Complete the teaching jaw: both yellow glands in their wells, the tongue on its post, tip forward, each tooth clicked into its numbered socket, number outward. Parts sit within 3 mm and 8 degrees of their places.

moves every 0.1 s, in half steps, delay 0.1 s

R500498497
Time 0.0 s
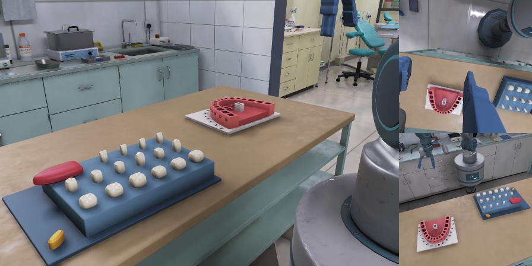C522 R583520467500600501422501437090e576427376

B501497500
B503489500
B506478500
R503498500 B508467500
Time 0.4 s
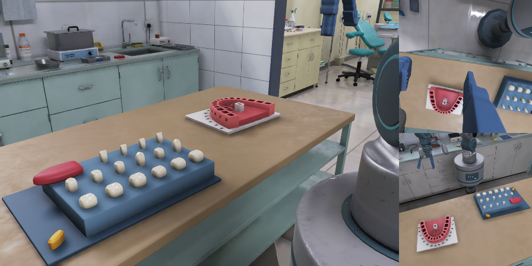C522 R585519470500600501422501437090e578428380

B511457500
B513448500
B515440500
B517435500
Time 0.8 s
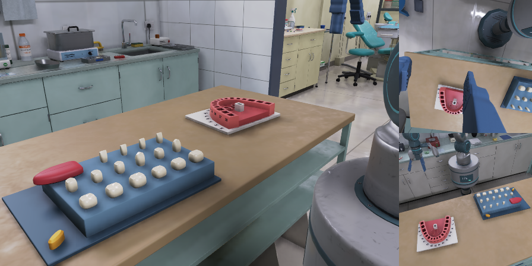C522 R598519487500600501422501437090e591428396

B518432500
B518432499
B517433499
B516436500
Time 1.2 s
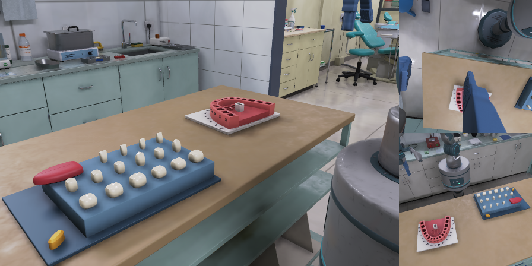C522 R616520510500600501422500438090e608428419

B515440500
B513447500
B511456500
B509467500
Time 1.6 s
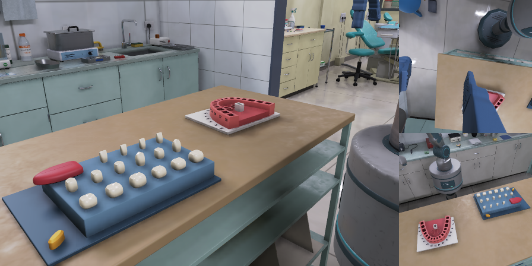C522 R630520528500600500422500437090e622427436

B506478500
B503489500
hold
hold
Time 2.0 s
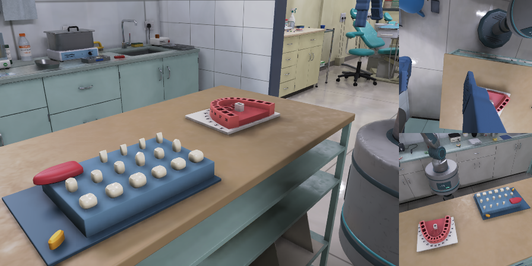C522 R633519533500600501422500437090e625427441

hold
hold
hold
hold
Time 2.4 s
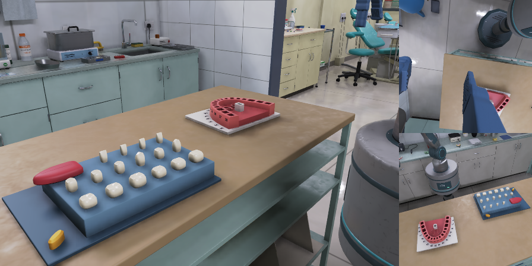C522 R633520533500600501422500437090e625428442

hold
R476498478500502500460
R451500458501506501460
R427506438500510503460
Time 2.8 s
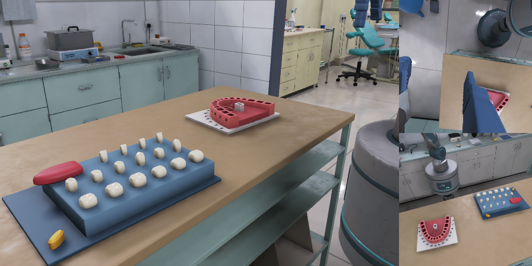C522 R628520529500600501421500439084e624426438

R415512427500512503460
R409518425500512503461
R408520423502512504500
R408520423500512506500
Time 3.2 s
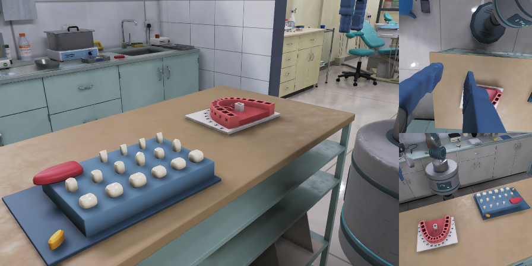C522 R610524515498600502416499446023e620423426

R408520423500512506500
R408520423500512506500
R406520425500512506500
R409522425497510506500
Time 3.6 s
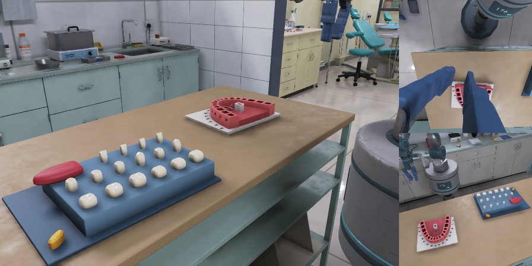C522 R592528500496600503411498454022e618421417

R409522425497510506500
R408524426500512506500
R406522425500512506500
R409522425499512507500
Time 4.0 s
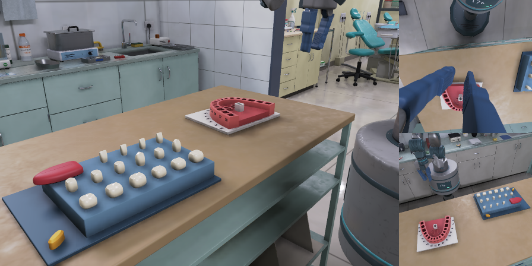C522 R573534484494600503408495461022e617421412

R409524425499512507500
R409524425497512506500
R408524426497512506500
R408524426499512507500
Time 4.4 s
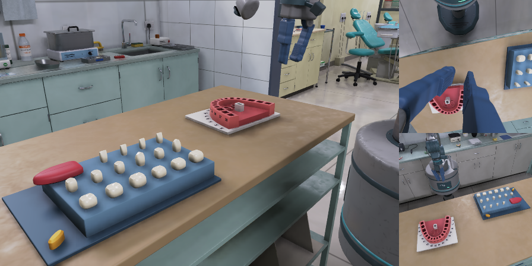C522 R552540468491600503405492470022e615421412

R408526426499512507500
R408526426499510507500
R409526427497510506500
R409524427497512506500
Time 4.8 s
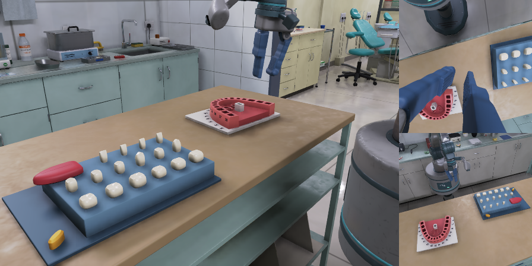C522 R536545454488599504403490477022e607422413

R409524427497512506500
R408526426499512507500
R408526426499512507500
R409526427497510506500
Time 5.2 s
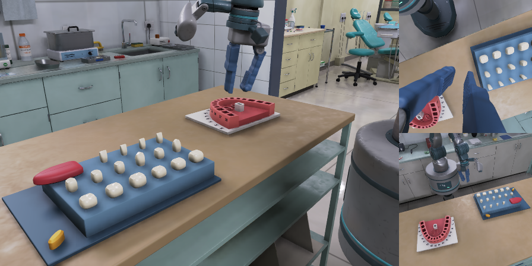C522 R515551437486599505402486487022e594424414

R408526429497510506500
R408528429497512506500
R409528427499512507500
R409528427497512506500
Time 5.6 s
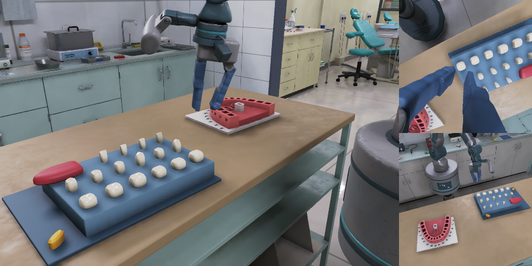C522 R498556424484599505401484494022e579430411

R409526427497510506500
R408528429497510506500
R409528427499512507500
R409530427499512507500
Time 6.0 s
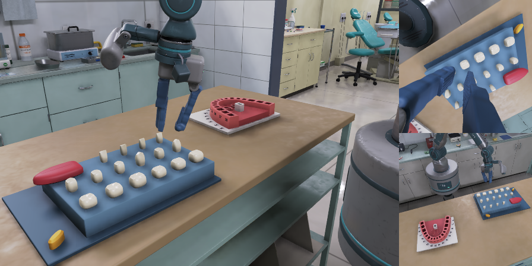C522 R480562410481598505402481502022e565438405

R409530427497512506500
R409532430497510506500
R409532430497510506500
R409532430499512507500
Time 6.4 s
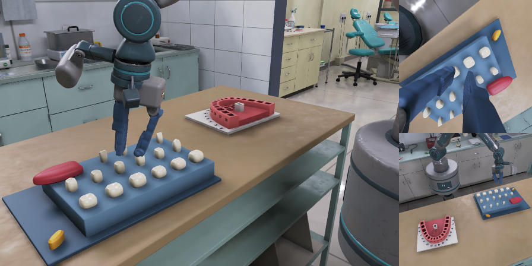C522 R461569395479598506403479510022e551449398

R411532429499512507500
R412536430496510507500
R415538433496510507500
R430538446497508506500
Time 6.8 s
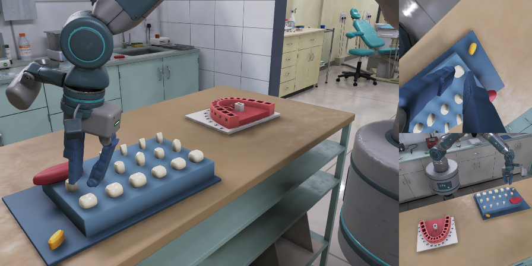C522 R443576380477597506405476519022e539464391

R447534460499506504500
R472520480
hold
R501496501500500503500
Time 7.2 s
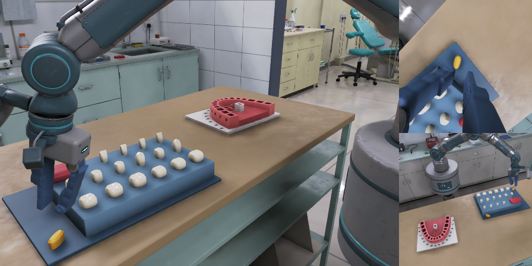C522 R436581375476597506406475521022e534473387

hold
hold
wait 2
R504494501
R506494500
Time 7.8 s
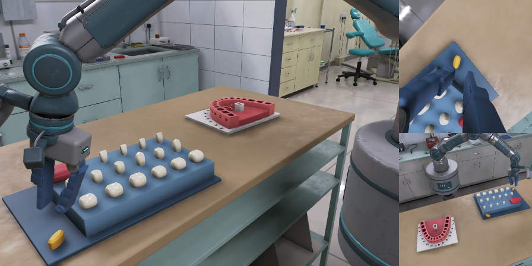C522 R436581375475597506406474521022e534473387

hold
hold
R503496500
hold
R501508496
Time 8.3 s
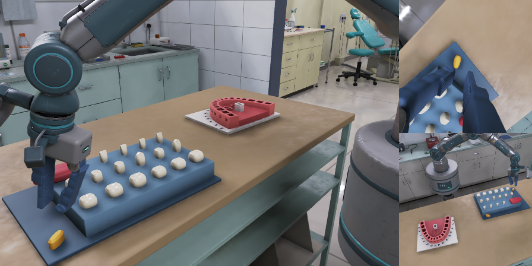C522 R436581375475597506406474521022e534472387

R498534485500502503500
R498554482500504503500
R500558489499502501500
R503542497
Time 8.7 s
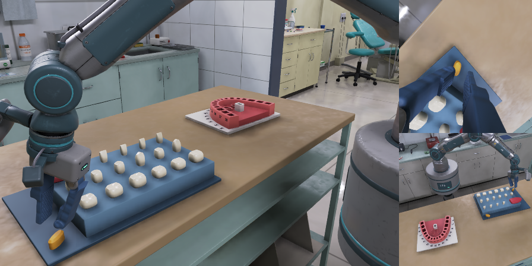C522 R435590372474596506406474523022e532478385

R504520501
hold
hold
hold
R503514500
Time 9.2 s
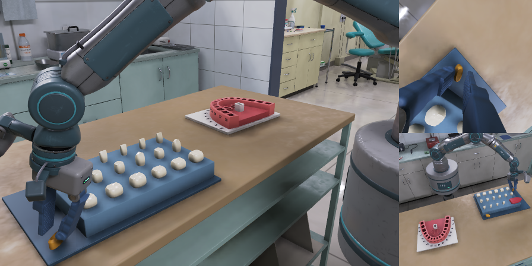C522 R435593372474596506406474523022e531480386

R503528500
R506528500
R507510498
hold
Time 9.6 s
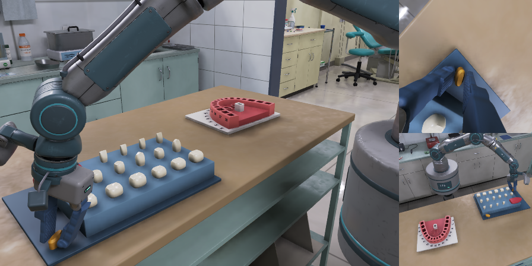C522 R435598372474596506406474523022e530482385

hold
hold
R503498500501500501478
hold
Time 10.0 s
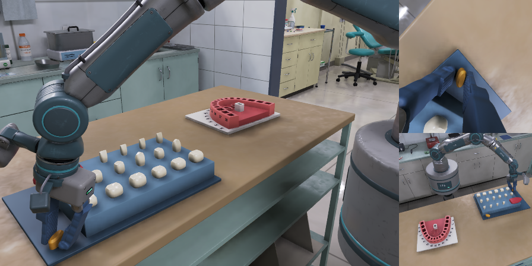C522 R436598372474596506406474523022e530482385

hold
hold
hold
hold
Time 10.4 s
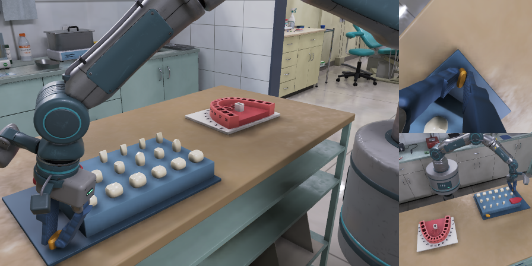C522 R436598372474596506406473523014e530482385

R503490500
R503482500
R503460500
R503436500
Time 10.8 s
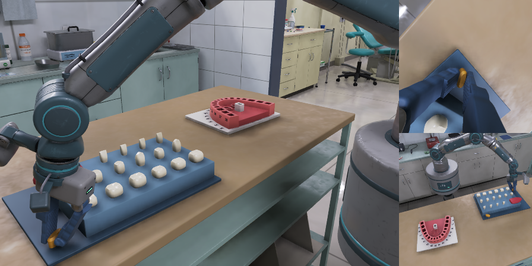C522 R436596372474596506406473523014e531480385

R511422515500498500500
R527422541499494499500
R541436570499490499500
R551452590500486497500
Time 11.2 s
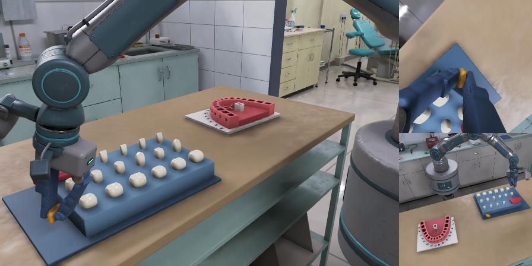C522 R439582377473596505406473520014e537467390

R557470598501484496500
R558478602500484497500
R558482602500484497500
R560484604500484497500
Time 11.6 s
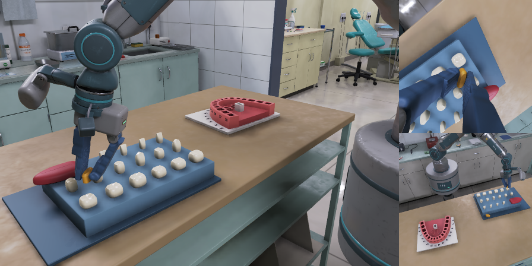C522 R450576398474597502404474509014e544456402

R560486604500484497500
R560486604501484499500
R560488604501484499500
R560490604501484499500
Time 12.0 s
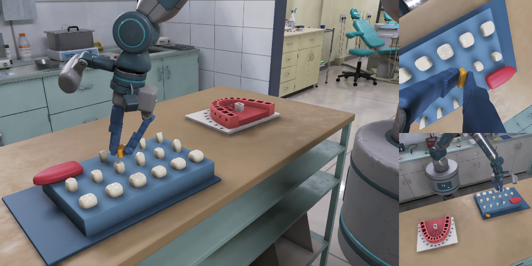C522 R461574419475597499403475498014e551450414

R558492602500484497500
R558492602500484497500
R558492602501484499500
R560494604501484499500
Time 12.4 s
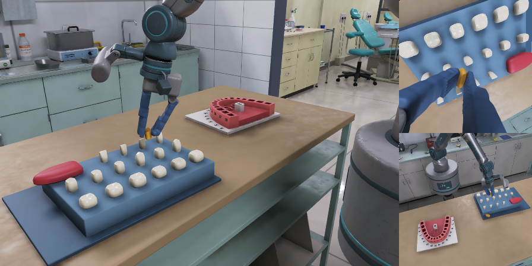C522 R474573443476597496404476485014e557446425

R560496604500482500500
R558496605500482500500
R558496605500484500500
R560496604501484499500
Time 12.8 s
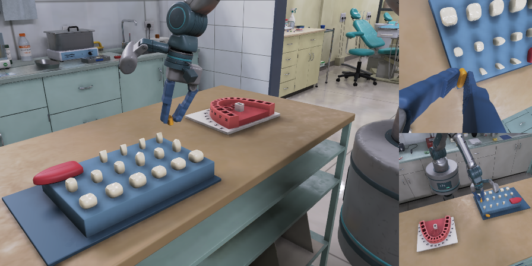C522 R484572462477597494406476475014e563446436

R560498604501484499500
R560500604500484500500
R557500604500484500500
R558500602500484500500
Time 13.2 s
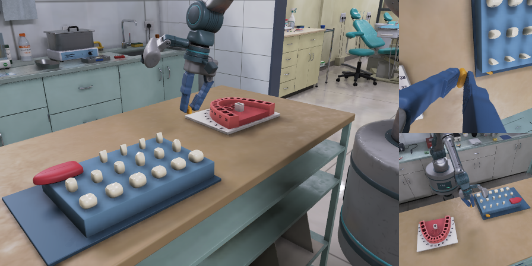C522 R495573484478597491410476464014e568448448

R558500602500484500500
R560500604500484500500
R560502604500484500500
R557504604501484501500
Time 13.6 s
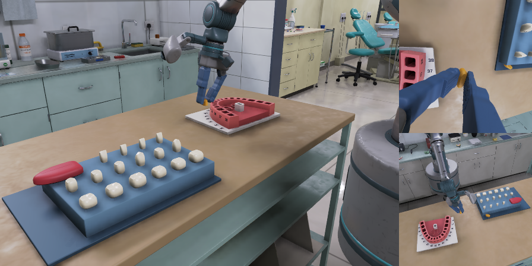C522 R507573506479597488415476454014e572453460

R557506604501484501500
R558506602500484500500
R558506602500484500500
R557510601501484501500
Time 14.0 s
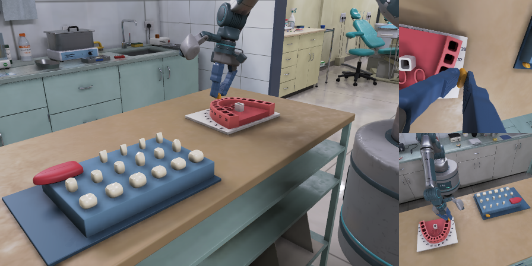C522 R518575527480597485421475444014e577461473

R551514590500486503500
R540518572501490501500
R526514546500494500500
R512506519
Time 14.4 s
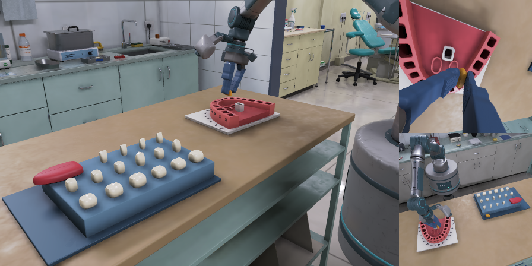C522 R528578545480597483427474437014e581471482

hold
R498498496503500500500
hold
hold
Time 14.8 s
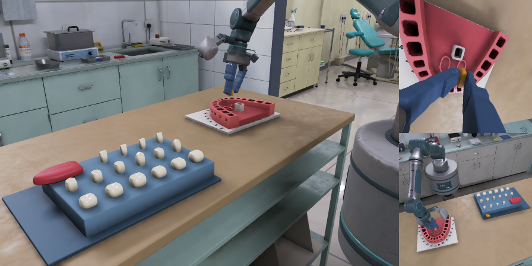C522 R528579546480597483427474437014e581472483

hold
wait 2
R500496494
hold
R498498496
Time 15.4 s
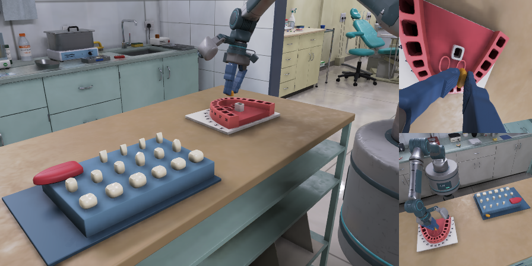C522 R528579546480597483427474437014e581471482

hold
R500498497
R500498497
R495506490497498503500
R492518485496496507500
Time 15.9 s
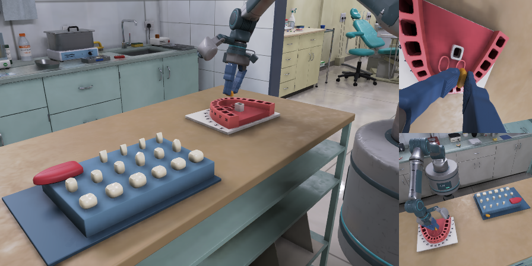C522 R528579546480597483427474437014e581472483

R494532486496498507500
R498536493
R500536497
R500530497
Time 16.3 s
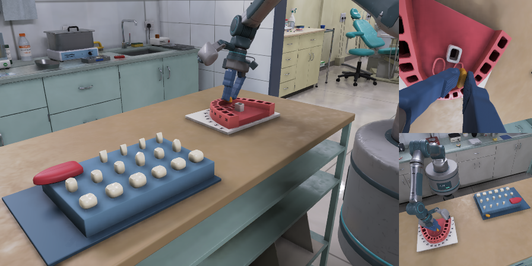C522 R527586544477595481429470436014e580476485

R500518497
hold
hold
hold
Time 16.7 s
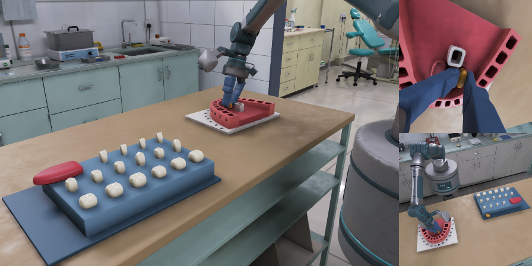C522 R527589544477595481429470436014e580477485

R500500497
R501504499
R501506499
R503506497
R501506496
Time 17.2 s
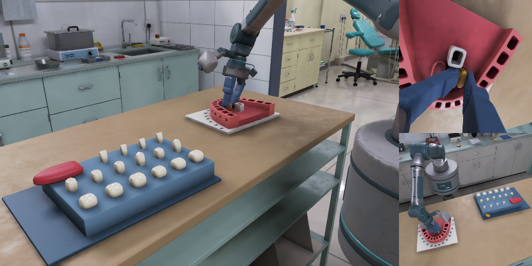C522 R527590544477595481429470436014e580478486

R501506496
hold
hold
R500502497500500500510
R500502497500500500506
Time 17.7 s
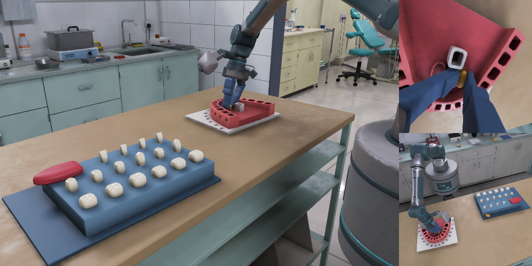C522 R527591544477595481429470436014e579478486

hold
hold
R500500497
R498494496
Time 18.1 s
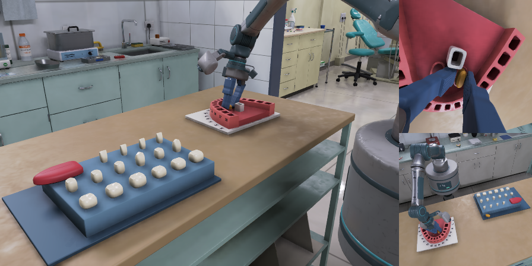C522 R527591544477595481429470436020e579478486

R497476494500498500500
R495448493501496501500
R486436479507480501519
R467444456516452504500
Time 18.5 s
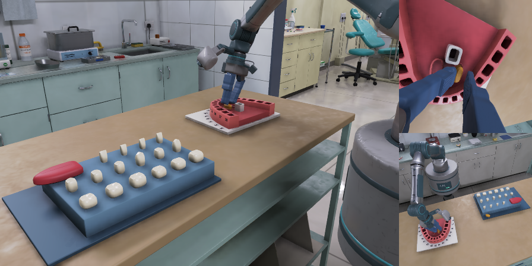C522 R525583543477596481433471432020e580473483

R448464436521428506500
R437476426524416506500
R437482423523412505500
R437486423520410505500
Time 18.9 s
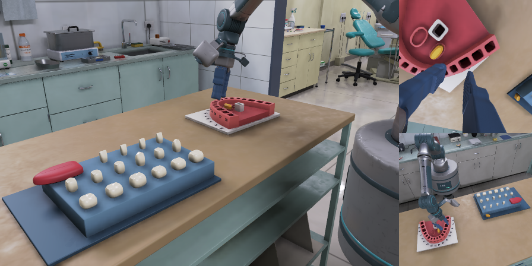C522 R514578529483598486481483403039e573465473

R439490425519410503500
R440492426519410503500
R440492426517410502500
R440492426516410501500
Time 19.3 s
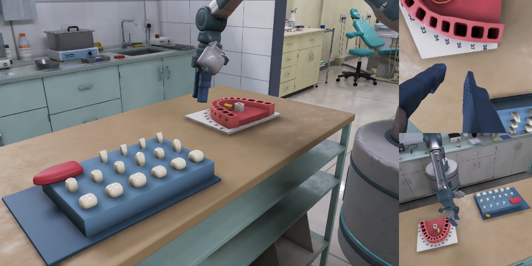C522 R501577514489599491544496410039e565461463

R439496425514410499500
R439498425513410498500
R439500428511410497500
R439500428510410495500
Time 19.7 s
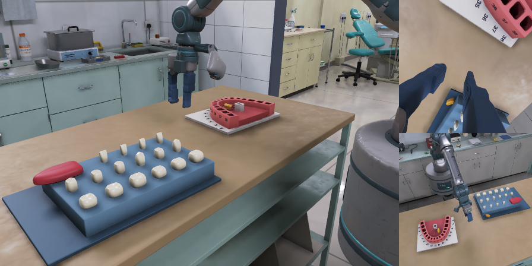C522 R488577498495600495589502455039e556462454

R440502426510410495500
R440502426508410494500
R442506427507412493500
R442510430505414491500
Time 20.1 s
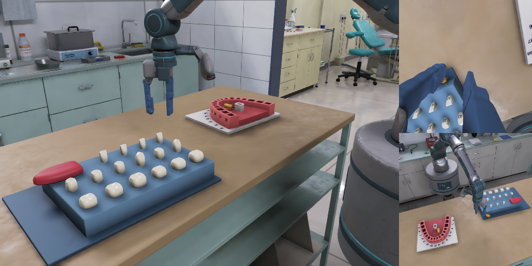C522 R475578483502600501598498518039e547466444

R451514438504424493500
R466518455501444496500
R482514475500468497500
R495506490
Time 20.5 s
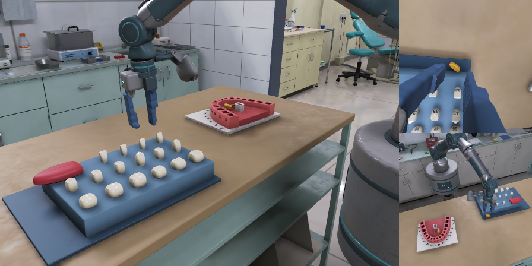C522 R467582474506600504582493556039e541471439

hold
hold
hold
hold
hold
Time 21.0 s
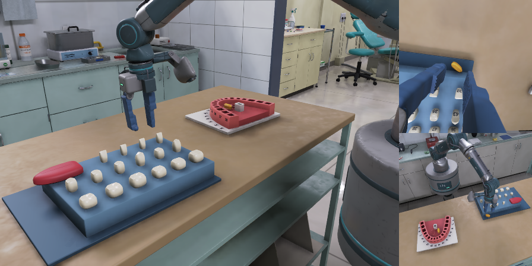C522 R467582473506600504582493557039e540471439

R504496501
R506496503
hold
hold
hold
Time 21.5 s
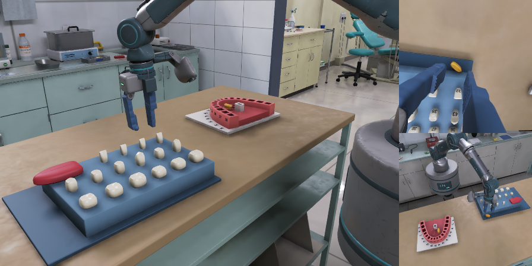C522 R467582474506600504582493557039e541471439

R500522500500504500500
R499548501500508500500
R500564503
R501552501
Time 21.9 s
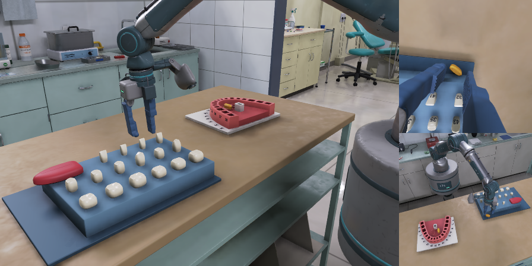C522 R466590474506600504584493554039e538477440

R503530500
hold
hold
hold
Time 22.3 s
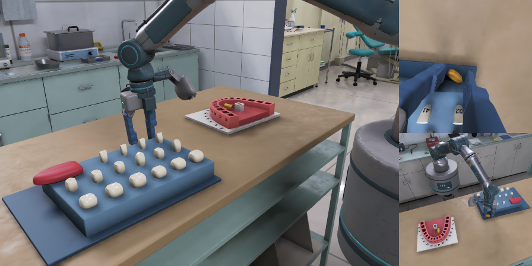C522 R466594474506600504584493554039e537479441

hold
R503516500
R503532500
R503530497
R500510497
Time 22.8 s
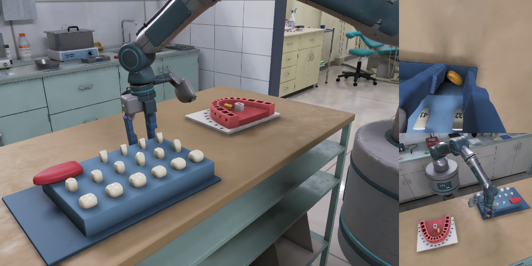C522 R466599474506600504584493554039e536482441

R500498497
hold
hold
R503498500500500500461
hold
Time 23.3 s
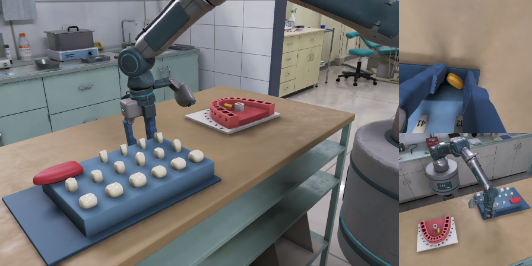C522 R466599474506600504584493554039e536482441

hold
hold
R503494500
R497488506
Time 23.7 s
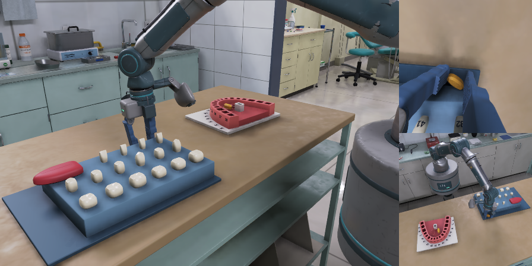C522 R466599474506600504584493554032e536482441

R493484510
R489494515
R491506513
R495510509
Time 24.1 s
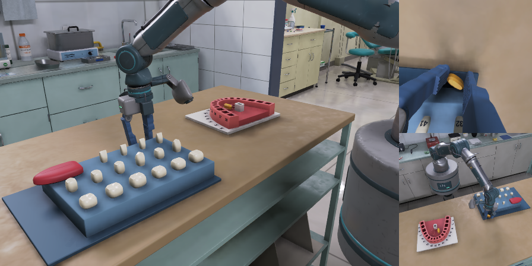C522 R464599476506600504584493554032e535485442

hold
hold
hold
R503496500500500500510
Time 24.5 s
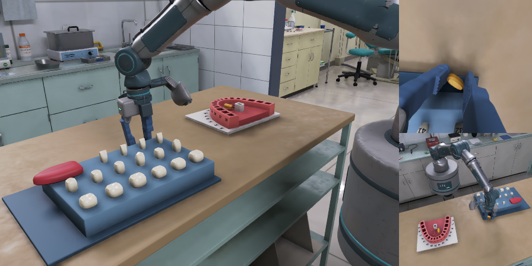C522 R463600477506600504584493554032e535486442

R503498500500500500508
hold
hold
hold
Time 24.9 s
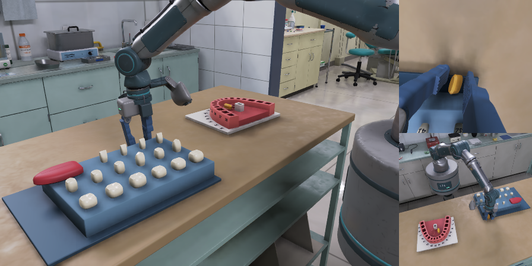C522 R463600477506600504584493554041e535486442

hold
hold
R504494501
R507488501
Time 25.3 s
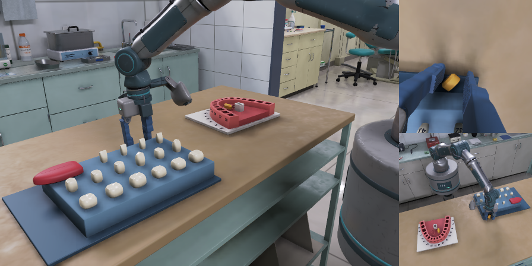C522 R463600477506600504584493554041e535486442

R506460503
R504434501500504500500
R500422497499520501500
R498432493496540499481
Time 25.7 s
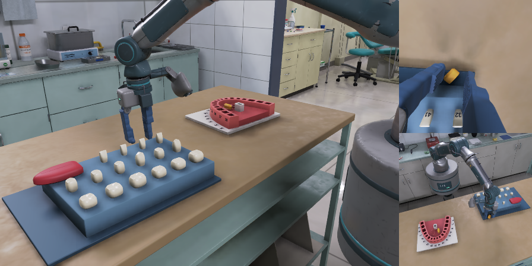C522 R464589477506600503587493549041e537480442

R495452490493564496500
R494470489491580495500
R494482486491590492500
R492484485493590490500
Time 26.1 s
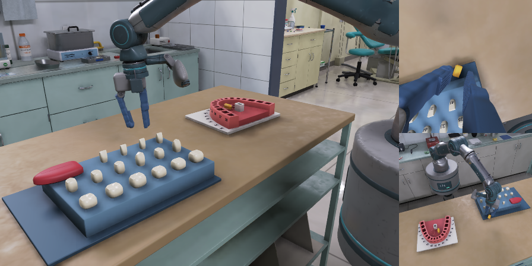C522 R462582475509599494600491499022e537481443

R492488485492590488500
R491488486492590485500
R491490486492588482500
R491492486495588479500
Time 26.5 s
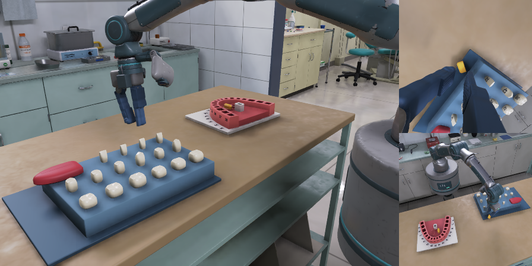C522 R460580472512598482578480441022e535488445

R494494486496588478500
R494496486495586476500
R497498489496572478500
R498502490498554482500
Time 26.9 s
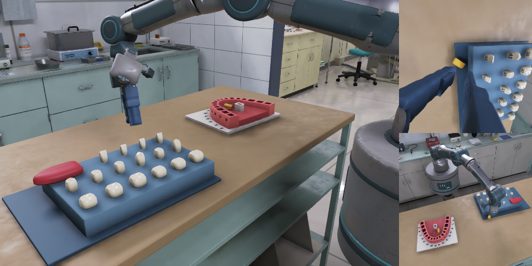C522 R458580470514595472528469409022e533499448

R501502493498530490500
hold
hold
R504496498
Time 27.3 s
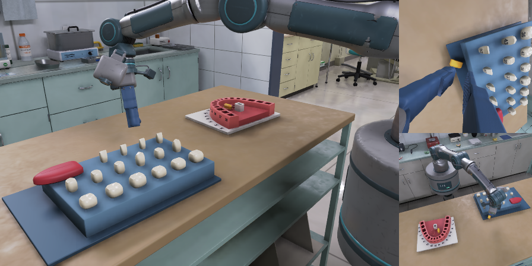C522 R457580469515594469514467407022e532502448

hold
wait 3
R506496497
hold
R506496497
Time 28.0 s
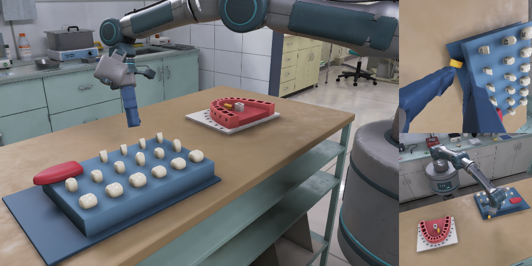C522 R457580469515594469515467407022e532502448

hold
hold
R508494497503484503500
R510492495507466504500
R511490494512448505500
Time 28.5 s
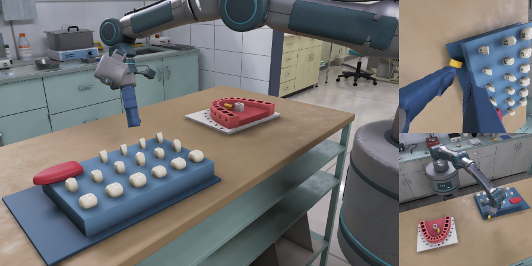C522 R458580468516594471522468408022e532500447

R514492494512436505500
R515494492511428502500
R514494494510428498500
R514494494508428494500
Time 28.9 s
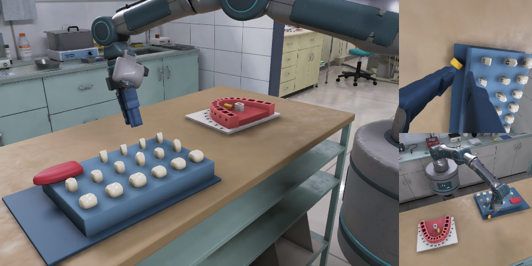C522 R459579467523597488561476425022e531494440

R514496497508430491500
R514496494507430490500
R514498494505432486500
R511500494502442486500
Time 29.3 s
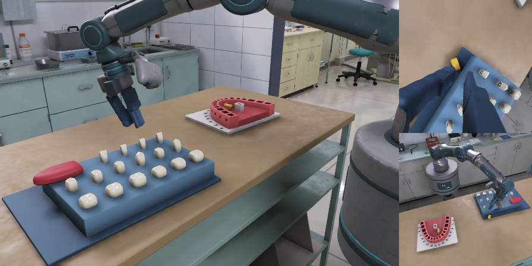C522 R461579466530595506589474462022e529491434

R510504495502458489500
R507502498501478493500
hold
hold
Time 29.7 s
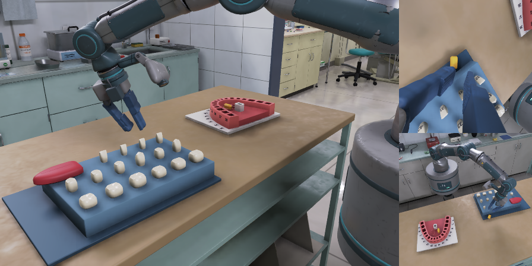C522 R462580466534593516594468486022e528492431

hold
R504500504501486501500
R505502510500470503500
R504508517499456501500
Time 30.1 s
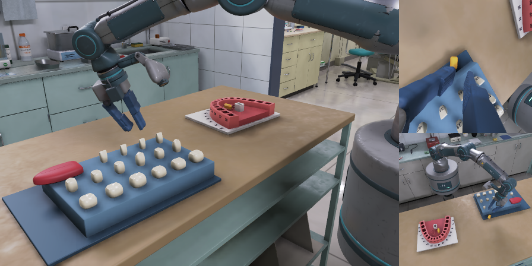C522 R462580466533593518594468492022e529490430

R504518522500448500500
R504532520501452499500
R503536514501464501500
R502540507501480501500
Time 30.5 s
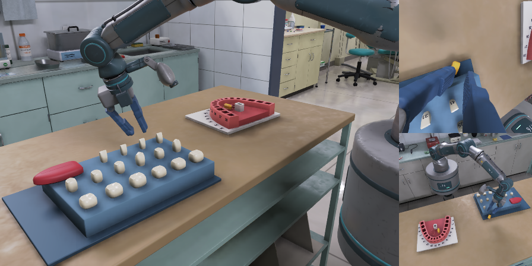C522 R462585470526593527592468523022e530487430

R503538503
R503526500
hold
hold
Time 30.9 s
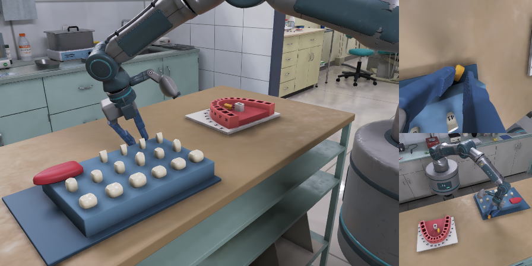C522 R462592471524593529591468528022e529489430

R504496498
R504494498
R503478500
R503460497500502500500
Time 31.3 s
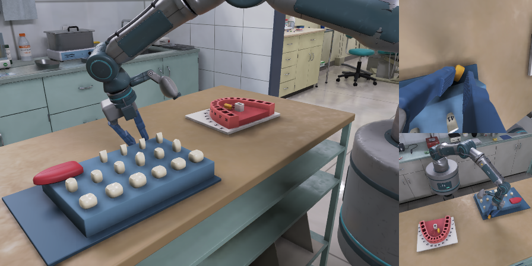C522 R462591471524593529591468528022e529488430

R505446488500514500500
R512444478500526500500
R513456477500528500500
R509470481500522500500
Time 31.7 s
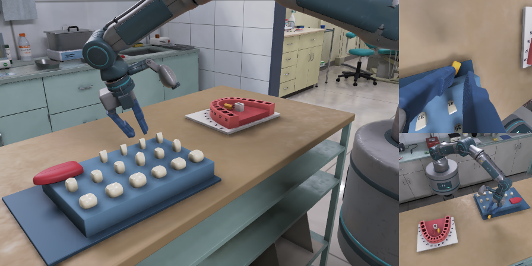C522 R463582468527593527593468517022e531484429

R507486490499514499500
R504494496
R506498500
hold
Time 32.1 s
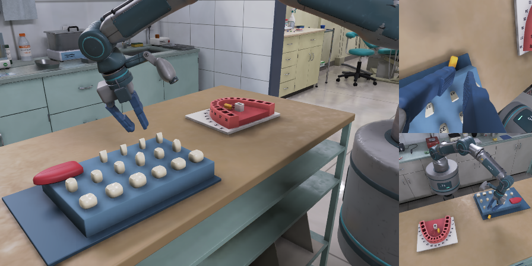C522 R464580466529593524594468509022e531484429

R504498501500498500500
R499504510501488501500
R497514519501476501500
R497530521500472500500
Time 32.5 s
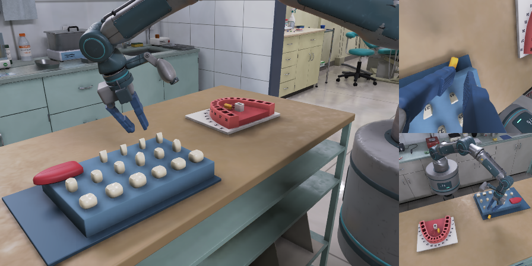C522 R463581468527593527593468517022e531484429

R497544519500476500500
R498550511500484500500
R499544504
R503526500
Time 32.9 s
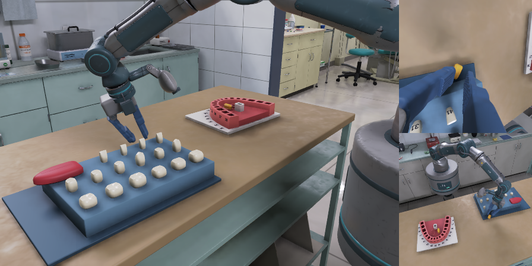C522 R462591471524592529590467528022e529489430

hold
hold
hold
hold
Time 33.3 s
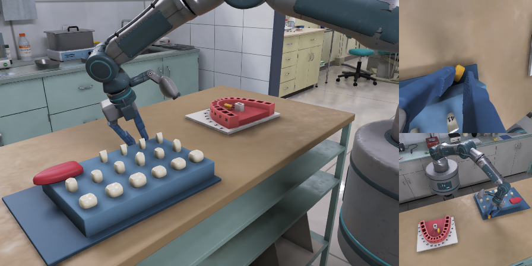C522 R462592471524593529590468528022e529489430

hold
hold
R501496501
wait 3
R504478498
R503458497501502501500
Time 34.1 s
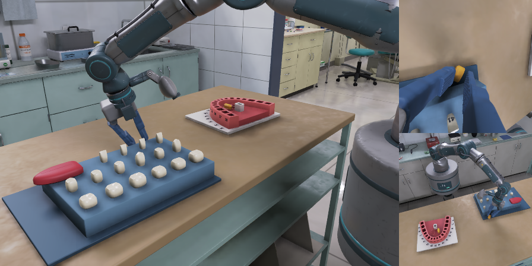C522 R462592471524593529590468528022e529489430

R507442487500516503500
R510444477499528501500
R510456477499530499500
R509472481500526497500
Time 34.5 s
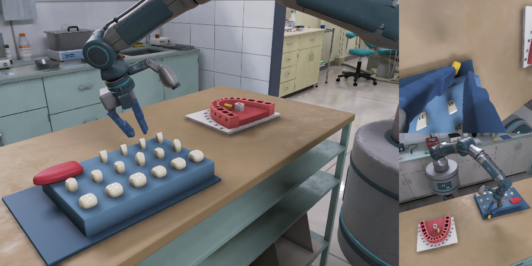C522 R463582468526593526594469516022e530484429

R507486490500516500500
hold
hold
hold
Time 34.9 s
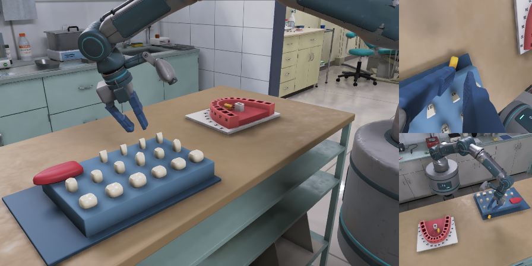C522 R464580466529593524595469507022e530484429

R500506508500486500500
R498514517500474500500
R498530523500468500500
R497542521500472500500
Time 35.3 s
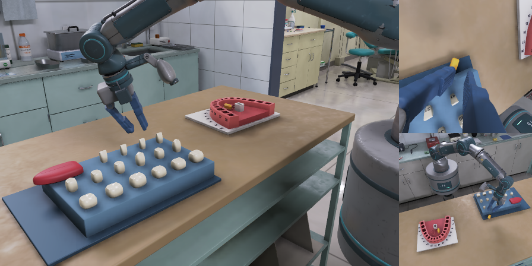C522 R463583469526593527593468521022e530485429

R498550514500482500500
R500544506
R503526500
R504506498
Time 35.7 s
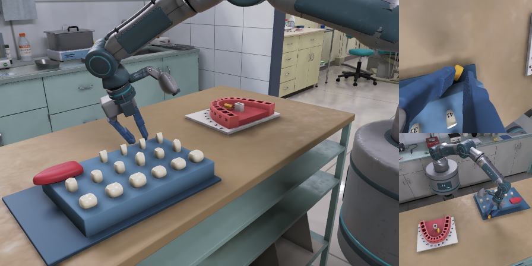C522 R462592471524593529590468528022e529489430

R504498498
hold
R503494500
R503478500
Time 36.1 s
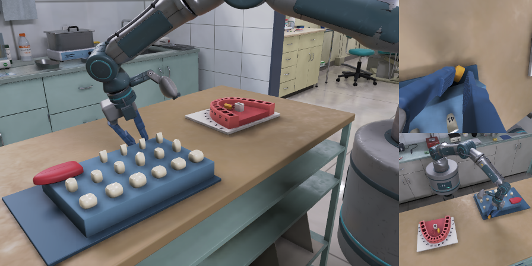C522 R462592471524593529591468528022e529489430

R503458497500502500500
R507444487500514500500
R510444477501526501500
R512458475500530500500
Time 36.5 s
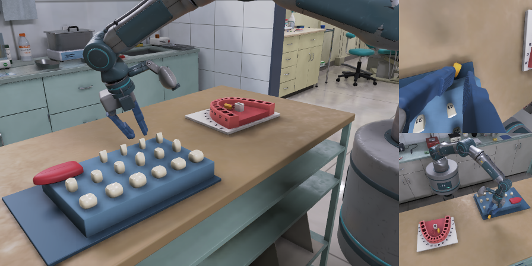C522 R463583469526593527593468520022e530485429

R509472481500524500500
R508486491500514500500
R506492497
hold
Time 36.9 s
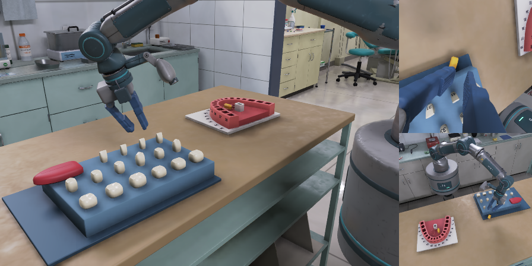C522 R464580467529593524595469509022e531484429

hold
R500506508500488500500
R497514519500476500500
R497530524500470500500
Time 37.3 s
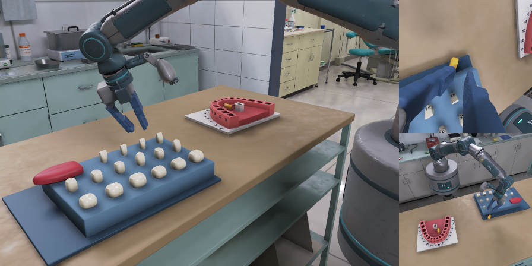C522 R463582468527593527593468516022e531484429

R497544521500472500500
R499550513500482500500
R500544503
R501526499
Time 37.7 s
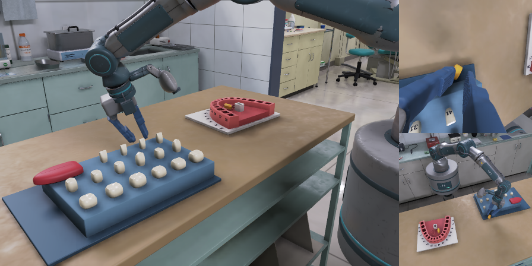C522 R462591471524593530590468529022e529489430

hold
hold
hold
R501484499500512506500
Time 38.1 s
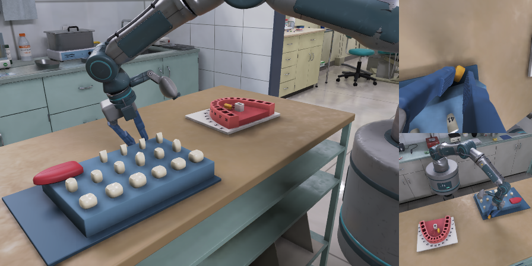C522 R462592471523593530591468528022e529489430

R500474497500528511523
R500474494501552517500
R497486492499572521500
R495496490498584523500
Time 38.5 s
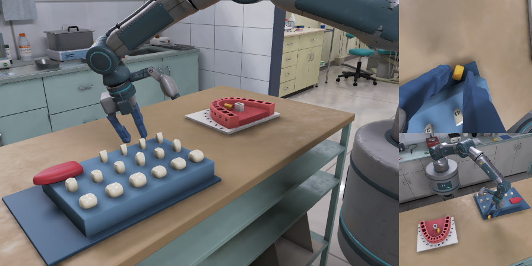C522 R461589470522595522598478497044e530487432

R494498492498586520500
R497498492498586517500
R495498490496584516500
R495500490496586513500
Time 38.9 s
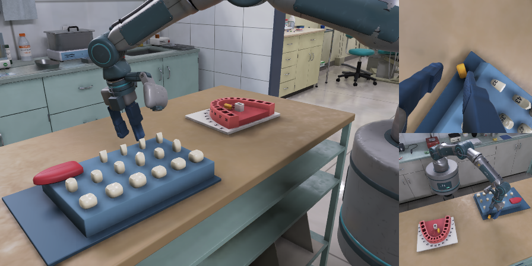C522 R459589468519598508580490441045e531489435

R494502492495586509500
R494504492495586506500
R495506493494584503500
R497506492494572500500
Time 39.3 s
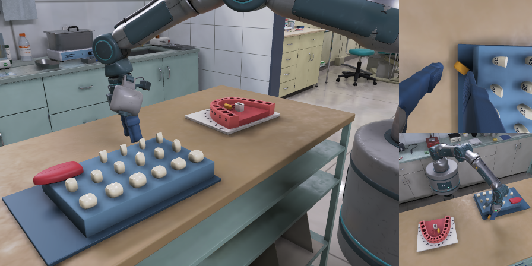C522 R458590467515599494532490406045e531492439

R498508493496554499500
R500506494497530500500
hold
hold
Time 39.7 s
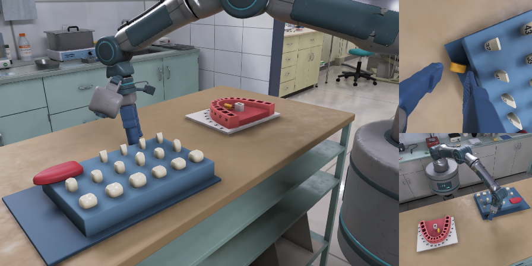C522 R457592466514598488506487401045e531494441

hold
R506512500
R506526500497500500500
R507532498
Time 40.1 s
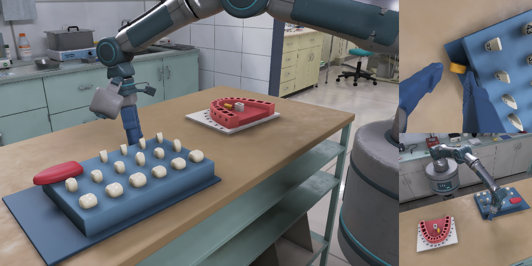C522 R457595466514598488507487401045e531495441

R506524497
R507512495
R506504497
hold
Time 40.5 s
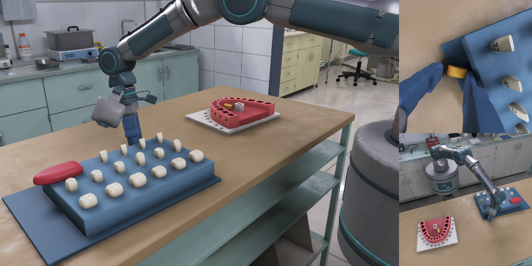C522 R458599465514598487507486401045e530497442

R503498503501500501460
R502496504501500501460
R503496503500500500460
R503496500500500500465
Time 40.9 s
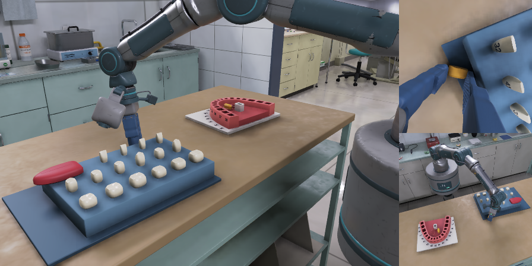C522 R458599466513598487507486401034e530497442

hold
hold
R503492500
R501482501
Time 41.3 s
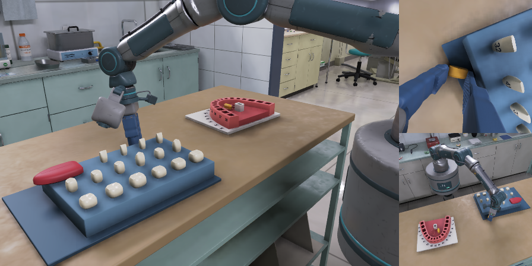C522 R458599466513598487507486401034e530497442

R500470503
R499456504
R500446506499500501500
R516438504495496506500
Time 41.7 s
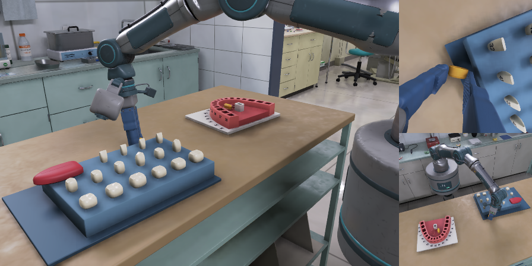C522 R457591467513598487507486401034e531494442

R540438501491492513500
R572446498484486526500
R595462497480482533500
R606476500478480539500
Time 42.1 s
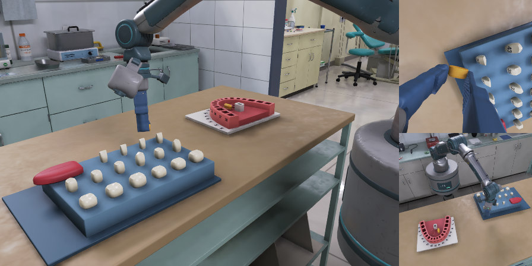C522 R469581467499598479519479404034e544470444

R606488500478480539500
R606496500479480541500
R605500498482480540500
R605504498485482543500
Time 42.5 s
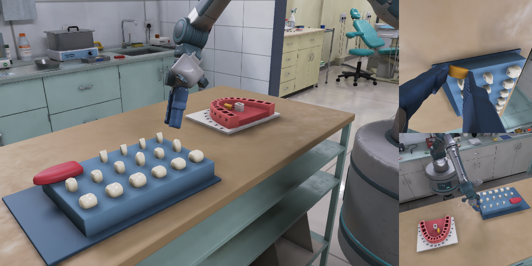C522 R490581467475590463539475412034e560456451

R605508498485482543500
R605514498486482544500
R603520500488482546500
R600528500489484544500
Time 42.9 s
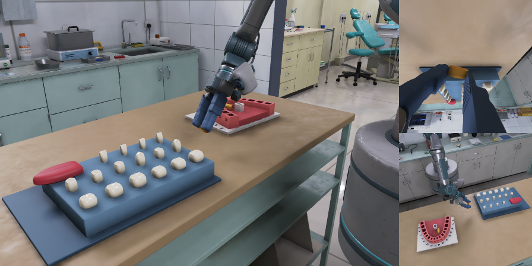C522 R514585468452572450558484420034e573454462

R591534499490486540500
R566536499494490530500
R542536498497494519500
R520524496499498507500
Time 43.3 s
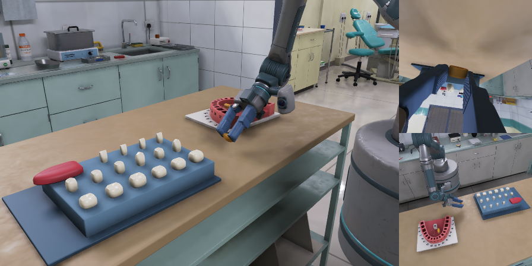C522 R526591468443560444565492425034e580464476

R506508497500500503500
hold
hold
hold
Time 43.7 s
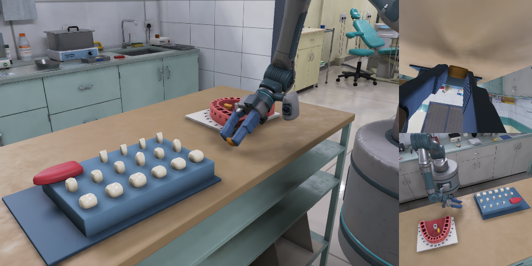C522 R526593468442560444565492425034e580465477

R501498499
R500498497
R500500497
hold
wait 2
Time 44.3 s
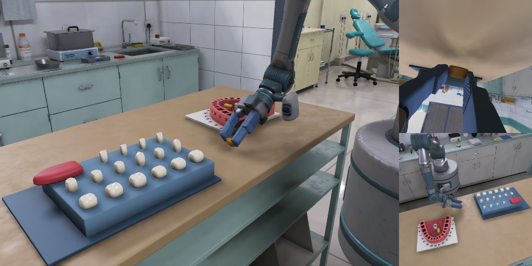C522 R526593468442560444565492425034e580465477

R501512499
R501526499
R500526497
R499516499
hold
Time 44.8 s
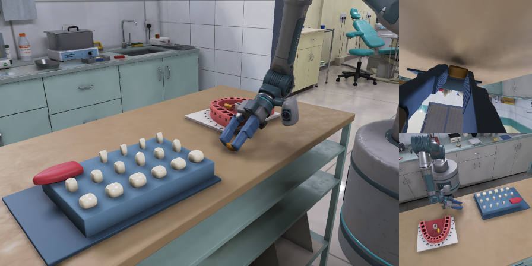C522 R526597468442559444565492425034e579469480

R501500499
hold
hold
R501498499500500500510
hold
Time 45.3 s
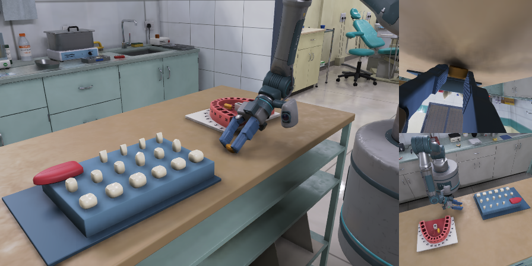C522 R526598468442560444565492425034e579469480

hold
hold
hold
hold
R503498497
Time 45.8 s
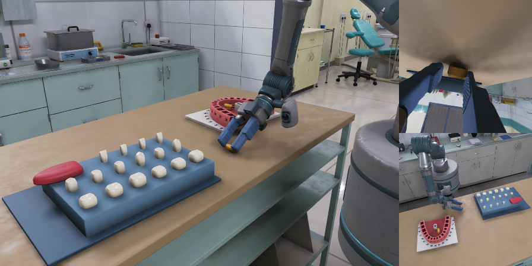C522 R526598468442560444565492425044e579469480

R506496497
R514484505
R526468519503498500500
R528460523517490499477
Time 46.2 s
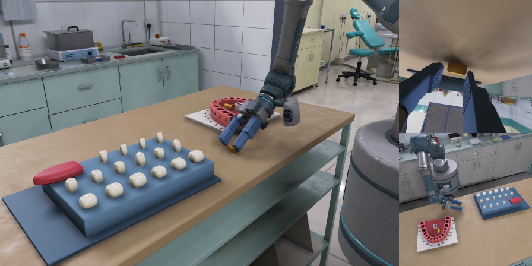C522 R529595470443560444565493425044e581467479

R518466513542478498500
R504476498558468496500
R500482494560466490500
R500486497557466485500
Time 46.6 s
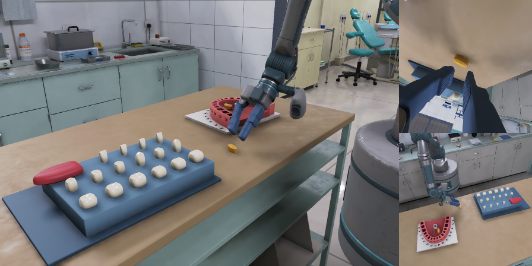C522 R531590471453578458578514440021e582453467

R500486500556464483500
R501486499557454485500
R503486500559442483500
R504488498554438482500
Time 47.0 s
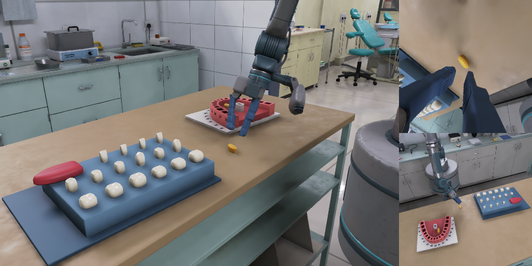C522 R531588471472594482594523476021e579442451

R503488500546446480500
R503490500540454477500
R501488501536458476500
R503488500531460475500
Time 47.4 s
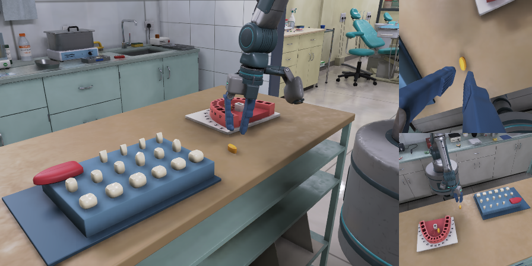C522 R531585471491599506598507519021e575439440

R504488501531460472500
R506488503532454465500
R504486504532452462500
R504486504528460466500
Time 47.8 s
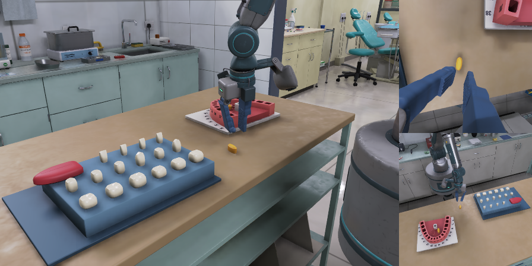C522 R531583471509596527585478547021e569439433

R503490503520472475500
R503494503511486485500
hold
hold
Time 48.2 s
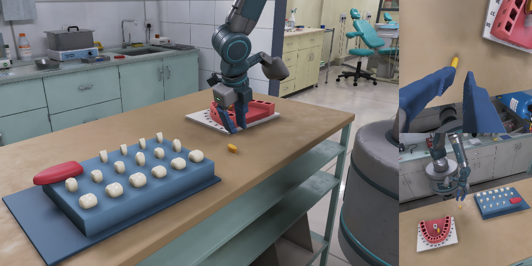C522 R531582472515592535578467553021e566441430

R504498498
hold
hold
R504498498
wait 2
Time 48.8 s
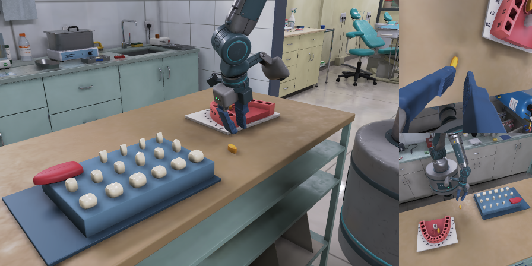C522 R531582472515592535578467553021e566441429

hold
R496506510500504500500
R488518519500508500500
R487536520500510500500
R491546516
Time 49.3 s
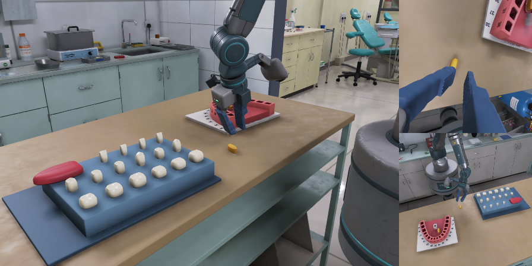C522 R530585474516592534580467550021e562445432

R496544510501504501500
R500536503
R501520499
hold
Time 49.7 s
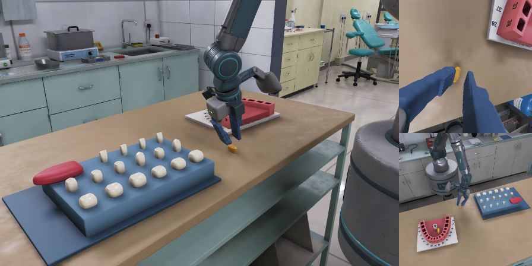C522 R528594476517592534581467548021e556450435

hold
hold
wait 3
R503496503
hold
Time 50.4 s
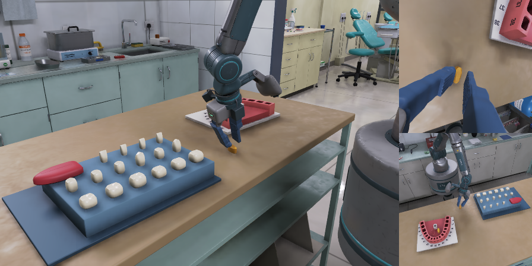C522 R528594476517592534581467548021e557450435

hold
hold
R501518499
R501534499
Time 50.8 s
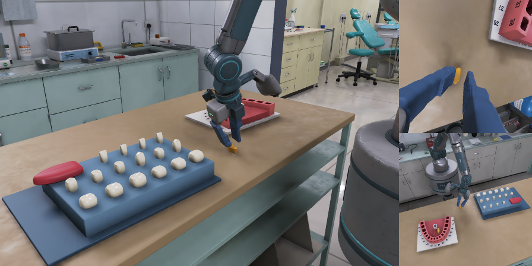C522 R528594476517592534582467548021e556451436

R500530497
R500512497
R500502497
hold
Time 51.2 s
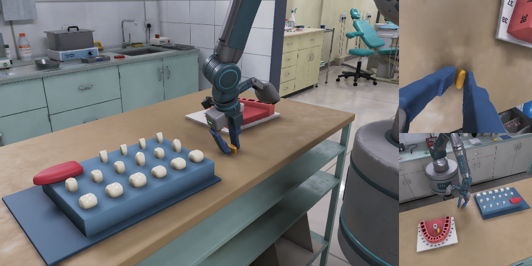C522 R528600476517592534581467548021e553454437

hold
R503498500499500501479
hold
hold
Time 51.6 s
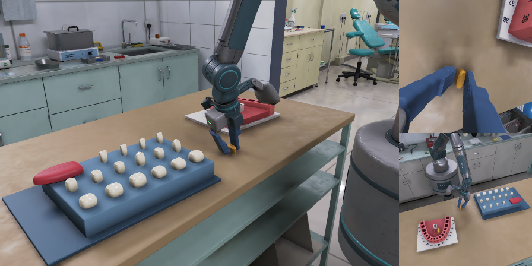C522 R528600476517593534582468548014e553454437

hold
R503496500
R503488500
R503474500
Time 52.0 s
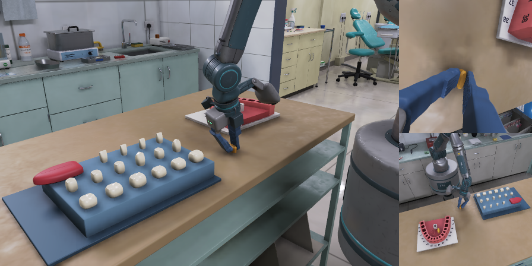C522 R528599476517593534582468548013e554454437

R503450500
R503430503500500500500
R506418520500498500500
R507418542
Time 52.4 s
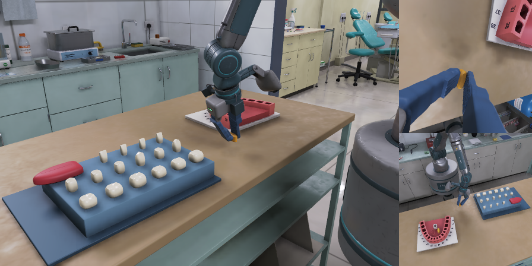C522 R528585478516593534581468549013e561446434

R512432573500496500500
R514450594500494500500
R516468607500492500500
R516476610503494500500
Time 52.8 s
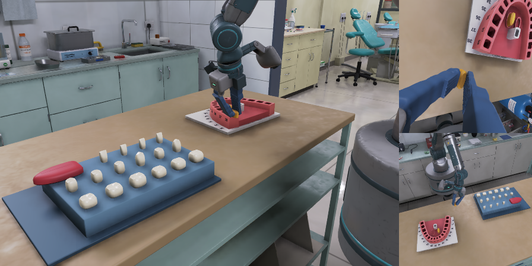C522 R530576495515593534579468552013e570442440

R517482611503494500500
R517488611503492500500
R516492613501492501500
R516496613501492501500
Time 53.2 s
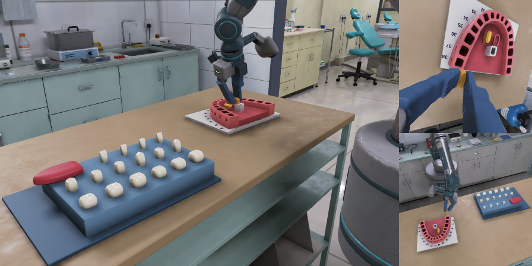C522 R533574518513593535577468556013e573445450

R516500613503492500500
R517504611503492500500
R516510610504492501500
R516516607503494503500
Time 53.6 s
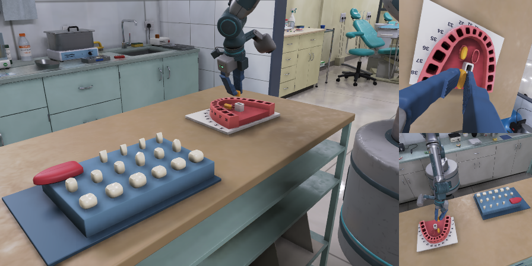C522 R536575541511593536573468560013e575453462

R512522587503494500500
R510524560503496500500
R504516528
hold
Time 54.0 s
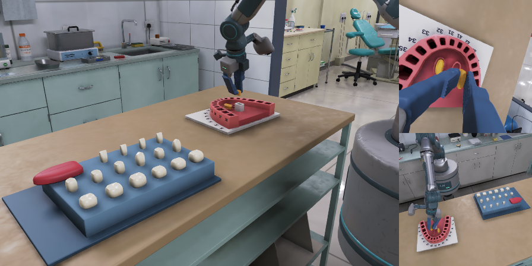C522 R538579555510592537572468562013e575460470

hold
hold
hold
hold
R500498497
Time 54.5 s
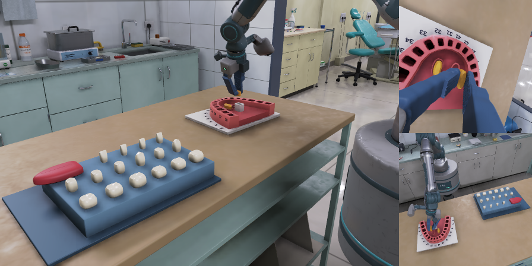C522 R538579555510592537572467562013e575460470

R498498496
hold
hold
R501498499
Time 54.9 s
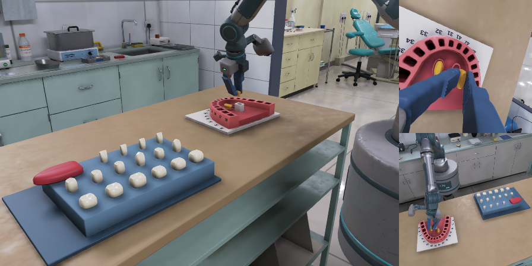C522 R538579555510592537572467562013e575460470

hold
R500506500503500497500
R499522501507500493500
R499538501508500491500
R500544500
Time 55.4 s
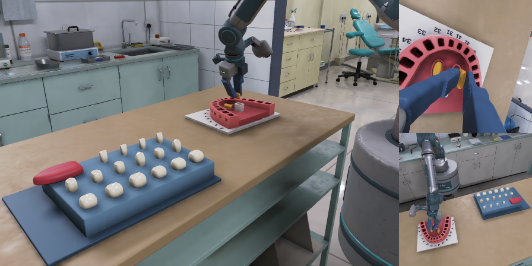C522 R537584555514591540570463560013e572464471

R500534497
R500516497
hold
hold
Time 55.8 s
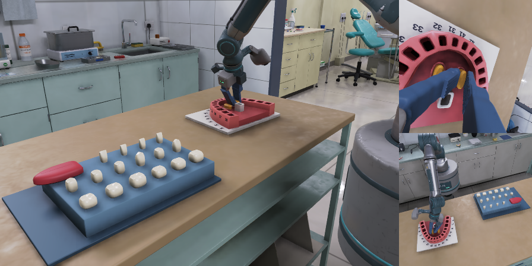C522 R537589555514590541570462560013e571466472

hold
R503500497
R504502498
R504504498
R503506497
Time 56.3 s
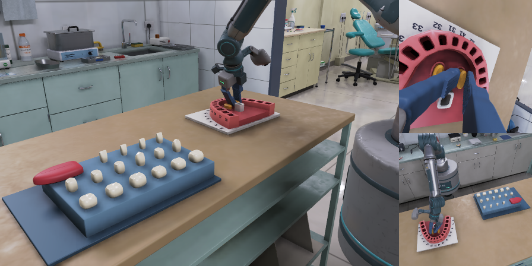C522 R538589555514590541570462560013e571467473

R503508497
R503508497
hold
hold
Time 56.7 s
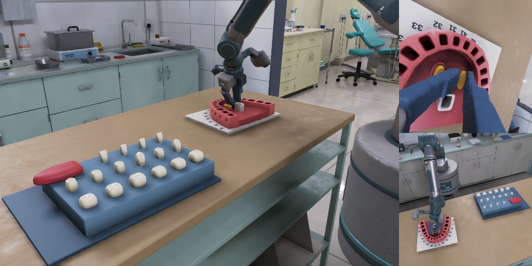C522 R537590555514590541570462560013e571467473

R503500497501500499510
R503500497501500499506
hold
hold
R501500499
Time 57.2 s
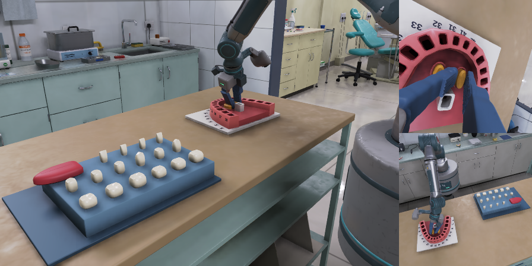C522 R538590555514590541570461560017e570467473

R503498500
R503490500
R500466497500500500500
R491440486500504503540
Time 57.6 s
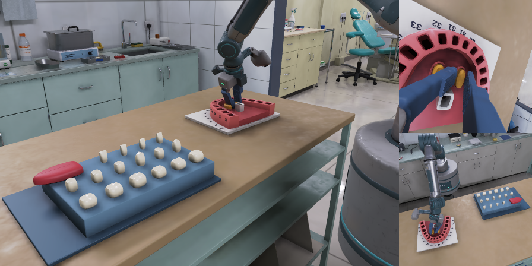C522 R538589555515590541570461560019e571466472

R468440455499512507540
R446458423496522510540
R431476407495526512538
R426482403495528514500
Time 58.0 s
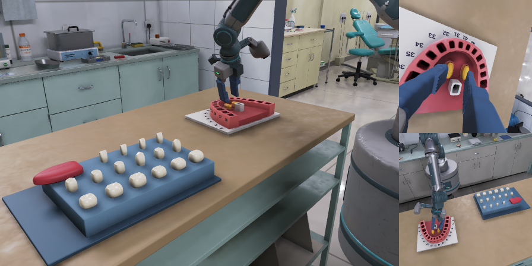C522 R530580545514591539578466553058e569459464

R428486401495528514500
R428488401493528513500
R429490403495528512500
R429492403495530512500
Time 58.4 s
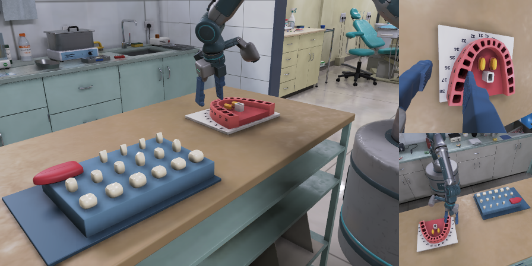C522 R515577525512594533590476537063e563456454

R429492400493530513500
R428492401492530512500
R429494403492528512500
R428496404492528512500
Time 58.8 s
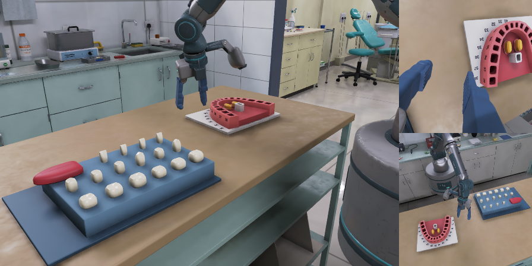C522 R500576505511596527597484518063e556456445

R429496403493530510500
R429496403493530510500
R429496403493530510500
R431496404493528510500
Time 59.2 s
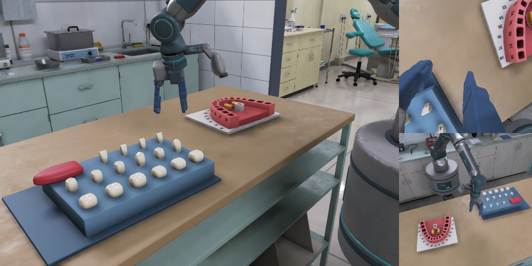C522 R486576485509597522600491498063e550458437

R429496403492528509500
R429498403492530509500
R429498403492530509500
R431498404492530509500
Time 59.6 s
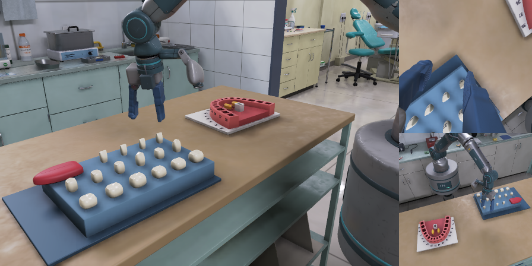C522 R471575465507599515597497477063e543463429

R431498404492530509500
R431500404492530506500
R431500404492530506500
R428502404492530506500
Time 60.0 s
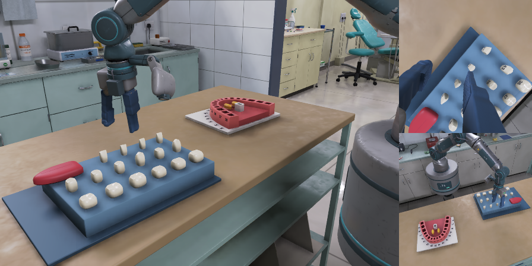C522 R456575445506599509590499456063e536471421

R429502405492528506500
R431504404492528506500
R431506404492530506500
R434510407492530506500
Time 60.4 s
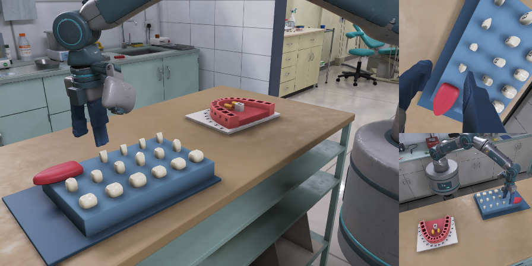C522 R441576425504600503579499439063e528484413

R446514423493524505500
R461516445494516503500
R480510471497508503500
R495502490
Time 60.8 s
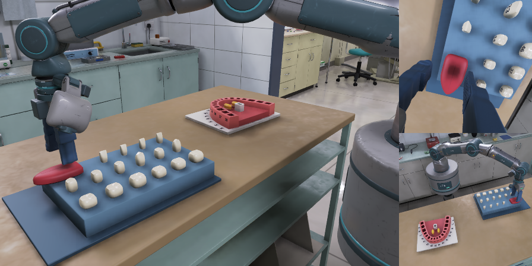C522 R431580411502600498568497427063e523498408

hold
R504496501499500501500
hold
R504500501
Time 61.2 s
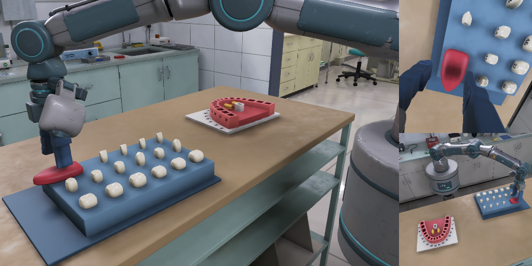C522 R430580410501600498568497427063e523498408

R506514500500500500500
R507528498
R506538497499500499500
R506534497
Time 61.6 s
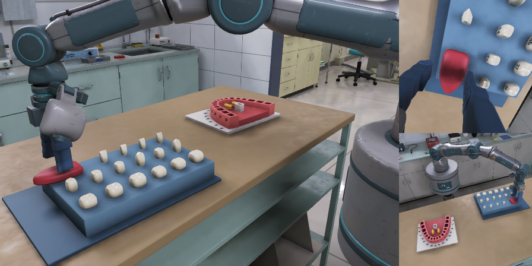C522 R430584410502600498568497427063e522501408

R504522501
R503508503
hold
hold
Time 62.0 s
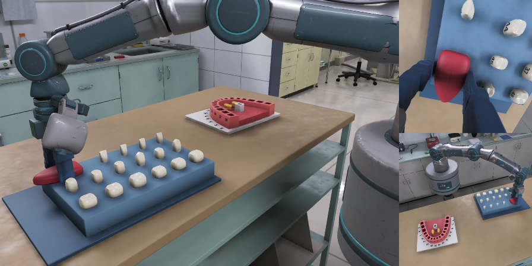C522 R430589410502600497568496427063e522503409

hold
R503496500500500500460
R503496500500500500460
R503496500500500500460
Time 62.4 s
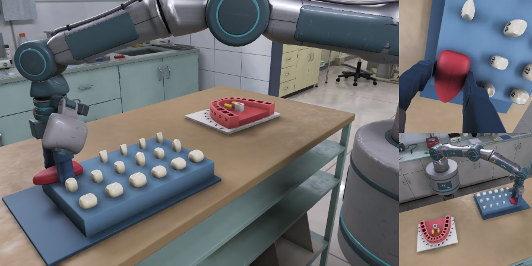C522 R430589410502600497568496427058e522504409

R504496501500500500460
R506496500501500501490
R506498500501500501490
R506492500500500500490
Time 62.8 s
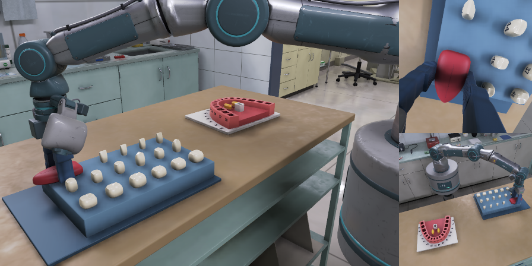C522 R430589410502600497568497427055e522503409

R503482500
R506460503500502500500
R510436507
R525424526501510501500
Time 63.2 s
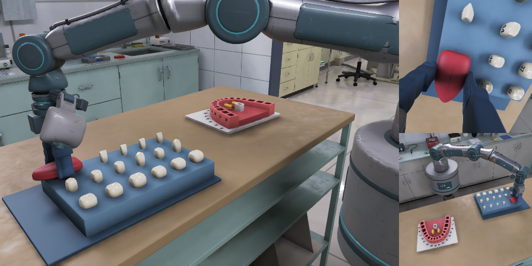C522 R430582411502600497568496426055e523499409

R552436556501520501500
R573454578500528500500
R580466587500532500500
R579474589501534499500
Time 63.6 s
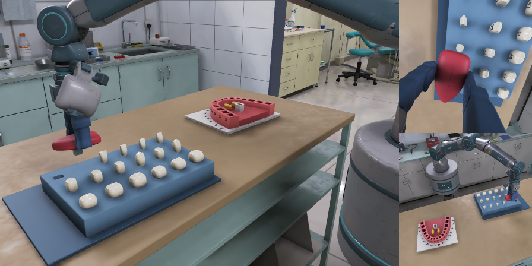C522 R442573425501600497553497416055e531477416

R577480587501534499500
R579484589501532499500
R579484589503532500500
R580486590503532500500
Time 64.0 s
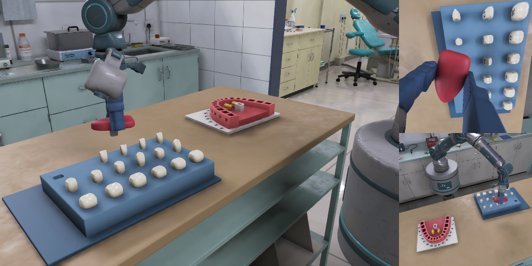C522 R457570443500600497532497405055e541464425

R580488587501534499500
R579490589500534500500
R579490589500532500500
R580492590501532499500
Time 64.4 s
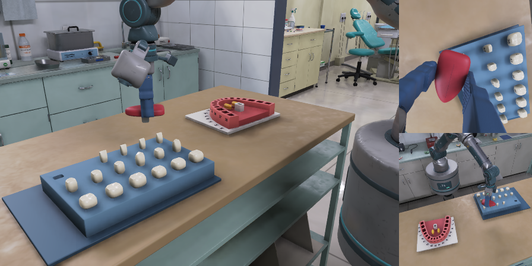C522 R473568462499600497509497400055e550456433

R579494589501532499500
R579494589503534500500
R579496589501534501500
R579496589500532500500
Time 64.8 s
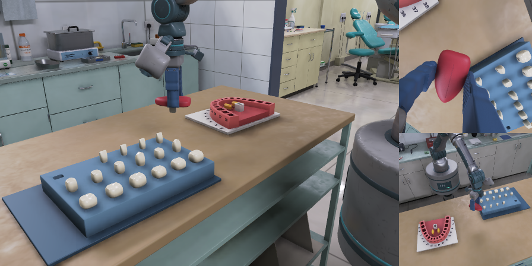C522 R488568480499600498485497401055e559452442

R579498589500532500500
R577498590501534499500
R579498589501534499500
R579500589501532499500
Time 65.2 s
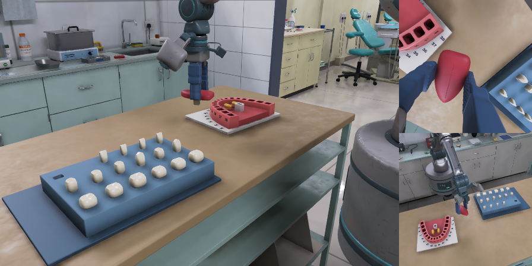C522 R504568499498600497462497408055e566450451

R579502589503532500500
R579504589501532501500
R579504589500534500500
R577508590500534500500
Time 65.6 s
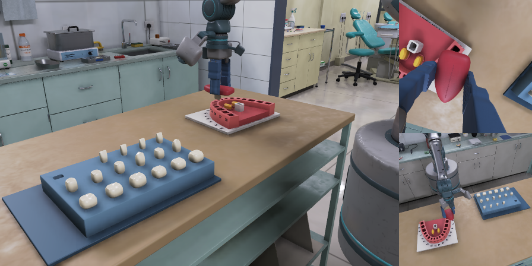C522 R520569518497600498442496419055e574452460

R576512589501532499500
R568514576501528499500
R552518559503522500500
R533516535503514500500
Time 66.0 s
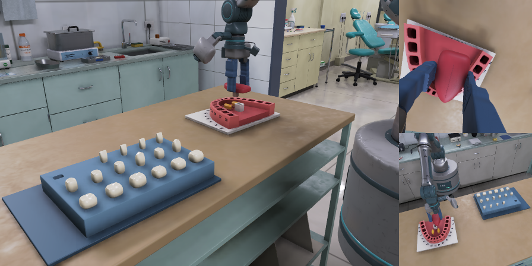C522 R533573534496600498426496432055e579456469

R513508515
hold
R500496497500500500500
hold
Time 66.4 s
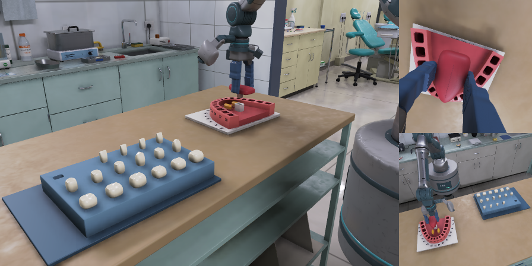C522 R535574536497600499425496435055e580457470

hold
R503512497
R503528497
R503536497
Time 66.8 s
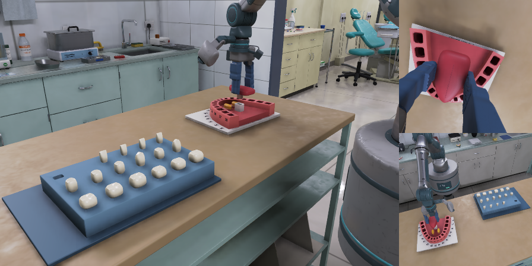C522 R535577536497600498424496435055e580458471

R501534499
R500528497
R503526497
R503524497
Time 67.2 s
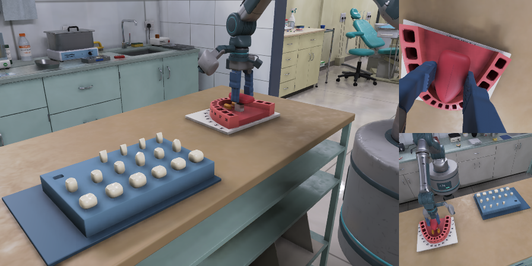C522 R535584536496600499425496434055e578461473

R503524497
R503516497
hold
hold
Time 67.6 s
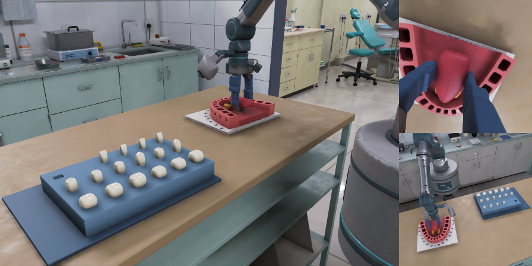C522 R535586536497600499425497434055e577463474

R503502497
R501500499500500500510
R501498499500500500506
hold
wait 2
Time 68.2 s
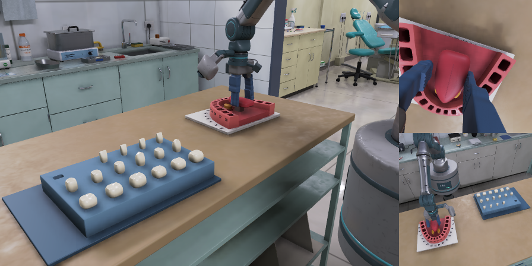C522 R535586536497600498425497434061e577463474

R500496497
R498488496
R495464490500498500500
R488444484500494500463
R467444456500480500500
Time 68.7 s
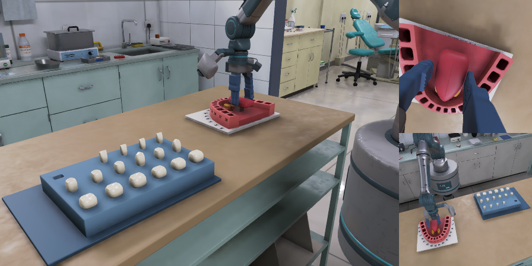C522 R534582535497600498425496434061e578459472

R443462429500466500500
R430478411499460499500
R427484411499458499500
R430488411499458499500
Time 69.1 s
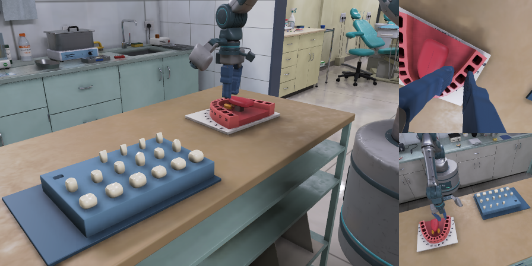C522 R522575521498600498442497418024e572454462

R430490411499458499500
R430494411499458499500
R428496410497456500500
R430496411497456500500
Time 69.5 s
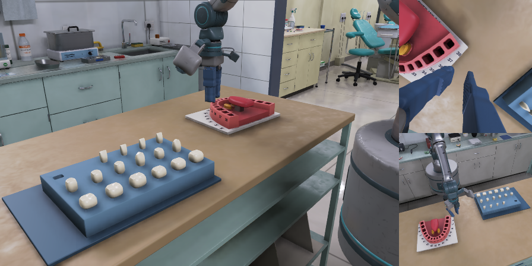C522 R508574503500600497469498405024e565453453

R430496411497458500500
R430498411497458500500
R430500411497458500500
R430502414497458500500
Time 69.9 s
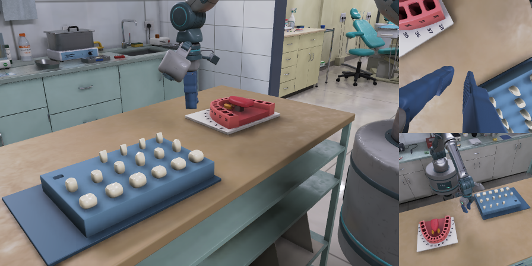C522 R493574485502600496500496400024e557455444

R430502414496458502500
R431502412496458502500
R431502412496458502500
R431504412496458502500
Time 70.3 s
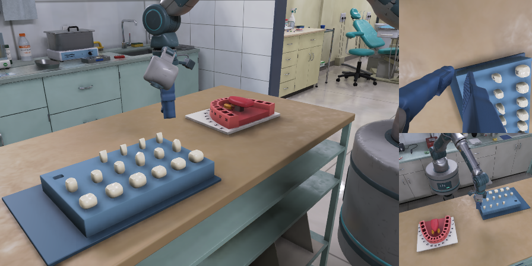C522 R478575467503600495530495405024e548459436

R430508414496458502500
R430510414496458502500
R434514418496460502500
R448518433499468501500
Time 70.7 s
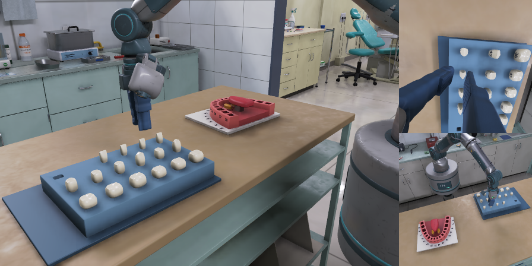C522 R463577449505600494557492418024e539468428

R465520452499478501500
R483512474499488501500
hold
hold
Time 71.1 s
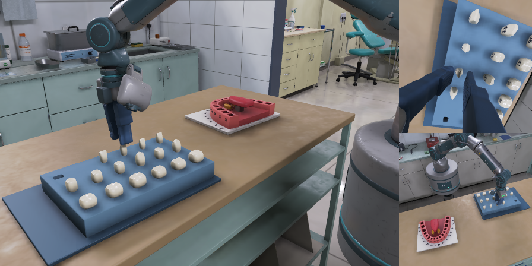C522 R456580440506600494568492427024e535472425

hold
hold
hold
R504496501
R506496503
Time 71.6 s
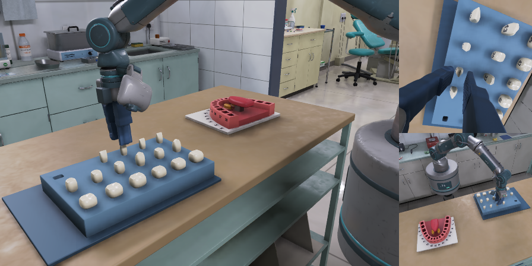C522 R457580440505600494568492427024e535472425

hold
hold
hold
R503512500
R501528501
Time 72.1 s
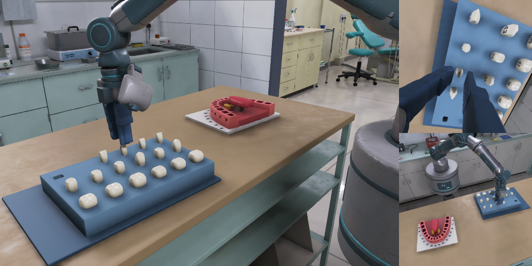C522 R457580441505600494568492427024e535472425

R501538501
R500532503500500503500
R501520501
R500508503
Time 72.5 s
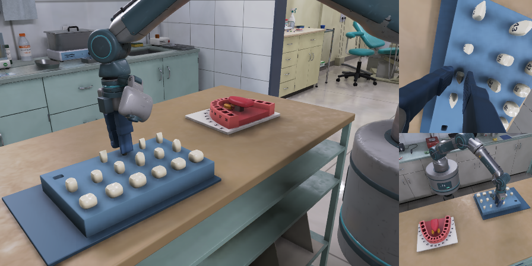C522 R456588441505600494568492427024e534476426

hold
hold
hold
R503496500500500500476
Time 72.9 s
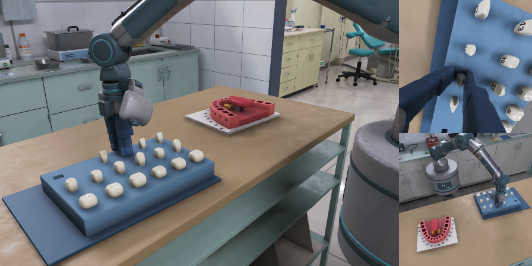C522 R456589441505600494568493427024e533476426

hold
hold
hold
R504492498
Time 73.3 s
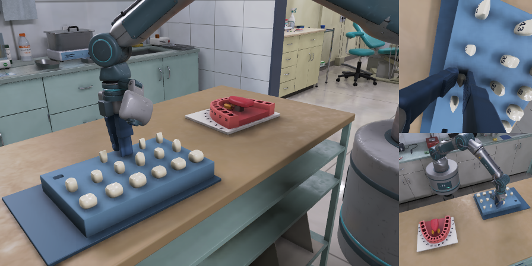C522 R456589441505600494568492427016e533477426

R504482498
R503462500
R503438500
R514428521
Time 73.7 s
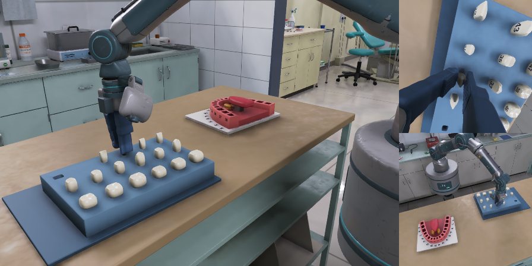C522 R456584441505600494568493427016e535473426

R533434552
R550450581
R558464594499498499500
R559474595
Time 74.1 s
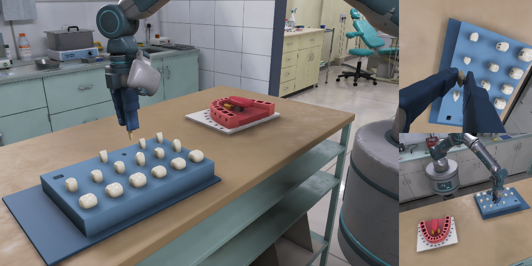C522 R463572453504600494568493427016e542465432

R561480596501498499500
R559484598
R561486599
R559488598500498500500
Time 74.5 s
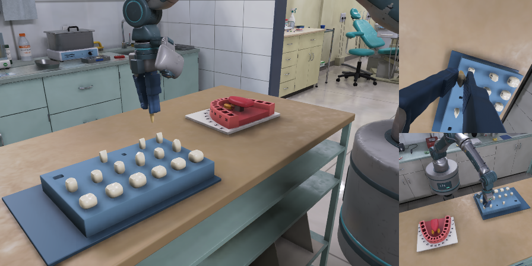C522 R474569473505600494569492428016e549462442

R559488598
R559490598503498500500
R561492599503498500500
R561494599
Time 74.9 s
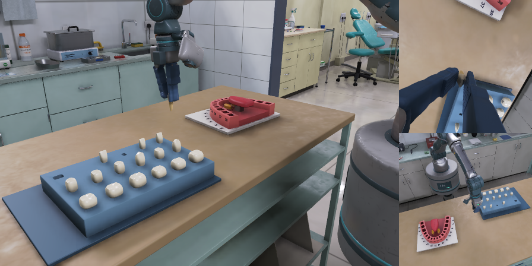C522 R486567494505600494570493429016e555461451

R561494599
R561496599501498499500
R559496598
R561498596
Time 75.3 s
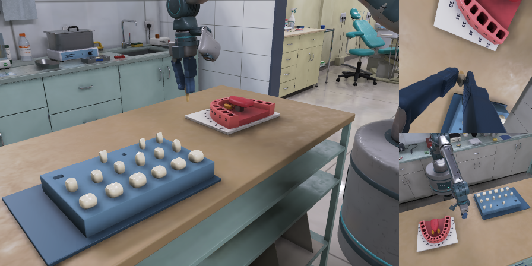C522 R497567514505600494571492430016e560465461

R559498598501498501500
R561498599
R561502599
R559504598
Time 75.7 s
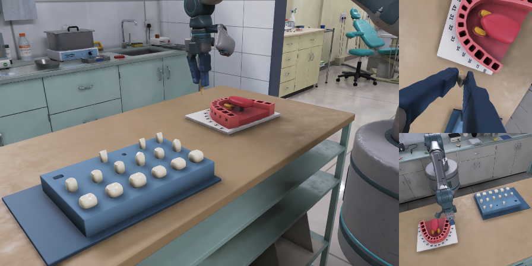C522 R511567538505600494572493431016e566471472

R558506597501498499500
R552510586
R543516569503498500500
R529514543
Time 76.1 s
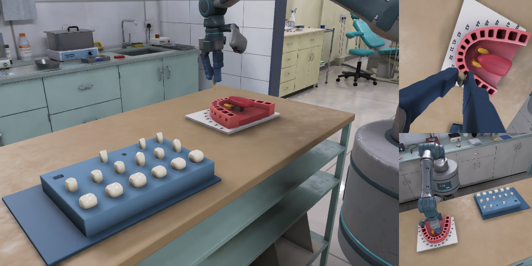C522 R521569556505600494573492432016e570483482

R514504518
R503498500
hold
hold
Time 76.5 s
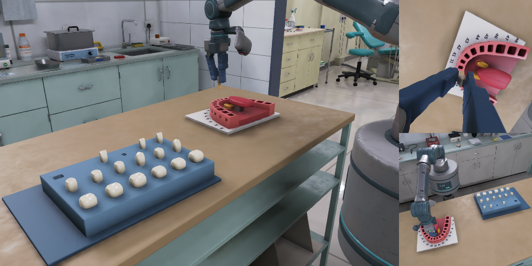C522 R523570558505600495573493432016e571484484

hold
hold
R500498494
hold
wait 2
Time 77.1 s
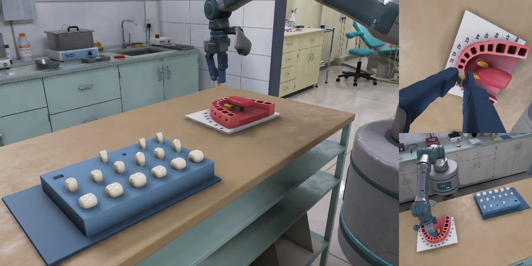C522 R523570558505600495573493432016e570484483

R500524497
R500550497
R501560496
R501548496500500500500
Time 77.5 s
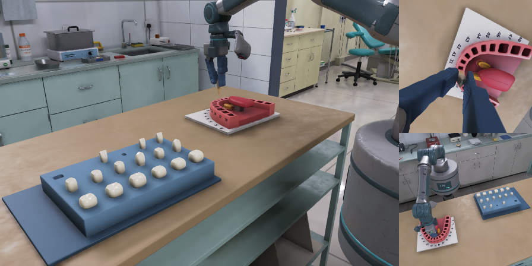C522 R522577558505600495573493432016e570488485

R501536496
R500528497
R500524497
R501520499
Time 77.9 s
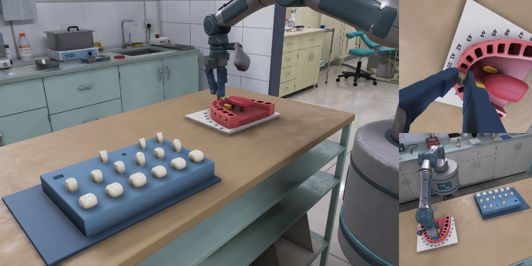C522 R522585558505600495573493432016e569491486

R503518497
R503518497
hold
hold
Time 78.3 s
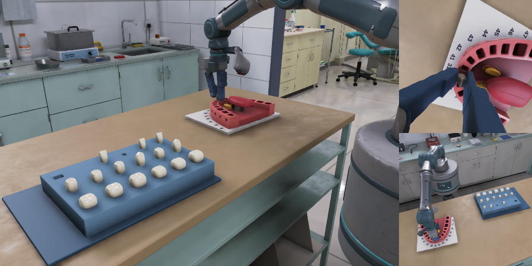C522 R522587558505600496573494432016e569492486

hold
R501504499
R501494499
R501492499
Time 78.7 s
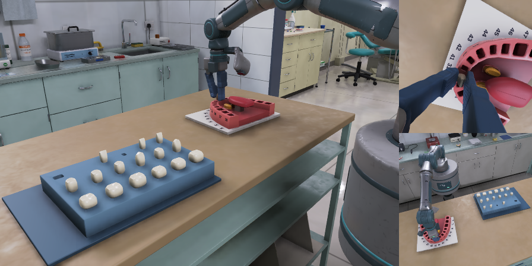C522 R522587558505600495573493432016e569492486

hold
hold
R503496497
R503498497500500500510
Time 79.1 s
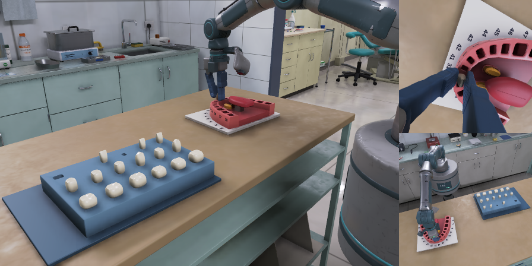C522 R522587558505600495573493432016e569491486

R503498497500500500507
hold
hold
hold
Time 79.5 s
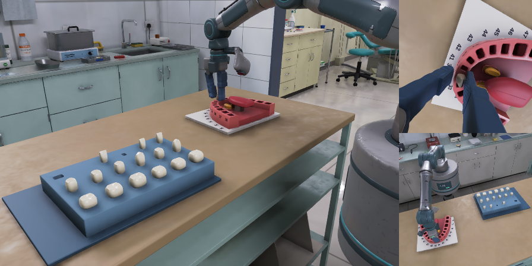C522 R522587558505600495573493432023e569491486

R501496496
R503488494
R503464494
R498440487
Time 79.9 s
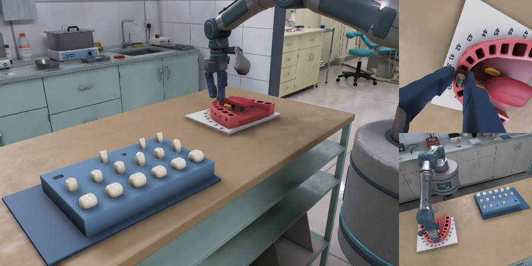C522 R523586558505600495573493432023e569489485

R481440458
R464454424
R452472404499502499500
R449480399
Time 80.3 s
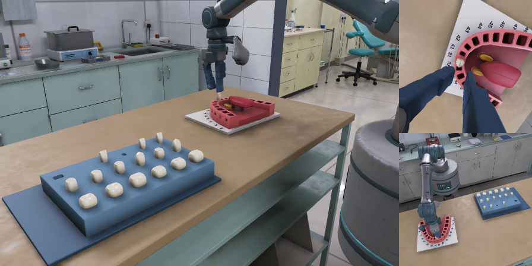C522 R518576548505600495573493432023e567477477

R449488399499502499500
R449490399500502500500
R449492399
R450494400499502501500
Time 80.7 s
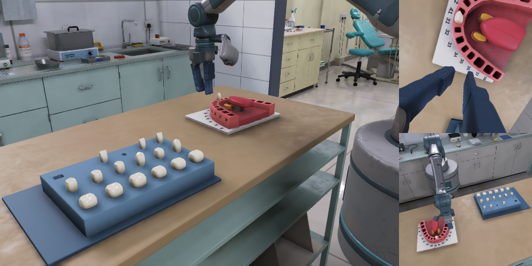C522 R507574527505600496571493430023e562467466

R450496400
R450496400497502500500
R449496399
R450498400500502500500
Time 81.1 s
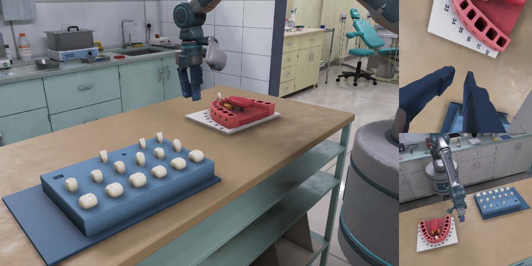C522 R496574507505600495571493430023e557463456

R450502400500502500500
R450502400499502501500
R450502400497502500500
R452502402497502500500
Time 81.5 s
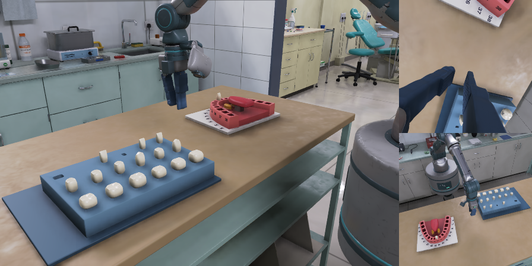C522 R484574484505600495569493428023e552461446

R452506402499502501500
R452508402499502501500
R452510402
R452512407499502501500
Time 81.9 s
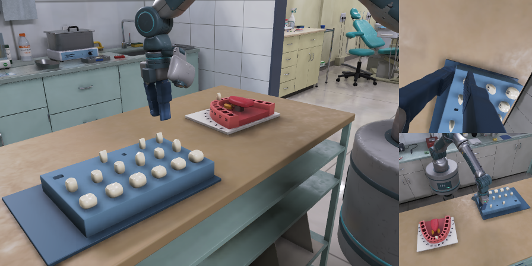C522 R475576466505600495568492427023e546462436

R461518424
R474518446
R489512471
R498502490
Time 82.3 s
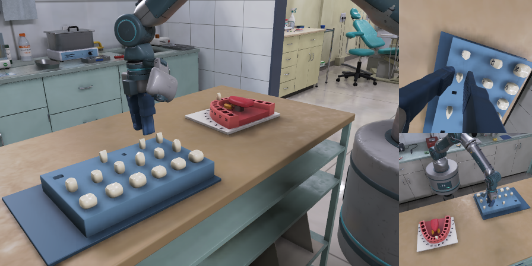C522 R468580452505600494568492427023e541465431

hold
hold
hold
hold
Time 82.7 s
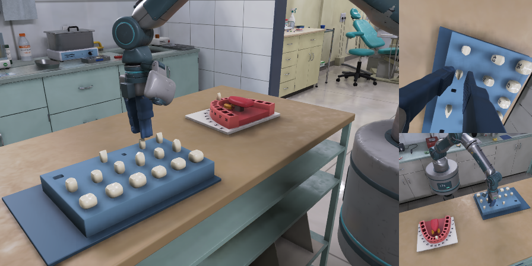C522 R468580451505600494568492427023e541465431

hold
R504496501
hold
R504496501
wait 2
R503512500
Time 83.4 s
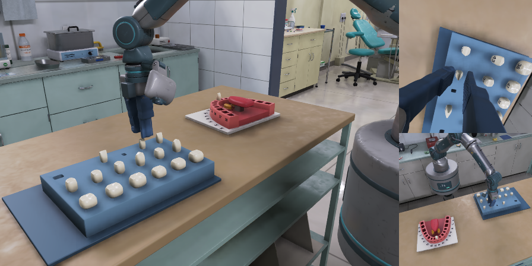C522 R468580451505600494568492427023e542465431

R503528500
R503538500
R501532501
R501520501
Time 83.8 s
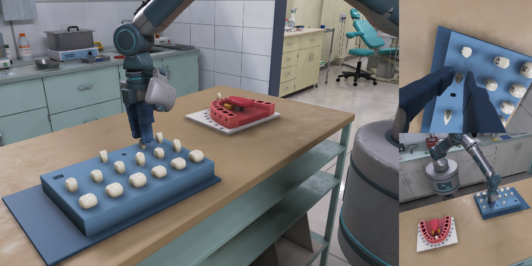C522 R468586452505600494568492427023e539469432

R500508503
hold
hold
hold
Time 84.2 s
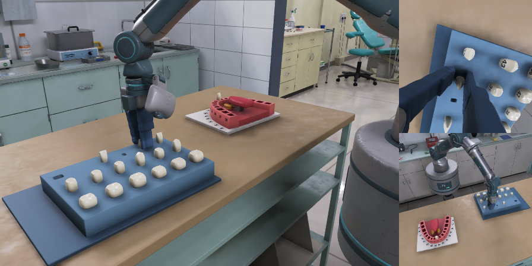C522 R467589452505600494568492427023e539470432

R503496500500500500478
hold
hold
hold
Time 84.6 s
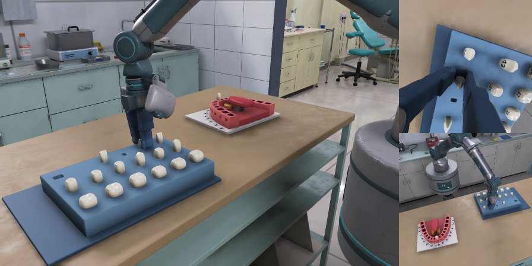C522 R467588452505600494568492427016e539470432

hold
hold
R503492500
R503484500
R503462500
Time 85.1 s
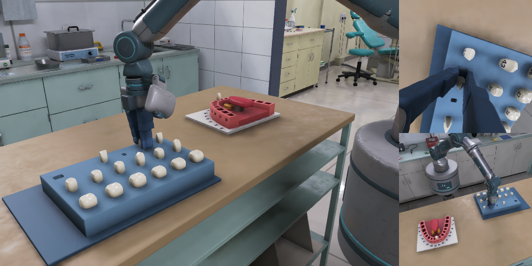C522 R467587452505600494568492427016e539469432

R504438501
R515426519500502500500
R533432552
R547448581500504500500
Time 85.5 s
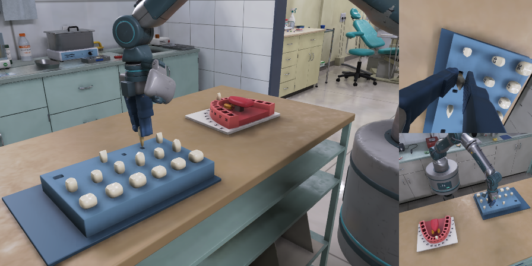C522 R469576455504600494567493427016e545462433

R555464597500504500500
R558476599
R558480599501504499500
R560482601
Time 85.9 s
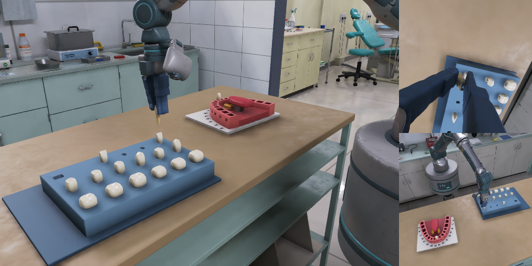C522 R481569477504600493566492425016e552459442

R560486601501504499500
R560488601500504500500
R558490602501504501500
R558492602503504500500
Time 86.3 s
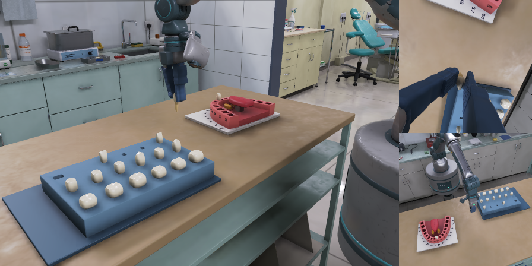C522 R491567495504600493564492423016e558459452

R560494601501504499500
R560494601501504499500
R558494602501504501500
R560496601503504500500
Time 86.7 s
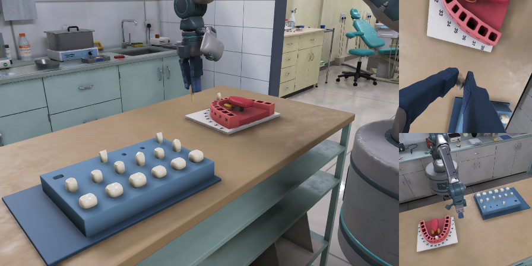C522 R502567516504600493562492422016e563463463

R560498601503504500500
R558500599
R557500601500504500500
R557504601
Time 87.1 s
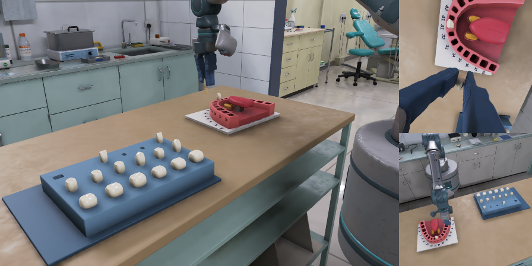C522 R514567538504600494560493420016e568470474

R560508601503504500500
R553510590503504500500
R541514570
R526514543
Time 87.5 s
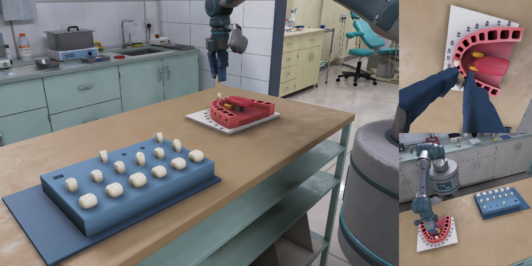C522 R526569559504600493557492418016e573483485

R512506516
hold
hold
R500498497
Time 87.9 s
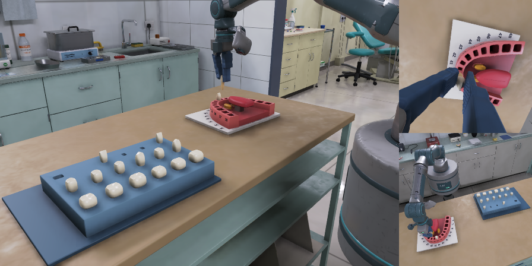C522 R527570562504600494557493418016e573485486

hold
hold
R501524496
R501550496499500499500
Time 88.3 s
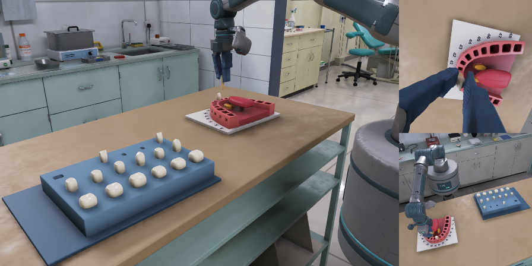C522 R527570562504600494557493418016e573486486

R501562496
R500548497
R501536496
R501528496
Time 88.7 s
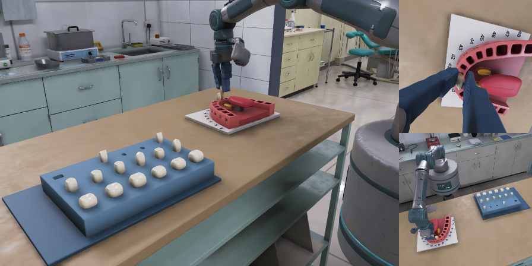C522 R527582562505600493557492418016e572492488

R501524496
R500522497
R500520497
R501518499
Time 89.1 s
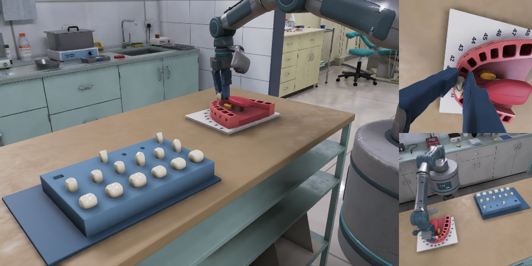C522 R527587562505600493557492418016e571495488

R501520499
hold
hold
R501506499
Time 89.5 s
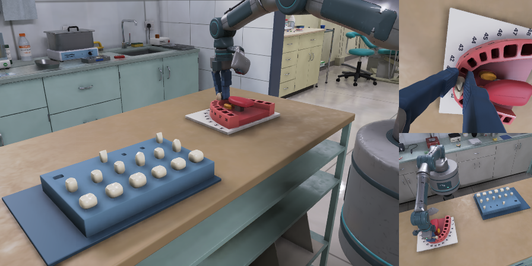C522 R527587562504600493557492419015e571496489

R501494499
R501490499
hold
hold
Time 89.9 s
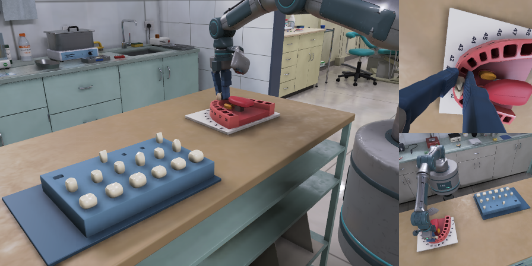C522 R527587562505600493557491419015e571494488

R501494499
R503496497500502500510
R503498497500502500507
hold
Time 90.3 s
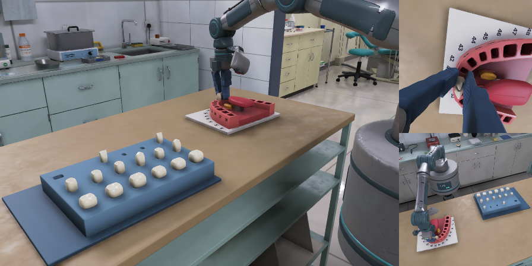C522 R527587561505600493557491418026e571494488

hold
R501496499
R503494497
R503488497
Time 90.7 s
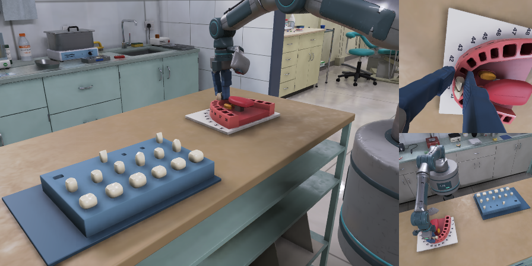C522 R527587561505600493557491418023e572494488

R501462493
R496438483500498500503
R480436451
R461454418500496500500
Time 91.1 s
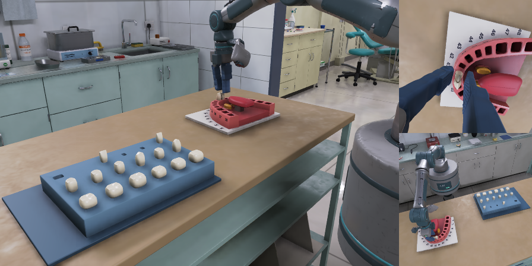C522 R526578558505600493557492418026e572486485

R449474396500496500500
R446482393500496500500
R446488393500496500500
R449490393499496501500
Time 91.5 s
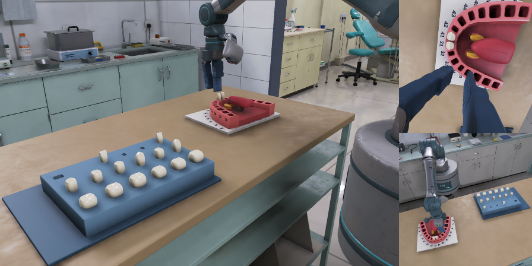C522 R515574537505600494560492420026e567471473

R449494393499496501500
R449494393499496501500
R447496395500496500500
R447498395499496499500
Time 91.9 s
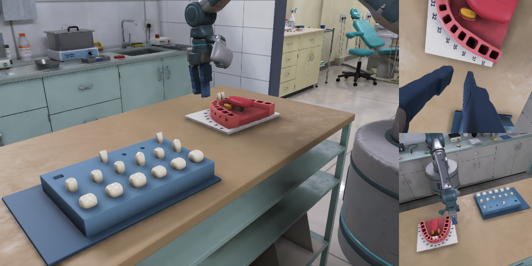C522 R504573515504600494562493422026e562463462

R449500393497496500500
R449500393499496501500
R450502395499496501500
R449504396499496501500
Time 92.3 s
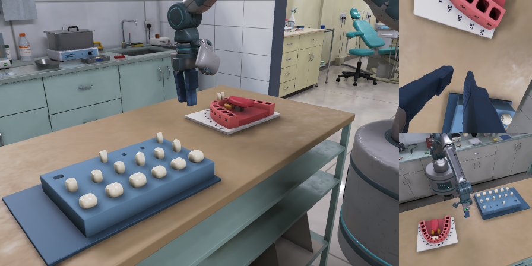C522 R493574493505600494564493424026e556459451

R449506396499496501500
R449506396499496501500
R450510395499496501500
R453514400499496501500
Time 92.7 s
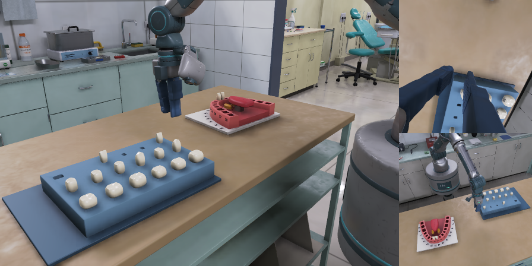C522 R482576472504600494566493425026e550459440

R461520418500496500500
R472520442
R486512468499498501500
hold
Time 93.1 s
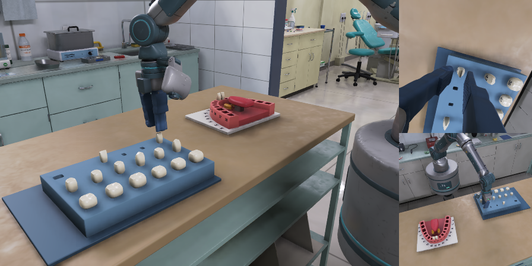C522 R476580459505600495568493427026e546462434

hold
hold
R503514500
R503530500
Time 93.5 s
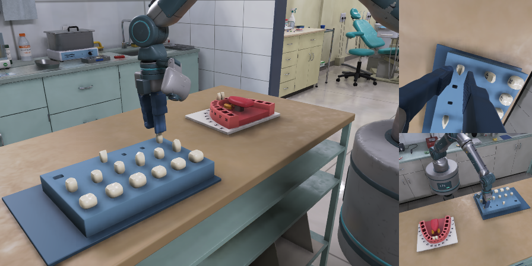C522 R476581459504600494568493427026e545462435

R503538500
R501532501
R501520501
R500508503
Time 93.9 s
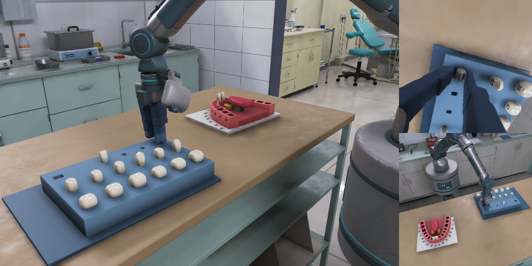C522 R475588459504600494568493427026e543466436

hold
hold
R503498500500500500475
hold
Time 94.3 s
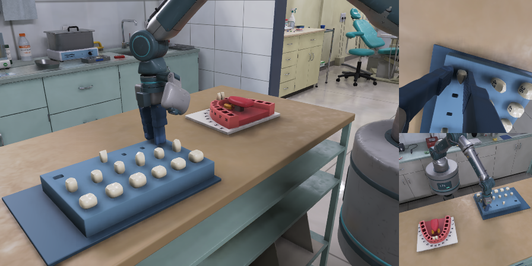C522 R475589459504600494568493427026e543466436

hold
R503496500
R503494500
R503486500
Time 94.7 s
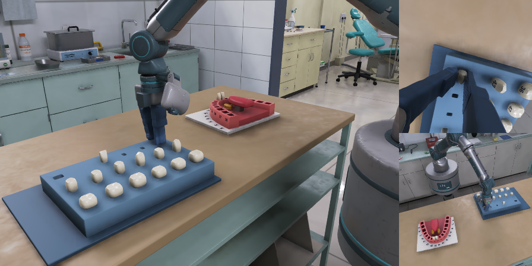C522 R475589459505600494568492427017e543466436

R503474500
R503448500
R506428505
R521424536500496500500
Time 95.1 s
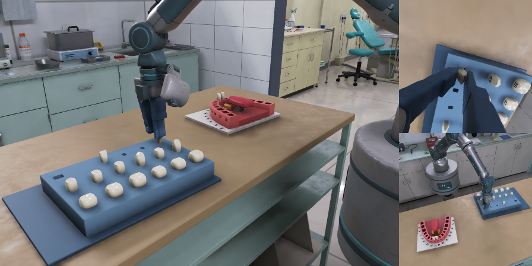C522 R475580460504600494568493427017e546461435

R536434571500492500500
R548452596500490500500
R554468604500490500500
R554478607500488500500
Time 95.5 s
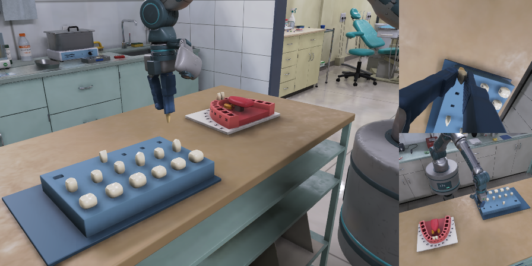C522 R484570477504600494573493432017e553457442

R554480607501488499500
R554484607501488499500
R554488607503490500500
R556492608503490500500
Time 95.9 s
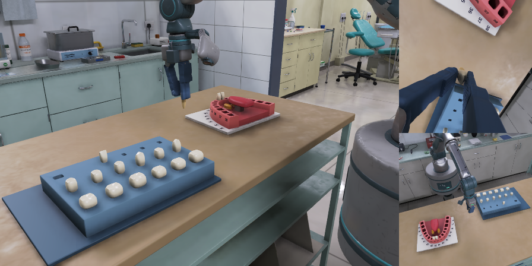C522 R494567499505600494578493438017e559458452

R556494608503488500500
R556494608501488499500
R553496608500488500500
R554498607501488501500
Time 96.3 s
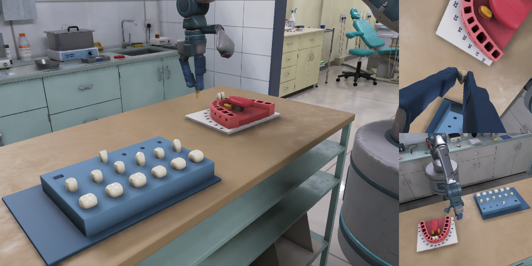C522 R506566524506600495584492446017e563464463

R554502607503488500500
R554502607503490500500
R551508604503490500500
R545514587503490500500
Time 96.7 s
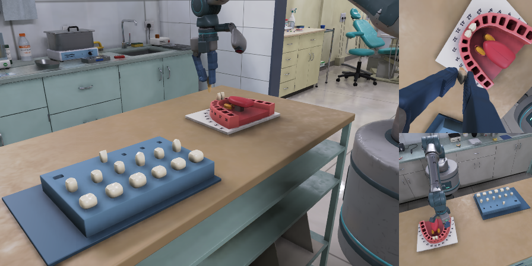C522 R515567544506600496587493452017e567473475

R534518564
R517512532503496500500
hold
R500496497
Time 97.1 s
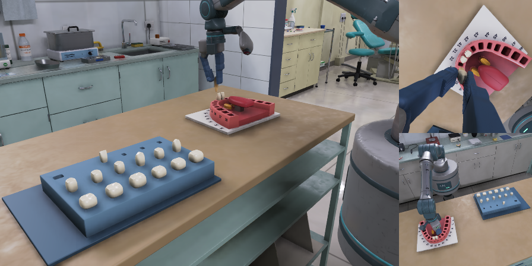C522 R519570553506600497589493455017e569479480

hold
R500502497
R501526496499500499500
R501548496497500497500
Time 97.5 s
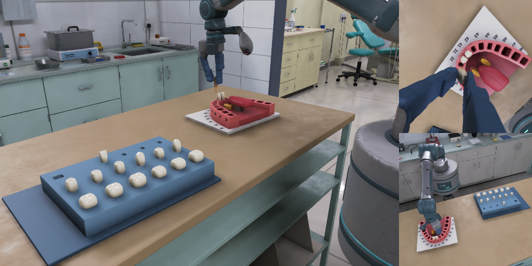C522 R519572553507600497589493455017e568480480

R501558496
R500548497
R501538496
R503530497
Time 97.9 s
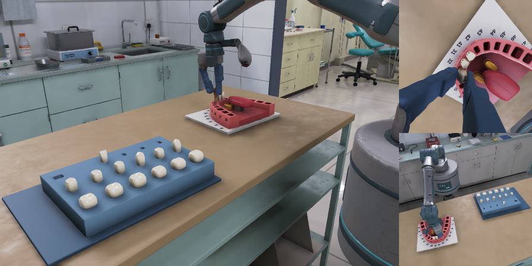C522 R519582553508600496589491455017e567486482

R501526499
R501522499
R501520499
R501518499
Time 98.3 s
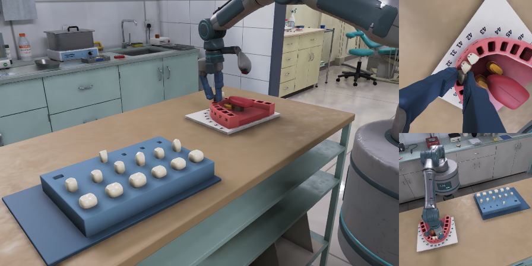C522 R519587553507600496589492455017e566489483

hold
hold
R501504499
R501494499
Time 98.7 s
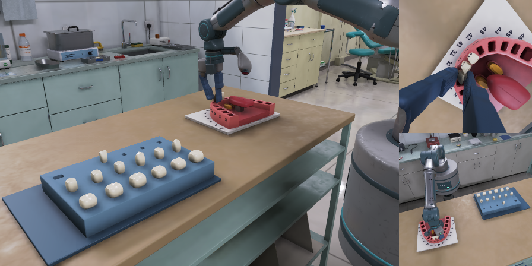C522 R519587553507600497589492455017e566489483

R501492499
hold
hold
R503494500501500499500
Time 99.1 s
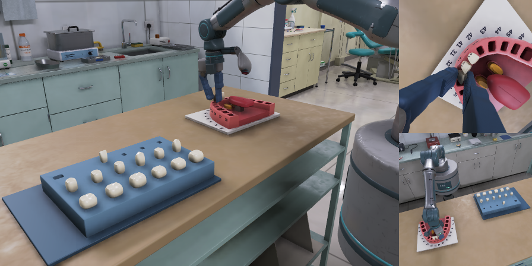C522 R519587553508600496589492455017e566488483

R504498498501500499510
R504498498500500500507
hold
hold
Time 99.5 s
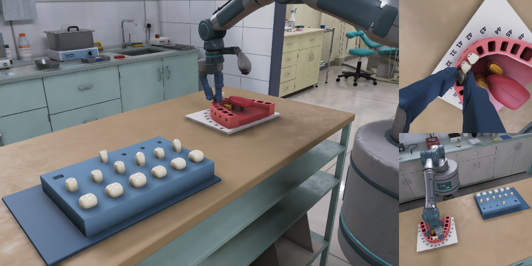C522 R520587553508600496589492455024e567488483

hold
R501494496
R503488494
R503462494
R495438487
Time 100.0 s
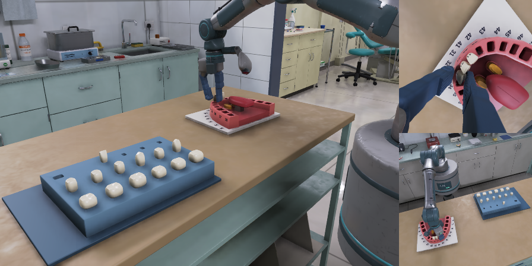C522 R520586552508600496589491455024e567486482

R475438456500504500500
R456456421500508500500
R442474401500508500500
R439482398500508500500
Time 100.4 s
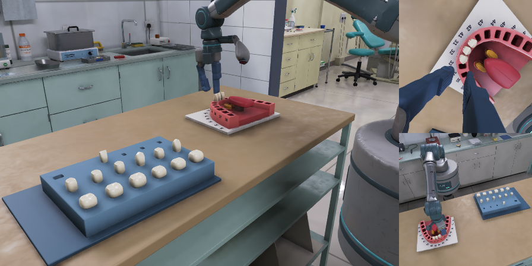C522 R514576542507600496587492452024e564475474

R439488398500508500500
R439490398500508500500
R440492396499508501500
R440492396499508501500
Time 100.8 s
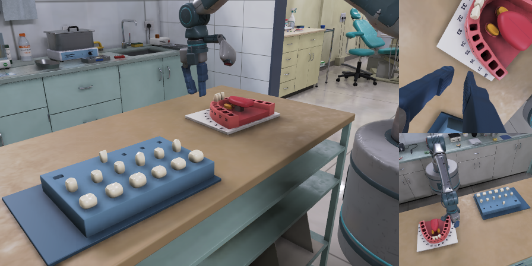C522 R501574521507600497584492447024e558468463

R440494396497510500500
R439496398497508500500
R440498399499508501500
R440498399499508501500
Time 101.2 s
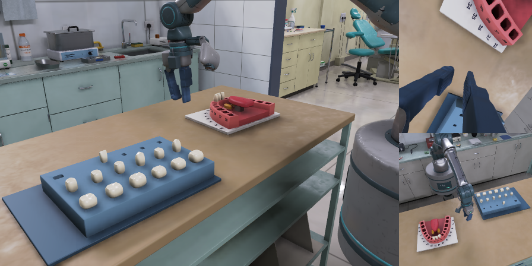C522 R486573498507600496580492441024e552466453

R442498398499508501500
R440500399499508501500
R440500399500508500500
R440500399499508501500
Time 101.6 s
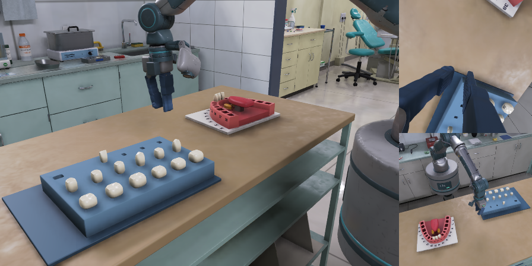C522 R475574479506600495577492437024e546466442

R440502399499508501500
R442504401499508501500
R440506399499510501500
R440506399499508501500
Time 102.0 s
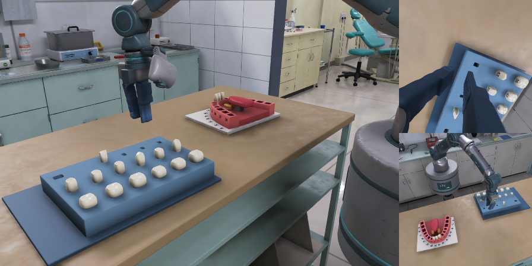C522 R463575459506600495573492432024e539470432

R443510399499508501500
R445512403500508503500
R454518420500506503500
R465518441499504501500
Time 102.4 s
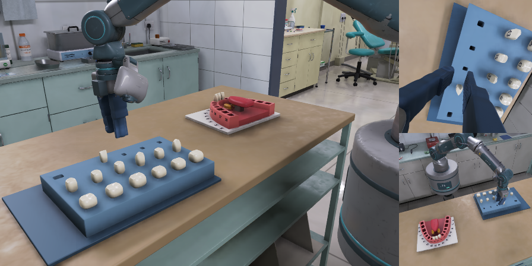C522 R451578438505600494569493428024e533477423

R483512468
hold
R503496500
hold
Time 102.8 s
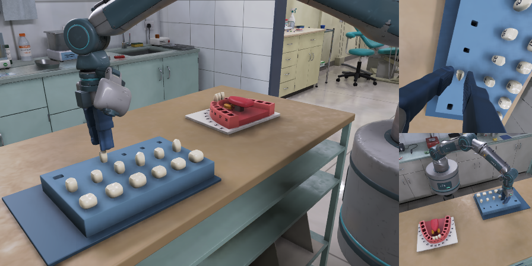C522 R447580433505600494568492427024e531479421

R503500500
R504514498
R504528498
R506536497
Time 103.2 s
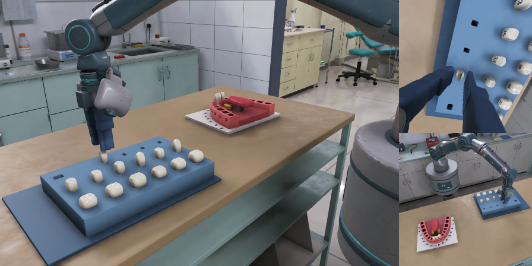C522 R447582432505600494568492427024e530481421

R504532498
R503520500
R501508501
hold
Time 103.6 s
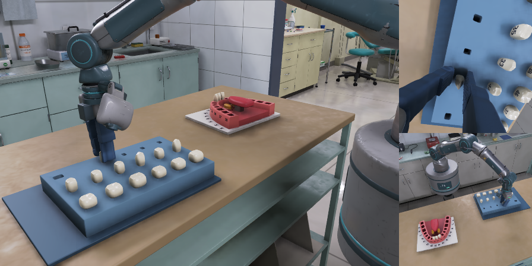C522 R447588432505600494568492427024e529483422

R503498500501500499500
R503496500501500499476
hold
hold
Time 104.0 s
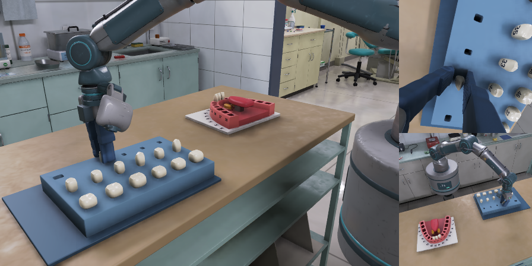C522 R447589432506600494568492427020e529484421

hold
hold
R503488500
R503474500
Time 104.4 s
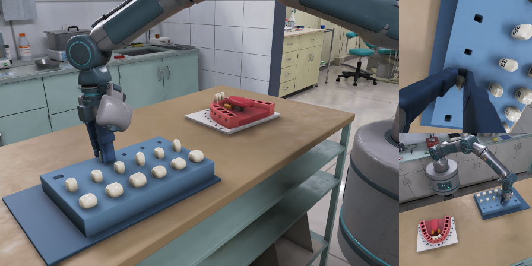C522 R447588432506600494568492427017e529484421

R503448500
R506430505
R524428530500504500500
R544442559500506500500
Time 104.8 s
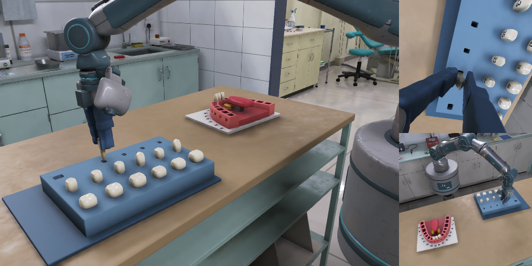C522 R448577435505600494567492427017e532477422

R559458584500508500500
R563470591500508500500
R565478592500510500500
R563482594500508500500
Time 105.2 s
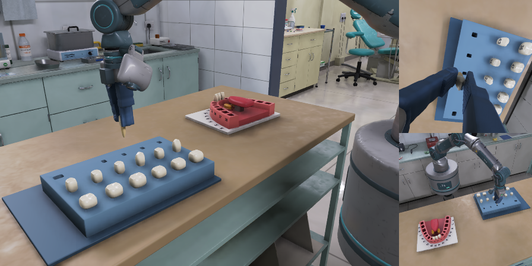C522 R460570453504600493563492423017e540467431

R563484594501508499500
R565486592501508499500
R565488592501510499500
R566490593500510500500
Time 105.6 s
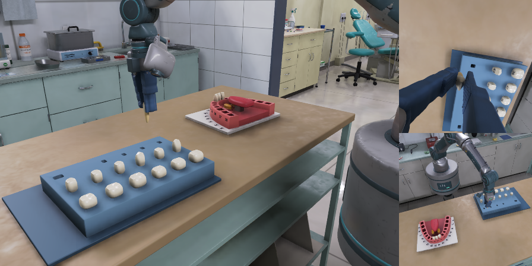C522 R472568472504600493558492419017e548462440

R565490595501508501500
R565490595503508500500
R563492594501510499500
R563494594501510499500
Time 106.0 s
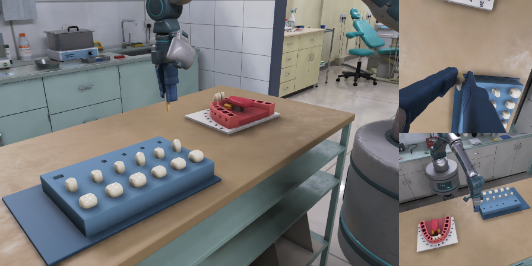C522 R485567492503600493553493415017e554460449

R565494595500508500500
R566494593501508501500
R566496593503510500500
R565498592501510499500
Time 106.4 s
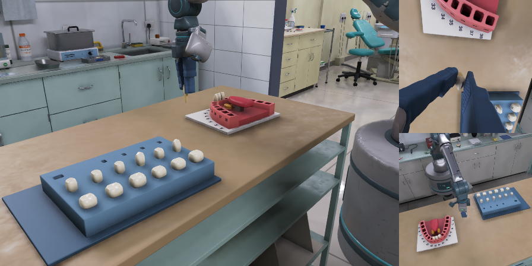C522 R498566511502600493547493412017e561461459

R563498594501508499500
R563498594500508500500
R563498594501508501500
R563500594501510501500
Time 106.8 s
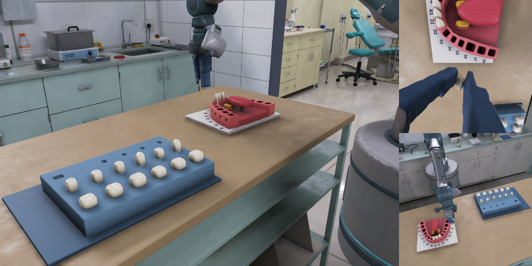C522 R510566531502600493542492410017e567466469

R563500594503510500500
R565504592501510499500
R563506594501508499500
R561508591501508499500
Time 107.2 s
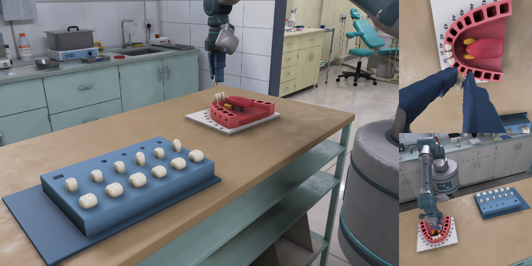C522 R523567550502600493536492407017e572475480

R551512574503506500500
R539514552501506501500
R521508525
R507500507
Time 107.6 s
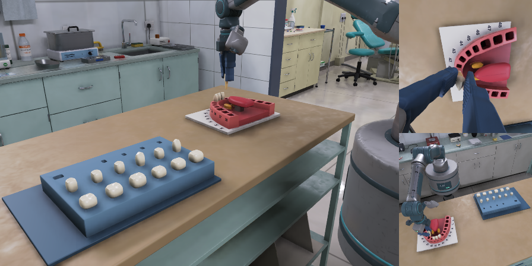C522 R531570563501600493532493406017e576484487

hold
hold
R500498497
hold
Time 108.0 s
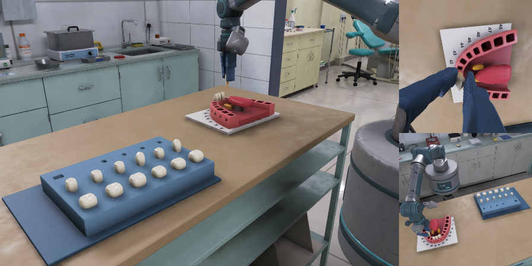C522 R531570563501600493532493406017e576484487

R500512497
R498538496497500497500
R498554496
R500554497
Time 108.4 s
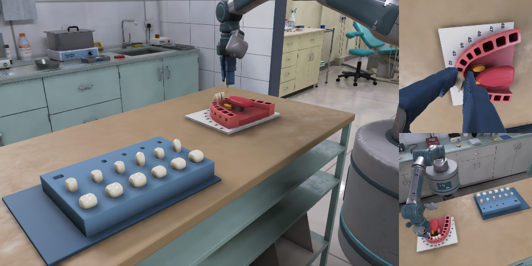C522 R531577563503600491532491406017e575489488

R500542497
R501536496
R500528497
R501524499
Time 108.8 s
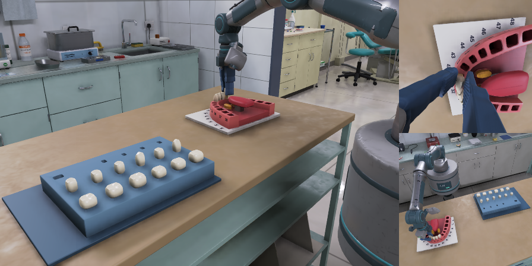C522 R531585563503600491532491406017e574493489

R501522499
R501518499
R501518499
hold
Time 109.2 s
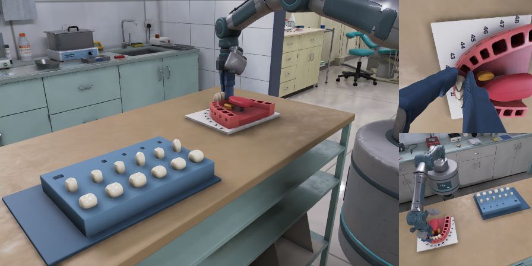C522 R531587563502600492532492406017e574494490

hold
R501506499
R501494499499500499500
R501492499
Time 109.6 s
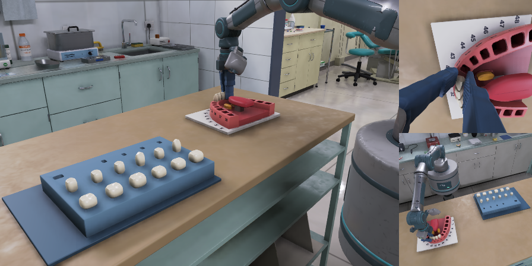C522 R531587563503600492532491406017e574494490

hold
hold
R501496499
R503498497500500500510
R503498497499500499507
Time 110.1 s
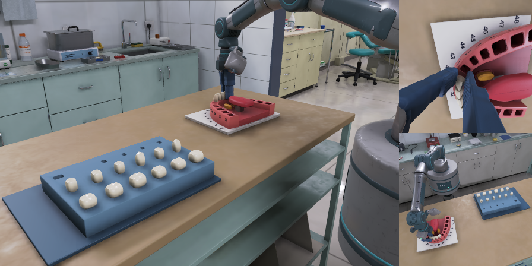C522 R531587563503600492532491406017e574493489

R501498499
hold
hold
R501496499
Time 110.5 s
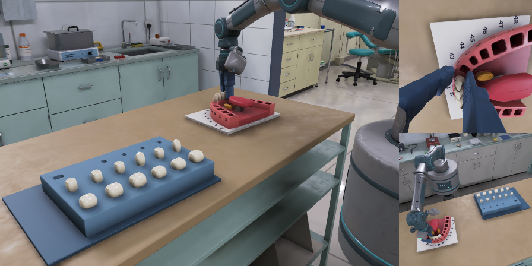C522 R531587563503600491532490406024e574494490

R501488496
R501462493
R497436486501498501505
R481438453501496501500
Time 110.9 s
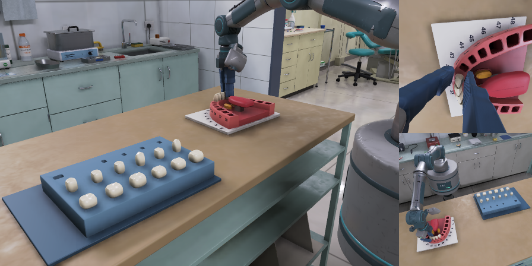C522 R531581562503600491533491406024e574489488

R465456417500494500500
R453472394500492500500
R451480390500490500500
R453488392500490500500
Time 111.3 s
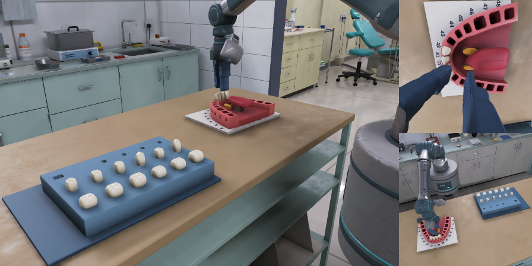C522 R522575543503600492538492408029e571472477

R453490392500490500500
R452492393500490500500
R452492393499490501500
R453494392499490501500
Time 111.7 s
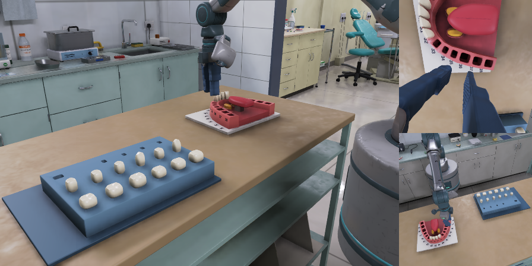C522 R512574521503600493544492411029e566462465

R453494392499492501500
R453496392499492499500
R452498393499490499500
R452498393499490501500
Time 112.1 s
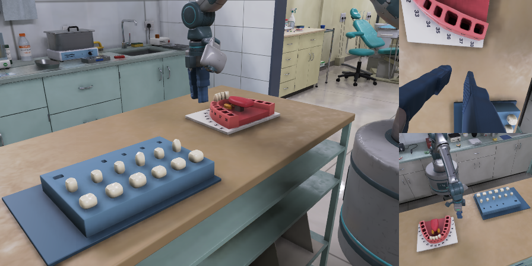C522 R502574499504600494550492414029e561457454

R454498393499490501500
R454500393499492501500
R453500394499492501500
R453502394499490501500
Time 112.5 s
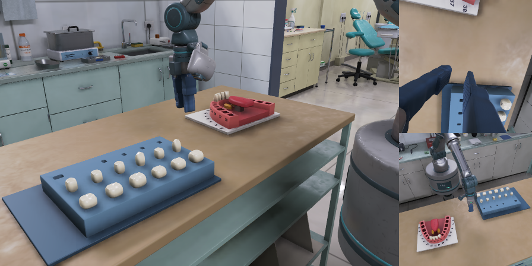C522 R491574475504600494556493417029e557454443

R454502396499490501500
R456504394500490500500
R454504393500490500500
R454504393499490501500
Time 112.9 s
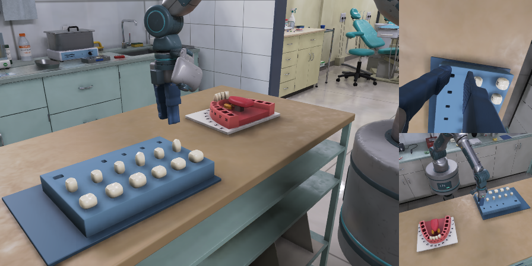C522 R482575456505600495561493421029e551454432

R453506394499492501500
R453508397499492501500
R455512399499490501500
R465518417499492501500
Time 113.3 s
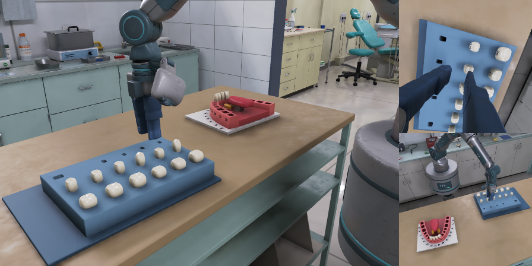C522 R472578434505600495566493425029e545458421

R475518439499494501500
R489512468
hold
R503496500
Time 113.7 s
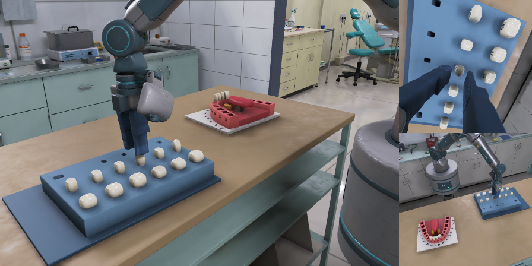C522 R469581426505600495568493427029e542460417

hold
R503500500
R503512500
R503526500
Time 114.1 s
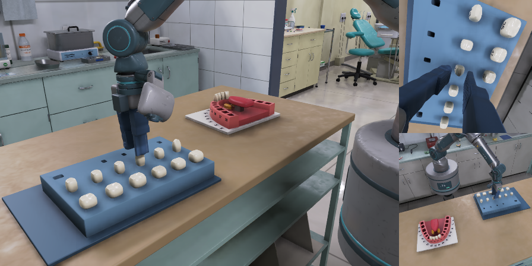C522 R469581426505600494568493427029e542461418

R503534500
R503532500
R501520501
R500508503
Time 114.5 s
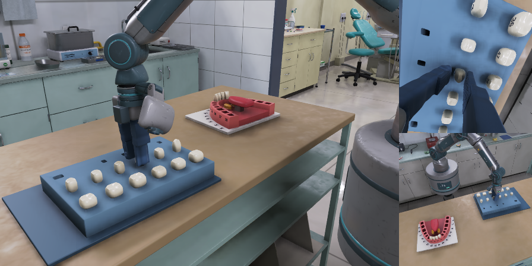C522 R469588426505600494568493427029e539464418

hold
hold
R503498500501500501471
hold
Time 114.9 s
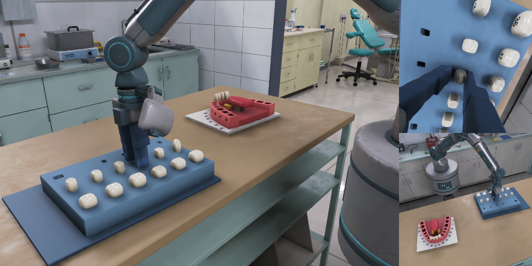C522 R468589426504600495568493427029e539465418

R503496500500500500500
R503496500
R503496500
R503488500
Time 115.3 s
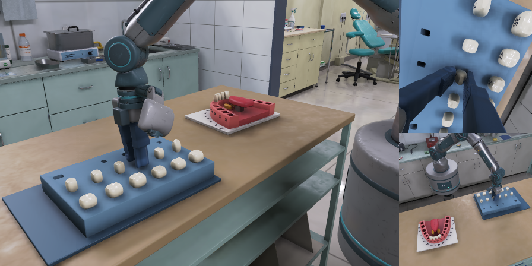C522 R468589426505600495568493427021e539465418

R503474500
R503450500
R506430505
R514424529500496500500
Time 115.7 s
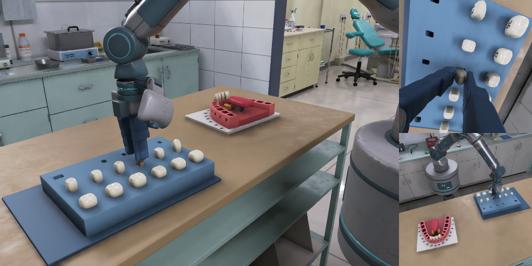C522 R468580427504600495568493427021e542460418

R527432557500490500500
R538450583500486500500
R544464597500484500500
R548478604501482499500
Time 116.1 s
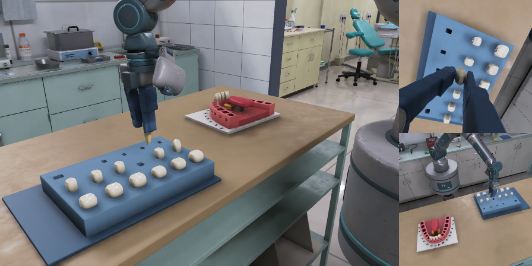C522 R475569442504600495574493433021e549453424

R548482604501482499500
R546484604503484500500
R547486606501484501500
R547488606501482501500
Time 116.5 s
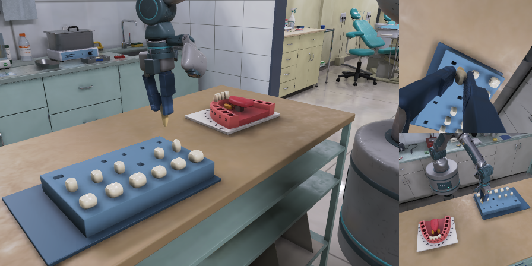C522 R484567464505600496582494443021e555452434

R547490606501482499500
R547492606501484499500
R548494604503484500500
R548494604501482501500
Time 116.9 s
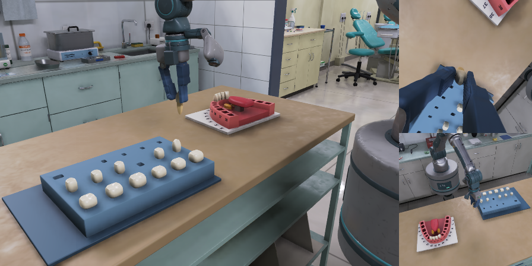C522 R493566486505600496588494453021e559453444

R547492606503482500500
R547496606501484499500
R547498606503484500500
R548498607501482501500
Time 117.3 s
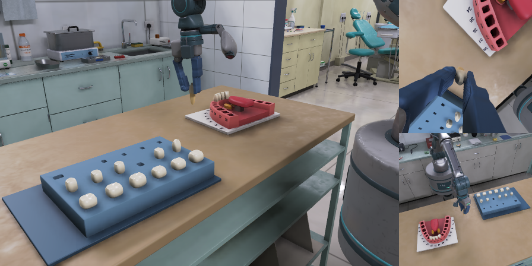C522 R502565507506600497593494465021e563456455

R548498607501482501500
R547500606501484499500
R546502604501484499500
R546506604503482500500
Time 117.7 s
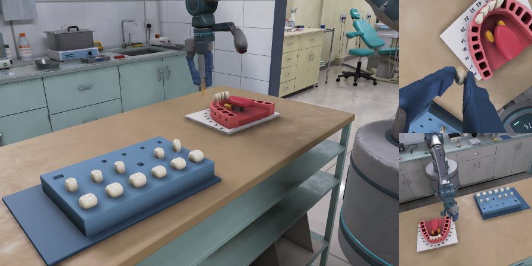C522 R511565529506600498597493477021e566464466

R545508601501484501500
R538512583503486500500
R528514561503490500500
R515510530
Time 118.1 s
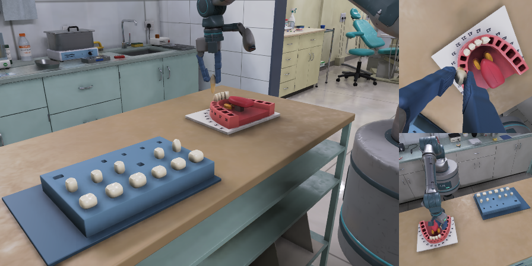C522 R518568547506600499599494487021e569473476

hold
hold
hold
hold
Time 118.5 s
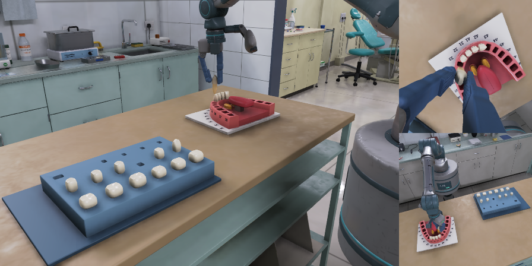C522 R519569549506600500599494487021e569473476

hold
R500498497
hold
R500498497
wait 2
R501524496
R501548496500500497500
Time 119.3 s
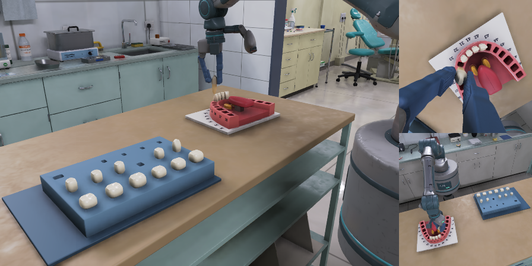C522 R519570549506600500599494487021e569474477

R501562496
R500554497
R500544497
R501538499
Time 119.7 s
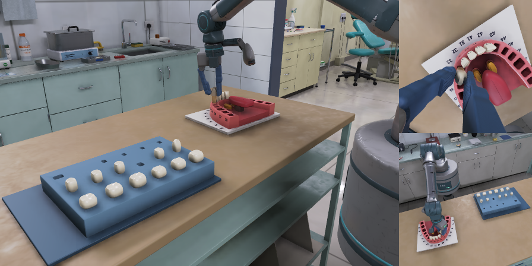C522 R519582548508600500599492487021e567480479

R501530499
R500526497
R500518497
R500520497
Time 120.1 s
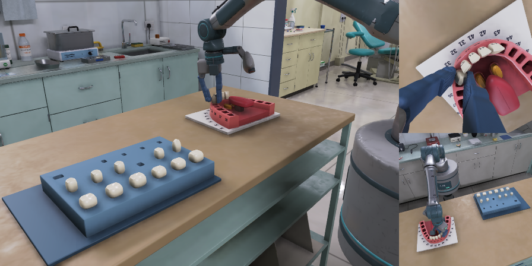C522 R519587548507600500599493487021e566482480

R500522497
hold
hold
R499506499
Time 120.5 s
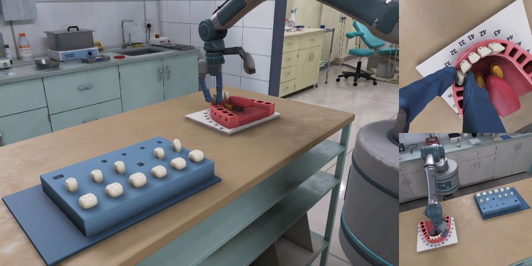C522 R519587548507600500599493487021e566483480

R500496497
R500492497
hold
hold
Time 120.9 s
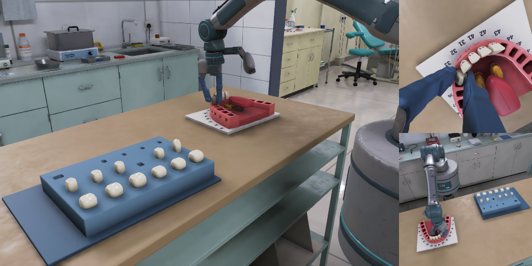C522 R519587548507600500599493487021e566482480

R500496497
R500498497500500500510
R501500499499500499507
hold
R500498497
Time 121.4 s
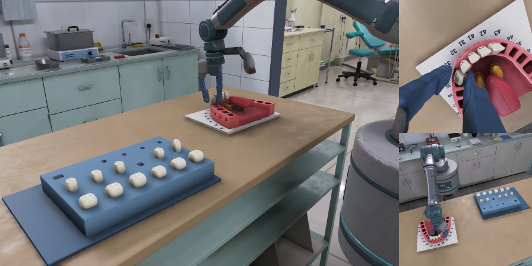C522 R519587548507600499599493487028e566483480

hold
R501494496
R503488497
R503464497
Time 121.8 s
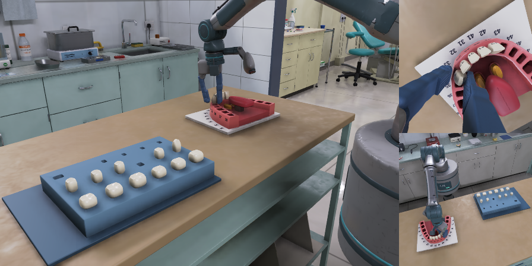C522 R519586548508600499599492487028e566482480

R501440493
R493434464501506501500
R481448429501514501500
R473464402500518500500
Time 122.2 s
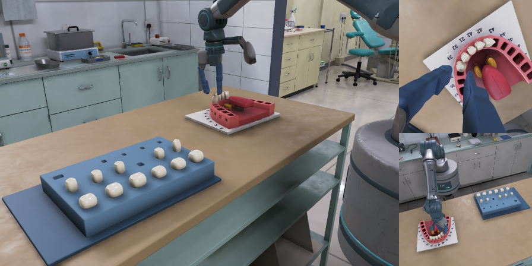C522 R517576542507600500598493483028e567472474

R471478395500520500500
R471488392499520499500
R470492391499520499500
R470494391499520499500
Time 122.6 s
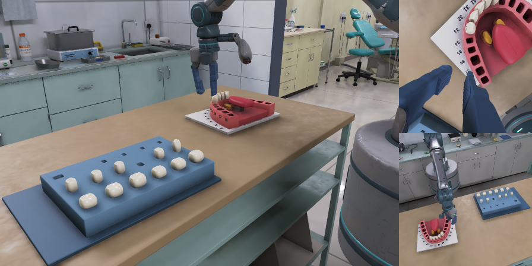C522 R511573520507600499595493469028e565461462

R471496389499522501500
R473498391499522501500
R471498392499522501500
R471500392497520500500
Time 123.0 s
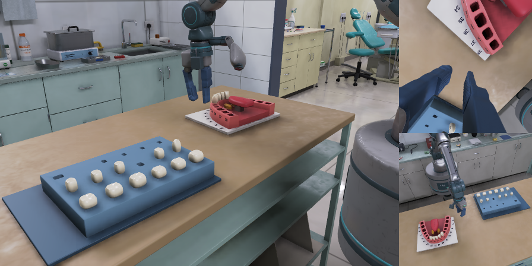C522 R505573498506600498589494454028e563454451

R471502392497520500500
R471504392497520500500
R471504392499520501500
R471506392500520500500
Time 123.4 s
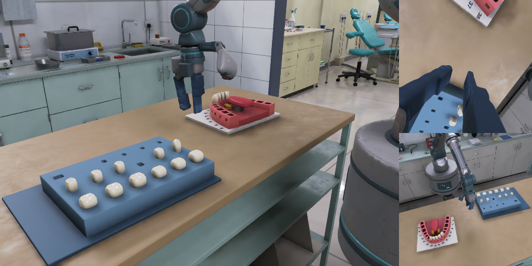C522 R499574476505600497581494442028e560450441

R473508394500522500500
R473512394497522500500
R474516398497520500500
R478520417499514501500
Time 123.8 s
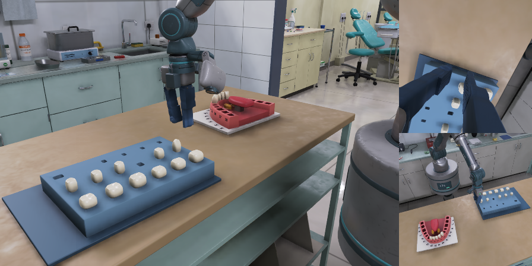C522 R493577454505600496571493430028e555449431

R486522441499510501500
R494514471
hold
hold
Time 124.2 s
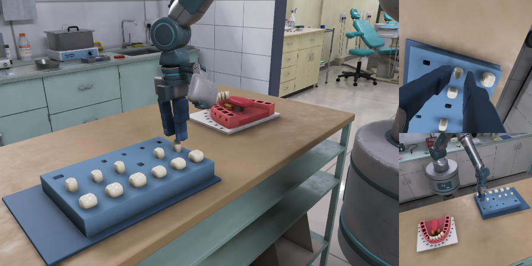C522 R490581446505600495568493427028e553451428

hold
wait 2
R504496501
hold
hold
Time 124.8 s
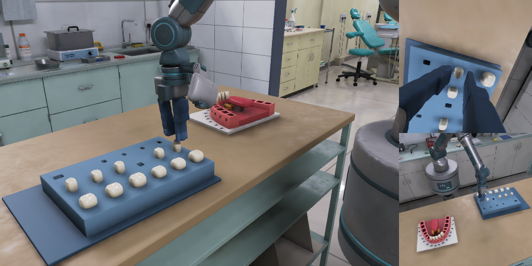C522 R491581446505600495568493427028e553451428

hold
R503512500
R501528501499502501500
R501538501
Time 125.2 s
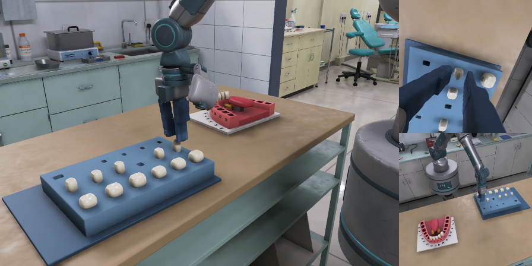C522 R491583446504600495568493427028e552452428

R501534501
R500520500
R501508501
hold
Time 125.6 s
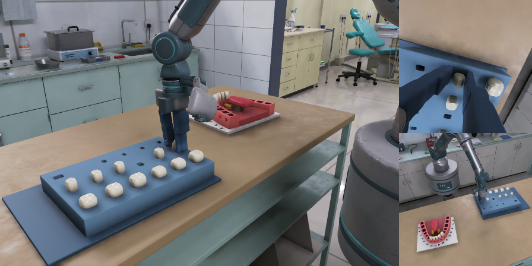C522 R490589447504600494568493427028e549455430

R501498501
R503498500500500500472
hold
hold
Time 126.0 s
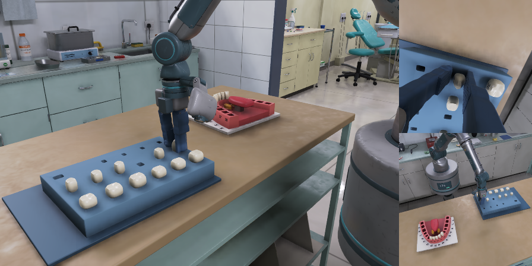C522 R490589447504600494568493427022e549455430

hold
R503494500
R503486500
R503474500
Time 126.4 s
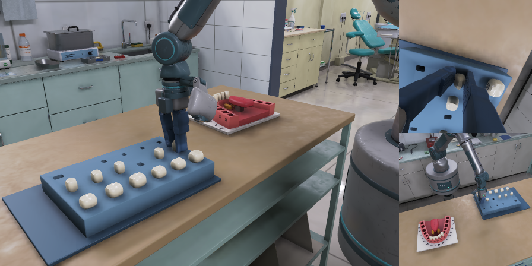C522 R490588447504600494568493427021e550455430

R503450500
R504428504
R513422531500506500500
R525432561500512500500
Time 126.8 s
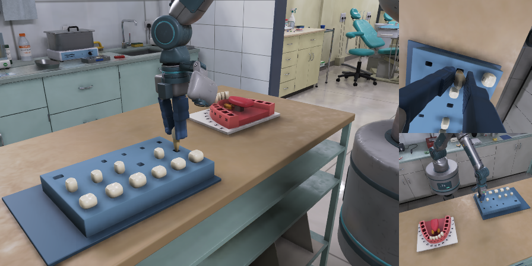C522 R491576449504600495567493426021e556449429

R538452589500516500500
R544466603500518500500
R546478607501522499500
R546480607501522499500
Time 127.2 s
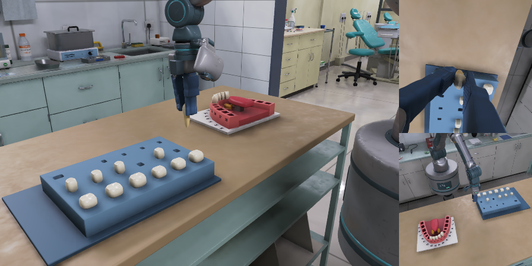C522 R499568469503600493557493418021e563446437

R546484607503520500500
R547486608503520500500
R546490610503522500500
R546492610501522499500
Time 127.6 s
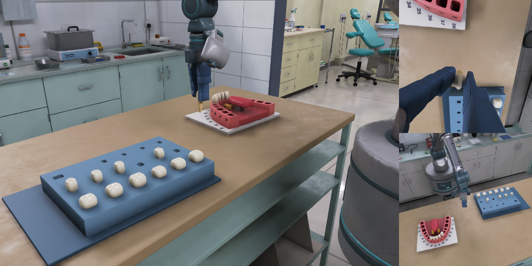C522 R507566491502600493544493410021e568447447

R546494610503520500500
R546492610503520500500
R546494607503520500500
R544496609500522500500
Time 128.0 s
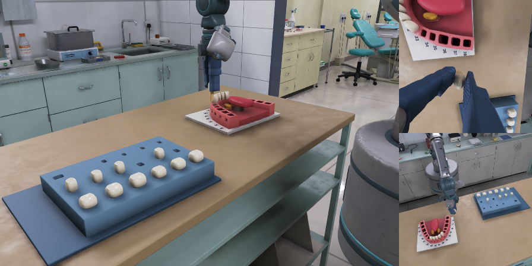C522 R516565514501600493530493405021e572452459

R544498609501522501500
R546498610503522500500
R546500607503520500500
R546502607501520499500
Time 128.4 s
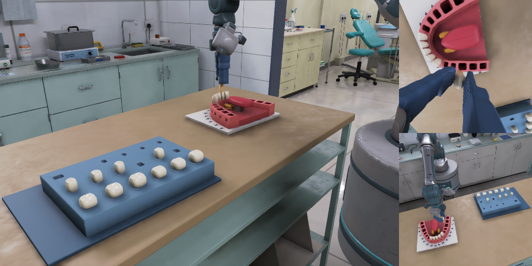C522 R525565537500600493515493401021e575461471

R544506609501520499500
R543508604503520500500
R535514586501518501500
R527514563501514501500
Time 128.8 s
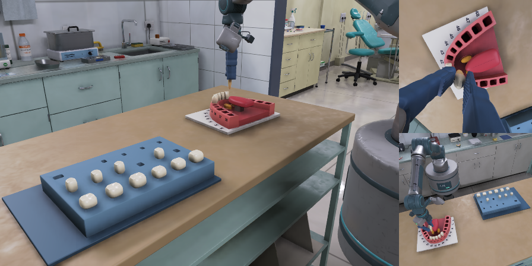C522 R533567558499600493501493400021e578475483

R514510532
hold
hold
hold
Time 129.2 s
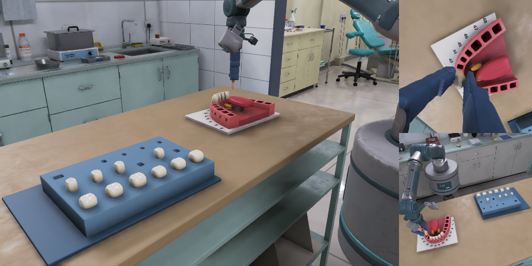C522 R535569563499600493498493400021e579479486

hold
hold
R498498496
R498498493
hold
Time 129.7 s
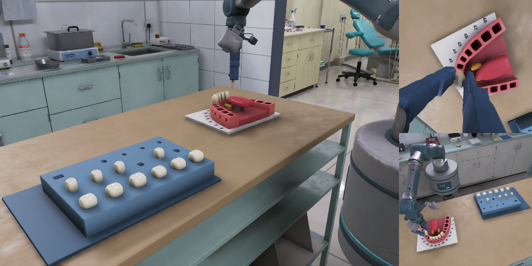C522 R535569562499600493498493400021e579479486

hold
hold
R500524497
R500550497499500499500
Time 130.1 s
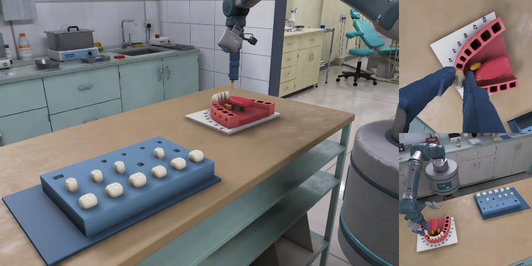C522 R535570562499600493498493400021e579479486

R500562497
R500552500
R501544496
R501538496
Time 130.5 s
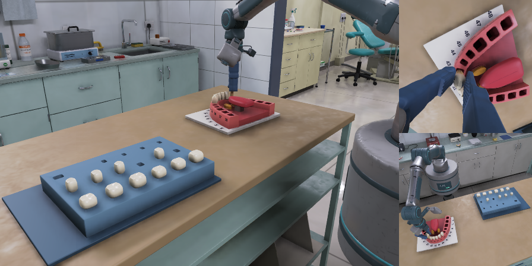C522 R535582562500600492498492400021e578485488

R500530497
R500524497
R500520497
R500518497
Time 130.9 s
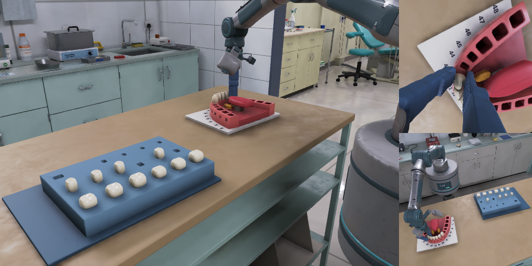C522 R535587562499600493498493400021e577488489

R500518497
hold
hold
R500506497
R500494497
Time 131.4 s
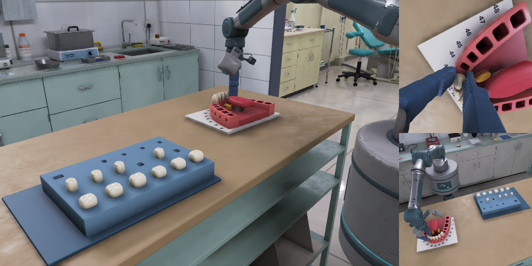C522 R535587563499600494498493400021e577488489

R500492497
hold
hold
R498496496
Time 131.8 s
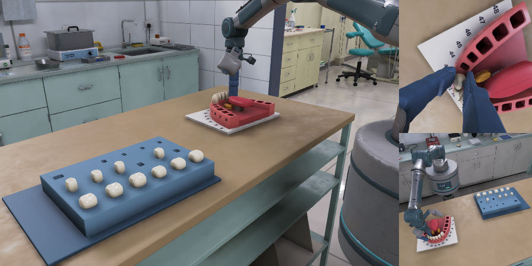C522 R535587563500600493498493400021e577487489

R498498496499500501510
R498498496499500501507
hold
R500498497
hold
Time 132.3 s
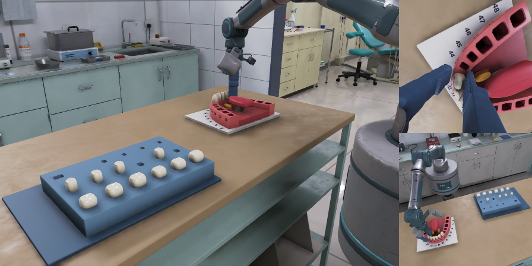C522 R534587562499600493498493400028e577488489

R501494496
R501488493
R501460493
R495436487
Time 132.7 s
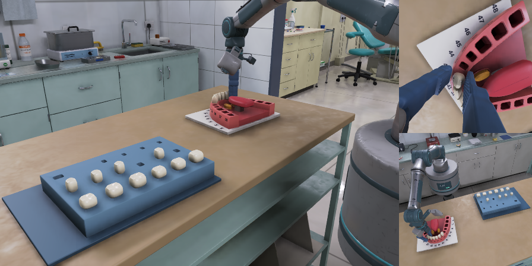C522 R534583562499600493498493400028e578485488

R477436457500496500500
R457456423500490500500
R442472401500486500500
R439480395500486500500
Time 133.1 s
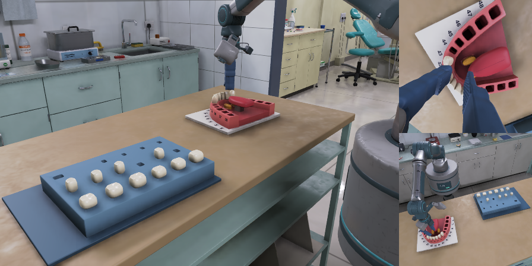C522 R527575549499600493504493400028e575473480

R439488395500486500500
R440490394500486500500
R440492394500486500500
R439492395500486500500
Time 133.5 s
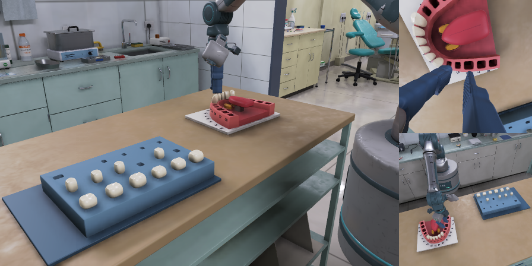C522 R515573528500600494514494401028e569463468

R439494395499486501500
R439494395499486501500
R440496396499486501500
R440496396500486500500
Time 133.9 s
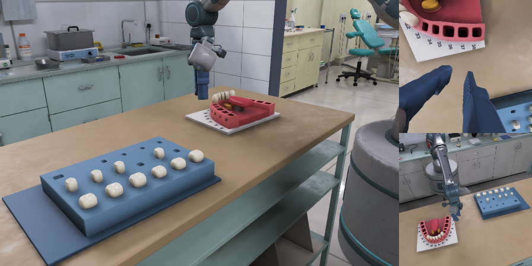C522 R502573507500600494524494403028e563458457

R440496396500486500500
R440496396499486501500
R440496396500486503500
R442500395499486501500
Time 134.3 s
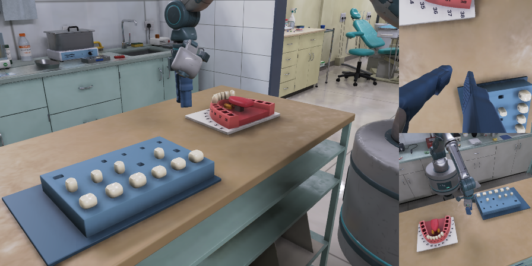C522 R489573485501600495533495406028e556456446

R440500396500486500500
R440500399500486500500
R442500398500486503500
R442500395499486501500
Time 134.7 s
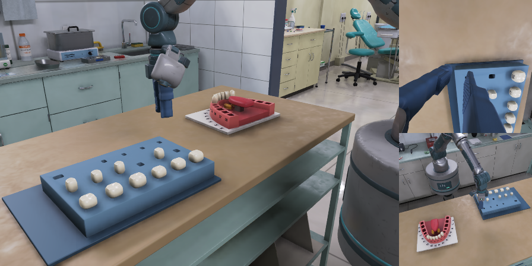C522 R475573461501600496543496410028e550457435

R440500396499486501500
R439500398499486501500
R442502398500486503500
R442502398500486503500
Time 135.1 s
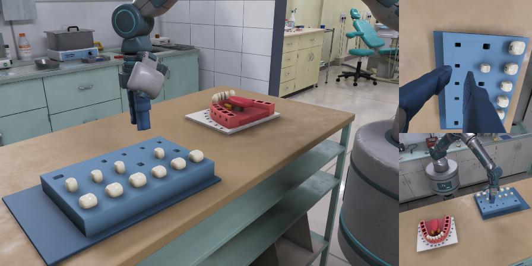C522 R462574440501600496552496415028e543461425

R442504398500486500500
R442504398500486500500
R440506396499488501500
R440506396499486501500
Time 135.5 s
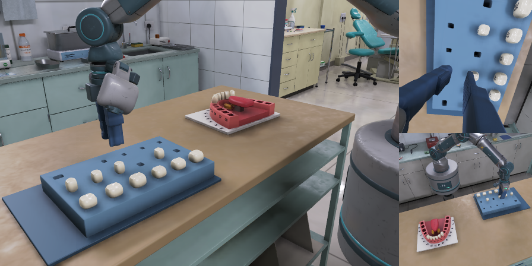C522 R451575421502600497559496420028e535469414

R442508398499486501500
R443512402500486503500
R454516417500490503500
R466516439499492501500
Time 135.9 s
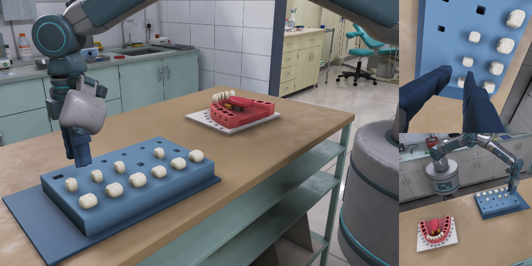C522 R440578401502600497566496425028e528481404

R483510468499496501500
R495502487
hold
hold
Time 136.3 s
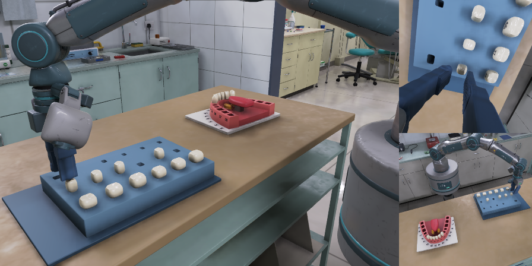C522 R437580397502600497568496427028e527486402

hold
hold
R506496503
R507496504
hold
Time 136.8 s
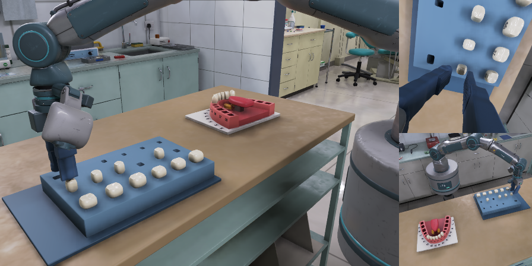C522 R438580398502600497568496427028e527485402

hold
R503496500
hold
R504502498
R507516495
R508530494
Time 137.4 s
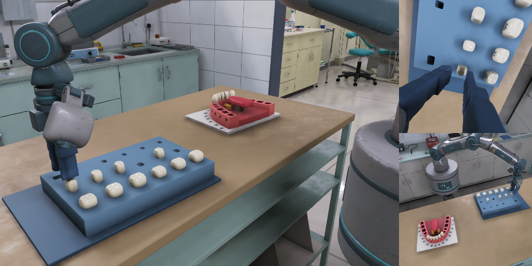C522 R438581398502600497568496427028e527485402

R506536497
R503532500
R501520501
R501506501
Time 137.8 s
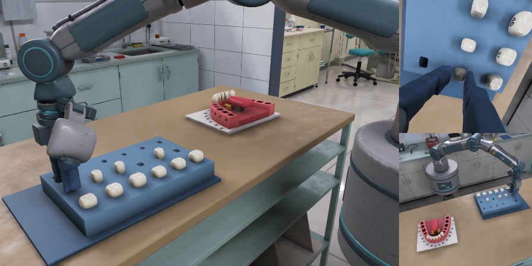C522 R438588397502600497568496427028e526489402

hold
R504496501500500500472
hold
hold
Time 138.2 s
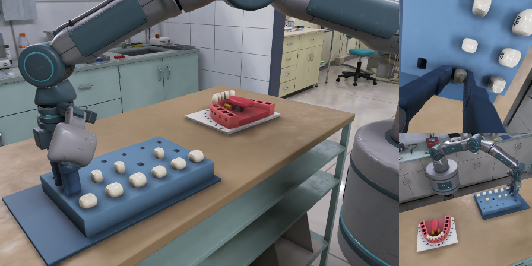C522 R438588397502600497568496427022e525489402

hold
R503496500
R503490500
R503478500
R503454500
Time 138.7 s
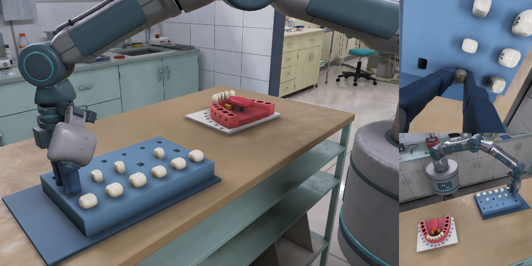C522 R438588397502600497568496427022e526488402

R504432501
R518426525500494500500
R536438558500488500500
R550454584500484500500
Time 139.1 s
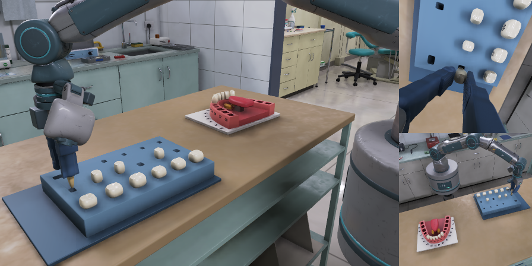C522 R439576401502600497570497428022e530478405

R558466594500482500500
R559476595501480499500
R559482595501480499500
R558484597501480499500
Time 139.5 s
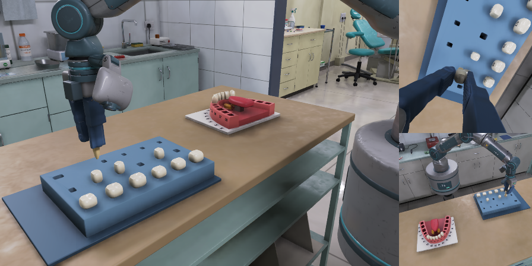C522 R450570420502600497579497438022e537466414

R559486598501482499500
R561486599503482500500
R559490598501480501500
R559490598500480500500
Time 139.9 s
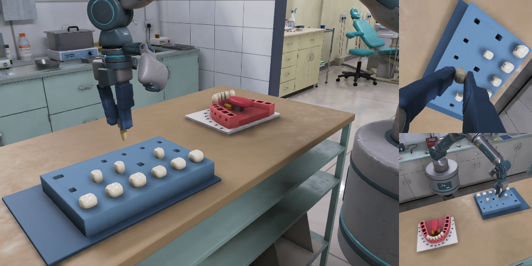C522 R462568440502600498586498450022e544459424

R559490598501480499500
R559492598501482499500
R559492598501482499500
R559494598501480499500
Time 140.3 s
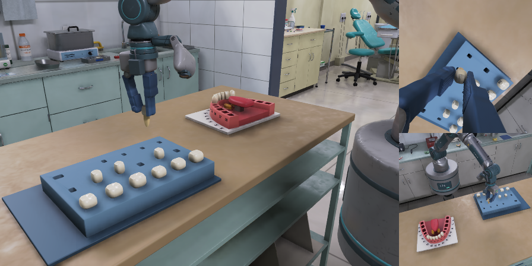C522 R473567460502600498593497462022e550456433

R559494598503480500500
R559494598501480501500
R559494598501482501500
R559496598501482499500
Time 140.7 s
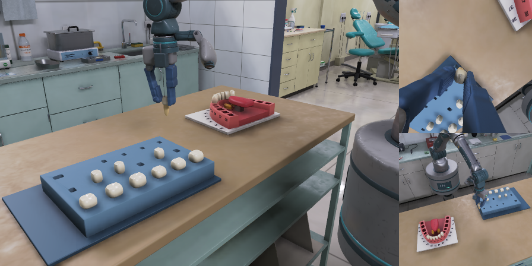C522 R485566481502600499597498476022e556454443

R559496598501480499500
R559498598501480499500
R558498599503480500500
R558498599503482500500
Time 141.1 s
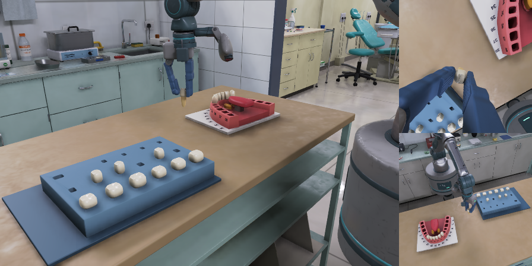C522 R496566501503600499599497490022e561456452

R559500598501482501500
R559502598500480500500
R559502598501480499500
R557504598503480500500
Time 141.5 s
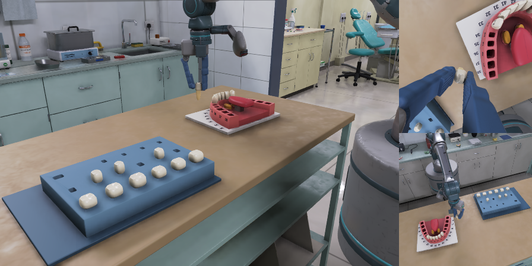C522 R507566522503600500600497505022e566460463

R556508595503482500500
R550510581503484500500
R538512562503488500500
R521510533
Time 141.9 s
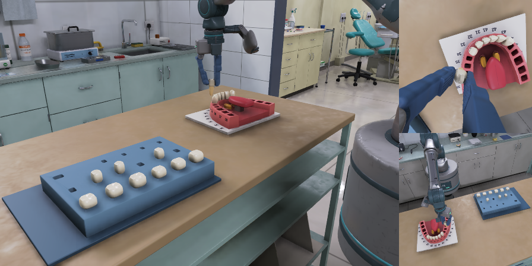C522 R518569541503600501599497517022e570466472

R509504511500498500500
R501498499
hold
hold
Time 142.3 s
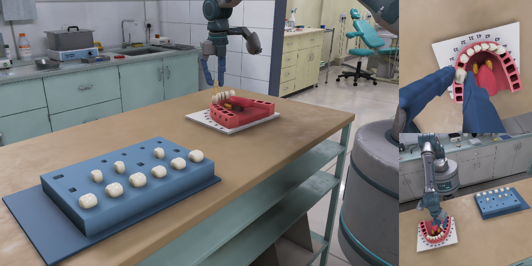C522 R520570544503600501598497519022e571467473

hold
hold
R498498496
hold
R498496496
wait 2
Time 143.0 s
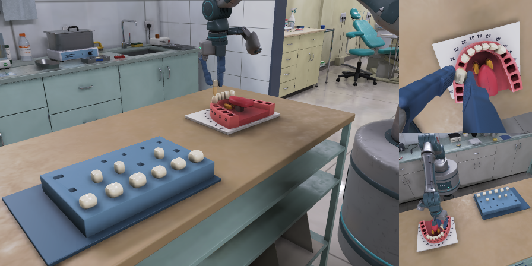C522 R519570543503600501598497519022e570467473

R503524497501500499500
R503550497501500496500
R501562496
R500550497
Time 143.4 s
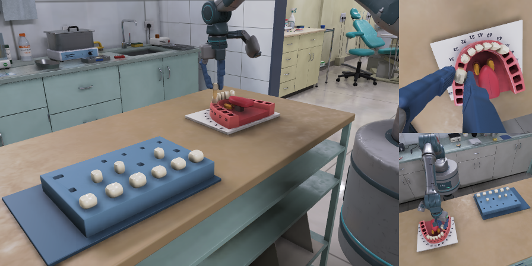C522 R519576543505600501598495519022e568471475

R503538497
R501532499
R501526499
R500524497
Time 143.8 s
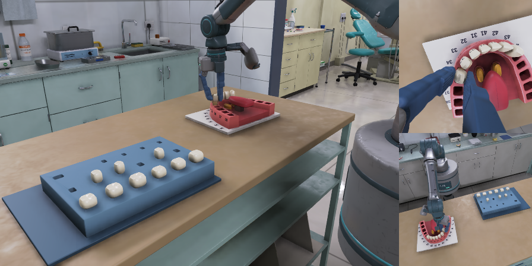C522 R519585543505600501598495519022e567475476

R500522497
R500520497
hold
R500520497
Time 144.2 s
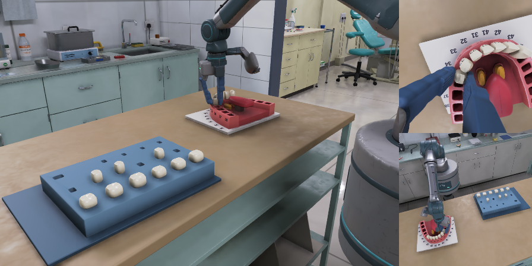C522 R519587543504600502598495519021e567476477

hold
hold
R500506497
R500494497
R500492497
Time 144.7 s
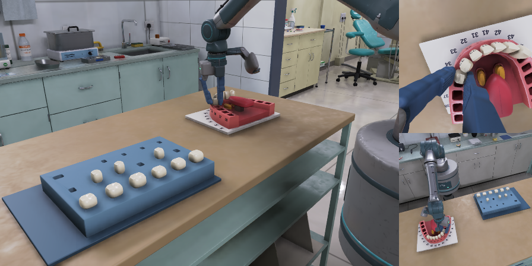C522 R519587543504600502598495519021e567476477

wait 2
R500494497
R501498499500500500510
R501498499500500500507
hold
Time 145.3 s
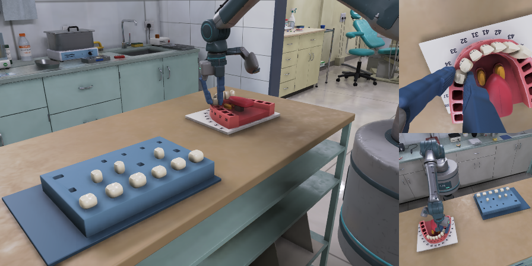C522 R519587543504600501598495519022e567476477

hold
hold
R503496497
R503488497
R501462493
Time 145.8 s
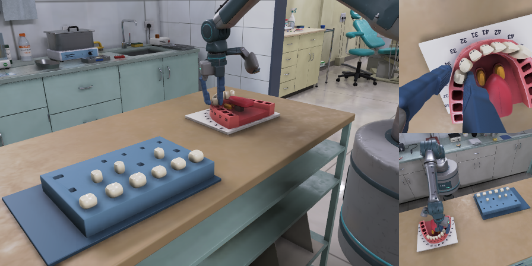C522 R520587543505600501598495519029e567475476

R495440485500502500500
R480440451500510500500
R464458418500520500500
R452474396500524500500
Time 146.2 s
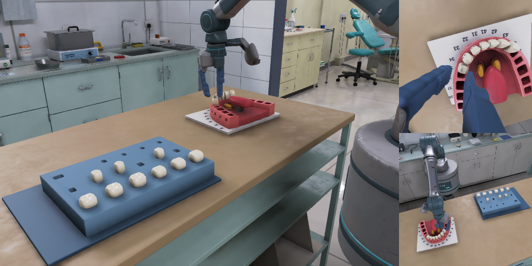C522 R517577537504600501599496514029e567466470

R449484393500524500500
R450488392500524500500
R452490393500524500500
R452492393499524501500
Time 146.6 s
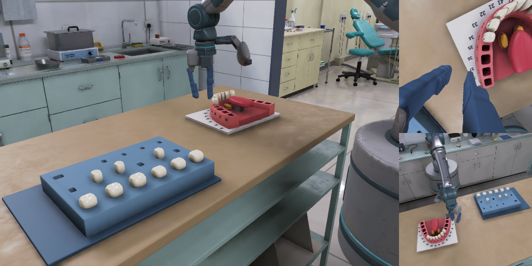C522 R507574515504600501600496496029e563459458

R452494393499524501500
R452496393499524501500
R450496392499524501500
R452498393497524500500
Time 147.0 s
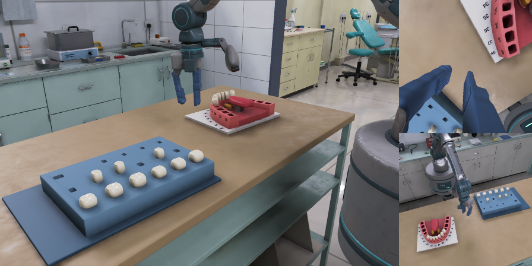C522 R495574491504600501597497477029e558455447

R452498393497524500500
R452498393499524501500
R452498393499524501500
R453500394499524501500
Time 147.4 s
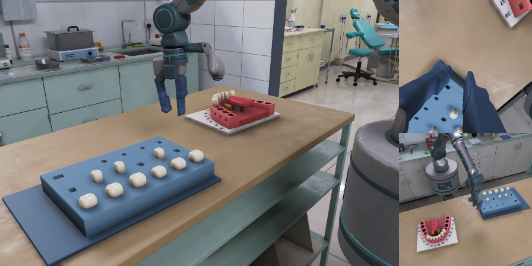C522 R486574471503600500593497462029e553454436

R452502396499524501500
R452504396499524501500
R450504395499524501500
R452504393499524501500
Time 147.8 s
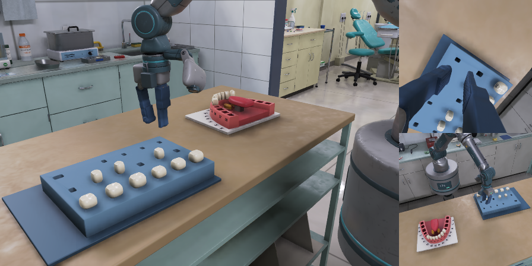C522 R475575450503600499584497447029e547456426

R452506393499524501500
R453510394499524501500
R453512400499522501500
R462518417499518501500
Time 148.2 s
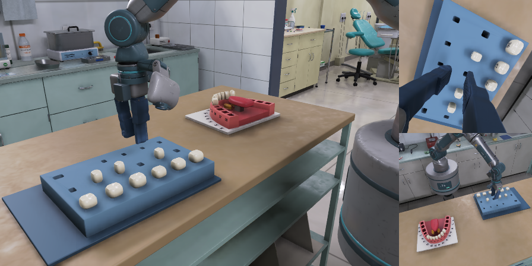C522 R465577428503600498574497433029e541461416

R473518440499514501500
R489512468
hold
hold
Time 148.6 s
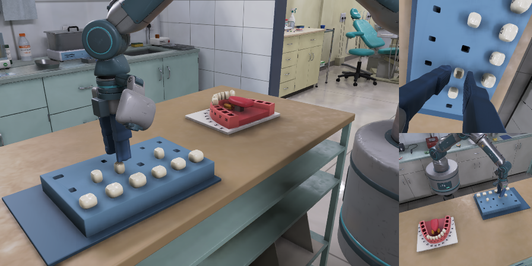C522 R460580417502600498568497427029e538464412

R504498501499500501500
R503498500
R503500500
R501512501
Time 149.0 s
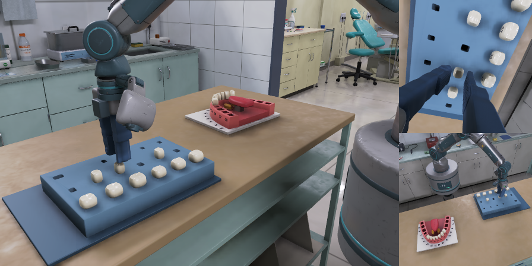C522 R460581417502600497568497427029e538464412

R501528501
R501534501
R501530501500500500500
R503520503
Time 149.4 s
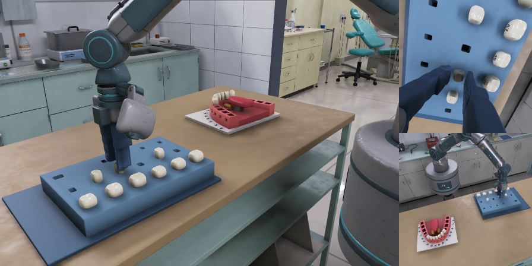C522 R460586417502600497568496427029e536468413

R500508503
R501500501
hold
R503498500500500500472
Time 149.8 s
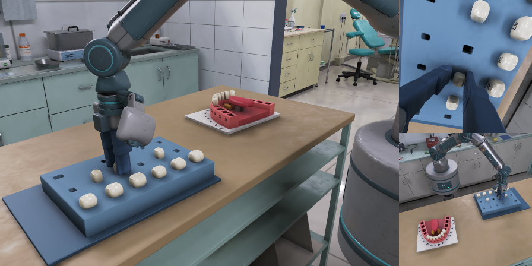C522 R460589418502600497568496427029e535469413

hold
hold
R503496500
hold
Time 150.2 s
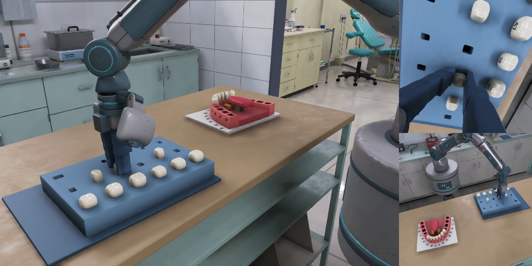C522 R459589418502600497568496427022e535469413

hold
R503494500
R503486500
R503474500
R503450500
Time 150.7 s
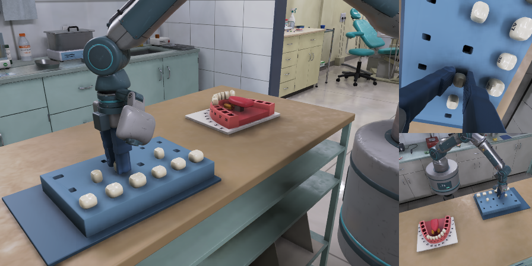C522 R459587418502600497568496427022e536468413

R506428505500502500500
R523426534500508500500
R543440569500514500500
R556458592500520500500
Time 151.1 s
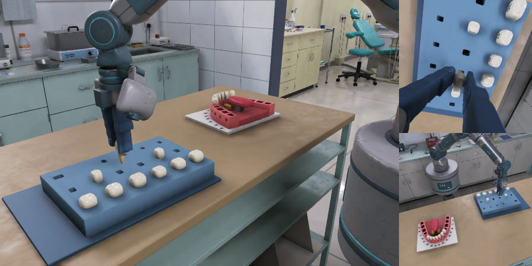C522 R463574425502600497564497423022e543459416

R560470601501522499500
R561480602501522499500
R562484601501522499500
R562484601503524500500
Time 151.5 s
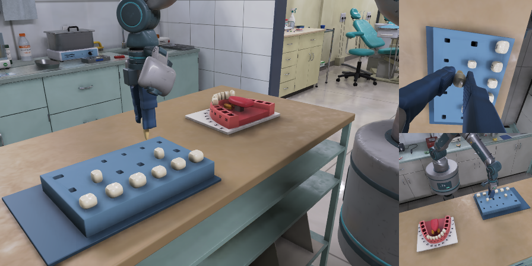C522 R475569446501600496552496414022e551453426

R561486602503524500500
R562488603501522499500
R562490603501522499500
R561490602501522501500
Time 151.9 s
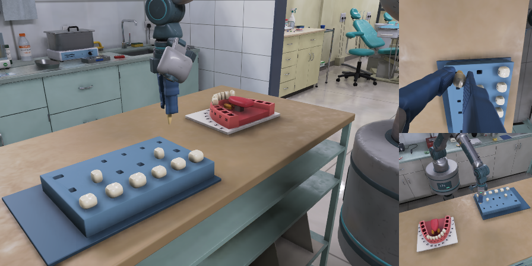C522 R487567467501600497537497407022e558449435

R561492602501522501500
R562492603501522499500
R562494603501524499500
R561494602501524499500
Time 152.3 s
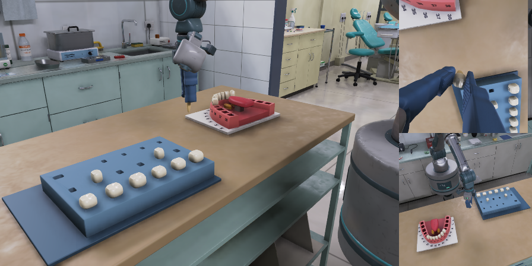C522 R499566488500600497521497402022e564449445

R561494602503522500500
R562496603503522500500
R564498602501522501500
R562496603500522500500
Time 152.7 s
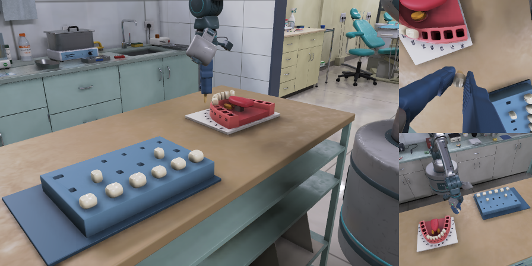C522 R511566510499600497505497400022e570451456

R561498602501522499500
R561500602501524499500
R560500601503524500500
R561500602501522501500
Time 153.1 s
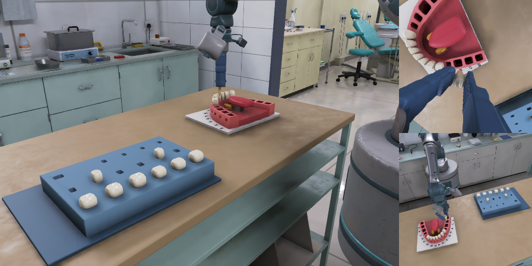C522 R523566531499600497489497401022e575457467

R561502602501522501500
R561506602503522500500
R557508598501522499500
R547512581501518499500
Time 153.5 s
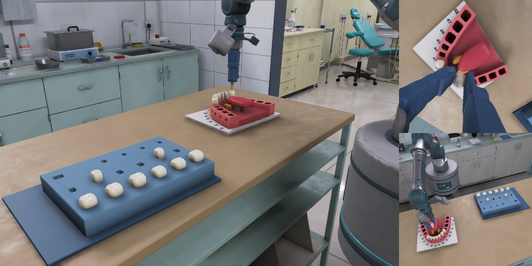C522 R535567552499600497473496404022e580466478

R537514561503514500500
R521508530503508500500
hold
R500496497
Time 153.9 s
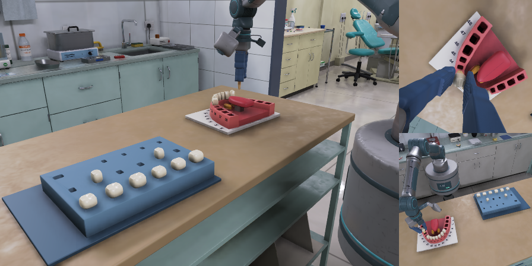C522 R540570561498600497467497406022e582472483

R498498496
hold
hold
R499524499497496500500
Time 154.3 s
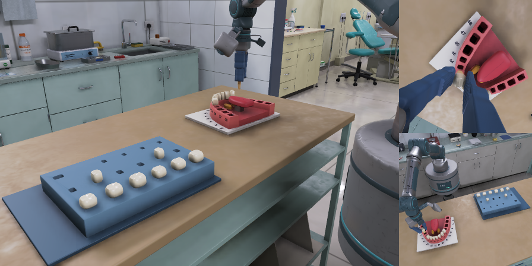C522 R540570561498600498467497406022e582472483

R499550499496492502500
R499562499496494502500
R500548500
R500538497
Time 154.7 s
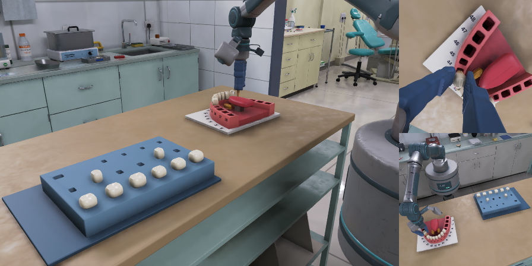C522 R540580562498600495470494405022e581478487

R501534496
R501526496
R500522497
R500518497
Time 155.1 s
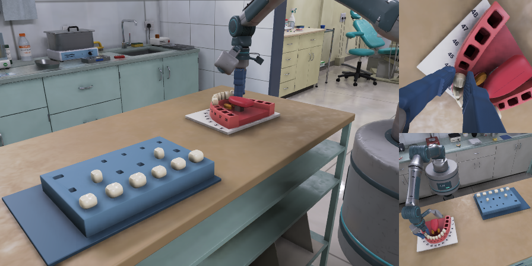C522 R540587561498600495470495405022e580481488

R500518497
R500518497
hold
hold
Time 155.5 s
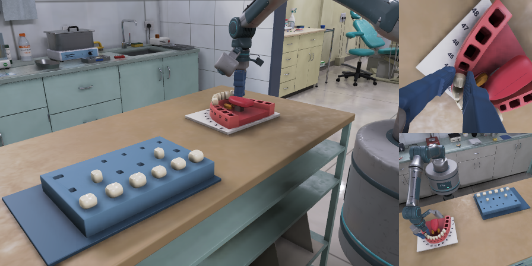C522 R540587561498600496470495405022e580482488

R500506497
R500494497
R500492497
hold
hold
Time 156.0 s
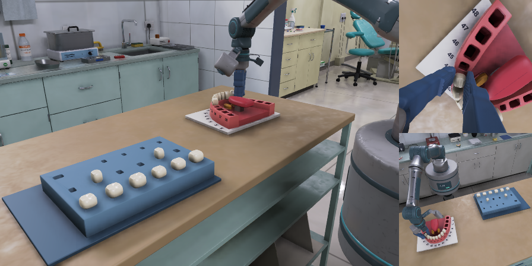C522 R540587561498600495470495405022e580481488

R500496497
R498498496500500500510
R498498496500500500507
hold
hold
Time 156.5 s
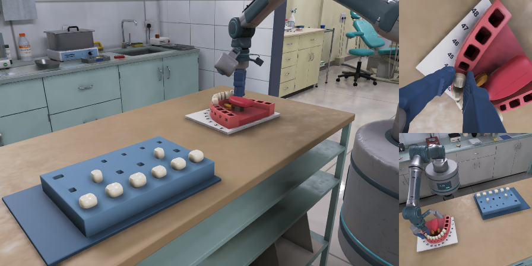C522 R539587561498600495470495405029e580481488

hold
R501496496
R501488493
R498462490
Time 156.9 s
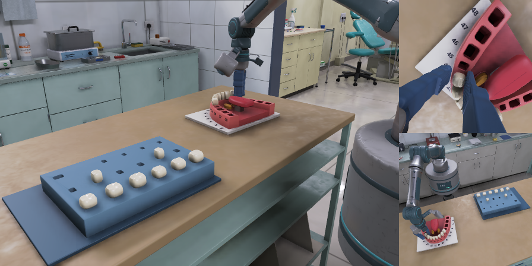C522 R539587561498600495470495405029e580481487

R495440482500496500503
R478440450500488500500
R461458415500480500500
R447474395500476500500
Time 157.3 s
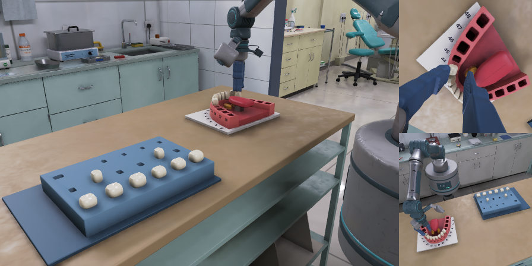C522 R535577552498600495478495403032e579470481

R449482393500474500500
R449488393500474500500
R450490392500476500500
R450492392500476500500
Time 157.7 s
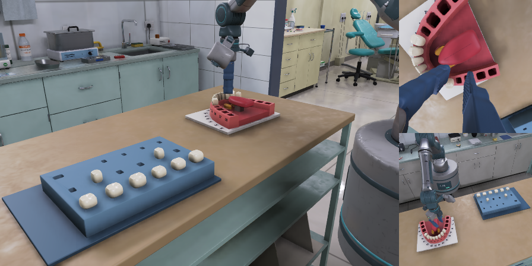C522 R525574530499600496495496400032e574459468

R450492392500474500500
R450494392499474501500
R449496393499474501500
R450496395497474500500
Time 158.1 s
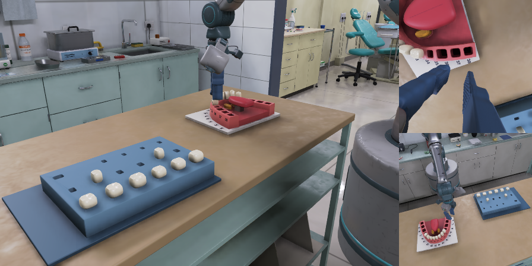C522 R514574508500600497514497401032e569453457

R449498393499476499500
R450498392500476500500
R450500392500474500500
R450500395499474501500
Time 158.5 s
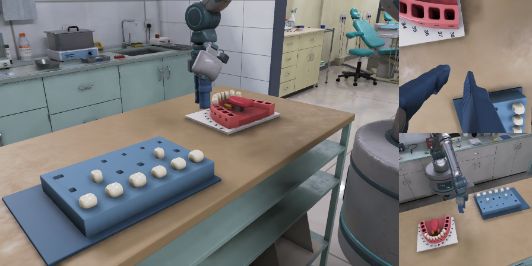C522 R504574486501600497531497405032e564449446

R452502396497474500500
R452502396499476501500
R452504393499476501500
R452504393499474501500
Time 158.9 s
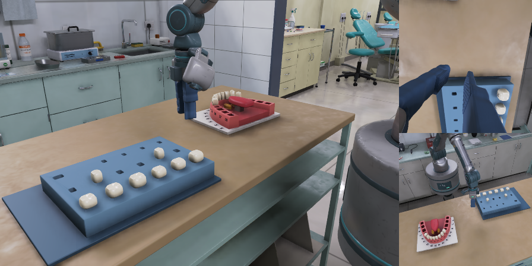C522 R493575465501600497548497412032e558449435

R453506394499474499500
R452508396499474499500
R453514400499476501500
R461516418499480501500
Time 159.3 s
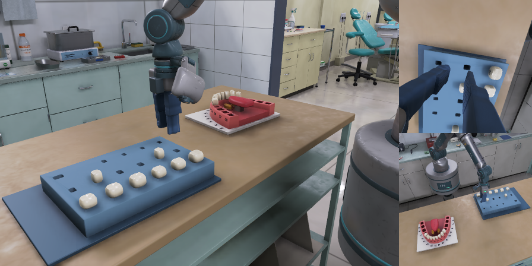C522 R483577443503600498563497422032e551452425

R473518440499486501500
R486512468
R497504489499498501500
hold
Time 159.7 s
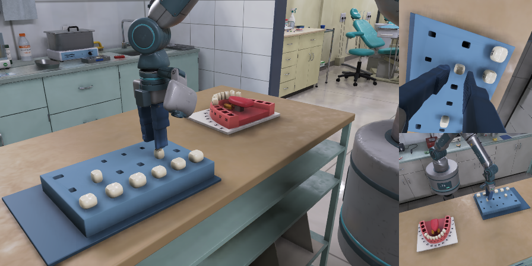C522 R479580435503600498568496427032e548454421

R504496501
hold
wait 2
R504496501
hold
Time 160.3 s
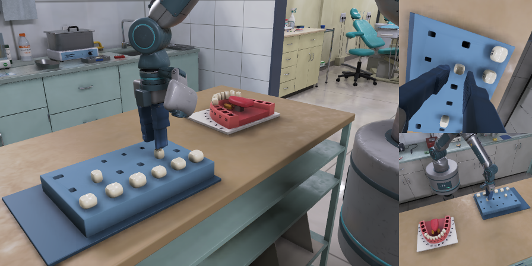C522 R479580435503600497568496427032e548454421

hold
hold
R503514500
R504530501
R504538501
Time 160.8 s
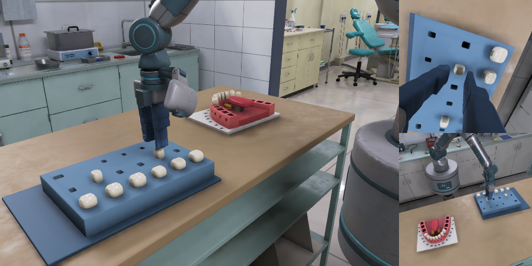C522 R479582435503600497568496427032e547455422

R501530501
R501520501
R500508503
hold
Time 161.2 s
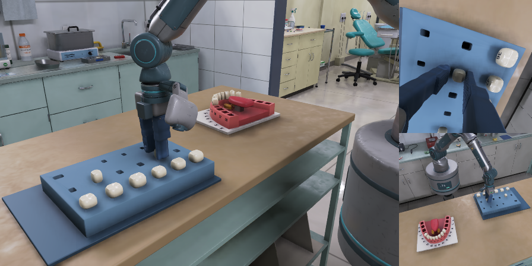C522 R479589436503600497568496427032e545458422

hold
R503498500499500501469
hold
R503496500
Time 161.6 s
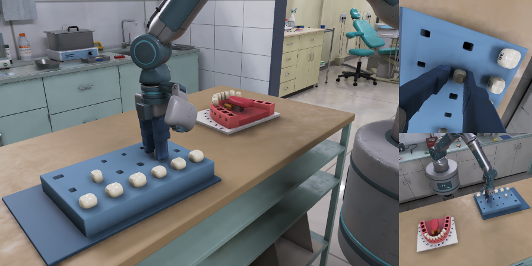C522 R479589436502600497568496427032e545458423

hold
hold
R503488500
R503474500
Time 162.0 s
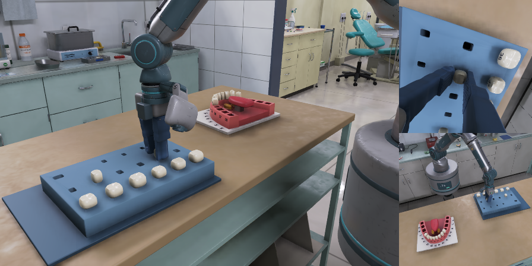C522 R479588436502600497568496427023e545458423

R503448500
R504428504500498500500
R515424530500490500500
R528434564500480500500
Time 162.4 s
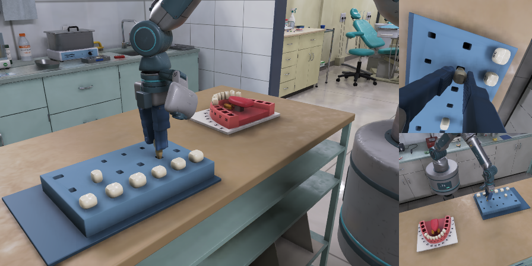C522 R479578437502600497569496427023e551452422

R541452592500472500500
R545466601501468499500
R548478604503466500500
R547482606503464500500
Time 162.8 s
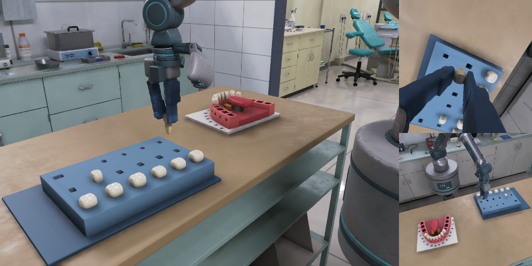C522 R487569455502600497582496443023e558448431

R548486607501464501500
R548488607501466499500
R548490607503466500500
R548490607503466500500
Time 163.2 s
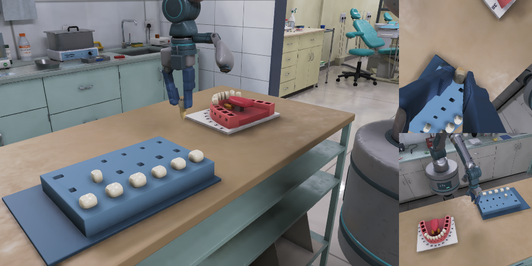C522 R496567477503600498594497465023e562448441

R548492607501466501500
R547494608501466501500
R548498607501466499500
R548498607501466499500
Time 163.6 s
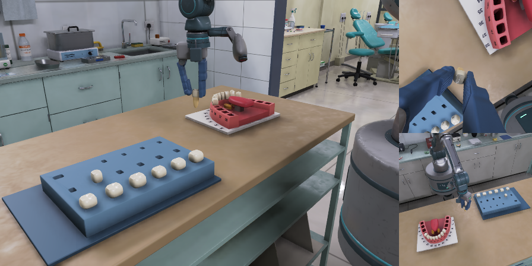C522 R505566500502600499599498489023e567451451

R547500608503466500500
R548502607503466500500
R547504606503466500500
R545508601503466500500
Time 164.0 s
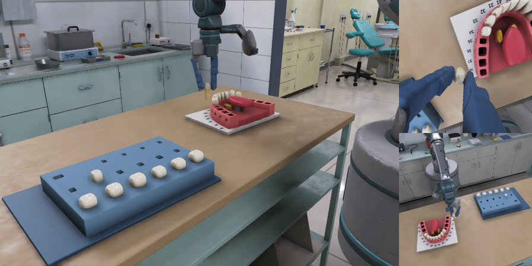C522 R515566522503600500599497514023e570456462

R536514585503472500500
R528516561503480500500
R515510530503490500500
hold
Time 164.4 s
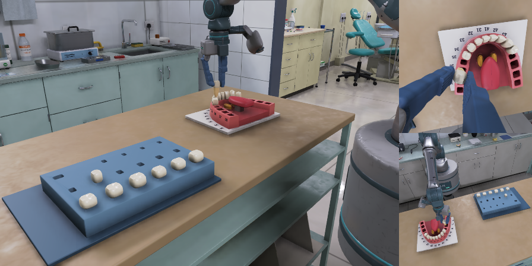C522 R521570539503600502595497532023e572462470

hold
hold
hold
hold
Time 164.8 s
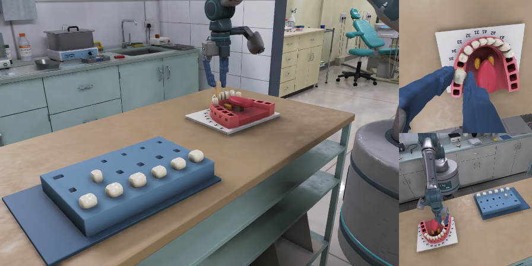C522 R521570538503600502595496532023e572462470

R500498497
hold
R500498497
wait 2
R501524499
R501550499500500497500
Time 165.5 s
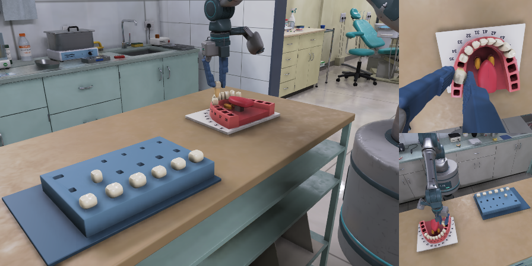C522 R521570538503600502595496532023e571463470

R501560499
R499550499
R501540496
R503536497
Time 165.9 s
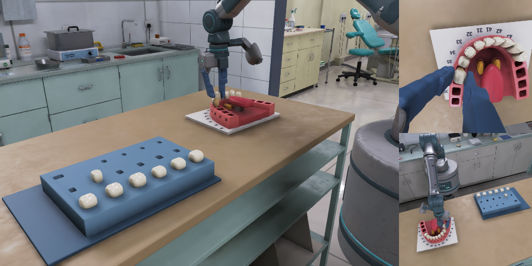C522 R521582538505600502595495532023e569469473

R501528499
R499524499
R499518499
R501520499
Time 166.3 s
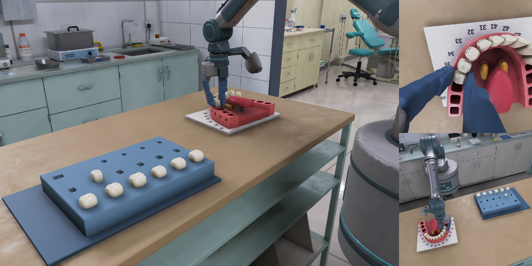C522 R521587538504600502595495532023e568471474

R501522499
hold
R500520497500500497500
hold
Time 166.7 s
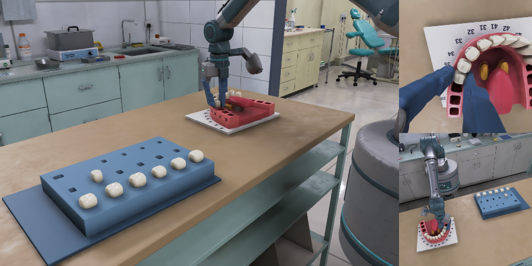C522 R521587538504600502595496532023e568472474

hold
R501506499
R501494499
R501492499
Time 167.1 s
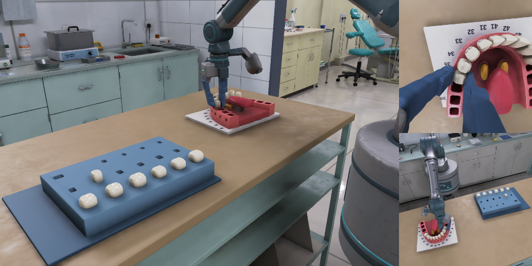C522 R521587538504600502595495532023e568472474

hold
hold
R501496499
R501498499501500499510
R501498499501500499507
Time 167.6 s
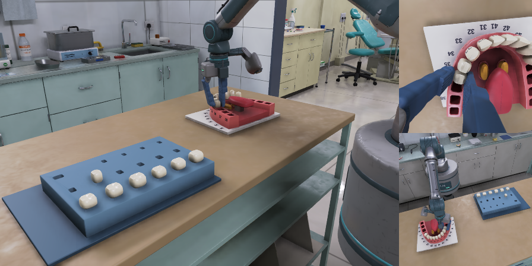C522 R521587538504600502595495532023e568471474

hold
R501498499500500500500
hold
R501496499
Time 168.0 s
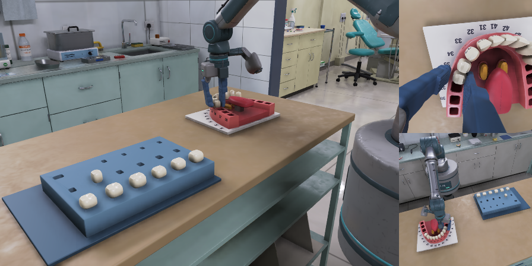C522 R521587539505600502594495532030e568471474

R503490497
R501466493
R496442483500504500500
R475442453501512501500
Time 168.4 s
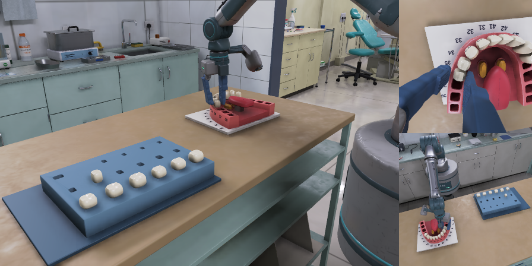C522 R521581537505600502595495531030e569467472

R457460420500520500500
R445478400500524500500
R445484398500526500500
R445488398499526501500
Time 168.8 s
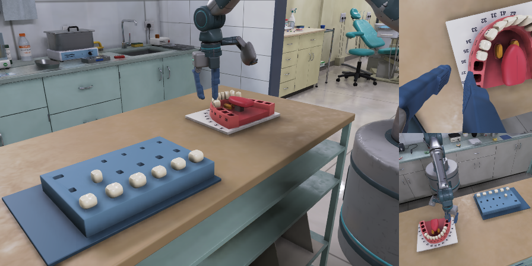C522 R511576520504600502599495516030e565460462

R445488398499524501500
R446492399499524501500
R446492399499526501500
R446494399499526501500
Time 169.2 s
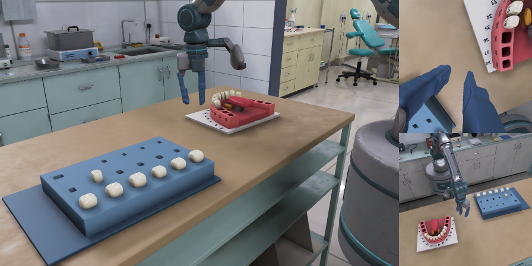C522 R499574499504600501600496497030e560456451

R447496398499526501500
R446496399499524501500
R446496399499524501500
R446498399497524500500
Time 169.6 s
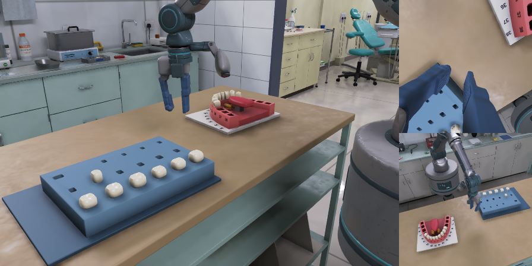C522 R488574478503600501598497480030e555455441

R446498399497526500500
R446498399499526501500
R446498399499526501500
R448500400499524501500
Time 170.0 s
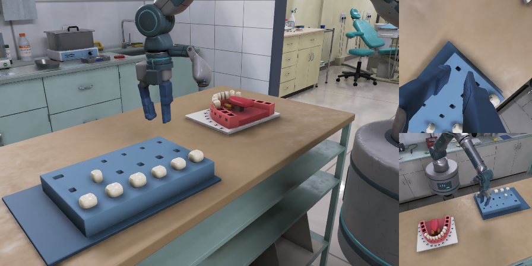C522 R475574454504600499591497459030e549456431

R448502400499524501500
R446502399499526501500
R446504399499526501500
R446506399499524501500
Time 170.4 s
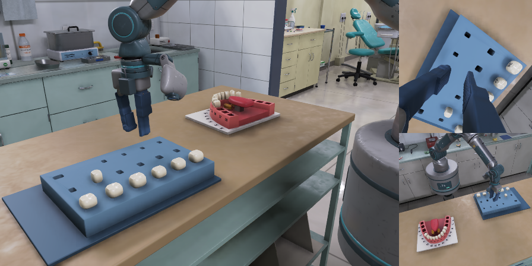C522 R465575436503600499584497445030e542461421

R445506400499524501500
R446508402499526501500
R449512405499524501500
R458516421499520501500
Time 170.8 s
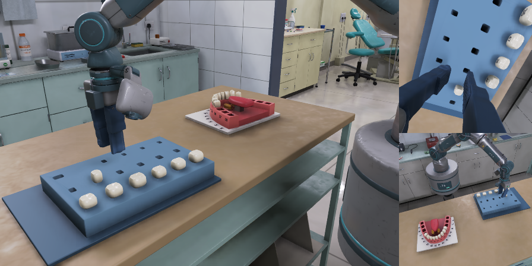C522 R454578416503600498573496431030e536468411

R472518442499514501500
R486510471
R497502489499502501500
hold
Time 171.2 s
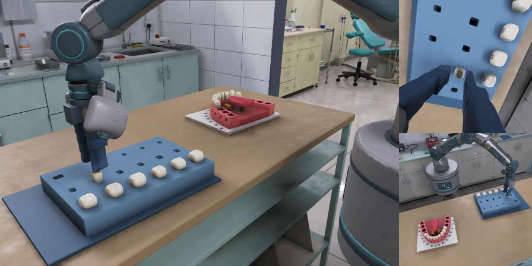C522 R449580408503600497568496427030e533473407

hold
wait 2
R504496501
hold
R504494501
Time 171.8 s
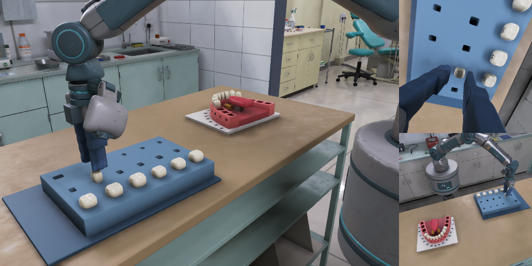C522 R449580408502600497568496427030e533472408

hold
hold
hold
R504514498
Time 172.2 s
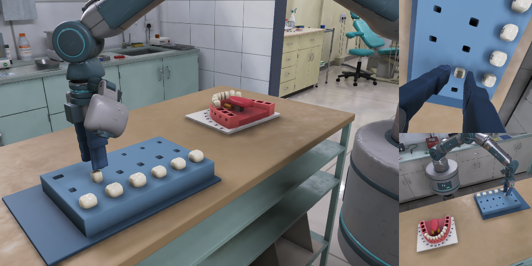C522 R450580408502600497568496427030e533472408

R506530497
R506538497
R504532498
R503520500
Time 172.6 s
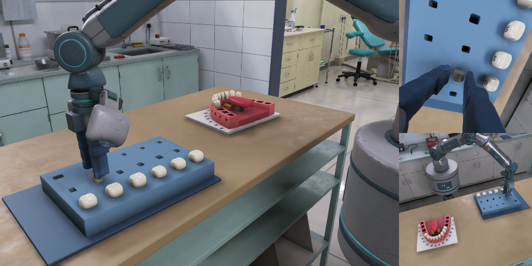C522 R450586408503600497568496427030e531475408

R501508501
R500498503
hold
hold
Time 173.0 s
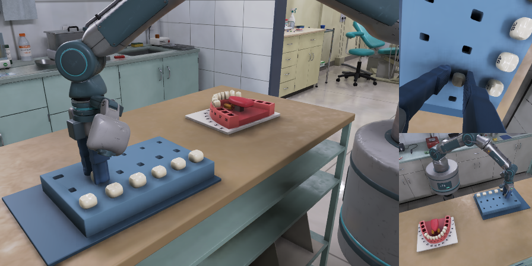C522 R450589408502600497568496427030e531477408

R503496500500500500470
hold
hold
hold
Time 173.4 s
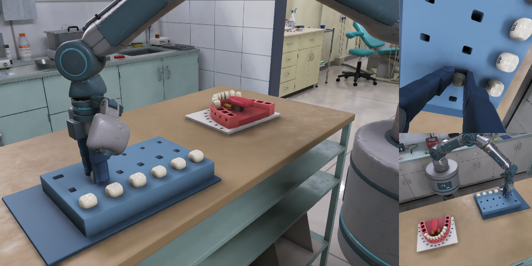C522 R450588408503600497568496427023e531477408

hold
R503488500
R503474500
R503446500
R507426504
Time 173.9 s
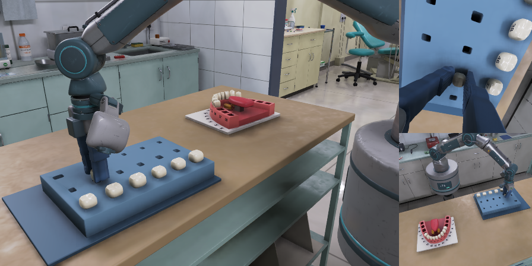C522 R450585408502600497568496427023e532474408

R526426534500508500500
R547442567501516499500
R561460591500522500500
R566470596501522499500
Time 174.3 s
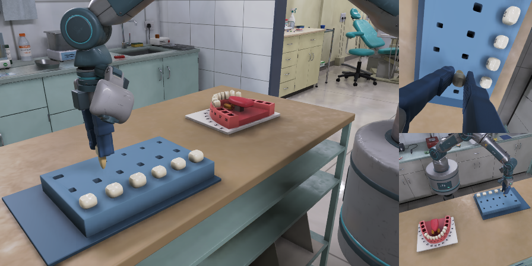C522 R455573417502600497562496422023e540463413

R569478599501522499500
R568482600503524500500
R568486600503524500500
R568486600501524499500
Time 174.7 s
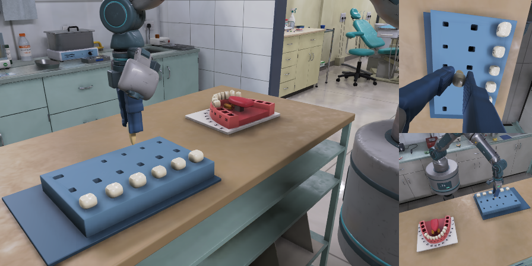C522 R468569438501600497549497413023e548454423

R568488600501524499500
R568490600500524500500
R568490600501524501500
R568490600503524500500
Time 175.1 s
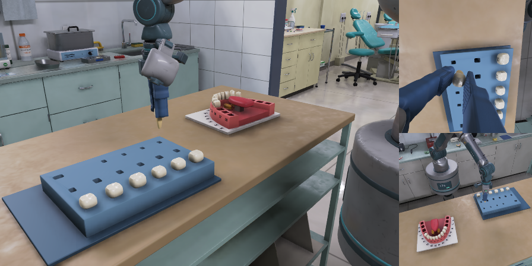C522 R482567459501600497533497406023e556450433

R568492600501524499500
R568494600501522499500
R568494600500524500500
R568494600503524500500
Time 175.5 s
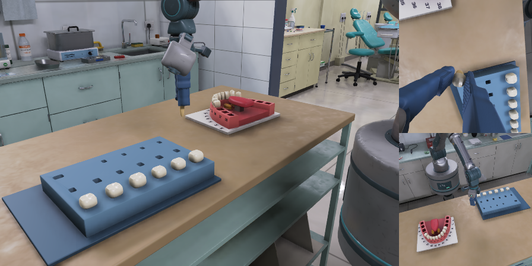C522 R495566480500600497517497402023e563448442

R568494600503524500500
R568494600503524500500
R568496600500524500500
R568498600500524500500
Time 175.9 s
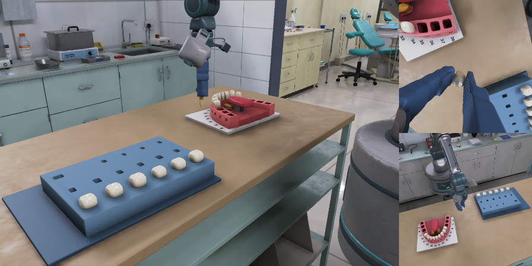C522 R508566501499600497499497400023e570449452

R567498602501524499500
R568498600501524499500
R565500601503522500500
R567502599501522501500
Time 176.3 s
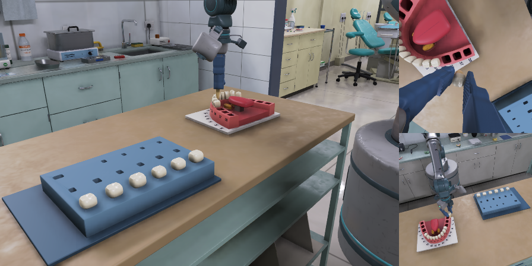C522 R522566522499600497482497402023e576453463

R567502599501524501500
R568502600500524500500
R565504601501524499500
R564508596501522499500
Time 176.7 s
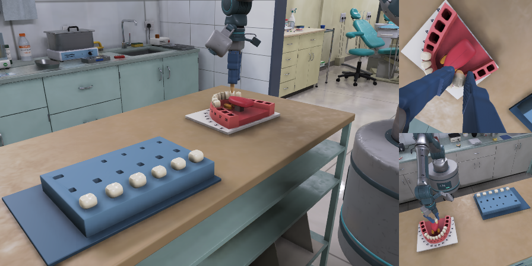C522 R535567543498600496466496406023e581460474

R554512580503520500500
R541514559503514500500
R521508530503508500500
hold
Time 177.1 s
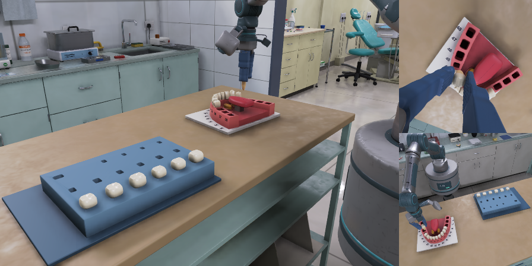C522 R545569559498600497455496411023e585467482

hold
hold
hold
hold
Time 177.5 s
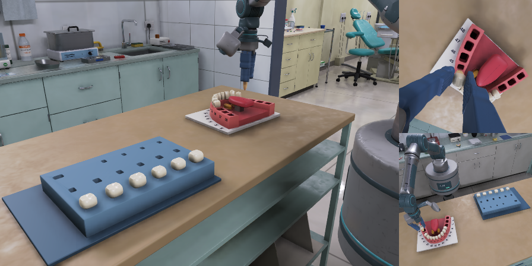C522 R545570559498600498454497411023e585467482

R498498496
R497498494
hold
hold
hold
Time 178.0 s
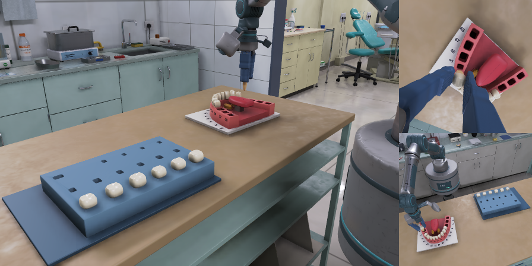C522 R545570559498600498454497411023e585467482

R500524497497500500500
R501550499
R501562499499500501500
R501550499
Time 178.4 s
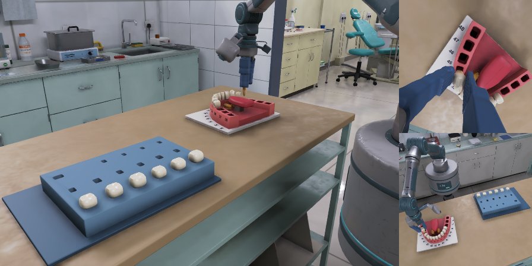C522 R545578559497600496454495411023e584472484

R500540497
R500534497
R500526497
R500522497
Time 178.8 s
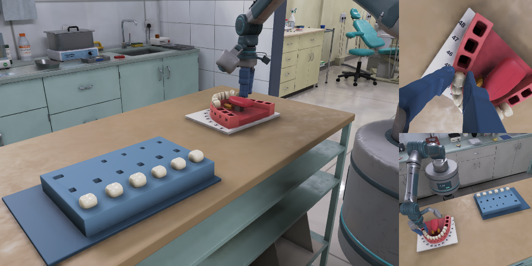C522 R545586559497600496454495411023e583475486

R500518497
R500522497
hold
hold
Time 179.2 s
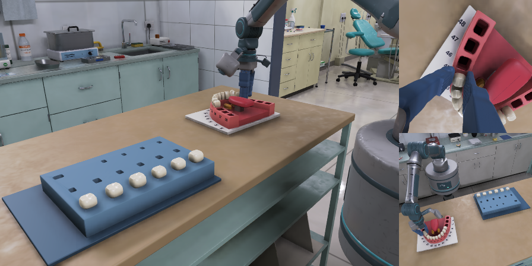C522 R545587559497600498454496411023e583476486

R500506497
R500496497
R500492497
hold
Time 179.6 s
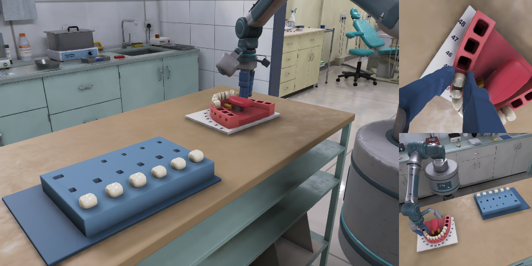C522 R545587559497600497454496411023e583476486

hold
R500496497
R498498496500500500510
R498500496500500500507
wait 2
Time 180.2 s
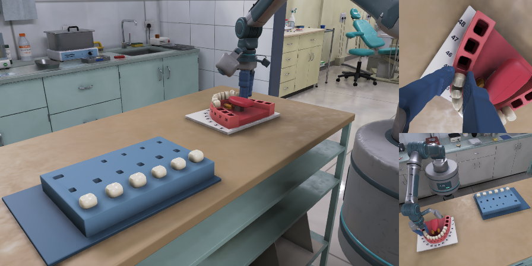C522 R545587559497600497454496411029e583476486

hold
R501494496
R500486494
R498464490500498500500
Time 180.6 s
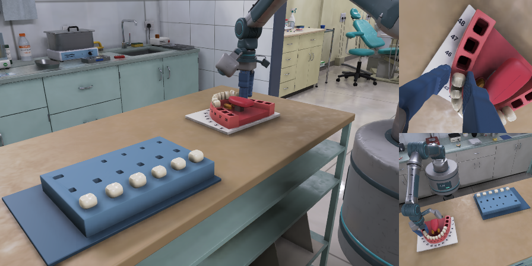C522 R545587559497600497454496411030e583475486

R494444480500496500508
R485444448500486500500
R472458415499478499500
R466474392499472499500
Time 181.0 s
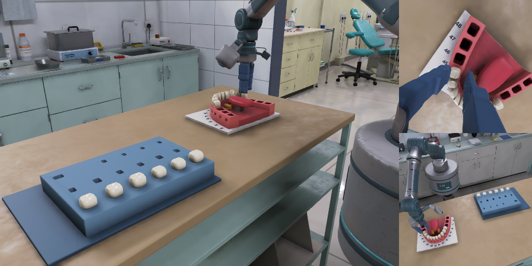C522 R542577549497600496462496407038e582465479

R466482390499470499500
R467486391499470499500
R466488390499470499500
R466492390499470499500
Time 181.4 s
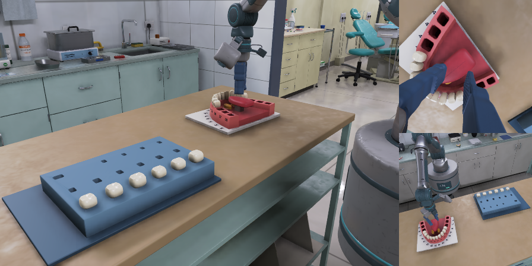C522 R535575530499600496480496402038e579454467

R466494390499470499500
R466494390496472499500
R464494391496472499500
R467496391497470500500
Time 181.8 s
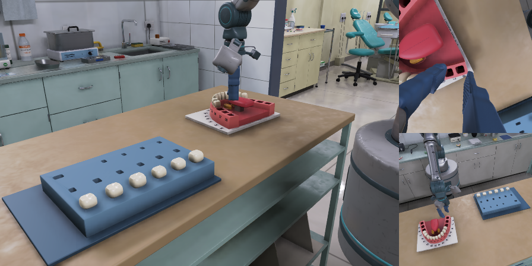C522 R528574508501600495501495400038e575447455

R467498391497470500500
R467498391497470500500
R466500392497470500500
R466500392497470500500
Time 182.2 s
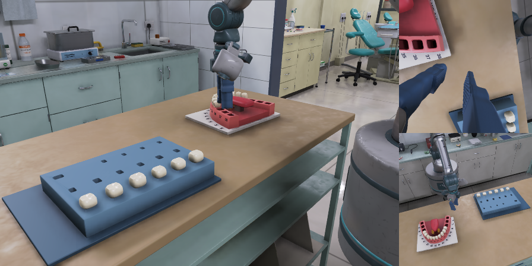C522 R521574486503600495522495403038e572443444

R467502391496472499500
R467502391496472499500
R467502391494470500500
R466504392496470502500
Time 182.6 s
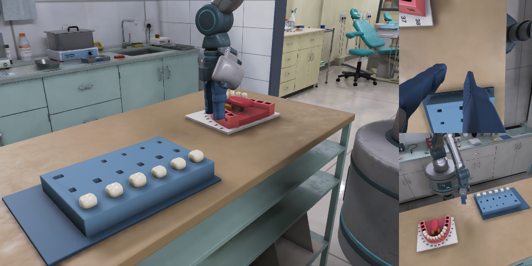C522 R514575463505600495542493410038e567441434

R467506394496472502500
R468510392497472500500
R469512398496472499500
R474516416494476500500
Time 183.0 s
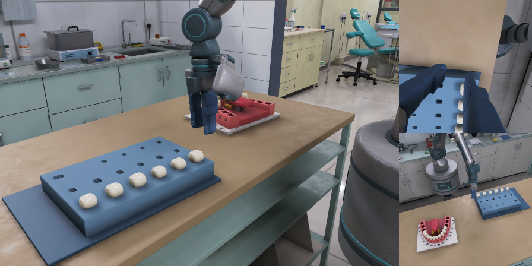C522 R507577441506600494560492420038e562442424

R482518440496484502500
R493512469499492501500
hold
hold
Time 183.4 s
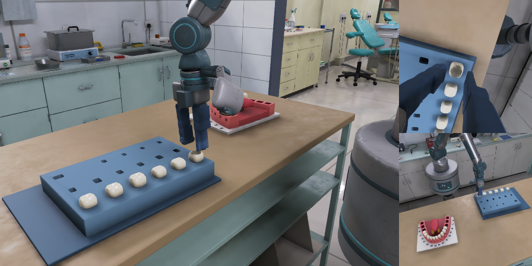C522 R503580430507600494568491427038e559444420

hold
R503498500
hold
R504498501
R506498503
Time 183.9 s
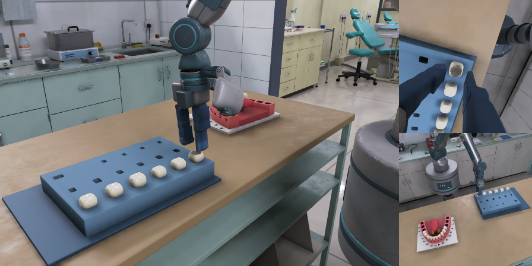C522 R503580430507600493568491427038e559444420

hold
hold
hold
R501512501499500501500
R500528503
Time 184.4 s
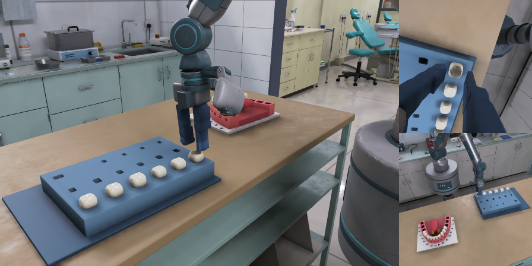C522 R504581431507600493568491427038e559444421

R502538504
R501534501
R501522501499500501500
R501510501499500501462
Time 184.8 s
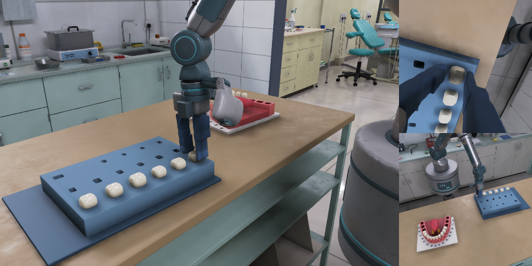C522 R503588431506600493568490427038e554448422

hold
hold
hold
hold
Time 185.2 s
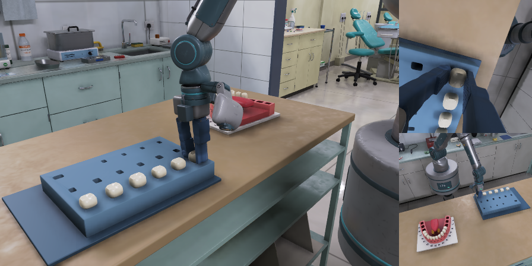C522 R503589432506600492568490427030e554448423

hold
R503496500
R503486500
R503474500
R503448500
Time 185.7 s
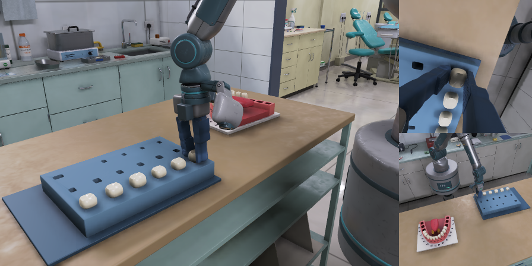C522 R503587432506600492568490427030e555447422

R505428507500498500500
R510422539500486500500
R519434574500474500500
R523454602501466501500
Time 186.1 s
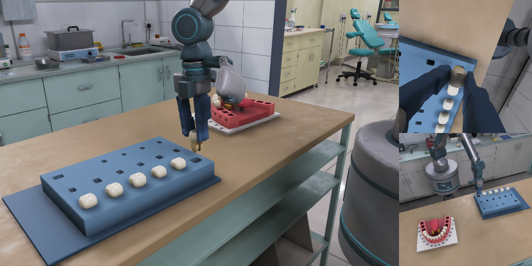C522 R505573439506600493574491434030e564441424

R526468614501462501500
R528478618503458500500
R528482618503458500500
R528486618504458501500
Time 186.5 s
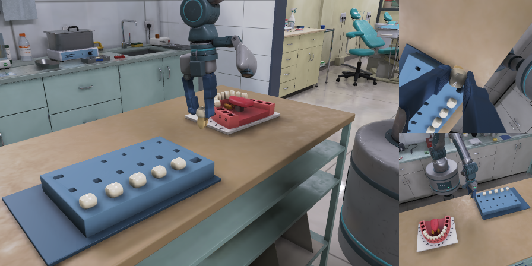C522 R510568463507600495590491457030e568441433

R529488619504458501500
R529492619503458500500
R529494619503458500500
R528496621503458500500
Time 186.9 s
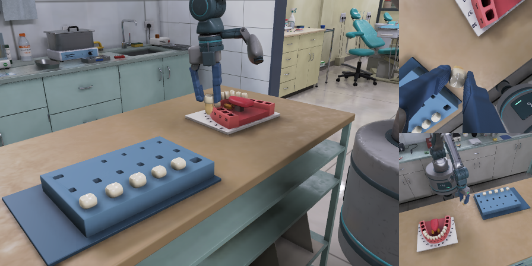C522 R515566487508600498599492486030e570444443

R529498619503458500500
R526500619503458500500
R526504619503458500500
R526506619503458500500
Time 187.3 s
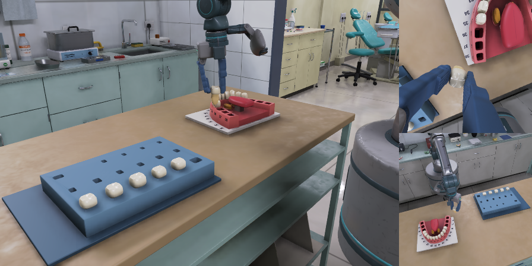C522 R521567515508600501598492519030e571450455

R528510615504460498500
R522514594504468498500
R516518566503476500500
R509512535503486500500
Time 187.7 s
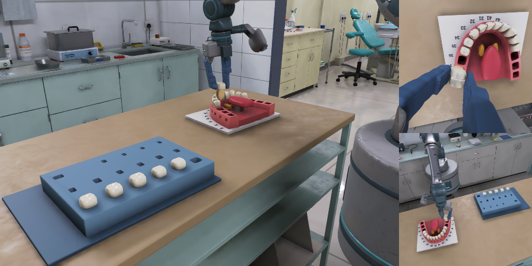C522 R524569531508600503592491538030e572458465

hold
hold
hold
hold
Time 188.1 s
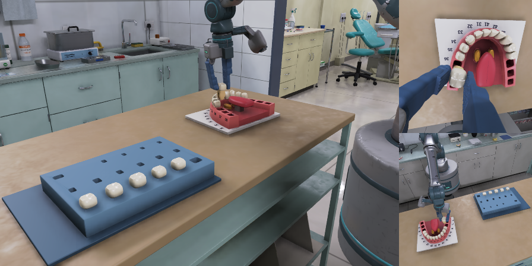C522 R525570533509600505591490540030e572458466

hold
R500498497
hold
R500498497
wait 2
R500524497
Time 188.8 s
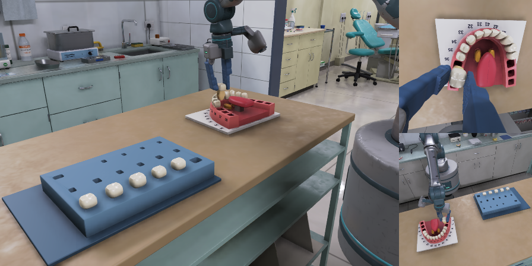C522 R524570533509600505591490540030e572459466

R500550497
R501560499500500497500
R501548499
R501540499
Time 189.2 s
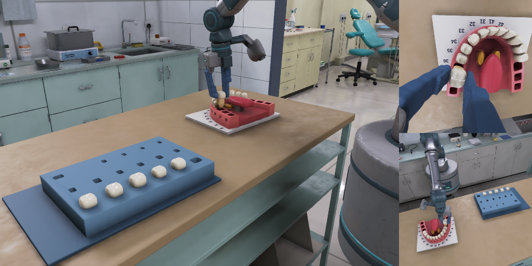C522 R524580533510599504591489540030e569464469

R503534497
R501526499
R501520499
R501518499
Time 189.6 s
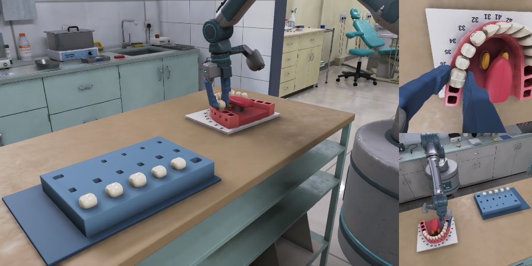C522 R524587533510599505591489540030e568467471

R501520499
R501522499500500500500
hold
hold
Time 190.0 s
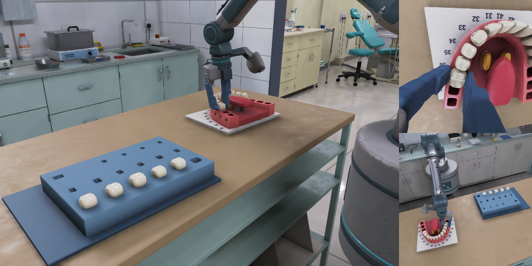C522 R524587533509599505591490540030e567468471

R501506499
R501496499
R501492499
hold
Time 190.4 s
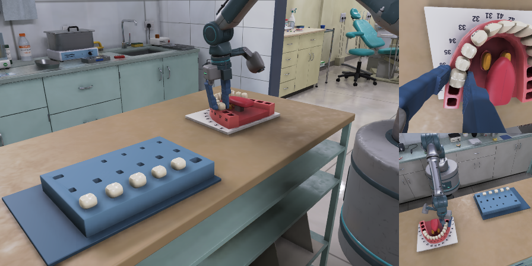C522 R524587533510599505591489540030e568467471

hold
R501496499
R501498499500500500510
R501500499500500500507
hold
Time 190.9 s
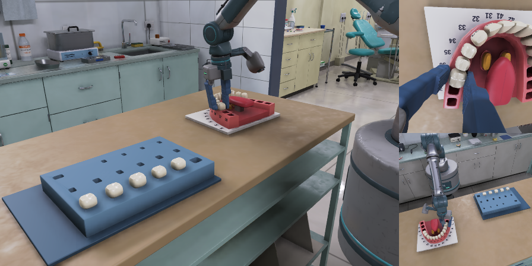C522 R524587533510599505591489540040e568467471

hold
R501498499
R503496500
R504488498
R501464493501502501500
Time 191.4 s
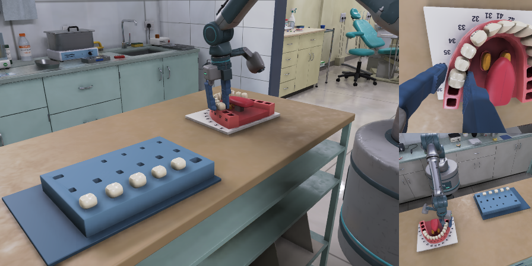C522 R525587533510599505591489540037e568467471

R495442479501506501500
R481444444500514500500
R467462412499524501500
R457478393499528501500
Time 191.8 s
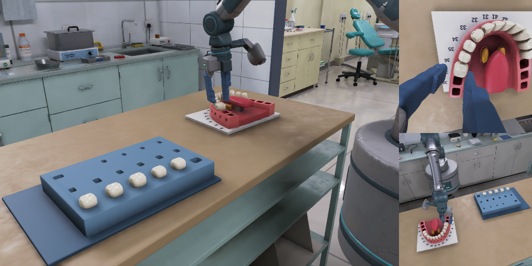C522 R522578526509599504593490534037e568459463

R456482389499530501500
R456486389499530501500
R457490390499530501500
R457492390499530501500
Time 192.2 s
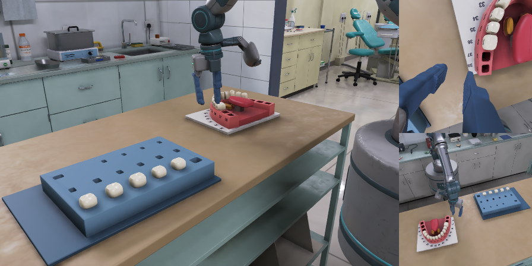C522 R513575504508600503599491513037e565452452

R457492390499530501500
R458494389497530500500
R458496389497528500500
R457496390497528500500
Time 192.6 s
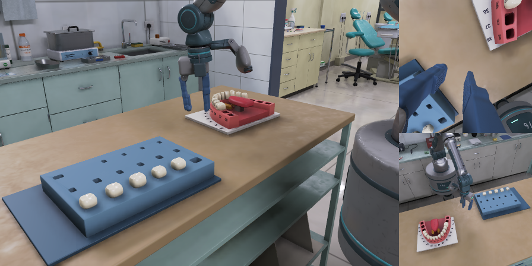C522 R504574481508600501599492492037e561449441

R457498390499530501500
R459498391499530501500
R459498391497530500500
R459498391497530500500
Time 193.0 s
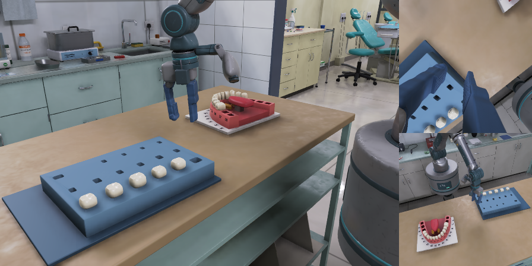C522 R494574456508600498595492468037e556448430

R459502391497530500500
R457502390499528501500
R457504390499528501500
R459504391497530500500
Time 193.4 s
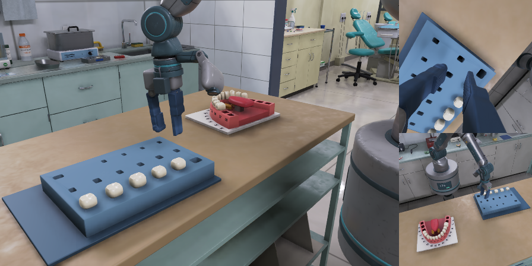C522 R486575436508600497587492452037e552450420

R457506393497530500500
R457508393497530500500
R460512396497528500500
R468516414497522500500
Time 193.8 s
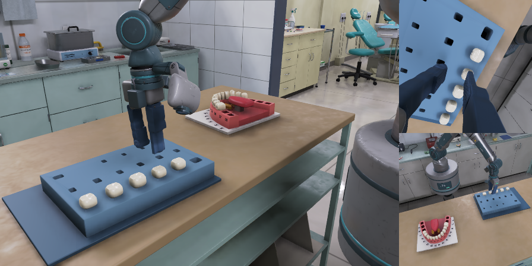C522 R477577414507600494575491434037e546454410

R478518439499516501500
R489512468
R497502489497504503500
R501496499
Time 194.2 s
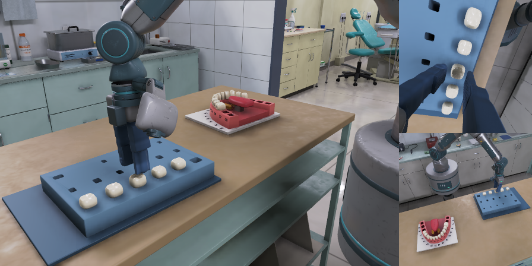C522 R473580403507600493568490427037e543457406

hold
hold
hold
hold
R504496501
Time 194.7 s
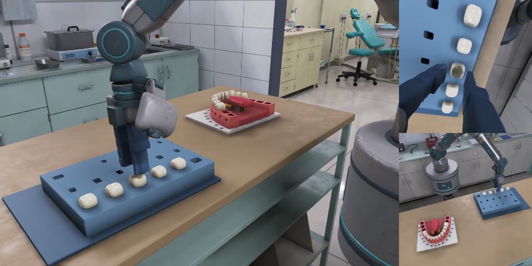C522 R472580403506600492568490427037e543457406

hold
hold
hold
R503514500501500499500
R504530498
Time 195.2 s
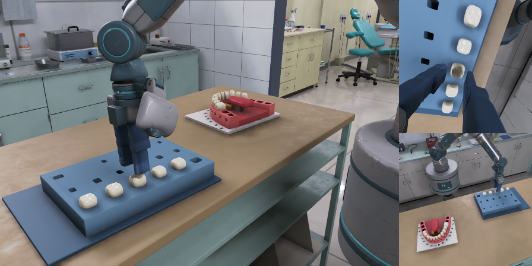C522 R473580403506600492568490427037e543457406

R504538498
R504532498
R503520500
R501508501
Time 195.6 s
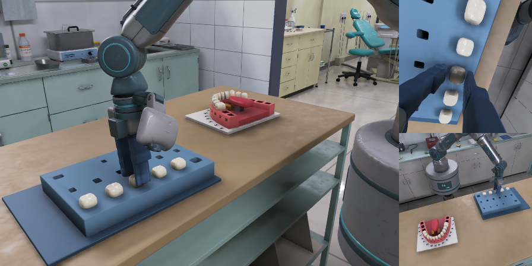C522 R473588403507599492567490427037e540461406

hold
hold
R503496500500500500463
hold
hold
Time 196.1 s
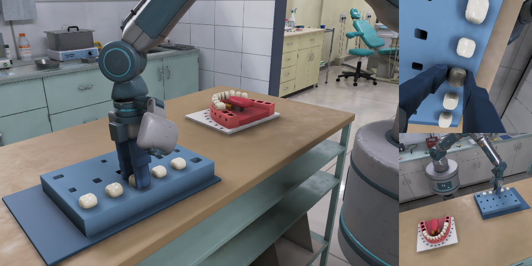C522 R473588403507599492567490427037e540461406

R503498500
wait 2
R503496500
R503488500
R503474500
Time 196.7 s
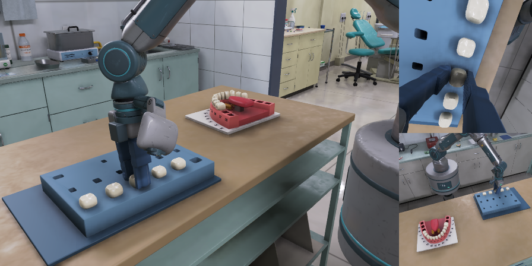C522 R473588403507599492567490427030e540461406

R503450500
R506430505
R518428533503508500500
R537440566503516500500
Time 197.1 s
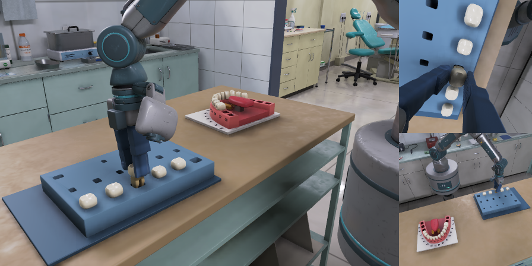C522 R473578404506600493567490427030e546454407

R549458591500522500500
R554470598500524500500
R555480600501526499500
R555484600503526500500
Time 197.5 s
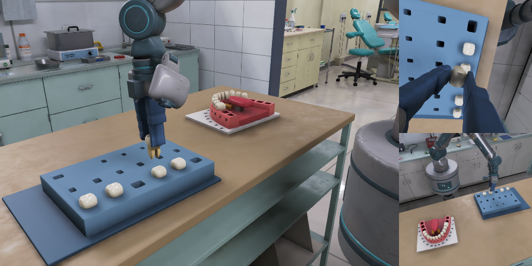C522 R482570422505600492555491417030e554447417

R557486601503526500500
R557486601503526500500
R555488602503526500500
R555488602503524500500
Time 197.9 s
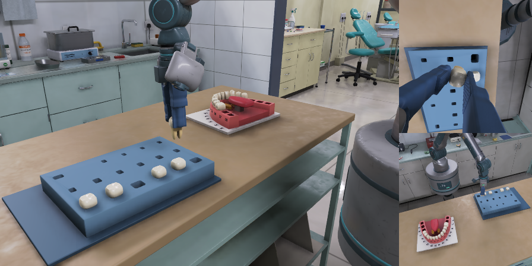C522 R493568443503600492538491408030e562443426

R555490602503524500500
R555492602503526500500
R555492602503526500500
R555492602501526499500
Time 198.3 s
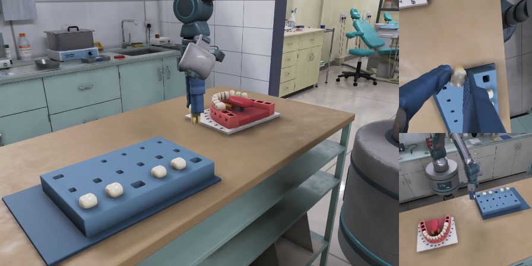C522 R505567467501600492519492402030e568442436

R555494602500524500500
R555496602501524501500
R555496602503526500500
R557496601503526500500
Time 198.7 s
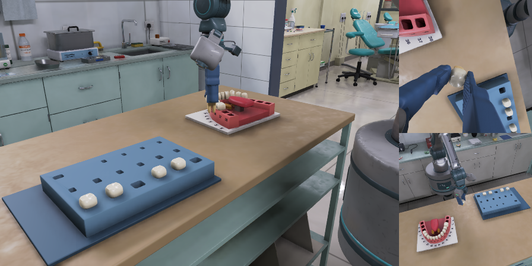C522 R515566486500600492504492400030e573443445

R555496602501526499500
R555498602500526500500
R554498604501526501500
R555500602501524501500
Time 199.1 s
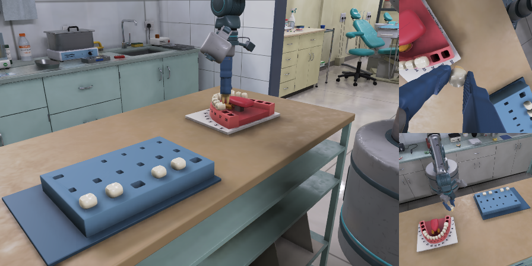C522 R525566507498600492485491402030e578446456

R554500601501524499500
R554500601501526499500
R554502601501526501500
R555504600501526501500
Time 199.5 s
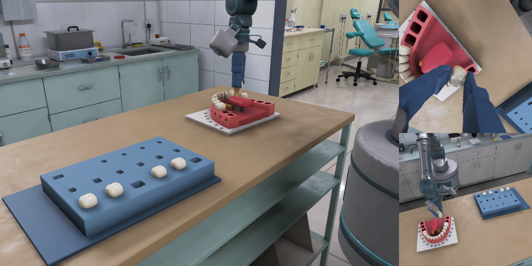C522 R536566528497600492467491406030e583452467

R555506600500526500500
R551508598501524499500
R543512580500520500500
R531512558500514500500
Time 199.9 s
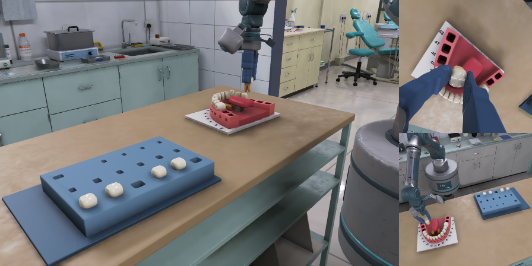C522 R547568549495600492452490413030e588462479

R517508529503508500500
hold
hold
R498496496500500500500
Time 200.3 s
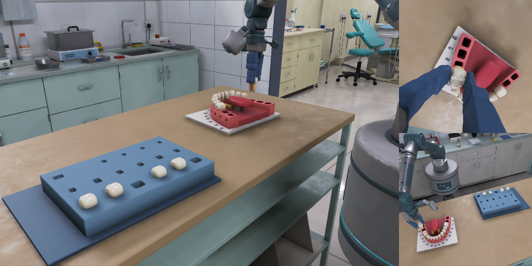C522 R550570555494600493447491416030e589464481

hold
R500498497
hold
hold
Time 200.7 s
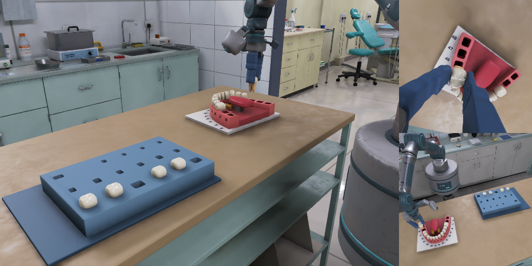C522 R550570555494600492447491416030e589464481

R500496494
R498496493
hold
R498496496
hold
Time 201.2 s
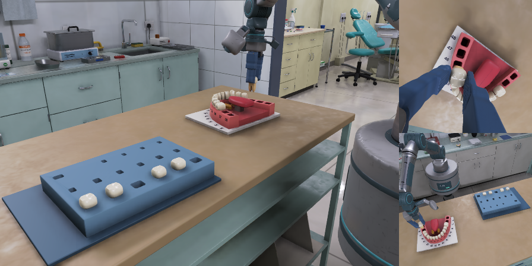C522 R550570555494600492447491416030e589464481

hold
R500524497
R500550500499500501500
R500560500
R500548500
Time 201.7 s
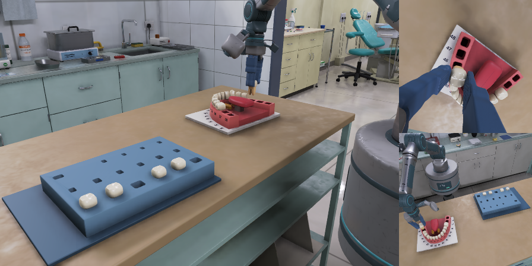C522 R550578555494599491447489416030e588469484

R501538496
R501532496
R500526497
R500522497
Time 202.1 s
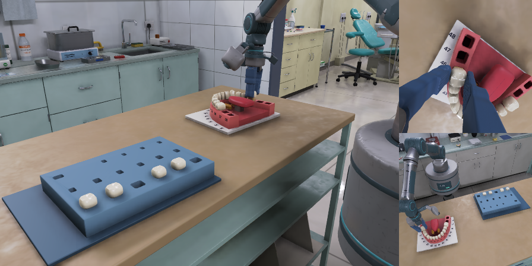C522 R550585555494599492447490416030e587472486

R500520497
R500520497
hold
R498520496
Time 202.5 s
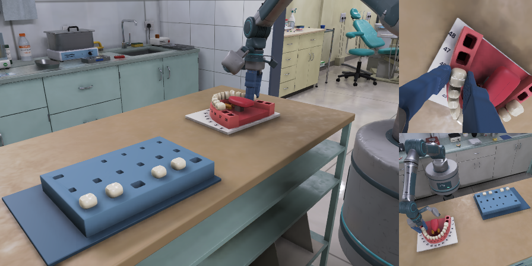C522 R550587555493599492447490416030e587473486

hold
hold
R500506497
R500494497
R501490496
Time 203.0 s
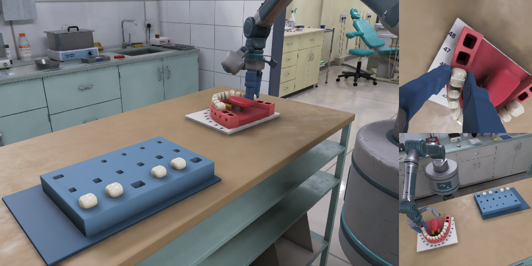C522 R550587555494600492447490416030e587473486

hold
hold
R498494496
R500496494500500500510
R500498494500500500507
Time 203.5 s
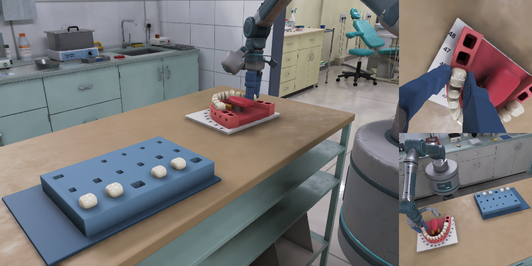C522 R550587555494600492447490416030e587472486

hold
R498498496
hold
R498496496
R498488493
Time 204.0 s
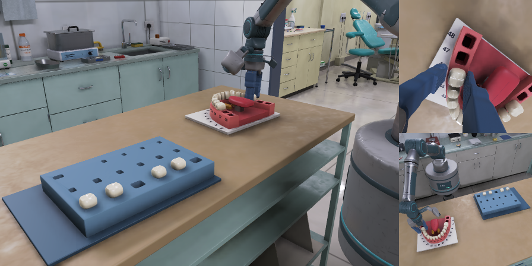C522 R550587555494599492447490416037e587472486

R497464489
R489444479500496500500
R474446449500488500500
R457464417500480500500
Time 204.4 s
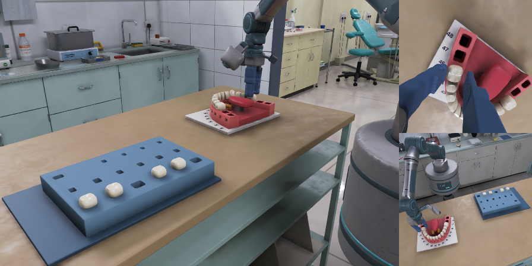C522 R548579552494599492449490415037e586466481

R446478399501478499500
R445482398501476499500
R445486398500476500500
R445490398500476500500
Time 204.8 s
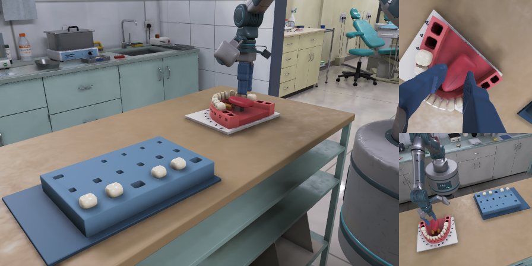C522 R538575532496600493463492407037e581455469

R446492396500478500500
R446492396500478500500
R446492399500476500500
R446494399500476500500
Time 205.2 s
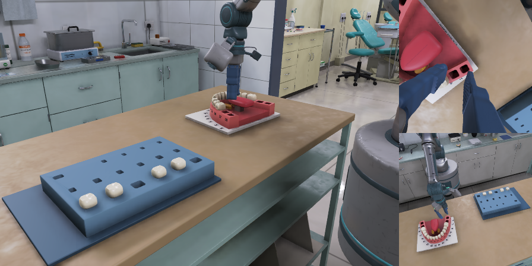C522 R525574509498600493481493402037e575449458

R446496399499476501500
R447496398497478500500
R449496399499478499500
R446496399500476500500
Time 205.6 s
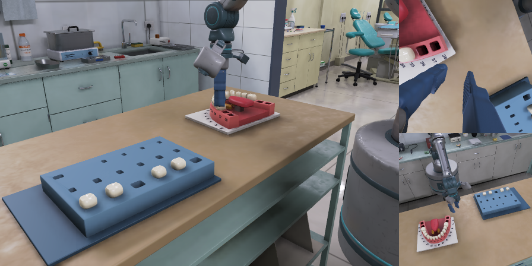C522 R515574491499600493495493400037e569446448

R446496399499476501500
R448496400499476501500
R449498399497476500500
R449500399499476499500
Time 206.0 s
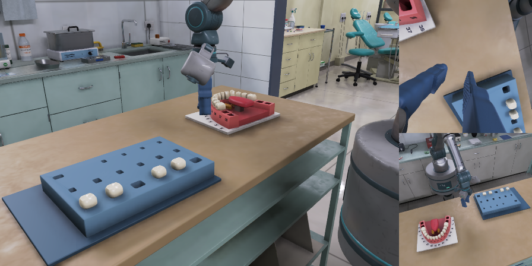C522 R504574470501600493512493401037e564445437

R448500400500478500500
R448500400499478501500
R448498400497476500500
R448500400497476500500
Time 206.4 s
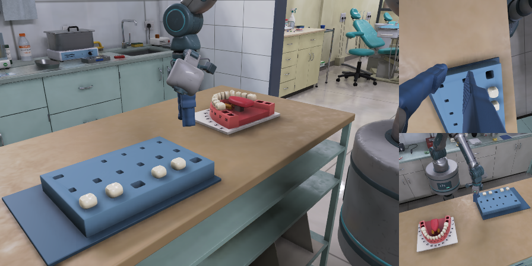C522 R493574449502600493528493404037e557447427

R448502400497476500500
R448502400499478501500
R448502400499478501500
R448504400497476500500
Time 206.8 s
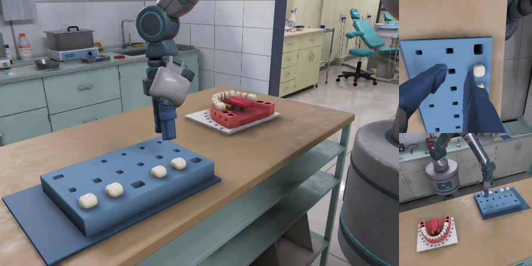C522 R482575429504600493544492410037e550451417

R448504400497476500500
R448506400497476500500
R449508399497476500500
R451510403497478500500
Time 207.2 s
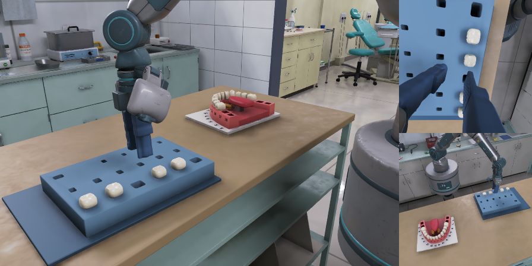C522 R470576408506600493558491419037e543458407

R458514421499482501500
R471516443499488501500
R486510471499494501500
R497502489
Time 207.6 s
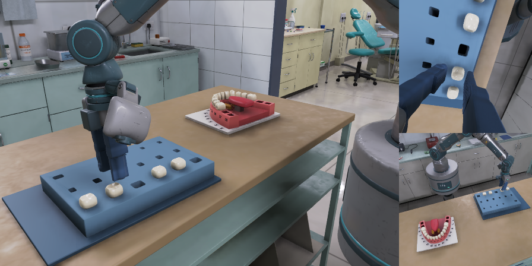C522 R462580393507600494567490426037e538465401

hold
R503496500499500501500
hold
hold
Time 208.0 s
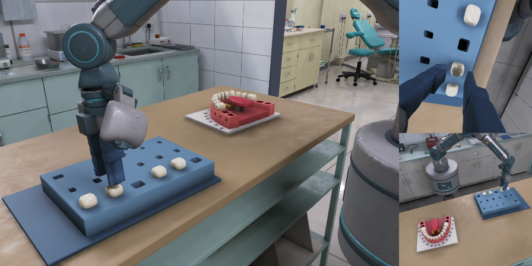C522 R462580392507600493567490427037e538465401

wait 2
R504498501
R507498504
hold
R504496501
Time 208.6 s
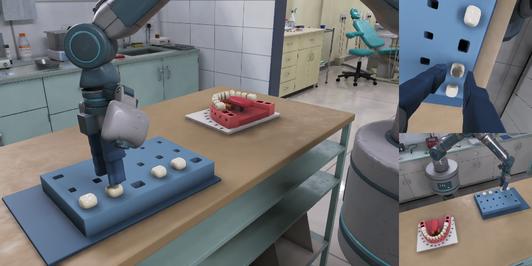C522 R463580393507600493567490427037e538464401

hold
hold
R503514500
R504528498
R504536498
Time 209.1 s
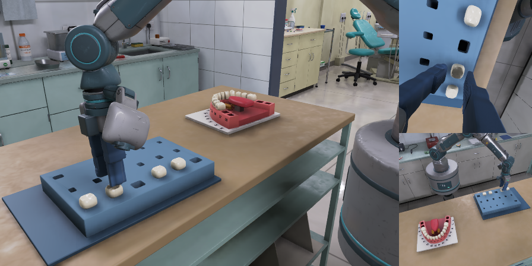C522 R463583393507600493567490427037e537466401

R504530498
R503520500
R500508503
hold
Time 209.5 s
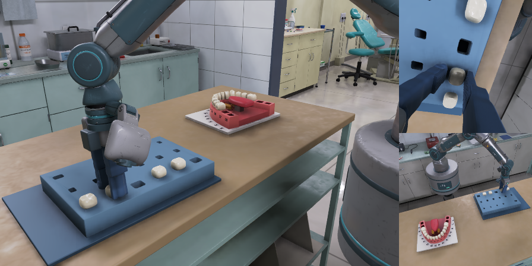C522 R462588393507600493567490427037e535468401

hold
R503498500500500500463
hold
hold
R503496500
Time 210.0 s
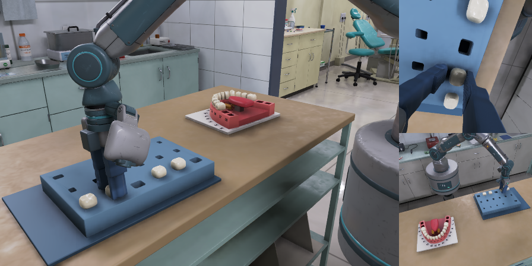C522 R462588393507599493567490427030e535469401

hold
hold
R503494500
R503486500
R503474500
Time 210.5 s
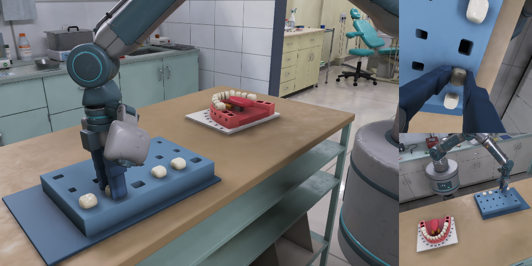C522 R462588393507599493567490427029e535468401

R503450500
R506430505500498500500
R521428536500490500500
R537442569500480500500
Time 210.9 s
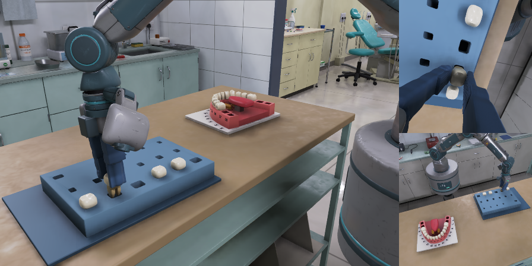C522 R463578394507600493568490428029e540461403

R549458594500474500500
R554470601501472501500
R555478602501470501500
R555482602503470500500
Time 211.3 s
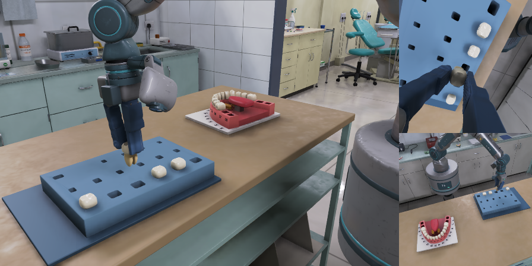C522 R472570413507600494581491441029e548452412

R555486602503470500500
R555488602501472499500
R555488602500472500500
R555490602501470501500
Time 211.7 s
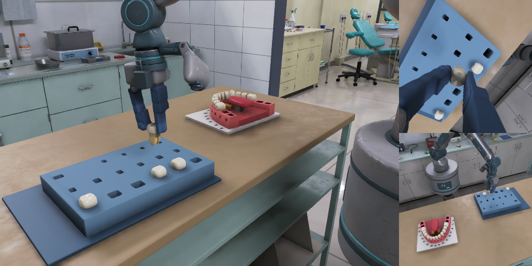C522 R483568434507600496591492459029e554448421

R557492604503470500500
R557492604503470500500
R554494604501470499500
R554494604501470499500
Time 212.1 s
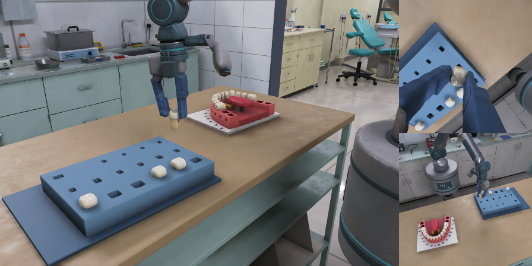C522 R493567456507600498598493480029e560445430

R554496604503472500500
R557496604503472500500
R557496604503470500500
R554498604501470499500
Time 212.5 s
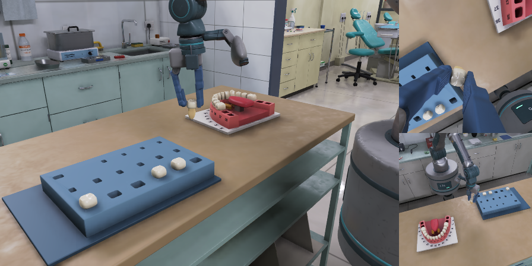C522 R504566477508600500600492501029e565445440

R554500604501472499500
R555500602501472499500
R554500604503470500500
R555502602503470500500
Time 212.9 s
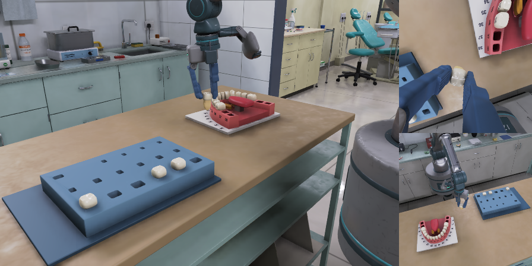C522 R515567499508600502597492522029e570447450

R554506604503472500500
R552508600501472499500
R543512583501476499500
R532514559503482500500
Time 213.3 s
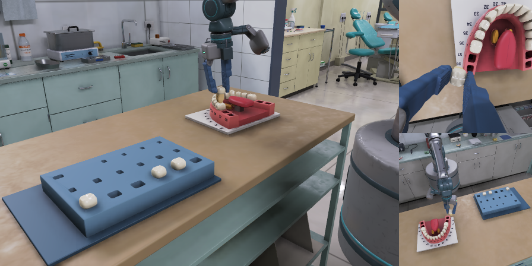C522 R525569520508600504591491541029e573452460

R517508529
R506500508
hold
R500498497
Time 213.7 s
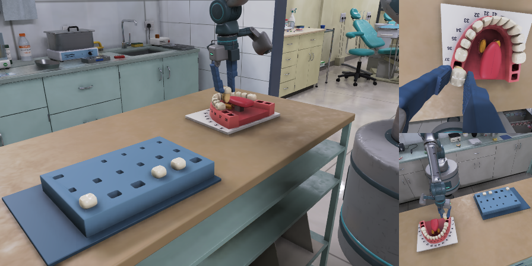C522 R528570526508600505588491546029e574453462

hold
hold
R500498497
hold
R500498497
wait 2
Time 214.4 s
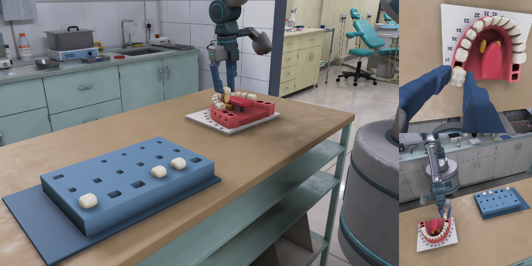C522 R528571526508600505588490546029e574453462

R501524496
R503550494500500497500
R501560496
R499548499
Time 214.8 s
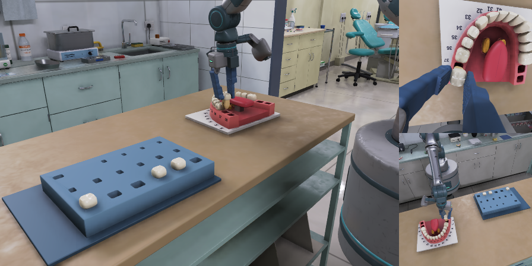C522 R528579525509599505588489546029e571457464

R501538499
R503530497
R501526496
R501520499
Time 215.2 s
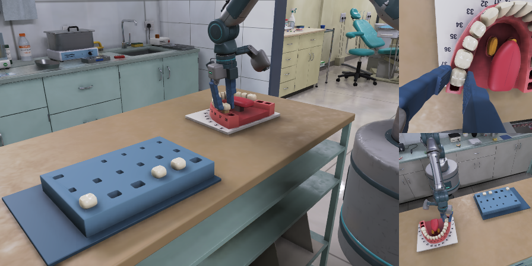C522 R528586525509599505588489546029e569461466

R501518499
R500520497
R500520497
hold
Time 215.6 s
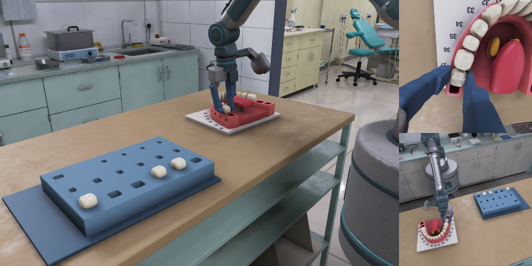C522 R528587525509599506588489546029e569462467

hold
R500508497
R500496497
R500494497
hold
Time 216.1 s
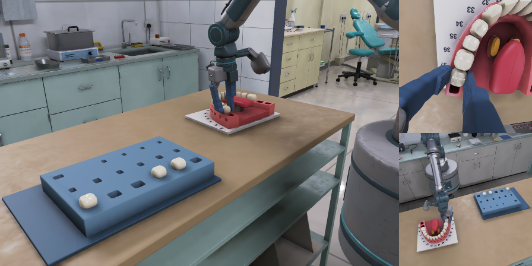C522 R528587525509599505588489546029e569461467

hold
R501496499
R501500499500500500510
R501500499500500500507
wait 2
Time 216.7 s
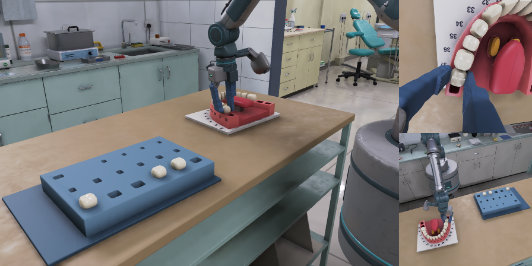C522 R528587525509599505588489546036e569461467

hold
R501496499
R503490497
R501466493501502501500
R496444480501506501500
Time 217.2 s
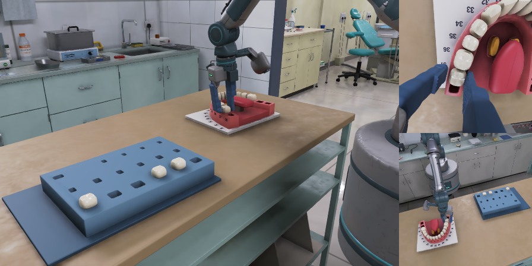C522 R528585525509599505588489546036e570460466

R485442448501518501500
R474460416499530501500
R466476398499536501500
R464482394499538501500
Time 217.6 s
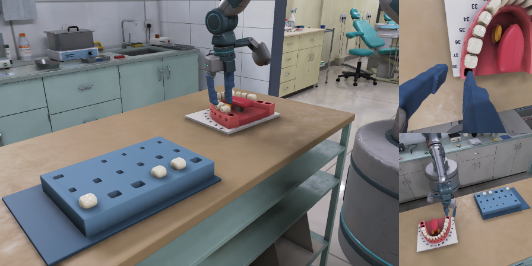C522 R523576511508600504595491529036e570451456

R464486391499538501500
R466490392499540501500
R466494392499540501500
R466494392497538500500
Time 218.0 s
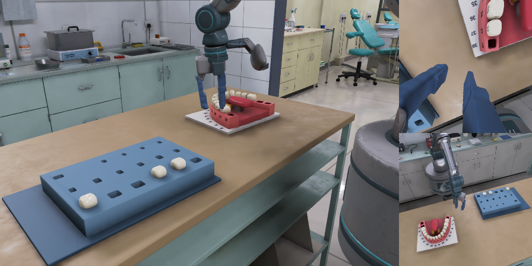C522 R516575489508600502600492502036e567446445

R466494392497538500500
R466496392497538500500
R466498392499538501500
R466500392497538500500
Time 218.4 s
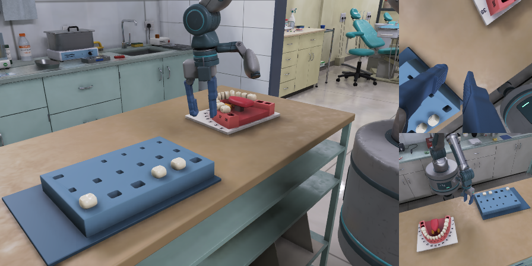C522 R509574467508600499597492475036e564444435

R464500394497538500500
R466502392497538500500
R466504392497538500500
R466506392497538500500
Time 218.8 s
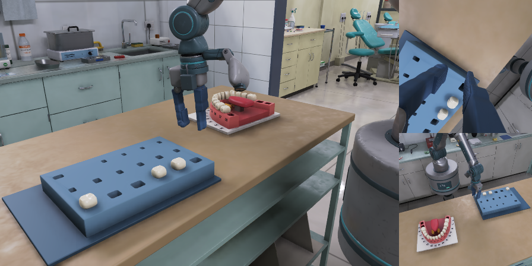C522 R501575445508600496586491450036e560444425

R466510395497538500500
R467512399499538499500
R474518419499530499500
R482520443499520501500
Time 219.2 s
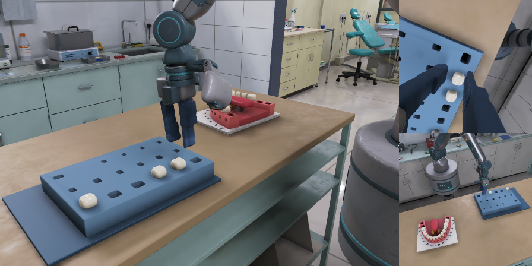C522 R495578425508599494571490430036e555446417

R492512471497510503500
hold
R503498500
R501498501500500500500
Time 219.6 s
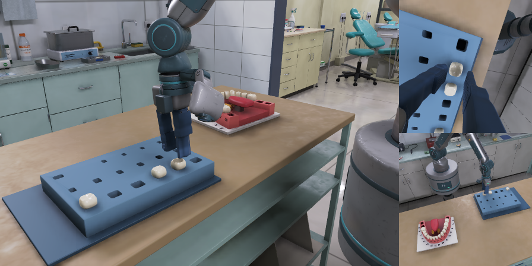C522 R493580421507600493568490427036e554447415

hold
hold
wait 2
R504496501
hold
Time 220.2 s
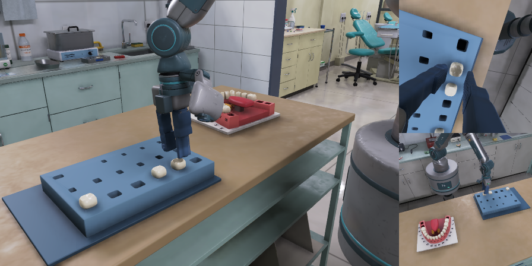C522 R493580421507600493567490427036e554447415

R504496501
hold
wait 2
R503514500
R501532501499500501500
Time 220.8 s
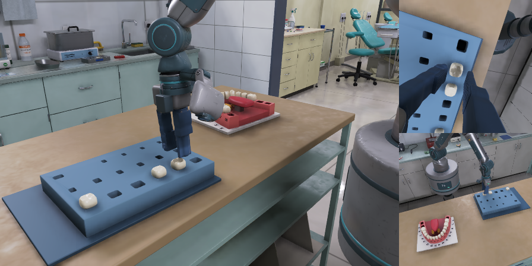C522 R494582421507599493568490427036e553447416

R501540501
R500534503
R500522503
R500510503
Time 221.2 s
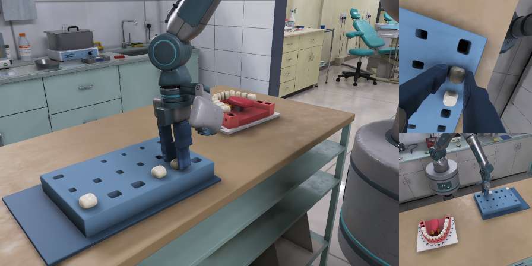C522 R493588422507599493568490427036e549452417

hold
hold
R503496500501500501464
hold
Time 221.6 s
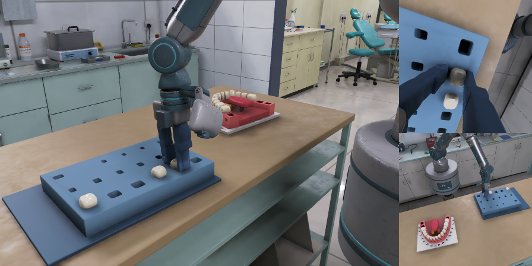C522 R493589422506600493568490427036e549452417

hold
hold
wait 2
R503496500
R503488500
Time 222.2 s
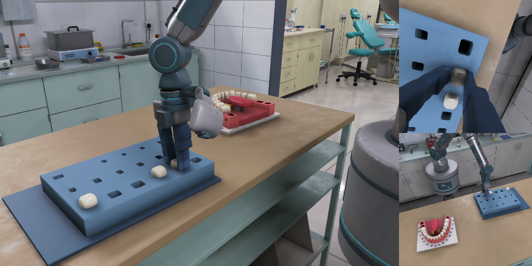C522 R493589422506600493568491427029e549452417

R503474500
R503450500
R506432505500502500500
R518430533500510500500
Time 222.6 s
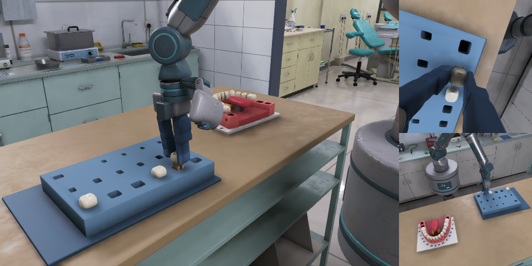C522 R493580423506600493567491427029e554447416

R535442565500520500500
R549458588500528500500
R552470597503530500500
R554478598503530500500
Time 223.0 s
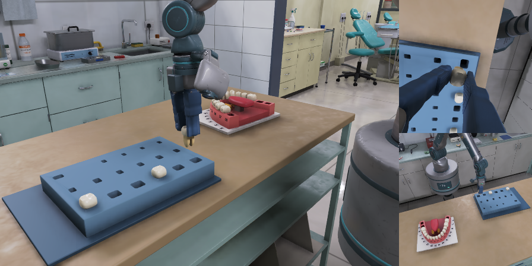C522 R501571439504600492554491416029e563441423

R554482598503530500500
R552486600503532500500
R552488600503532500500
R554490601503532500500
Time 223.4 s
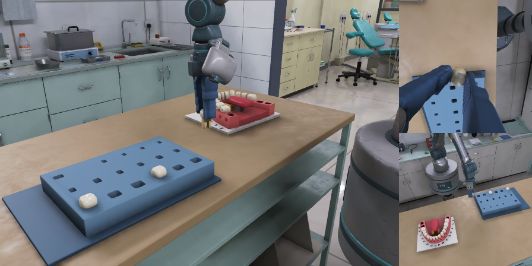C522 R513568462502600492531492405029e571439432

R555490600503530500500
R554492601503530500500
R552492600501532499500
R554494601501532499500
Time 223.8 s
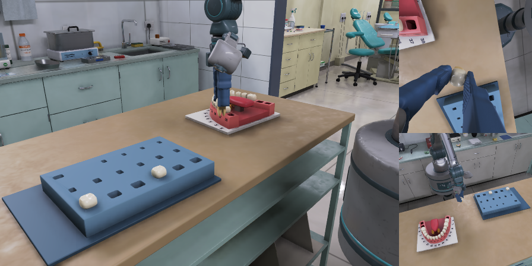C522 R522567480500600492512492401029e576439441

R554496601503532500500
R554496601503530500500
R552496600501530501500
R552498600500532500500
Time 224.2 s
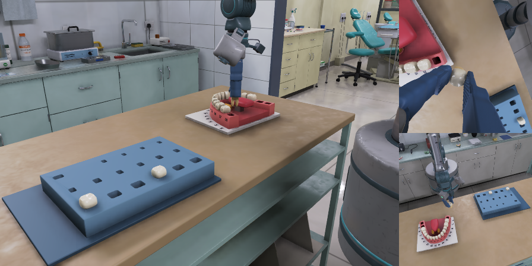C522 R532566501498600492490492401029e582441451

R552500600501532499500
R552498600501530499500
R554500598501530501500
R552502600501532501500
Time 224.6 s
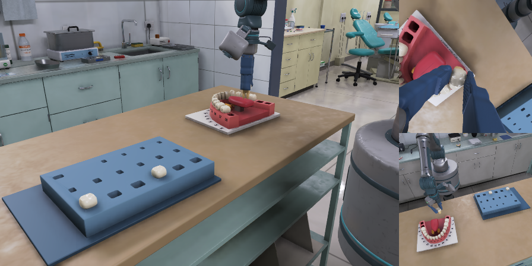C522 R543567522496600492468491406029e586446462

R552504600500532500500
R551506598501530499500
R549508594501530499500
R540510578500524500500
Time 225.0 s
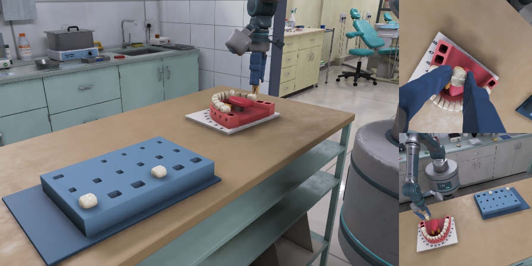C522 R553568543495600492448491415029e591454474

R531512555500518500500
R515510528503510500500
hold
hold
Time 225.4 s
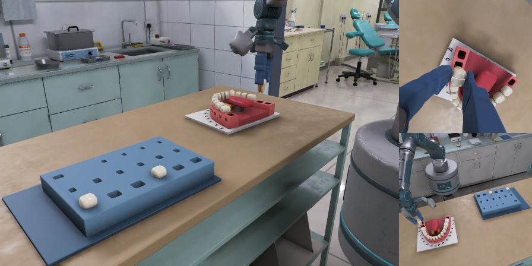C522 R557571551494600493441491420029e592459478

hold
hold
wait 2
R497496494
hold
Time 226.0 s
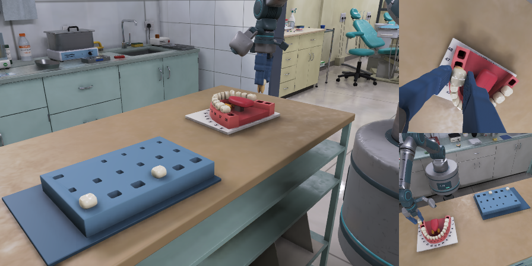C522 R557571550494600493441491420029e592459478

hold
hold
R500524500499500501500
R500550500
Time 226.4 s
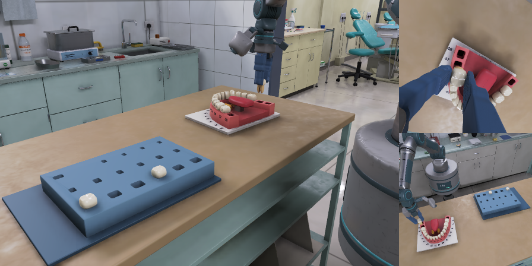C522 R557572550494600493441490420029e592459479

R500560500
R500548497
R501536496
R501530496
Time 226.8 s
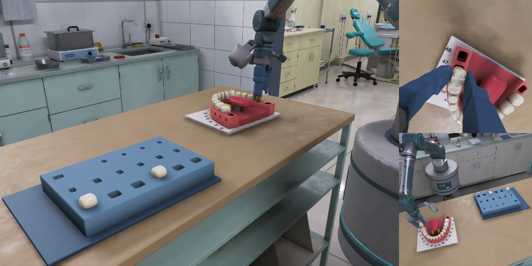C522 R557583550493599492441490420029e591465483

R500524497
R500520497
R500518497
R500520497
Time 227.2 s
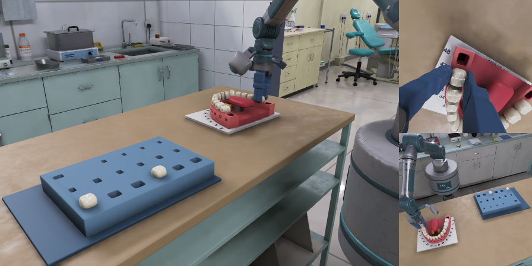C522 R557587551493599492441490420029e590467484

hold
hold
R500506497
R500496497
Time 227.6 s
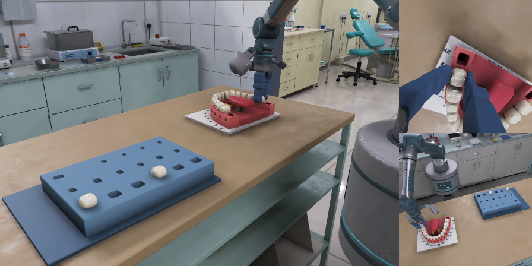C522 R557587551493600493441490420029e590467484

R500492497
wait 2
R500496497
R498498496499500501510
R498500496499500501507
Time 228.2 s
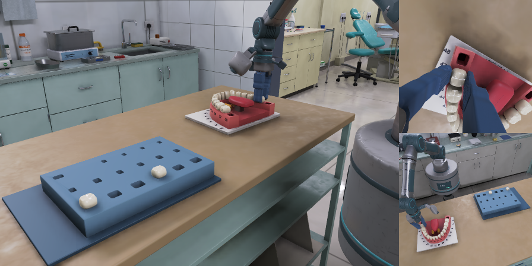C522 R557587551493599493441490420029e590467484

hold
hold
R500496497500500500500
R498494496
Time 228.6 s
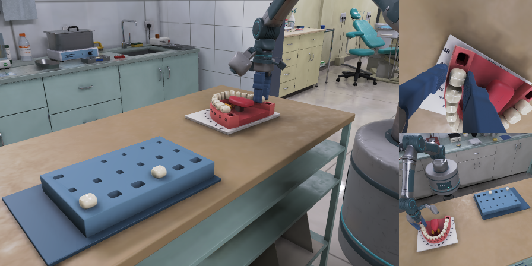C522 R557587550493599492441489420036e590467484

R497488494
R494466486500498500500
R487444472500492500500
R471444440503484500500
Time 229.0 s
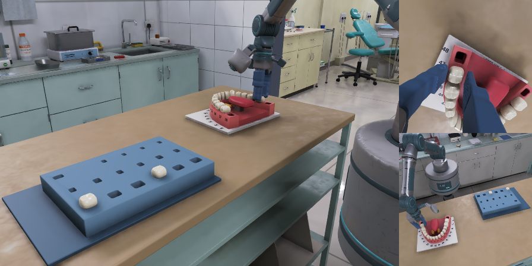C522 R555581548493599492443490419036e590463481

R454462411503476500500
R443478393501470499500
R442484392501470499500
R443488393500470500500
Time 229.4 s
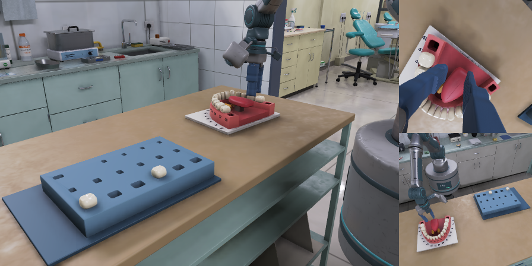C522 R545576529495600493459492409036e585452469

R443490393500470500500
R444492392499468499500
R443492393499470499500
R443492393500470500500
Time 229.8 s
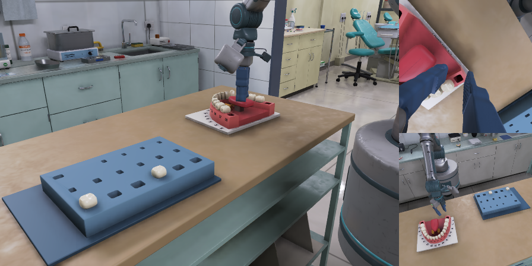C522 R533575507498600493480493402036e579446457

R443494393500470500500
R444496392499470501500
R445498395497470500500
R445498395497470500500
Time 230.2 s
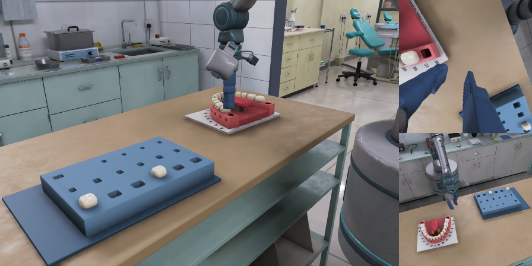C522 R522574485499600493501493400036e573443446

R445498395499470499500
R446498393499470501500
R445500395499470501500
R445500395497470500500
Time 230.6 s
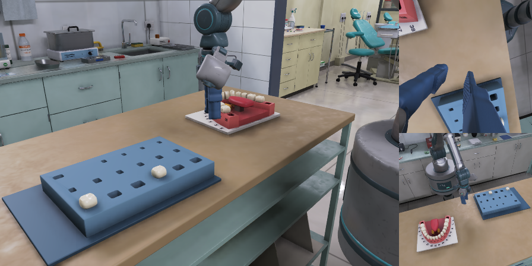C522 R510575464501600493523493403036e567442435

R445500395497470500500
R445502395497470500500
R446504396497470500500
R446506396497470500500
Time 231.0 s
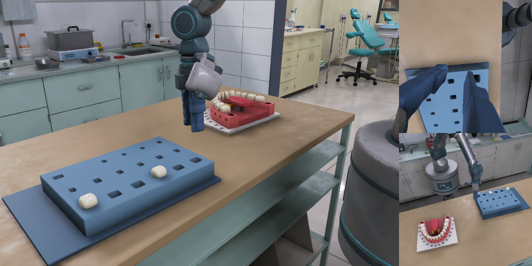C522 R498576442504600493543492410036e560444425

R443504396497470500500
R445508395497470500500
R446512399496470502500
R457516417496476502500
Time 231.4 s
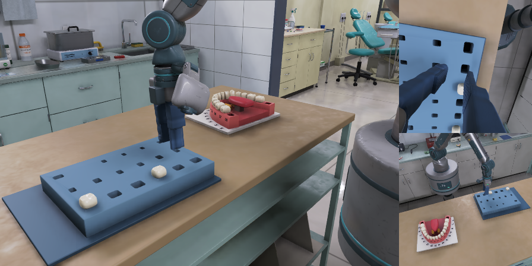C522 R487578420506600493561491421036e552449415

R468516441497482500500
R485512470
R497504489
hold
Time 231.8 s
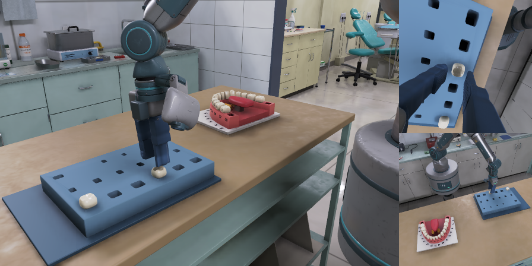C522 R482581412507599493567490427036e548452411

hold
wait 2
R504496501
hold
R504496501
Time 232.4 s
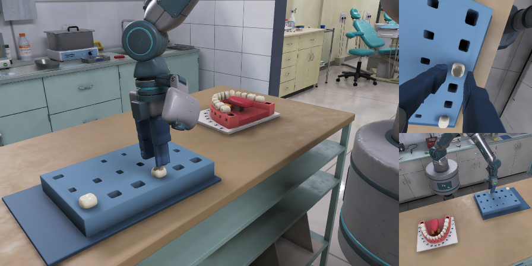C522 R482580412507599493567490427036e548452411

hold
hold
R503514500
R504530498500498503500
R504540498
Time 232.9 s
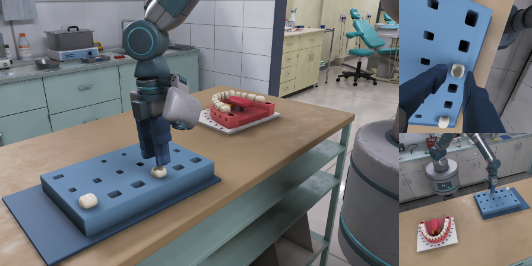C522 R483582412507599493567490427036e547453411

R504534498
R503522500
R500508503
hold
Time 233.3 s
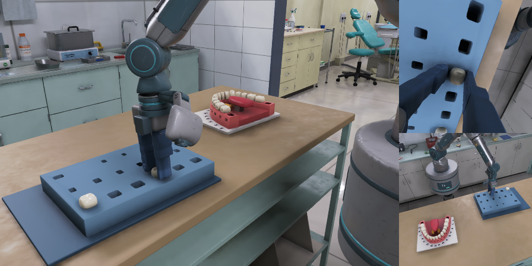C522 R483589412506600493568491427036e545456412

hold
R503498500501500501464
hold
hold
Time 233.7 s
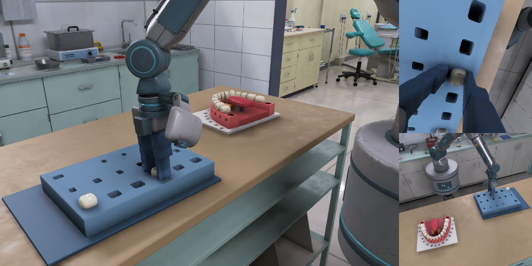C522 R482589413505600493568491427036e545456411

hold
hold
hold
R501494499
R503486500
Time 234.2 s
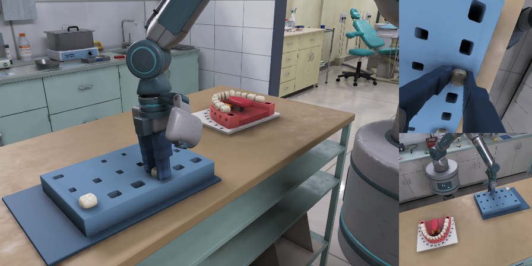C522 R482589412505600493568491427028e545456411

R503474500
R506450503
R507428510500496500500
R523428543500484500500
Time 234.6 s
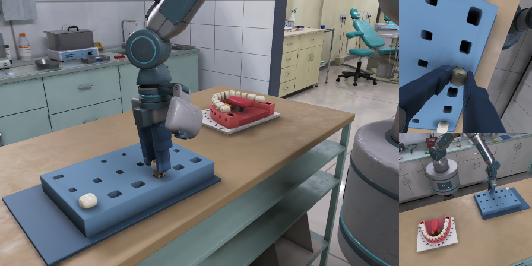C522 R483580413505600493569492428028e549451411

R540442578500472500500
R551460601500464500500
R553470605501462501500
R553480605503460500500
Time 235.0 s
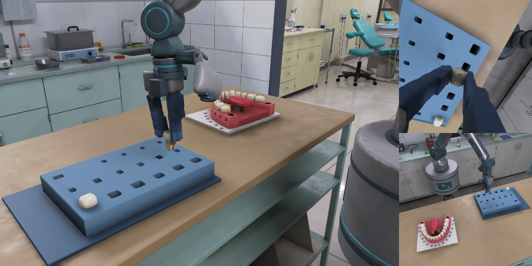C522 R491571432505600494583492445028e558444419

R554484607503460500500
R554486610503460500500
R554488610503460500500
R556490608503460500500
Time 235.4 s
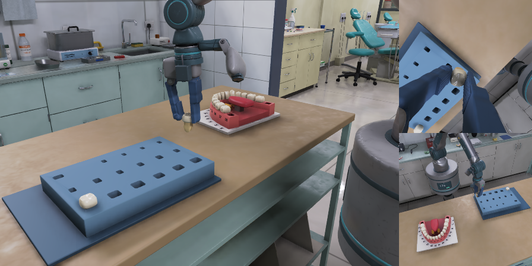C522 R502569454506600497596493471028e564442429

R556492608503458500500
R554494610503458500500
R554496610504460498500
R553496608504460498500
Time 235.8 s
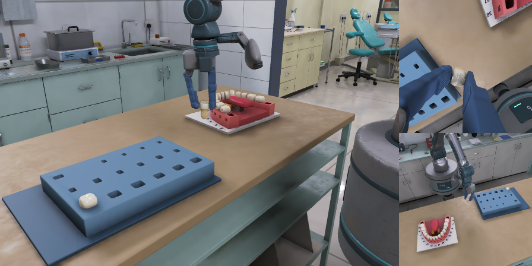C522 R512568476507600500600493500028e569442438

R553498608503460497500
R554500610501460499500
R553502611501460499500
R554506610503460500500
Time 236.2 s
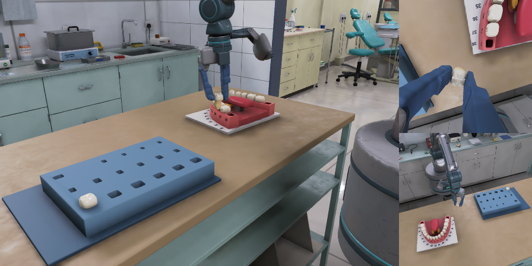C522 R523568499507600502596492528028e573444448

R553508605504462498500
R543514586504468498500
R531516564503476497500
R516512533501486499500
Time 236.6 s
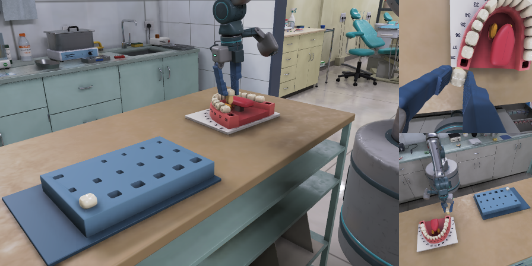C522 R532571517508600505587491549028e576448457

hold
hold
hold
hold
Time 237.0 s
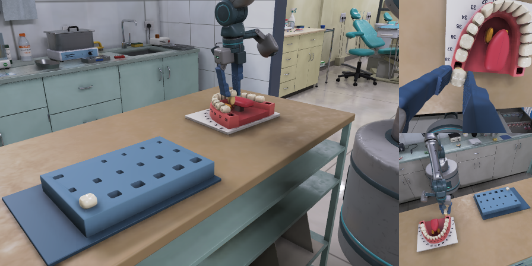C522 R532572518508600505585490551028e576449458

hold
hold
R500498497
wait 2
R501498499
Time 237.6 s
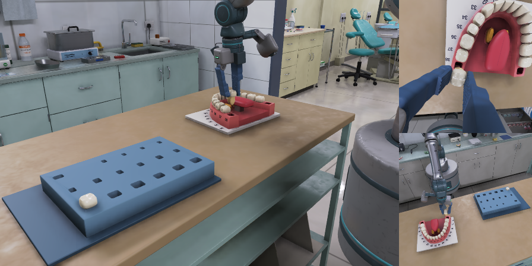C522 R532572518508600505585491551028e576449458

hold
R501512499
R503536497497500497500
R503554497496500496500
R501552499
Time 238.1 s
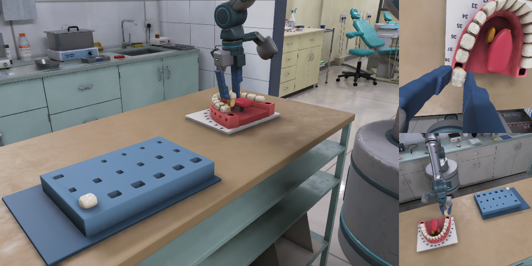C522 R532577518509600504585490551028e573453461

R501538499
R503528497
R501522499
R501520499
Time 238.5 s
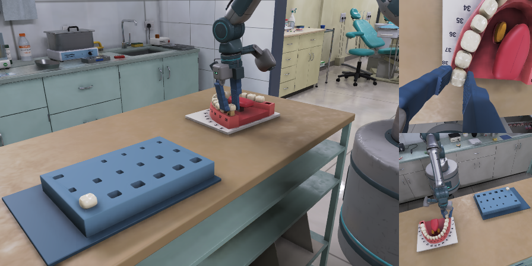C522 R532585518510599503585490551028e571456463

R501518499
R501518499
R501516499
R501516499500500497500
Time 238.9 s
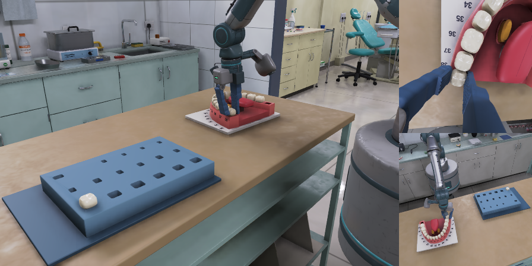C522 R532588518509600503585490551028e571458464

hold
hold
R500518500
hold
R501520501
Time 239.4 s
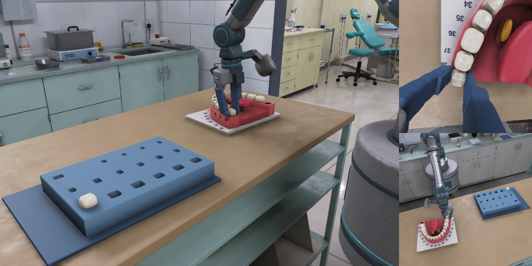C522 R532588518509600503585490551028e570458465

hold
hold
R500506500
R500496500
R500492500
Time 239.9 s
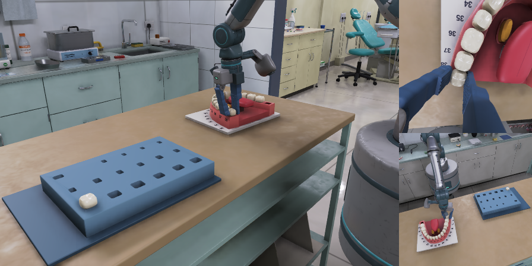C522 R532588518510599503585490551028e571458464

hold
hold
R501496499
R501498499503500500510
R501500499501500499507
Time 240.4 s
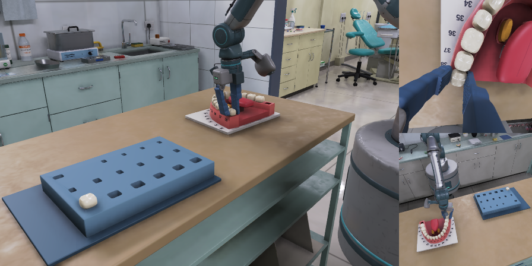C522 R532588518510599503585490551028e571457464

hold
hold
R501498499
R503496500
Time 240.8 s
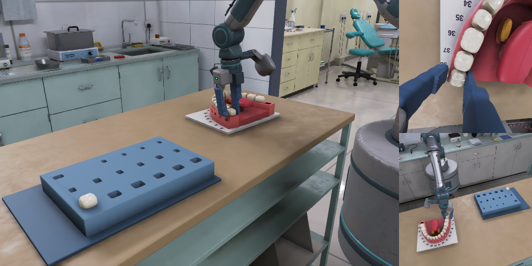C522 R532588518511599503585489551035e570458464

R501490499
R498466490499504501500
R489446474500508503500
R468446443501516501500
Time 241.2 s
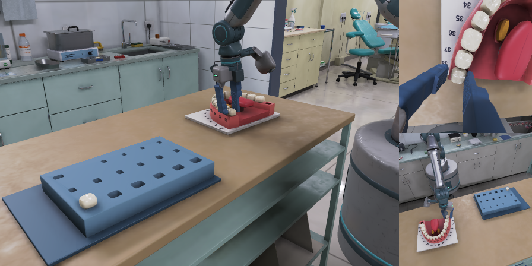C522 R531581515509600503587490548035e572454461

R450464413500524500500
R439478398500528500500
R439486395500530500500
R440488396501530501500
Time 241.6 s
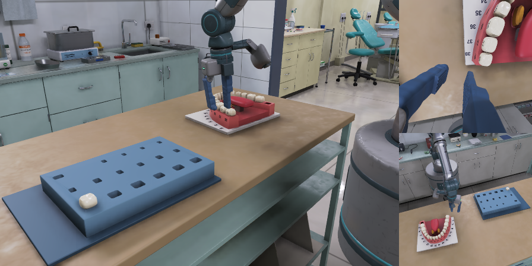C522 R520577497510599502594490532035e568449450

R440490396500530503500
R439492398500530503500
R439492398499530501500
R440494396499530501500
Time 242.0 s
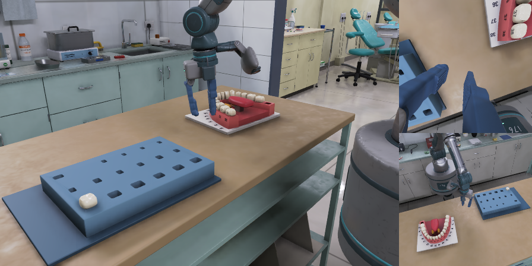C522 R507575476509600501599491511035e562447440

R440494396499530501500
R440496396499530501500
R440498396499528501500
R439498398499528501500
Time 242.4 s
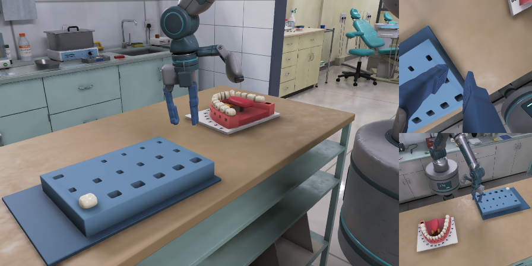C522 R495575455509600500599491490035e556448430

R439498398499530501500
R439498398499530501500
R440500396499530501500
R440500396497530503500
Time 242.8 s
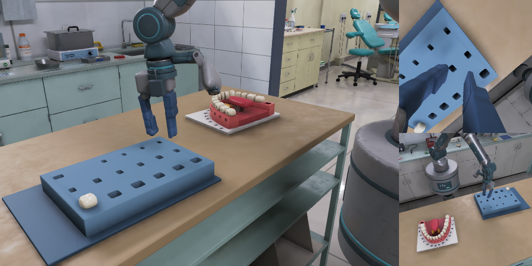C522 R482575434508600498595491469035e550452420

R440502399499530501500
R440500399499528501500
R439502398499528501500
R440504396499530501500
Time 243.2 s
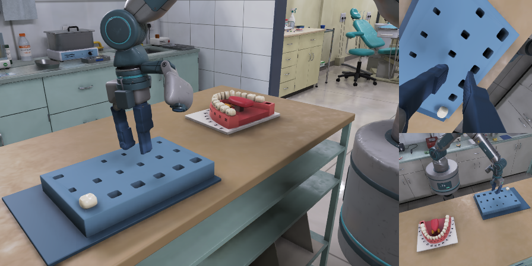C522 R469576412507600496586492450035e543458410

R440506399499530501500
R440508399499530501500
R442512401499528501500
R454516417499522501500
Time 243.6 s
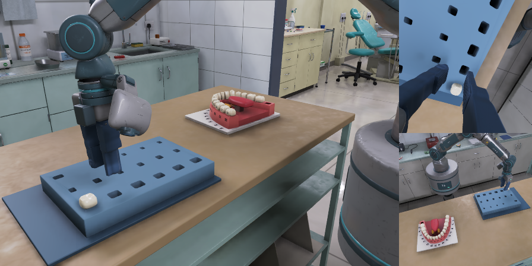C522 R457578392507600494573491432035e536468400

R466518439499516501500
R483510471499510501500
R495502490
hold
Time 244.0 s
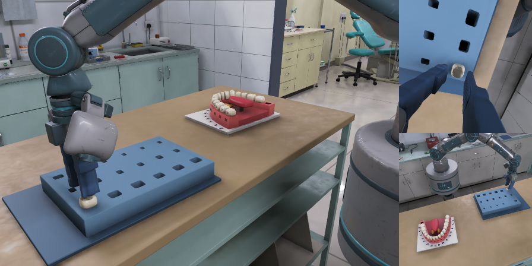C522 R452581383506600493567491427035e533473396

hold
hold
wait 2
R504496501
hold
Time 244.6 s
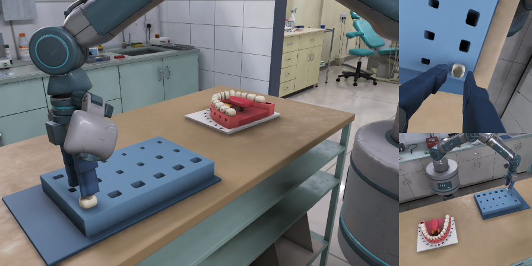C522 R452581383506600493568491427035e533473396

hold
hold
R504512498
R506526497503502500500
R506536497
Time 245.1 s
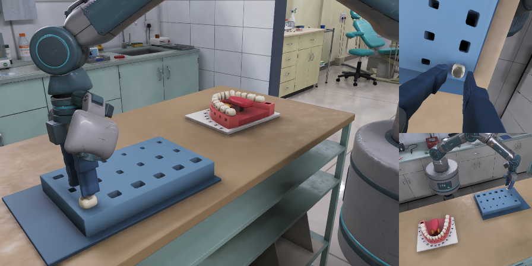C522 R452583383506600494567491427035e532474396

R503532497
R501522501
R500508503
hold
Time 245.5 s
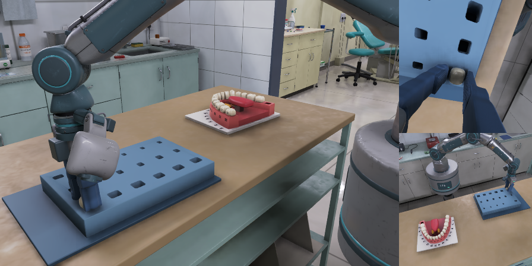C522 R452588383506600494567492426035e531477396

hold
R503498500500500500465
hold
hold
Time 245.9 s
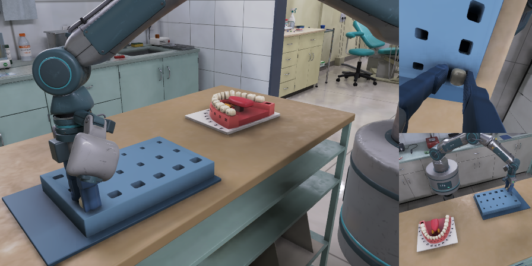C522 R452589384506600494567491426030e531478396

hold
hold
hold
R503494500
R503486500
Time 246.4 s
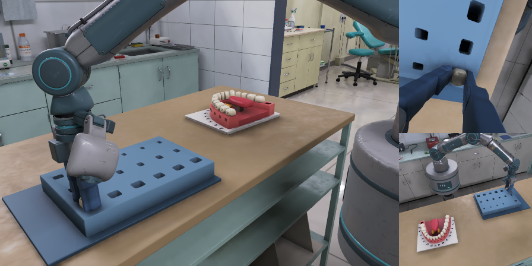C522 R452589384506600494567491426028e531478396

R503474500
R506450503
R510430509500502500500
R530432538500510500500
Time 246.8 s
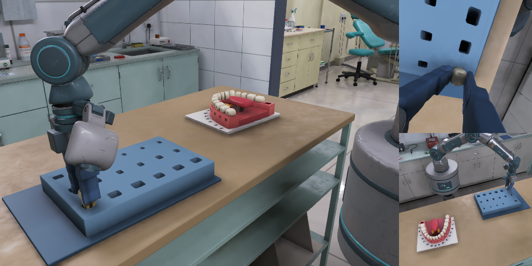C522 R452580384506600494567492426028e533472396

R553450570501518501500
R566466591501522501500
R569474593500524500500
R569480593501524499500
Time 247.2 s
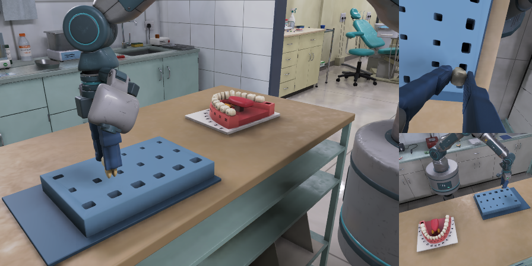C522 R464573401504600493555492417028e542458405

R569484593503524500500
R569486593503524500500
R569486593501524499500
R569488593501524499500
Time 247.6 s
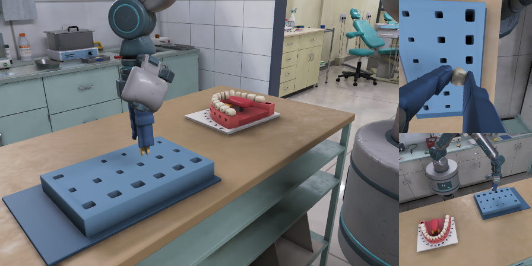C522 R477570420503600493540493409028e551449414

R571490595503524500500
R571490595503524500500
R569490593500524500500
R569492593500524500500
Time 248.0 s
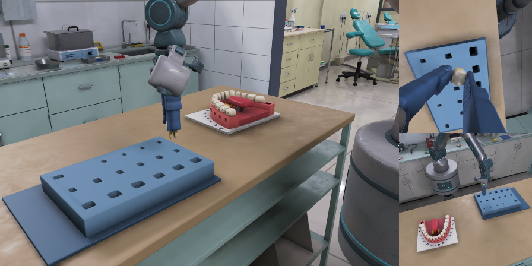C522 R492569442501600493522493403028e560443423

R568492595503524500500
R569492593503524500500
R569492593501524499500
R569494593500524500500
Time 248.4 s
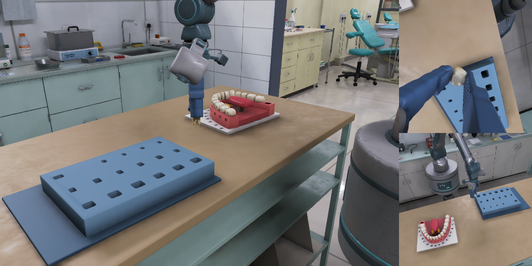C522 R504568459500600493507493400028e568440432

R568496595500524500500
R568496595503524500500
R568496595503524500500
R569496593501524499500
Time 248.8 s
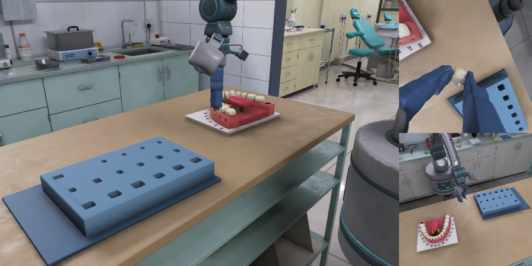C522 R518568479498600493490493401028e575439441

R571496595500524500500
R568498595500524500500
R568498595500524500500
R568500595501524499500
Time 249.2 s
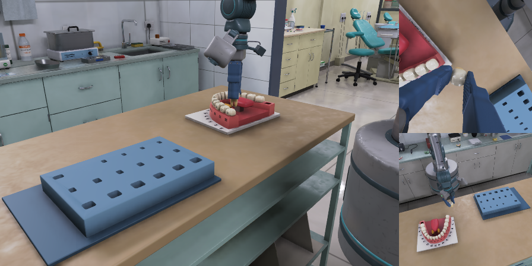C522 R531567499496600493473492404028e581441450

R569500593501524499500
R566500593501524499500
R566500593500524500500
R566502593500524500500
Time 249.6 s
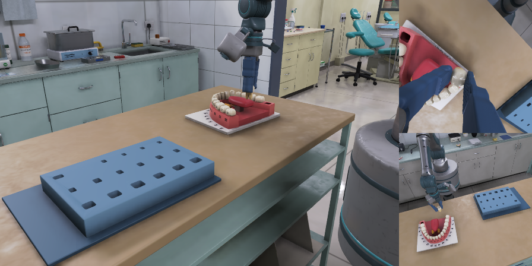C522 R545568518495600493457491410028e587444460

R568504595501524501500
R568506592500524500500
R565508589500522500500
R554510574501518499500
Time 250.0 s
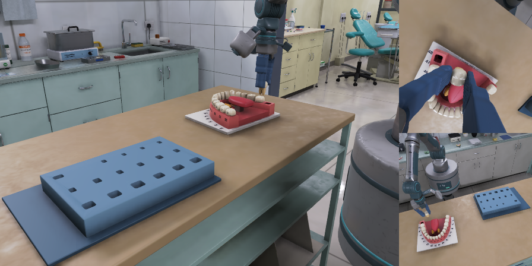C522 R559569538493599492443490419028e594451471

R539512555501514499500
R520506526501508499500
R505500507
hold
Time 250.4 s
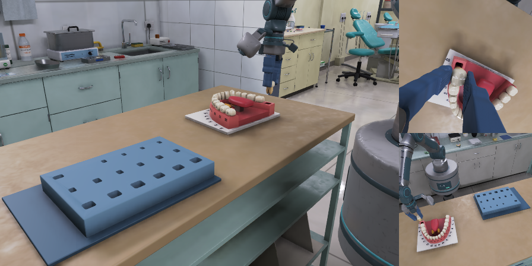C522 R564571546493600493437490423028e596454476

R500498497
hold
R500498497
hold
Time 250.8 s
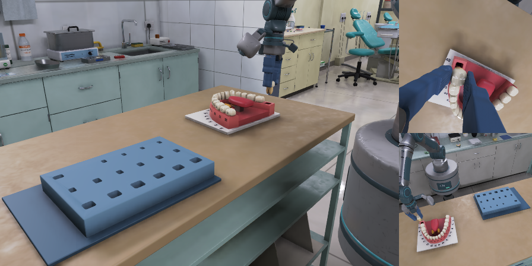C522 R564572546494600493437491423028e596455476

R495496493
R497498494
hold
hold
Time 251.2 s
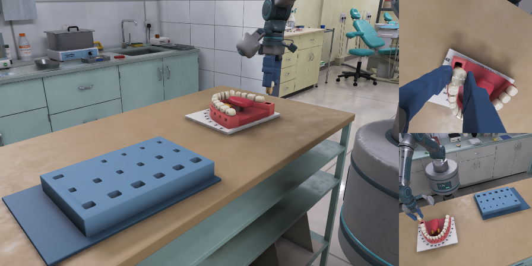C522 R563572545494600493437491423028e596454476

hold
R499524499
R499548499500500503500
R499558499
R499544499
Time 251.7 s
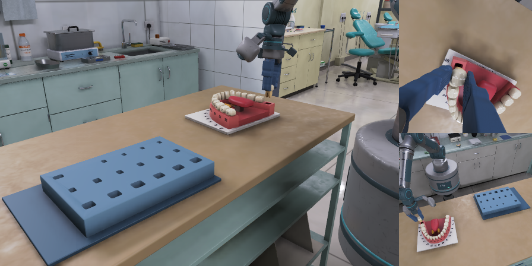C522 R563578546493599493437490423028e595458479

R500532497
R500526497
R500520497
R500520497
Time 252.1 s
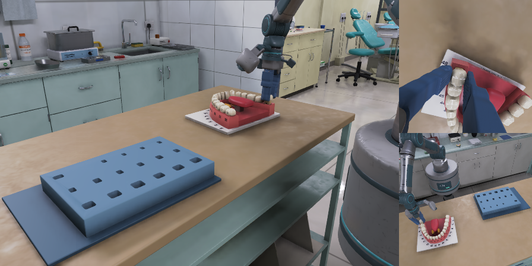C522 R563586546492599493438490423028e594462481

R500518497
R500518497
hold
hold
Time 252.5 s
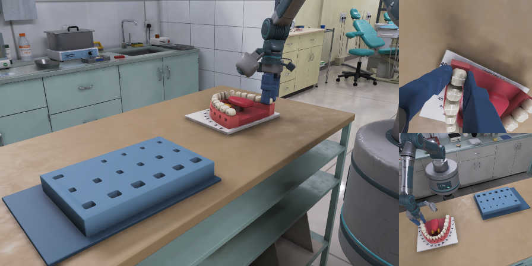C522 R563587546493600494437490423028e594463482

R500504497
R500494497
R500492497
hold
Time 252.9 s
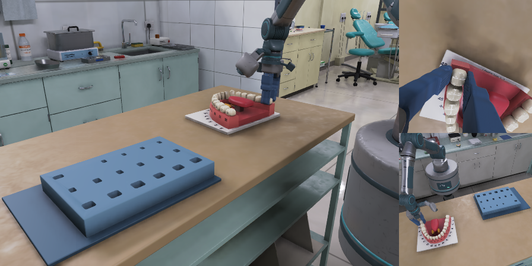C522 R563587546493600493437490423028e594462481

hold
R500494497
R498498496499500501510
R498498496499500501507
hold
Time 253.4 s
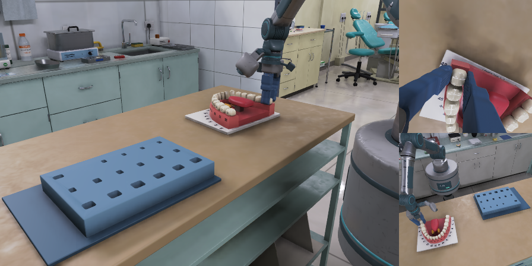C522 R563587546493600493437490423034e594462482

hold
hold
R500496494
R498488493
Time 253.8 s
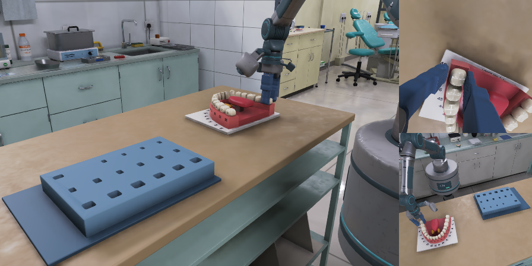C522 R563587546492599493437489423035e594462482

R498464493
R501438493500500500516
R508416480
R516408465
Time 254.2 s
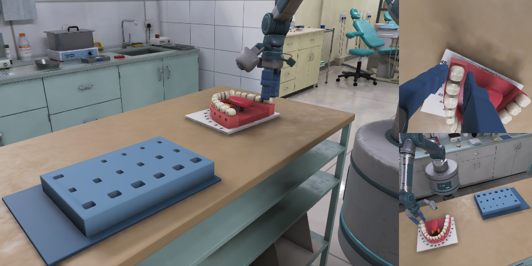C522 R563579545492599493437489423035e595456477

R522410447
R528420434
R533432422
R535442421
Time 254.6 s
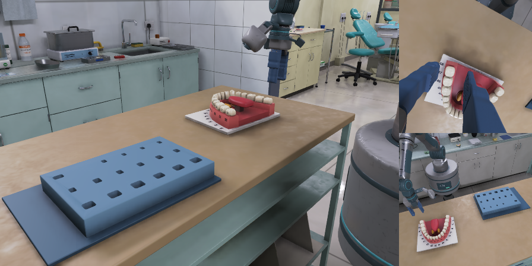C522 R568562534492599493437490423051e601441463

R530456429
R523468445
R513484468
hold
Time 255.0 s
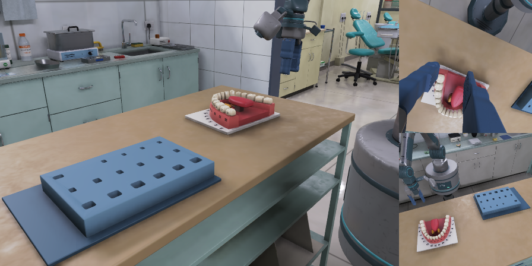C522 R574554521492599493437490423051e605434453

hold
R500498497
hold
hold
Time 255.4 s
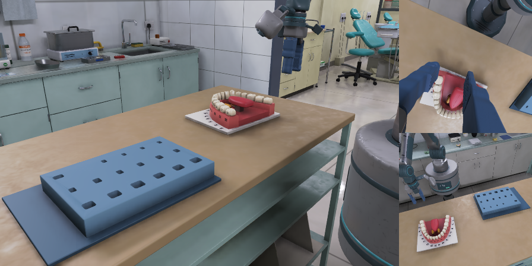C522 R574554521492599493437489423051e605434453

hold
hold
hold
hold
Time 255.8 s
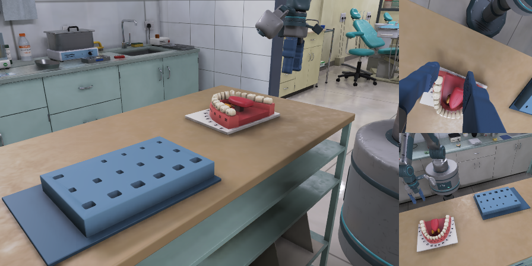C522 R574554520492599493437489423051e605434453

hold
hold
hold
hold
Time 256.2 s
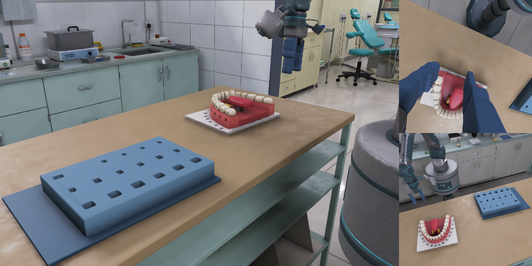C522 R574554520492599493437489423051e605434453

done
